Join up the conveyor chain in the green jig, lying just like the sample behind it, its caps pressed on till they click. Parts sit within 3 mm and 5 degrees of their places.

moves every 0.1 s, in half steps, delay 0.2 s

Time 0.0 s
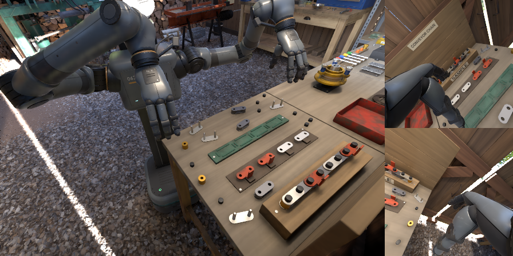C543 R478578342500600501531501405096t517487622i529606624m506607625r482607621e385557356 L577582406500600499468501595096t517513622i529394623m506393625r482393621e560595494

hold
B499500504
B497500514
B494500528
R502498504 L501500506 B491500542
B489499553
R502498506 B487499562
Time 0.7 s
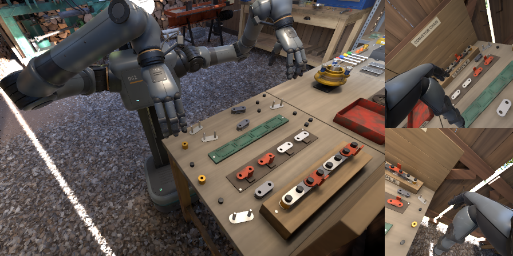C543 R485578347501600501538501407096t517487622i529606624m506607625r482607621e392557355 L579582419500600500461500592096t517513622i529394623m506393625r482393621e557595505

B485499568
L499498503 B484499572
R499498502 B484499574
B484499573
R500500500 L500500500 B484499570
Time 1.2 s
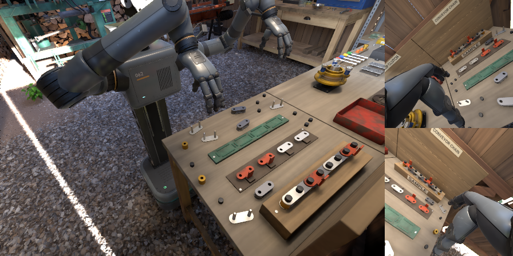C543 R508578368500600501558501419096t517487622i529606624m506607625r482607621e413557354 L583582460500600499441500581096t517513622i529394623m506393625r482393621e543595534

B486499564
B488499555
B490499544
L500500494 B492500532
R498500496 B496500519
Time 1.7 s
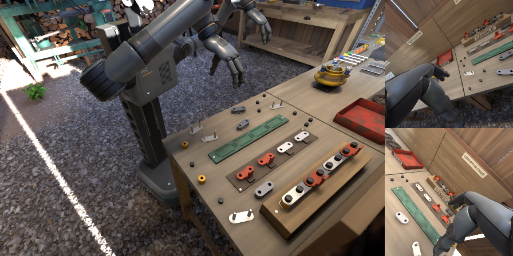C543 R526577398500600501577501436096t517487622i529606624m506607625r482607621e440557360 L574582506500600499422501563096t517513622i529394623m506393625r482393621e513596570

hold
R499502494 L501500494
hold
hold
hold
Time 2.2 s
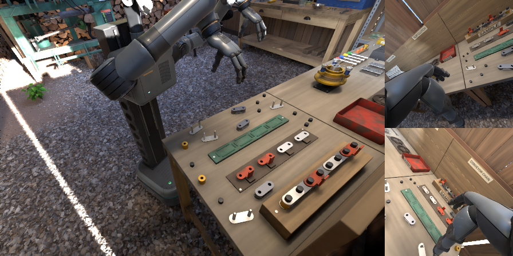C543 R528578401500600501579501439096t517487622i529606624m506607625r482607621e443557361 L573583510500600499420500560096t517513622i529394623m506393625r482393621e510595573

hold
hold
hold
E497500
E479502
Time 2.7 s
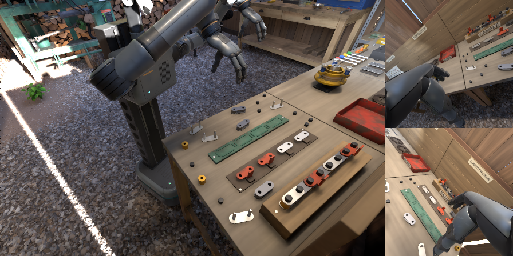C543 R527578401500600501579501439096t517487622i529606624m506607625r482607621e443557361 L573583511500600499420501560096t517513622i529394623m506393625r482393621e510595573

E449505
E417507
E394509
E387510
E400509
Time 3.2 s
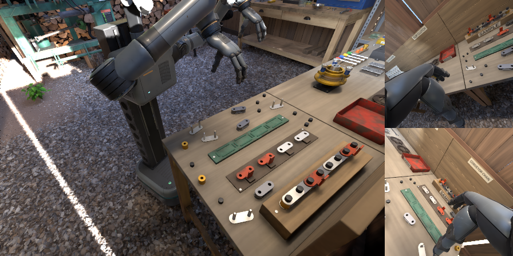C543 R527578401500600501579501439096t517487622i529606624m506607625r482607621e443557361 L573583511500600499420501560096t517513622i529394623m506393625r482393621e510595573

E430506
hold
hold
hold
hold
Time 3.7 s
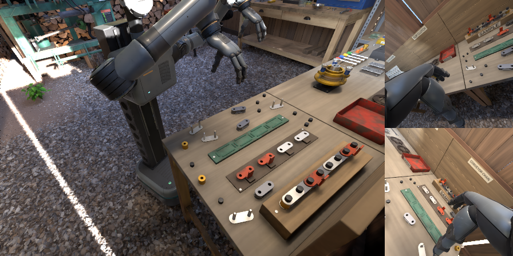C543 R527578401500600501579501439096t517487622i529606624m506607625r482607621e443557361 L573583511500600499420501560096t517513622i529394623m506393625r482393621e510595573

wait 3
Rm500498500
Rm500481499r501490501
Rm500456486r504458495
Ri500499500m500444464r505437468
Rm500457457r504447448
Rm500480468r501474453
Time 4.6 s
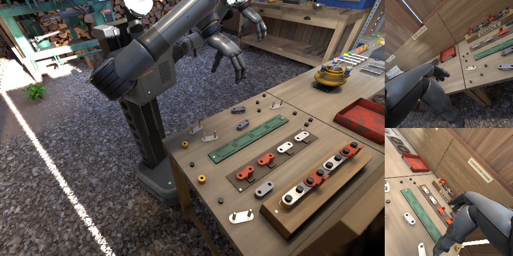C543 R527578401500600501579501439092t517487622i529606624m506587623r483593622e443557361 L573583511500600499420501560096t517513622i529394623m506393625r482393621e510595573

hold
Rm500498493r500500492
Ri500499501m500499495r500500497
R493508497500506500500t500506502i499489502m500500496
R487522494500516500500t500511502i498483500
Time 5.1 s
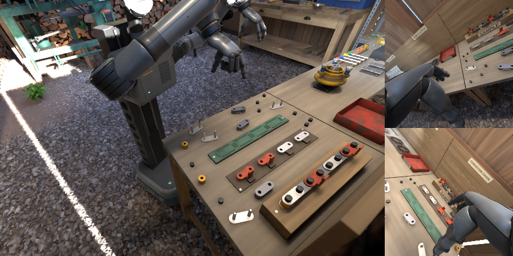C543 R527578401500600501579501439071t517487622i529605624m506544579r487540568e443557361 L573582511500600499420501560096t517513622i529394623m506393625r482393621e510595573

R480540491500524500500t500512502i499486499
R479558489500526500500t500511500i499490493
R482570490500524500500t500510494i499490486e492512491
R482574490500524500500t500509491i499489486e490500495
R483574492500526500500t500511485i500495492
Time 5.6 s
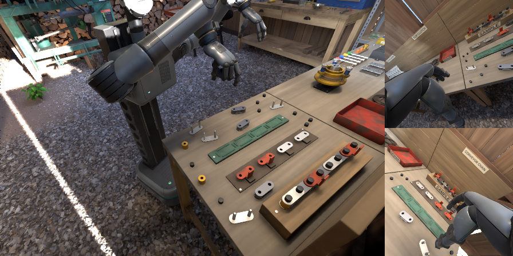C543 R524586400500600501569501427049t517500624i527587623m506544575r487540567e442559360 L573582511500600499420501560096t517513622i529394623m506393625r482393621e510595573

R484574493500526500500t500511488i500497497
R487576494500524500500t500505500i500497498r500500499
R487578494500524500500t501515501i499484494m500500497r500500497e511512503
R487578494500524500500t500502498i500499500m500499500r500501500e510502505
R490576495498524501500t501509495i500493498m500500499r500500499
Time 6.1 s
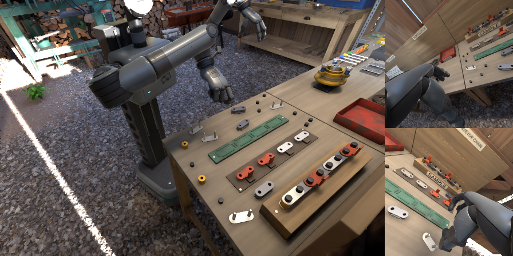C543 R519607397501600501549501413028t517516610i527576609m506544575r487540567e442562358 L573582511500600499420501560096t517513622i529394623m506393625r482393621e510595573

R492574495500524500500t500491497i501508502m500500502r500500502
R493576497500524500500t499497498i500504501r500500501
R493576497500524500500t499495499i500506502e526514512
R493574497500526500500e527512514
R497562499500526500500
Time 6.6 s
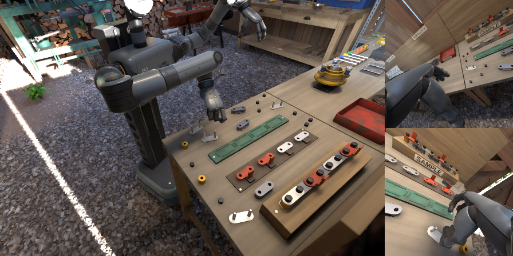C543 R517628396500600501528501404023t518518609i526573608m506544575r487540566e446568359 L573582511500600499420501560096t517513622i529394623m506393625r482393621e510595573

R499550498500524500500e523520511
R499530498500516500500e516506511
R500510500
R498500501499502498500
R498500501
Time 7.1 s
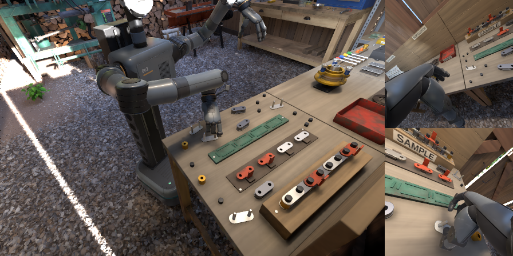C543 R516644396500600501506501400025t517518608i527575609m506544575r487540567e453571363 L573583511500600499420500560096t517513622i529394623m506393625r482393621e510595573

R500500500500500500500
hold
R500508500
R499520498501498502500
R499536498
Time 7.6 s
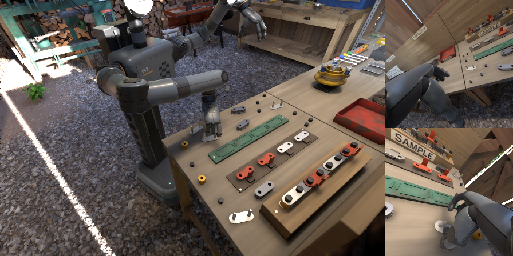C543 R516644396500600500505500400025t517518608i527575609m506544575r487540567e453571363 L573582511500600499420501560096t517513622i529394623m506393625r482393621e510595573

R499550498
R499550498
R500536500
R498522501
Rt500501500
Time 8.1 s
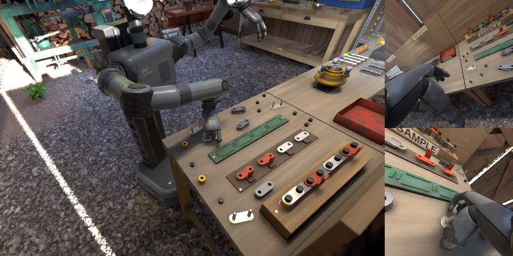C543 R515655395499600501506501400025t517518608i527575609m506544575r487540567e455577363 L573583511500600499420501560096t517513622i529394623m506393625r482393621e510595573

Rt500505500i499495500
hold
hold
Ri500496501
Ri500496501
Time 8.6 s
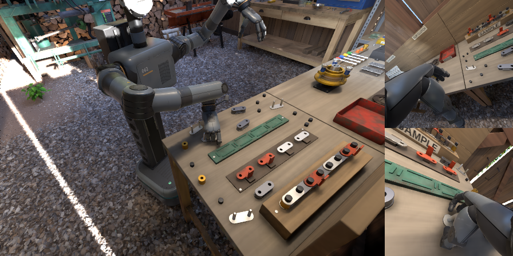C543 R515656396500600501506501400020t517520607i526571608m506544575r487540567e455577363 L573583511500600499420501560096t517513622i529394623m506393625r482393621e510595573

Rt500502501
Rt500503501i499496501
Rt500504501i499496501
Ri499496500
Rt500501500i500500501
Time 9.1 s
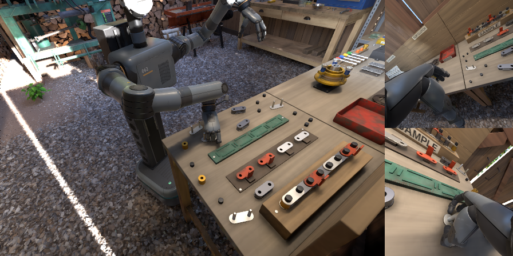C543 R515656396500600501506501400017t517522607i526567608m506544575r487540567e455577363 L572582511500600499420501560096t517513622i529394623m506393625r482393621e510595573

Rt501503499i500497498m500500499r500500499
Rm500500497r500500498
Rt501503500i500496499r500500497
Rm500500497
Rt500503500i499494499m500500498r500500498
hold
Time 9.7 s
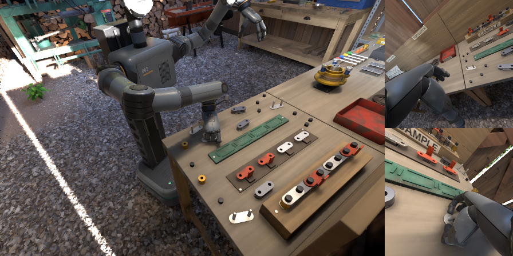C543 R515656396500600501506501400013t517525607i526566608m506544573r487540565e455577363 L572582511500600499420501560096t517513622i529394623m506393625r482393621e510595573

Rt500505499i499493498m500500498r500501498
R501504497
R501496497t501506498i500492497m500500498r500501498
R502486496502498499500
R506472499502494496500t501509497i499490495m500500498
R524464504504492495500
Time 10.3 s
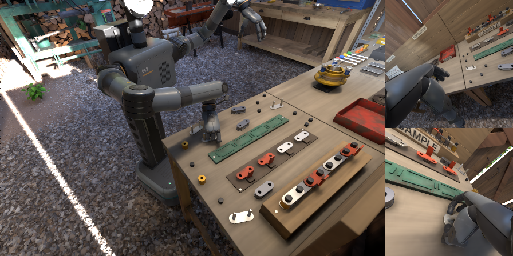C543 R516655396500600501507501400013t517525608i526565609m506544569r487542561e454577363 L573583511500600499420500560096t517513622i529394623m506393625r482393621e510595573

R547464508504490495500t502510496i499488495m500500498r500500499
R570468511504488495500
R588474514504488495500t502512495i499488494r500500498
R596484514503488493500
R597490515505488492500t503513495i499487493m500500499
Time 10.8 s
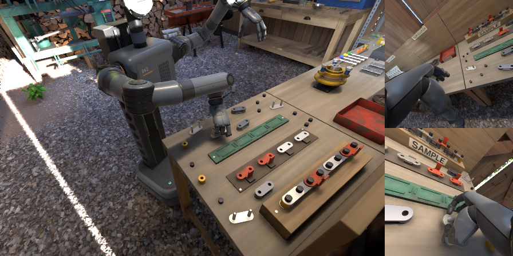C543 R528647397504600505515504401013t516525608i526565610m506544567r487542560e456574365 L573582511500600499420501560096t517513622i529394623m506393625r482393621e510595573

R597494515505488492500
R596498514505488492500t503514494i499485492m500501498r500501499
R596500514505488492500
R596504514505488492500t503515493i499484491m500501498r500501498
R585508511504488491500
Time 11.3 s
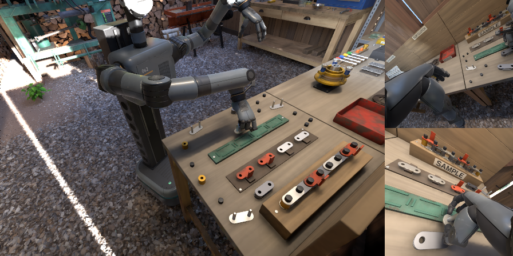C543 R555646401509599510527507404013t516525608i526565610m506545566r487542558e468577376 L573582511500600499420501560096t517513622i529394623m506393625r482393621e510595573

R566512508502488492500
R541508505503492493500
hold
R502500499
hold
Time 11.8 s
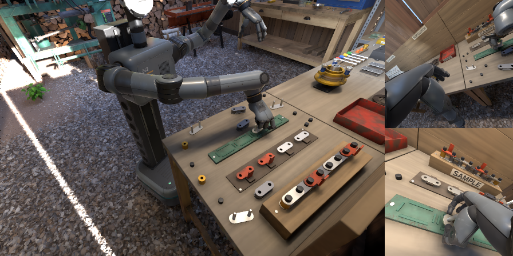C543 R573648404513598514536509407013t516525608i526565610m506545564r486543557e476582388 L573583511500600499420500560096t517513622i529394623m506393625r482393621e510595573

hold
R500502500
R502508499
R502510496
R501510497
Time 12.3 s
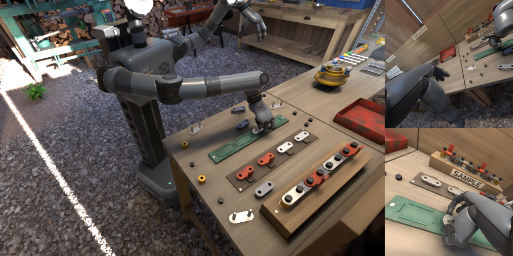C543 R573648404514598514536508407013t516525608i526565610m506545564r486543557e476582388 L573583511500600499420500560096t517513622i529394623m506393625r482393621e510595573

R496508498497500502500
R493506497496500505500
R496504498494500509500
R499508498491500512500m500500499
R499508498495500510500t502508497i500492496
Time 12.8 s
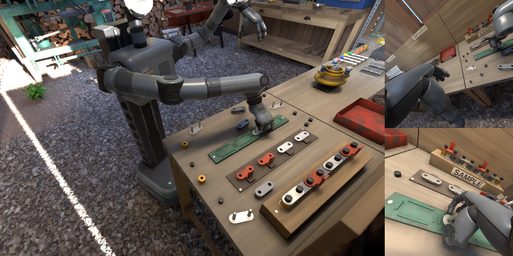C543 R573651403510599511536507407013t516525608i526565610m506545564r486543557e477584391 L573583511500600499420500560096t517513622i529394623m506393625r482393621e510595573

Rt499500500i500500501m500500501
R495500496t500499500i500501500m500500501 L498498497
Rt500498500i500502500
Rt500497500i500503500
Rt500495500i500504500 L500500500
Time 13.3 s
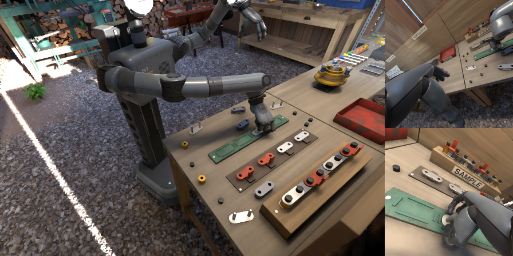C543 R573652403505599509536506407013t516525608i526565610m506545565r486543557e478584394 L573582511500600499420501560096t517513622i529394623m506393625r482393621e510595573

R500500500t501495500i501506500m500499504r500499502 L499500503
Rt501498499i501506499m500500506r500498508
Ri500505499m500500506r500498507
Ri500502499m500500506r500499506
R500494500i500499500r500500506
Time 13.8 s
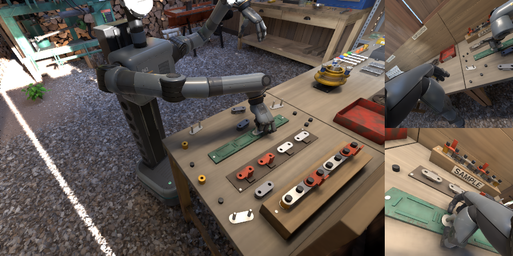C543 R573652403505599509535506407022t517520608i526572609m506545569r487541561e478584394 L573583511500600499420501560096t517513622i529394623m506393625r482393621e510595573

R500482500t501499500i500501500m500499503r500500507
R500462500495500503500t500497500i500502500r500500507
R498442501486500508500m500500501
R500450504486500508500t500498500m500500501r500500499
R500478504r500500496
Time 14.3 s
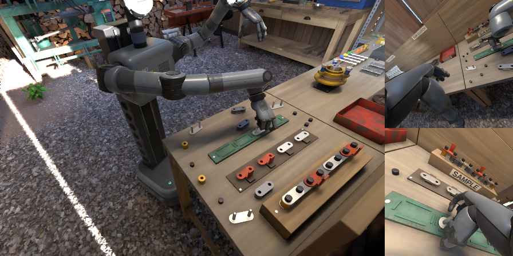C543 R573644402502600504535503406025t517518607i527574609m506544574r487540571e479580396 L573582510500600499420500560096t517513622i529394623m506393625r482393621e510595573

hold
Rr500500497
hold
hold
R482490504500496500500
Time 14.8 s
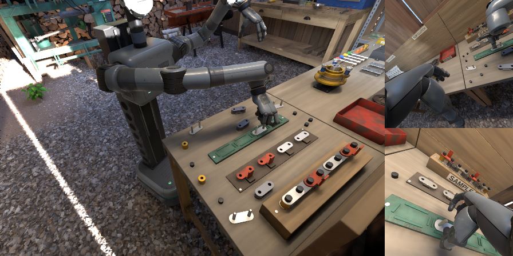C543 R573641403500600501535501406025t517517607i527575609m506544575r487540567e479579398 L573583511500600499420500560096t517513622i529394623m506393625r482393621e510595573

R458482507500492500500
R431484507500492500500
R412490510500494500500
R402494513498494501500
R403498515499492503500e455484439
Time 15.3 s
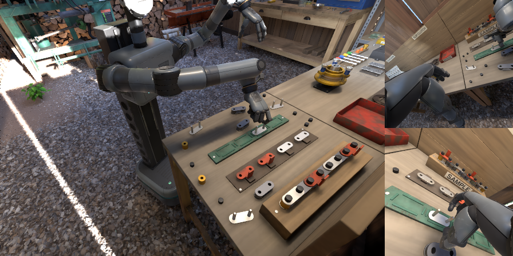C543 R562639405501600501540501408025t517517607i527575609m506544575r487540567e475575388 L573583511500600499420500560096t517513622i529394623m506393625r482393621e510595573

R403502515501492502500 L500500500
R403504515501492502500
R402506513501492502500
R403508515501494502500
R403508515499494503500
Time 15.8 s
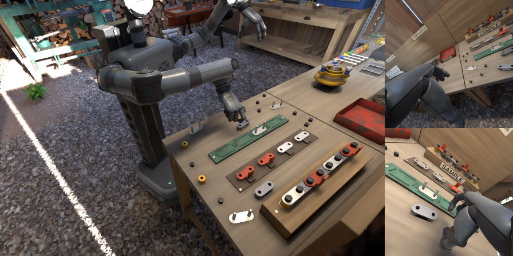C543 R532639409501600501547500412025t517517607i527575609m506544575r487540567e460569369 L573583510500600499420500560096t517513622i529394623m506393625r482393621e510595573

R403510515499492503500
R406512516501492502500
R410512514501494502500
R425514511499494503500
R444516509498492501500
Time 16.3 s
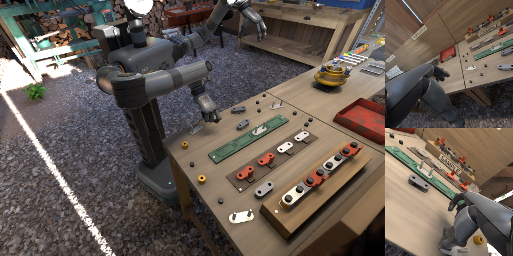C543 R509641413501600501552501415025t517517607i527575609m506544575r487540567e451567363 L573583511500600499420500560096t517513622i529394623m506393625r482393621e510595573

R470512505
hold
R500500500501500502500
hold
R501502502
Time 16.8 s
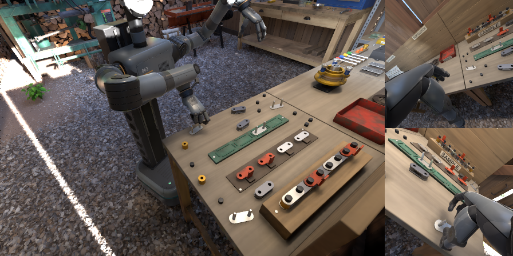C543 R499644415500600501556501417025t517517607i527575609m506544575r487540567e447567360 L573582511500600499420501560096t517513622i529394623m506393625r482393621e510595573

R501512502
R501526502
R501542502
R500552500
R500544500
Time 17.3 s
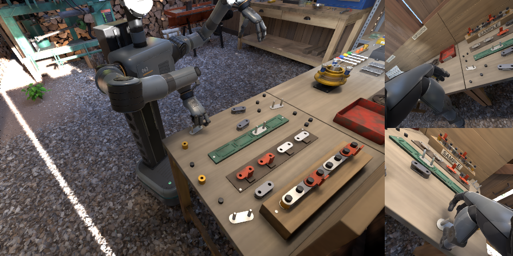C543 R499650415500600501556501417025t517517607i527575609m506544575r487540567e450570361 L573582511500600499420501560096t517513622i529394623m506393625r482393621e510595573

R499528498
R498512501
hold
hold
Rt500502501i500498501
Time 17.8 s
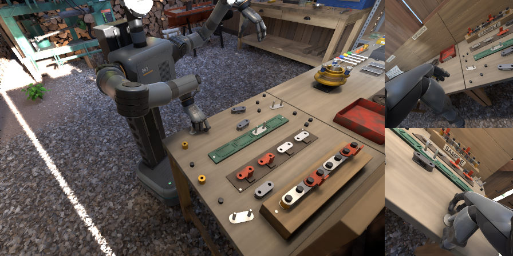C543 R499656415500600501556501417025t517518607i527575608m506544575r487540567e452573361 L573582511500600499420501560096t517513622i529394623m506393625r482393621e510595573

Rt500504501i499496501
hold
R499504498t500504500i499495500
Rt500503500i499495500
Ri499495500
Rt500502500i499495500
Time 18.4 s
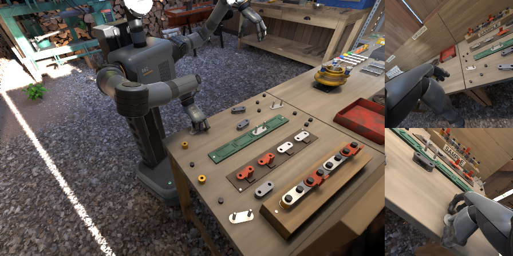C543 R499656415500600501556501417019t517521607i526570609m506544575r487540567e451573361 L573582511500600499420501560096t517513622i529394623m506393625r482393621e510595573

Rt500503500i499495500
Rt500503500i500495500
Rt500499500i500500501
Rt501503500i500498499m500500499r500500499
Rm500500497r500500498
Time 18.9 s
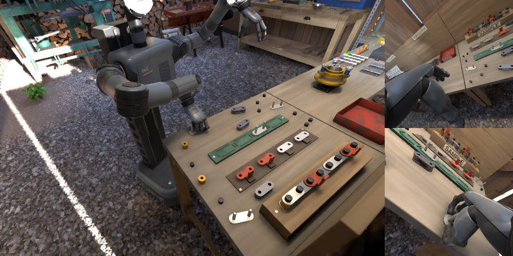C543 R499656415500600501556501417014t517523607i526564609m506544575r487540566e451573361 L573582511500600499420501560096t517513622i529394623m506393625r482393621e510595573

Rt501504500i500496499r500500497
Rt500503499
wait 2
R499496498t500503499i499494498m500500498r500501499
R501490497
R509484495502504499500t500505498i499492496m500500498r500501498
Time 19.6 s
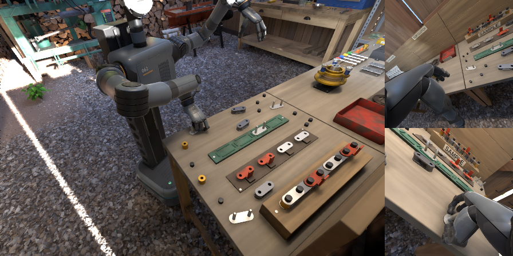C543 R499656415500600501556501417013t517525608i526565609m506544572r487540563e451573361 L573583511500600499420501560096t517513622i529394623m506393625r482393621e510595573

R520478490505506497500t501507497i499491496m500500498
R539476483507508496500
R557478474504508495500
R573482466504508495500t501509496i499489495m500500498r500500499
R585484462507510496500
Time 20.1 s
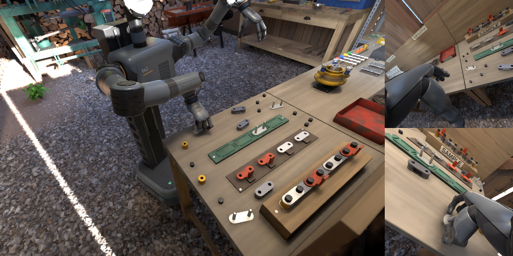C543 R507651411503600505551502414013t517525608i526565609m506544569r487541562e449571360 L572582511500600499420501560096t517513622i529394623m506393625r482393621e510595573

R585486459507510496500
R585488459504508495500t502511496i499488494m500500499r500500498
R586490461503508493500
R586492461506508494500t503512495i499487493m500500498
R586494461506508494500
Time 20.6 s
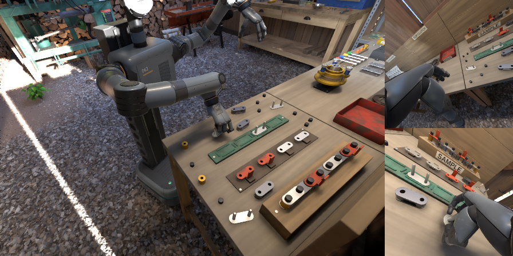C543 R531647400507599509544505410013t516525608i526565610m506544568r487541559e452573362 L573582510500600499420501560096t517513622i529394623m506393625r482393621e510595573

R582496461504510495500t503513494i499486492r500501499
R567500468504510495500
R550504478505508492500t503514494i499485492m500500499r500501499
R526504489
R508500497t503516493i499483491m500501498r500500499
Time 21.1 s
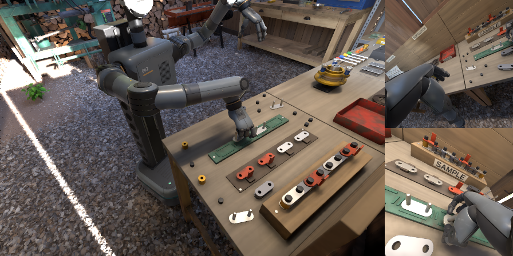C543 R550647391512598513537508407013t516525608i526565610m506544566r487542558e458577366 L573583511500600499420501560096t517513622i529394623m506393625r482393621e510595573

hold
R498498501
hold
hold
R500504500
R500510500501502502500
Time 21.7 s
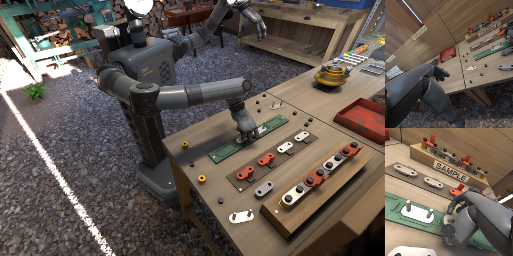C543 R552648390514598513536508407013t516525608i526564610m506545564r487542557e460578367 L573583511500600499420500560096t517513622i529394623m506393625r482393621e510595573

R500514500
R499510498
R496506498499500503500
R493506497497500507500
R496508498493500511500
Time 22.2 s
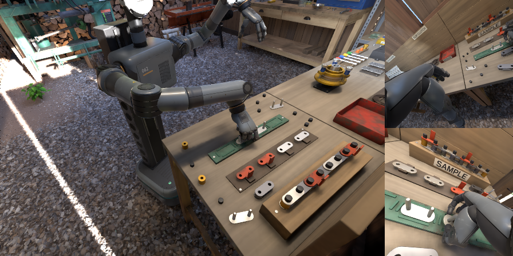C543 R552650390513598514535508407013t516525609i526564610m506545564r487542557e460579368 L573583511500600499420501560096t517513622i529394623m506393625r482393621e510595573

R499510498491500512500t503512495i499487493r500500499
R496506498495500508500t501504498i500495498r500500499
R496500498t500499500i500501500r500500501 L498498497
Rr500500501
Rt499497500i500503500
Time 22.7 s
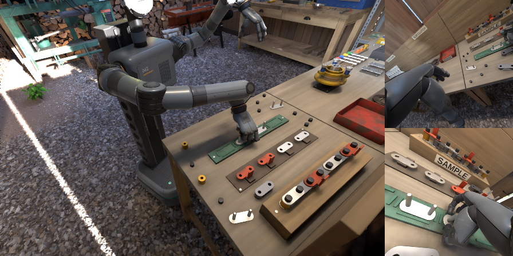C543 R552652390505599509535507407013t517525609i526564610m506545564r486542556e463579371 L573583511500600499420501560096t517513622i529394623m506393625r482393621e510595573

Ri500504500
R500500500t500495500i501508500m500500502r500500501 L499500503
Rt501498499m500499505r500498504
Ri500505499m500498507r500497505
Rm500499507r500499508
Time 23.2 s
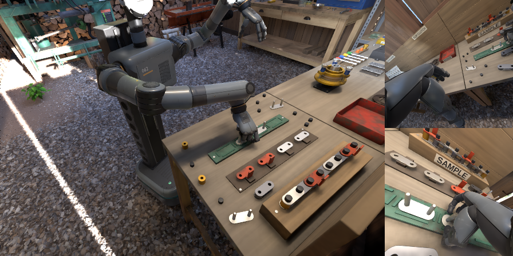C543 R551652390505599509535507406020t516521609i526570609m506545565r487542558e463579371 L573583511500600499420501560096t517513622i529394623m506393625r482393621e510595573

Ri500499500m500500505r500500508
R500488500m500500504r500501508
R500474500498500501500t500497500i500502500r500501506
R498454501490500506500
R499444503485500509500r500500499
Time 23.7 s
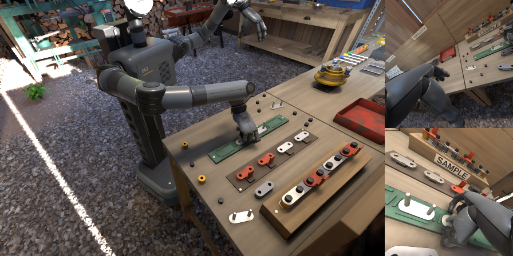C543 R552650390505599509535507406021t517521608i526572609m506544574r487540569e463578371 L573583511500600499420500560096t517513622i529394623m506393625r482393621e510595573

R502460503488500507500r500499496
hold
R500500500
Rr500500499
R499496498
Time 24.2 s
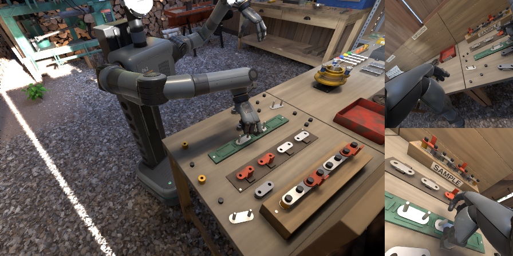C543 R552641390500600501534501406025t517518608i527575609m506543575r487540567e465573374 L573583511500600499420501560096t517513622i529394623m506393625r482393621e510595573

R500478496
R498462485
R488470451500506500500
R481490416500510500500
R478502400502510499500
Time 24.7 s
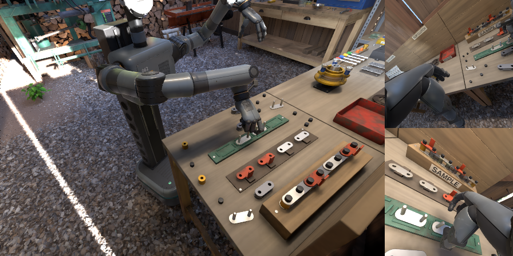C543 R551637389500600501534501406025t517518608i527575609m506543575r487540567e464571373 L573583511500600499420501560096t517513622i529394623m506393625r482393621e510595573

R479504398502510499500
R478504400500510500500
R479504402498510501500
R478506400500512500500
R478506400500512500500
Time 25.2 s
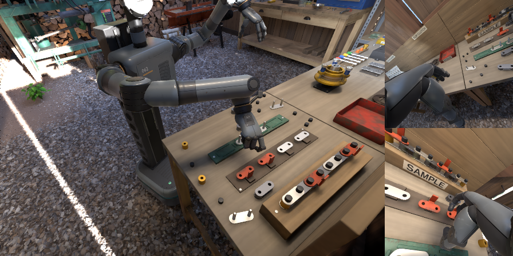C543 R545637360500600501524501403025t517518608i527575609m506543575r487540567e453571363 L573582511500600499420501560096t517513622i529394623m506393625r482393621e510595573

R478508400500510500500
R481510401499510498500
R478510400499510498500
R478512400500510500500
R479512402500510500500
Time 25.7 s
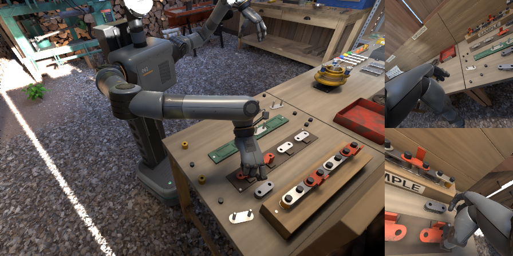C543 R540638335501600501515501401025t517518608i527575609m506543575r487540567e448574359 L573582511500600499420501560096t517513622i529394623m506393625r482393621e510595573

R481516408498510501500
R483520423497512499500
R489520444499510498500
R494512471499506498500
hold
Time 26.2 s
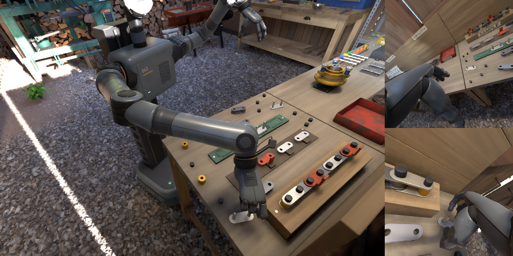C543 R534644308500600501504501400025t517518608i527575609m506543575r487540567e449580359 L573582511500600499420501560096t517513622i529394623m506393625r482393621e510595573

hold
hold
R499514503
R500530504499500503500
R500546504
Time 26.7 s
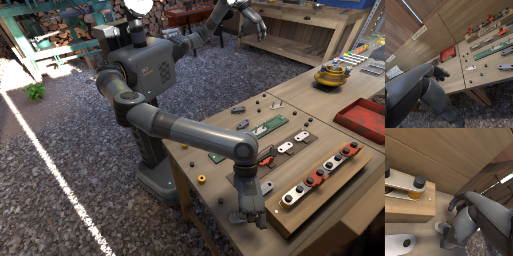C543 R533644306501600500502500400025t517518608i527575609m506543575r487540567e449580359 L573582511500600499420501560096t517513622i529394623m506393625r482393621e510595573

R501550502500498500500
R500542500
R498528501
R500512500
hold
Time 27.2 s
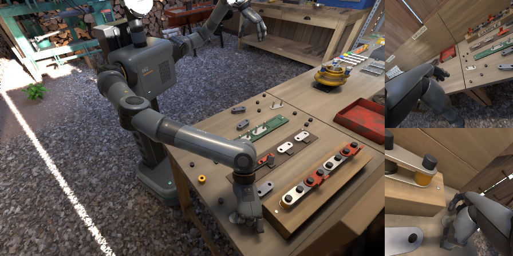C543 R533656307500600500503500400025t517518608i527575609m506543575r487540567e450586360 L573583511500600499420500560096t517513622i529394623m506393625r482393621e510595573

R500504500
Rt501503500i500498500
Rt501505500i500495500
hold
Ri500496500
Ri500496500
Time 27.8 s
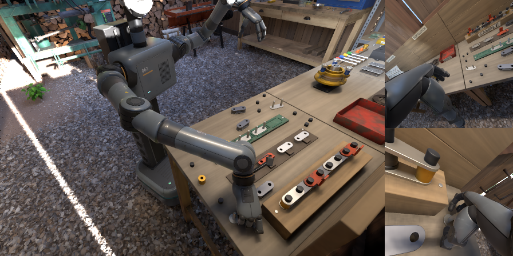C543 R533656307500600500503500400021t517521607i526572608m506543575r487540567e451586360 L573582511500600499420501560096t517513622i529394623m506393625r482393621e510595573

Ri500496501
Rt500502501i500496501
Rt500503500i500496500
Rt500504500i500495500
Rt500503500i500498500
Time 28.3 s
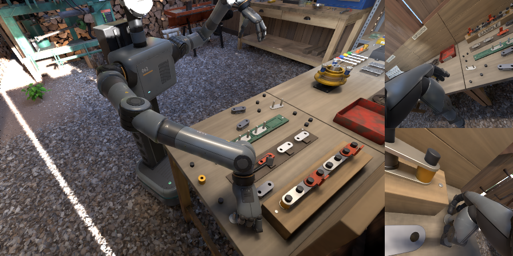C543 R533656307500600500503500400015t518523608i526566609m506543575r487540567e451586360 L573582511500600499420501560096t517513622i529394623m506393625r482393621e510595573

Rt500503499i500497499m500500499r500500499
Rm500500498r500500498
Rt500504499i500495498m500500497r500500497
hold
hold
R499498498t500505499i499493498m500500498r500501498
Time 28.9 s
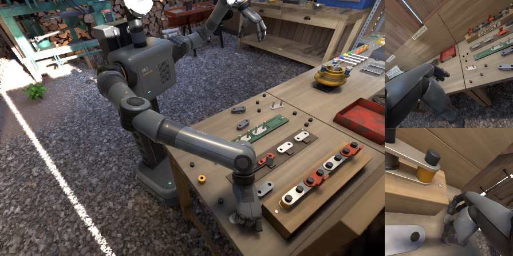C543 R534656307500600500503500400013t517525608i526565609m506544573r487540565e451586360 L573582511500600499420501560096t517513622i529394623m506393625r482393621e510595573

R497488499
R499474503502496499500t501507498i500492497m500500497r500501498
R499462510502492496500t501508497i499491496
R497452533503490493500
R495448557504490495500t502510496i499490495m500500498r500500499
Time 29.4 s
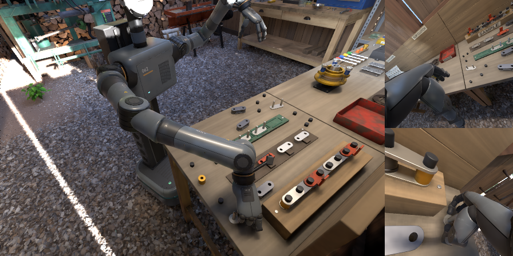C543 R533653307501600501505501400013t517525608i526565610m506544570r487541562e448583358 L573583510500600499420500560096t517513622i529394623m506393625r482393621e510595573

R496456580504490495500
R495468595504490495500t502511496i499489495r500500498
R494484600504490495500
R495492602504488495500t502512495i499488494m500500498
R496498604505488497500
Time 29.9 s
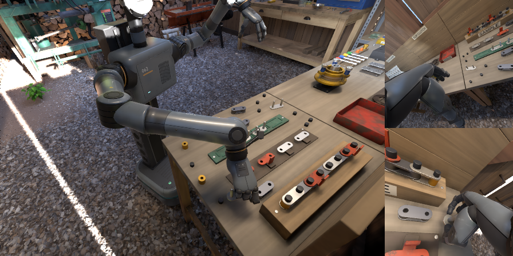C543 R533643324506600504514503401013t517525608i526565610m506544568r487541561e439576354 L573582511500600499420500560096t517513622i529394623m506393625r482393621e510595573

R495502602505490497500t503514494i499487493r500501499
R496506604504490495500
R496510604504490495500t503515494i499485492m500501499r500501498
R497514601504488495500
R496516596504488495500t504516493i499484491m500501498
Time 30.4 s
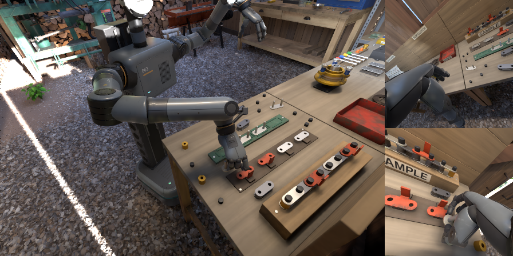C543 R532643355511599509525506403012t516525609i526565610m506544566r487542559e437573353 L573583511500600499420500560096t517513622i529394623m506393625r482393621e510595573

R496518580505490497500
R496516559503490498500
R498510532
R499504510502498499500
hold
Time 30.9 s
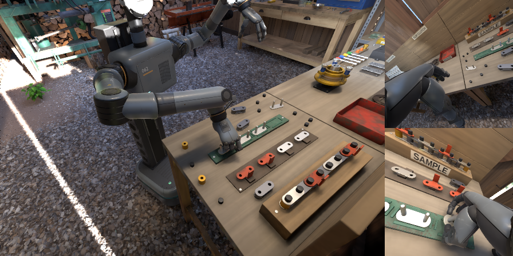C543 R531647377513598513535507407013t516525609i526564610m506545564r487542558e440574355 L573583511500600499420500560096t517513622i529394623m506393625r482393621e510595573

hold
hold
hold
R499504498
R499510498
R500512500
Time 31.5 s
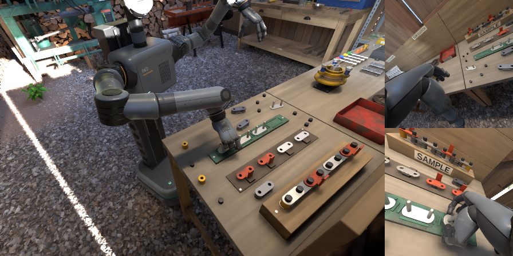C543 R531648377514598514535508407013t516525609i526564610m506545564r487542558e440574355 L573583511500600499420501560096t517513622i529394623m506393625r482393621e510595573

R500510500
R496506498498500504500
R493504497495500508500
R497506499493500511500
R499508498493500511500t503513495i499487494m500500499r500500499
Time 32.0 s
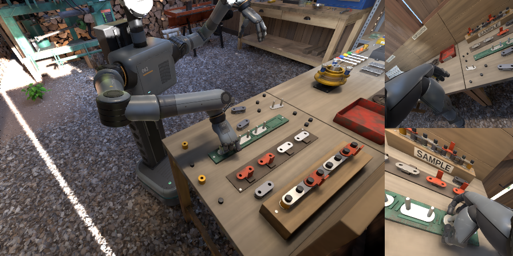C543 R531650377512598513535508407013t517525609i526564610m506545564r487542558e441575355 L573583511500600499420500560096t517513622i529394623m506393625r482393621e510595573

R497504499495500508500t501505498i500496498
R496500498t500499500i500501500m500500501r500500501 L499498498
Rt500498500i500502500m500500501r500500501
Ri500503500
Rt500497500
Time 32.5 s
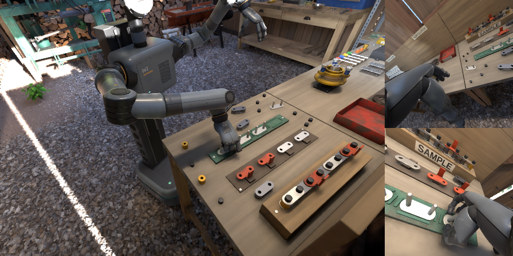C543 R530652377505599509535506407014t517525609i526565610m506545564r486542557e444575356 L573583511500600499420500560096t517513622i529394623m506393625r482393621e510595573

R501500502t500495500i501506500m500500501r500499501 L498500501
Rt500497499m500499505r500500504
Rt500499499i500504499m500499507r500498507
Ri500502499m500499507r500498507
R500498500m500500505r500499505
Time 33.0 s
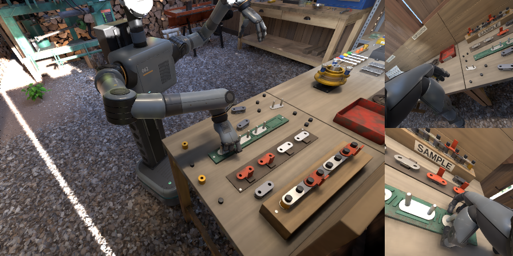C543 R530652377505600509535506407021t517520608i526571610m506544567r487542560e444575356 L573582511500600499420501560096t517513622i529394623m506393625r482393621e510595573

R500488500m500500503
R500474500498500501500t500497500i500503500m500500502
R500456500491500505500
R499444503485500509500
R502460503488500507500
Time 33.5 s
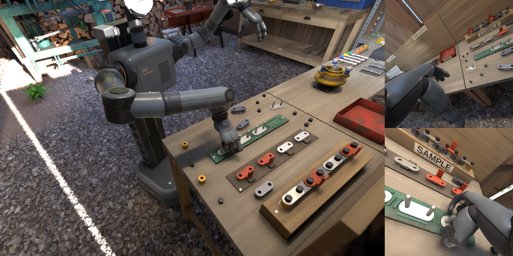C543 R530648377504600507535505406023t517519608i526574609m506544574r487541566e444573357 L573582510500600499420501560096t517513622i529394623m506393625r482393621e510595573

hold
hold
hold
hold
hold
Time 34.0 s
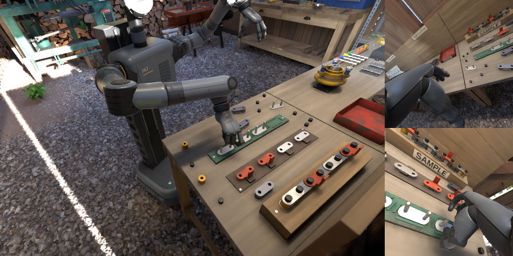C543 R530641377500600501535501406025t517518608i527575609m506544575r487541566e446570359 L573582511500600499420500560096t517513622i529394623m506393625r482393621e510595573

Lm500501500
Lm500515500r501508501
Lm500547486r503537497
Li500501500m500556466r505563472
Lm500544454r504556453
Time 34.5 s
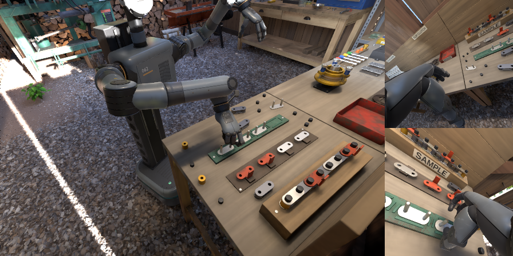C543 R530641377500600501535501406025t517518608i527575609m506544575r487541566e446570359 L573582511500600499420501560096t517513622i529394623m506402625r482398622e510595573

Lm500520463r502530451
hold
Lr500500489
Lr500499496
Le503508498
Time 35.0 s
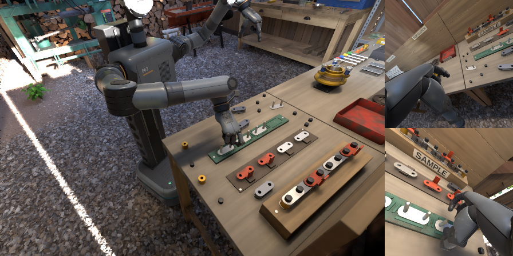C543 R530641377500600501535501406025t517518608i527575609m506544575r487541566e446570359 L573582511500600499420501560071t517513622i529395624m506456576r487460569e510595573

Lr500500499e514518489
Le523526481
L500500500e522528482
Le522528479
R494494494500496500500 L501500494500504500500t500496501i499509501
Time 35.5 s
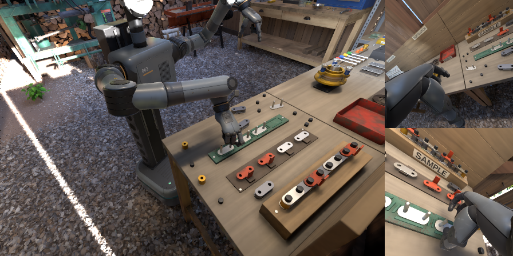C543 R530641377500600501535501406025t517518608i527575609m506544575r487541566e446570359 L573582510500600499420501560071t517513622i529395624m506456575r487460567e514600570

R486484481500484500500 L509502480500514500500t500490502i499515502
R473474465500474500500 L515506463500522500500t500489502i499516498
R463462448500470500500 L521512447502524499500t500488500i499513492
R454458437500470500500 L525522438502524499500t500489496i499512486
R452460433500470500500 L527528434500526500500t500490491i499510487
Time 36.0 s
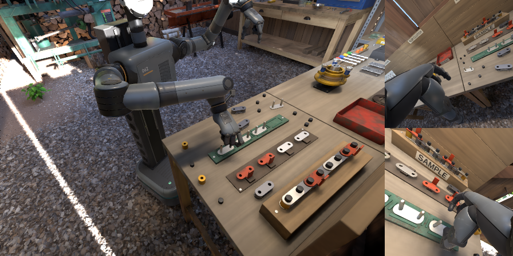C543 R528638373500600500545500411025t517518608i527575609m506544575r487541566e439568355 L575583506500600499427501568056t517505624i528409625m506456575r487460567e517600568

R452460433501470502500 L528532435499526498500t500488485i499510492
R451462432501470502500 L529536437497524499500t500489487i499510497
R452462431500470500500 L528540438497524499500t500490492i499507499
R451466432500470500500 L528542438499524498500t500490497i499505500
R454472437500470500500 L529544440499524498500t500495499i500504500
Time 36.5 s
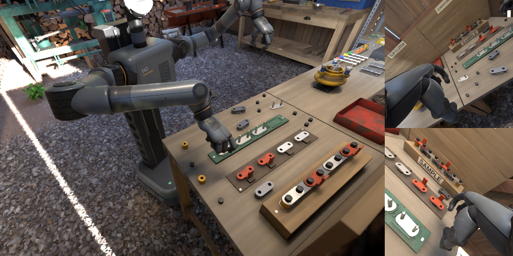C543 R513626353500600500571500429025t517518608i527575609m506544575r487541566e407564351 L583592487499600500447500585026t517485609i526429609m506456575r487460567e523591564

R463482448500470500500 L528544443500524500500t500497500
R474490462501476502500 L527548445500524500500t500499500
R488496481501488502500 L528550447497524499500t500498500
R500500496500496500500 L527554448497526499500t500496500
L526556451499526498500t500498499i500503499r500500499
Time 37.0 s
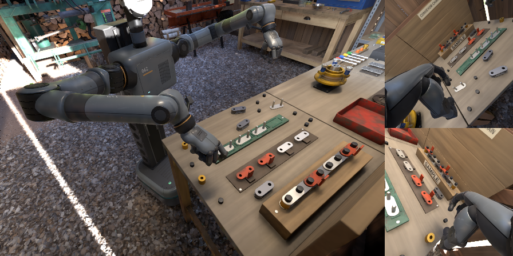C543 R503620339500600500586500449025t517518608i527575609m506544575r487541566e394565352 L590605470499600501469499595016t517477608i526434609m506456575r487460567e531587556

L523558450500524500500t500499500i500500499
L520558452500524500500t500498499i500502499
L519560455500526500500t500499500i500499500
L518564461500526500500i500499501r500500501
L516568464499524498500
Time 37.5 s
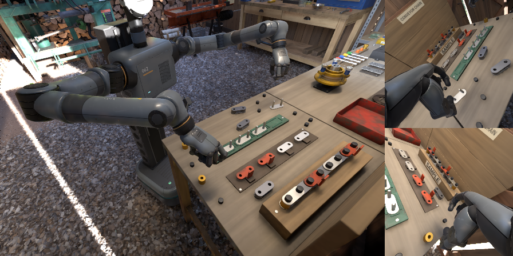C543 R503620339500600500586500450025t517518608i527575609m506544575r487541566e394565352 L596621457499600500492500600012t517474607i526435608m506456575r487460566e540598541

L513568471499524498500
L509562480500524500500
L505552490500524500500
L501536494499522498500
L499518498
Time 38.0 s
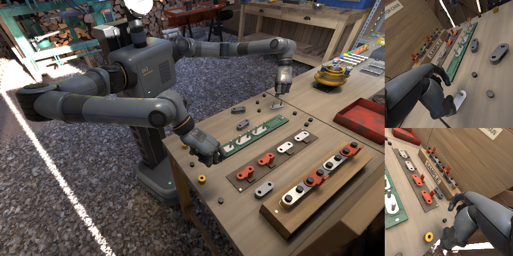C543 R503620339500600500586500449025t517518608i527575609m506544575r487541566e394565352 L600638449499600500517500599012t517474607i526434609m506456575r487460567e543606529

R498498501
hold
hold
L496500493500502500500
L492502486499504503500
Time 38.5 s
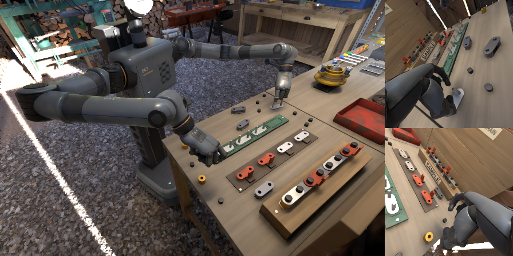C543 R503620339500600500586500449025t517518608i527575609m506544575r487541566e394565352 L600642448500600500524500597012t517474607i526434609m506456575r487460567e543607528

L493516488e503500493
L497530495
R500500500 L500534500
L500530500
L501518502
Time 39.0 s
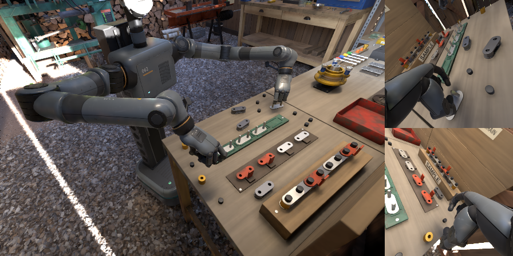C543 R503620339500600500586500449025t517518608i527575609m506544575r487541566e394565352 L598646446499600500525501597012t517474607i526434609m506456575r487460567e543608527

hold
hold
Lt500498500i500503500
Lt500495500i500505500
Li500505500
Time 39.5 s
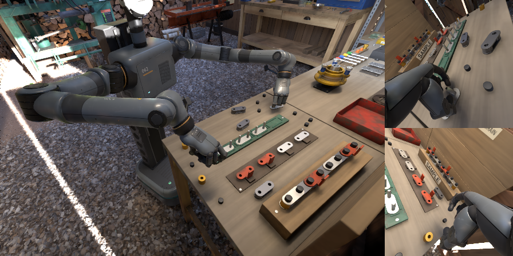C543 R503620339500600500586500449025t517518608i527575609m506544575r487541566e394565352 L598650446499600500525501597012t517474607i526434609m506456575r487460567e543609527

Li500505500
Li500505500
Lt500499500i500505500
Lt500498500i500505499
Lt500497500i500506499
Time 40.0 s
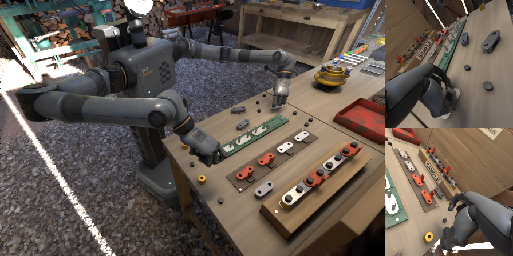C543 R503620339500600500586500449025t517518608i527575609m506544575r487541566e394565352 L598650446499600500525501597003t518469607i525442609m506456575r487460567e543609527

Lt500496500i500505500
Lt500498499i500502499r500500499
Lt501492496i499506495m500500497r500500497
Lt502487493i499511491
Lt502486493i499513491m500500497r500500497
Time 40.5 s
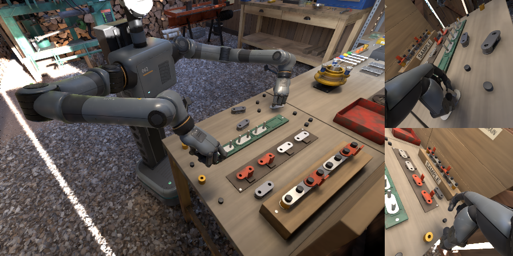C543 R503620339500600500586500449025t517518608i527575609m506544575r487541566e394565352 L598650446499600500525501597000t517467607i525446609m506456575r487460566e543609527

Lt503485493i499514491m500500497r500500497
Lm500500497r500500497
Lm500500497r500500497
Lm500500497r500500497
hold
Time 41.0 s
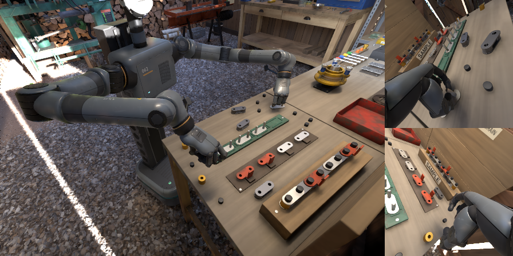C543 R503620339500600500586500449025t517518608i527575609m506544575r487541566e394565352 L598650446499600500525501597000t516466607i525446609m506456569r487460561e543609527

L499492498m500500497r500499497
L499484498
L498474497500498500500m500500497
L494468487500494500500m500499498r500499499
L485468460501486502500
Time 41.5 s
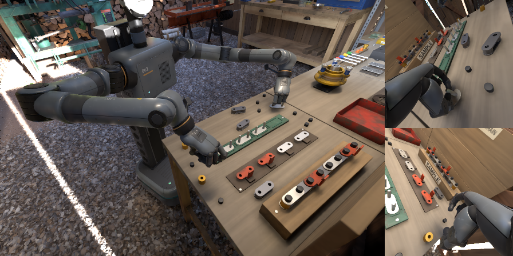C543 R503620339500600500586500449025t517518608i527575609m506544575r487541566e394565352 L598647446498600500525501597000t515466607i524447609m506456566r487459558e543608527

L473476434500480504500
L465486413501478506500
L463492405501476506500
L462494404500476504500
L462498408500478504500
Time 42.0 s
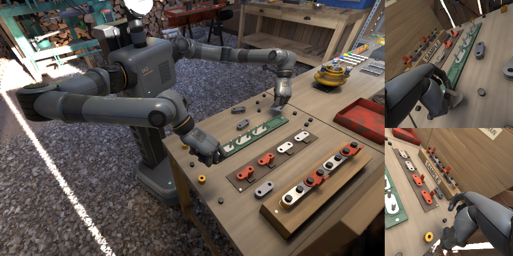C543 R503620339500600500586500449025t517518608i527575609m506544575r487541566e394565352 L591641427494600500507500600000t514464607i524448608m506455564r487458557e545609520

L469504423501478506500
L477508444500478504500t506486493i499512492m500500499r500499499
L488506470501486502500
Lt503489495i499510494
hold
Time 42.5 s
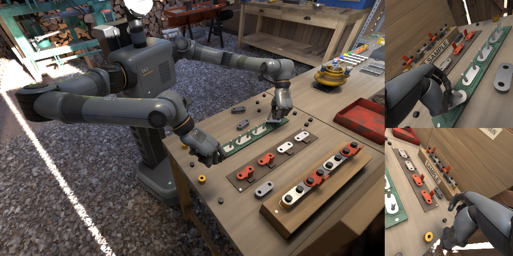C543 R503620338500600500586500449025t517518608i527575609m506544575r487541566e394565352 L583642409489599500488499599000t516460605i524451606m506455564r486457556e545611510

L499502503t503489495i499511493
Lt504488495i499511493
hold
hold
L498498501497512499500t504493496i500506495m500500502r500501502
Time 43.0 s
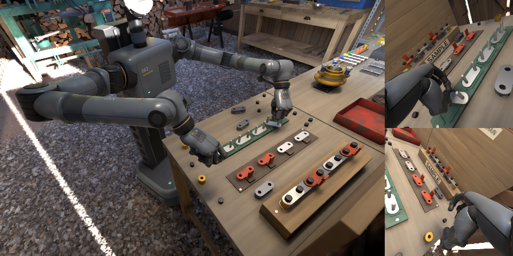C543 R503620339500600500586500449025t517518608i527575609m506544575r487541566e394565352 L583642409489599500488499599000t515459605i524453607m506455563r486457556e545611510

L498496501497526499500t502505501i500493500m500500506r500502506
L497496499499534498500t502514503i502482502m500501510r500501507e504486483
L496494500498536497500t501517503i502481502r500502508
L496494500496536498500t500512502m500500506r500501505
L494494501497534499500t500505500r500501504
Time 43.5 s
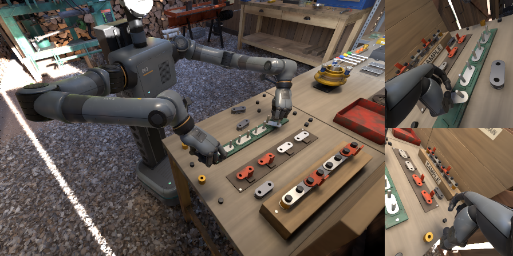C543 R503620339500600500586500449025t517518608i527575609m506544575r487541566e394565352 L583641409491600500511501599006t517469608i525438609m506456572r487459563e546609507

L495494503499534498500i500499500
L497494502499534498500r500500501
L497494502499534498500i500501500
L494492501498536497500t501499500i500501500
L494492501498536497500i500501500
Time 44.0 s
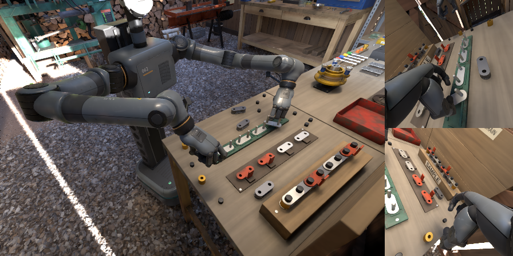C543 R503620339500600500586500449025t517518608i527575609m506544575r487541566e394565352 L582640410494600501543502590013t517474608i526433609m506456575r487460567e546606500

L495492503499534498500
L495492503497534499500
L493494504499534498500
L492494503499534498500
L494494501499534498500
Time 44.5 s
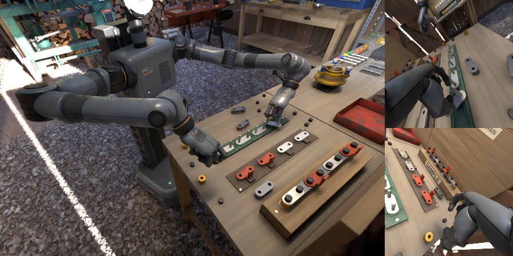C543 R503620339500600500586500449025t517518608i527575609m506544575r487541566e394565352 L580638411496600500571502571012t517473608i526434609m506456575r487460567e546602492

L495494503498534497500
L495494503498534497500
L493496504499534498500
L492498503499536498500
L494500501499536498500
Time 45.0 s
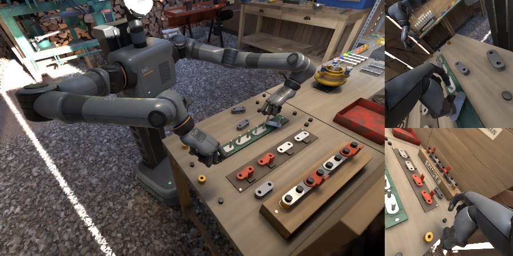C543 R503620339500600500586500449025t517518608i527575609m506544575r487541566e394565352 L579637411499600499590502544012t518473608i526434609m506456575r487460567e544598483

L496504500499534498500
L498506501499534498500
L498506501498534497500
L498504501499522498500
L498500501500508500500
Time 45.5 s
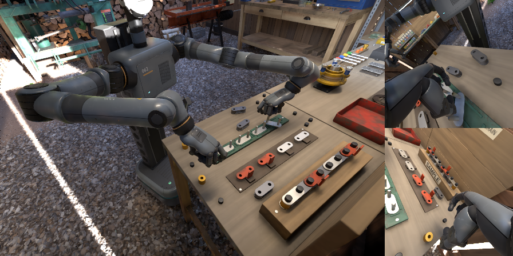C543 R503620339500600500586500449025t517518608i527575609m506544575r487541566e394565352 L578639411500600497599500511012t518473608i526434609m506456575r487460567e540592473

hold
hold
L502518499498500504500
L503532498497500507500e474478457
L499534498498500504500e473488460
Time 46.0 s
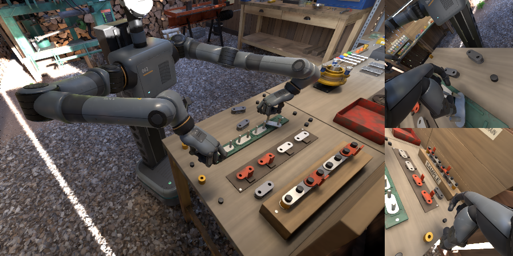C543 R503620339500600500586500449025t517518608i527575609m506544575r487541566e394565352 L578639412500600497600500508012t518473608i526434609m506456575r487460567e540592471

L500528500e487508487
L499520503
hold
hold
Lt500496500i500505500
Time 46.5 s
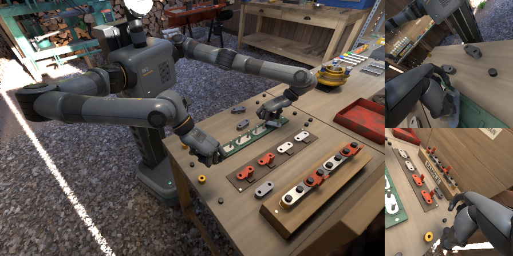C543 R503620339500600500586500449025t517518608i527575609m506544575r487541566e394565352 L578647411497600495600503507012t518473608i526434609m506456575r487460567e536591465

hold
Li500505500
Lt500498500i500505500
Li500505500
Lt500498500i500505500
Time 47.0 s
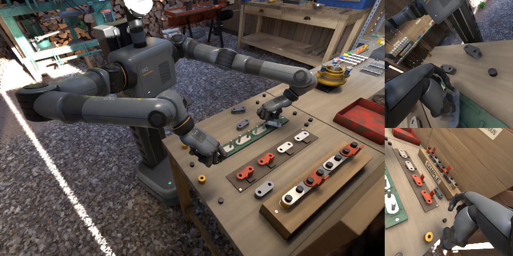C543 R503620339500600500586500449025t517518608i527575609m506544575r487541566e394565352 L578647411497600495600503507005t518469608i525440609m506456575r487460567e536591465

Lt500497500i500505500
Lt500496500i500505500
Lt500496500i500500499
Lt501495497i500504497m500500499r500500499
Lt501490494i499510493m500500497r500500497
Lt502486492i499515491
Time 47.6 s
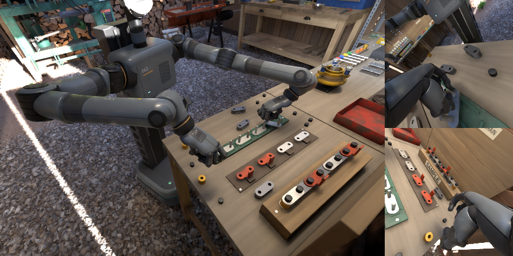C543 R503620339500600500586500449025t517518608i527575609m506544575r487541566e394565352 L578646411497600495600503507000t517466609i525444609m506456575r487460567e536591465

Lt502487493i499514491m500500497r500500497
Li499513492m500500497r500500497
Lt502492496i499509495m500500497r500500497
Lt502494497i499507496m500500497r500500497
Lm500500497r500500497
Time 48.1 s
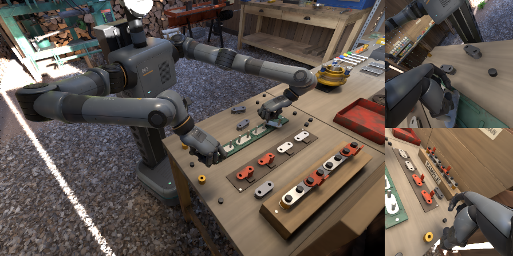C543 R503620339500600500586500449025t517518608i527575609m506544575r487541566e394565352 L578646411497600495600503507000t516465607i525445609m506456571r487460563e536591465

Lm500500497
L500498500m500500497r500499497
L500494500
L500486500m500500497e506500506
L499478498500496500500m500499498r500499499e507496507
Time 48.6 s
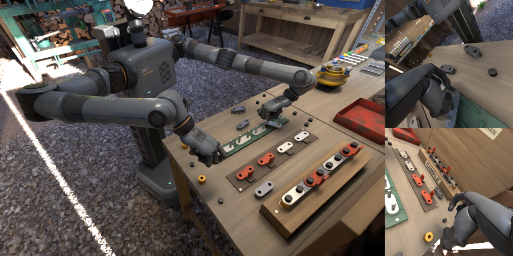C543 R503620339500600500586500449025t517518608i527575609m506544575r487541566e394565352 L578646411497600496600503507000t516466607i525446609m506456566r487459558e536591465

Re500500500 L501478497501492502500e506492506
L503486498504480502500t502493497i499508496r500499499e514502515
L508492497505470504500t502491496i499509494r500499499
L507496496502468503500t503490495i499511493
L506502499502466503500t503488494i499512492
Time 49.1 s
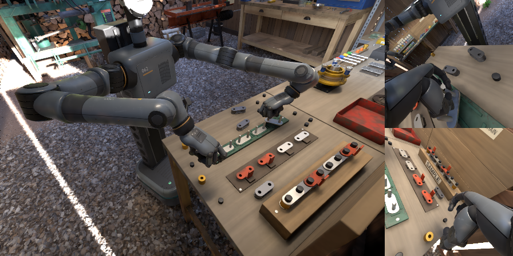C543 R503620339500600500586500449025t517518608i527575609m506544575r487541566e394565352 L578642411496600498598504518000t517466607i525446609m506455563r487458557e538591469

L508500497505466504500t504487493i499513491
L509498495505466504500t504485493i499514490
L506500494502466503500
L507502496502466503500
L506502499505466504500
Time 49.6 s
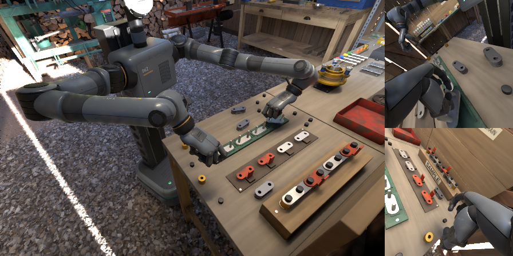C543 R503620339500600500586500449025t517518608i527575609m506544575r487541566e394565352 L580642410493600500588506546000t517466607i525446609m506455563r486457556e542596476

L506502499505466504500
L504502495503466505500
L503504498503466505500
L502506499505466504500
L503508501505466504500
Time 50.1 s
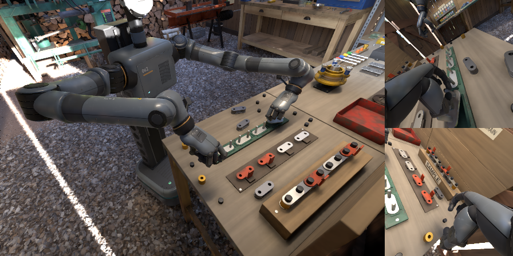C543 R503620339500600500586500449025t517518608i527575609m506544575r487541566e394565352 L581643409488599500566508575000t516466608i525446609m506455563r486457556e544604487

L503506501505466504500
L503504501505468504500
L502502499503480501500
L500500500500494500500
hold
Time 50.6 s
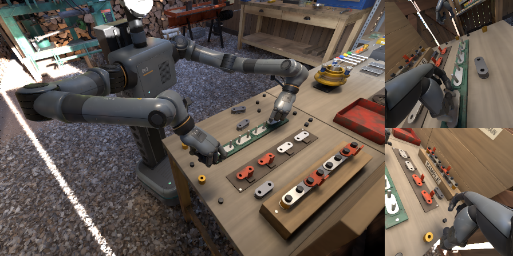C543 R503620339500600500586500449025t517518608i527575609m506544575r487541566e394565352 L582644409484599501540506592000t516466608i525446609m506455563r486457556e544609495

hold
L502492499496500498500
L502486499494500494500
L500494500
L500506500e502496503
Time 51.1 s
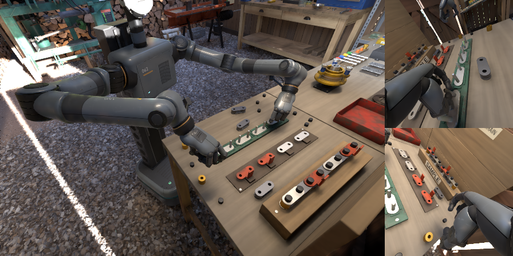C543 R503620339500600500586500449025t517518608i527575609m506544575r487541566e394565352 L582643408485599498539507592000t516466608i525446609m506455563r486457556e544610496

L500512500
L503508501
L504506502
L504504502502500496500
L500506500508500490500
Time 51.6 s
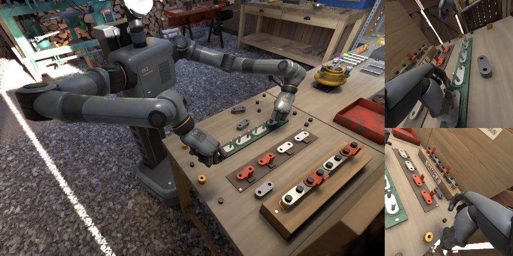C543 R503620339500600500586500449025t517518608i527575609m506544575r487541566e394565352 L583645408486599498539508592000t516466608i525446609m506455563r486457556e544610497

L496508498512500485500
L498506497507500489500
L500502496499500494500
L498504501488500491500
L494506506480500487500t503489495i499512492
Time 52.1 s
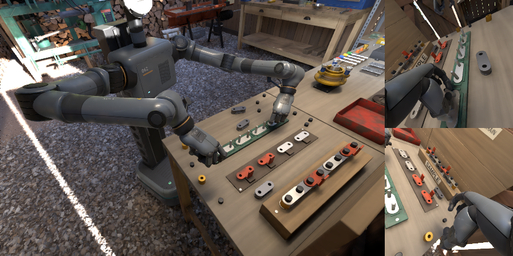C543 R503620339500600500586500449025t517518608i527575609m506544575r487541566e394565352 L583646408494600503539500592000t517465608i525446609m506455563r486457556e544610497

L494506506485502491500t501496499i500504498
Lt500501500i500499500
Lt500501500
L500504496t500502500i500497500
R499500498 Lt500502500i500497500
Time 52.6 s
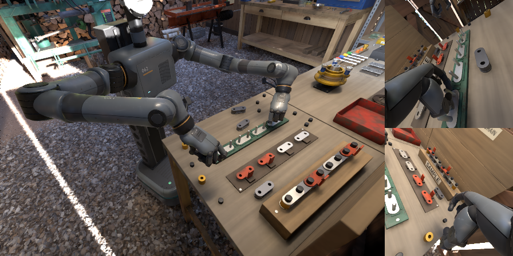C543 R503620339500600500586500450025t517518608i527575609m506544575r487541566e394565352 L582646409501600492540507592000t517466608i525446609m506455563r486457556e544614504

Lt500505500i501493500m500500502r500501502
Lt501508500i501491500m500501505r500501505
R501500502 L499498503i501493500m500500506r500502508
Lt501502500m500500506r500502507
L501498502t500498500m500500506r500501505
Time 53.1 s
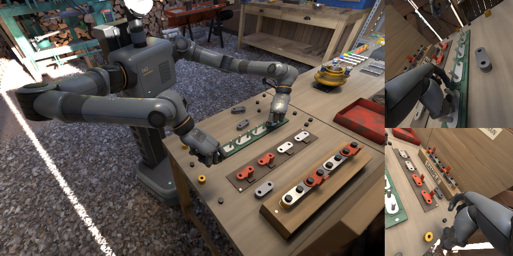C543 R503620338500600500586500449025t517518608i527575609m506544575r487541566e394565352 L582647408501600492540507591011t517474608i525437609m506456566r487458559e544614504

L500488500m500501505r500500503
L499476498t500499500i500499500
L500460500503500501500
L500448500508500502500m500500501
L499442498508500502500
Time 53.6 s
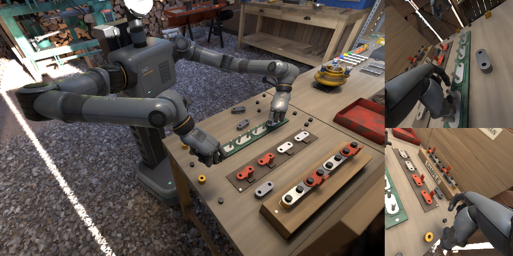C543 R503620339500600500586500449025t517518608i527575609m506544575r487541566e394565352 L582643408501600493540506591012t517473608i526434609m506456574r487460566e544612503

L499446498508500502500
L500468500
L500490500
hold
hold
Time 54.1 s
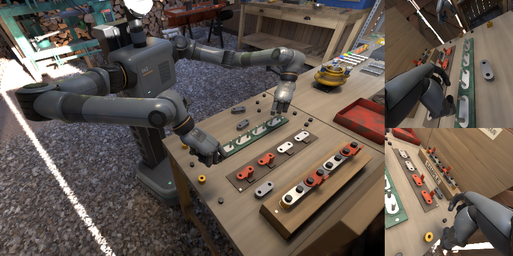C543 R503620339500600500586500449025t517518608i527575609m506544575r487541566e394565352 L582631408500600499540501592012t517473608i526434609m506456575r487460566e546606500

hold
Lt500503503i500496505m500500504
Lt499513512i501484514m500495522
Lt499528515i502469515m500476541
Lt500534511i503469509m500445544
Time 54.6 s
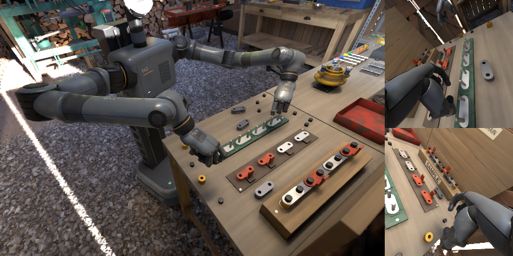C543 R503620339500600500586500449025t517518608i527575609m506544575r487541566e394565352 L582632408500600499540501592015t517475610i526431612m506456577r487460566e546606500

Lt501526503i502477500m500446528
Lm500458509
Lt500506499
hold
hold
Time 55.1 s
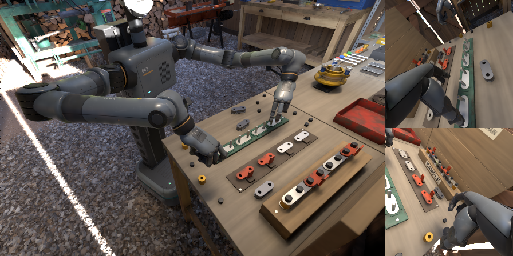C543 R503620339500600500586500449025t517518608i527575609m506544575r487541566e394565352 L582632408500600499540501592096t517511622i529398625m506397625r487460566e546606500

hold
L490500511500492500500t500490502i500502500m500504500
L479500520500484500500t500484502i499508500m500510500
R498498501 L471502532500482500500t500484501i499509499m500512500
L463502539500482500500t500489500i499507499m500512500
L456504543501482502500t500490500i499507499m500512500
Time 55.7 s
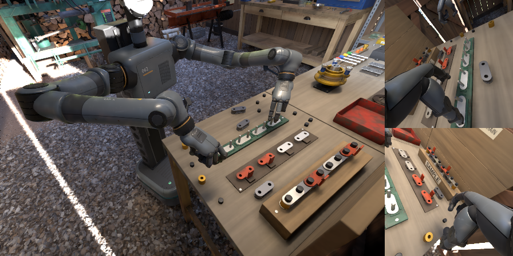C543 R503620339500600500586500449025t517518608i527575609m506544575r487541566e394565352 L579632411500600499533501594083t517501624i528405626m506400625r487460566e545609508

L454506547501484502500t500488500i499510500m500512500
L454510547500484500500t500492500i499511500m500512500e484508576
L454510547500482500500i499511500m500511500e481504575
L454510547501482502500t500498500i500504500m500505500e477506569
L454512547501484502500t500498500i500504500m500504500
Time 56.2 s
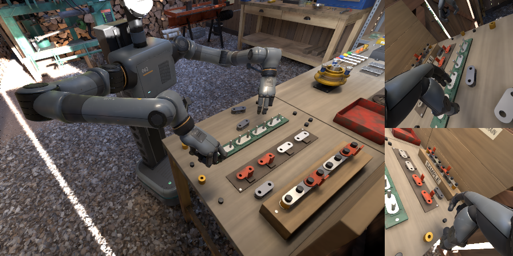C543 R503620339500600500586500449025t517518608i527575609m506544575r487541566e394565352 L568633423500600499518501598053t517486624i527417625m506417625r487460566e542613524

L454516547500484500500t500497500
L456518546500482500500t500498500i500503500m500502500
L458520542501482502500t500490499i500506499m500506499r500500498
L464522537501484502500t500499500i500500499m500500499r500500501
L475524527500484500500i500499500m500499500r500500501
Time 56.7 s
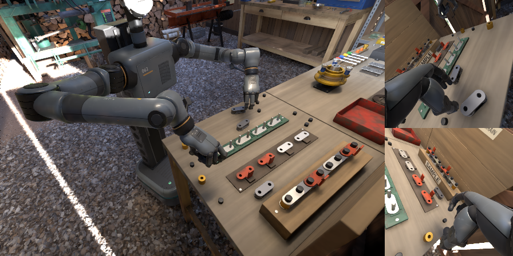C543 R503620339500600500586500449025t517518608i527575609m506544575r487541566e394565352 L554637437500600498499502600042t517483624i526424625m506424625r487460566e532614546

L484524517500484500500
L493516507501490502500
hold
L500500500500500500500
L500500500
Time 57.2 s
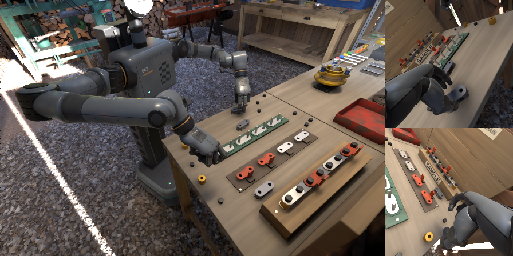C543 R503620339500600500586500449025t517518608i527575609m506544575r487541566e394565352 L549642443499600498486501599041t517482624i526424625m506424625r487460567e528614552

L500502500
L500512500
L500522500
L500526500
L500524500
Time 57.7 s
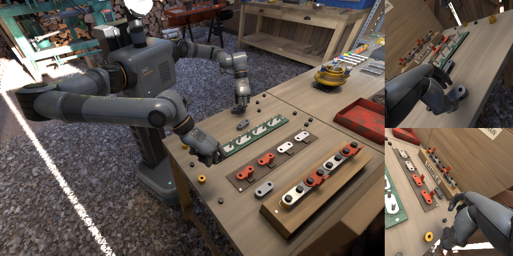C543 R503620339500600500586500449025t517518608i527575609m506544575r487541566e394565352 L549644443499600498487502599041t517482624i526424625m506424625r487459567e527615552

L500514500
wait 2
L500500500t500497500i500503500m500503500
Lt500491500i499509500m500508500
Lt500488500i499512500m500512500
Lt500488500i499511500m500512500
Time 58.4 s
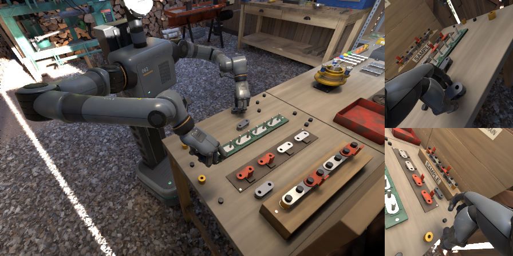C543 R503620339500600500586500449025t517518608i527575609m506544575r487541566e394565352 L549648442499600498487502599041t517482624i526425625m506424625r487459567e526616553

Lt500497499i500501499m500501499r500500499
Lt501490497i500503498m500502498r500500497
Lt502482494i500506497m500505496
Lt502482494i499508498m500507497r500500497
Lt502481495i499511498m500510497r500500497
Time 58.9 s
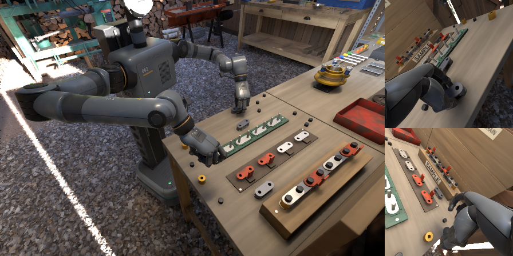C543 R503620339500600500586500449025t517518608i527575609m506544575r487541566e394565352 L549648443499600498487502599026t517474624i525432624m506432625r487459565e526616553

Lr500500497
Lt501482495r500500497
Lm500509497r500500497
hold
Li499510497r500499497
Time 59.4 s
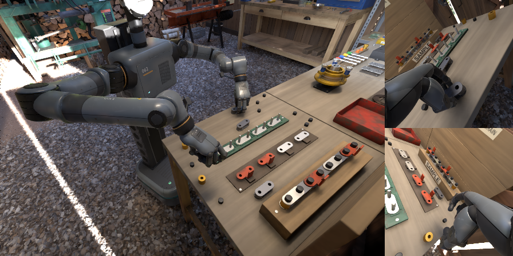C543 R503620339500600500586500449025t517518608i527575609m506544575r487541566e394565352 L550648443499600498487502599025t517474623i525433625m506433624r487459561e526616553

L500492500
L502484499500496500500
L502472496500490500500t503481494r500499499
L505462492500486500500
L513446480500484500500
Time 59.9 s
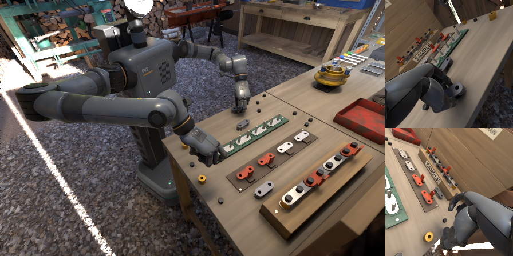C543 R503620339500600500586500449025t517518608i527575609m506544575r487541566e394565352 L550646442499600498485502599025t516474623i525433625m506433624r487458557e527616553

L526438463500482500500
L541444444500482500500
L551454431499482498500
L558466422499482498500
L559478421500482500500
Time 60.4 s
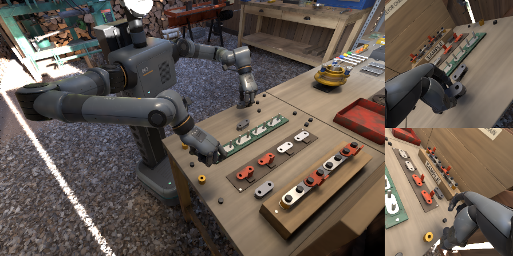C543 R503620339500600500586500449025t517518608i527575609m506544575r487541566e394565352 L557632433499600499469501595025t517474623i525433625m506433624r486458557e537613538

L559490421500482500500
L556500423499484498500
L545512437499484498500
L534518456499484498500
L517512478498488497500
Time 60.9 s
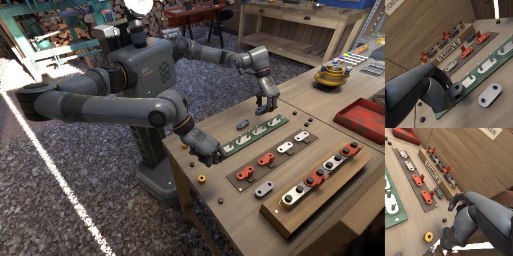C543 R503620339500600500586500449025t517518608i527575609m506544575r487541566e394565352 L571629413498600499455500590025t517474623i525433625m506433624r486458557e544612518

hold
L499500503
hold
hold
hold
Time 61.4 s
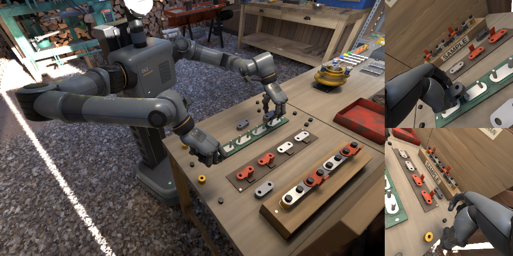C543 R503620339500600500586500449025t517518608i527575609m506544575r487541566e394565352 L576632406500600498448501585025t517474623i525432625m506433624r486458557e544613512

L500504500498502501500
L498508501
L498510501
L500508500
L500510500
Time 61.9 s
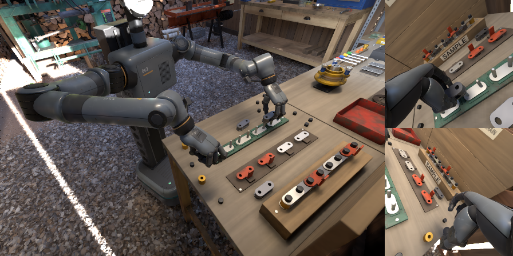C543 R503620339500600500586500449025t517518608i527575609m506544575r487541566e394565352 L576633406499600498449501586025t517474623i525432625m506433624r486458557e544614512

L498510501
hold
hold
hold
hold
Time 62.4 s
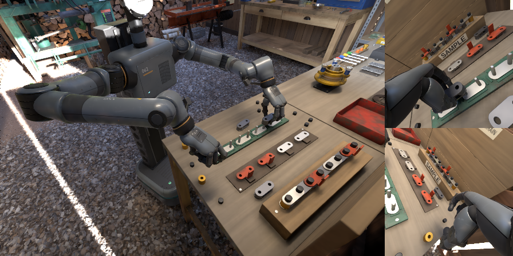C543 R503620339500600500586500449025t517518608i527575609m506544575r487541566e394565352 L576636406499600498449502586025t517474623i525433625m506433624r486458557e543615513

hold
L497496499
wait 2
L500498500
hold
L500500500
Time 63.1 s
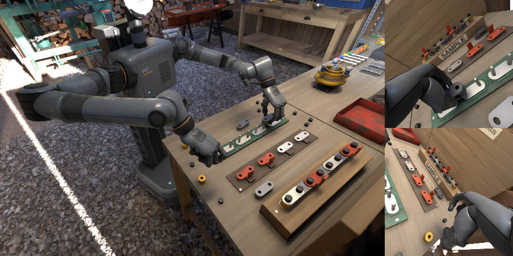C543 R503620339500600500586500449025t517518608i527575609m506544575r487541566e394565352 L576636406499600498449502586025t517474623i525433625m506433624r486458557e543615512

L498512501
L498524501
L500530500
L500528500
L498520501
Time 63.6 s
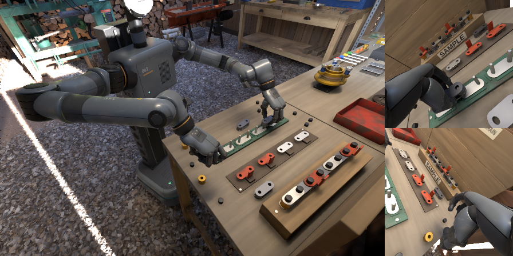C543 R503620339500600500586500449025t517518608i527575609m506544575r487541566e394565352 L576640406499600498449502586025t517474623i525433625m506433624r486458557e543616513

L498512501t501486497i499508498m500507498
Lt500495499i500503499m500502499
L500500500t500501500i500499500m500499500
Lt500501500i500498500
Lt500501500i500498500m500498500
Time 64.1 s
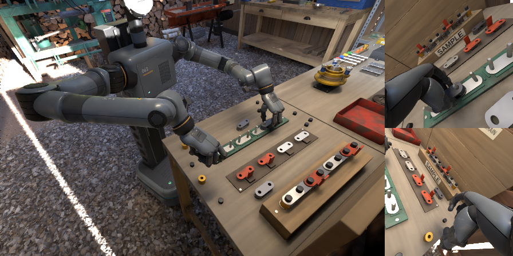C543 R503620339500600500586500449025t517518608i527575609m506544575r487541566e394565352 L576644406499600497449502586027t517475623i525432625m506432625r486458557e542618513

Lt500502500i500497500m500497500
Lt500505500i501495500m500494500r500501501
Lt500505500r500501505
Lm500497500r500502506
Lt500501500r500502506
Lr500501505
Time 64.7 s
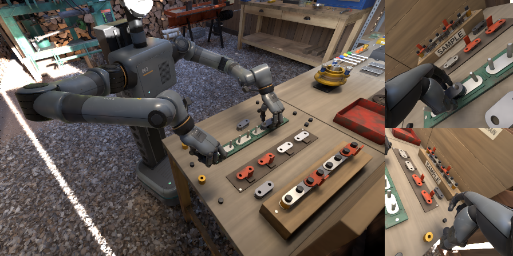C543 R503620339500600500586500449025t517518608i527575609m506544575r487541566e394565352 L576644406499600497449502586038t517480624i526426625m506426625r487459560e542618513

Lr500500504
hold
hold
L500478500
L496454500
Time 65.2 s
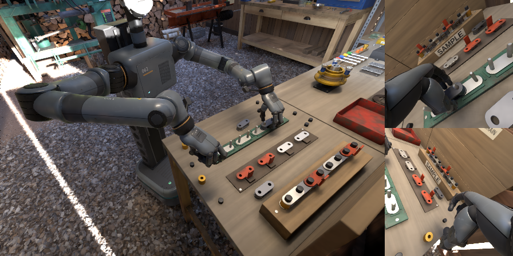C543 R503620339500600500586500449025t517518608i527575609m506544575r487541566e394565352 L576644406499600498449502586039t517481624i526426625m506425625r487460566e542618513

L483442503500498500500
L465448508500496500500t500502500i500498500m500499500
L440476513500494500500
L420506519503492501500
L414526520503490501500m500499500
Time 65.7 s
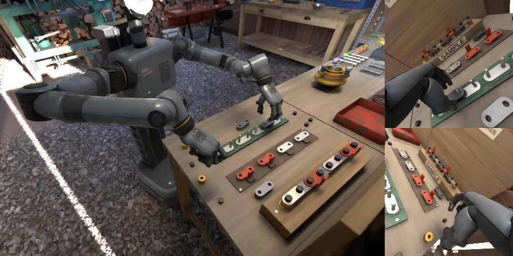C543 R503620339500600500586500449025t517518608i527575609m506544575r487541566e394565352 L568633408499600497446502584041t517482624i526424625m506425625r487460566e543616514

L419532517500490500500
L439536512500492500500
L460536508501492502500
L480522503
L494508501
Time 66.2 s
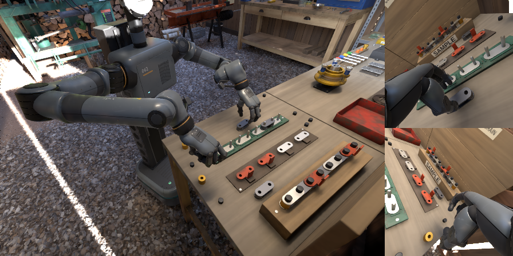C543 R503620339500600500586500449025t517518608i527575609m506544575r487541566e394565352 L549641412499600498439501579042t517483624i526424625m506424625r487460566e539623519

hold
hold
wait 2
L502500499
L502502499
hold
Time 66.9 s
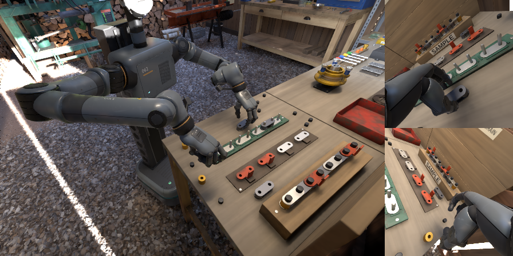C543 R503620339500600500586500449025t517518608i527575609m506544575r487541566e394565352 L549642412499600498439501579042t517483624i526424625m506424625r487460566e538623519

hold
hold
L501510502
L501522502
L500526500
L500524500
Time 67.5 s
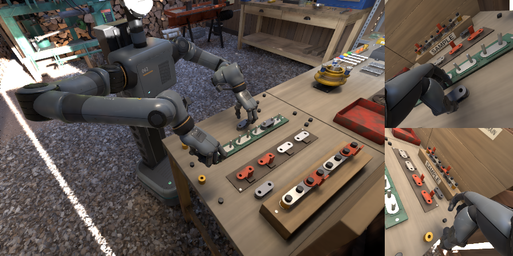C543 R503620339500600500586500449025t517518608i527575609m506544575r487541566e394565352 L549643413498600498439501579042t517483624i526424625m506424625r487460566e538624520

L500516500
hold
hold
Lt500497500i500503500m500503500
Lt500491500i499509500m500509500
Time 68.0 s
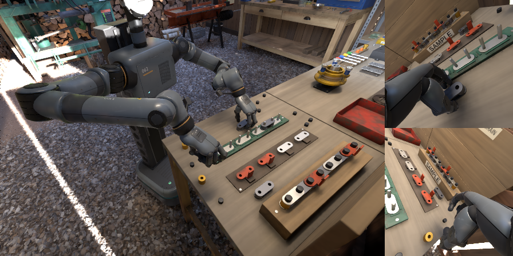C543 R503620339500600500586500449025t517518608i527575609m506544575r487541566e394565352 L549648412498600498439501579042t517483624i526424625m506424625r487460566e537625520

Lt500488500i499512500m500512500
Lt500489500i499512500m500512500
Lt500500499i500501499m500501499
Lt501492498i500503499m500502498r500500498
Lt502484495i500505497m500505496r500500497
Lt502481495i499508498m500507497
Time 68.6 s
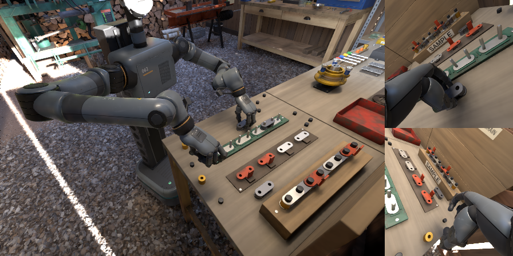C543 R503620339500600500586500449025t517518608i527575609m506544575r487541566e394565352 L549647412498600498439501579028t516477624i525433625m506433625r487460566e537625520

Lt502480495i499510498m500509497r500500497
Lt502482495i499510498r500500497
hold
Lt502482495i499510497r500500497
hold
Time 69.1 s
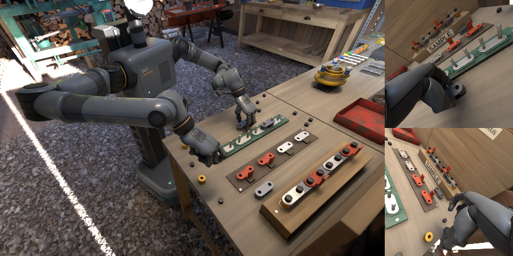C543 R503620339500600500586500449025t517518608i527575609m506544575r487541566e394565352 L549648412498600498439501579025t517474623i525433625m506433624r487460562e537625520

L500498500
L500490500m500509497r500499498
L500482500
L499470498499504498500e509484499
L500460496499506498500r500499498e513478494
L505440485500506500500
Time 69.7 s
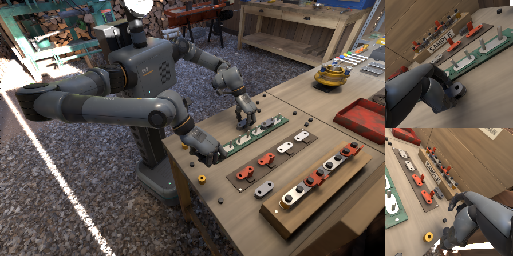C543 R503620339500600500586500449025t517518608i527575609m506544575r487541566e394565352 L549646412498600498439501579025t517474623i525433625m506433624r487459558e537625520

L511426468500508500500
L518434442500508500500
L521454424500506500500
L518486430500506500500
L513512449500508500500
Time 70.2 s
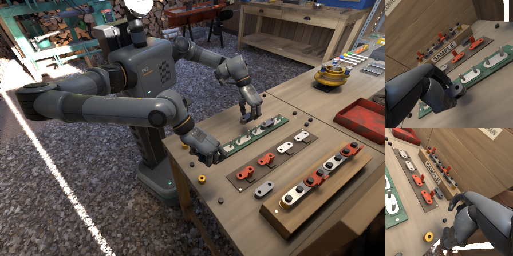C543 R503620339500600500586500449025t517518608i527575609m506544575r487541566e394565352 L551631405499600498444501583025t517474623i525433625m506433624r487458556e542618511

L509514476
hold
hold
hold
hold
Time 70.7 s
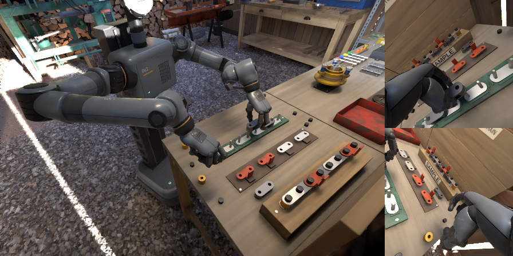C543 R503620339500600500586500449025t517518608i527575609m506544575r487541566e394565352 L555631393499600499448501586025t517474623i525433625m506433624r487458556e543616500

hold
L498504501
L498510501
L497512499
L499510498
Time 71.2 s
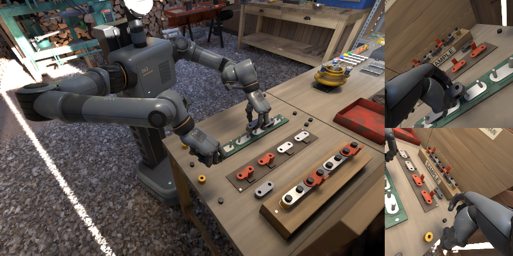C543 R503620339500600500586500449025t517518608i527575609m506544575r487541566e394565352 L554633394499600498448501585025t517474623i525433625m506433624r487458556e542616501

L500510500
L498508501
L498506501
hold
hold
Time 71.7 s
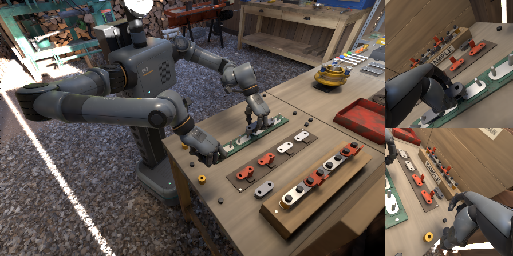C543 R503620339500600500586500449025t517518608i527575609m506544575r487541566e394565352 L554636393499600498448501585025t517474623i525433625m506433624r487458556e542617501

hold
hold
hold
L498496501
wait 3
L498512501
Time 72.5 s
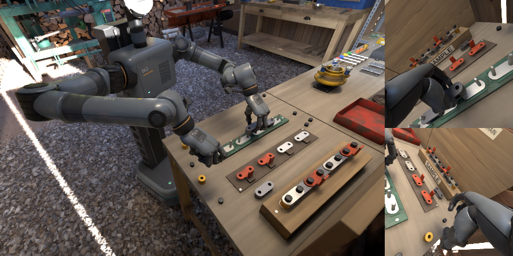C543 R503620339500600500586500449025t517518608i527575609m506544575r487541566e394565352 L554636393499600498448501585025t517474623i525433625m506433624r487458556e542618501

L498526501
L500532500
L499528498
L498520501
L498512501t501486496i499508498m500507498r500499500
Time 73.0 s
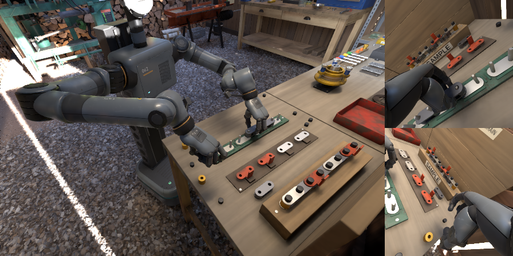C543 R503620339500600500586500449025t517518608i527575609m506544575r487541566e394565352 L554642393499600498448501585025t516474623i525433625m506433624r487458556e541620502

Lt500495499i500503499m500502499r500499500
L499500498t500501500i500499500m500499500r500501500
Lt500501500i500498500r500501500
L500500500t501501500i500498500m500498500
Lt501502500i500497500m500498500
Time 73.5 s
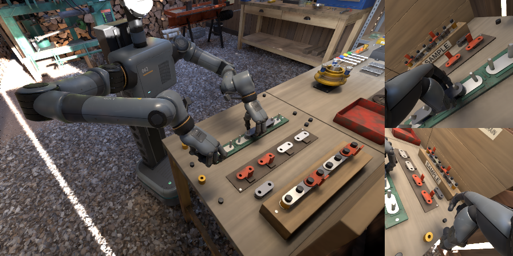C543 R503620339500600500586500449025t517518608i527575609m506544575r487541566e394565352 L554644393499600498448501585028t516476623i525432625m506432625r487458556e540621503

Lt501505500i501495500m500494500r500500502
Lm500495500r500501505
Lr500502506
Lt500501500r500502506
Lr500500505
Lr500500504
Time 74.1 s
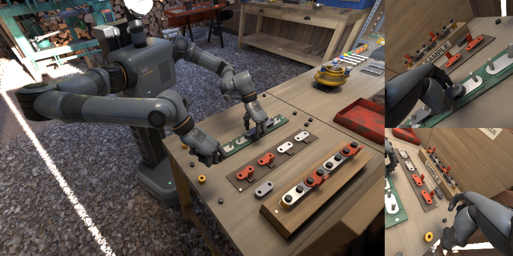C543 R503620339500600500586500449025t517518608i527575609m506544575r487541566e394565352 L554644393499600498448501585039t517481623i526426625m506426625r487460561e540621503

hold
hold
L498472501
L492448498500502500500
L456448494499506498500
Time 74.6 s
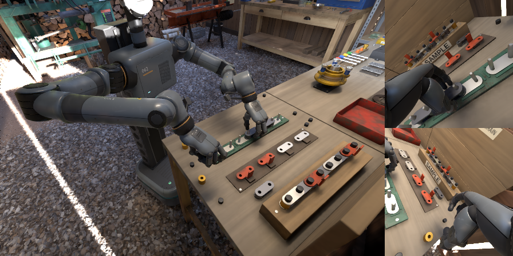C543 R503620339500600500586500449025t517518608i527575609m506544575r487541566e394565352 L554644393499600498448501585039t517481623i526426625m506425625r487460566e540621503

L418464489500508500500e502492485
L398480488500510500500
L393494486500510500500
L393502486500510500500
L393506486501510502500
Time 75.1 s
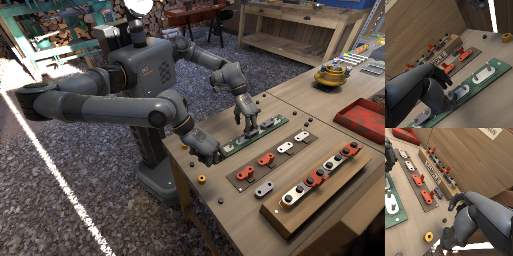C543 R503620339500600500586500449025t517518608i527575609m506544575r487541566e394565352 L536633391499600498454502589039t517481623i526426625m506425625r487460566e541619497

L393508486501510502500
L393510486500510500500
L394512488500510500500
L396516487500510500500
L396518487500510500500e476506454
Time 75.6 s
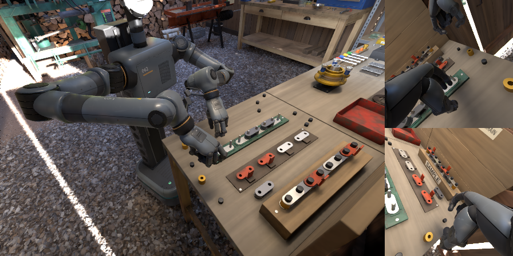C543 R503620339500600500586500449025t517518608i527575609m506544575r487541566e394565352 L506635388499600498462502593039t517481623i526426625m506425625r487460566e536623486

L398520488500510500500e476504454
L415522489501510502500
L438522491499510503500
L467514497
L491506501
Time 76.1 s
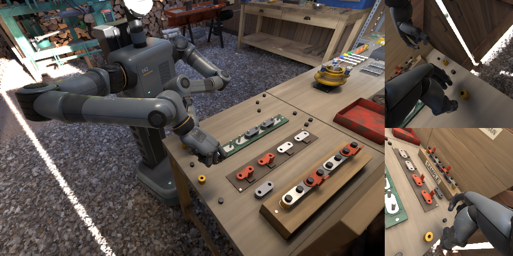C543 R503620339500600500586500449025t517518608i527575609m506544575r487541566e394565352 L482639385498600498470501595039t517481623i526426625m506425625r487460566e530624476

L498500501500500500500
L500500500
L502502499
L504514500
L506526501
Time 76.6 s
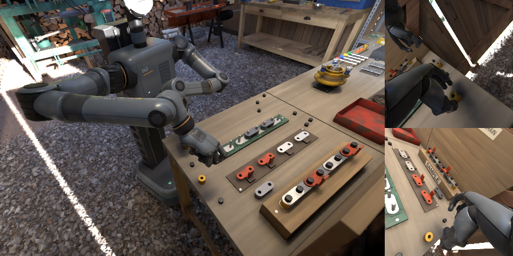C543 R503620339500600500586500449025t517518608i527575609m506544575r487541566e394565352 L477641385497600498473501596039t517481623i526426625m506425625r487460566e528626475

L503530501
L500530500
L500518500
hold
hold
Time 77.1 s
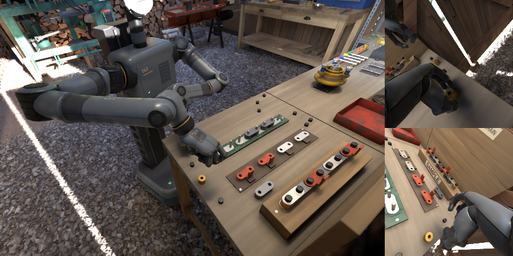C543 R503620339500600500586500449025t517518608i527575609m506544575r487541566e394565352 L478648385497600498473501596039t517481623i526426625m506425625r487460566e528628477

Lt500498500i500503500m500503500
Lt500492500i499508500m500509500
Lt500488500i499512500m500512500
Lt500489500i499511500m500512500
Lt500492500i499506500m500506500
Lt500499499i500501499m500502499
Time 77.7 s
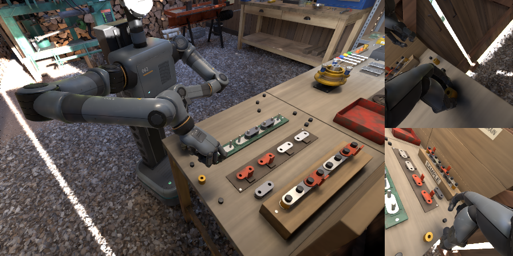C543 R503620339500600500586500449025t517518608i527575609m506544575r487541566e394565352 L478648385497600498473501596022t517473624i525435625m506435625r487460566e528628477

Lt501491497i500504498m500504497r500499498
Lt502484495i499508497m500508496r500500497
Lt502481494m500509496
Li499509497m500510496r500500497
Lr500500497
hold
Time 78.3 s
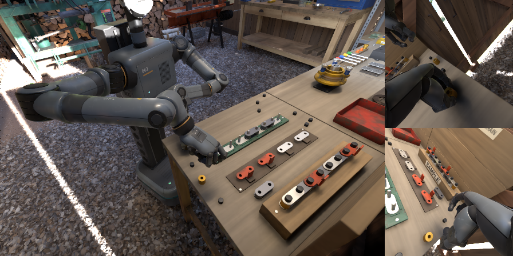C543 R503620339500600500586500449025t517518608i527575609m506544575r487541566e394565352 L478648385497600498473501596018t517471623i525437624m506436624r487460563e528628477

Lr500500497
hold
L500494500
L500486500r500499498
L500476500
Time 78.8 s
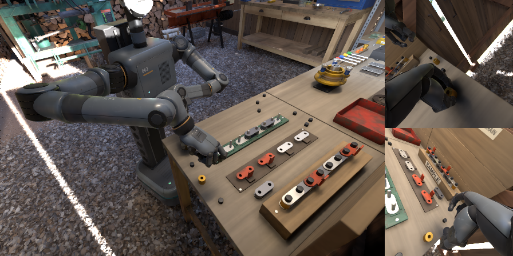C543 R503620339500600500586500449025t517518608i527575609m506544575r487541566e394565352 L478648385497600498472501596017t517471623i525438624m506437624r487460559e528628477

L504466500
L517452494r500499499
L535442488
L557444481502500499500
L574452475
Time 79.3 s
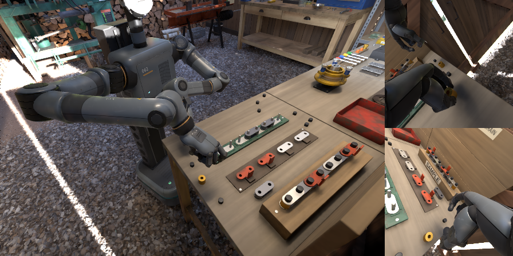C543 R503620339500600500586500449025t517518608i527575609m506544575r487541566e394565352 L481639384497600498473502596017t517471623i525438624m506437624r487458557e529625475

L585464473e524470509
L588476471e522474512
L590488470e516480511
L586500472
L571512477
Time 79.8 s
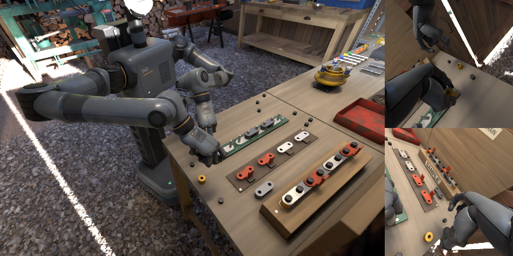C543 R503620339500600500586500449025t517518608i527575609m506544575r487541566e394565352 L502629376498600499473501596017t517471623i525438624m506437624r487458557e534618476

L549518484
L524512492
L506502499
hold
hold
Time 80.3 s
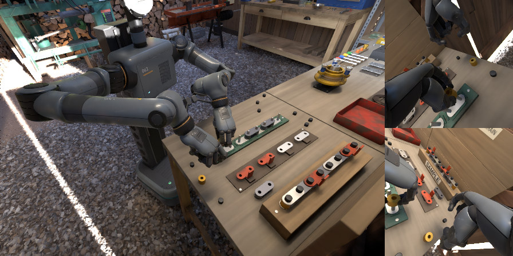C543 R503620339500600500586500449025t517518608i527575609m506544575r487541566e394565352 L516632371499600499473501596017t517471623i525438624m506437624r487458557e536616477

L498506501
L500512500498500501500
L500514500
L499512503
L499510503
L500510500
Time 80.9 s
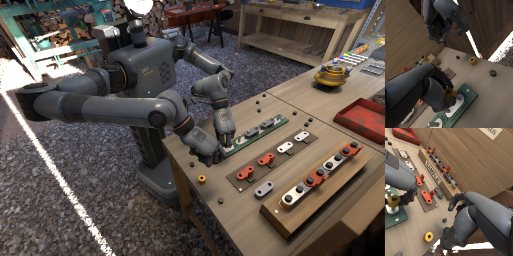C543 R503620339500600500586500449025t517518608i527575609m506544575r487541566e394565352 L516635371498600498473502596017t517471623i525438624m506437624r487458557e535618479

hold
hold
hold
L498514501
L500528500
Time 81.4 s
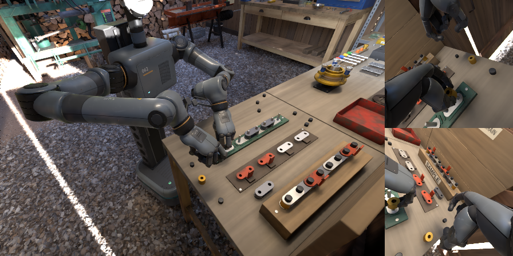C543 R503620339500600500586500449025t517518608i527575609m506544575r487541566e394565352 L516636371498600498473502596017t517471623i525438624m506437624r487458557e535618479

L500532500
L500528500
L500522500
L498514501t501487496i500506498m500508497r500499499
Lt500495499i500502499m500503499r500499500
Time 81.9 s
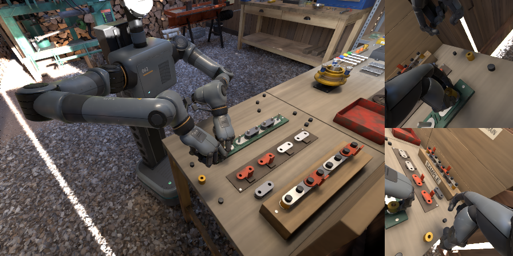C543 R503620339500600500586500449025t517518608i527575609m506544575r487541566e394565352 L516643371498600498473502596017t517471623i525438624m506437624r487458557e534622480

Lt500501500i500499500m500499500r500501500
Lt500501500i500499500m500499500r500501501
Lt500502500i500498500m500498500
Lt500502500i500498500m500498500
Lt500506500i501493500m500493500r500500501
Li501493500m500493500r500501505
Lm500495500r500501505
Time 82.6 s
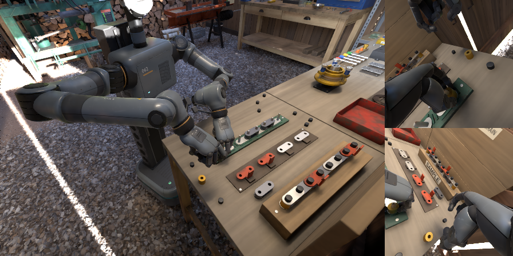C543 R503620339500600500586500449025t517518608i527575609m506544575r487541566e394565352 L516644371498600498473502596024t517474623i525435624m506433625r487458557e534622481

Lr500501506
Lr500501505
hold
hold
Li500499501r500500501
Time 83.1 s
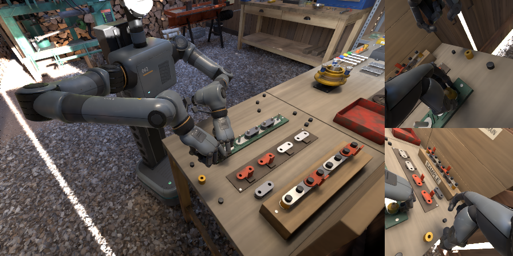C543 R503620339500600500586500449025t517518608i527575609m506544575r487541566e394565352 L516644371498600498473502596035t516479623i526428624m506427625r487460565e534622481

hold
R497498499500502500500 L500496500
R484486489500508500500 L500478500
R466470479500514500500 L499454498
R447458467500518500500 L492434491500504500500
R433452457500518500500 L482430478500506500500t500501501i500499500m500498500
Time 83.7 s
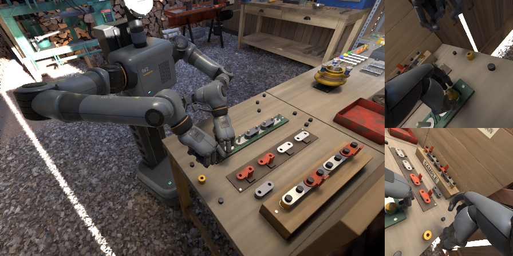C543 R500617336500600500583500445025t517518608i527575609m506544575r487541566e390564353 L516640371498600498473502596035t516479623i526427625m506428625r487460566e535620479

R428452453500518500500 L467458454502510499500
R426454452502518499500 L452492431500514500500m500499500e476470438
R425458450500518500500 L446514420500516500500
R428462453500518500500 L447522422499516498500e467470438
R438472461501518502500 L449528426497514499500e467466443
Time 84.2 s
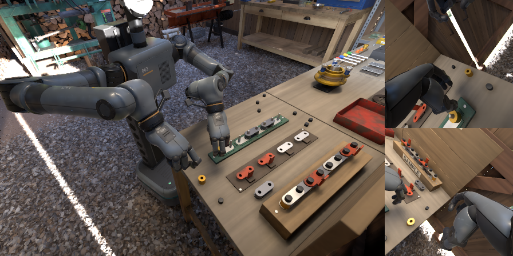C543 R480604323501600500572499431025t517518608i527575609m506544575r487541566e375562361 L506632357498600499483501599038t516480624i526426625m506426625r487460566e530611465

R453482470501518502500 L454534430498514501500e458476448
R476492484 L464538445498516501500e460492459
R494498494 L475536464497514499500
L489524483497508499500
hold
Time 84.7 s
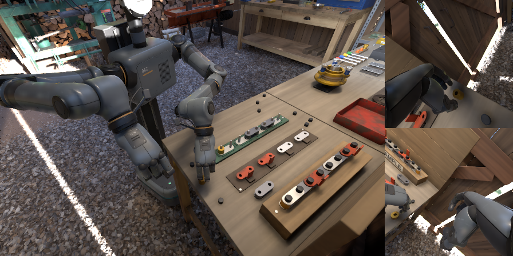C543 R469600317501600501564500423025t517518608i527575609m506544575r487541566e370561364 L495640342498600499496501600038t516480624i526426625m506426625r487460566e521606453

L500500500
hold
L500502500
L500514500
L501528502
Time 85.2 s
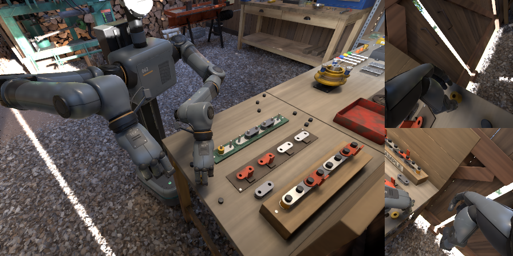C543 R469600317501600500564500423025t517518608i527575609m506544575r487541566e370562364 L494642340498600498499502600038t516480624i526426625m506426625r487460566e520607452

L501534502
L501530502501502502500
L498516501
L498506501500500500500
hold
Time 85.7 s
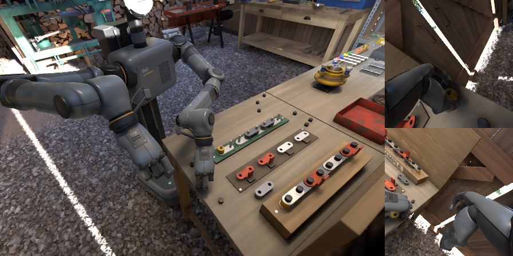C543 R470600317501600500564500423025t517518608i527575609m506544575r487541566e370562364 L494649340497600499499501600038t516480624i526426625m506426625r487460566e519610453

Lt500495500i500504500m500503500
Lt500490500i499510500m500509500
Lt500487500i499513500m500512500
Lt500494500i499507500m500511500
Lt501500499i500505499m500503499
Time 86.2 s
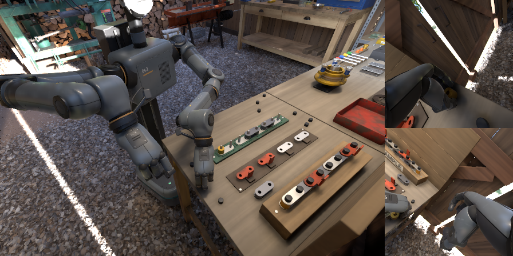C543 R470600317501600500564500423025t517518608i527575609m506544575r487541566e370562364 L494649340498600498499501600026t516474624i525432625m506431625r487460566e519610453

Lt501491497i500504498m500503498r500500499
Lt502482495i499507498m500505497r500500497
Lt502477492i499508497m500508496
Lt501482495i499508498m500508497r500500497
Lt501486496i499507498m500507497r500500497
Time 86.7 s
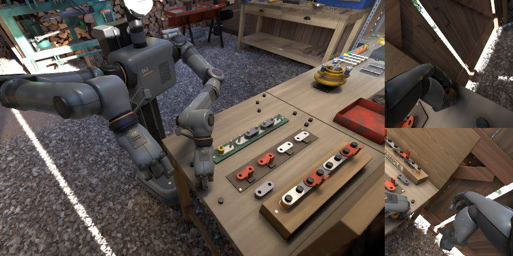C543 R470600317501600500564500423025t517518608i527575609m506544575r487541566e370562364 L494649340498600499499501600018t517470624i525437625m506435625r487460564e519610453

Lt501487497r500500497
Lt501487496r500500497
Lr500500497
L500498500
L500492500
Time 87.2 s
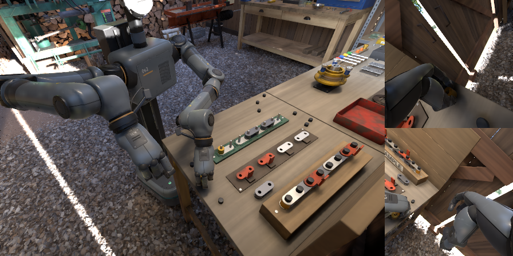C543 R470600317501600500564500423025t517518608i527575609m506544575r487541566e370562364 L494649340498600499499501600018t516470623i525437625m506435625r487460560e519610453

L501484502r500499498
L511478510
L524476520
L545474535t501485496r500498499
L562474551t501483495i499508497m500508497
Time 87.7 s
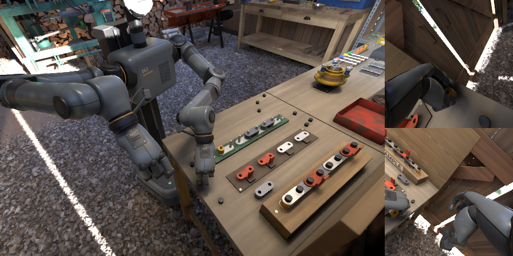C543 R469600317501600500564500423025t517518608i527575609m506544575r487541566e370562364 L495646342498600498499502600018t516470623i525437625m506435625r487459557e520609453

L574472558t502482494i499509497m500509496
L577476563t502481494m500510496e551494560
L580478565
L582480567
L580482565
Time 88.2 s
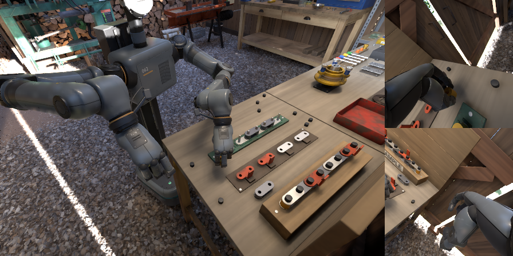C543 R470600317501600500564500423025t517518608i527575609m506544575r487541566e370561364 L516638358498600498499502600017t516470623i525438625m506435624r486457556e535609470

L580482565
L580482565
L580484565
L582486567
L583486566
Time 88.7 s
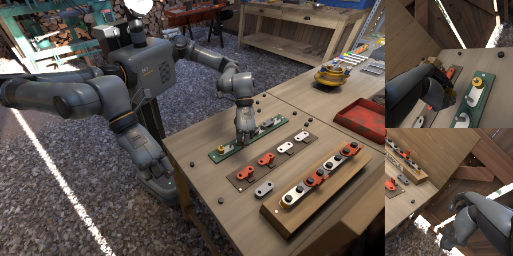C543 R470600317501600500564500423025t517518608i527575609m506544575r487541566e370561364 L539634376499600498499502600017t516470623i525438625m506435624r486457556e543609488

L582488564
L580490565
L582490567
L582492567e508482547
L580492565
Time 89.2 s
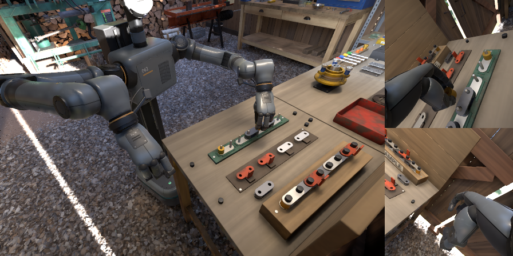C543 R470600317501600500564500423025t517518608i527575609m506544575r487541566e370561364 L562631394499600498499502600017t516470623i525438625m506435624r486457556e546607504

L583494566
L580498565
L577502563502500499500
L565510552
L546518537
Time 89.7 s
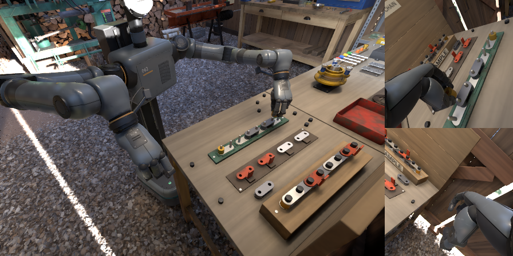C543 R470600317501600500564500423025t517518608i527575609m506544575r487541566e370561364 L585631411499600499499501600017t516470623i525438625m506435624r486457556e547603513

L524512520
hold
hold
hold
hold
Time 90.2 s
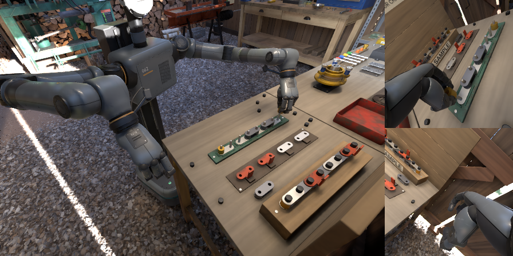C543 R470600317501600500564500423025t517518608i527575609m506544575r487541566e370561364 L591634417500600499499501600017t516470623i525438625m506435624r486457556e547604515

L498506501
L499512503498500501500
L499514503
L500510500
L499510498
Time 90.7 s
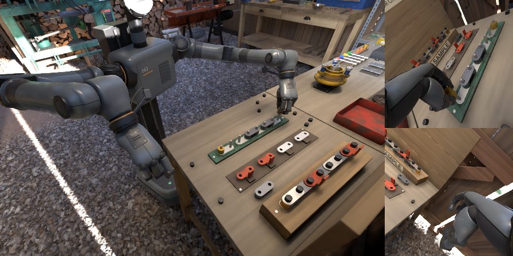C543 R470600317500600500564500423025t517518608i527575609m506544575r487541566e370561364 L591636417499600498499502600017t516470623i525438625m506435624r486457556e546605515

L500510500
L498508501
hold
hold
hold
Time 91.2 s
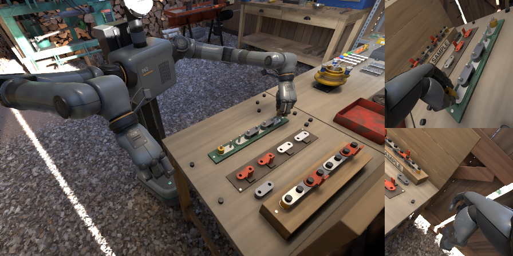C543 R470600317500600500564500423025t517518608i527575609m506544575r487541566e370561364 L591638417499600498499502600017t516470623i525438625m506435624r486457556e546606515

L500512500
L500526500
L501532502
L500530500
L500522500
L500512500t502486496i500507498m500508497
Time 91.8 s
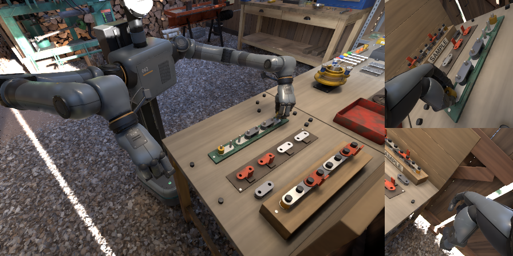C543 R470600317500600500564500423025t517518608i527575609m506544575r487541566e370561364 L591644417499600498499502600017t516470623i525438625m506435624r486457556e545608515

L500504500t501495499i500502499m500503499
Lt500501500i500499500m500499500
Lt500501500i500499500
Lt500501500i500498500m500498500
Lt500502500i500497500m500498500
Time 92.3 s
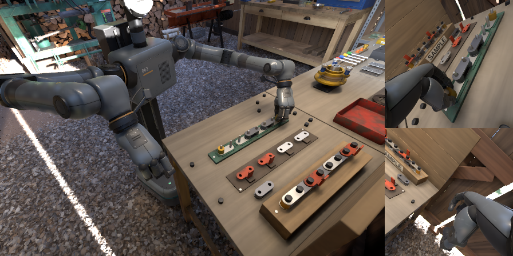C543 R469600317501600500564500423025t517518608i527575609m506544575r487541566e370561364 L591646417499600498499502600021t516472624i525436625m506434625r486457556e545609515

Lt500505500i501493500m500494500r500501502
Lt500508500i501492500m500494500r500501505
Lt500506500m500496500r500503506
Lt501503500r500502506
Lr500501505
Lr500500504
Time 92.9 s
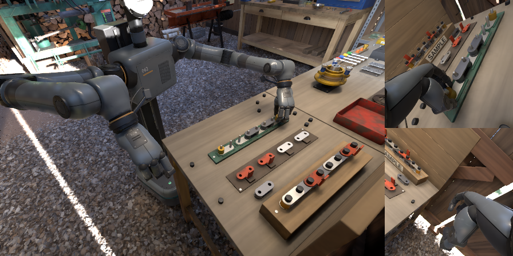C543 R470600317501600500564500423025t517518608i527575609m506544575r487541566e370561364 L591646417499600498499502600035t516479624i526428625m506427625r487460562e545609515

hold
hold
L500464500
L500428500
L500412500e511460498
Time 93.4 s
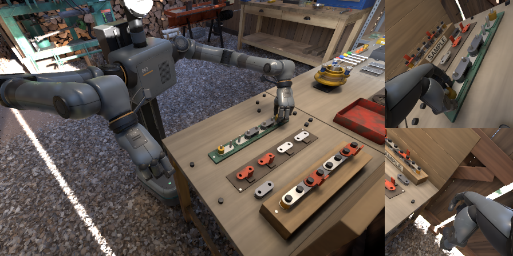C543 R470600317501600500564500423025t517518608i527575609m506544575r487541566e370561364 L591646417499600498499502600036t517479624i526427625m506427625r487460566e545609515

L498414501
L500414500
L500420500
L500450500
hold
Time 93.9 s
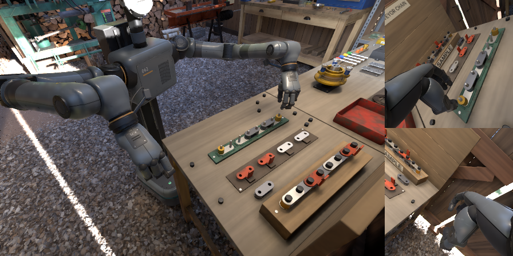C543 R469600317501600500564500423025t517518608i527575609m506544575r487541566e370562364 L591624417499600498499502600036t517479624i526427625m506427625r487460566e548600514

hold
hold
hold
hold
L500502500
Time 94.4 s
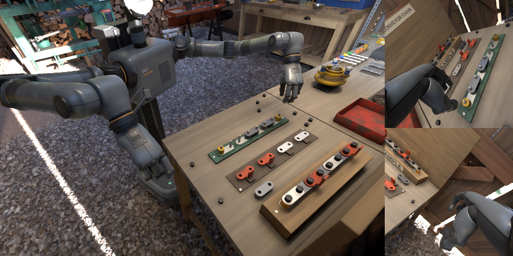C543 R470600317500600500564500423025t517518608i527575609m506544575r487541566e370562364 L592618417499600499499501600036t517479624i526427625m506427625r487460566e548597513

hold
hold
hold
B501500496
B505500483
B510500466
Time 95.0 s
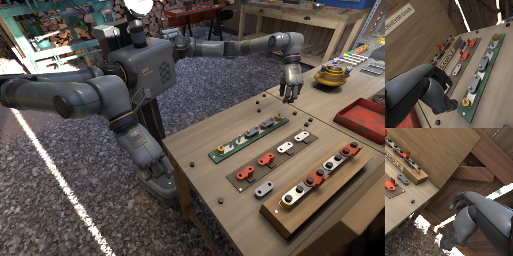C543 R469600317501600500564500423025t517518608i527575609m506544575r487541566e370562364 L592618416499600499499501600036t517479624i526427625m506427625r487460566e548597512

R498502497500502500500 L500500493 B514499449
R495504493 B517499438
L496500495 B519499433
R497500500 B520499434
B518499438
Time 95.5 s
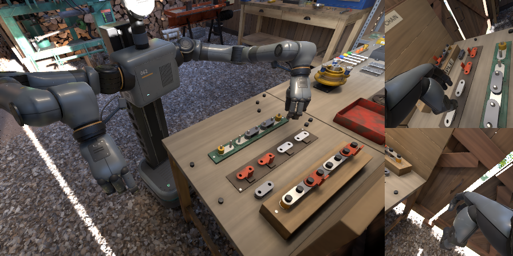C543 R444600306500600500548500412025t517518608i527575609m506544575r487541566e356562371 L583618381499600499518501598036t517479624i526427625m506427625r487460566e558597483

L501500501 B515499448
B511499463
R500498503 B506500481
R505498504 L502498507
hold
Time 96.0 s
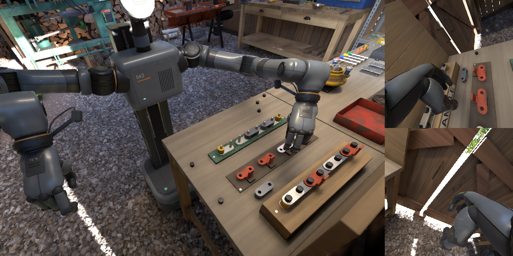C543 R419600300501600500532500405025t517518608i527575609m506544575r487541566e344562380 L569618350499600499534501594036t517479624i526427625m506427625r487460566e563597455

L504500505
hold
hold
hold
hold
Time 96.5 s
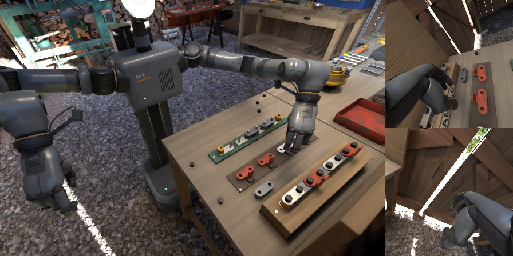C543 R421600300501600500532500405025t517518608i527575609m506544575r487541566e344562379 L570618351499600499534501594036t517479624i526427625m506427625r487460566e563597457

hold
E509500
E532500
E560500
E578500
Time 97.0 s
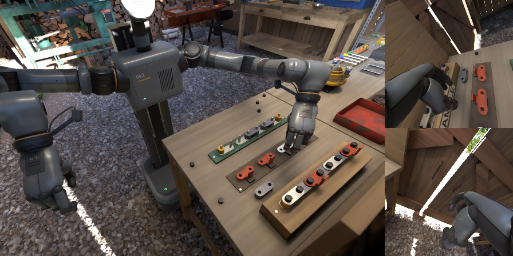C543 R421600300501600500532500405025t517518608i527575609m506544575r487541566e344562379 L570618351499600499534501594036t517479624i526427625m506427625r487460566e563597457

E574500
E550500
hold
hold
hold
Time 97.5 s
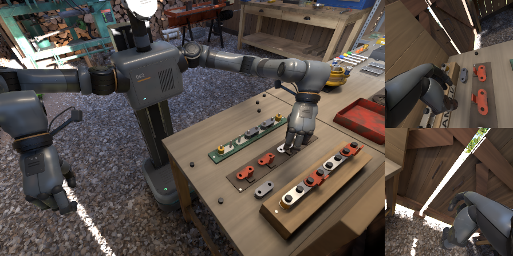C543 R421600300501600500532500405025t517518608i527575609m506544575r487541566e344562380 L570618351499600499534501594036t517479624i526427625m506427625r487460566e563597457

hold
L501500502
hold
L500500500500502500500t500503500i500497500m500497500
L492502491499510498500t500508500i501492500m500492500
L483504482497518495500t500513500i501487500m500487500
R502500499 L475508473497520495500t500517500i502484500m500483500
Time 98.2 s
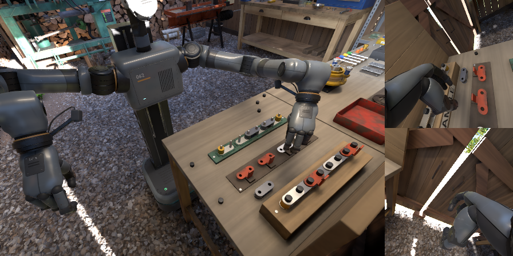C543 R421600300501600500532500405025t517518608i527575609m506544575r487541566e344562380 L570618351499600499535501594038t517481624i526426625m506426625r487460566e563597456

R500500500 L469510467495522496500t500518500i502482500m500482500
L465516465495522496500t500515500i501486500m500485500
L464524463496522493500
L466528462496522493500
L466528462495520496500i500499500
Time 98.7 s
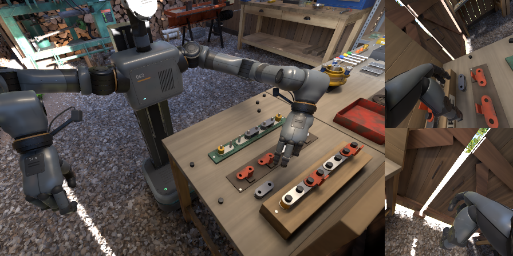C543 R421600300501600500532500405025t517518608i527575609m506544575r487541566e344562379 L562622343503600495553503585086t517504624i528402625m506402625r487460566e560598449

L467532464495520496500
L469536467497522495500
L473538470496522493500
L474542471494522494500
L478542478495522496500
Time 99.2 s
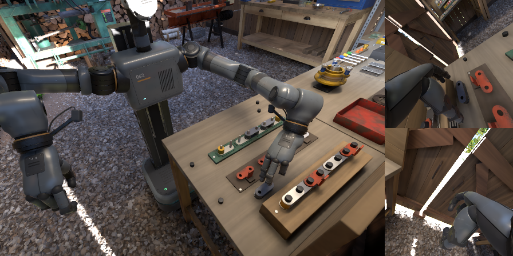C543 R421600300500600500532500405025t517518608i527575609m506544575r487541566e344562380 L553632332507599489571502570090t517506624i528400625m506400625r487460566e553601437

L484540484497522495500
L490534492497520495500
L495526496495520496500
L500514500496512498500
L501504502
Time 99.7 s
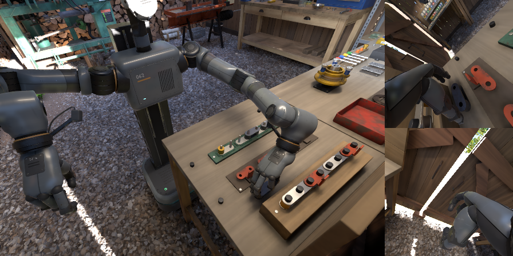C543 R421600300501600500532500405025t517518608i527575609m506544575r487541566e344562380 L549641328509598485583501556090t517506624i528400625m506400625r487460566e549603432

L500500500
hold
L500502500
L501512502
L501524502
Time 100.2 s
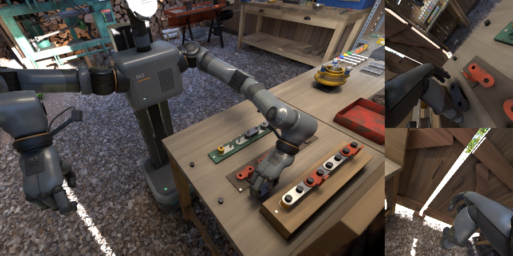C543 R421600300501600500532500405025t517518608i527575609m506544575r487541566e344562379 L549643328509598483585501553090t517506624i528400625m506400625r487460566e549604432

L501528502502500499500
L501526502
L500516500
hold
hold
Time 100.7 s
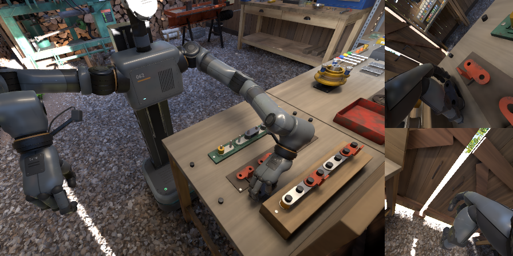C543 R421600300501600500532500405025t517518608i527575609m506544575r487541566e344562379 L549649328509598484585501553090t517506624i528400625m506400625r487460566e548606432

Lt500498500i500503500m500502500
Lt500492500i499508500m500508500
Lt500489500i499512500m500511500
Lt500490500i499511500m500511500
Lt500502500i500499500m500502500
Lt500495501i500501501m500500499r500500499
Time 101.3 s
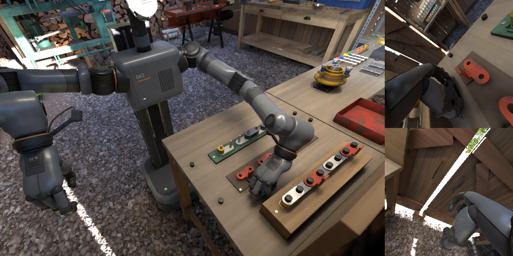C543 R421600300501600500532500405025t517518608i527575609m506544575r487541566e344562379 L549649328509598484585501553074t517499624i528409625m506408625r487460566e548606432

Lt500486501i500505501m500503500r500500497
Lt501480500i499509500m500507499
Lt501482500m500508499r500500497
Lt501482500i499511500m500510499r500500497
hold
Lr500500497
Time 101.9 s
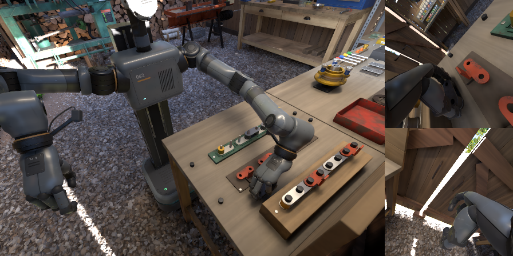C543 R421600300501600500532500405025t517518608i527575609m506544575r487541566e344562379 L549649328509598484585501553071t517496624i528409625m506410624r487460563e548606432

Lr500500497
hold
hold
L501498502r500499498
hold
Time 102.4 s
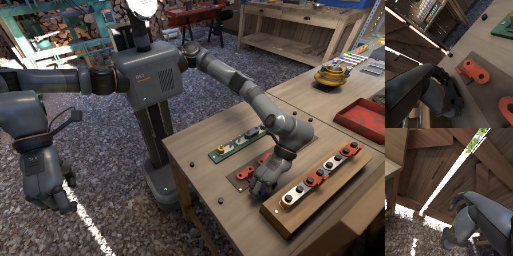C543 R421600300501600500532500405025t517518608i527575609m506544575r487541566e344562380 L549649328509598484585501553071t517497624i528409625m506410624r487459558e548606432

L501496502
L501496502r500498499
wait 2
L500490500
L498480501
L498468504e509484504
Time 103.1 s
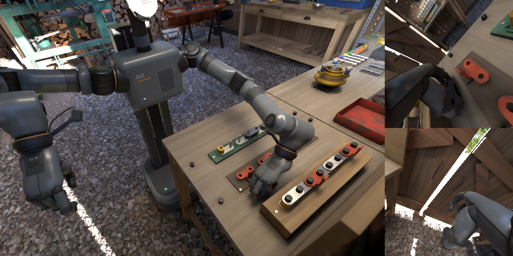C543 R421600300500600500532500405025t517518608i527575609m506544575r487541566e344562379 L549648328509598484585501553071t517497624i528409625m506410624r486457556e548606432

L497456506e512480509
L494440522
L487428540
L480432565
L477446583
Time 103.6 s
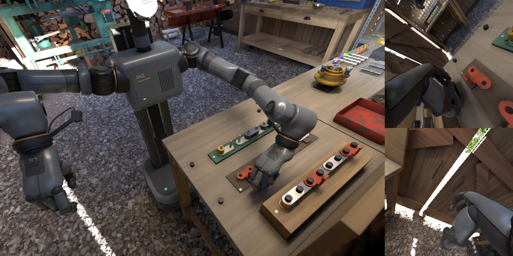C543 R421600300501600500532500405025t517518608i527575609m506544575r487541566e344562380 L548637331510598484585501553071t517497624i528409625m506410624r486457556e551603434

L475462596
L471476601
R500500500 L469490602e526508596
R498500501 L468500600e520502597
L468510600e514500599
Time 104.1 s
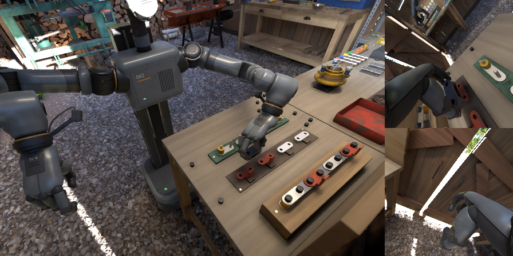C543 R421600300501600500532500405025t517518608i527575609m506544575r487541566e344562379 L541626358510598483585501553071t517497624i528409625m506410624r486457556e563605461

L472518598502502503500t502482499i499512500e507498598
L478524580
L484526556
L491518528
hold
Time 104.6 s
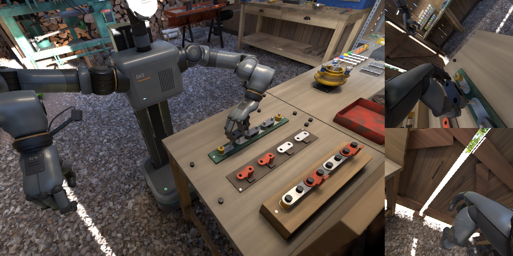C543 R421600301501600500532500405025t517518608i527575609m506544575r487541566e344561380 L534631382509598483585501553068t517495624i528410625m506412624r486457556e564604485

hold
hold
L501498495505510497500
L502498492506518494500
L502504492504514495500
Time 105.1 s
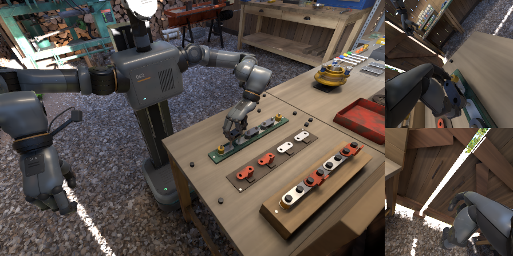C543 R421600301500600500532500405025t517518608i527575609m506544575r487541566e344561380 L534632382509598485587500550068t517495624i528410625m506412624r486457556e564605484

L501510497
R501498502 L499510503
R501498502 L500508504
L501510502
L500510500
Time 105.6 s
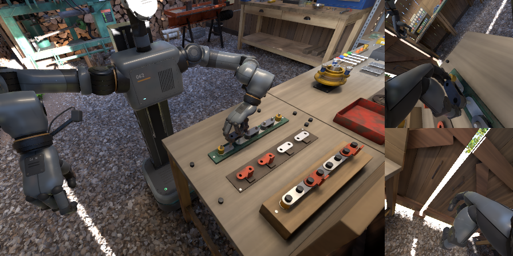C543 R421600301501600500532500405025t517518608i527575609m506544575r487541566e344561379 L534634381510598486590497544068t517495624i528410625m506412624r486457556e564605481

L500506500
hold
hold
Lt500483499
L500500500
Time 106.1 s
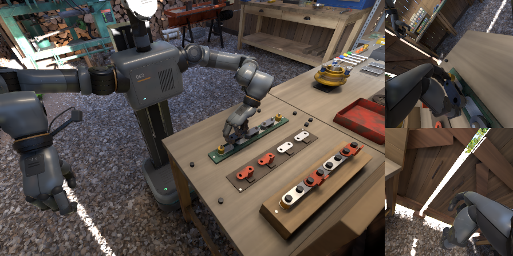C543 R421600300501600500532500405025t517518608i527575609m506544575r487541566e344561379 L534636381510598486590497544068t517495624i528410625m506412624r486457556e564606482

L500512500
L501526502
L501530502
L500528500
L498522501
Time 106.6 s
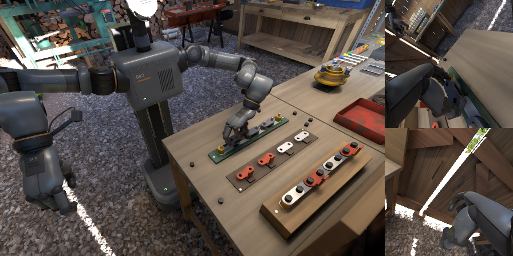C543 R421600300501600500532500405025t517518608i527575609m506544575r487541566e344561379 L534640381510598486590497544068t516495624i528410625m506412624r486457556e563608482

L498514501t501487500i499509500m500506500
Lt500496500i500503500m500502500
Lt500501500i500499500m500499500
R498500501 Lt500501500i500498500m500498500
Lt500501500i500498500m500498500
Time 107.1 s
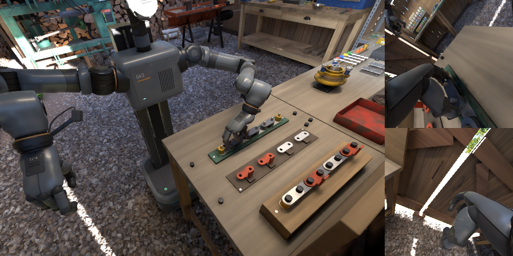C543 R421600300501600500532500405025t517518608i527575609m506544575r487541566e344561379 L534644381510598486589498545069t516496624i528409625m506412625r486457556e563609483

Lt500502500i500498500m500497500
L500500500t500505500i500495500m500494500r500501502
Li500496500m500494500r500501505
Lt501503500i500498500r500503506
Lr500502506
Lr500501505
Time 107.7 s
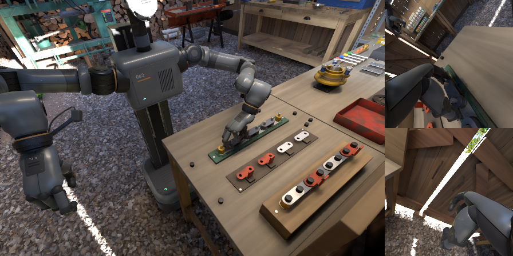C543 R421600300501600500532500405025t517518608i527575609m506544575r487541566e344561380 L534644381510598486590497545082t516502624i528404625m506405625r487458560e563609483

Lr500500504
hold
hold
L500474500
L502450499500498500500t500497500i500502500m500503500
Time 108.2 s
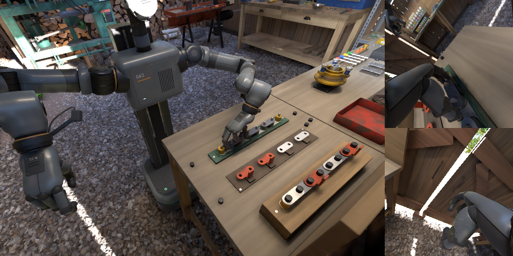C543 R421600300501600500532500405025t517518608i527575609m506544575r487541566e344561380 L534644381510598486590497544082t517502624i528404625m506404624r487460566e563609483

L506450494501484502500t500492500i499508500m500509500
L512466488500470504500t500488500i499511500m500512500
L519480482500466504500t500488500i499511500m500512500
L524488479500464504500t500489500i499511500m500512500
L526492478500464504500t500489500i499511500m500512500
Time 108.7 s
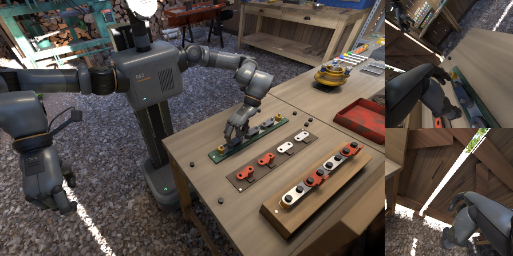C543 R421600300501600500532500405025t517518608i527575609m506544575r487541566e344561380 L536634379510599488582499557064t517494624i527413625m506413625r487460566e564606482

L526494478499464503500t500490500i499511500m500512500
L525496476499464503500t500491500i499512500m500511500
L525496476498464504500t500491500i499506500m500505500
L525498476499464503500t500496500i499506500m500504500
L526500478500464504500t500497500m500502500
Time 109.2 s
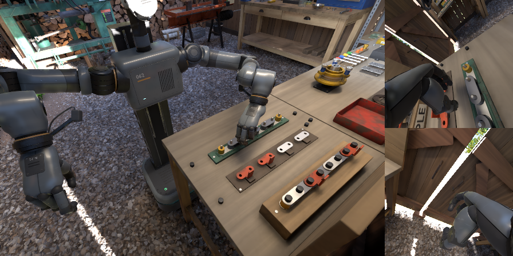C543 R421600300501600500532500405025t517518608i527575609m506544575r487541566e344561380 L542632374509599492561501580035t517480624i526428625m506430625r487460566e564605481

L526500478500464504500m500501500
L525500476499464503500t500492498i500505499m500504499r500500499
L525500476499466503500t500499500i500501500m500501500r500500501
L526500478499466503500t500499500
L526502478499464503500i500498500r500500501
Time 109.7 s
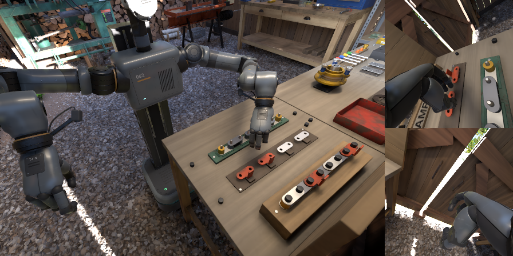C543 R421600300501600500532500405025t517518608i527575609m506544575r487541566e344561380 L550632366507600495527503596020t517472623i525435625m506435624r487460566e564606477

L525504476499464503500m500499500
L525504476500464504500
L524504479500464504500
L524504481499464503500
L519504482499464503500
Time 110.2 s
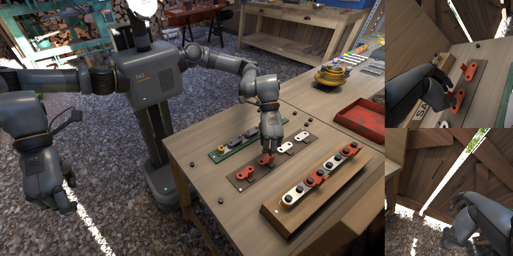C543 R421600300501600500532500405025t517518608i527575609m506544575r487541566e344561380 L556633360504600498496502600022t517473624i525434625m506434624r487460567e563608472

L519504484499464503500e498500480
L515504486499466503500
L513506490499466503500
L509508492500466504500
L504504495499480503500
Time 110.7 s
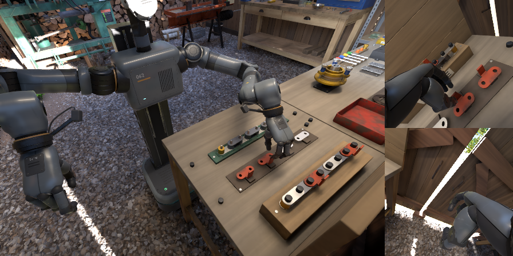C543 R421600300500600500532500405025t517518608i527575609m506544575r487541566e344562380 L562634355501600499463501593022t517473624i525434625m506434624r487460567e562609466

L502500499500494500500
hold
hold
L498512501
L498526501
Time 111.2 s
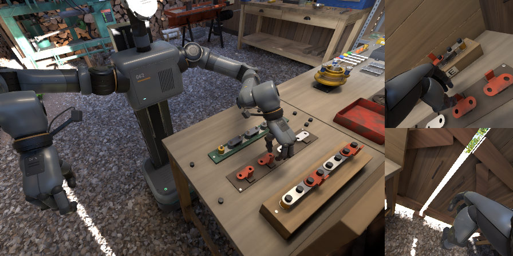C543 R421600300501600500532500405025t517518608i527575609m506544575r487541566e344562380 L563635354499600499448500586022t517473624i525434624m506434624r487460567e562610464

L498532501
L500530500
L500526500
L500518500
hold
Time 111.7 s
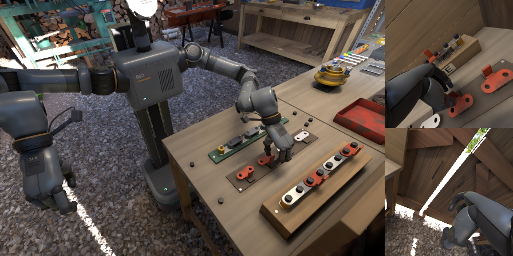C543 R421600300501600500532500405025t517518608i527575609m506544575r487541566e344562380 L563641354499600499448500586022t517473624i525434625m506434624r487460567e561613465

hold
Lt500497500i500502500m500502500
Lt500495500i500504500m500505500
Li500504500
Lt500496500i500505500m500505500
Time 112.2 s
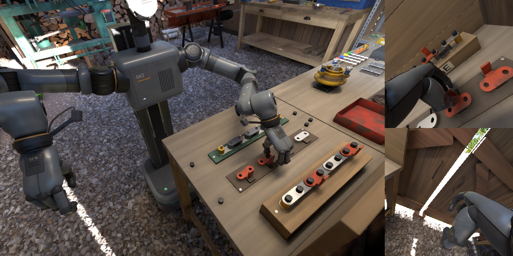C543 R421600300501600500532500405025t517518608i527575609m506544575r487541566e344562380 L563644354499600499448500586019t517471624i525436625m506436624r487460567e561614465

Lt500496500i500505500m500505500
Lt500496500i500505500m500505500
Lt500496500i500505500m500505500
Lt500496500i500505500m500505500
Lt500501500i500505500m500505500
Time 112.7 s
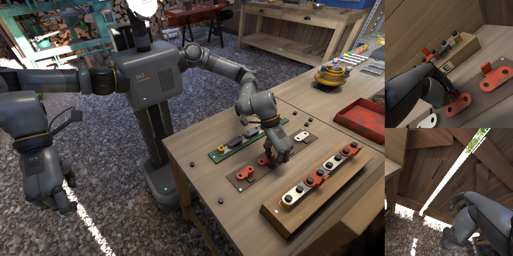C543 R421600300501600500532500405025t517518608i527575609m506544575r487541566e344562380 L563644354499600499448500586005t517465624i524443625m506443625r487460567e561614465

Lt500499500i500501500m500501500
Lt501487496i500505498m500505497r500500498
Lt503474489i499510495m500509494r500500497
Lt504468484i499514493m500513492
Lt504470485i499515493r500500497
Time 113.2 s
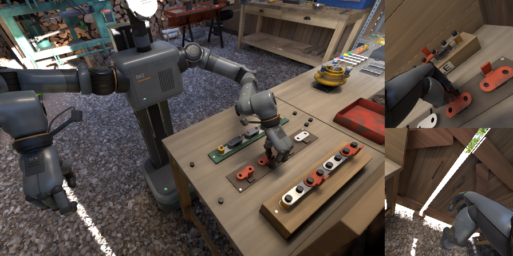C543 R421600300501600500532500405025t517518608i527575609m506544575r487541566e344562380 L563644354499600499448500586000t517462623i524445625m506446624r487460565e561614465

Lt504471486i499516493m500514492r500500497
Lr500500497
Lr500500497
hold
L498492501r500500497
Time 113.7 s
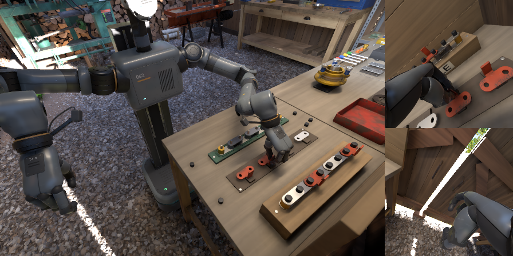C543 R421600300501600500532500405025t517518608i527575609m506544575r487541566e344562380 L563644354499600499448500586000t517461623i524445624m506446624r487460561e561614465

L499484503
L506476510
L510472522i499517493r500499499
L521468543499502498500
L531468565
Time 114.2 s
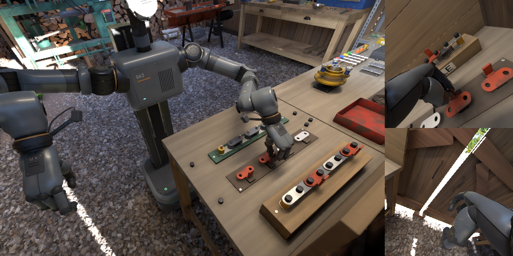C543 R421600300501600500532500405025t517518608i527575609m506544575r487541566e344562380 L564640356499600499448500586000t517461623i524445624m506446624r487460558e561613465

R501498502 L538468580498500501500r500499499
L540470588
L542474591
L544478590
L544482590500502500500
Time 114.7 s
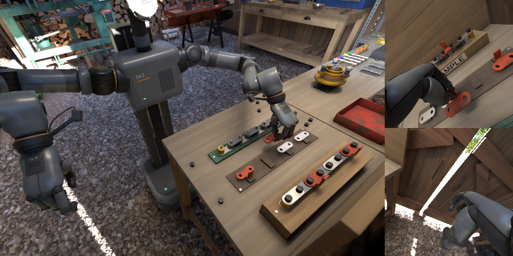C543 R421600300501600500532500405025t517518608i527575609m506544575r487541566e344562379 L575631378499600497449502586000t517461623i524445625m506446624r487458557e564604489

R498500501 L542486591
L542490591
L539496586
L532510570
L524522549500500500500
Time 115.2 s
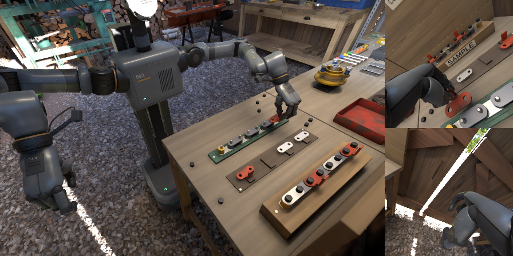C543 R421600301501600500532500405025t517518608i527575609m506544575r487541566e344562380 L587629403500600497449503586000t517461623i524445625m506446624r487458557e557593513

L515516526
L505506509
hold
hold
hold
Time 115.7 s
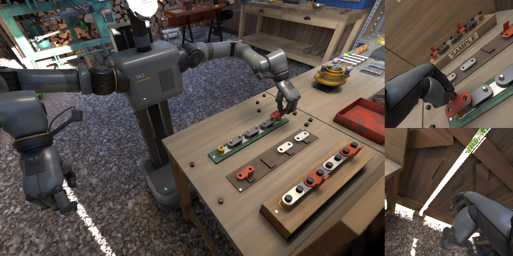C543 R421600300501600500532500405025t517518608i527575609m506544575r487541566e344562380 L590632410500600497449503586000t517461623i524445625m506446624r487458557e554597518

R503500501
L501502502
L498506501497502499500
L498510501496504500500
L498510501
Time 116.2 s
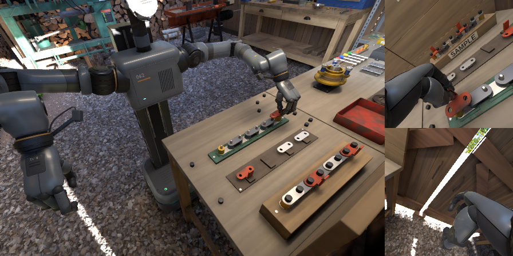C543 R421600300500600500532500405025t517518608i527575609m506544575r487541566e344562379 L590632410500600496449504586000t517461623i524445625m506446624r487458557e554598519

L500512500
L500512500
L500508500
hold
R498498501
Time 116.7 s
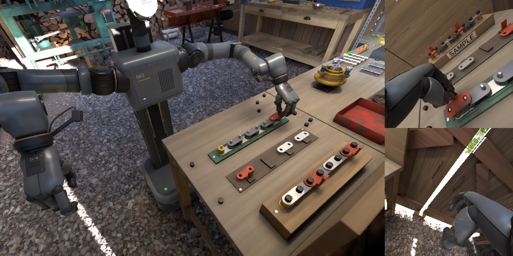C543 R421600300501600500532500405025t517518608i527575609m506544575r487541566e344562379 L590635410500600495450504587000t517461623i524445625m506446624r487458557e553599519

hold
hold
R500500500 L500506500
L500514500t504478491i499513494m500511495r500499500
L500510500t501492497i500505498m500504498
R498500501 Lt500501500i500499500m500499500r500501500
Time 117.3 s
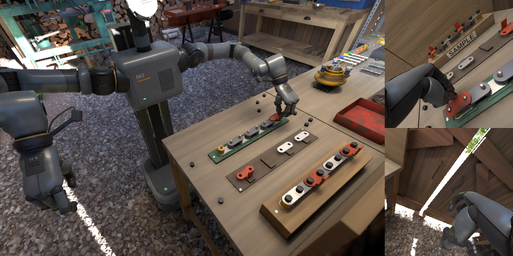C543 R421600300501600500532500405025t517518608i527575609m506544575r487541566e344562379 L590637410500600495450504587000t517461623i524445625m506446624r487458557e553600519

L497500499t500501500i500499500r500501500
Lt500501500i500498500m500498500
Lt500502500i500498500m500498500
Lt500505500i501493500m500494500r500500502
Lt500508500i501493500m500492500r500501505
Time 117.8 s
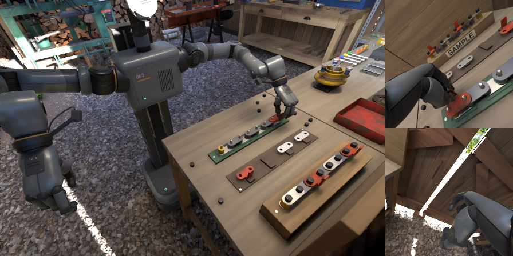C543 R421600301501600500532500405025t517518608i527575609m506544575r487541566e344562380 L590637410500600495450504587004t517464623i524443625m506444624r487458557e553600519

Lt500505500r500501505
Lr500501506
Lr500500505
Lr500500504
hold
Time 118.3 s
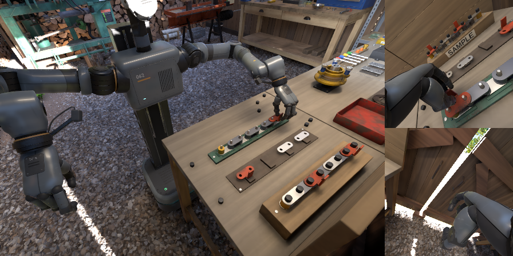C543 R421600301501600500532500405025t517518608i527575609m506544575r487541566e344562380 L590637410500600495450504587018t517470623i525436625m506436624r487460563e553600519

hold
L500474500r500500501
L497448495t500502500i500498500m500498500
L476442468
L457452439502500499500
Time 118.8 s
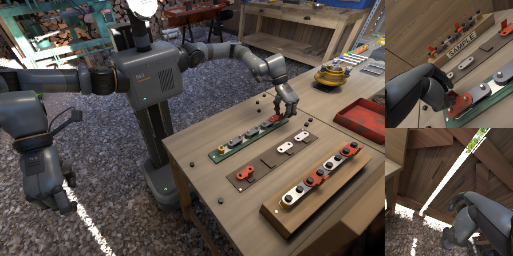C543 R421600301500600500532500405025t517518608i527575609m506544575r487541566e344562380 L590632409500600495450504587019t517471623i525436625m506436624r487460567e554598519

L445470423
L442486418501498502500
L440498415501498502500
L439504413
R503500501 L439506413
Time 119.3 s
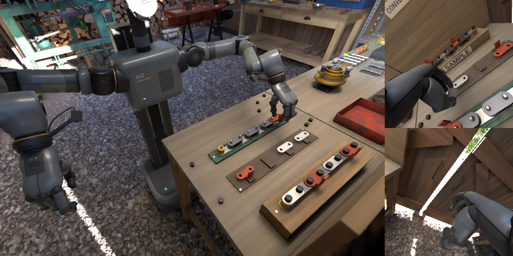C543 R420600300500600500532500405025t517518608i527575609m506544575r487541566e344562380 L575625389499600497450502587022t517472623i525434625m506434624r487460567e562592502

R502500499 L437508414500498500500
R497500499 L437510414
R497500499 L437512414
L438516416500500500500
L438518416
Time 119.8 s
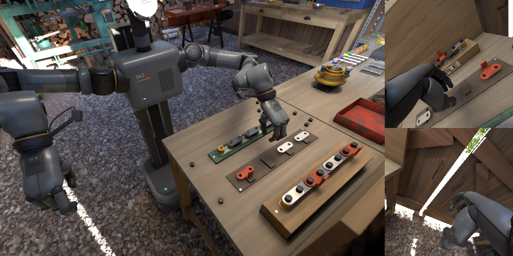C543 R421600300500600500532500405025t517518608i527575609m506544575r487541566e344562380 L557628365499600498449501586022t517472623i525434625m506434624r487460567e564604474

L439520417500500500500e477510407
L442522421
L452522435500498500500
L467522452
R501498502 L483514475
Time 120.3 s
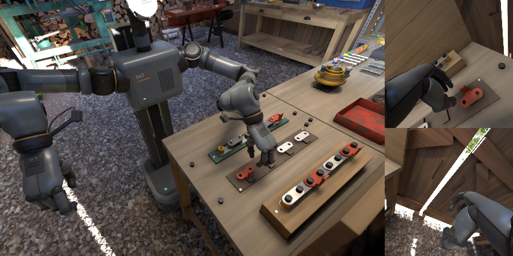C543 R421600300500600500532500405025t517518608i527575609m506544575r487541566e344562380 L542633345499600499449500586022t517472623i525434625m506434624r487460567e560608453

hold
hold
hold
L501512502
L501526502
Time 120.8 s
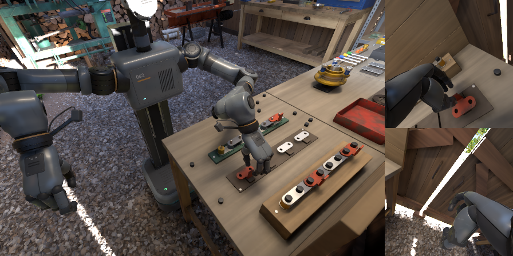C543 R421600301501600500532500405025t517518608i527575609m506544575r487541566e344562379 L539635340498600499449500586022t517472623i525434625m506434624r487460567e556609446

L500532500
L500532500
L500526500
L500516500
hold
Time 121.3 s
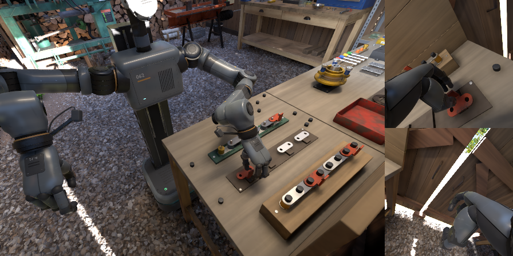C543 R421600300501600500532500405025t517518608i527575609m506544575r487541566e344562379 L539642340498600499449500586022t517472623i525434625m506434624r487460567e556612447

hold
L500500500t500498500i500504500m500503500
Lt500496500i499506500m500505500
Lt500496500
Lt500496500i499506499m500505500
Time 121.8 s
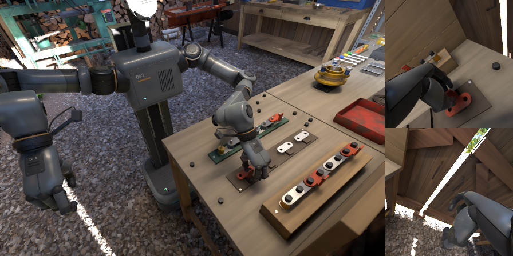C543 R421600300501600500532500405025t517518608i527575609m506544575r487541566e344562379 L539643340498600499449500586020t517472623i525436625m506435625r487460567e555613448

Lt500497500i499506499m500505500
Lt500497500i499506500m500505500
Lt500497500m500505500
Lt500496500i500504500m500505500
Lt500496500i500501500m500505500
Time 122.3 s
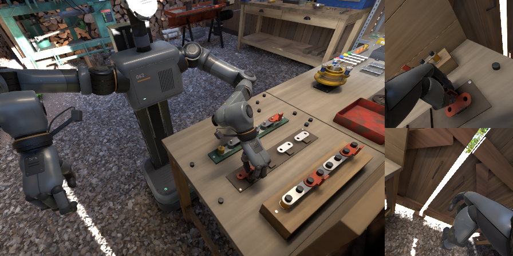C543 R421600300501600500532500405025t517518608i527575609m506544575r487541566e344562379 L539643340498600499449500586005t517466623i524445625m506444625r487460567e555613448

Lt501500500i500502500m500501500
Lt501489496i499507497m500505497r500500499
Lt503477491i499513495m500510494r500500497
Lt504469485i499516492m500514491
Lm500513492r500500497
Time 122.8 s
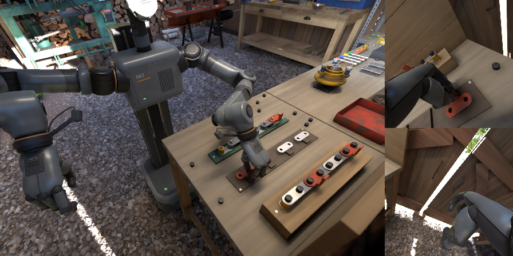C543 R421600300501600500532500405025t517518608i527575609m506544575r487541566e344562379 L539643340498600499449500586001t517464623i524447625m506447624r487460566e555613448

Li499517492m500514492r500500497
Lr500500497
Lt504471487r500500497
hold
L500494500r500500497
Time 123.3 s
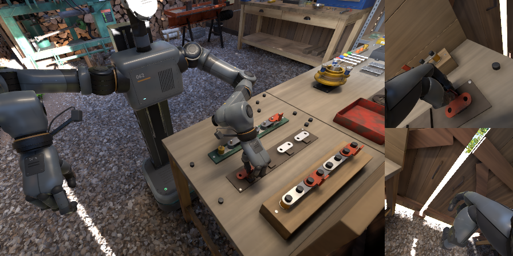C543 R421600300501600500532500405025t517518608i527575609m506544575r487541566e344562379 L539643340498600499449500586000t517462623i524447625m506447624r487460561e555613448

L500486500
L501474502500502500500
L501466509r500499498
L505454527
L507450547499502498500e523480540
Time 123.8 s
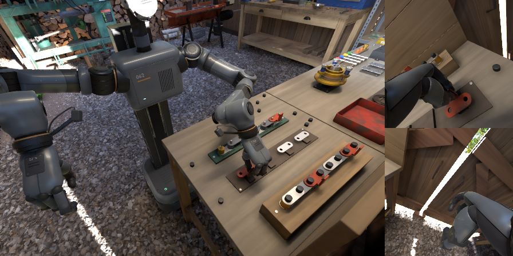C543 R421600300501600500532500405025t517518608i527575609m506544575r487541566e344562379 L539639341498600499449500586000t517462623i524447625m506447624r487459558e556611448

L512456572r500498499e529480562
L517466588500502500500
L516476593
L515486596501502502500
R500500500 L515496596501502502500
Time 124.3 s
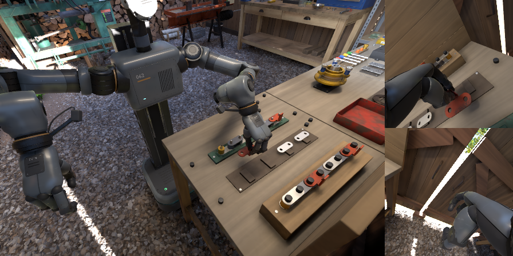C543 R421600300501600500532500405025t517518608i527575609m506544575r487541566e344562379 L543628360499600497451502587000t517462623i524447625m506447624r486457556e563607465

L514504591500502500500
L513514573500502500500
L510520552
L505514527
hold
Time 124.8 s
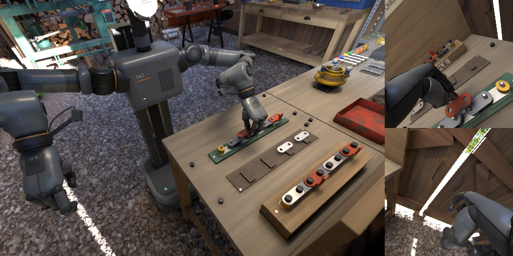C543 R421600301501600500532500405025t517518608i527575609m506544575r487541566e344562379 L547630382499600496452503588000t517462623i524447625m506447624r486457556e564602490

hold
hold
L500504500498500501500
L500510500
L500512500
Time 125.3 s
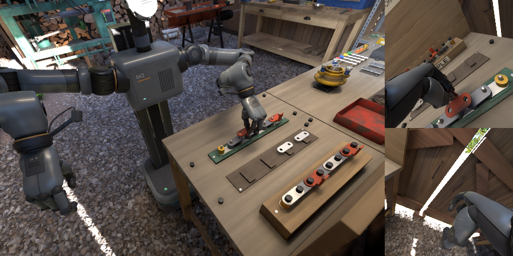C543 R421600300501600500532500405025t517518608i527575609m506544575r487541566e344562379 L547631383499600497452502588000t517462623i524447625m506447624r486457556e564602492

L500512500
L500512500
L500510500
hold
hold
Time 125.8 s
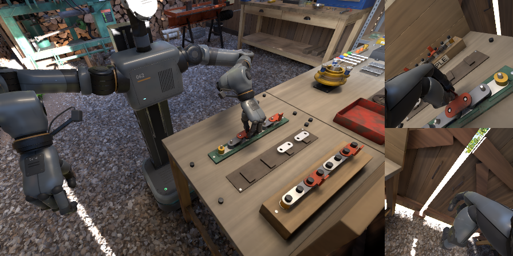C543 R421600300501600500532500405025t517518608i527575609m506544575r487541566e344562379 L547635383499600496452503588000t517462623i524447625m506447624r486457556e563604492

hold
L498500501
hold
L500506500
L500514500t503478491i499514495m500510495
Lt501492497i500505498m500504498
Lt500501500i500499500m500499500
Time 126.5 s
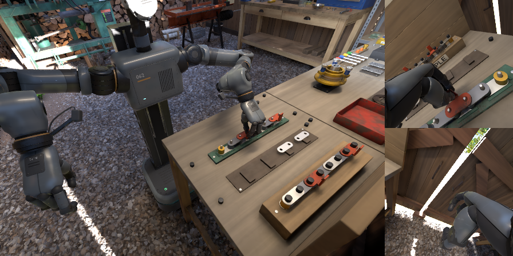C543 R421600300501600500532500405025t517518608i527575609m506544575r487541566e344562379 L547637383498600496452503588000t517462623i524447625m506447624r486457556e563605493

Lt500501500m500499500
Lt500501500i500498500m500498500
Lt500502500i500498500m500498500
Lt500505500i501492500m500493500r500501502
Lt500507500i501491500m500492500r500501505
Lt500505500i501493500m500493500r500501505
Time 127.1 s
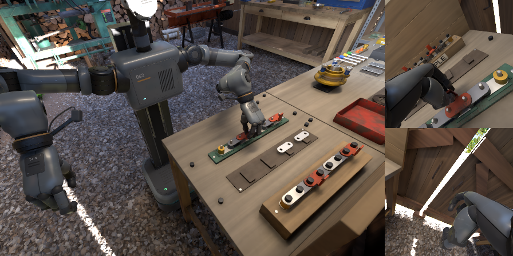C543 R421600300501600500532500405025t517518608i527575609m506544575r487541566e344562379 L547637383498600496452503588005t516466623i524444625m506444624r486457556e563605493

L500500500t500502500r500501505
Lr500501505
Lr500501505
Lr500501504
hold
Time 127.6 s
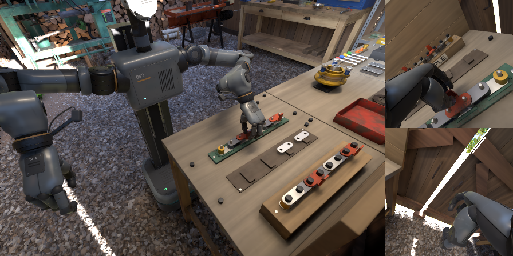C543 R421600300501600500532500405025t517518608i527575609m506544575r487541566e344562379 L547637383498600496452503588019t516471623i525436625m506436624r487459564e563605493

hold
L500478500
L500458500
L500468500
hold
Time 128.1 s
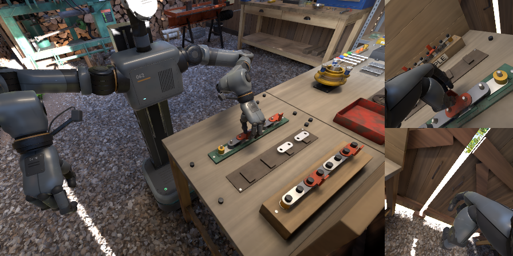C543 R421600300500600500532500405025t517518608i527575609m506544575r487541566e344562379 L547634383498600496452503588018t516471623i525436625m506436624r487460567e563603492

L500498500
R500500500
hold
Lt500504501i500494501m500503498
Lt500517503i502481503m500514486
Lt500531501i503467501m500518470
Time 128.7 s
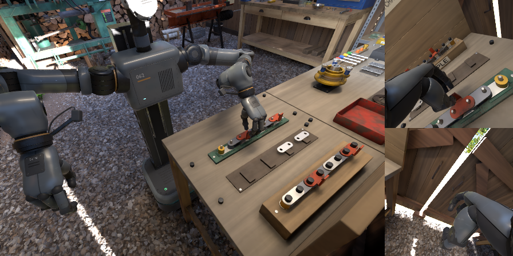C543 R421600300501600500532500405025t517518608i527575609m506544575r487541566e344562379 L547631383499600496452503588019t516471623i525435625m506437624r487460567e563603492

Lt500536498i503466498m500516459
Lt500527496i502477496m500507468
Lt501515497m500502483
Lm500501494
Lm500500496
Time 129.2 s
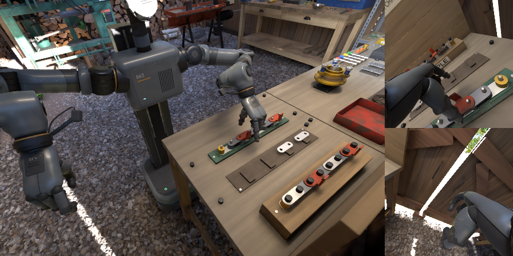C543 R421600300501600500532500405025t517518608i527575609m506544575r487541566e344562379 L547631383499600496452503588066t516509623i529397624m506456581r487460567e563603492

hold
L502500499t500498501i500507502
L512500497500496500500t500492501i499512501
L525502495500494500500t500489501i499515500
L537504492500494500500t500487501i499511497
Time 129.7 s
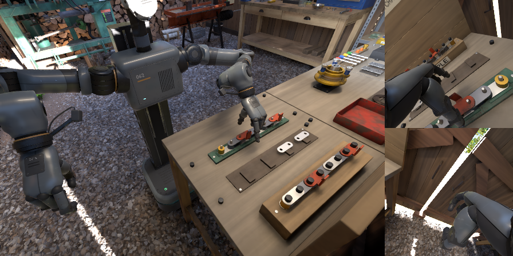C543 R421600300501600500532500405025t517518608i527575609m506544575r487541566e344562379 L547631383499600496452503587068t517512622i529398625m506456575r487460567e563603492

L545506490500494500500i500510491
L551508488500494500500i499512485
L556510488502494499500t499498496i499511487
L557512487502494499500t500494491i500503493
L557514487500494500500t500488484i500502498
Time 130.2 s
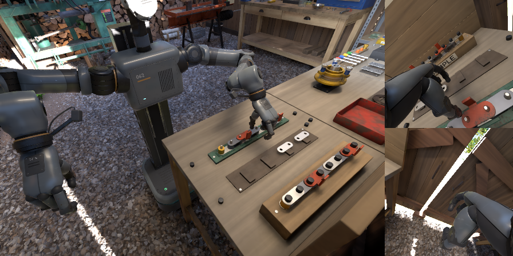C543 R421600300501600500532500405025t517518608i527575609m506544575r487541566e344562379 L561633379499600497446502584041t517497623i527422611m506456575r487460567e564603490

L556518488500494500500t500489486e501500490
L556520488500494500500t500494496i500502499m500500499
L554522489500494500500t500494502i499509497m500500497r500500498
L551524488500494500500t500498499i500501500m500500499r500500501
L545526490502492499500t501496497i500504499m500500499r500500499
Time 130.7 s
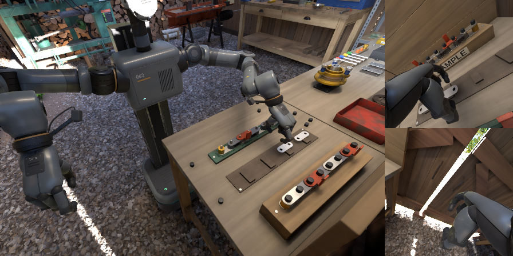C543 R421600300501600500532500405025t517518608i527575609m506544575r487541566e344561379 L576639376498600498441501581026t517484611i526426608m506456574r487460566e564604487

L537528492502492499500t500504497i500496501m500500502r500500501
L525528495499494498500t500503500i500499501m500500501
L514524496499494498500t499501499i500497501
L506516499t500499499
hold
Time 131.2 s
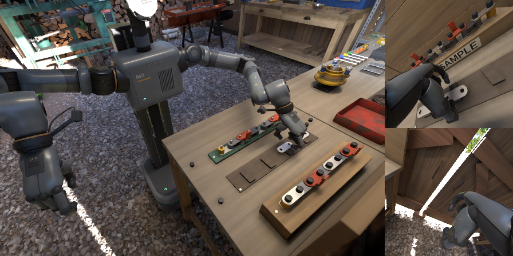C543 R421600300501600500532500405025t517518608i527575609m506544575r487541566e344561379 L585646373499600498436500577026t517484609i526426609m506456575r487460567e563608484

L500500500500500500500
hold
L501500502
L500512500
L498522501
L498526501
L500522500
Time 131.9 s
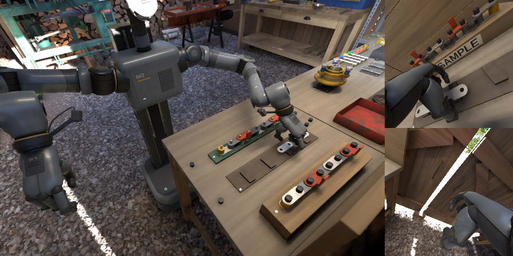C543 R421600300501600500532500405025t517518608i527575609m506544575r487541566e344561379 L585649373499600498436500577025t517483608i527425609m506456575r487460567e563609484

L500512500
hold
Lt500497500i500502500
Lt500495500i500505500
hold
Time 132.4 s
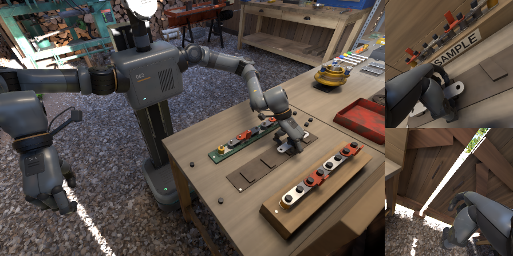C543 R421600300501600500532500405025t517518608i527575609m506544575r487541566e344561379 L585652373499600498436501577025t517483608i527425609m506456575r487460567e563610484

Lt500496500i500505501
Lt500502500i500504501
Li500504501
Li500505500
Li500505500
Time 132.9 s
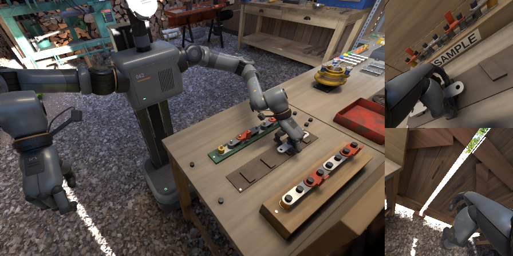C543 R421600300501600500532500405025t517518608i527575609m506544575r487541566e344561379 L585652373499600498436501577019t517480608i526432609m506456575r487460567e562610484

Lt500501500i500505500
Li500505500
Li500505500
L501502502t500497499i500501499
Lt501495499i500502499m500500498r500500498
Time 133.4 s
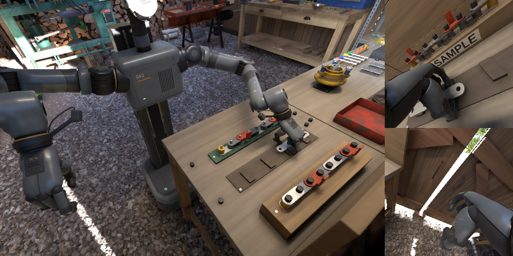C543 R421600300501600500532500405025t517518608i527575609m506544575r487541566e344561379 L585652373499600498436501577018t517481608i525438609m506456575r487460567e563610484

Lt501494499i500502499
Lt500496499i500504499m500500497r500500497
hold
Lt500498499m500500498
L502502499
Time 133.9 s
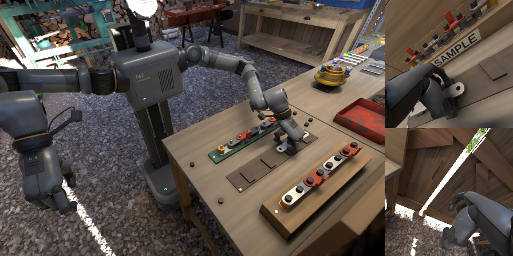C543 R421600300501600500532500405025t517518608i527575609m506544575r487541566e344561379 L585652373499600498436501577015t517478608i525438609m506456572r487460564e563610484

L502496499
L499488498
L499476498i499506497m500500499r500499499
L496464500500500500500t500495498i499508496r500499498
L478450502501500502500
L459440501t500494498i499509496m500500498
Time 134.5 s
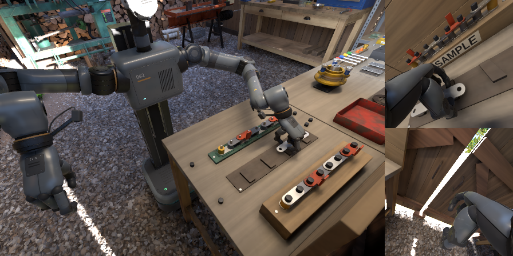C543 R421600300500600500532500405025t517518608i527575609m506544575r487541566e344561379 L585649373499600498436500577014t517478608i525438609m506456570r487459563e563609484

L437442500e506478494
L421450500503500501500t501493496i499511494r500500499
L410460502
L405470500501500502500t501492496i499512494m500499499r500500498
L405480500501500502500i499513493m500499498
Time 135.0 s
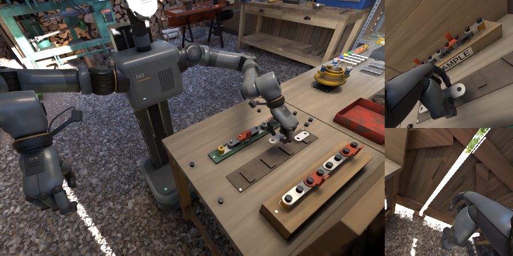C543 R421600300500600500532500405025t517518608i527575609m506544575r487541566e344561379 L569634374498600500436499577013t517476609i525437610m506456568r487459561e564605482

L402486500
L401494501502500503500t501490495i499514493r500499499
L402500500e495510456
L405514500t501489494i499515492m500500499r500499498
L412526501503500501500
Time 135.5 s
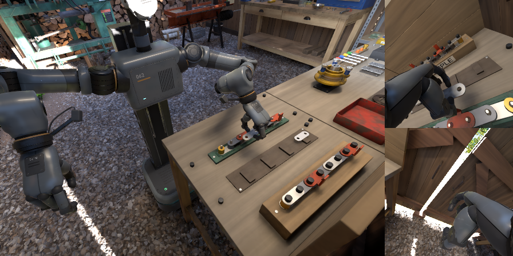C543 R421600300500600500532500405025t517518608i527575609m506544575r487541566e344561379 L542630375496600500436497577014t517476610i525437610m506455566r487458559e563608473

L436534501t502488494i499516491m500500498
L461538500501502502500
L482526501
L497508502501500502500
hold
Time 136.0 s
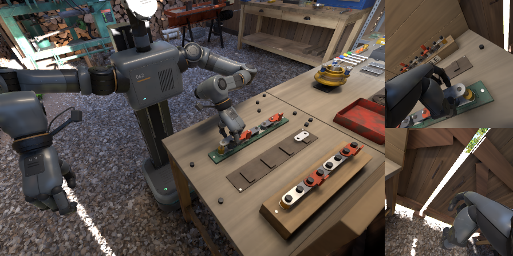C543 R421600300501600500532500405025t517518608i527575609m506544575r487541566e344562379 L524638375496600502436496577014t517476610i525437610m506455564r487458558e561613466

R500500500
hold
L500500500
hold
L502502499
R498500501
L500500500
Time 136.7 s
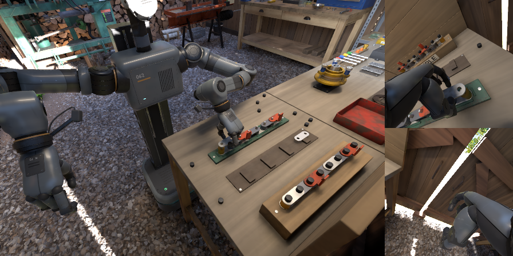C543 R421600300501600500532500405025t517518608i527575609m506544575r487541566e344562379 L524638375495600502436495577014t517476610i525437610m506455564r487458558e561614466

hold
hold
L498504501495500503500
L499510503491498505500
L501512502
L501512502
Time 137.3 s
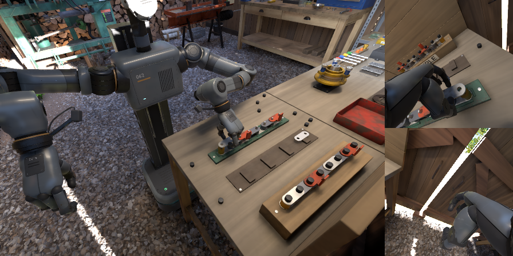C543 R421600300501600500532500405025t517518608i527575609m506544575r487541566e344562380 L524639375494600500436496577014t517476610i525437610m506455564r487458558e561614467

L500512500
L500510500
L500506500
hold
hold
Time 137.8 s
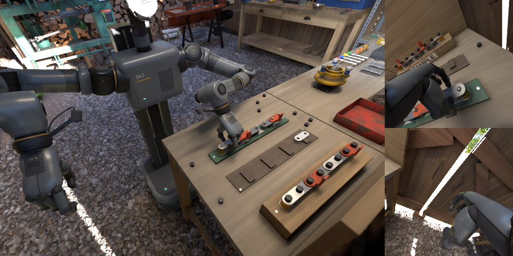C543 R421600300501600500532500405025t517518608i527575609m506544575r487541566e344562380 L524642375493600498436497576014t517476610i525437610m506455564r487458558e560616470

hold
L500508500
L500514500t501490495i499513493m500500499r500500499
L500510500t501497498i500505498
Lt500501500i500499500m500500501r500500501
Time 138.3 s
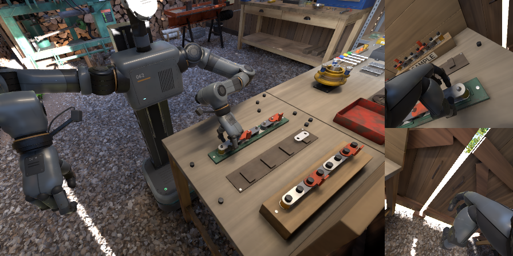C543 R421600300501600500532500405025t517518608i527575609m506544575r487541566e344562380 L524644375493600498436497576014t517476609i525437610m506455564r486458557e560616470

Lt500502500i500499500m500500501r500500501
Lt500503500i500498500
Lt500503500i500497500
L500502500t500506500i501492499m500500501r500501501
Lt500506499i501491499m500501505r500501504
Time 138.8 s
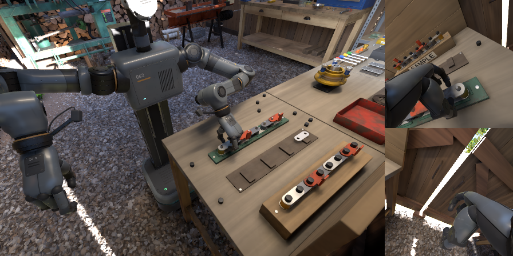C543 R421600300501600500532500405025t517518608i527575609m506544575r487541566e344562380 L524644375492600498436496576017t517479609i526435610m506455565r487458558e560616470

Lt500503499m500501507r500502506
Lt500498499i500497500m500501507r500501506
Lm500500505r500501505
Lt500497499m500500503
Li500501499
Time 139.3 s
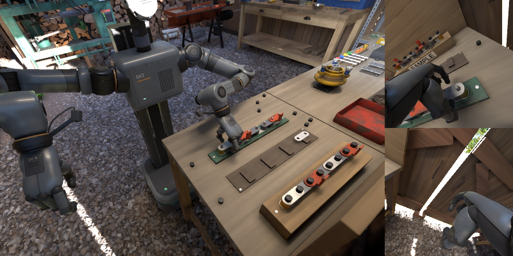C543 R421600300501600500532500405025t517518608i527575609m506544575r487541566e344562380 L524644375493600498436497576024t517482608i526427610m506457573r487460565e560617470

Lm500500501r500500501
hold
L500494500
L500472500
L505448501t500502500i500497500
L536446506e513466511
L570456512
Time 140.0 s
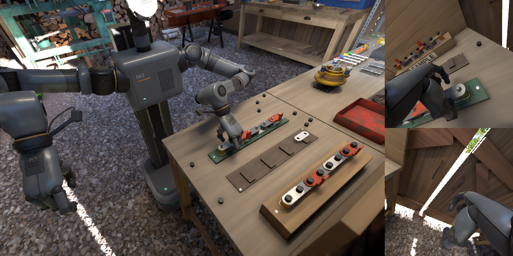C543 R421600300501600500532500405025t517518608i527575609m506544575r487541566e344562380 L524640375493600498435497576022t517480607i526427609m506457574r487460567e561615469

R503498501 L596474517
L607488520501500497500
L609496519
R500500500 L606500519
R498500501 L605502517499500498500
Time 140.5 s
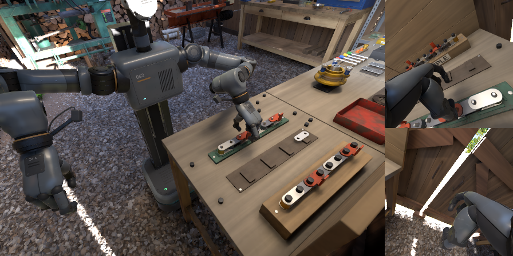C543 R421600300501600500532500405025t517518608i527575609m506544575r487541566e344562379 L547632378494600499436497576025t517482607i527425609m506457574r487460567e564606483

R498500501 L607506516
L608508518500500496500
L606512519
L606516519
L606520519501500497500e499492510
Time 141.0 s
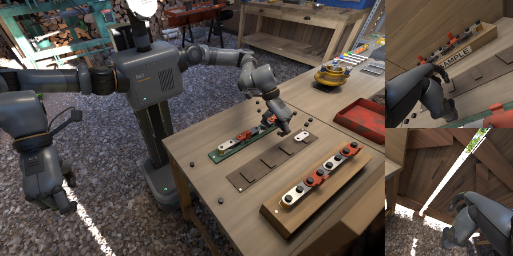C543 R421600300501600500532500405025t517518608i527575609m506544575r487541566e344562380 L577634383496600499436499577025t517482607i527425609m506457574r487460567e563601493

L603526518e499498503
L595534516498500497500e500508496
L572544511e499516494
L546546508501500497500e499514494
L521530504e498512497
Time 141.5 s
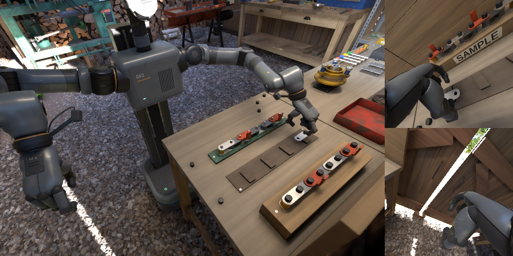C543 R421600300501600500532500405025t517518608i527575609m506544575r487541566e344561380 L605642387498600498436500577025t517482607i527425609m506457574r487460567e563602493

Le498504501
hold
hold
hold
hold
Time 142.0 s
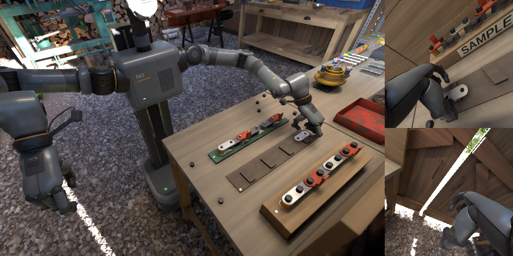C543 R421600300501600500532500405025t517518608i527575609m506544575r487541566e344561380 L609647388499600499436500577025t517482607i527425609m506457574r487460567e563604492

L500512500
L500524500
L500528500
L499522498
hold
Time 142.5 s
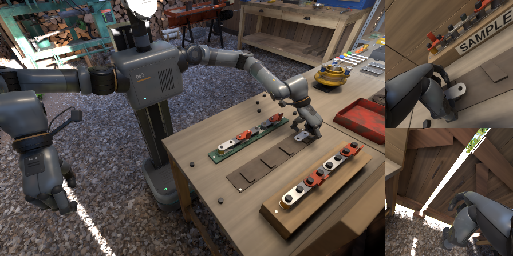C543 R421600300501600500532500405025t517518608i527575609m506544575r487541566e344561380 L609651388499600499436500577025t517482607i527425609m506457574r487460567e563605492

L498502501
Lt500498500i500502500
L500502500t500495500i499504500
hold
Li499504500
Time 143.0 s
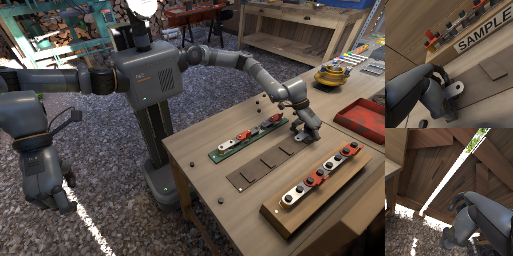C543 R421600300501600500532500405025t517518608i527575609m506544575r487541566e344561380 L608652387499600499436500577024t517481607i527425608m506457574r487460567e563606492

Lt500502500i499504501
Li499504501
Li499504501
Li499505500
Li499505500
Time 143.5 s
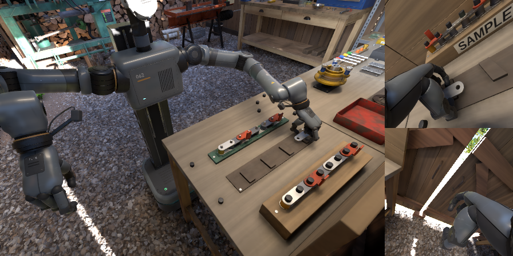C543 R421600300501600500532500405025t517518608i527575609m506544575r487541566e344561380 L608652387499600499436500577020t517480607i526432609m506457574r487460567e563606492

Li499505500
R503500501 L501502502i499505500
Li499505500
Lt500499500i500500501
Lt501495500i500502499m500500499r500500499
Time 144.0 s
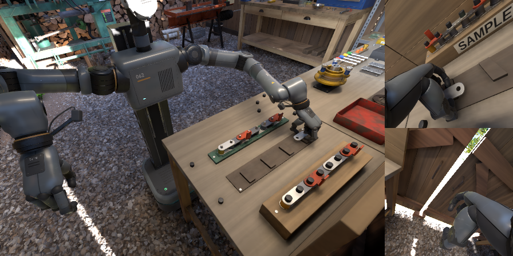C543 R421600300501600500532500405025t517518608i527575609m506544575r487541566e344561379 L609652387499600499436500577017t517481607i525439609m506457574r487460567e563606492

Lt501495499m500500498r500500498
Lt501495499i500504498r500500497
Lt500497499m500500498
R499500498 Lm500500498
Lr500499499
L500502500
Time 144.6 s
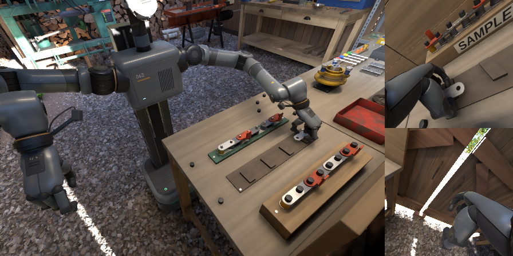C543 R421600301501600500532500405025t517518608i527575609m506544575r487541566e344561379 L608652388499600499436500577014t517478608i525437609m506457572r487460564e563606492

L501496497t500497499i499507497m500500499r500499498
L501488497
L497476499t500495498i499508496m500500498r500500498
L492464502
L476452507500500500500t501494497i499509496m500499498r500500499
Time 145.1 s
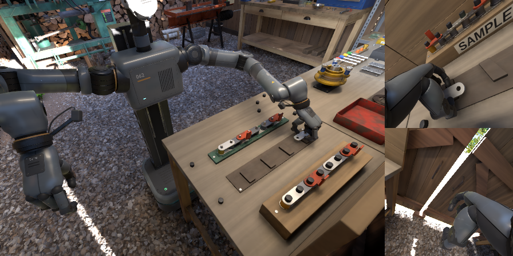C543 R421600300500600500532500405025t517518608i527575609m506544575r487541566e344561379 L609652387499600499436500577014t517477609i525438609m506457570r487459562e563606492

L455448515501500502500t501494496i499510495r500500499
L433452521
L418464526503500501500t501493496i499512494m500500498r500499499
L410476528504498502500
L408486529t501492495i499513493m500500498r500499498
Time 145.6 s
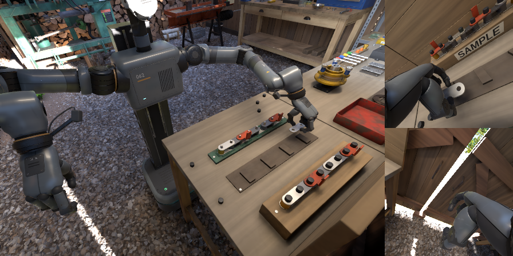C543 R421600300500600500532500405025t517518608i527575609m506544575r487541566e344561379 L597639391499600499436500577014t517476609i525437610m506456568r487459560e562597500

L407496527502500503500
L409504526502500503500t502491495i499514492m500500499
L424514521
L448520514t502489494i499515491m500500498r500500499
L475514508502500503500
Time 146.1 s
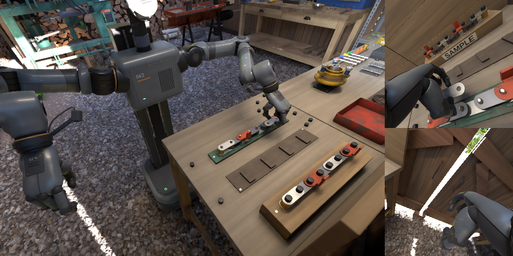C543 R421600300501600500532500405025t517518608i527575609m506544575r487541566e344561379 L572637399497600501435497576014t517476609i525437610m506456566r487458558e559590510

hold
L500500500
hold
hold
L498506501501500502500
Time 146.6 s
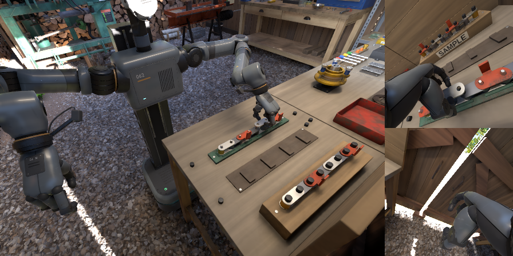C543 R421600300501600500532500405025t517518608i527575609m506544575r487541566e344561379 L567639401495600502435496576014t517476609i525437610m506456564r487458557e559590510

L498512501503500505500
L500512500e503500494
L500510500
L500510500
L498512501
hold
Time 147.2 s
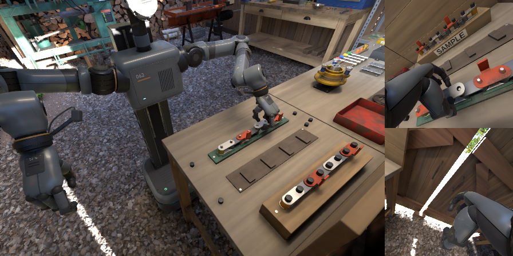C543 R421600300500600500532500405025t517518608i527575609m506544575r487541566e344561379 L567642401493600503435493576014t517476609i525437610m506456564r487458557e559591510

L500502500
hold
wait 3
L500506500
L500514500t501491496i499512494r500500499
L500510500t501497498i500504498
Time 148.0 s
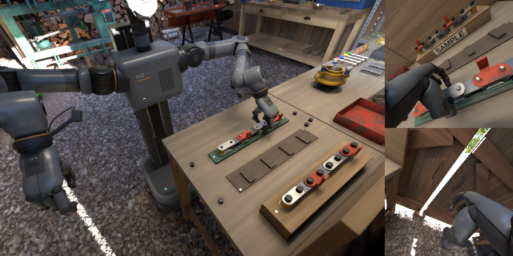C543 R421600300501600500532500405025t517518608i527575609m506544575r487541566e344561379 L567643401493600503435493576014t517476609i525437610m506456564r487458557e559592510

Lt500501500i500499500r500500501
Lt500502500r500500501
L500502500t500503500i500498500
Lt500503500i500497500
Lt500506500i500493500m500500502r500501501
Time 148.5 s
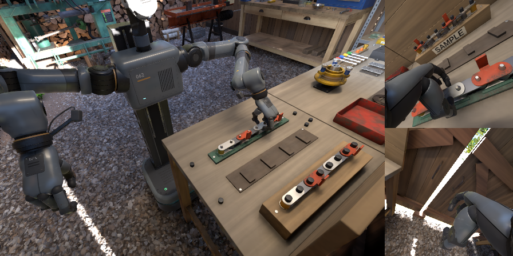C543 R421600300501600500532500405025t517518608i527575609m506544575r487541566e344561379 L567645401493600503435493576015t517477609i525436610m506456564r487458558e559593510

Lt501505499i501492499m500501506r500501505
Lt500502499m500501507r500501505
Lt500498499i500497499m500501507r500501506
Lm500500505r500501504
Lm500499504r500501503
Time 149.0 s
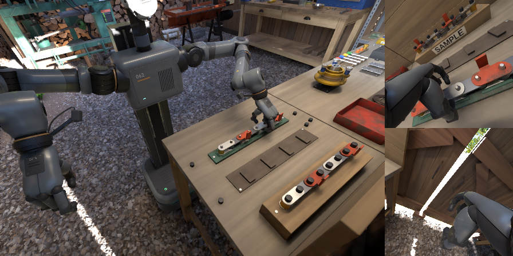C543 R421600300501600500532500405025t517518608i527575609m506544575r487541566e344561379 L567645401493600503435493576024t517483608i526428609m506457569r487459562e559593510

Lr500500502
hold
hold
L500484500
L500472500
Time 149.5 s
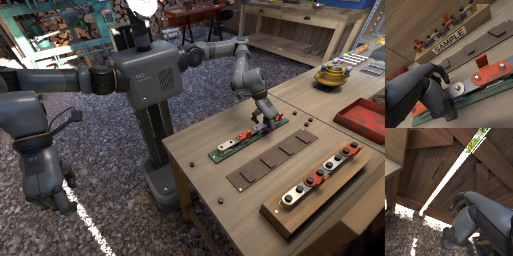C543 R421600300501600500532500405025t517518608i527575609m506544575r487541566e344561379 L567645401493600503435493576023t517480608i526427609m506456575r487460566e559593510

L500478500
hold
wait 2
Lt500500501i500499502m500500501
Lt500505508i500493510m500499512
Lt500516514i501480515m500488532
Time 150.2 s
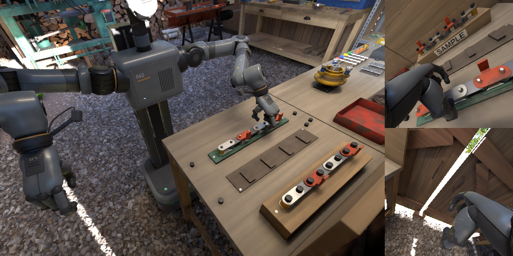C543 R421600300500600500532500405025t517518608i527575609m506544575r487541566e344561379 L567641401493600503435493576023t517480608i526427609m506456575r487460566e559591510

Lt500527513i502474512m500459546
Lt500526507i502479506m500445537
Lm500454519
Lt500508499i501494499m500470503
hold
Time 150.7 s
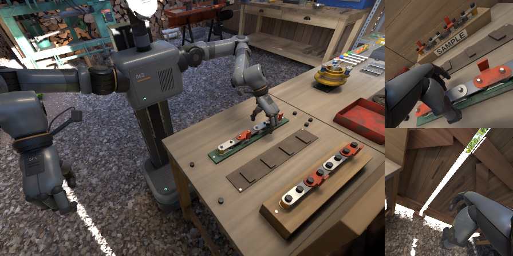C543 R421600300501600500532500405025t517518608i527575609m506544575r487541566e344561379 L567641401493600503435493576086t517508623i529398624m506413625r487460566e559591510

hold
hold
L500478500t500496501i500504501m500504499
L500458504500504500500t500495501i499506502m500503500
L504462519499510498500t500499500i500505501m500501500
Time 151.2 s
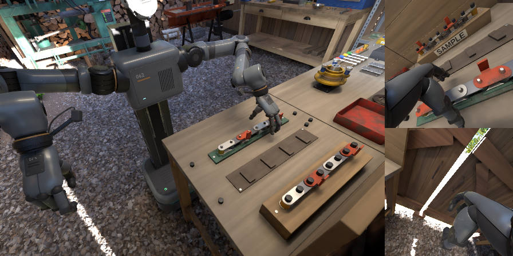C543 R421600300501600500532500405025t517518608i527575609m506544575r487541566e344561379 L567641401493600503435493576096t517512622i529394624m506393625r487460566e559590510

L505476532499516498500t500496501i499508500m500505500
R501498502 L507486543500518500500t500492501i499511500m500510500
L510492545500518500500t500486501i499510500m500512500
L511496547499516498500t500488500i499511500m500512500
L511498547499516498500t500490500i499510500m500512500
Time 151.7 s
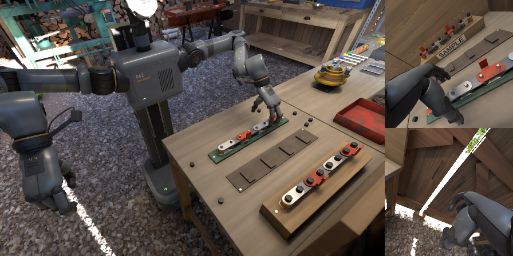C543 R421600300501600500532500405025t517518608i527575609m506544575r487541566e344561379 L568633407495600503443494582087t517506623i528406625m506400625r487460566e555587517

L511500547500518500500t500489500i499510500m500512500
R498500501 L509502546500518500500t500488500i499511500m500512500
L511506547499518498500t500490500i499512500m500512500
L511508547499518498500t500491500i499506500m500511500
L510508545500518500500t500492500i500504500m500505500
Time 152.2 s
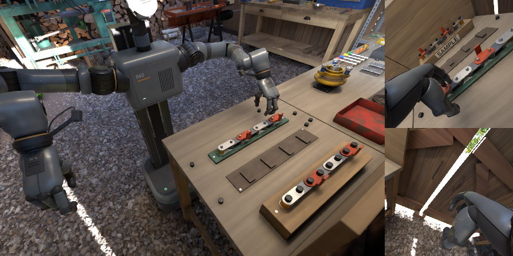C543 R421600300501600500532500405025t517518608i527575609m506544575r487541566e344561379 L572633420497600502457497590051t517488624i526421625m506419625r487460566e546602528

L510510545500516500500t500497500m500504500
L509514543497516499500t500497500
L509518543497518499500t500493499i500505499m500505499r500500499
L510522541500518500500t500498500i500501500m500501500r500500501
L508526537500518500500m500499500
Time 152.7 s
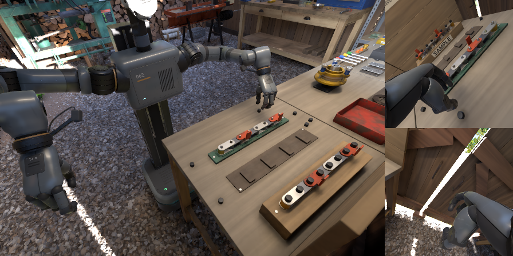C543 R421600300501600500532500405025t517518608i527575609m506544575r487541566e344561380 L575636434499600500473500596032t517478624i526429625m506430625r487460566e534612536

L506526526499518498500t500502500i500498500r500500501
L504528519499518498500
L502524511500518500500
L501520506500516500500
L501512502
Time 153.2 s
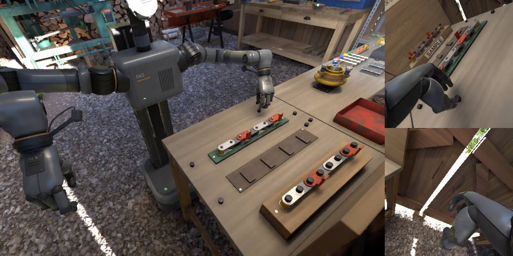C543 R421600300501600500532500405025t517518608i527575609m506544575r487541566e344561379 L577643442500600499490501600030t517476624i526430625m506430625r487460567e530615538

hold
L500500500500500500500
hold
L500502500
L500512500e499496503
L500524500e498498504
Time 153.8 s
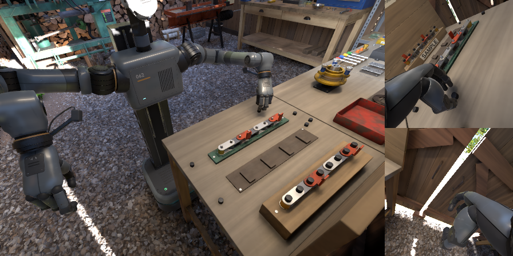C543 R421600300501600500532500405025t517518608i527575609m506544575r487541566e344561380 L577645443500600499496501600030t517476624i526430625m506430625r487460567e530615538

L500526500
L501524502
L500514500
L500504500
hold
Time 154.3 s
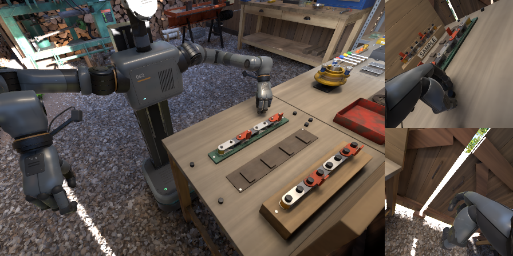C543 R421600300501600500532500405025t517518608i527575609m506544575r487541566e344562379 L578651443500600499496501600030t517476624i526430625m506430625r487460567e529616538

Lt500497500i500503500m500503500
Lt500495500i500505500m500505500
Lt500495500m500505500
Lt500496500i500505500m500505500
Lt500496500i500505500m500505500
Lt500496500i500505500m500505500
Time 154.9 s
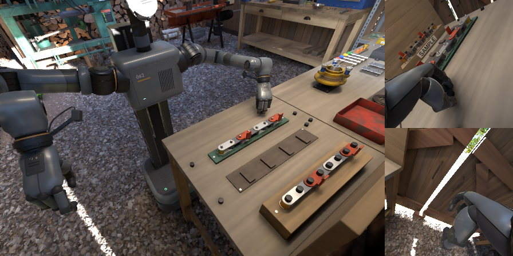C543 R421600300501600500532500405025t517518608i527575609m506544575r487541566e344562379 L578651443500600499496501600021t517472624i525434625m506434625r487460567e529616538

Lt500496500i499505500m500505500
Lt500496500i499505500m500505500
Lt500499500i500501500m500501500
Lt501492497i500503498m500503498r500500498
Lt502484495i500506497m500506496r500500497
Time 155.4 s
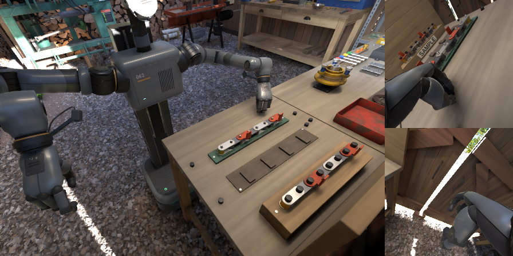C543 R421600300501600500532500405025t517518608i527575609m506544575r487541566e344562379 L578651443500600499496501600012t517469624i525440625m506441625r487460567e529616538

Lt502480493i499509497m500509496
Li499510497r500500497
Lm500509496r500500497
Lr500500497
Lt501483494r500500497
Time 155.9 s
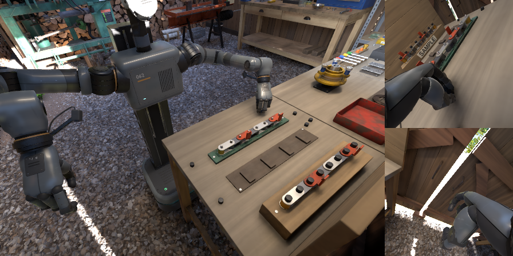C543 R421600300501600500532500405025t517518608i527575609m506544575r487541566e344562379 L578651443500600499496501600008t517466623i525441625m506441624r487459563e529616538

hold
Lr500500497
L500492500500502500500
L499484498500504500500
L495476491500508500500r500499498
L486470480500514500500
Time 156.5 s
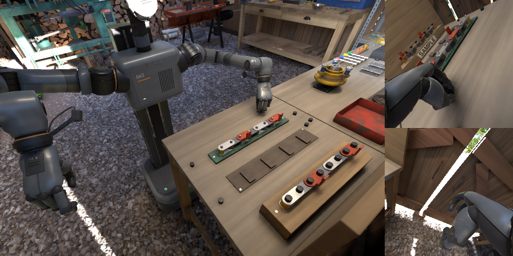C543 R421600300501600500532500405025t517518608i527575609m506544575r487541566e344562379 L578650443500600499497501600008t517466623i525441624m506441624r487459558e530615538

L475460461500516500500
L463452445500516500500r500498499
L455452431500518500500
L448454424498518501500e554466461
L446456420498516501500
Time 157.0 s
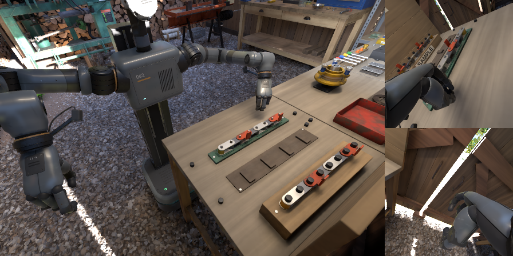C543 R421600301500600500532500405025t517518608i527575609m506544575r487541566e344562379 L571640433500600499511501599008t517466623i525441624m506441624r486458556e539611532

L447460418498516501500
L446466416498518501500
L444470417498516501500
L446478420498514501500
R500500500 L451486425498514501500e537454434
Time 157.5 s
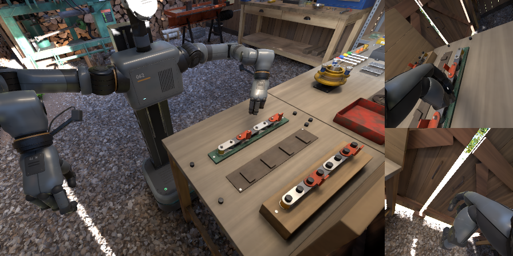C543 R421600301500600500532500405025t517518608i527575609m506544575r487541566e344562380 L555629410499600499528501596008t517466623i525441624m506441624r486457556e554597517

L452500424498514501500e535514421
L449516418498516501500e531552407
R500500500 L456534433498518501500
L472548461497518499500
L485540483497512499500
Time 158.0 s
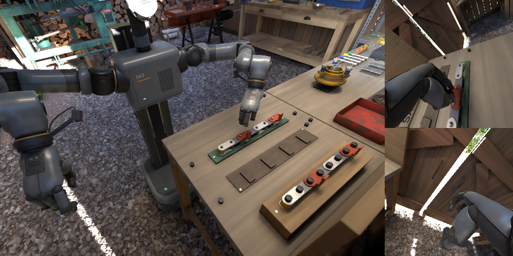C543 R421600300500600500532500405025t517518608i527575609m506544575r487541566e344561380 L541629389499600500542501591008t517466623i525441624m506441624r486457556e563599496

hold
R501498502
R502500499
hold
L500504500
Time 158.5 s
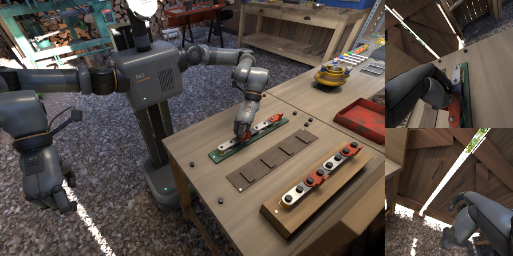C543 R421600301501600500532500405025t517518608i527575609m506544575r487541566e344561379 L538635385499600499548502588008t517466623i525441624m506441624r486457556e563602493

R498500501 L501508502498500501500
L501512502
L500512500
L500512500
L500514500
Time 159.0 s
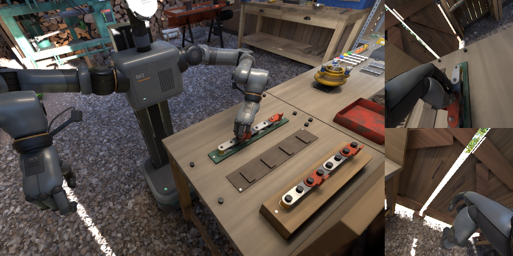C543 R421600300501600500532500405025t517518608i527575609m506544575r487541566e344561380 L538637385498600498548503588008t517466623i525441624m506441624r486457556e563603494

L500512500
hold
hold
hold
Lt500489497i500506498m500506498
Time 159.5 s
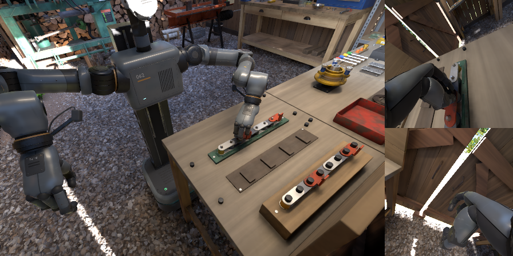C543 R421600300500600500532500405025t517518608i527575609m506544575r487541566e344561379 L538639386498600498548503588008t517466623i525442624m506441624r486457556e563604494

Lt500497499i500501499m500501499
Lt500501500i500499500m500499500
Lt500501500i500498500m500498500
Lt500501500i500498500m500498500
Lt500502500i500497500m500498500
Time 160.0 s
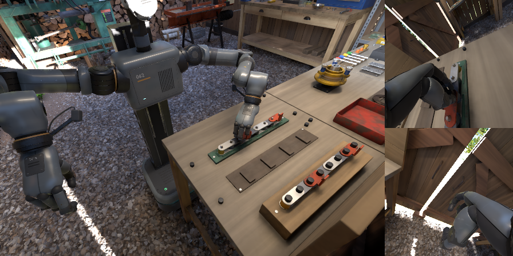C543 R421600300501600500532500405025t517518608i527575609m506544575r487541566e344561380 L538639386498600498548503588011t517468623i525440624m506440624r486457556e563604494

Lt500505500i501494500m500495500r500501502
Lt500506500r500501505
Lt500503500r500501506
R503500501 Lr500501505
L501496502r500501505
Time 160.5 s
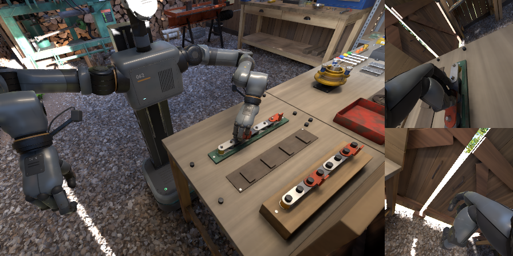C543 R421600300501600500532500405025t517518608i527575609m506544575r487541566e344562380 L538639385498600498548503588023t517473623i525434624m506434624r487458559e563604494

L501482502r500501504
L500472496r500501503
L496478486r500501502
L495488475503500501500
R499500498 L494498471
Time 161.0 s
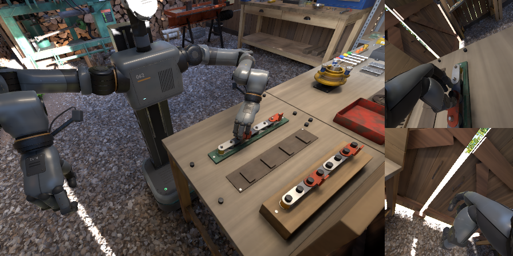C543 R421600301501600500532500405025t517518608i527575609m506544575r487541566e345561379 L538635385499600498548503588023t517473623i525434624m506434624r487459566e563603492

R497500499 L494508474
L496518486
L499524498
L499534503
L501544502
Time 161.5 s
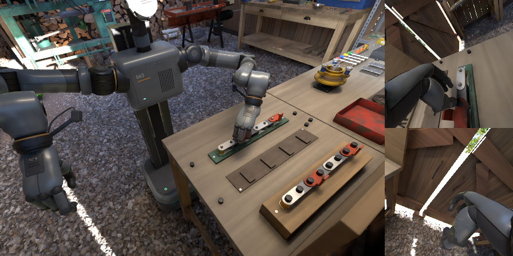C543 R420600300501600500532500405025t517518608i527575609m506544575r487541566e344561380 L537636379499600499548502588023t517473623i525434624m506434624r487460567e564605486

hold
hold
Lt502501502
Lt502501502
L503534501
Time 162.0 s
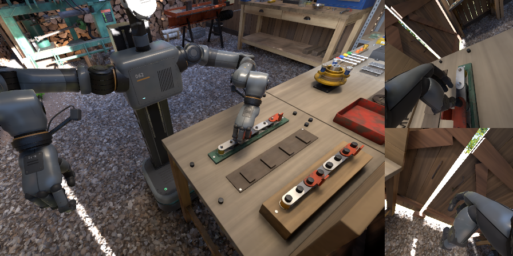C543 R420600301501600500532499405025t517518608i527575609m506544575r487541566e344561380 L537636379500600499548501588022t516472622i525434624m506434624r487460567e564606486

L503510501
L494482497499496503500t502506501i500496500m500496500
L467454487497484502500t502507501
L438440478497472502500t500504500
R497498502 L414460472498466501500t499501499
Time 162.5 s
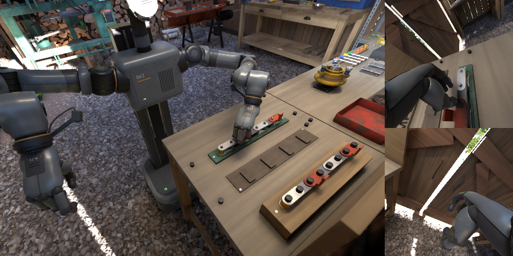C543 R421600300500600500532500405025t517518608i527575609m506544575r487541566e344562380 L534632378499600500543501590029t518476624i526431624m506431624r487460567e564604484

R500500500 L402486465500466500500t499499499
L402506460500466500500
L403518462498466501500
L402526465498466501500
L405536465497464499500
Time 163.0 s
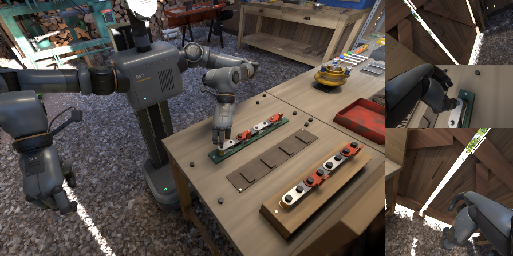C543 R421600300500600500532500405025t517518608i527575609m506544575r487541566e344562379 L508628369498600499513501599030t517477623i526430624m506430624r487460567e562608465

L412548466499464498500
L424556470500466500500
L449560481498466501500
L473552490498470501500e472524472
L489528497
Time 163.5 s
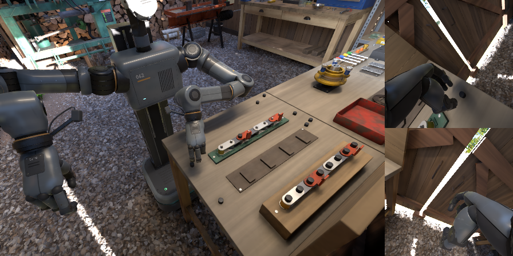C543 R421600300500600500532500405025t517518608i527575609m506544575r487541566e344561379 L487641361498600499480500598030t517477623i526430624m506430624r487460567e551618443

L498506501500496500500
hold
L500500500
R498500501 L500504500
L500516500
L503524501
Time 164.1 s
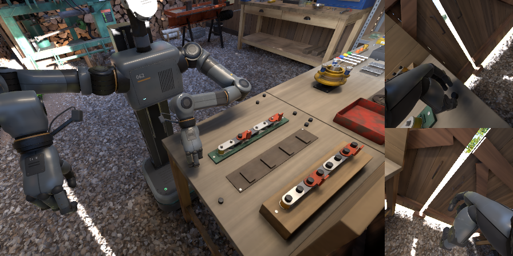C543 R421600300501600500532500405025t517518608i527575609m506544575r487541566e344562379 L485644361497600499473500596030t517477623i526430624m506430624r487460567e549619442

R500500500 L501526502
L500522500
L500512500
hold
hold
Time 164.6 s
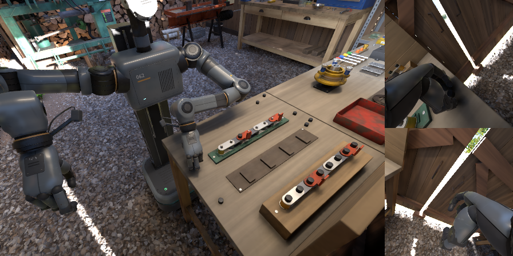C543 R421600300501600500532500405025t517518608i527575609m506544575r487541566e344562380 L485650361497600499473500596030t517477623i526430624m506430624r487460567e549621443

Lt500497500i500503500m500504500
Lt500495500i500504500m500505500
Lm500505500
Lt500496500i500504500m500505500
Lt500497500i500504500m500505500
Lt500497500i500504500m500505500
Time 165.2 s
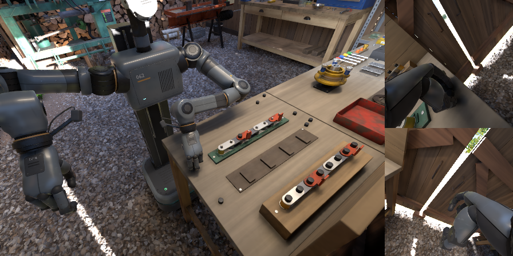C543 R421600300501600500532500405025t517518608i527575609m506544575r487541566e344562380 L485650361497600499473500596023t517473623i525433624m506434625r487460567e549622443

Lt500496500i500504500m500505500
Lt500496500i500504500m500505500
Lt500501500i500504500m500501500
Li500504500
Li500505500
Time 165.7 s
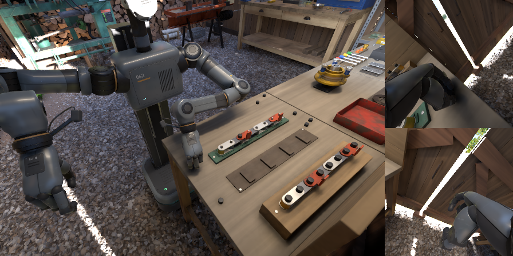C543 R421600300501600500532500405025t517518608i527575609m506544575r487541566e344562380 L485650361497600499473500596012t517469624i525439624m506441625r487460567e549621443

Lt500498500i500501500m500501500
Lt500490498i500502499m500505498r500500499
Lt501485496i500504498m500506497r500500497
Lt501490497i500503498m500505498
Lt501490497i500505498m500505498r500500497
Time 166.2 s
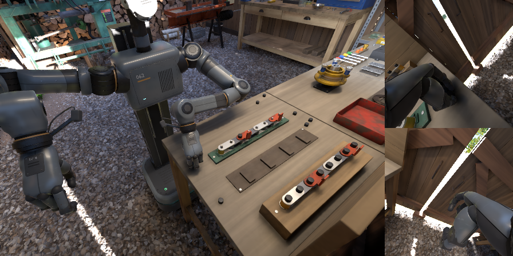C543 R421600300501600500532500405025t517518608i527575609m506544575r487541566e344562380 L485650361497600499473500596012t517470624i525442625m506441625r487460567e549621443

Lt501489497i500506498m500506498r500500497
Lt501488496m500507497r500500497
Lr500500497
L500498500r500500497
L500492500
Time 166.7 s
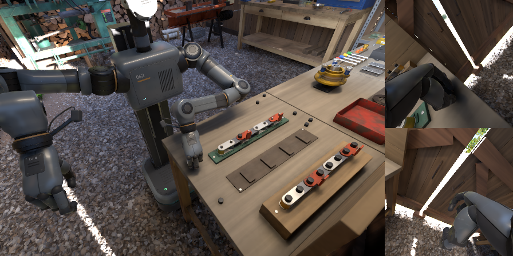C543 R421600300501600500532500405025t517518608i527575609m506544575r487541566e344562380 L485650361497600499473500596009t517467623i525442624m506442624r487460561e549622443

L500486500r500499498
L505478501
L517468506
L536460514r500499499
L554456521
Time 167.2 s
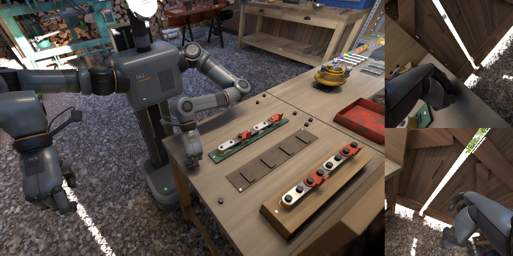C543 R421600300501600500532500405025t517518608i527575609m506544575r487541566e344562380 L486647361497600499473500596009t517467623i525442624m506442624r487459558e549621443

R503500501 L570456528e540474555
L581460531t500489497r500499499e542470568
L585468533499500498500t500488497e538472575
L579478532
R498498501 L564494525500500500500t501486496i499507498m500508497
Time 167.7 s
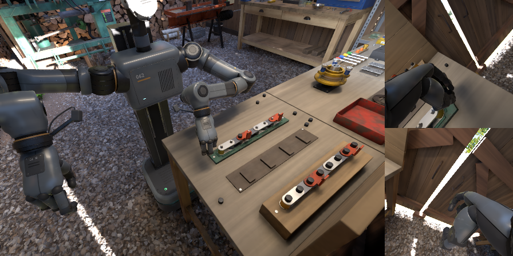C543 R421600300501600500532500405025t517518608i527575609m506544575r487541566e344562379 L504635367498600498473501596009t517467623i525442624m506442624r487458557e559613459

L544506516t501484494i499508497m500509496
L523504507t501483494
Lt501489496i500506498m500506497
Lt501489497
hold
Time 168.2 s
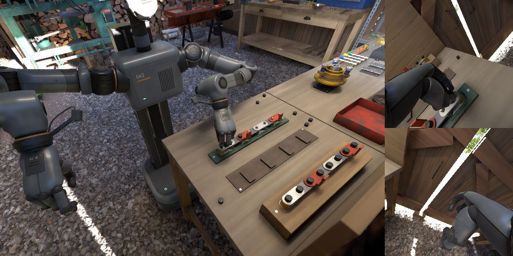C543 R421600301501600500532500405025t517518608i527575609m506544575r487541566e344561379 L517634372498600498473502596008t517467623i524442624m506442625r486457557e562611469

L500502500
L500508500
L500512500
L500512500
L498512501
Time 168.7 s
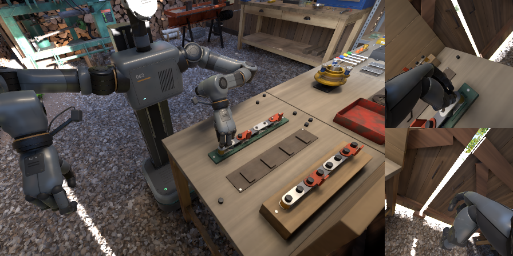C543 R421600300501600500532500405025t517518608i527575609m506544575r487541566e344561380 L517635372498600498473501596009t517468623i524442624m506442624r486457557e562611470

L501514502
L501512502
L500506500
hold
hold
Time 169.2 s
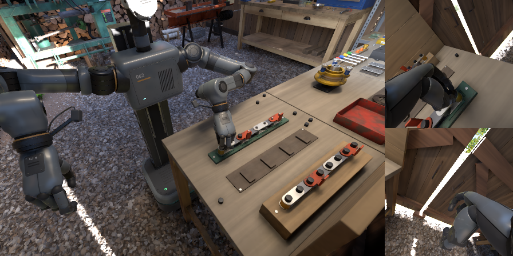C543 R421600300501600500532500405025t517518608i527575609m506544575r487541566e344561380 L517639372498600498473501596009t517468623i524442624m506442624r486457557e562613470

Lt501489497i500505499m500505498
Lt500495499i500502499m500502499
Lt500501500i500500499m500499500
Lt500501500i500499500
Lt500502500i500498500m500498500
Lt500502500i500497500m500498500
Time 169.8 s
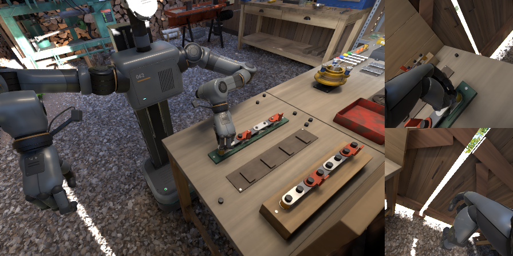C543 R421600300501600500532500405025t517518608i527575609m506544575r487541566e344561379 L517639372498600498473501596011t517469624i525441624m506441624r486457557e562613470

Lt500504500i500496500m500496500
Lt500504500i501494500m500493500r500502504
Lt500502500r500502506
Lr500502507
Lm500499500r500500506
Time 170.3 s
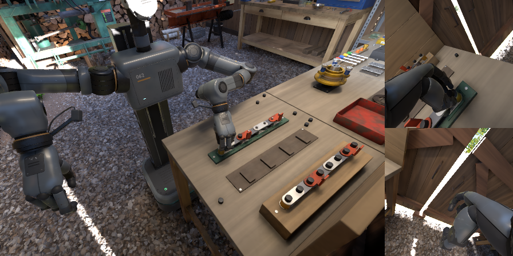C543 R421600300501600500532500405025t517518608i527575609m506544575r487541566e344561379 L517639372498600498473501596022t517474624i525435624m506434624r487459560e562613470

L500490500r500500504
L499476498r500500503
L504474491
L509482483
L515492477
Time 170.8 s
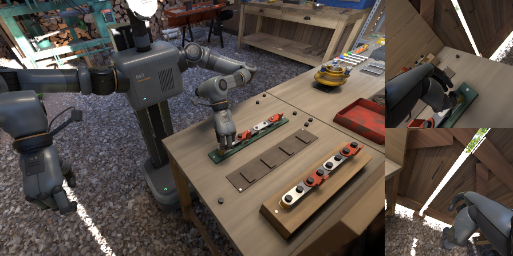C543 R421600301501600500532500405025t517518608i527575609m506544575r487541566e344561379 L517635371498600498473502596023t517473624i525434624m506433625r487460566e562611469

L515500477
R500500500 L510512485
L503522494
L500530500
L501544502
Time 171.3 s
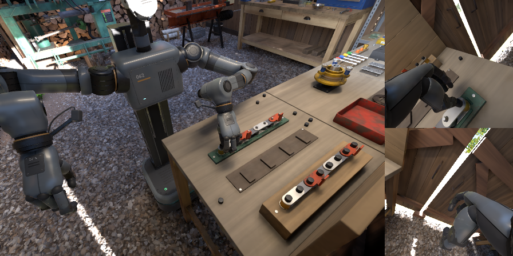C543 R421600301501600500532500405025t517518608i527575609m506544575r487541566e344561379 L520635366498600498473502596024t517474624i525434624m506433625r487460567e562611466

L503548501503500501500t501499500
L504548500t501500501
hold
Lt502501502
hold
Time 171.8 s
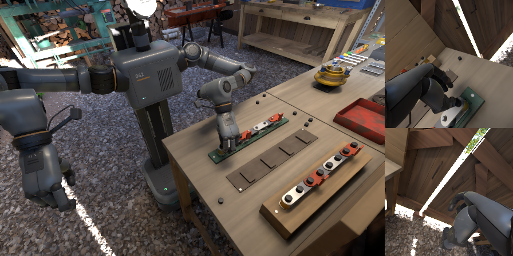C543 R420600301501600500532499405025t517518608i527575609m506544575r487541566e344561379 L519636367498600498473502596022t515472622i525434624m506433625r487460567e561612466

L506528499t503501502
L505506497t503504502i500497501m500498500
L501474483t503507502i500496501m500497500e501486483
L494444466t502506501m500497500e500472456
L485442444t500502500i500498500
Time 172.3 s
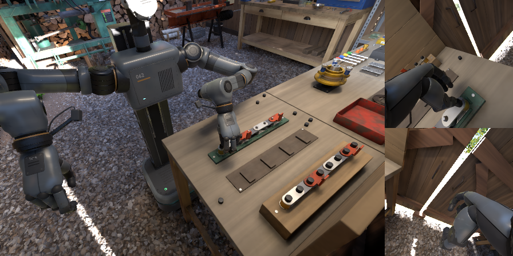C543 R421600300500600500532500405025t517518608i527575609m506544575r487541566e344562379 L520634365498600500473500596027t518475625i525432625m506432625r487460567e562611464

L478468420t498500499
L479494406
R503502498 L482512404t499499499
L482524406
R501500502 L480534412
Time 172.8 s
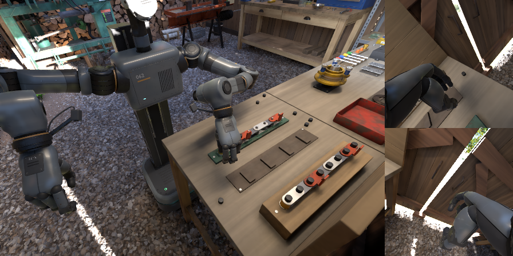C543 R421600300500600500532500405025t517518608i527575609m506544575r487541566e344562379 L515627344498600499473500596030t517477624i526430625m506430625r487460567e555607443

L482546418
L483556424
L487560443
R500500500 L492558467e479514484
L497540488
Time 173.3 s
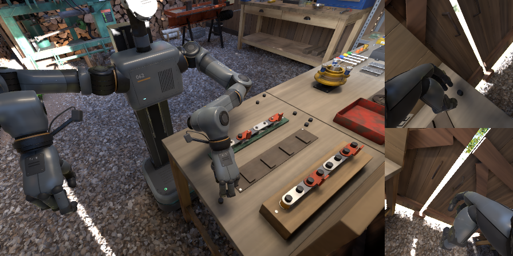C543 R421600300500600500532500405025t517518608i527575609m506544575r487541566e345562379 L509640323498600500473500596030t517476624i526430625m506430625r487460567e543609428

L501516497
hold
hold
R498500501 L498514501
R498500501 L499526503
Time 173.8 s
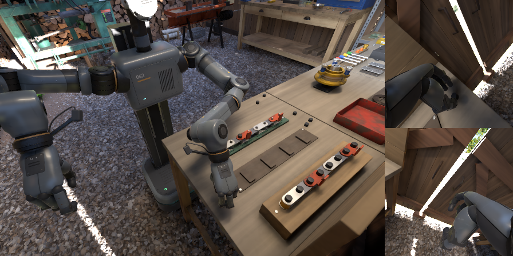C543 R421600300501600500532500405025t517518608i527575609m506544575r487541566e345562379 L509645321498600499473501596030t517476624i526430625m506430625r487460567e542610427

L501528502
L501524502
L500514500
L500506500
hold
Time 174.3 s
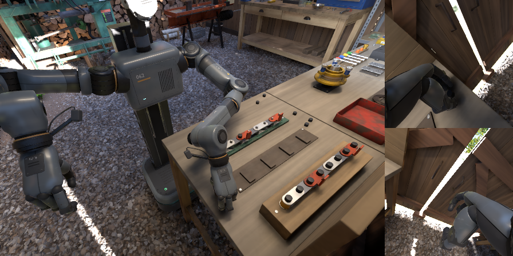C543 R421600300501600500532500405025t517518608i527575609m506544575r487541566e344562380 L509651321498600499473501596030t517476624i526430625m506430625r487460567e542613428

Lt500497500i500504500m500503500
Lt500495500i499506500m500505500
hold
Lt500495500i499506500m500505500
Lt500496500i499506500m500505500
Lt500496500i499506500m500505500
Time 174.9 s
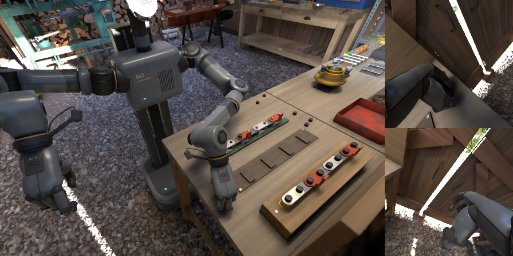C543 R421600300501600500532500405025t517518608i527575609m506544575r487541566e344562380 L509651321498600499473501596021t517472624i525435625m506435625r487460567e542613428

Lt500495500i499507500m500505500
Lt500495500i499507500m500505500
Lt500500499i499507500m500500499
Lt500495498i500504498m500502498
Lt501487496i500506497m500505497r500500498
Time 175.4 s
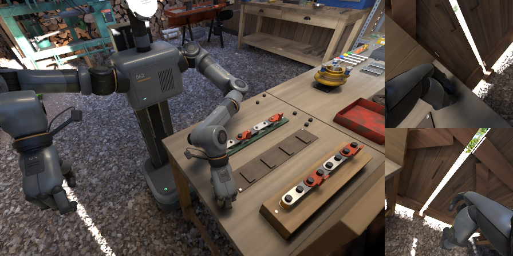C543 R421600301501600500532500405025t517518608i527575609m506544575r487541566e344562380 L509651321498600499473501596011t517469624i524443626m506440625r487460567e542613428

R502500499 L501502502t502480494i499507496m500508497r500500497
L501500502t502485496i500506497m500507498
Lr500500497
Lr500500497
hold
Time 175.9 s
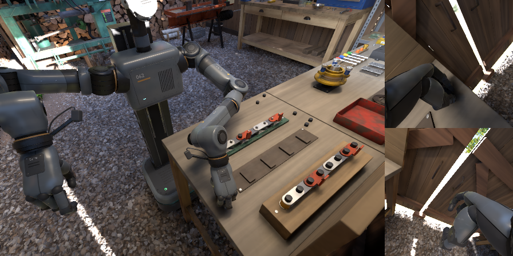C543 R421600300501600500532500405025t517518608i527575609m506544575r487541566e345562379 L509651321498600499473501596008t517467623i524444625m506440625r487460564e542613428

R498500501 Lr500500497
hold
L499494498
L500486500500498500500m500507497r500499497
L503478510500494500500
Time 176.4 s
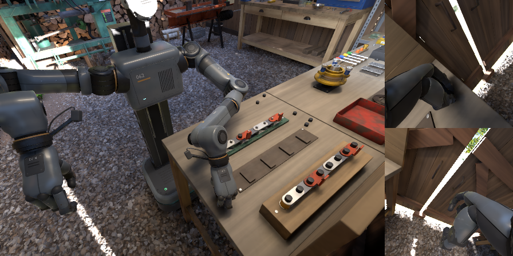C543 R421600300501600500532500405025t517518608i527575609m506544575r487541566e344562380 L509651321498600499473501596008t517467623i524444624m506440625r487460560e542613428

L506472522500492500500
L511468542500490500500
L518466562500490500500r500499499
L525468578500490500500t501486496i499507498m500508497e543496553
R503498501 L528470590500490500500t502484494i499508497m500509496
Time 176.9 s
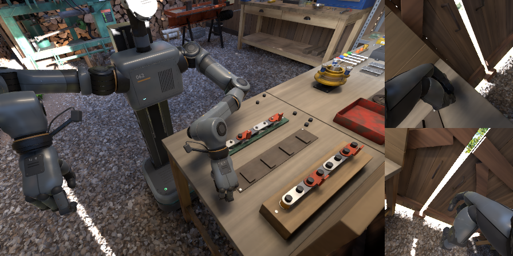C543 R421600300501600500532500405025t517518608i527575609m506544575r487541566e344562380 L511644328498600498467501594008t517467623i524444624m506440625r487459557e547612434

L528472595502492499500t502482494i499509497r500499500
L527476593502492499500t502481493m500510495
R498500501 L527478593502490499500
L528482595502490499500
L526486596503490501500
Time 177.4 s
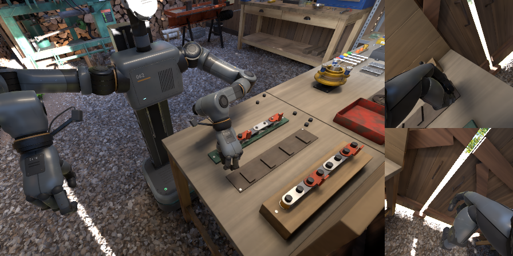C543 R421600300501600500532500405025t517518608i527575609m506544575r487541566e344561379 L519636352499600497459502591008t517466623i524444625m506441624r486457556e558612453

L526492591501490502500
L521500576500492500500
L517508557502492499500e509486555
L508508530
hold
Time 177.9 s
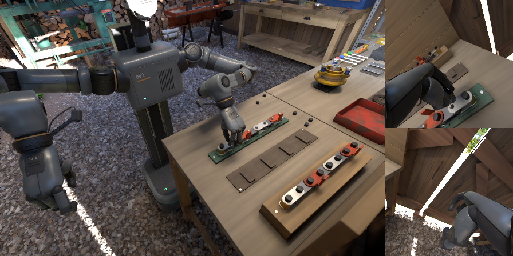C543 R421600301501600500532500405025t517518608i527575609m506544575r487541566e344562379 L526634375499600497450502587007t517466623i524444625m506440624r486457556e563610474

L500500500
hold
hold
hold
L500506500500498500500
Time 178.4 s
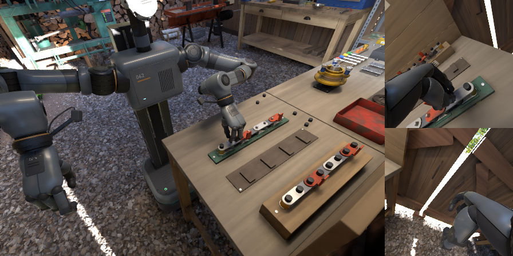C543 R421600300501600500532500405025t517518608i527575609m506544575r487541566e344562379 L527635378499600498449501586007t517466623i524444625m506440624r486457556e563609475

L502512499
L502514499
L500512500
L499512503
L499514503
L501514502
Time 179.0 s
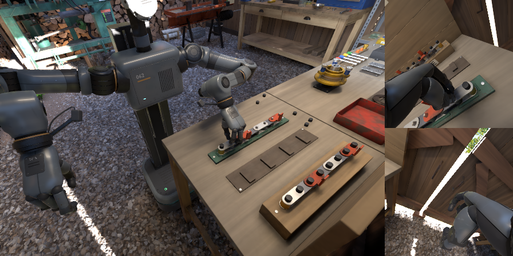C543 R421600300501600500532500405025t517518608i527575609m506544575r487541566e344562379 L527637377499600497448502586007t517466623i524444625m506441624r486457556e563611476

Lt501483495i499510496
hold
L499500498
Lt501486496i500506498m500508497
Lt501495498i500502499m500503499
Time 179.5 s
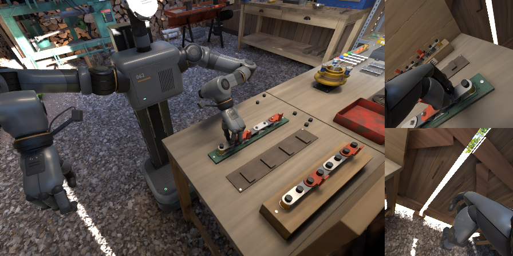C543 R421600300500600500532500405025t517518608i527575609m506544575r487541566e344562379 L527639378499600498448501586007t517467623i524445624m506441624r486457556e563611476

Lt501500500i500499500m500499500
Lt501501500i500498500m500499500
Lt500501500i500498500m500498500
Lt500502500i500497500m500498500
Lt500505500i501492500m500494500r500501502
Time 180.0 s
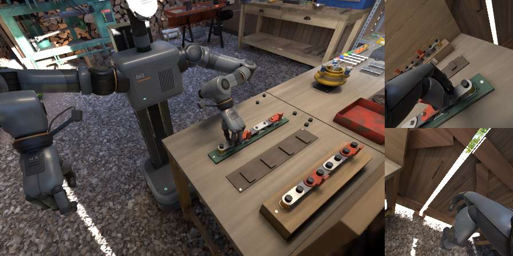C543 R421600300501600500532500405025t517518608i527575609m506544575r487541566e344562379 L527639378499600498448501586011t517469624i524443624m506439624r486457556e563611476

Lt500505500i501491500m500494500r500501505
Lt500503500m500496500r500501505
Lm500499500r500501505
L500496500t500499500r500501505
L500484500r500501504
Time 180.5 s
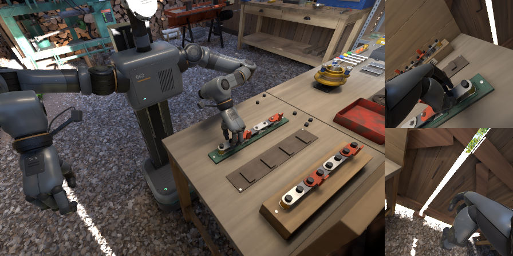C543 R421600300501600500532500405025t517518608i527575609m506544575r487541566e344562379 L527639378499600498448501586024t517474624i525434624m506433624r487458561e563611476

L502474499r500501503
L510476494501500502500
L518484487
L523496484r500500501
L523506484
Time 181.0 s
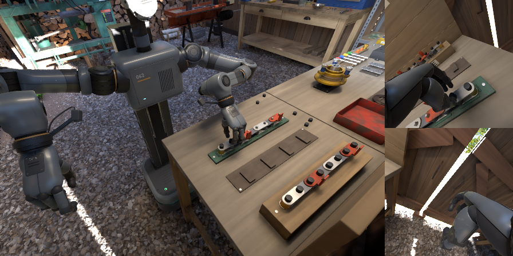C543 R421600300501600500532500405025t517518608i527575609m506544575r487541566e344562379 L528635377499600498448501586023t517473624i525433624m506433624r487460566e563610475

L514514492
L503524498
L500534500
L500546500t501500500
L503548501
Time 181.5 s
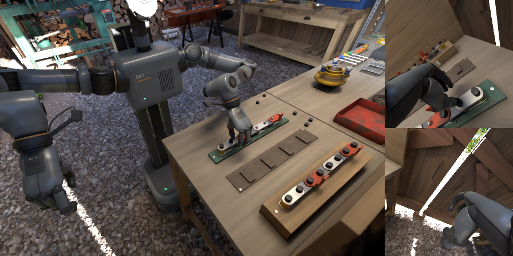C543 R421600301501600500532500405025t517518608i527575609m506544575r487541566e344562379 L532635374498600498449501586023t516473624i525433624m506433624r487460567e563610475

L504548500t503501501
hold
Lt504502502
L504542500
L506522499t505502502
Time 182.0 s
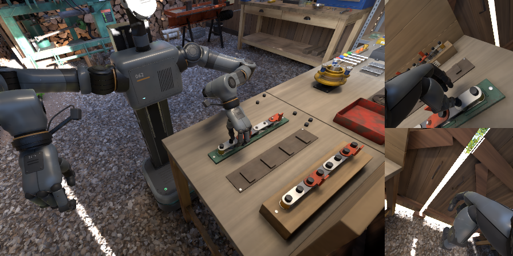C543 R420600301501600500532499405025t517518608i527575609m506544575r487541566e344561379 L531636374498600497449501586022t514472622i525433624m506433624r487460567e563610474

L509494499502500499500t505506502i500496500m500497500
L522462506499502498500t505507501
L537432515496504498500t501505500i500497500e512458528
L559440530499506498500t498501499
L583466539500506500500
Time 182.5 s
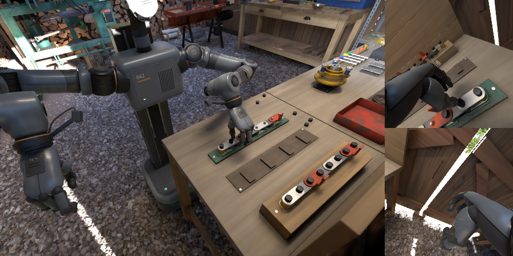C543 R421600300500600500532500405025t517518608i527575609m506544575r487541566e344562379 L535631374498600499450500587030t520477624i526430624m506431624r487460567e564606477

R503500501 L595490539500506500500
L597500538500506500500t499499500
R502502499 L594506537500508500500
L592510538499508498500
L592514538499506498500
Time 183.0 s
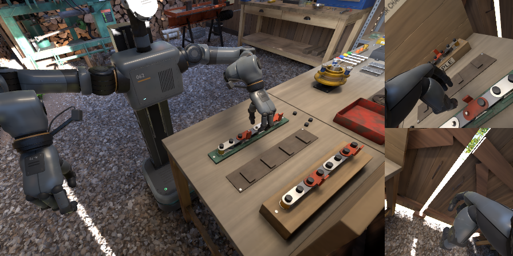C543 R421600300501600500532500405025t517518608i527575609m506544575r487541566e345562379 L559625384498600499455500589031t517477624i526430624m506430624r487460567e563596497

L593518536500506500500
R498500501 L592522534500506500500
L591524537500506500500
L591526537500508500500
R500500500 L591526537500508500500
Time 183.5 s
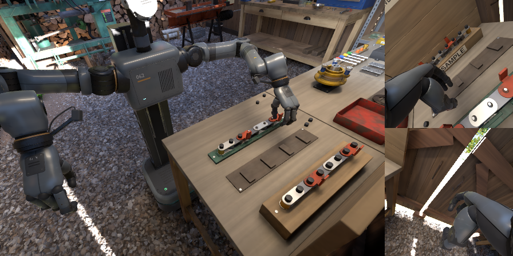C543 R421600301501600500532500405025t517518608i527575609m506544575r487541566e344562379 L582629393499600499460501592030t517476624i526430624m506430624r487460567e561592505

L590528535500506500500
L589532536502506499500
L587536537501506497500
L583538535501506497500
L567536528502506499500
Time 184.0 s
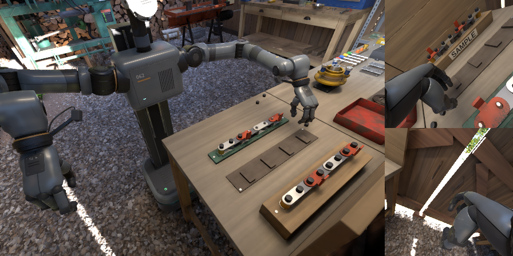C543 R421600300501600500532500405025t517518608i527575609m506544575r487541566e344562380 L610638404498600499467501594030t517476624i526430624m506430624r487460567e560597505

L547532516500506500500
L524520509499504498500
hold
hold
hold
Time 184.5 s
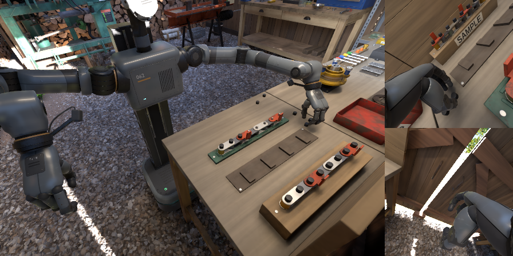C543 R421600300500600500532500405025t517518608i527575609m506544575r487541566e344562380 L623646409499600499472501596030t517476624i526430624m506430624r487460567e561601501

hold
hold
L501514497
L501526497
L500528500501502502500
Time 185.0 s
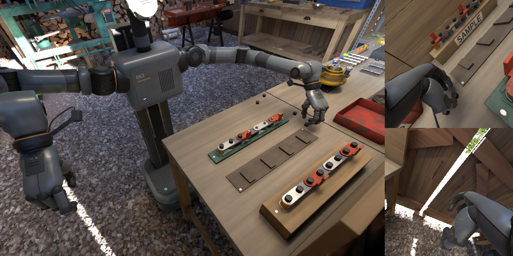C543 R421600300500600500532500405025t517518608i527575609m506544575r487541566e344562379 L624646409500600499472501596030t517476624i526430624m506430624r487460567e561602501

L500524500
L499514498500500500500
hold
hold
Lt500497500i500502500m500503500
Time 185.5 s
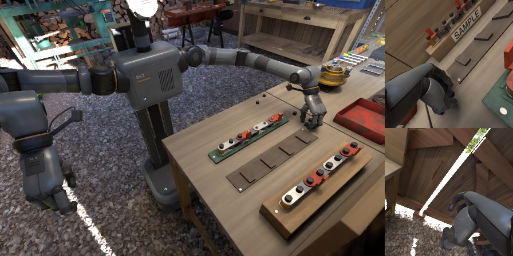C543 R421600300500600500532500405025t517518608i527575609m506544575r487541566e344562380 L624652409499600499472500596030t517476624i526430624m506430624r487460567e561604500

Lt500495500i500504500m500505500
Li500504500
Lt500496500i500504500m500505500
Lt500496500i500504500m500505500
Lt500496500i500504500m500505500
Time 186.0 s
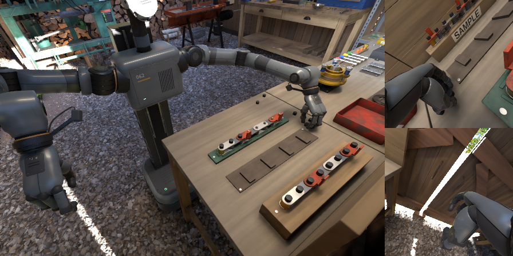C543 R421600300501600500532500405025t517518608i527575609m506544575r487541566e344562380 L623652409499600499472500596021t517472624i525434624m506435625r487460567e561604500

Lt500496500i500504500m500505500
Lt500496500i500505500m500505500
Lt499500500i500505500m500500499
Li500505500m500499500
Lt500497499i500501500m500502499
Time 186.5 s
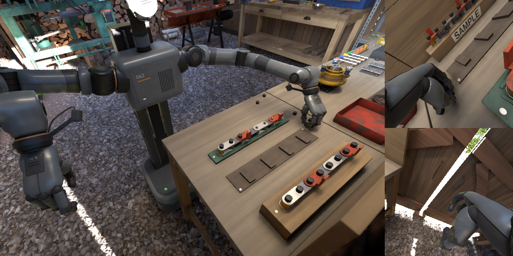C543 R421600301501600500532500405025t517518608i527575609m506544575r487541566e344562380 L623652409499600499472500596012t517469624i525440625m506441625r487460567e561604500

Lt501489497i500502499m500506498r500500499
Lt502483495i500505498m500509497r500500497
Lt502486496m500507498
Lt501486496i500506498m500508497r500500497
Lt501487496r500500497
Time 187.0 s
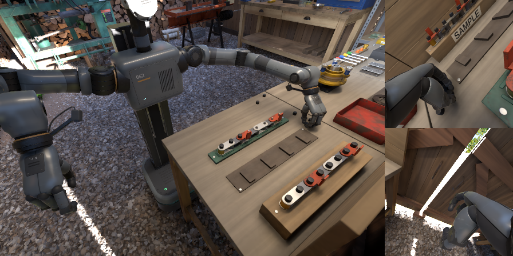C543 R421600300501600500532500405025t517518608i527575609m506544575r487541566e344562380 L623652409499600499472500596009t517466623i525441625m506441625r487460565e561604500

Lr500500497
Li499507497r500500497
hold
Lt501485495m500508496r500500497
L500492500
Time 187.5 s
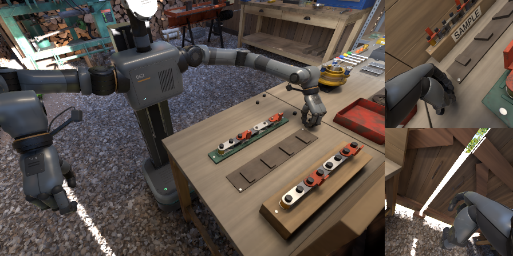C543 R421600300501600500532500405025t517518608i527575609m506544575r487541566e344562380 L623652409499600499472500596008t517466623i525442624m506441625r487460561e561604500

L500484500m500509496r500499498
L497472499t501484495r500499498
L490462499
L474448495i499507497r500499499e500466516
L454438492t501483494r500498499e498458524
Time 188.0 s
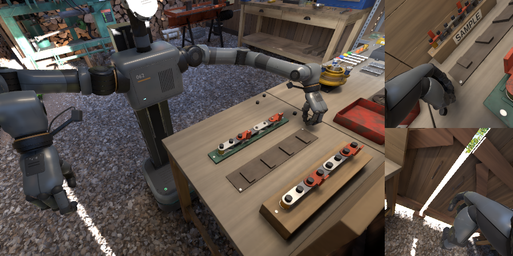C543 R421600300500600500532500405025t517518608i527575609m506544575r487541566e344562380 L623647409499600499472501596008t517466623i525442624m506442625r487459557e561602501

L433438489t501482494i499508498m500510496
L416448484i499508497m500510495
L408456482
L405466484i499509497
L402478484
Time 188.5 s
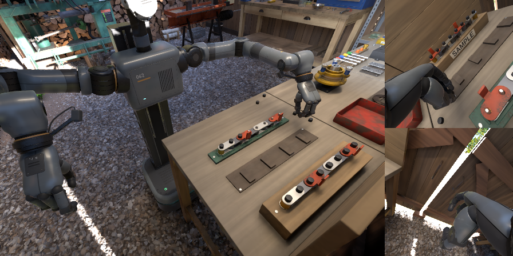C543 R421600301500600500532500405025t517518608i527575609m506544575r487541566e344562379 L604631405499600499472501596008t517466623i525442624m506442624r486457556e559590509

L401486482
L400492480498500501500
L400500480
L401512482
L406524483
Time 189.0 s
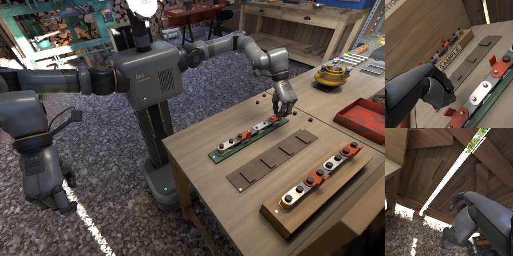C543 R421600300500600500532500405025t517518608i527575609m506544575r487541566e344562379 L579627401499600499472501596008t517466623i525442624m506442624r486457556e557586513

L430534488
L458540492
L482528497
hold
hold
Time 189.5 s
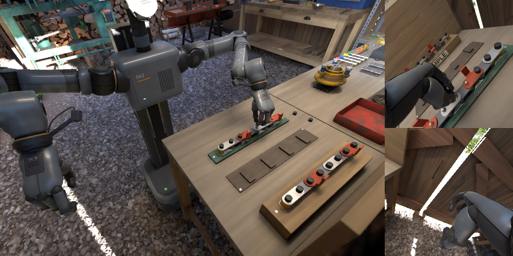C543 R421600300501600500532500405025t517518608i527575609m506544575r487541566e344562380 L559635398499600499472501596008t517466623i525442624m506442624r486457556e557586513

R500500500
L500500500
R500500500 L500506500
L502510499
L502510499
L500510500
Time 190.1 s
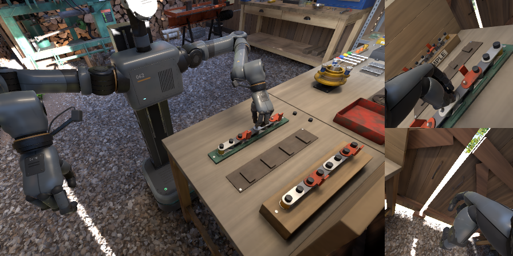C543 R421600300501600500532500405025t517518608i527575609m506544575r487541566e344562379 L559636398498600499472501596008t517466623i525442624m506442624r486457556e557587513

L500512500
L500514500
hold
hold
hold
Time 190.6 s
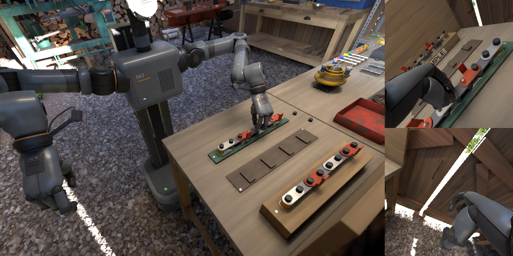C543 R421600301501600500532500405025t517518608i527575609m506544575r487541566e344562379 L559639398498600498472501596008t517466623i525442624m506442624r486457556e557588513

L500500500499500498500
hold
hold
Lt501486495i500506498m500507497
Lt500495499i500502499m500503499
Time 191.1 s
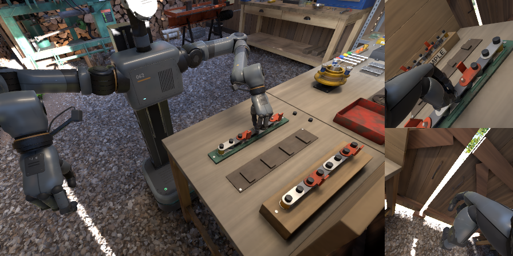C543 R421600301501600500532500405025t517518608i527575609m506544575r487541566e344562379 L559639398499600498472502596008t517466623i524442624m506442624r486457556e557588513

Lt500501500i500499500m500499500
Lt500501500i500499500m500499500
Lt500501500i500498500m500498500
Lt500502500i500498500m500498500
Lt500505500i501494500m500494500r500501502
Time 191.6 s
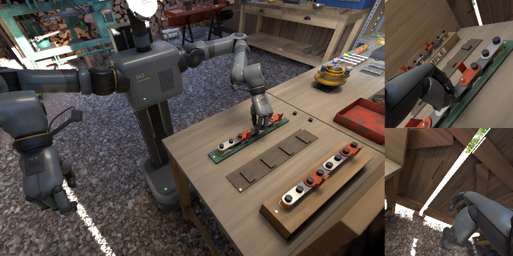C543 R421600300501600500532500405025t517518608i527575609m506544575r487541566e344562379 L559639398499600498472502596012t517469624i525440624m506440625r486457556e557588513

Lt500506499i501494500m500493499r500502505
Lt500503500m500495500r500503506
Lm500498500r500502507
L501496502r500501505
L501484502r500500504
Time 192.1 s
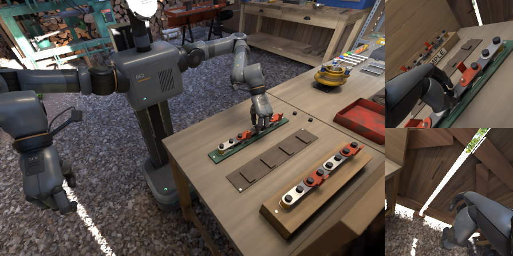C543 R421600300501600500532500405025t517518608i527575609m506544575r487541566e344562379 L559639398499600498472502596024t517474623i525434624m506433624r487459561e557588513

L500474500
R500500500 L506476490
L511484479501500502500r500500501
L515496475
L516506476
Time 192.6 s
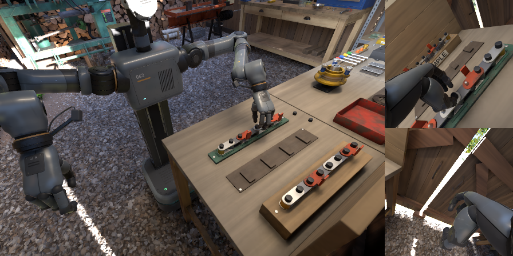C543 R421600301501600500532500405025t517518608i527575609m506544575r487541566e344562379 L561635396499600498472501596024t517473624i525434624m506433624r487460566e558587511

L508516486
L502522496
L499534503
L501546502
L503546501t501499500
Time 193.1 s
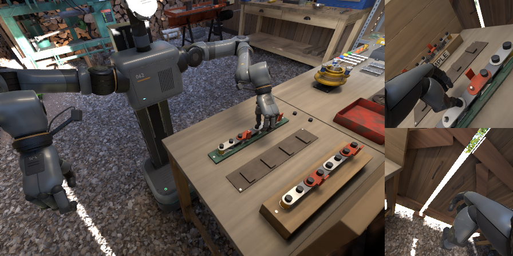C543 R420600301501600500532500405025t517518608i527575609m506544575r487541566e344561379 L562636392499600498473502596024t516473624i525434624m506433624r487460567e560591507

L505546501
hold
Lt503500501
L505540501
L505518501e499490505
L509490504t504504501i500496500m500497500e497476511
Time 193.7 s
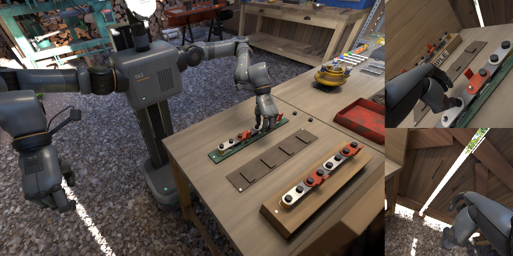C543 R420600301501600500532499405025t517518608i527575609m506544575r487541566e344562379 L562636392499600499473501596023t515473623i525434624m506433624r487460567e560592507

L529460518t503505501
L551438535t500504500
L566454552e479472538
L579478558t498500500
L591498563
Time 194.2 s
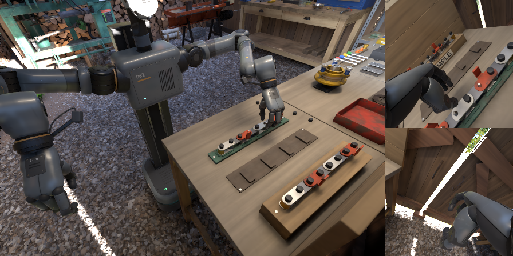C543 R421600300501600500532500405025t517518608i527575609m506544575r487541566e344561379 L571628398499600499472501596030t519477624i526430624m506430624r487460567e557582513

R506500499 L593508563
L589516564
L585518561502500499500
L584524560
L583532558e496514505
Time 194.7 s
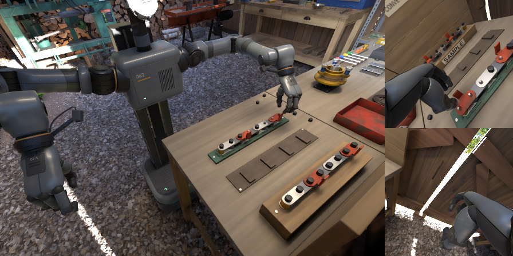C543 R421600300500600500532500405025t517518608i527575609m506544575r487541566e345561379 L593628414499600498472501596030t517476624i526430624m506430624r487460567e554592519

R498500501 L580544553e502508496
R498500501 L573552550
L552554537
L529552522
L512532509
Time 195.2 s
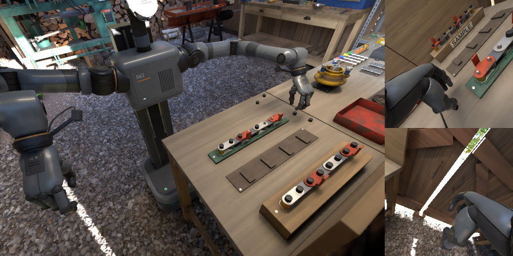C543 R421600301501600500532500405025t517518608i527575609m506544575r487541566e344562380 L617640430499600499471501596030t517476624i526430624m506430624r487460567e553598519

hold
L500500500
hold
L500502500
L500512500
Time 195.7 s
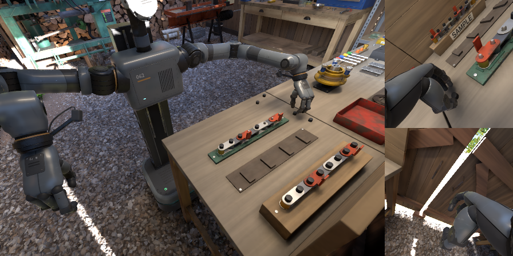C543 R421600301501600500532500405025t517518608i527575609m506544575r487541566e344562380 L620646432499600499471501596030t517476624i526430624m506430624r487460567e553600519

L500522500
L500524500
L500524500
L500514500
hold
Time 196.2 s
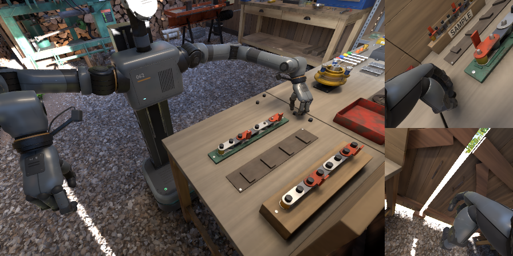C543 R421600301501600500532500405025t517518608i527575609m506544575r487541566e344562380 L620651432499600499471501596030t517476624i526430624m506430624r487460567e553602519

hold
Lt500494500i500504500m500505500
hold
hold
Lt500495500i500504500m500505500
Lt500496500i500504500m500505500
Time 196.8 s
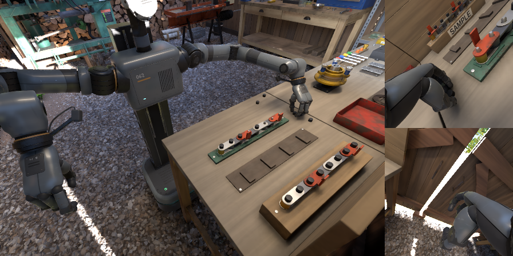C543 R421600301501600500532500405025t517518608i527575609m506544575r487541566e344562380 L620652432499600499471501596021t517471624i525433624m506435624r487460567e553602519

Lt500496500i500504500m500505500
Lt500495500i500504500m500505500
Lt499500500i500504500m500501500
Li500504501
Lt500494499i500501500m500503499
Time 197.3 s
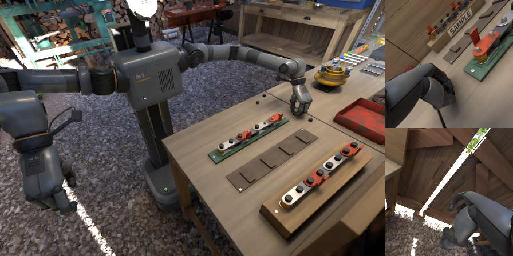C543 R421600301501600500532500405025t517518608i527575609m506544575r487541566e344562380 L620652432499600499471501596012t517468624i525438625m506440625r487460567e553602519

Lt502486496i500503499m500506498r500500498
Lt502483495i500504498m500508497r500500497
Li500506498
Li499507497m500509496r500500497
Lr500500497
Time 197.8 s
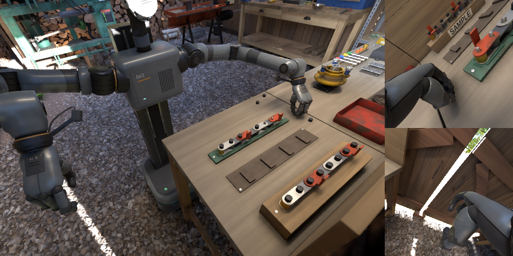C543 R421600301501600500532500405025t517518608i527575609m506544575r487541566e344562380 L620652432499600499471501596009t517465623i525438625m506441625r487460564e553602519

Lm500508497
Lr500500497
hold
hold
L498500501r500499497
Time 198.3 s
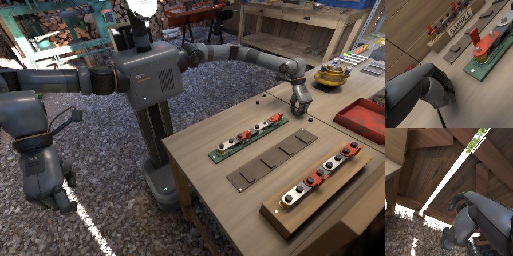C543 R421600301501600500532500405025t517518608i527575609m506544575r487541566e344562380 L620652432499600499471501596008t517465624i525439624m506441625r487460560e553602519

hold
hold
hold
L500492500r500499499
L500482500500498500500
L496470498500494500500
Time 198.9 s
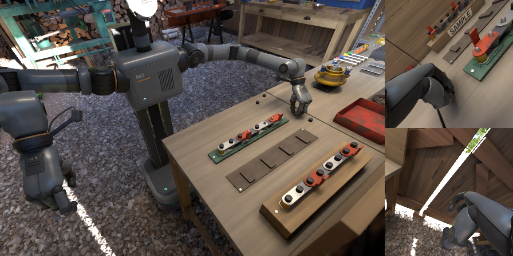C543 R421600301500600500532500405025t517518608i527575609m506544575r487541566e344562380 L619651432499600499471501596008t517465624i525439624m506441625r487459557e553602519

L490460494500492500500
L476444486500492500500
L458432476500492500500
L438434467500490500500t502485495i499507498m500508496r500499500
L423444457500490500500t502483495i499508498m500509496e494476513
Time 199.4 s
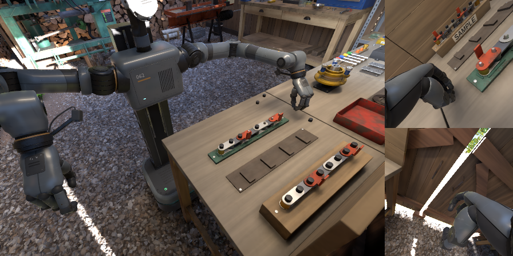C543 R421600301500600500532500405025t517518608i527575609m506544575r487541566e344562380 L614638429500600499465501594008t517465624i525439624m506441625r486458556e552597521

L414458453500490500500t502481493i499509497m500510495e497480506
L410470451500490500500i499510497e499482503
L409482449498492501500e504482495
L407494448499492503500e510476489
L409506449500490500500
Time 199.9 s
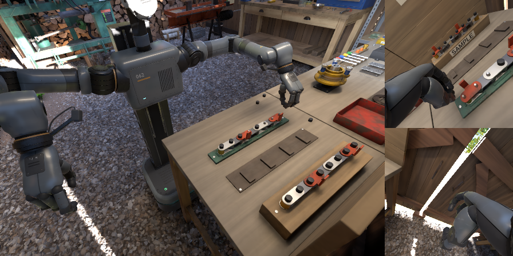C543 R421600301500600500532500405025t517518608i527575609m506544575r487541566e344561380 L594628418500600499457501590008t517464623i525439624m506441625r486457556e551593523

L414520453500490500500
L435536464498490501500
L462542478498492501500
L484530493498494501500
Lt502484495i499509497m500509496
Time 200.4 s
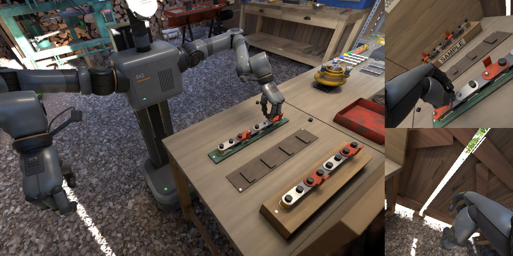C543 R421600300501600500532500405025t517518608i527575609m506544575r487541566e344562380 L572633406500600499449501586008t517464623i525439625m506441625r486457556e554584519

Lt501487496i499507498m500507497
R500500500
hold
L499500498
L499504498
L501508497500502500500
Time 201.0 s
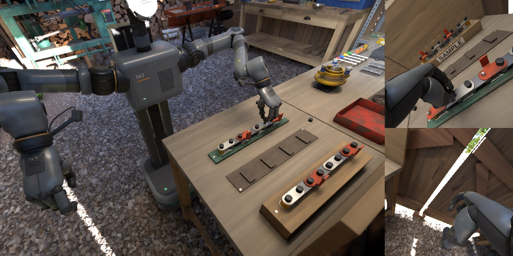C543 R421600300501600500532500405025t517518608i527575609m506544575r487541566e344562379 L570635405499600498448501585008t517465624i525439625m506441625r486457556e554583518

L501512497
L502512499
L500512500
L500512500
L498510501
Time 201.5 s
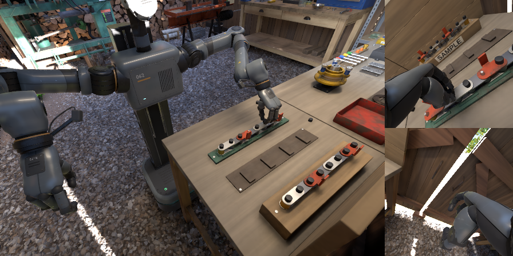C543 R421600300501600500532500405025t517518608i527575609m506544575r487541566e344562379 L570638405499600498448501586008t517465624i525439625m506441625r486457556e554582517

Lt502485495i499508497m500508497
L499502498
hold
Lt503483494m500509496
Lt501491498i500504499m500504498
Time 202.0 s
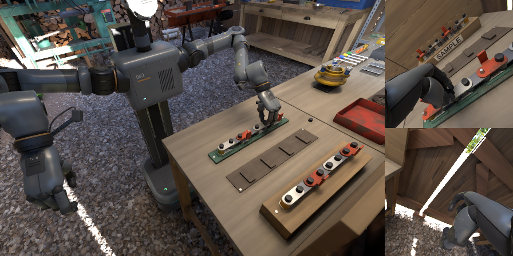C543 R421600301500600500532500405025t517518608i527575609m506544575r487541566e344562379 L570640405499600498448501586008t517465624i525440624m506441625r486457556e555582517

Lt499500500i500501500m500501500
Lt500501500i500499500m500499500
Lt500501500i500498500m500498500
Lt501501500i500497500m500498500
Lt501502500i500497500m500497500
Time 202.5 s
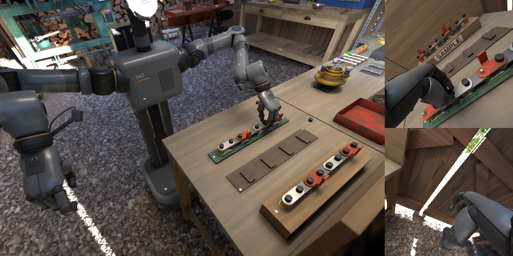C543 R421600300501600500532500405025t517518608i527575609m506544575r487541566e344562379 L570640405499600498448501586012t516467624i525438624m506440625r486457556e555582517

Lt501507499i501494500m500493499r500502504
Lt500505499i500497500r500503506
L501500502m500496500r500503507
Lt500501500r500501506
L501492502m500501500r500500504
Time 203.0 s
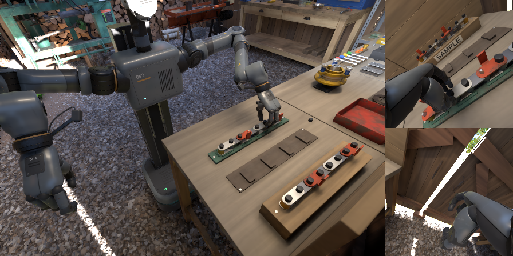C543 R421600300501600500532500405025t517518608i527575609m506544575r487541566e344562379 L570640405499600498449501586024t517473623i525433624m506433624r487460562e555582517

L500478500m500501500
L504474495r500500502
L512480486501500502500r500500501
L518490480
L522500478e509468472
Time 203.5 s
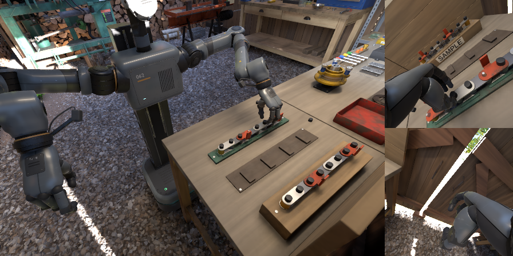C543 R421600301501600500532500405025t517518608i527575609m506544575r487541566e344562379 L572635404499600499449501586023t517473624i525433624m506433625r487460566e555579516

L516510484
L508520493500500500500
L502528499
R500500500 L498542501
L501548502
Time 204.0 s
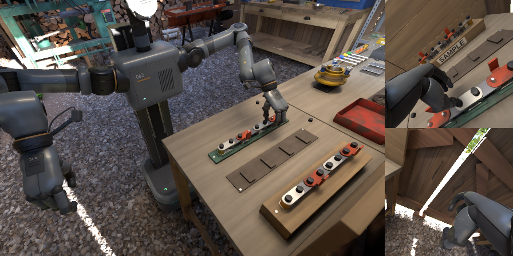C543 R421600301501600500532500405025t517518608i527575609m506544575r487541566e344561379 L574636400498600499449500586024t516474623i525433624m506433625r487460567e557577512

hold
L505546501t503500501
Lt504500502
R509500495
L505532504t505500502e497500506
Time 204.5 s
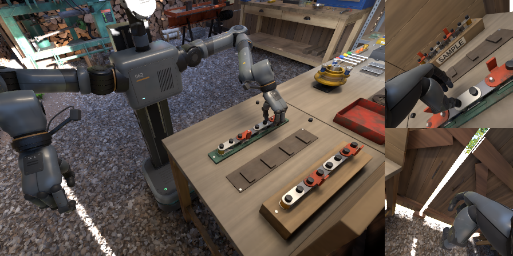C543 R420600301501600500532499405025t517518608i527575609m506544575r487541566e344561379 L574637399499600499450500586023t514473623i525433624m506433625r487460567e558580511

L506508503e493474504
L507488508498500501500t506505501i500496500m500497500e487466510
L501474513497504499500t504506501e485486523
L496464521496508498500t500504500i500497500m500497500e489520528
R498498504 L498462529499508498500t497501499
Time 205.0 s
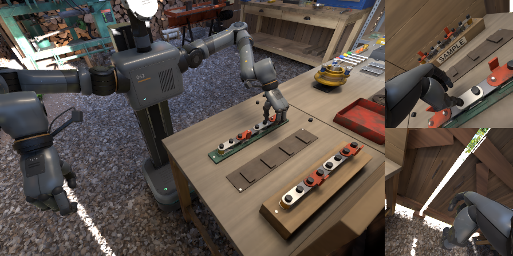C543 R421600300500600500532500405025t517518608i527575609m506544575r487541566e344562379 L575634401498600500450499587028t520476624i526431625m506431625r487460567e556575513

L504470542500510500500
L508480568500514500500
L510490592501518502500
L509498602501520502500
L506508601502520499500e438566556
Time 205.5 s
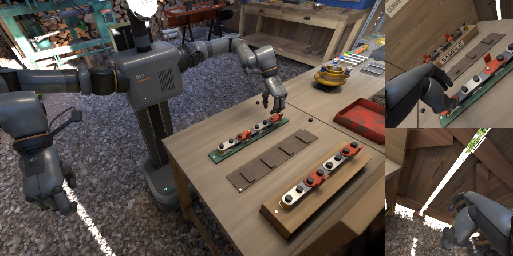C543 R421600300500600500532500405025t517518608i527575609m506544575r487541566e344562380 L577627414499600498458501591030t517477624i526430625m506430625r487460567e552591522

L505516599502522499500e435552550
L508522595503522501500
R499500498 L507530591501520502500
L506538589501520502500
L506548585503522501500
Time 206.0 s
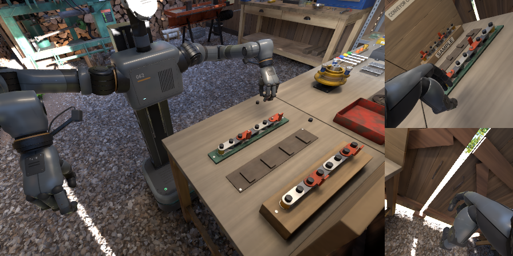C543 R421600300501600500532500405025t517518608i527575609m506544575r487541566e344562379 L580631444500600499477501597030t517477624i526430625m506430625r487460567e530612539

L505554571503522501500
L502556547501520502500
R500502500 L502546522500516500500
L500524507500510500500
hold
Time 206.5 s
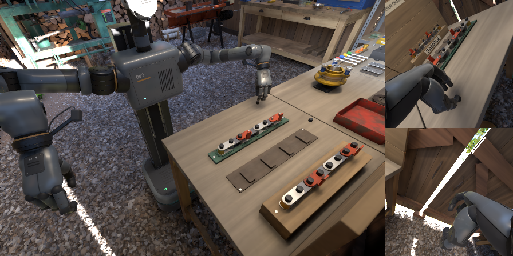C543 R421600300501600500532500405025t517518608i527575609m506544575r487541566e344562379 L581644461500600499495501600030t517477624i526430625m506430625r487460567e520618542

L500500500
hold
L500504500
L500516500
L500526500502498499500
R503500501 L501526502
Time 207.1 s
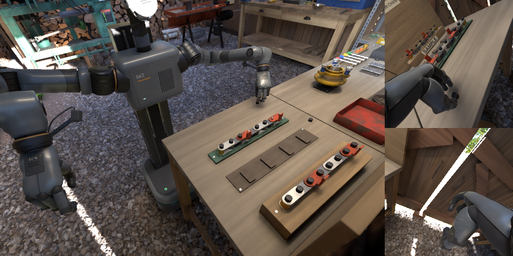C543 R421600300501600500532500405025t517518608i527575609m506544575r487541566e344562380 L581646461500600499497501600030t517477624i526430625m506430625r487460567e519619542

L500520500
R500500500 L500510500
hold
Lt500498500i500501500m500502500
Lt500495500i500504500m500505500
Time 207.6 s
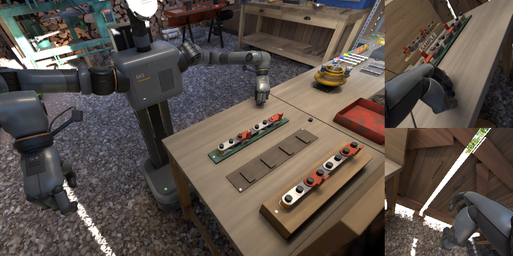C543 R421600300500600500532500405025t517518608i527575609m506544575r487541566e344562379 L581651461501600500496500600030t517477624i526430625m506430625r487460567e518619542

Lm500505500
Lt500496500i500505500m500505500
Lt500496500i500505500m500505500
Lt500496500i500505500m500505500
Lt500496500i500505500m500505500
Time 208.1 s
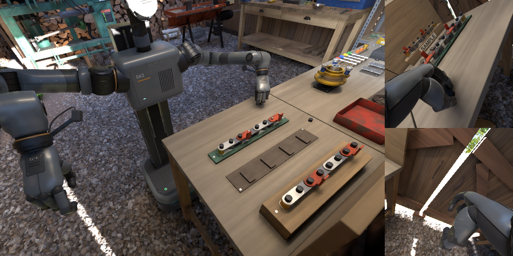C543 R421600300501600500532500405025t517518608i527575609m506544575r487541566e344562379 L581651461501600500496500600019t517471624i525435625m506436625r487460567e518619542

Lt500496500i500505500m500505500
Lt500501500i500505500m500505500
Lt500497499i500501499m500501499
L500502500t501489496i500504498m500504497r500500498
Lt502480493i500506497m500506496r500500497
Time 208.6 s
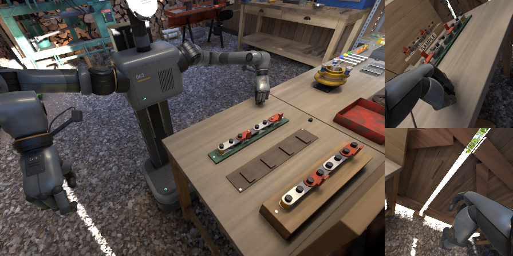C543 R421600300501600500532500405025t517518608i527575609m506544575r487541566e344562379 L581651461501600500496500600012t517470624i525441625m506442625r487460567e518619542

Lt502480493i499508497m500508496
Li499509497r500500497
Lt502484495r500500497
hold
Lr500500497
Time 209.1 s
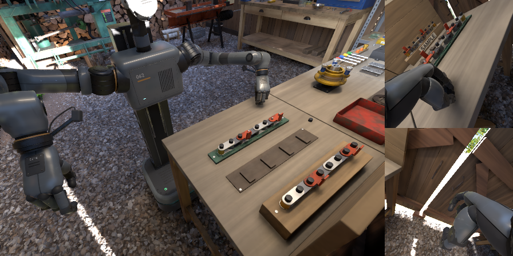C543 R421600300501600500532500405025t517518608i527575609m506544575r487541566e344562379 L581651461501600500496500600009t517466623i525440624m506442624r487460562e518619542

hold
L500494500
L499486498r500499498
L499478491e512490500
L500474481e518486499
L503470461r500499498
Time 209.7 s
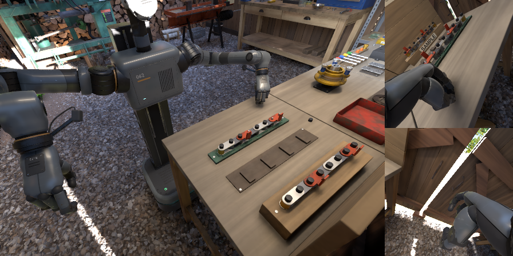C543 R421600300501600500532500405025t517518608i527575609m506544575r487541566e344562379 L581649461501600500496500600009t517466623i525440624m506442624r487459559e520618542

L503466438498500501500
R500500500 L504466421
L504470409
L503474403
L503476403
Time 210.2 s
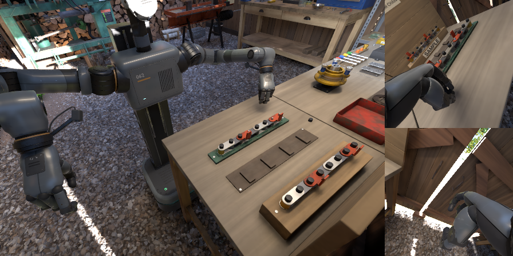C543 R421600301500600500532500405025t517518608i527575609m506544575r487541566e344562379 L582641445500600499496501600009t517466623i525440624m506442624r487458556e533614536

L503480403
L503484403e561454446
L504490416e549456453
L504498435
R500500500 L501500462
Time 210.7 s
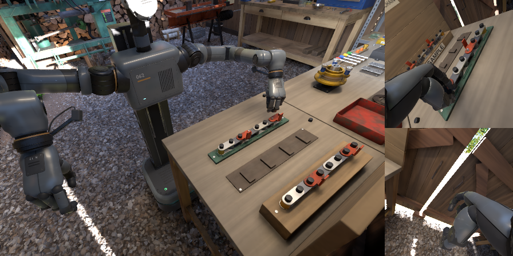C543 R421600301500600500532500405025t517518608i527575609m506544575r487541566e344562380 L582635418499600500497500600009t517466623i525440624m506442624r487458556e551602522

L502500487
L500500500497500499500
hold
L500502500
L500506500
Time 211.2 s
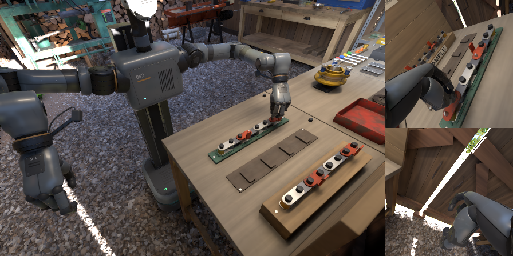C543 R421600300501600500532500405025t517518608i527575609m506544575r487541566e344562379 L582635412499600498497502600009t517466623i525440624m506442624r487458556e553601519

L499510498
R498500501 L499512498
L500512500
L498512501
L498512501
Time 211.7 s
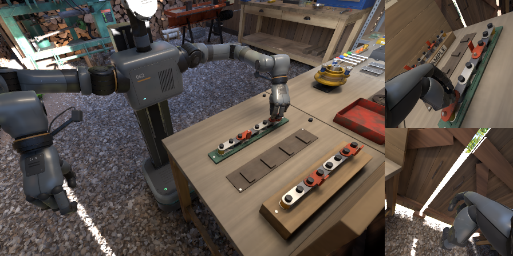C543 R421600300501600500532500405025t517518608i527575609m506544575r487541566e344562380 L582637411499600498497502600009t517466623i525440624m506442624r487458556e553601519

L500510500
hold
hold
Lt501486495i499507497m500507497r500499500
Lt501494498i500503499m500503499
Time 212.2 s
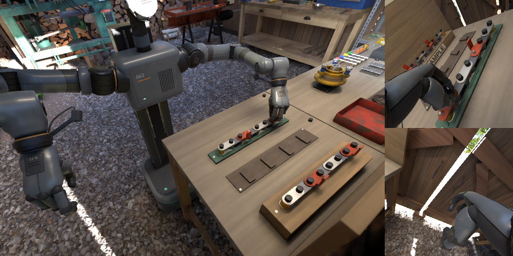C543 R421600301501600500532500405025t517518608i527575609m506544575r487541566e344562380 L582640411499600498497502600008t517466623i525441624m506442624r487458556e553602519

Lt500501500i500499500m500499500r500501500
Lt500501500r500501500
Lt500501500i500498500m500498500
Lt500501500i500498500m500498500
Lt500503500i500496500m500496500
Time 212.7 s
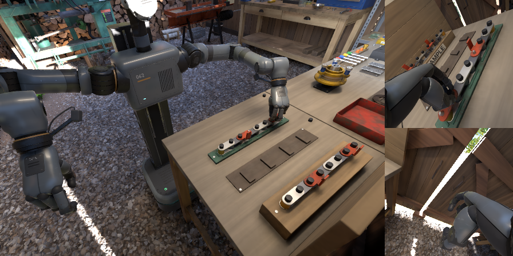C543 R421600300501600500532500405025t517518608i527575609m506544575r487541566e344562380 L582640411499600498497502600012t517468623i525440624m506440624r487458556e553602519

Lt500504500m500496500
R502500499 Lt500503500i500497500m500496500r500500502
L501498502m500497500r500501505
Li500498500r500501505
L500488500r500501506
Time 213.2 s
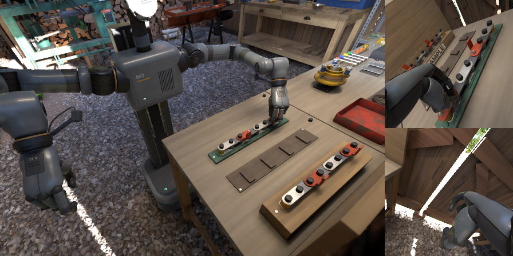C543 R421600300501600500532500405025t517518608i527575609m506544575r487541566e344562379 L582640411499600498497502600020t517472623i525435624m506436624r487458557e553602519

L499474498r500500506
L501474490t500501501
L507482480r500500503
R498500501 L507494473
L506504471
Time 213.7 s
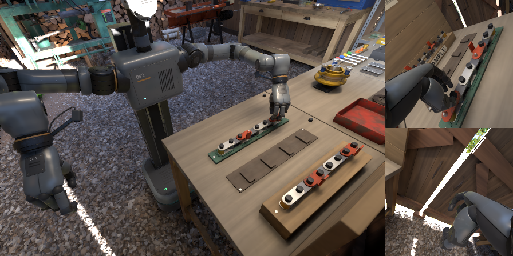C543 R421600300501600500532500405025t517518608i527575609m506544575r487541566e345562379 L582635410499600498497502600023t517473623i525434624m506434624r487459566e554600517

L505514481
L501522495
L500530500
L501542502e498506501
L501544502501500502500
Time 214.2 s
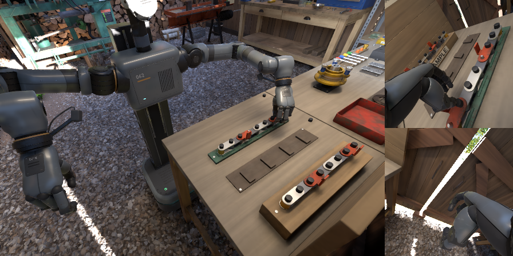C543 R420600301501600500532500405025t517518608i527575609m506544575r487541566e344561380 L583636405500600498497502600024t516474624i525433624m506434624r487460567e556599513

R509502495 Lt502498500
hold
Lt503498500
hold
L503522501
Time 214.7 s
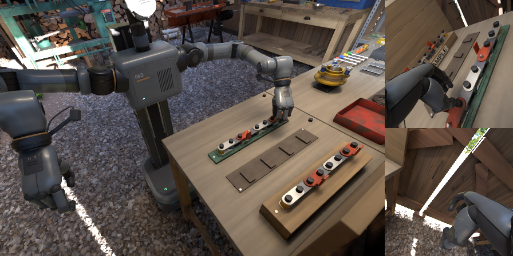C543 R420600301501600500532500405025t517518608i527575609m506544575r487541566e344562379 L583637405501600499497501600024t515474623i525433624m506434624r487460567e557598513

L503492501t503498501
L506452499497496502500t503499501
L510412501497492499500t501502500i500497500m500497500
R497498502 L532408511497486499500t499504500m500496500
L565428520498480501500t499504500
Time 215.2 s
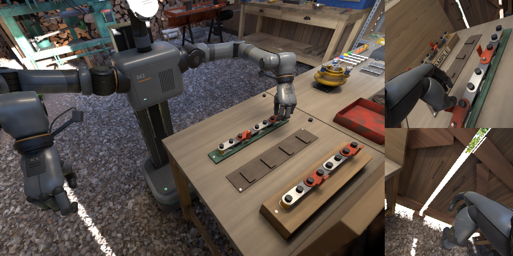C543 R421600300500600500532500405025t517518608i527575609m506544575r487541566e344562379 L585627405499600499495501600022t518472624i525433624m506433624r487460567e557595512

L590464523500480500500t499503500
L602494523500480500500
L600518524500478500500
L596530525500478500500e507500484
L590544523501480497500
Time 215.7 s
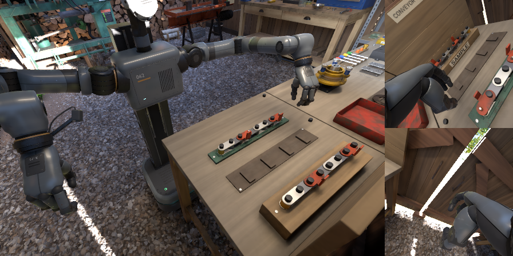C543 R421600300500600500532500405025t517518608i527575609m506544575r487541566e344562379 L606619410499600499478501597030t517476624i526431624m506430624r487460567e559591510

L585558522501480497500
L576576518500478500500
R500500500 L561584513499478498500
L539580507501480497500
L519568505501480497500
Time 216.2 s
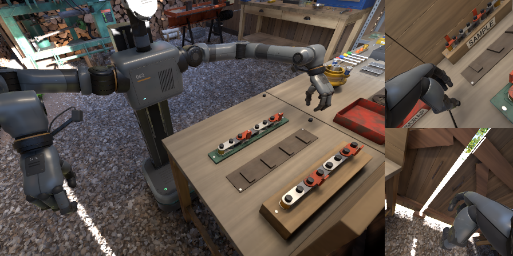C543 R421600300500600500532500405025t517518608i527575609m506544575r487541566e344561379 L630637416498600499457501590030t517476624i526431624m506430624r487460567e561598504

L507542500501486497500
L500518500
hold
hold
L498512501
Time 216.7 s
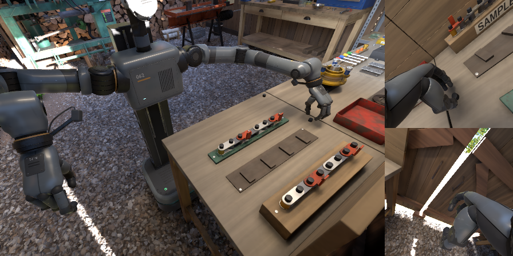C543 R421600300501600500532500405025t517518608i527575609m506544575r487541566e344561379 L632646416499600499448500586030t517476624i526431624m506430624r487460567e560602503

L499524503
L499528503
L500524500
L500516500
hold
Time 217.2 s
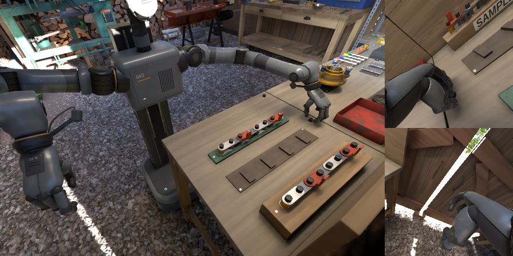C543 R421600300500600500532500405025t517518608i527575609m506544575r487541566e344561379 L632652417500600499448501586030t517476624i526431624m506430624r487460567e560604503

hold
Lt500497500i500501500m500502500
Lt500495500i500503500m500504500
Lt500495500
Lt500495500i500503500m500504500
Lt500496500i500503500m500504500
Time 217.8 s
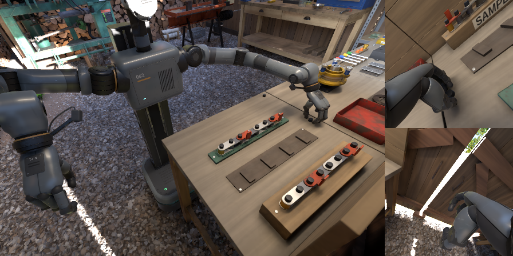C543 R421600300501600500532500405025t517518608i527575609m506544575r487541566e344561379 L632652417500600499448501586025t517473624i525432624m506432624r487460567e560604503

Lt500496500i500503500m500504500
Lt500496500i500504500m500504500
Lt500496500i500504500m500504500
Lt500496500i500504500m500504500
Lt500501500i500502500m500499500
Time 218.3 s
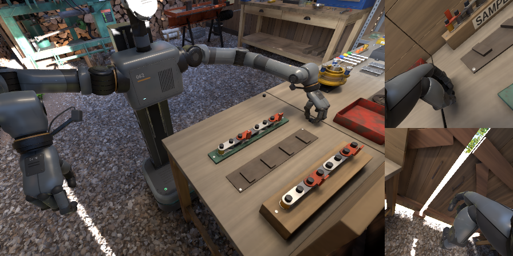C543 R421600300501600500532500405025t517518608i527575609m506544575r487541566e344561379 L632652417500600499448501586014t517468624i525437624m506438624r487460567e560604503

Lt500493498i500502499m500502499r500500499
Lt501485495i500505498m500505497r500500497
Lt502483494i500506498m500508497
Lt501488496i500505499m500506498r500500497
Li500506498m500507497r500500497
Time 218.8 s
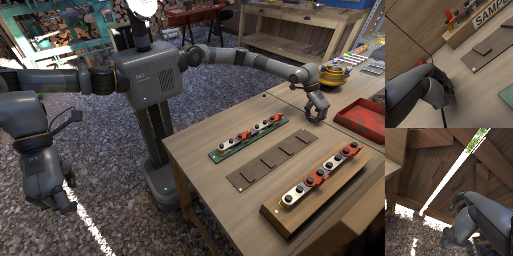C543 R421600300501600500532500405025t517518608i527575609m506544575r487541566e344561379 L632652417500600499448501586009t517464623i525439624m506439624r487460564e560604503

Lm500507497r500500497
Li499507498r500500497
L500498500t501488496r500500497
L500492500500498500500m500507497
L497484499500496500500t501487496r500499497
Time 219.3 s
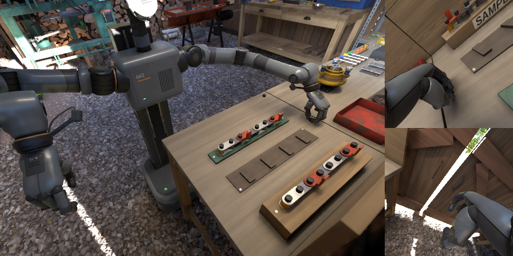C543 R421600300501600500532500405025t517518608i527575609m506544575r487541566e344561379 L632652417500600499448501586008t517464623i525439624m506440624r487460560e560604503

L488476500500486500500m500508497
L478470502500478500500i499507498
R498500501 L454462501500474500500t502485495r500499499
L428460501498474501500t502484494i499508497m500509496
L409462500498474501500r500499499
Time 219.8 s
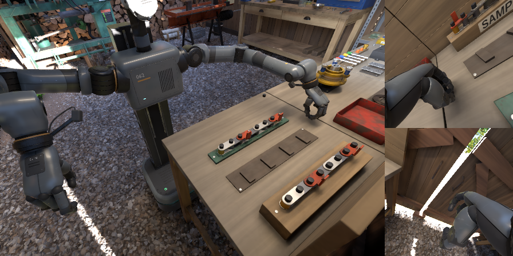C543 R421600300500600500532500405025t517518608i527575609m506544575r487541566e344561379 L627645417499600499436500577008t517464623i525439624m506440624r487458557e559599509

L401466501500474500500
L399472502500474500500
L403480501500474500500
L418488502501472502500
L437496500501474502500
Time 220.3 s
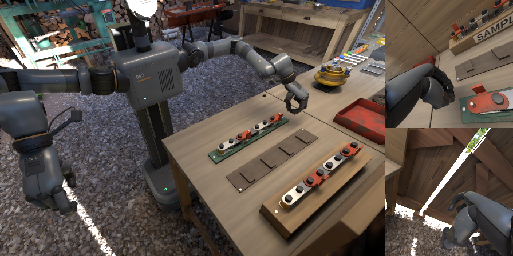C543 R421600300501600500532500405025t517518608i527575609m506544575r487541566e344562379 L601636418501600498419502558008t517464623i525439624m506440624r486458556e553594520

L465500500501484502500
hold
hold
hold
L501506502
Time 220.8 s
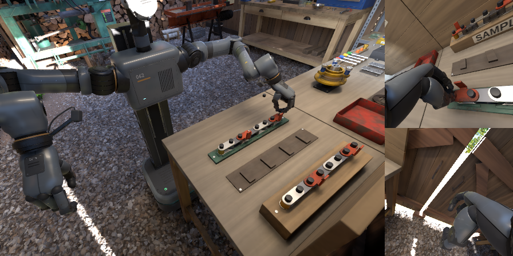C543 R421600300500600500532500405025t517518608i527575609m506544575r487541566e344561380 L592635418500600499412501548008t517464623i525439624m506440624r486458556e553594520

R500500500 L501512502
L500514500
L501512497
L501512497
L500512500
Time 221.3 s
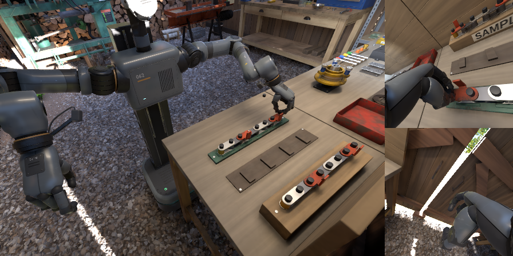C543 R421600300501600500532500405025t517518608i527575609m506544575r487541566e344561379 L592638418499600499412500548008t517464623i525439624m506440624r486458556e553594520

hold
hold
hold
Lt501492498i500504499m500504499
Lt500499500i500500501m500501500
Lt500501500i500499500m500499500
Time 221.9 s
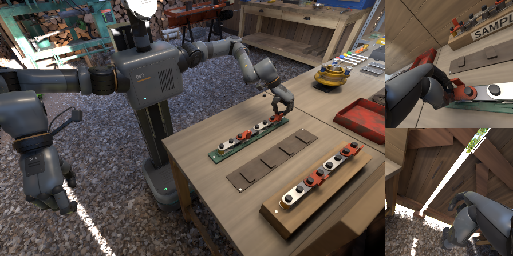C543 R421600300501600500532500405025t517518608i527575609m506544575r487541566e344561379 L592640418500600499412500548008t517464623i525439624m506440624r486458556e553594520

Lt500501500i500499500m500498500
Lt500501499i500498499m500498499
Lt500502500i500497500m500497500
Lt500503500i500496500m500496500
Lt500503500m500498500
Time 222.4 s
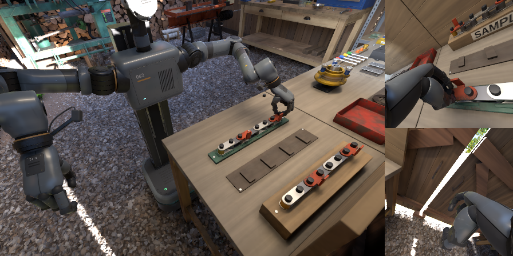C543 R421600300501600500532500405025t517518608i527575609m506544575r487541566e344561379 L592640418500600499412500548013t517467623i525437624m506438624r486458556e553594520

Lt500504500i500499500m500498500r500501504
Lr500501505
L500492500t500503500r500500507
L500478500r500501506
L506474499i500499500r500501505
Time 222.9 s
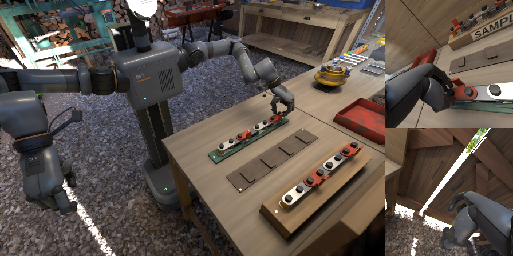C543 R421600300501600500532500405025t517518608i527575609m506544575r487541566e344561379 L592639418500600499412500548021t517472623i525434624m506434624r487458561e553594520

L518480494e504484495
L527490491499500503500r500501502
L530500492
R500500500 L522510494500500500500r500500501
L510520497
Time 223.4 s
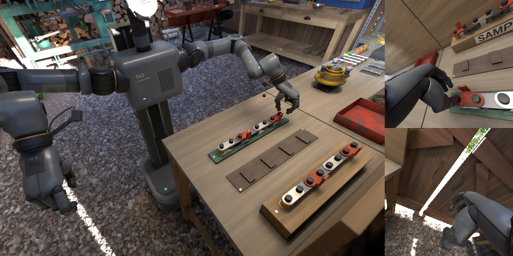C543 R421600300501600500532500405025t517518608i527575609m506544575r487541566e344561379 L597635416498600498412499548023t517473623i525433624m506434624r487460566e555591518

L502526499
L499540503
L502546503t501500501
hold
Lt503501502
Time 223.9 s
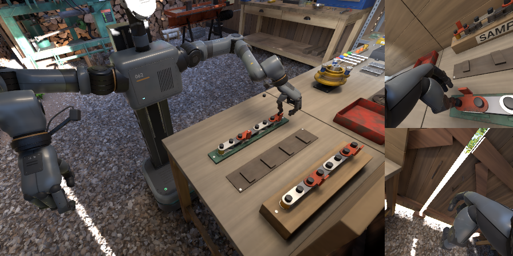C543 R420600301501600500532499405025t517518608i527575609m506544575r487541566e344561380 L598637416500600498413501549022t515472622i525433624m506434624r487460567e555591517

hold
hold
L505520504t504502502
L506494506500500500500t504506502i500497500m500496500
L504466519499512498500t503508502
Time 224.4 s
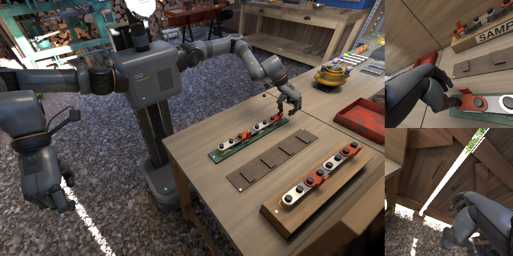C543 R420600301501600500532500405025t517518608i527575609m506544575r487541566e344562380 L598637416498600499413499548021t516471623i525433624m506434624r487460567e555591517

L496440540499524498500t501506500
R495498503 L490446566499532498500t499501499
L492468584500534500500t498499499
R503500501 L497488590502534499500
L498500592502534499500
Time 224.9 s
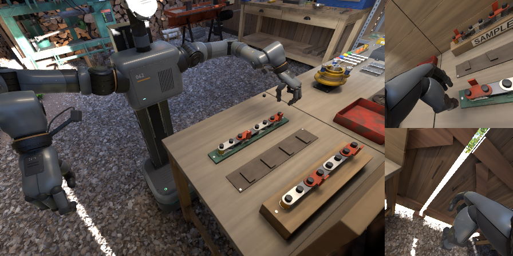C543 R420600300501600500532500405025t517518608i527575609m506544575r487541566e344562379 L598626427499600498423501564031t518478624i526430624m506430624r487460567e550598524

L495506589501536502500
L492510588501536502500
L492516588500536500500e448528531
R498500501 L493524586500536500500
L495530582501534502500
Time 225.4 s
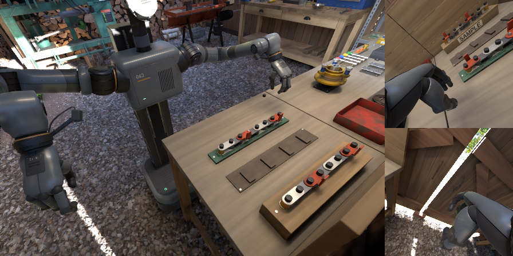C543 R421600300501600500532500405025t517518608i527575609m506544575r487541566e344562379 L597627455500600498450502587030t517477624i526430624m506430624r487460567e531614538

L496538579501534502500
L496548572503536501500
L496556560502536499500
L497554539500534500500
L498548520501532502500
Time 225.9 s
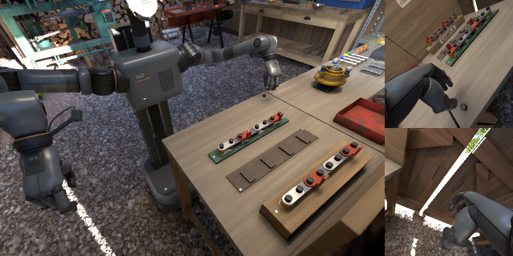C543 R421600301501600500532500405025t517518608i527575609m506544575r487541566e344562380 L596637474501600499478501597030t517477624i526430624m506430624r487460567e523618541

L500528507501520502500
hold
hold
hold
L498512501502500499500
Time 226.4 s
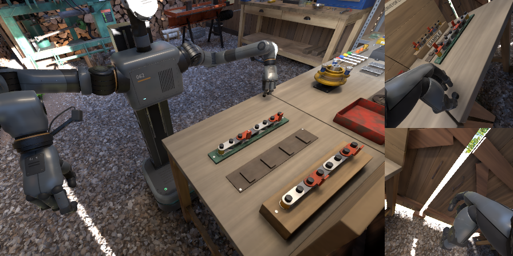C543 R421600301501600500532500405025t517518608i527575609m506544575r487541566e344562380 L595645478500600499496501600030t517477624i526430624m506430624r487460567e522620540

L497524499
R502500499 L498528501
L499524503
L500514500
hold
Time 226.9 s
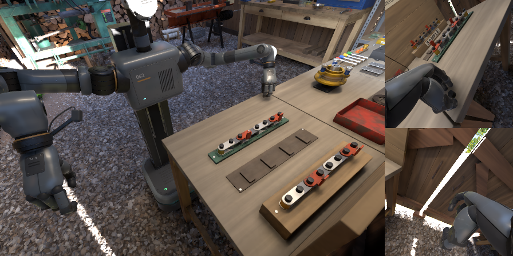C543 R421600300501600500532500405025t517518608i527575609m506544575r487541566e344562379 L595650478500600500496500600030t517477624i526430624m506430624r487460567e521621540

hold
Lt500496499i500501500m500502500
Lt500494499i500504500m500504500
R498500501 Lt500494500
Li500504500m500504500
Lt500497500i500504500m500504500
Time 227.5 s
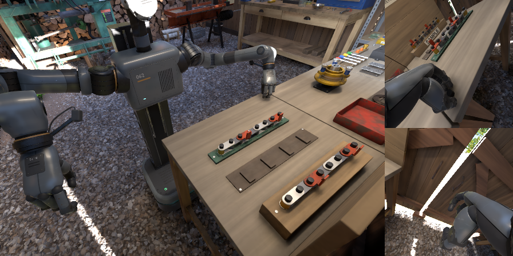C543 R421600300501600500532500405025t517518608i527575609m506544575r487541566e344562380 L595651478500600500496500600023t517472623i525433624m506433624r487460567e521622540

Lt500496500i500504500m500504500
Lt500496500i500504500m500504500
Lt500496500i500504500m500504500
Lt500496500i500504500m500504500
Lt500501500i500504500m500499500
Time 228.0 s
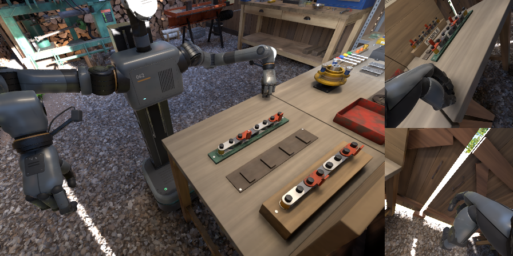C543 R421600301501600500532500405025t517518608i527575609m506544575r487541566e344562380 L595651478500600500496500600013t517468624i525439624m506438624r487460567e521622540

Lt500496498i500501499m500501499
Lt501488496i500503499m500505498r500500497
Lt502481494i500506498m500508497
Lt501487496i500505498m500506497r500500497
Li499506498r500500497
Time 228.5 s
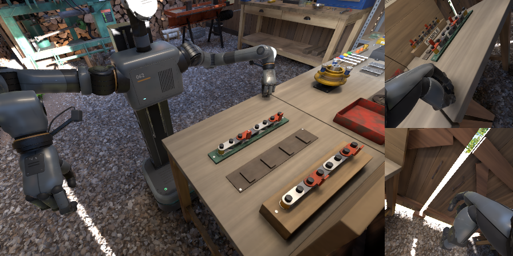C543 R421600301501600500532500405025t517518608i527575609m506544575r487541566e344562380 L595651478500600500496500600010t517465623i525440624m506439624r487460566e521622540

Li499507498m500507498r500500497
Lm500507498r500500497
Lr500500497
Lt501488496
Lt501487496m500507497r500499497
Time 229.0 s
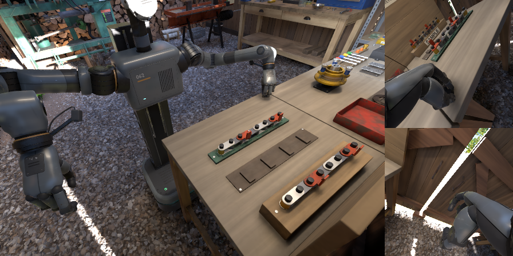C543 R421600301501600500532500405025t517518608i527575609m506544575r487541566e344562380 L595651478500600500496500600008t517465623i525440624m506440624r487460561e521622540

L500492500499502498500
L499486498499506498500i499507497m500508496r500499498
L495480487500516500500t502486495r500499499
L488476477501528502500r500499499
L476474456500534500500t502485495r500499499
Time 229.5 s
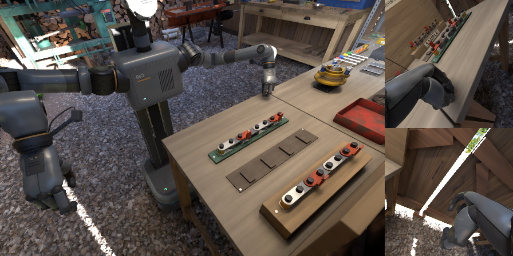C543 R421600301501600500532500405025t517518608i527575609m506544575r487541566e344562380 L594648477501600500502500600008t517465623i525441624m506440624r487458557e522621539

L467474436500534500500i499508498e534482487
L460476424500534500500
L456476414500534500500t501484494i499508497
L455478413501532502500
L454482411499532503500
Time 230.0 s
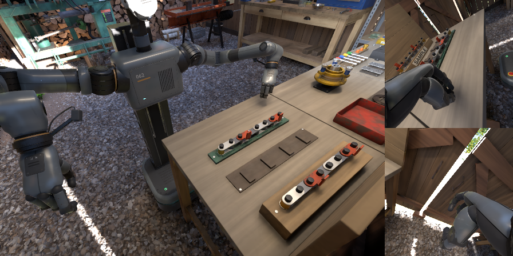C543 R421600301501600500532500405025t517518608i527575609m506544575r487541566e344561380 L585642459501600500534500594008t517465623i525441624m506440624r486457556e532617535

L453484412498534501500
R502500499 L454484414498534501500e550478459
L454484414498532501500e553470452
L454486411498532501500
L454488411497532499500
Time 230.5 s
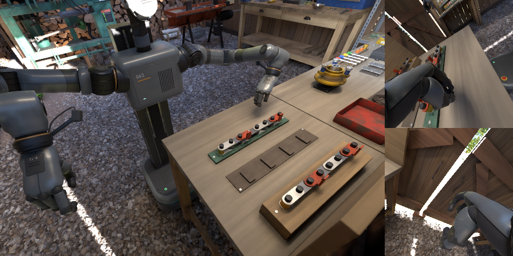C543 R421600300500600500532500405025t517518608i527575609m506544575r487541566e344562379 L572637435499600500562500578008t517464623i525441624m506440624r486457556e547611524

R498500501 L455490408497534499500
L453490409498534501500
L453492409498532501500
L453496409498532501500
L454498411498534501500
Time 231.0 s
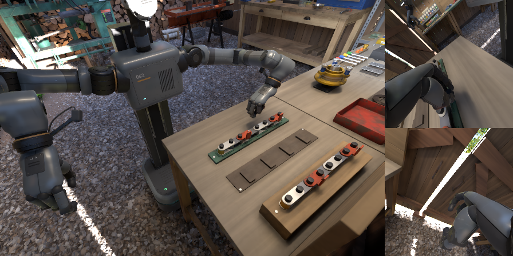C543 R421600301500600500532500405025t517518608i527575609m506544575r487541566e344562380 L559635410499600500584501554008t517464623i525441624m506440624r486457556e560606502

L462502425498534501500
L472508445498532501500
L484508472497518499500
R501498502
L500498504
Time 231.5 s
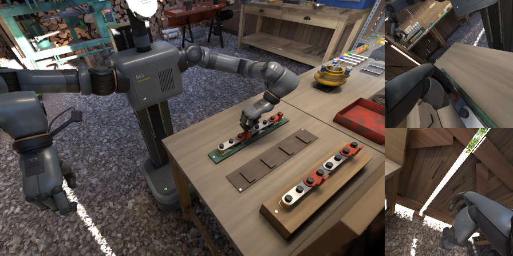C543 R421600300500600500532500405025t517518608i527575609m506544575r487541566e344562380 L549636392499600500596501528008t517464623i525441624m506440624r486457556e563611479

L502498503500500500500t503485495m500509496
hold
hold
L499500498
hold
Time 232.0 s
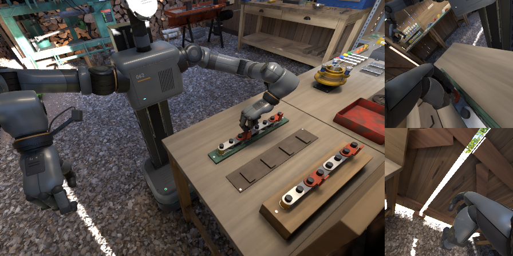C543 R421600300501600500532500405025t517518608i527575609m506544575r487541566e344562379 L550636392499600500596501528008t518464623i525440624m506440624r486457556e563611480

L500502500
L502506499498500501500
L503510498
L502510499
L500512500
L500512500
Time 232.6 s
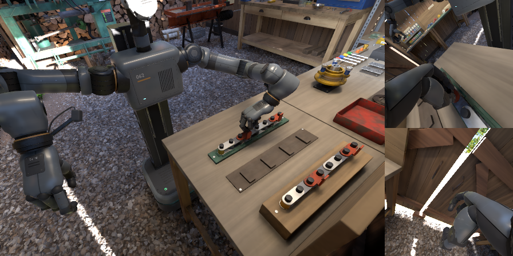C543 R421600300501600500532500405025t517518608i527575609m506544575r487541566e344562379 L550637392498600499596502528008t518464623i525440624m506440624r486457556e562612480

L501512502t501485494
hold
hold
hold
L501500502
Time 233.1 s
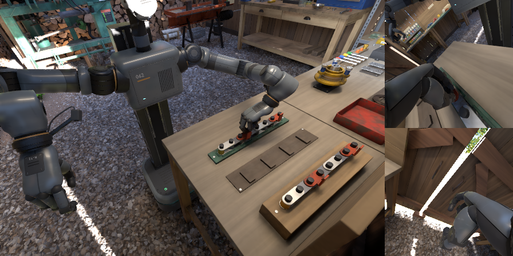C543 R421600301501600500532500405025t517518608i527575609m506544575r487541566e344562379 L550638392499600498596502528007t518464622i525441624m506441624r486457556e562612480

L501490502
L502482499
L500478500
L498486501
hold
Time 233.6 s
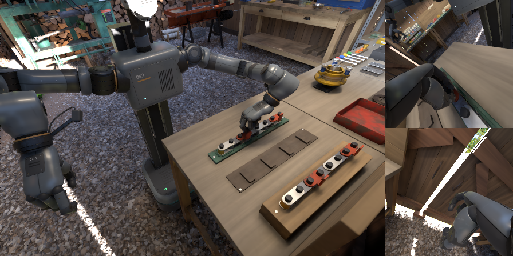C543 R421600300500600500532500405025t517518608i527575609m506544575r487541566e344562379 L550636392499600499596502528007t518464622i525441624m506441624r486457556e563611479

R500500500 Lt500485495i499509497
hold
hold
L500508500
L502514499
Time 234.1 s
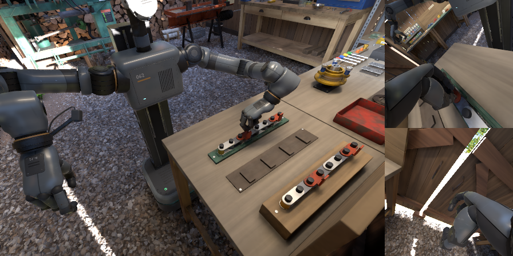C543 R421600300501600500532500405025t517518608i527575609m506544575r487541566e344562379 L550635392499600499596502528008t517465623i525441624m506441624r486457556e563611479

L502514499
L500512500
L500512500
L500512500
L500508500
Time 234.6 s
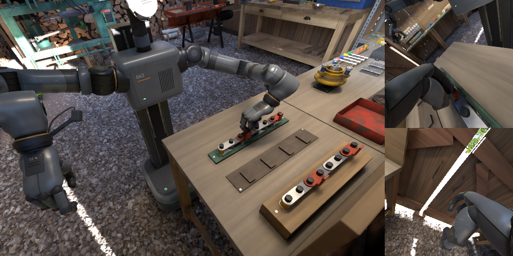C543 R421600300500600500532500405025t517518608i527575609m506544575r487541566e344562379 L550638392498600499596502528008t516465623i525442624m506441624r486457556e562612480

Lt503484495i500507498
hold
hold
L498500501t501487496i500505498m500506498
Lt500496499i500502499m500502499
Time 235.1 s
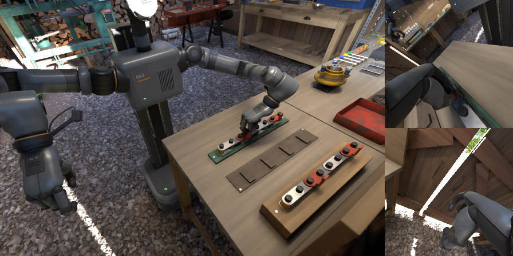C543 R421600300500600500532500405025t517518608i527575609m506544575r487541566e344562379 L550639392498600499596502528008t517465623i525441624m506441623r486457556e562613480

Lt499500500i500499500m500499500
Lt500501500i500499500m500499500
Lt500501500i500498500m500498500
Lt500502499i500497500m500497500
L500500500t500503499i500496500m500496500
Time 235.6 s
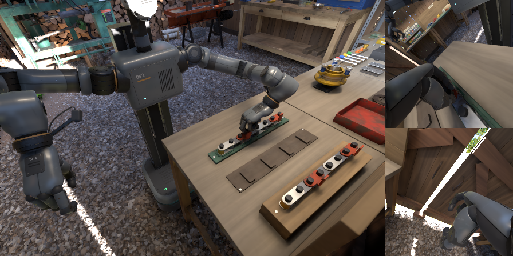C543 R421600300500600500532500405025t517518608i527575609m506544575r487541566e344562379 L550639392498600499596502528011t517468623i525440624m506440624r486457556e562613480

Lt500503499
Lt500502500r500500501
L501500502t500502500i500498500m500499500r500501505
L501498502t500501501i500498501m500498501r500503506
L500484500t500501501i500498501r500502507
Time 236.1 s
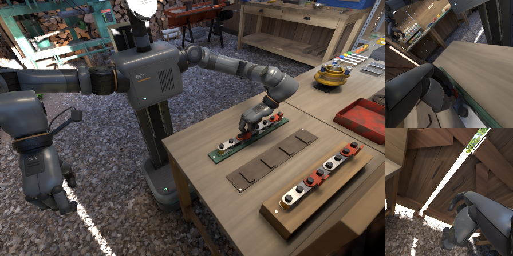C543 R421600300501600500532500405025t517518608i527575609m506544575r487541566e344562380 L550639392498600499596502528019t516471623i525436624m506435624r486457557e562613480

L499472498r500501505
R500500500 L489476493i500499500r500500504
L478484487502500499500
L475496485
L477504485r500500501
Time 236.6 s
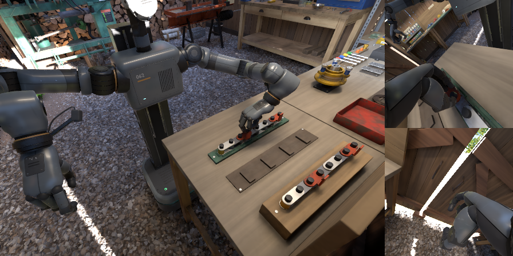C543 R421600300501600500532500405025t517518608i527575609m506544575r487541566e344562379 L548635391499600499596502528022t516473624i525434625m506434625r487460566e563611478

L486516492
L496524498
L500530500t501501500
L500540500
L503540501
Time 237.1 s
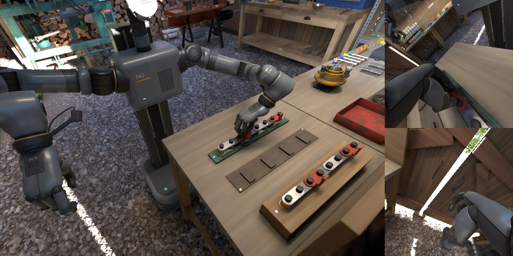C543 R420600301501600500532500405025t517518608i527575609m506544575r487541566e344561379 L544636388500600499596501528022t516472623i525433625m506434625r487460567e562613476

hold
Lm500498501
hold
L503534501
L503512501t502500501m500497502
L506486503501498506500t502504501i500496500m500493502e505488504
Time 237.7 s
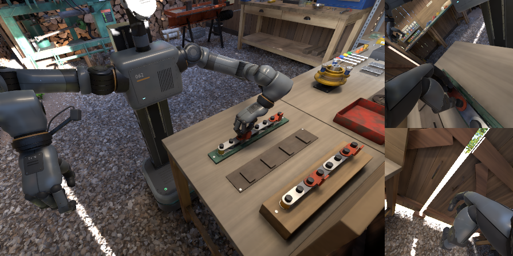C543 R420600301501600500532500405025t517518608i527575609m506544575r487541566e344562379 L544637388501600498596499528023t516473623i525433625m506434623r487460567e562613476

L514458515500486504500t502512501i501490500m500485502
L524436532498474501500t500516500i501485500m500483500
L534442550498468501500t499515500i501485500m500486499
L545458560500464500500m500493499
L551474563501464502500
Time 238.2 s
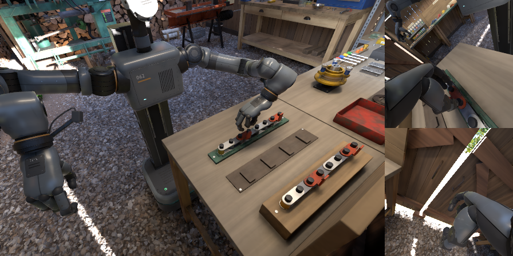C543 R421600300500600500532500405025t517518608i527575609m506544575r487541566e344562379 L547629392500600499593501538043t518482624i526424625m506421626r487460567e563608481

L552480564501466502500i500499500
L550484566500466500500
L549486564500464500500
R498500501 L550490566503464501500
L553492566503466501500
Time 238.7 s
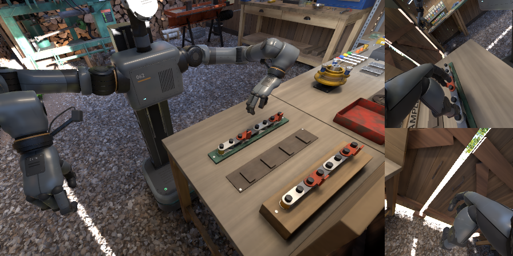C543 R421600300501600500532500405025t517518608i527575609m506544575r487541566e344562379 L562621411499600499572502569061t517492624i527415625m506415625r487460567e559601508

L553496566502466499500
L553496566502466499500
L554498568500466500500
L554498568500464500500
L554500568502464499500
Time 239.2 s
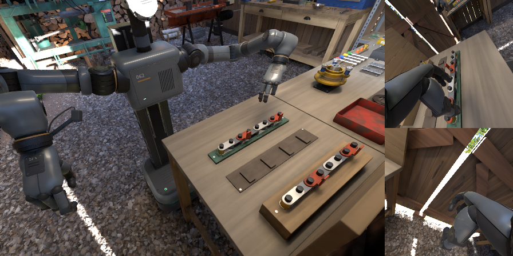C543 R421600300501600500532500405025t517518608i527575609m506544575r487541566e344562379 L577619429499600499545501589061t517492624i527415625m506415625r487460567e551606521

L554502568503466501500
L551502567503466501500
L552502564502464499500
L551504563502464499500
L548506562500466500500
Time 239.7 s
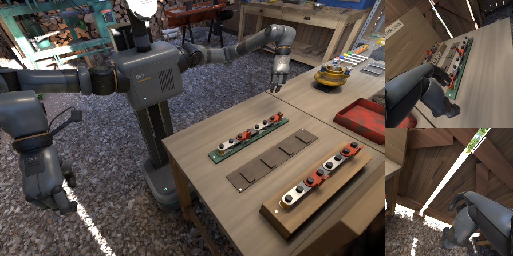C543 R421600300501600500532500405025t517518608i527575609m506544575r487541566e344562379 L591619446499600499515501599061t517492624i527415625m506415625r487460567e545611526

L539508551500466500500
L530510536502468499500
L516506519502480499500
hold
L500500500
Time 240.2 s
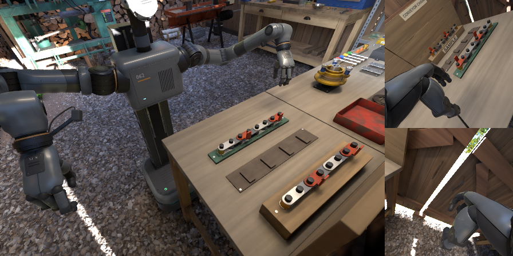C543 R421600301501600500532500405025t517518608i527575609m506544575r487541566e344562379 L603620462500600499480501598061t517492624i527415625m506415625r487460567e539614531

hold
hold
hold
hold
hold
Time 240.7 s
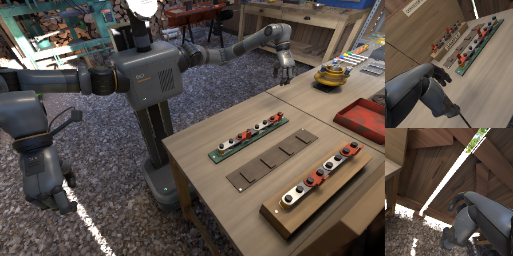C543 R421600300501600500532500405025t517518608i527575609m506544575r487541566e344562379 L603621462500600500479500598061t517492624i527415625m506415625r487460567e539614531

hold
hold
hold
hold
hold
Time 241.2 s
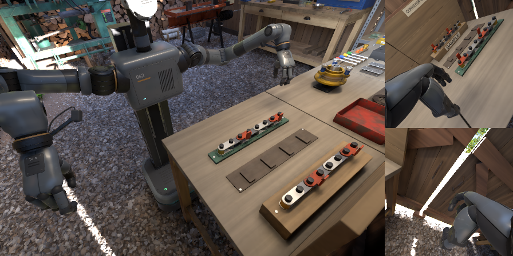C543 R421600300501600500532500405025t517518608i527575609m506544575r487541566e344562379 L603621462500600500479500598061t517492624i527415625m506415625r487460567e539614531

done
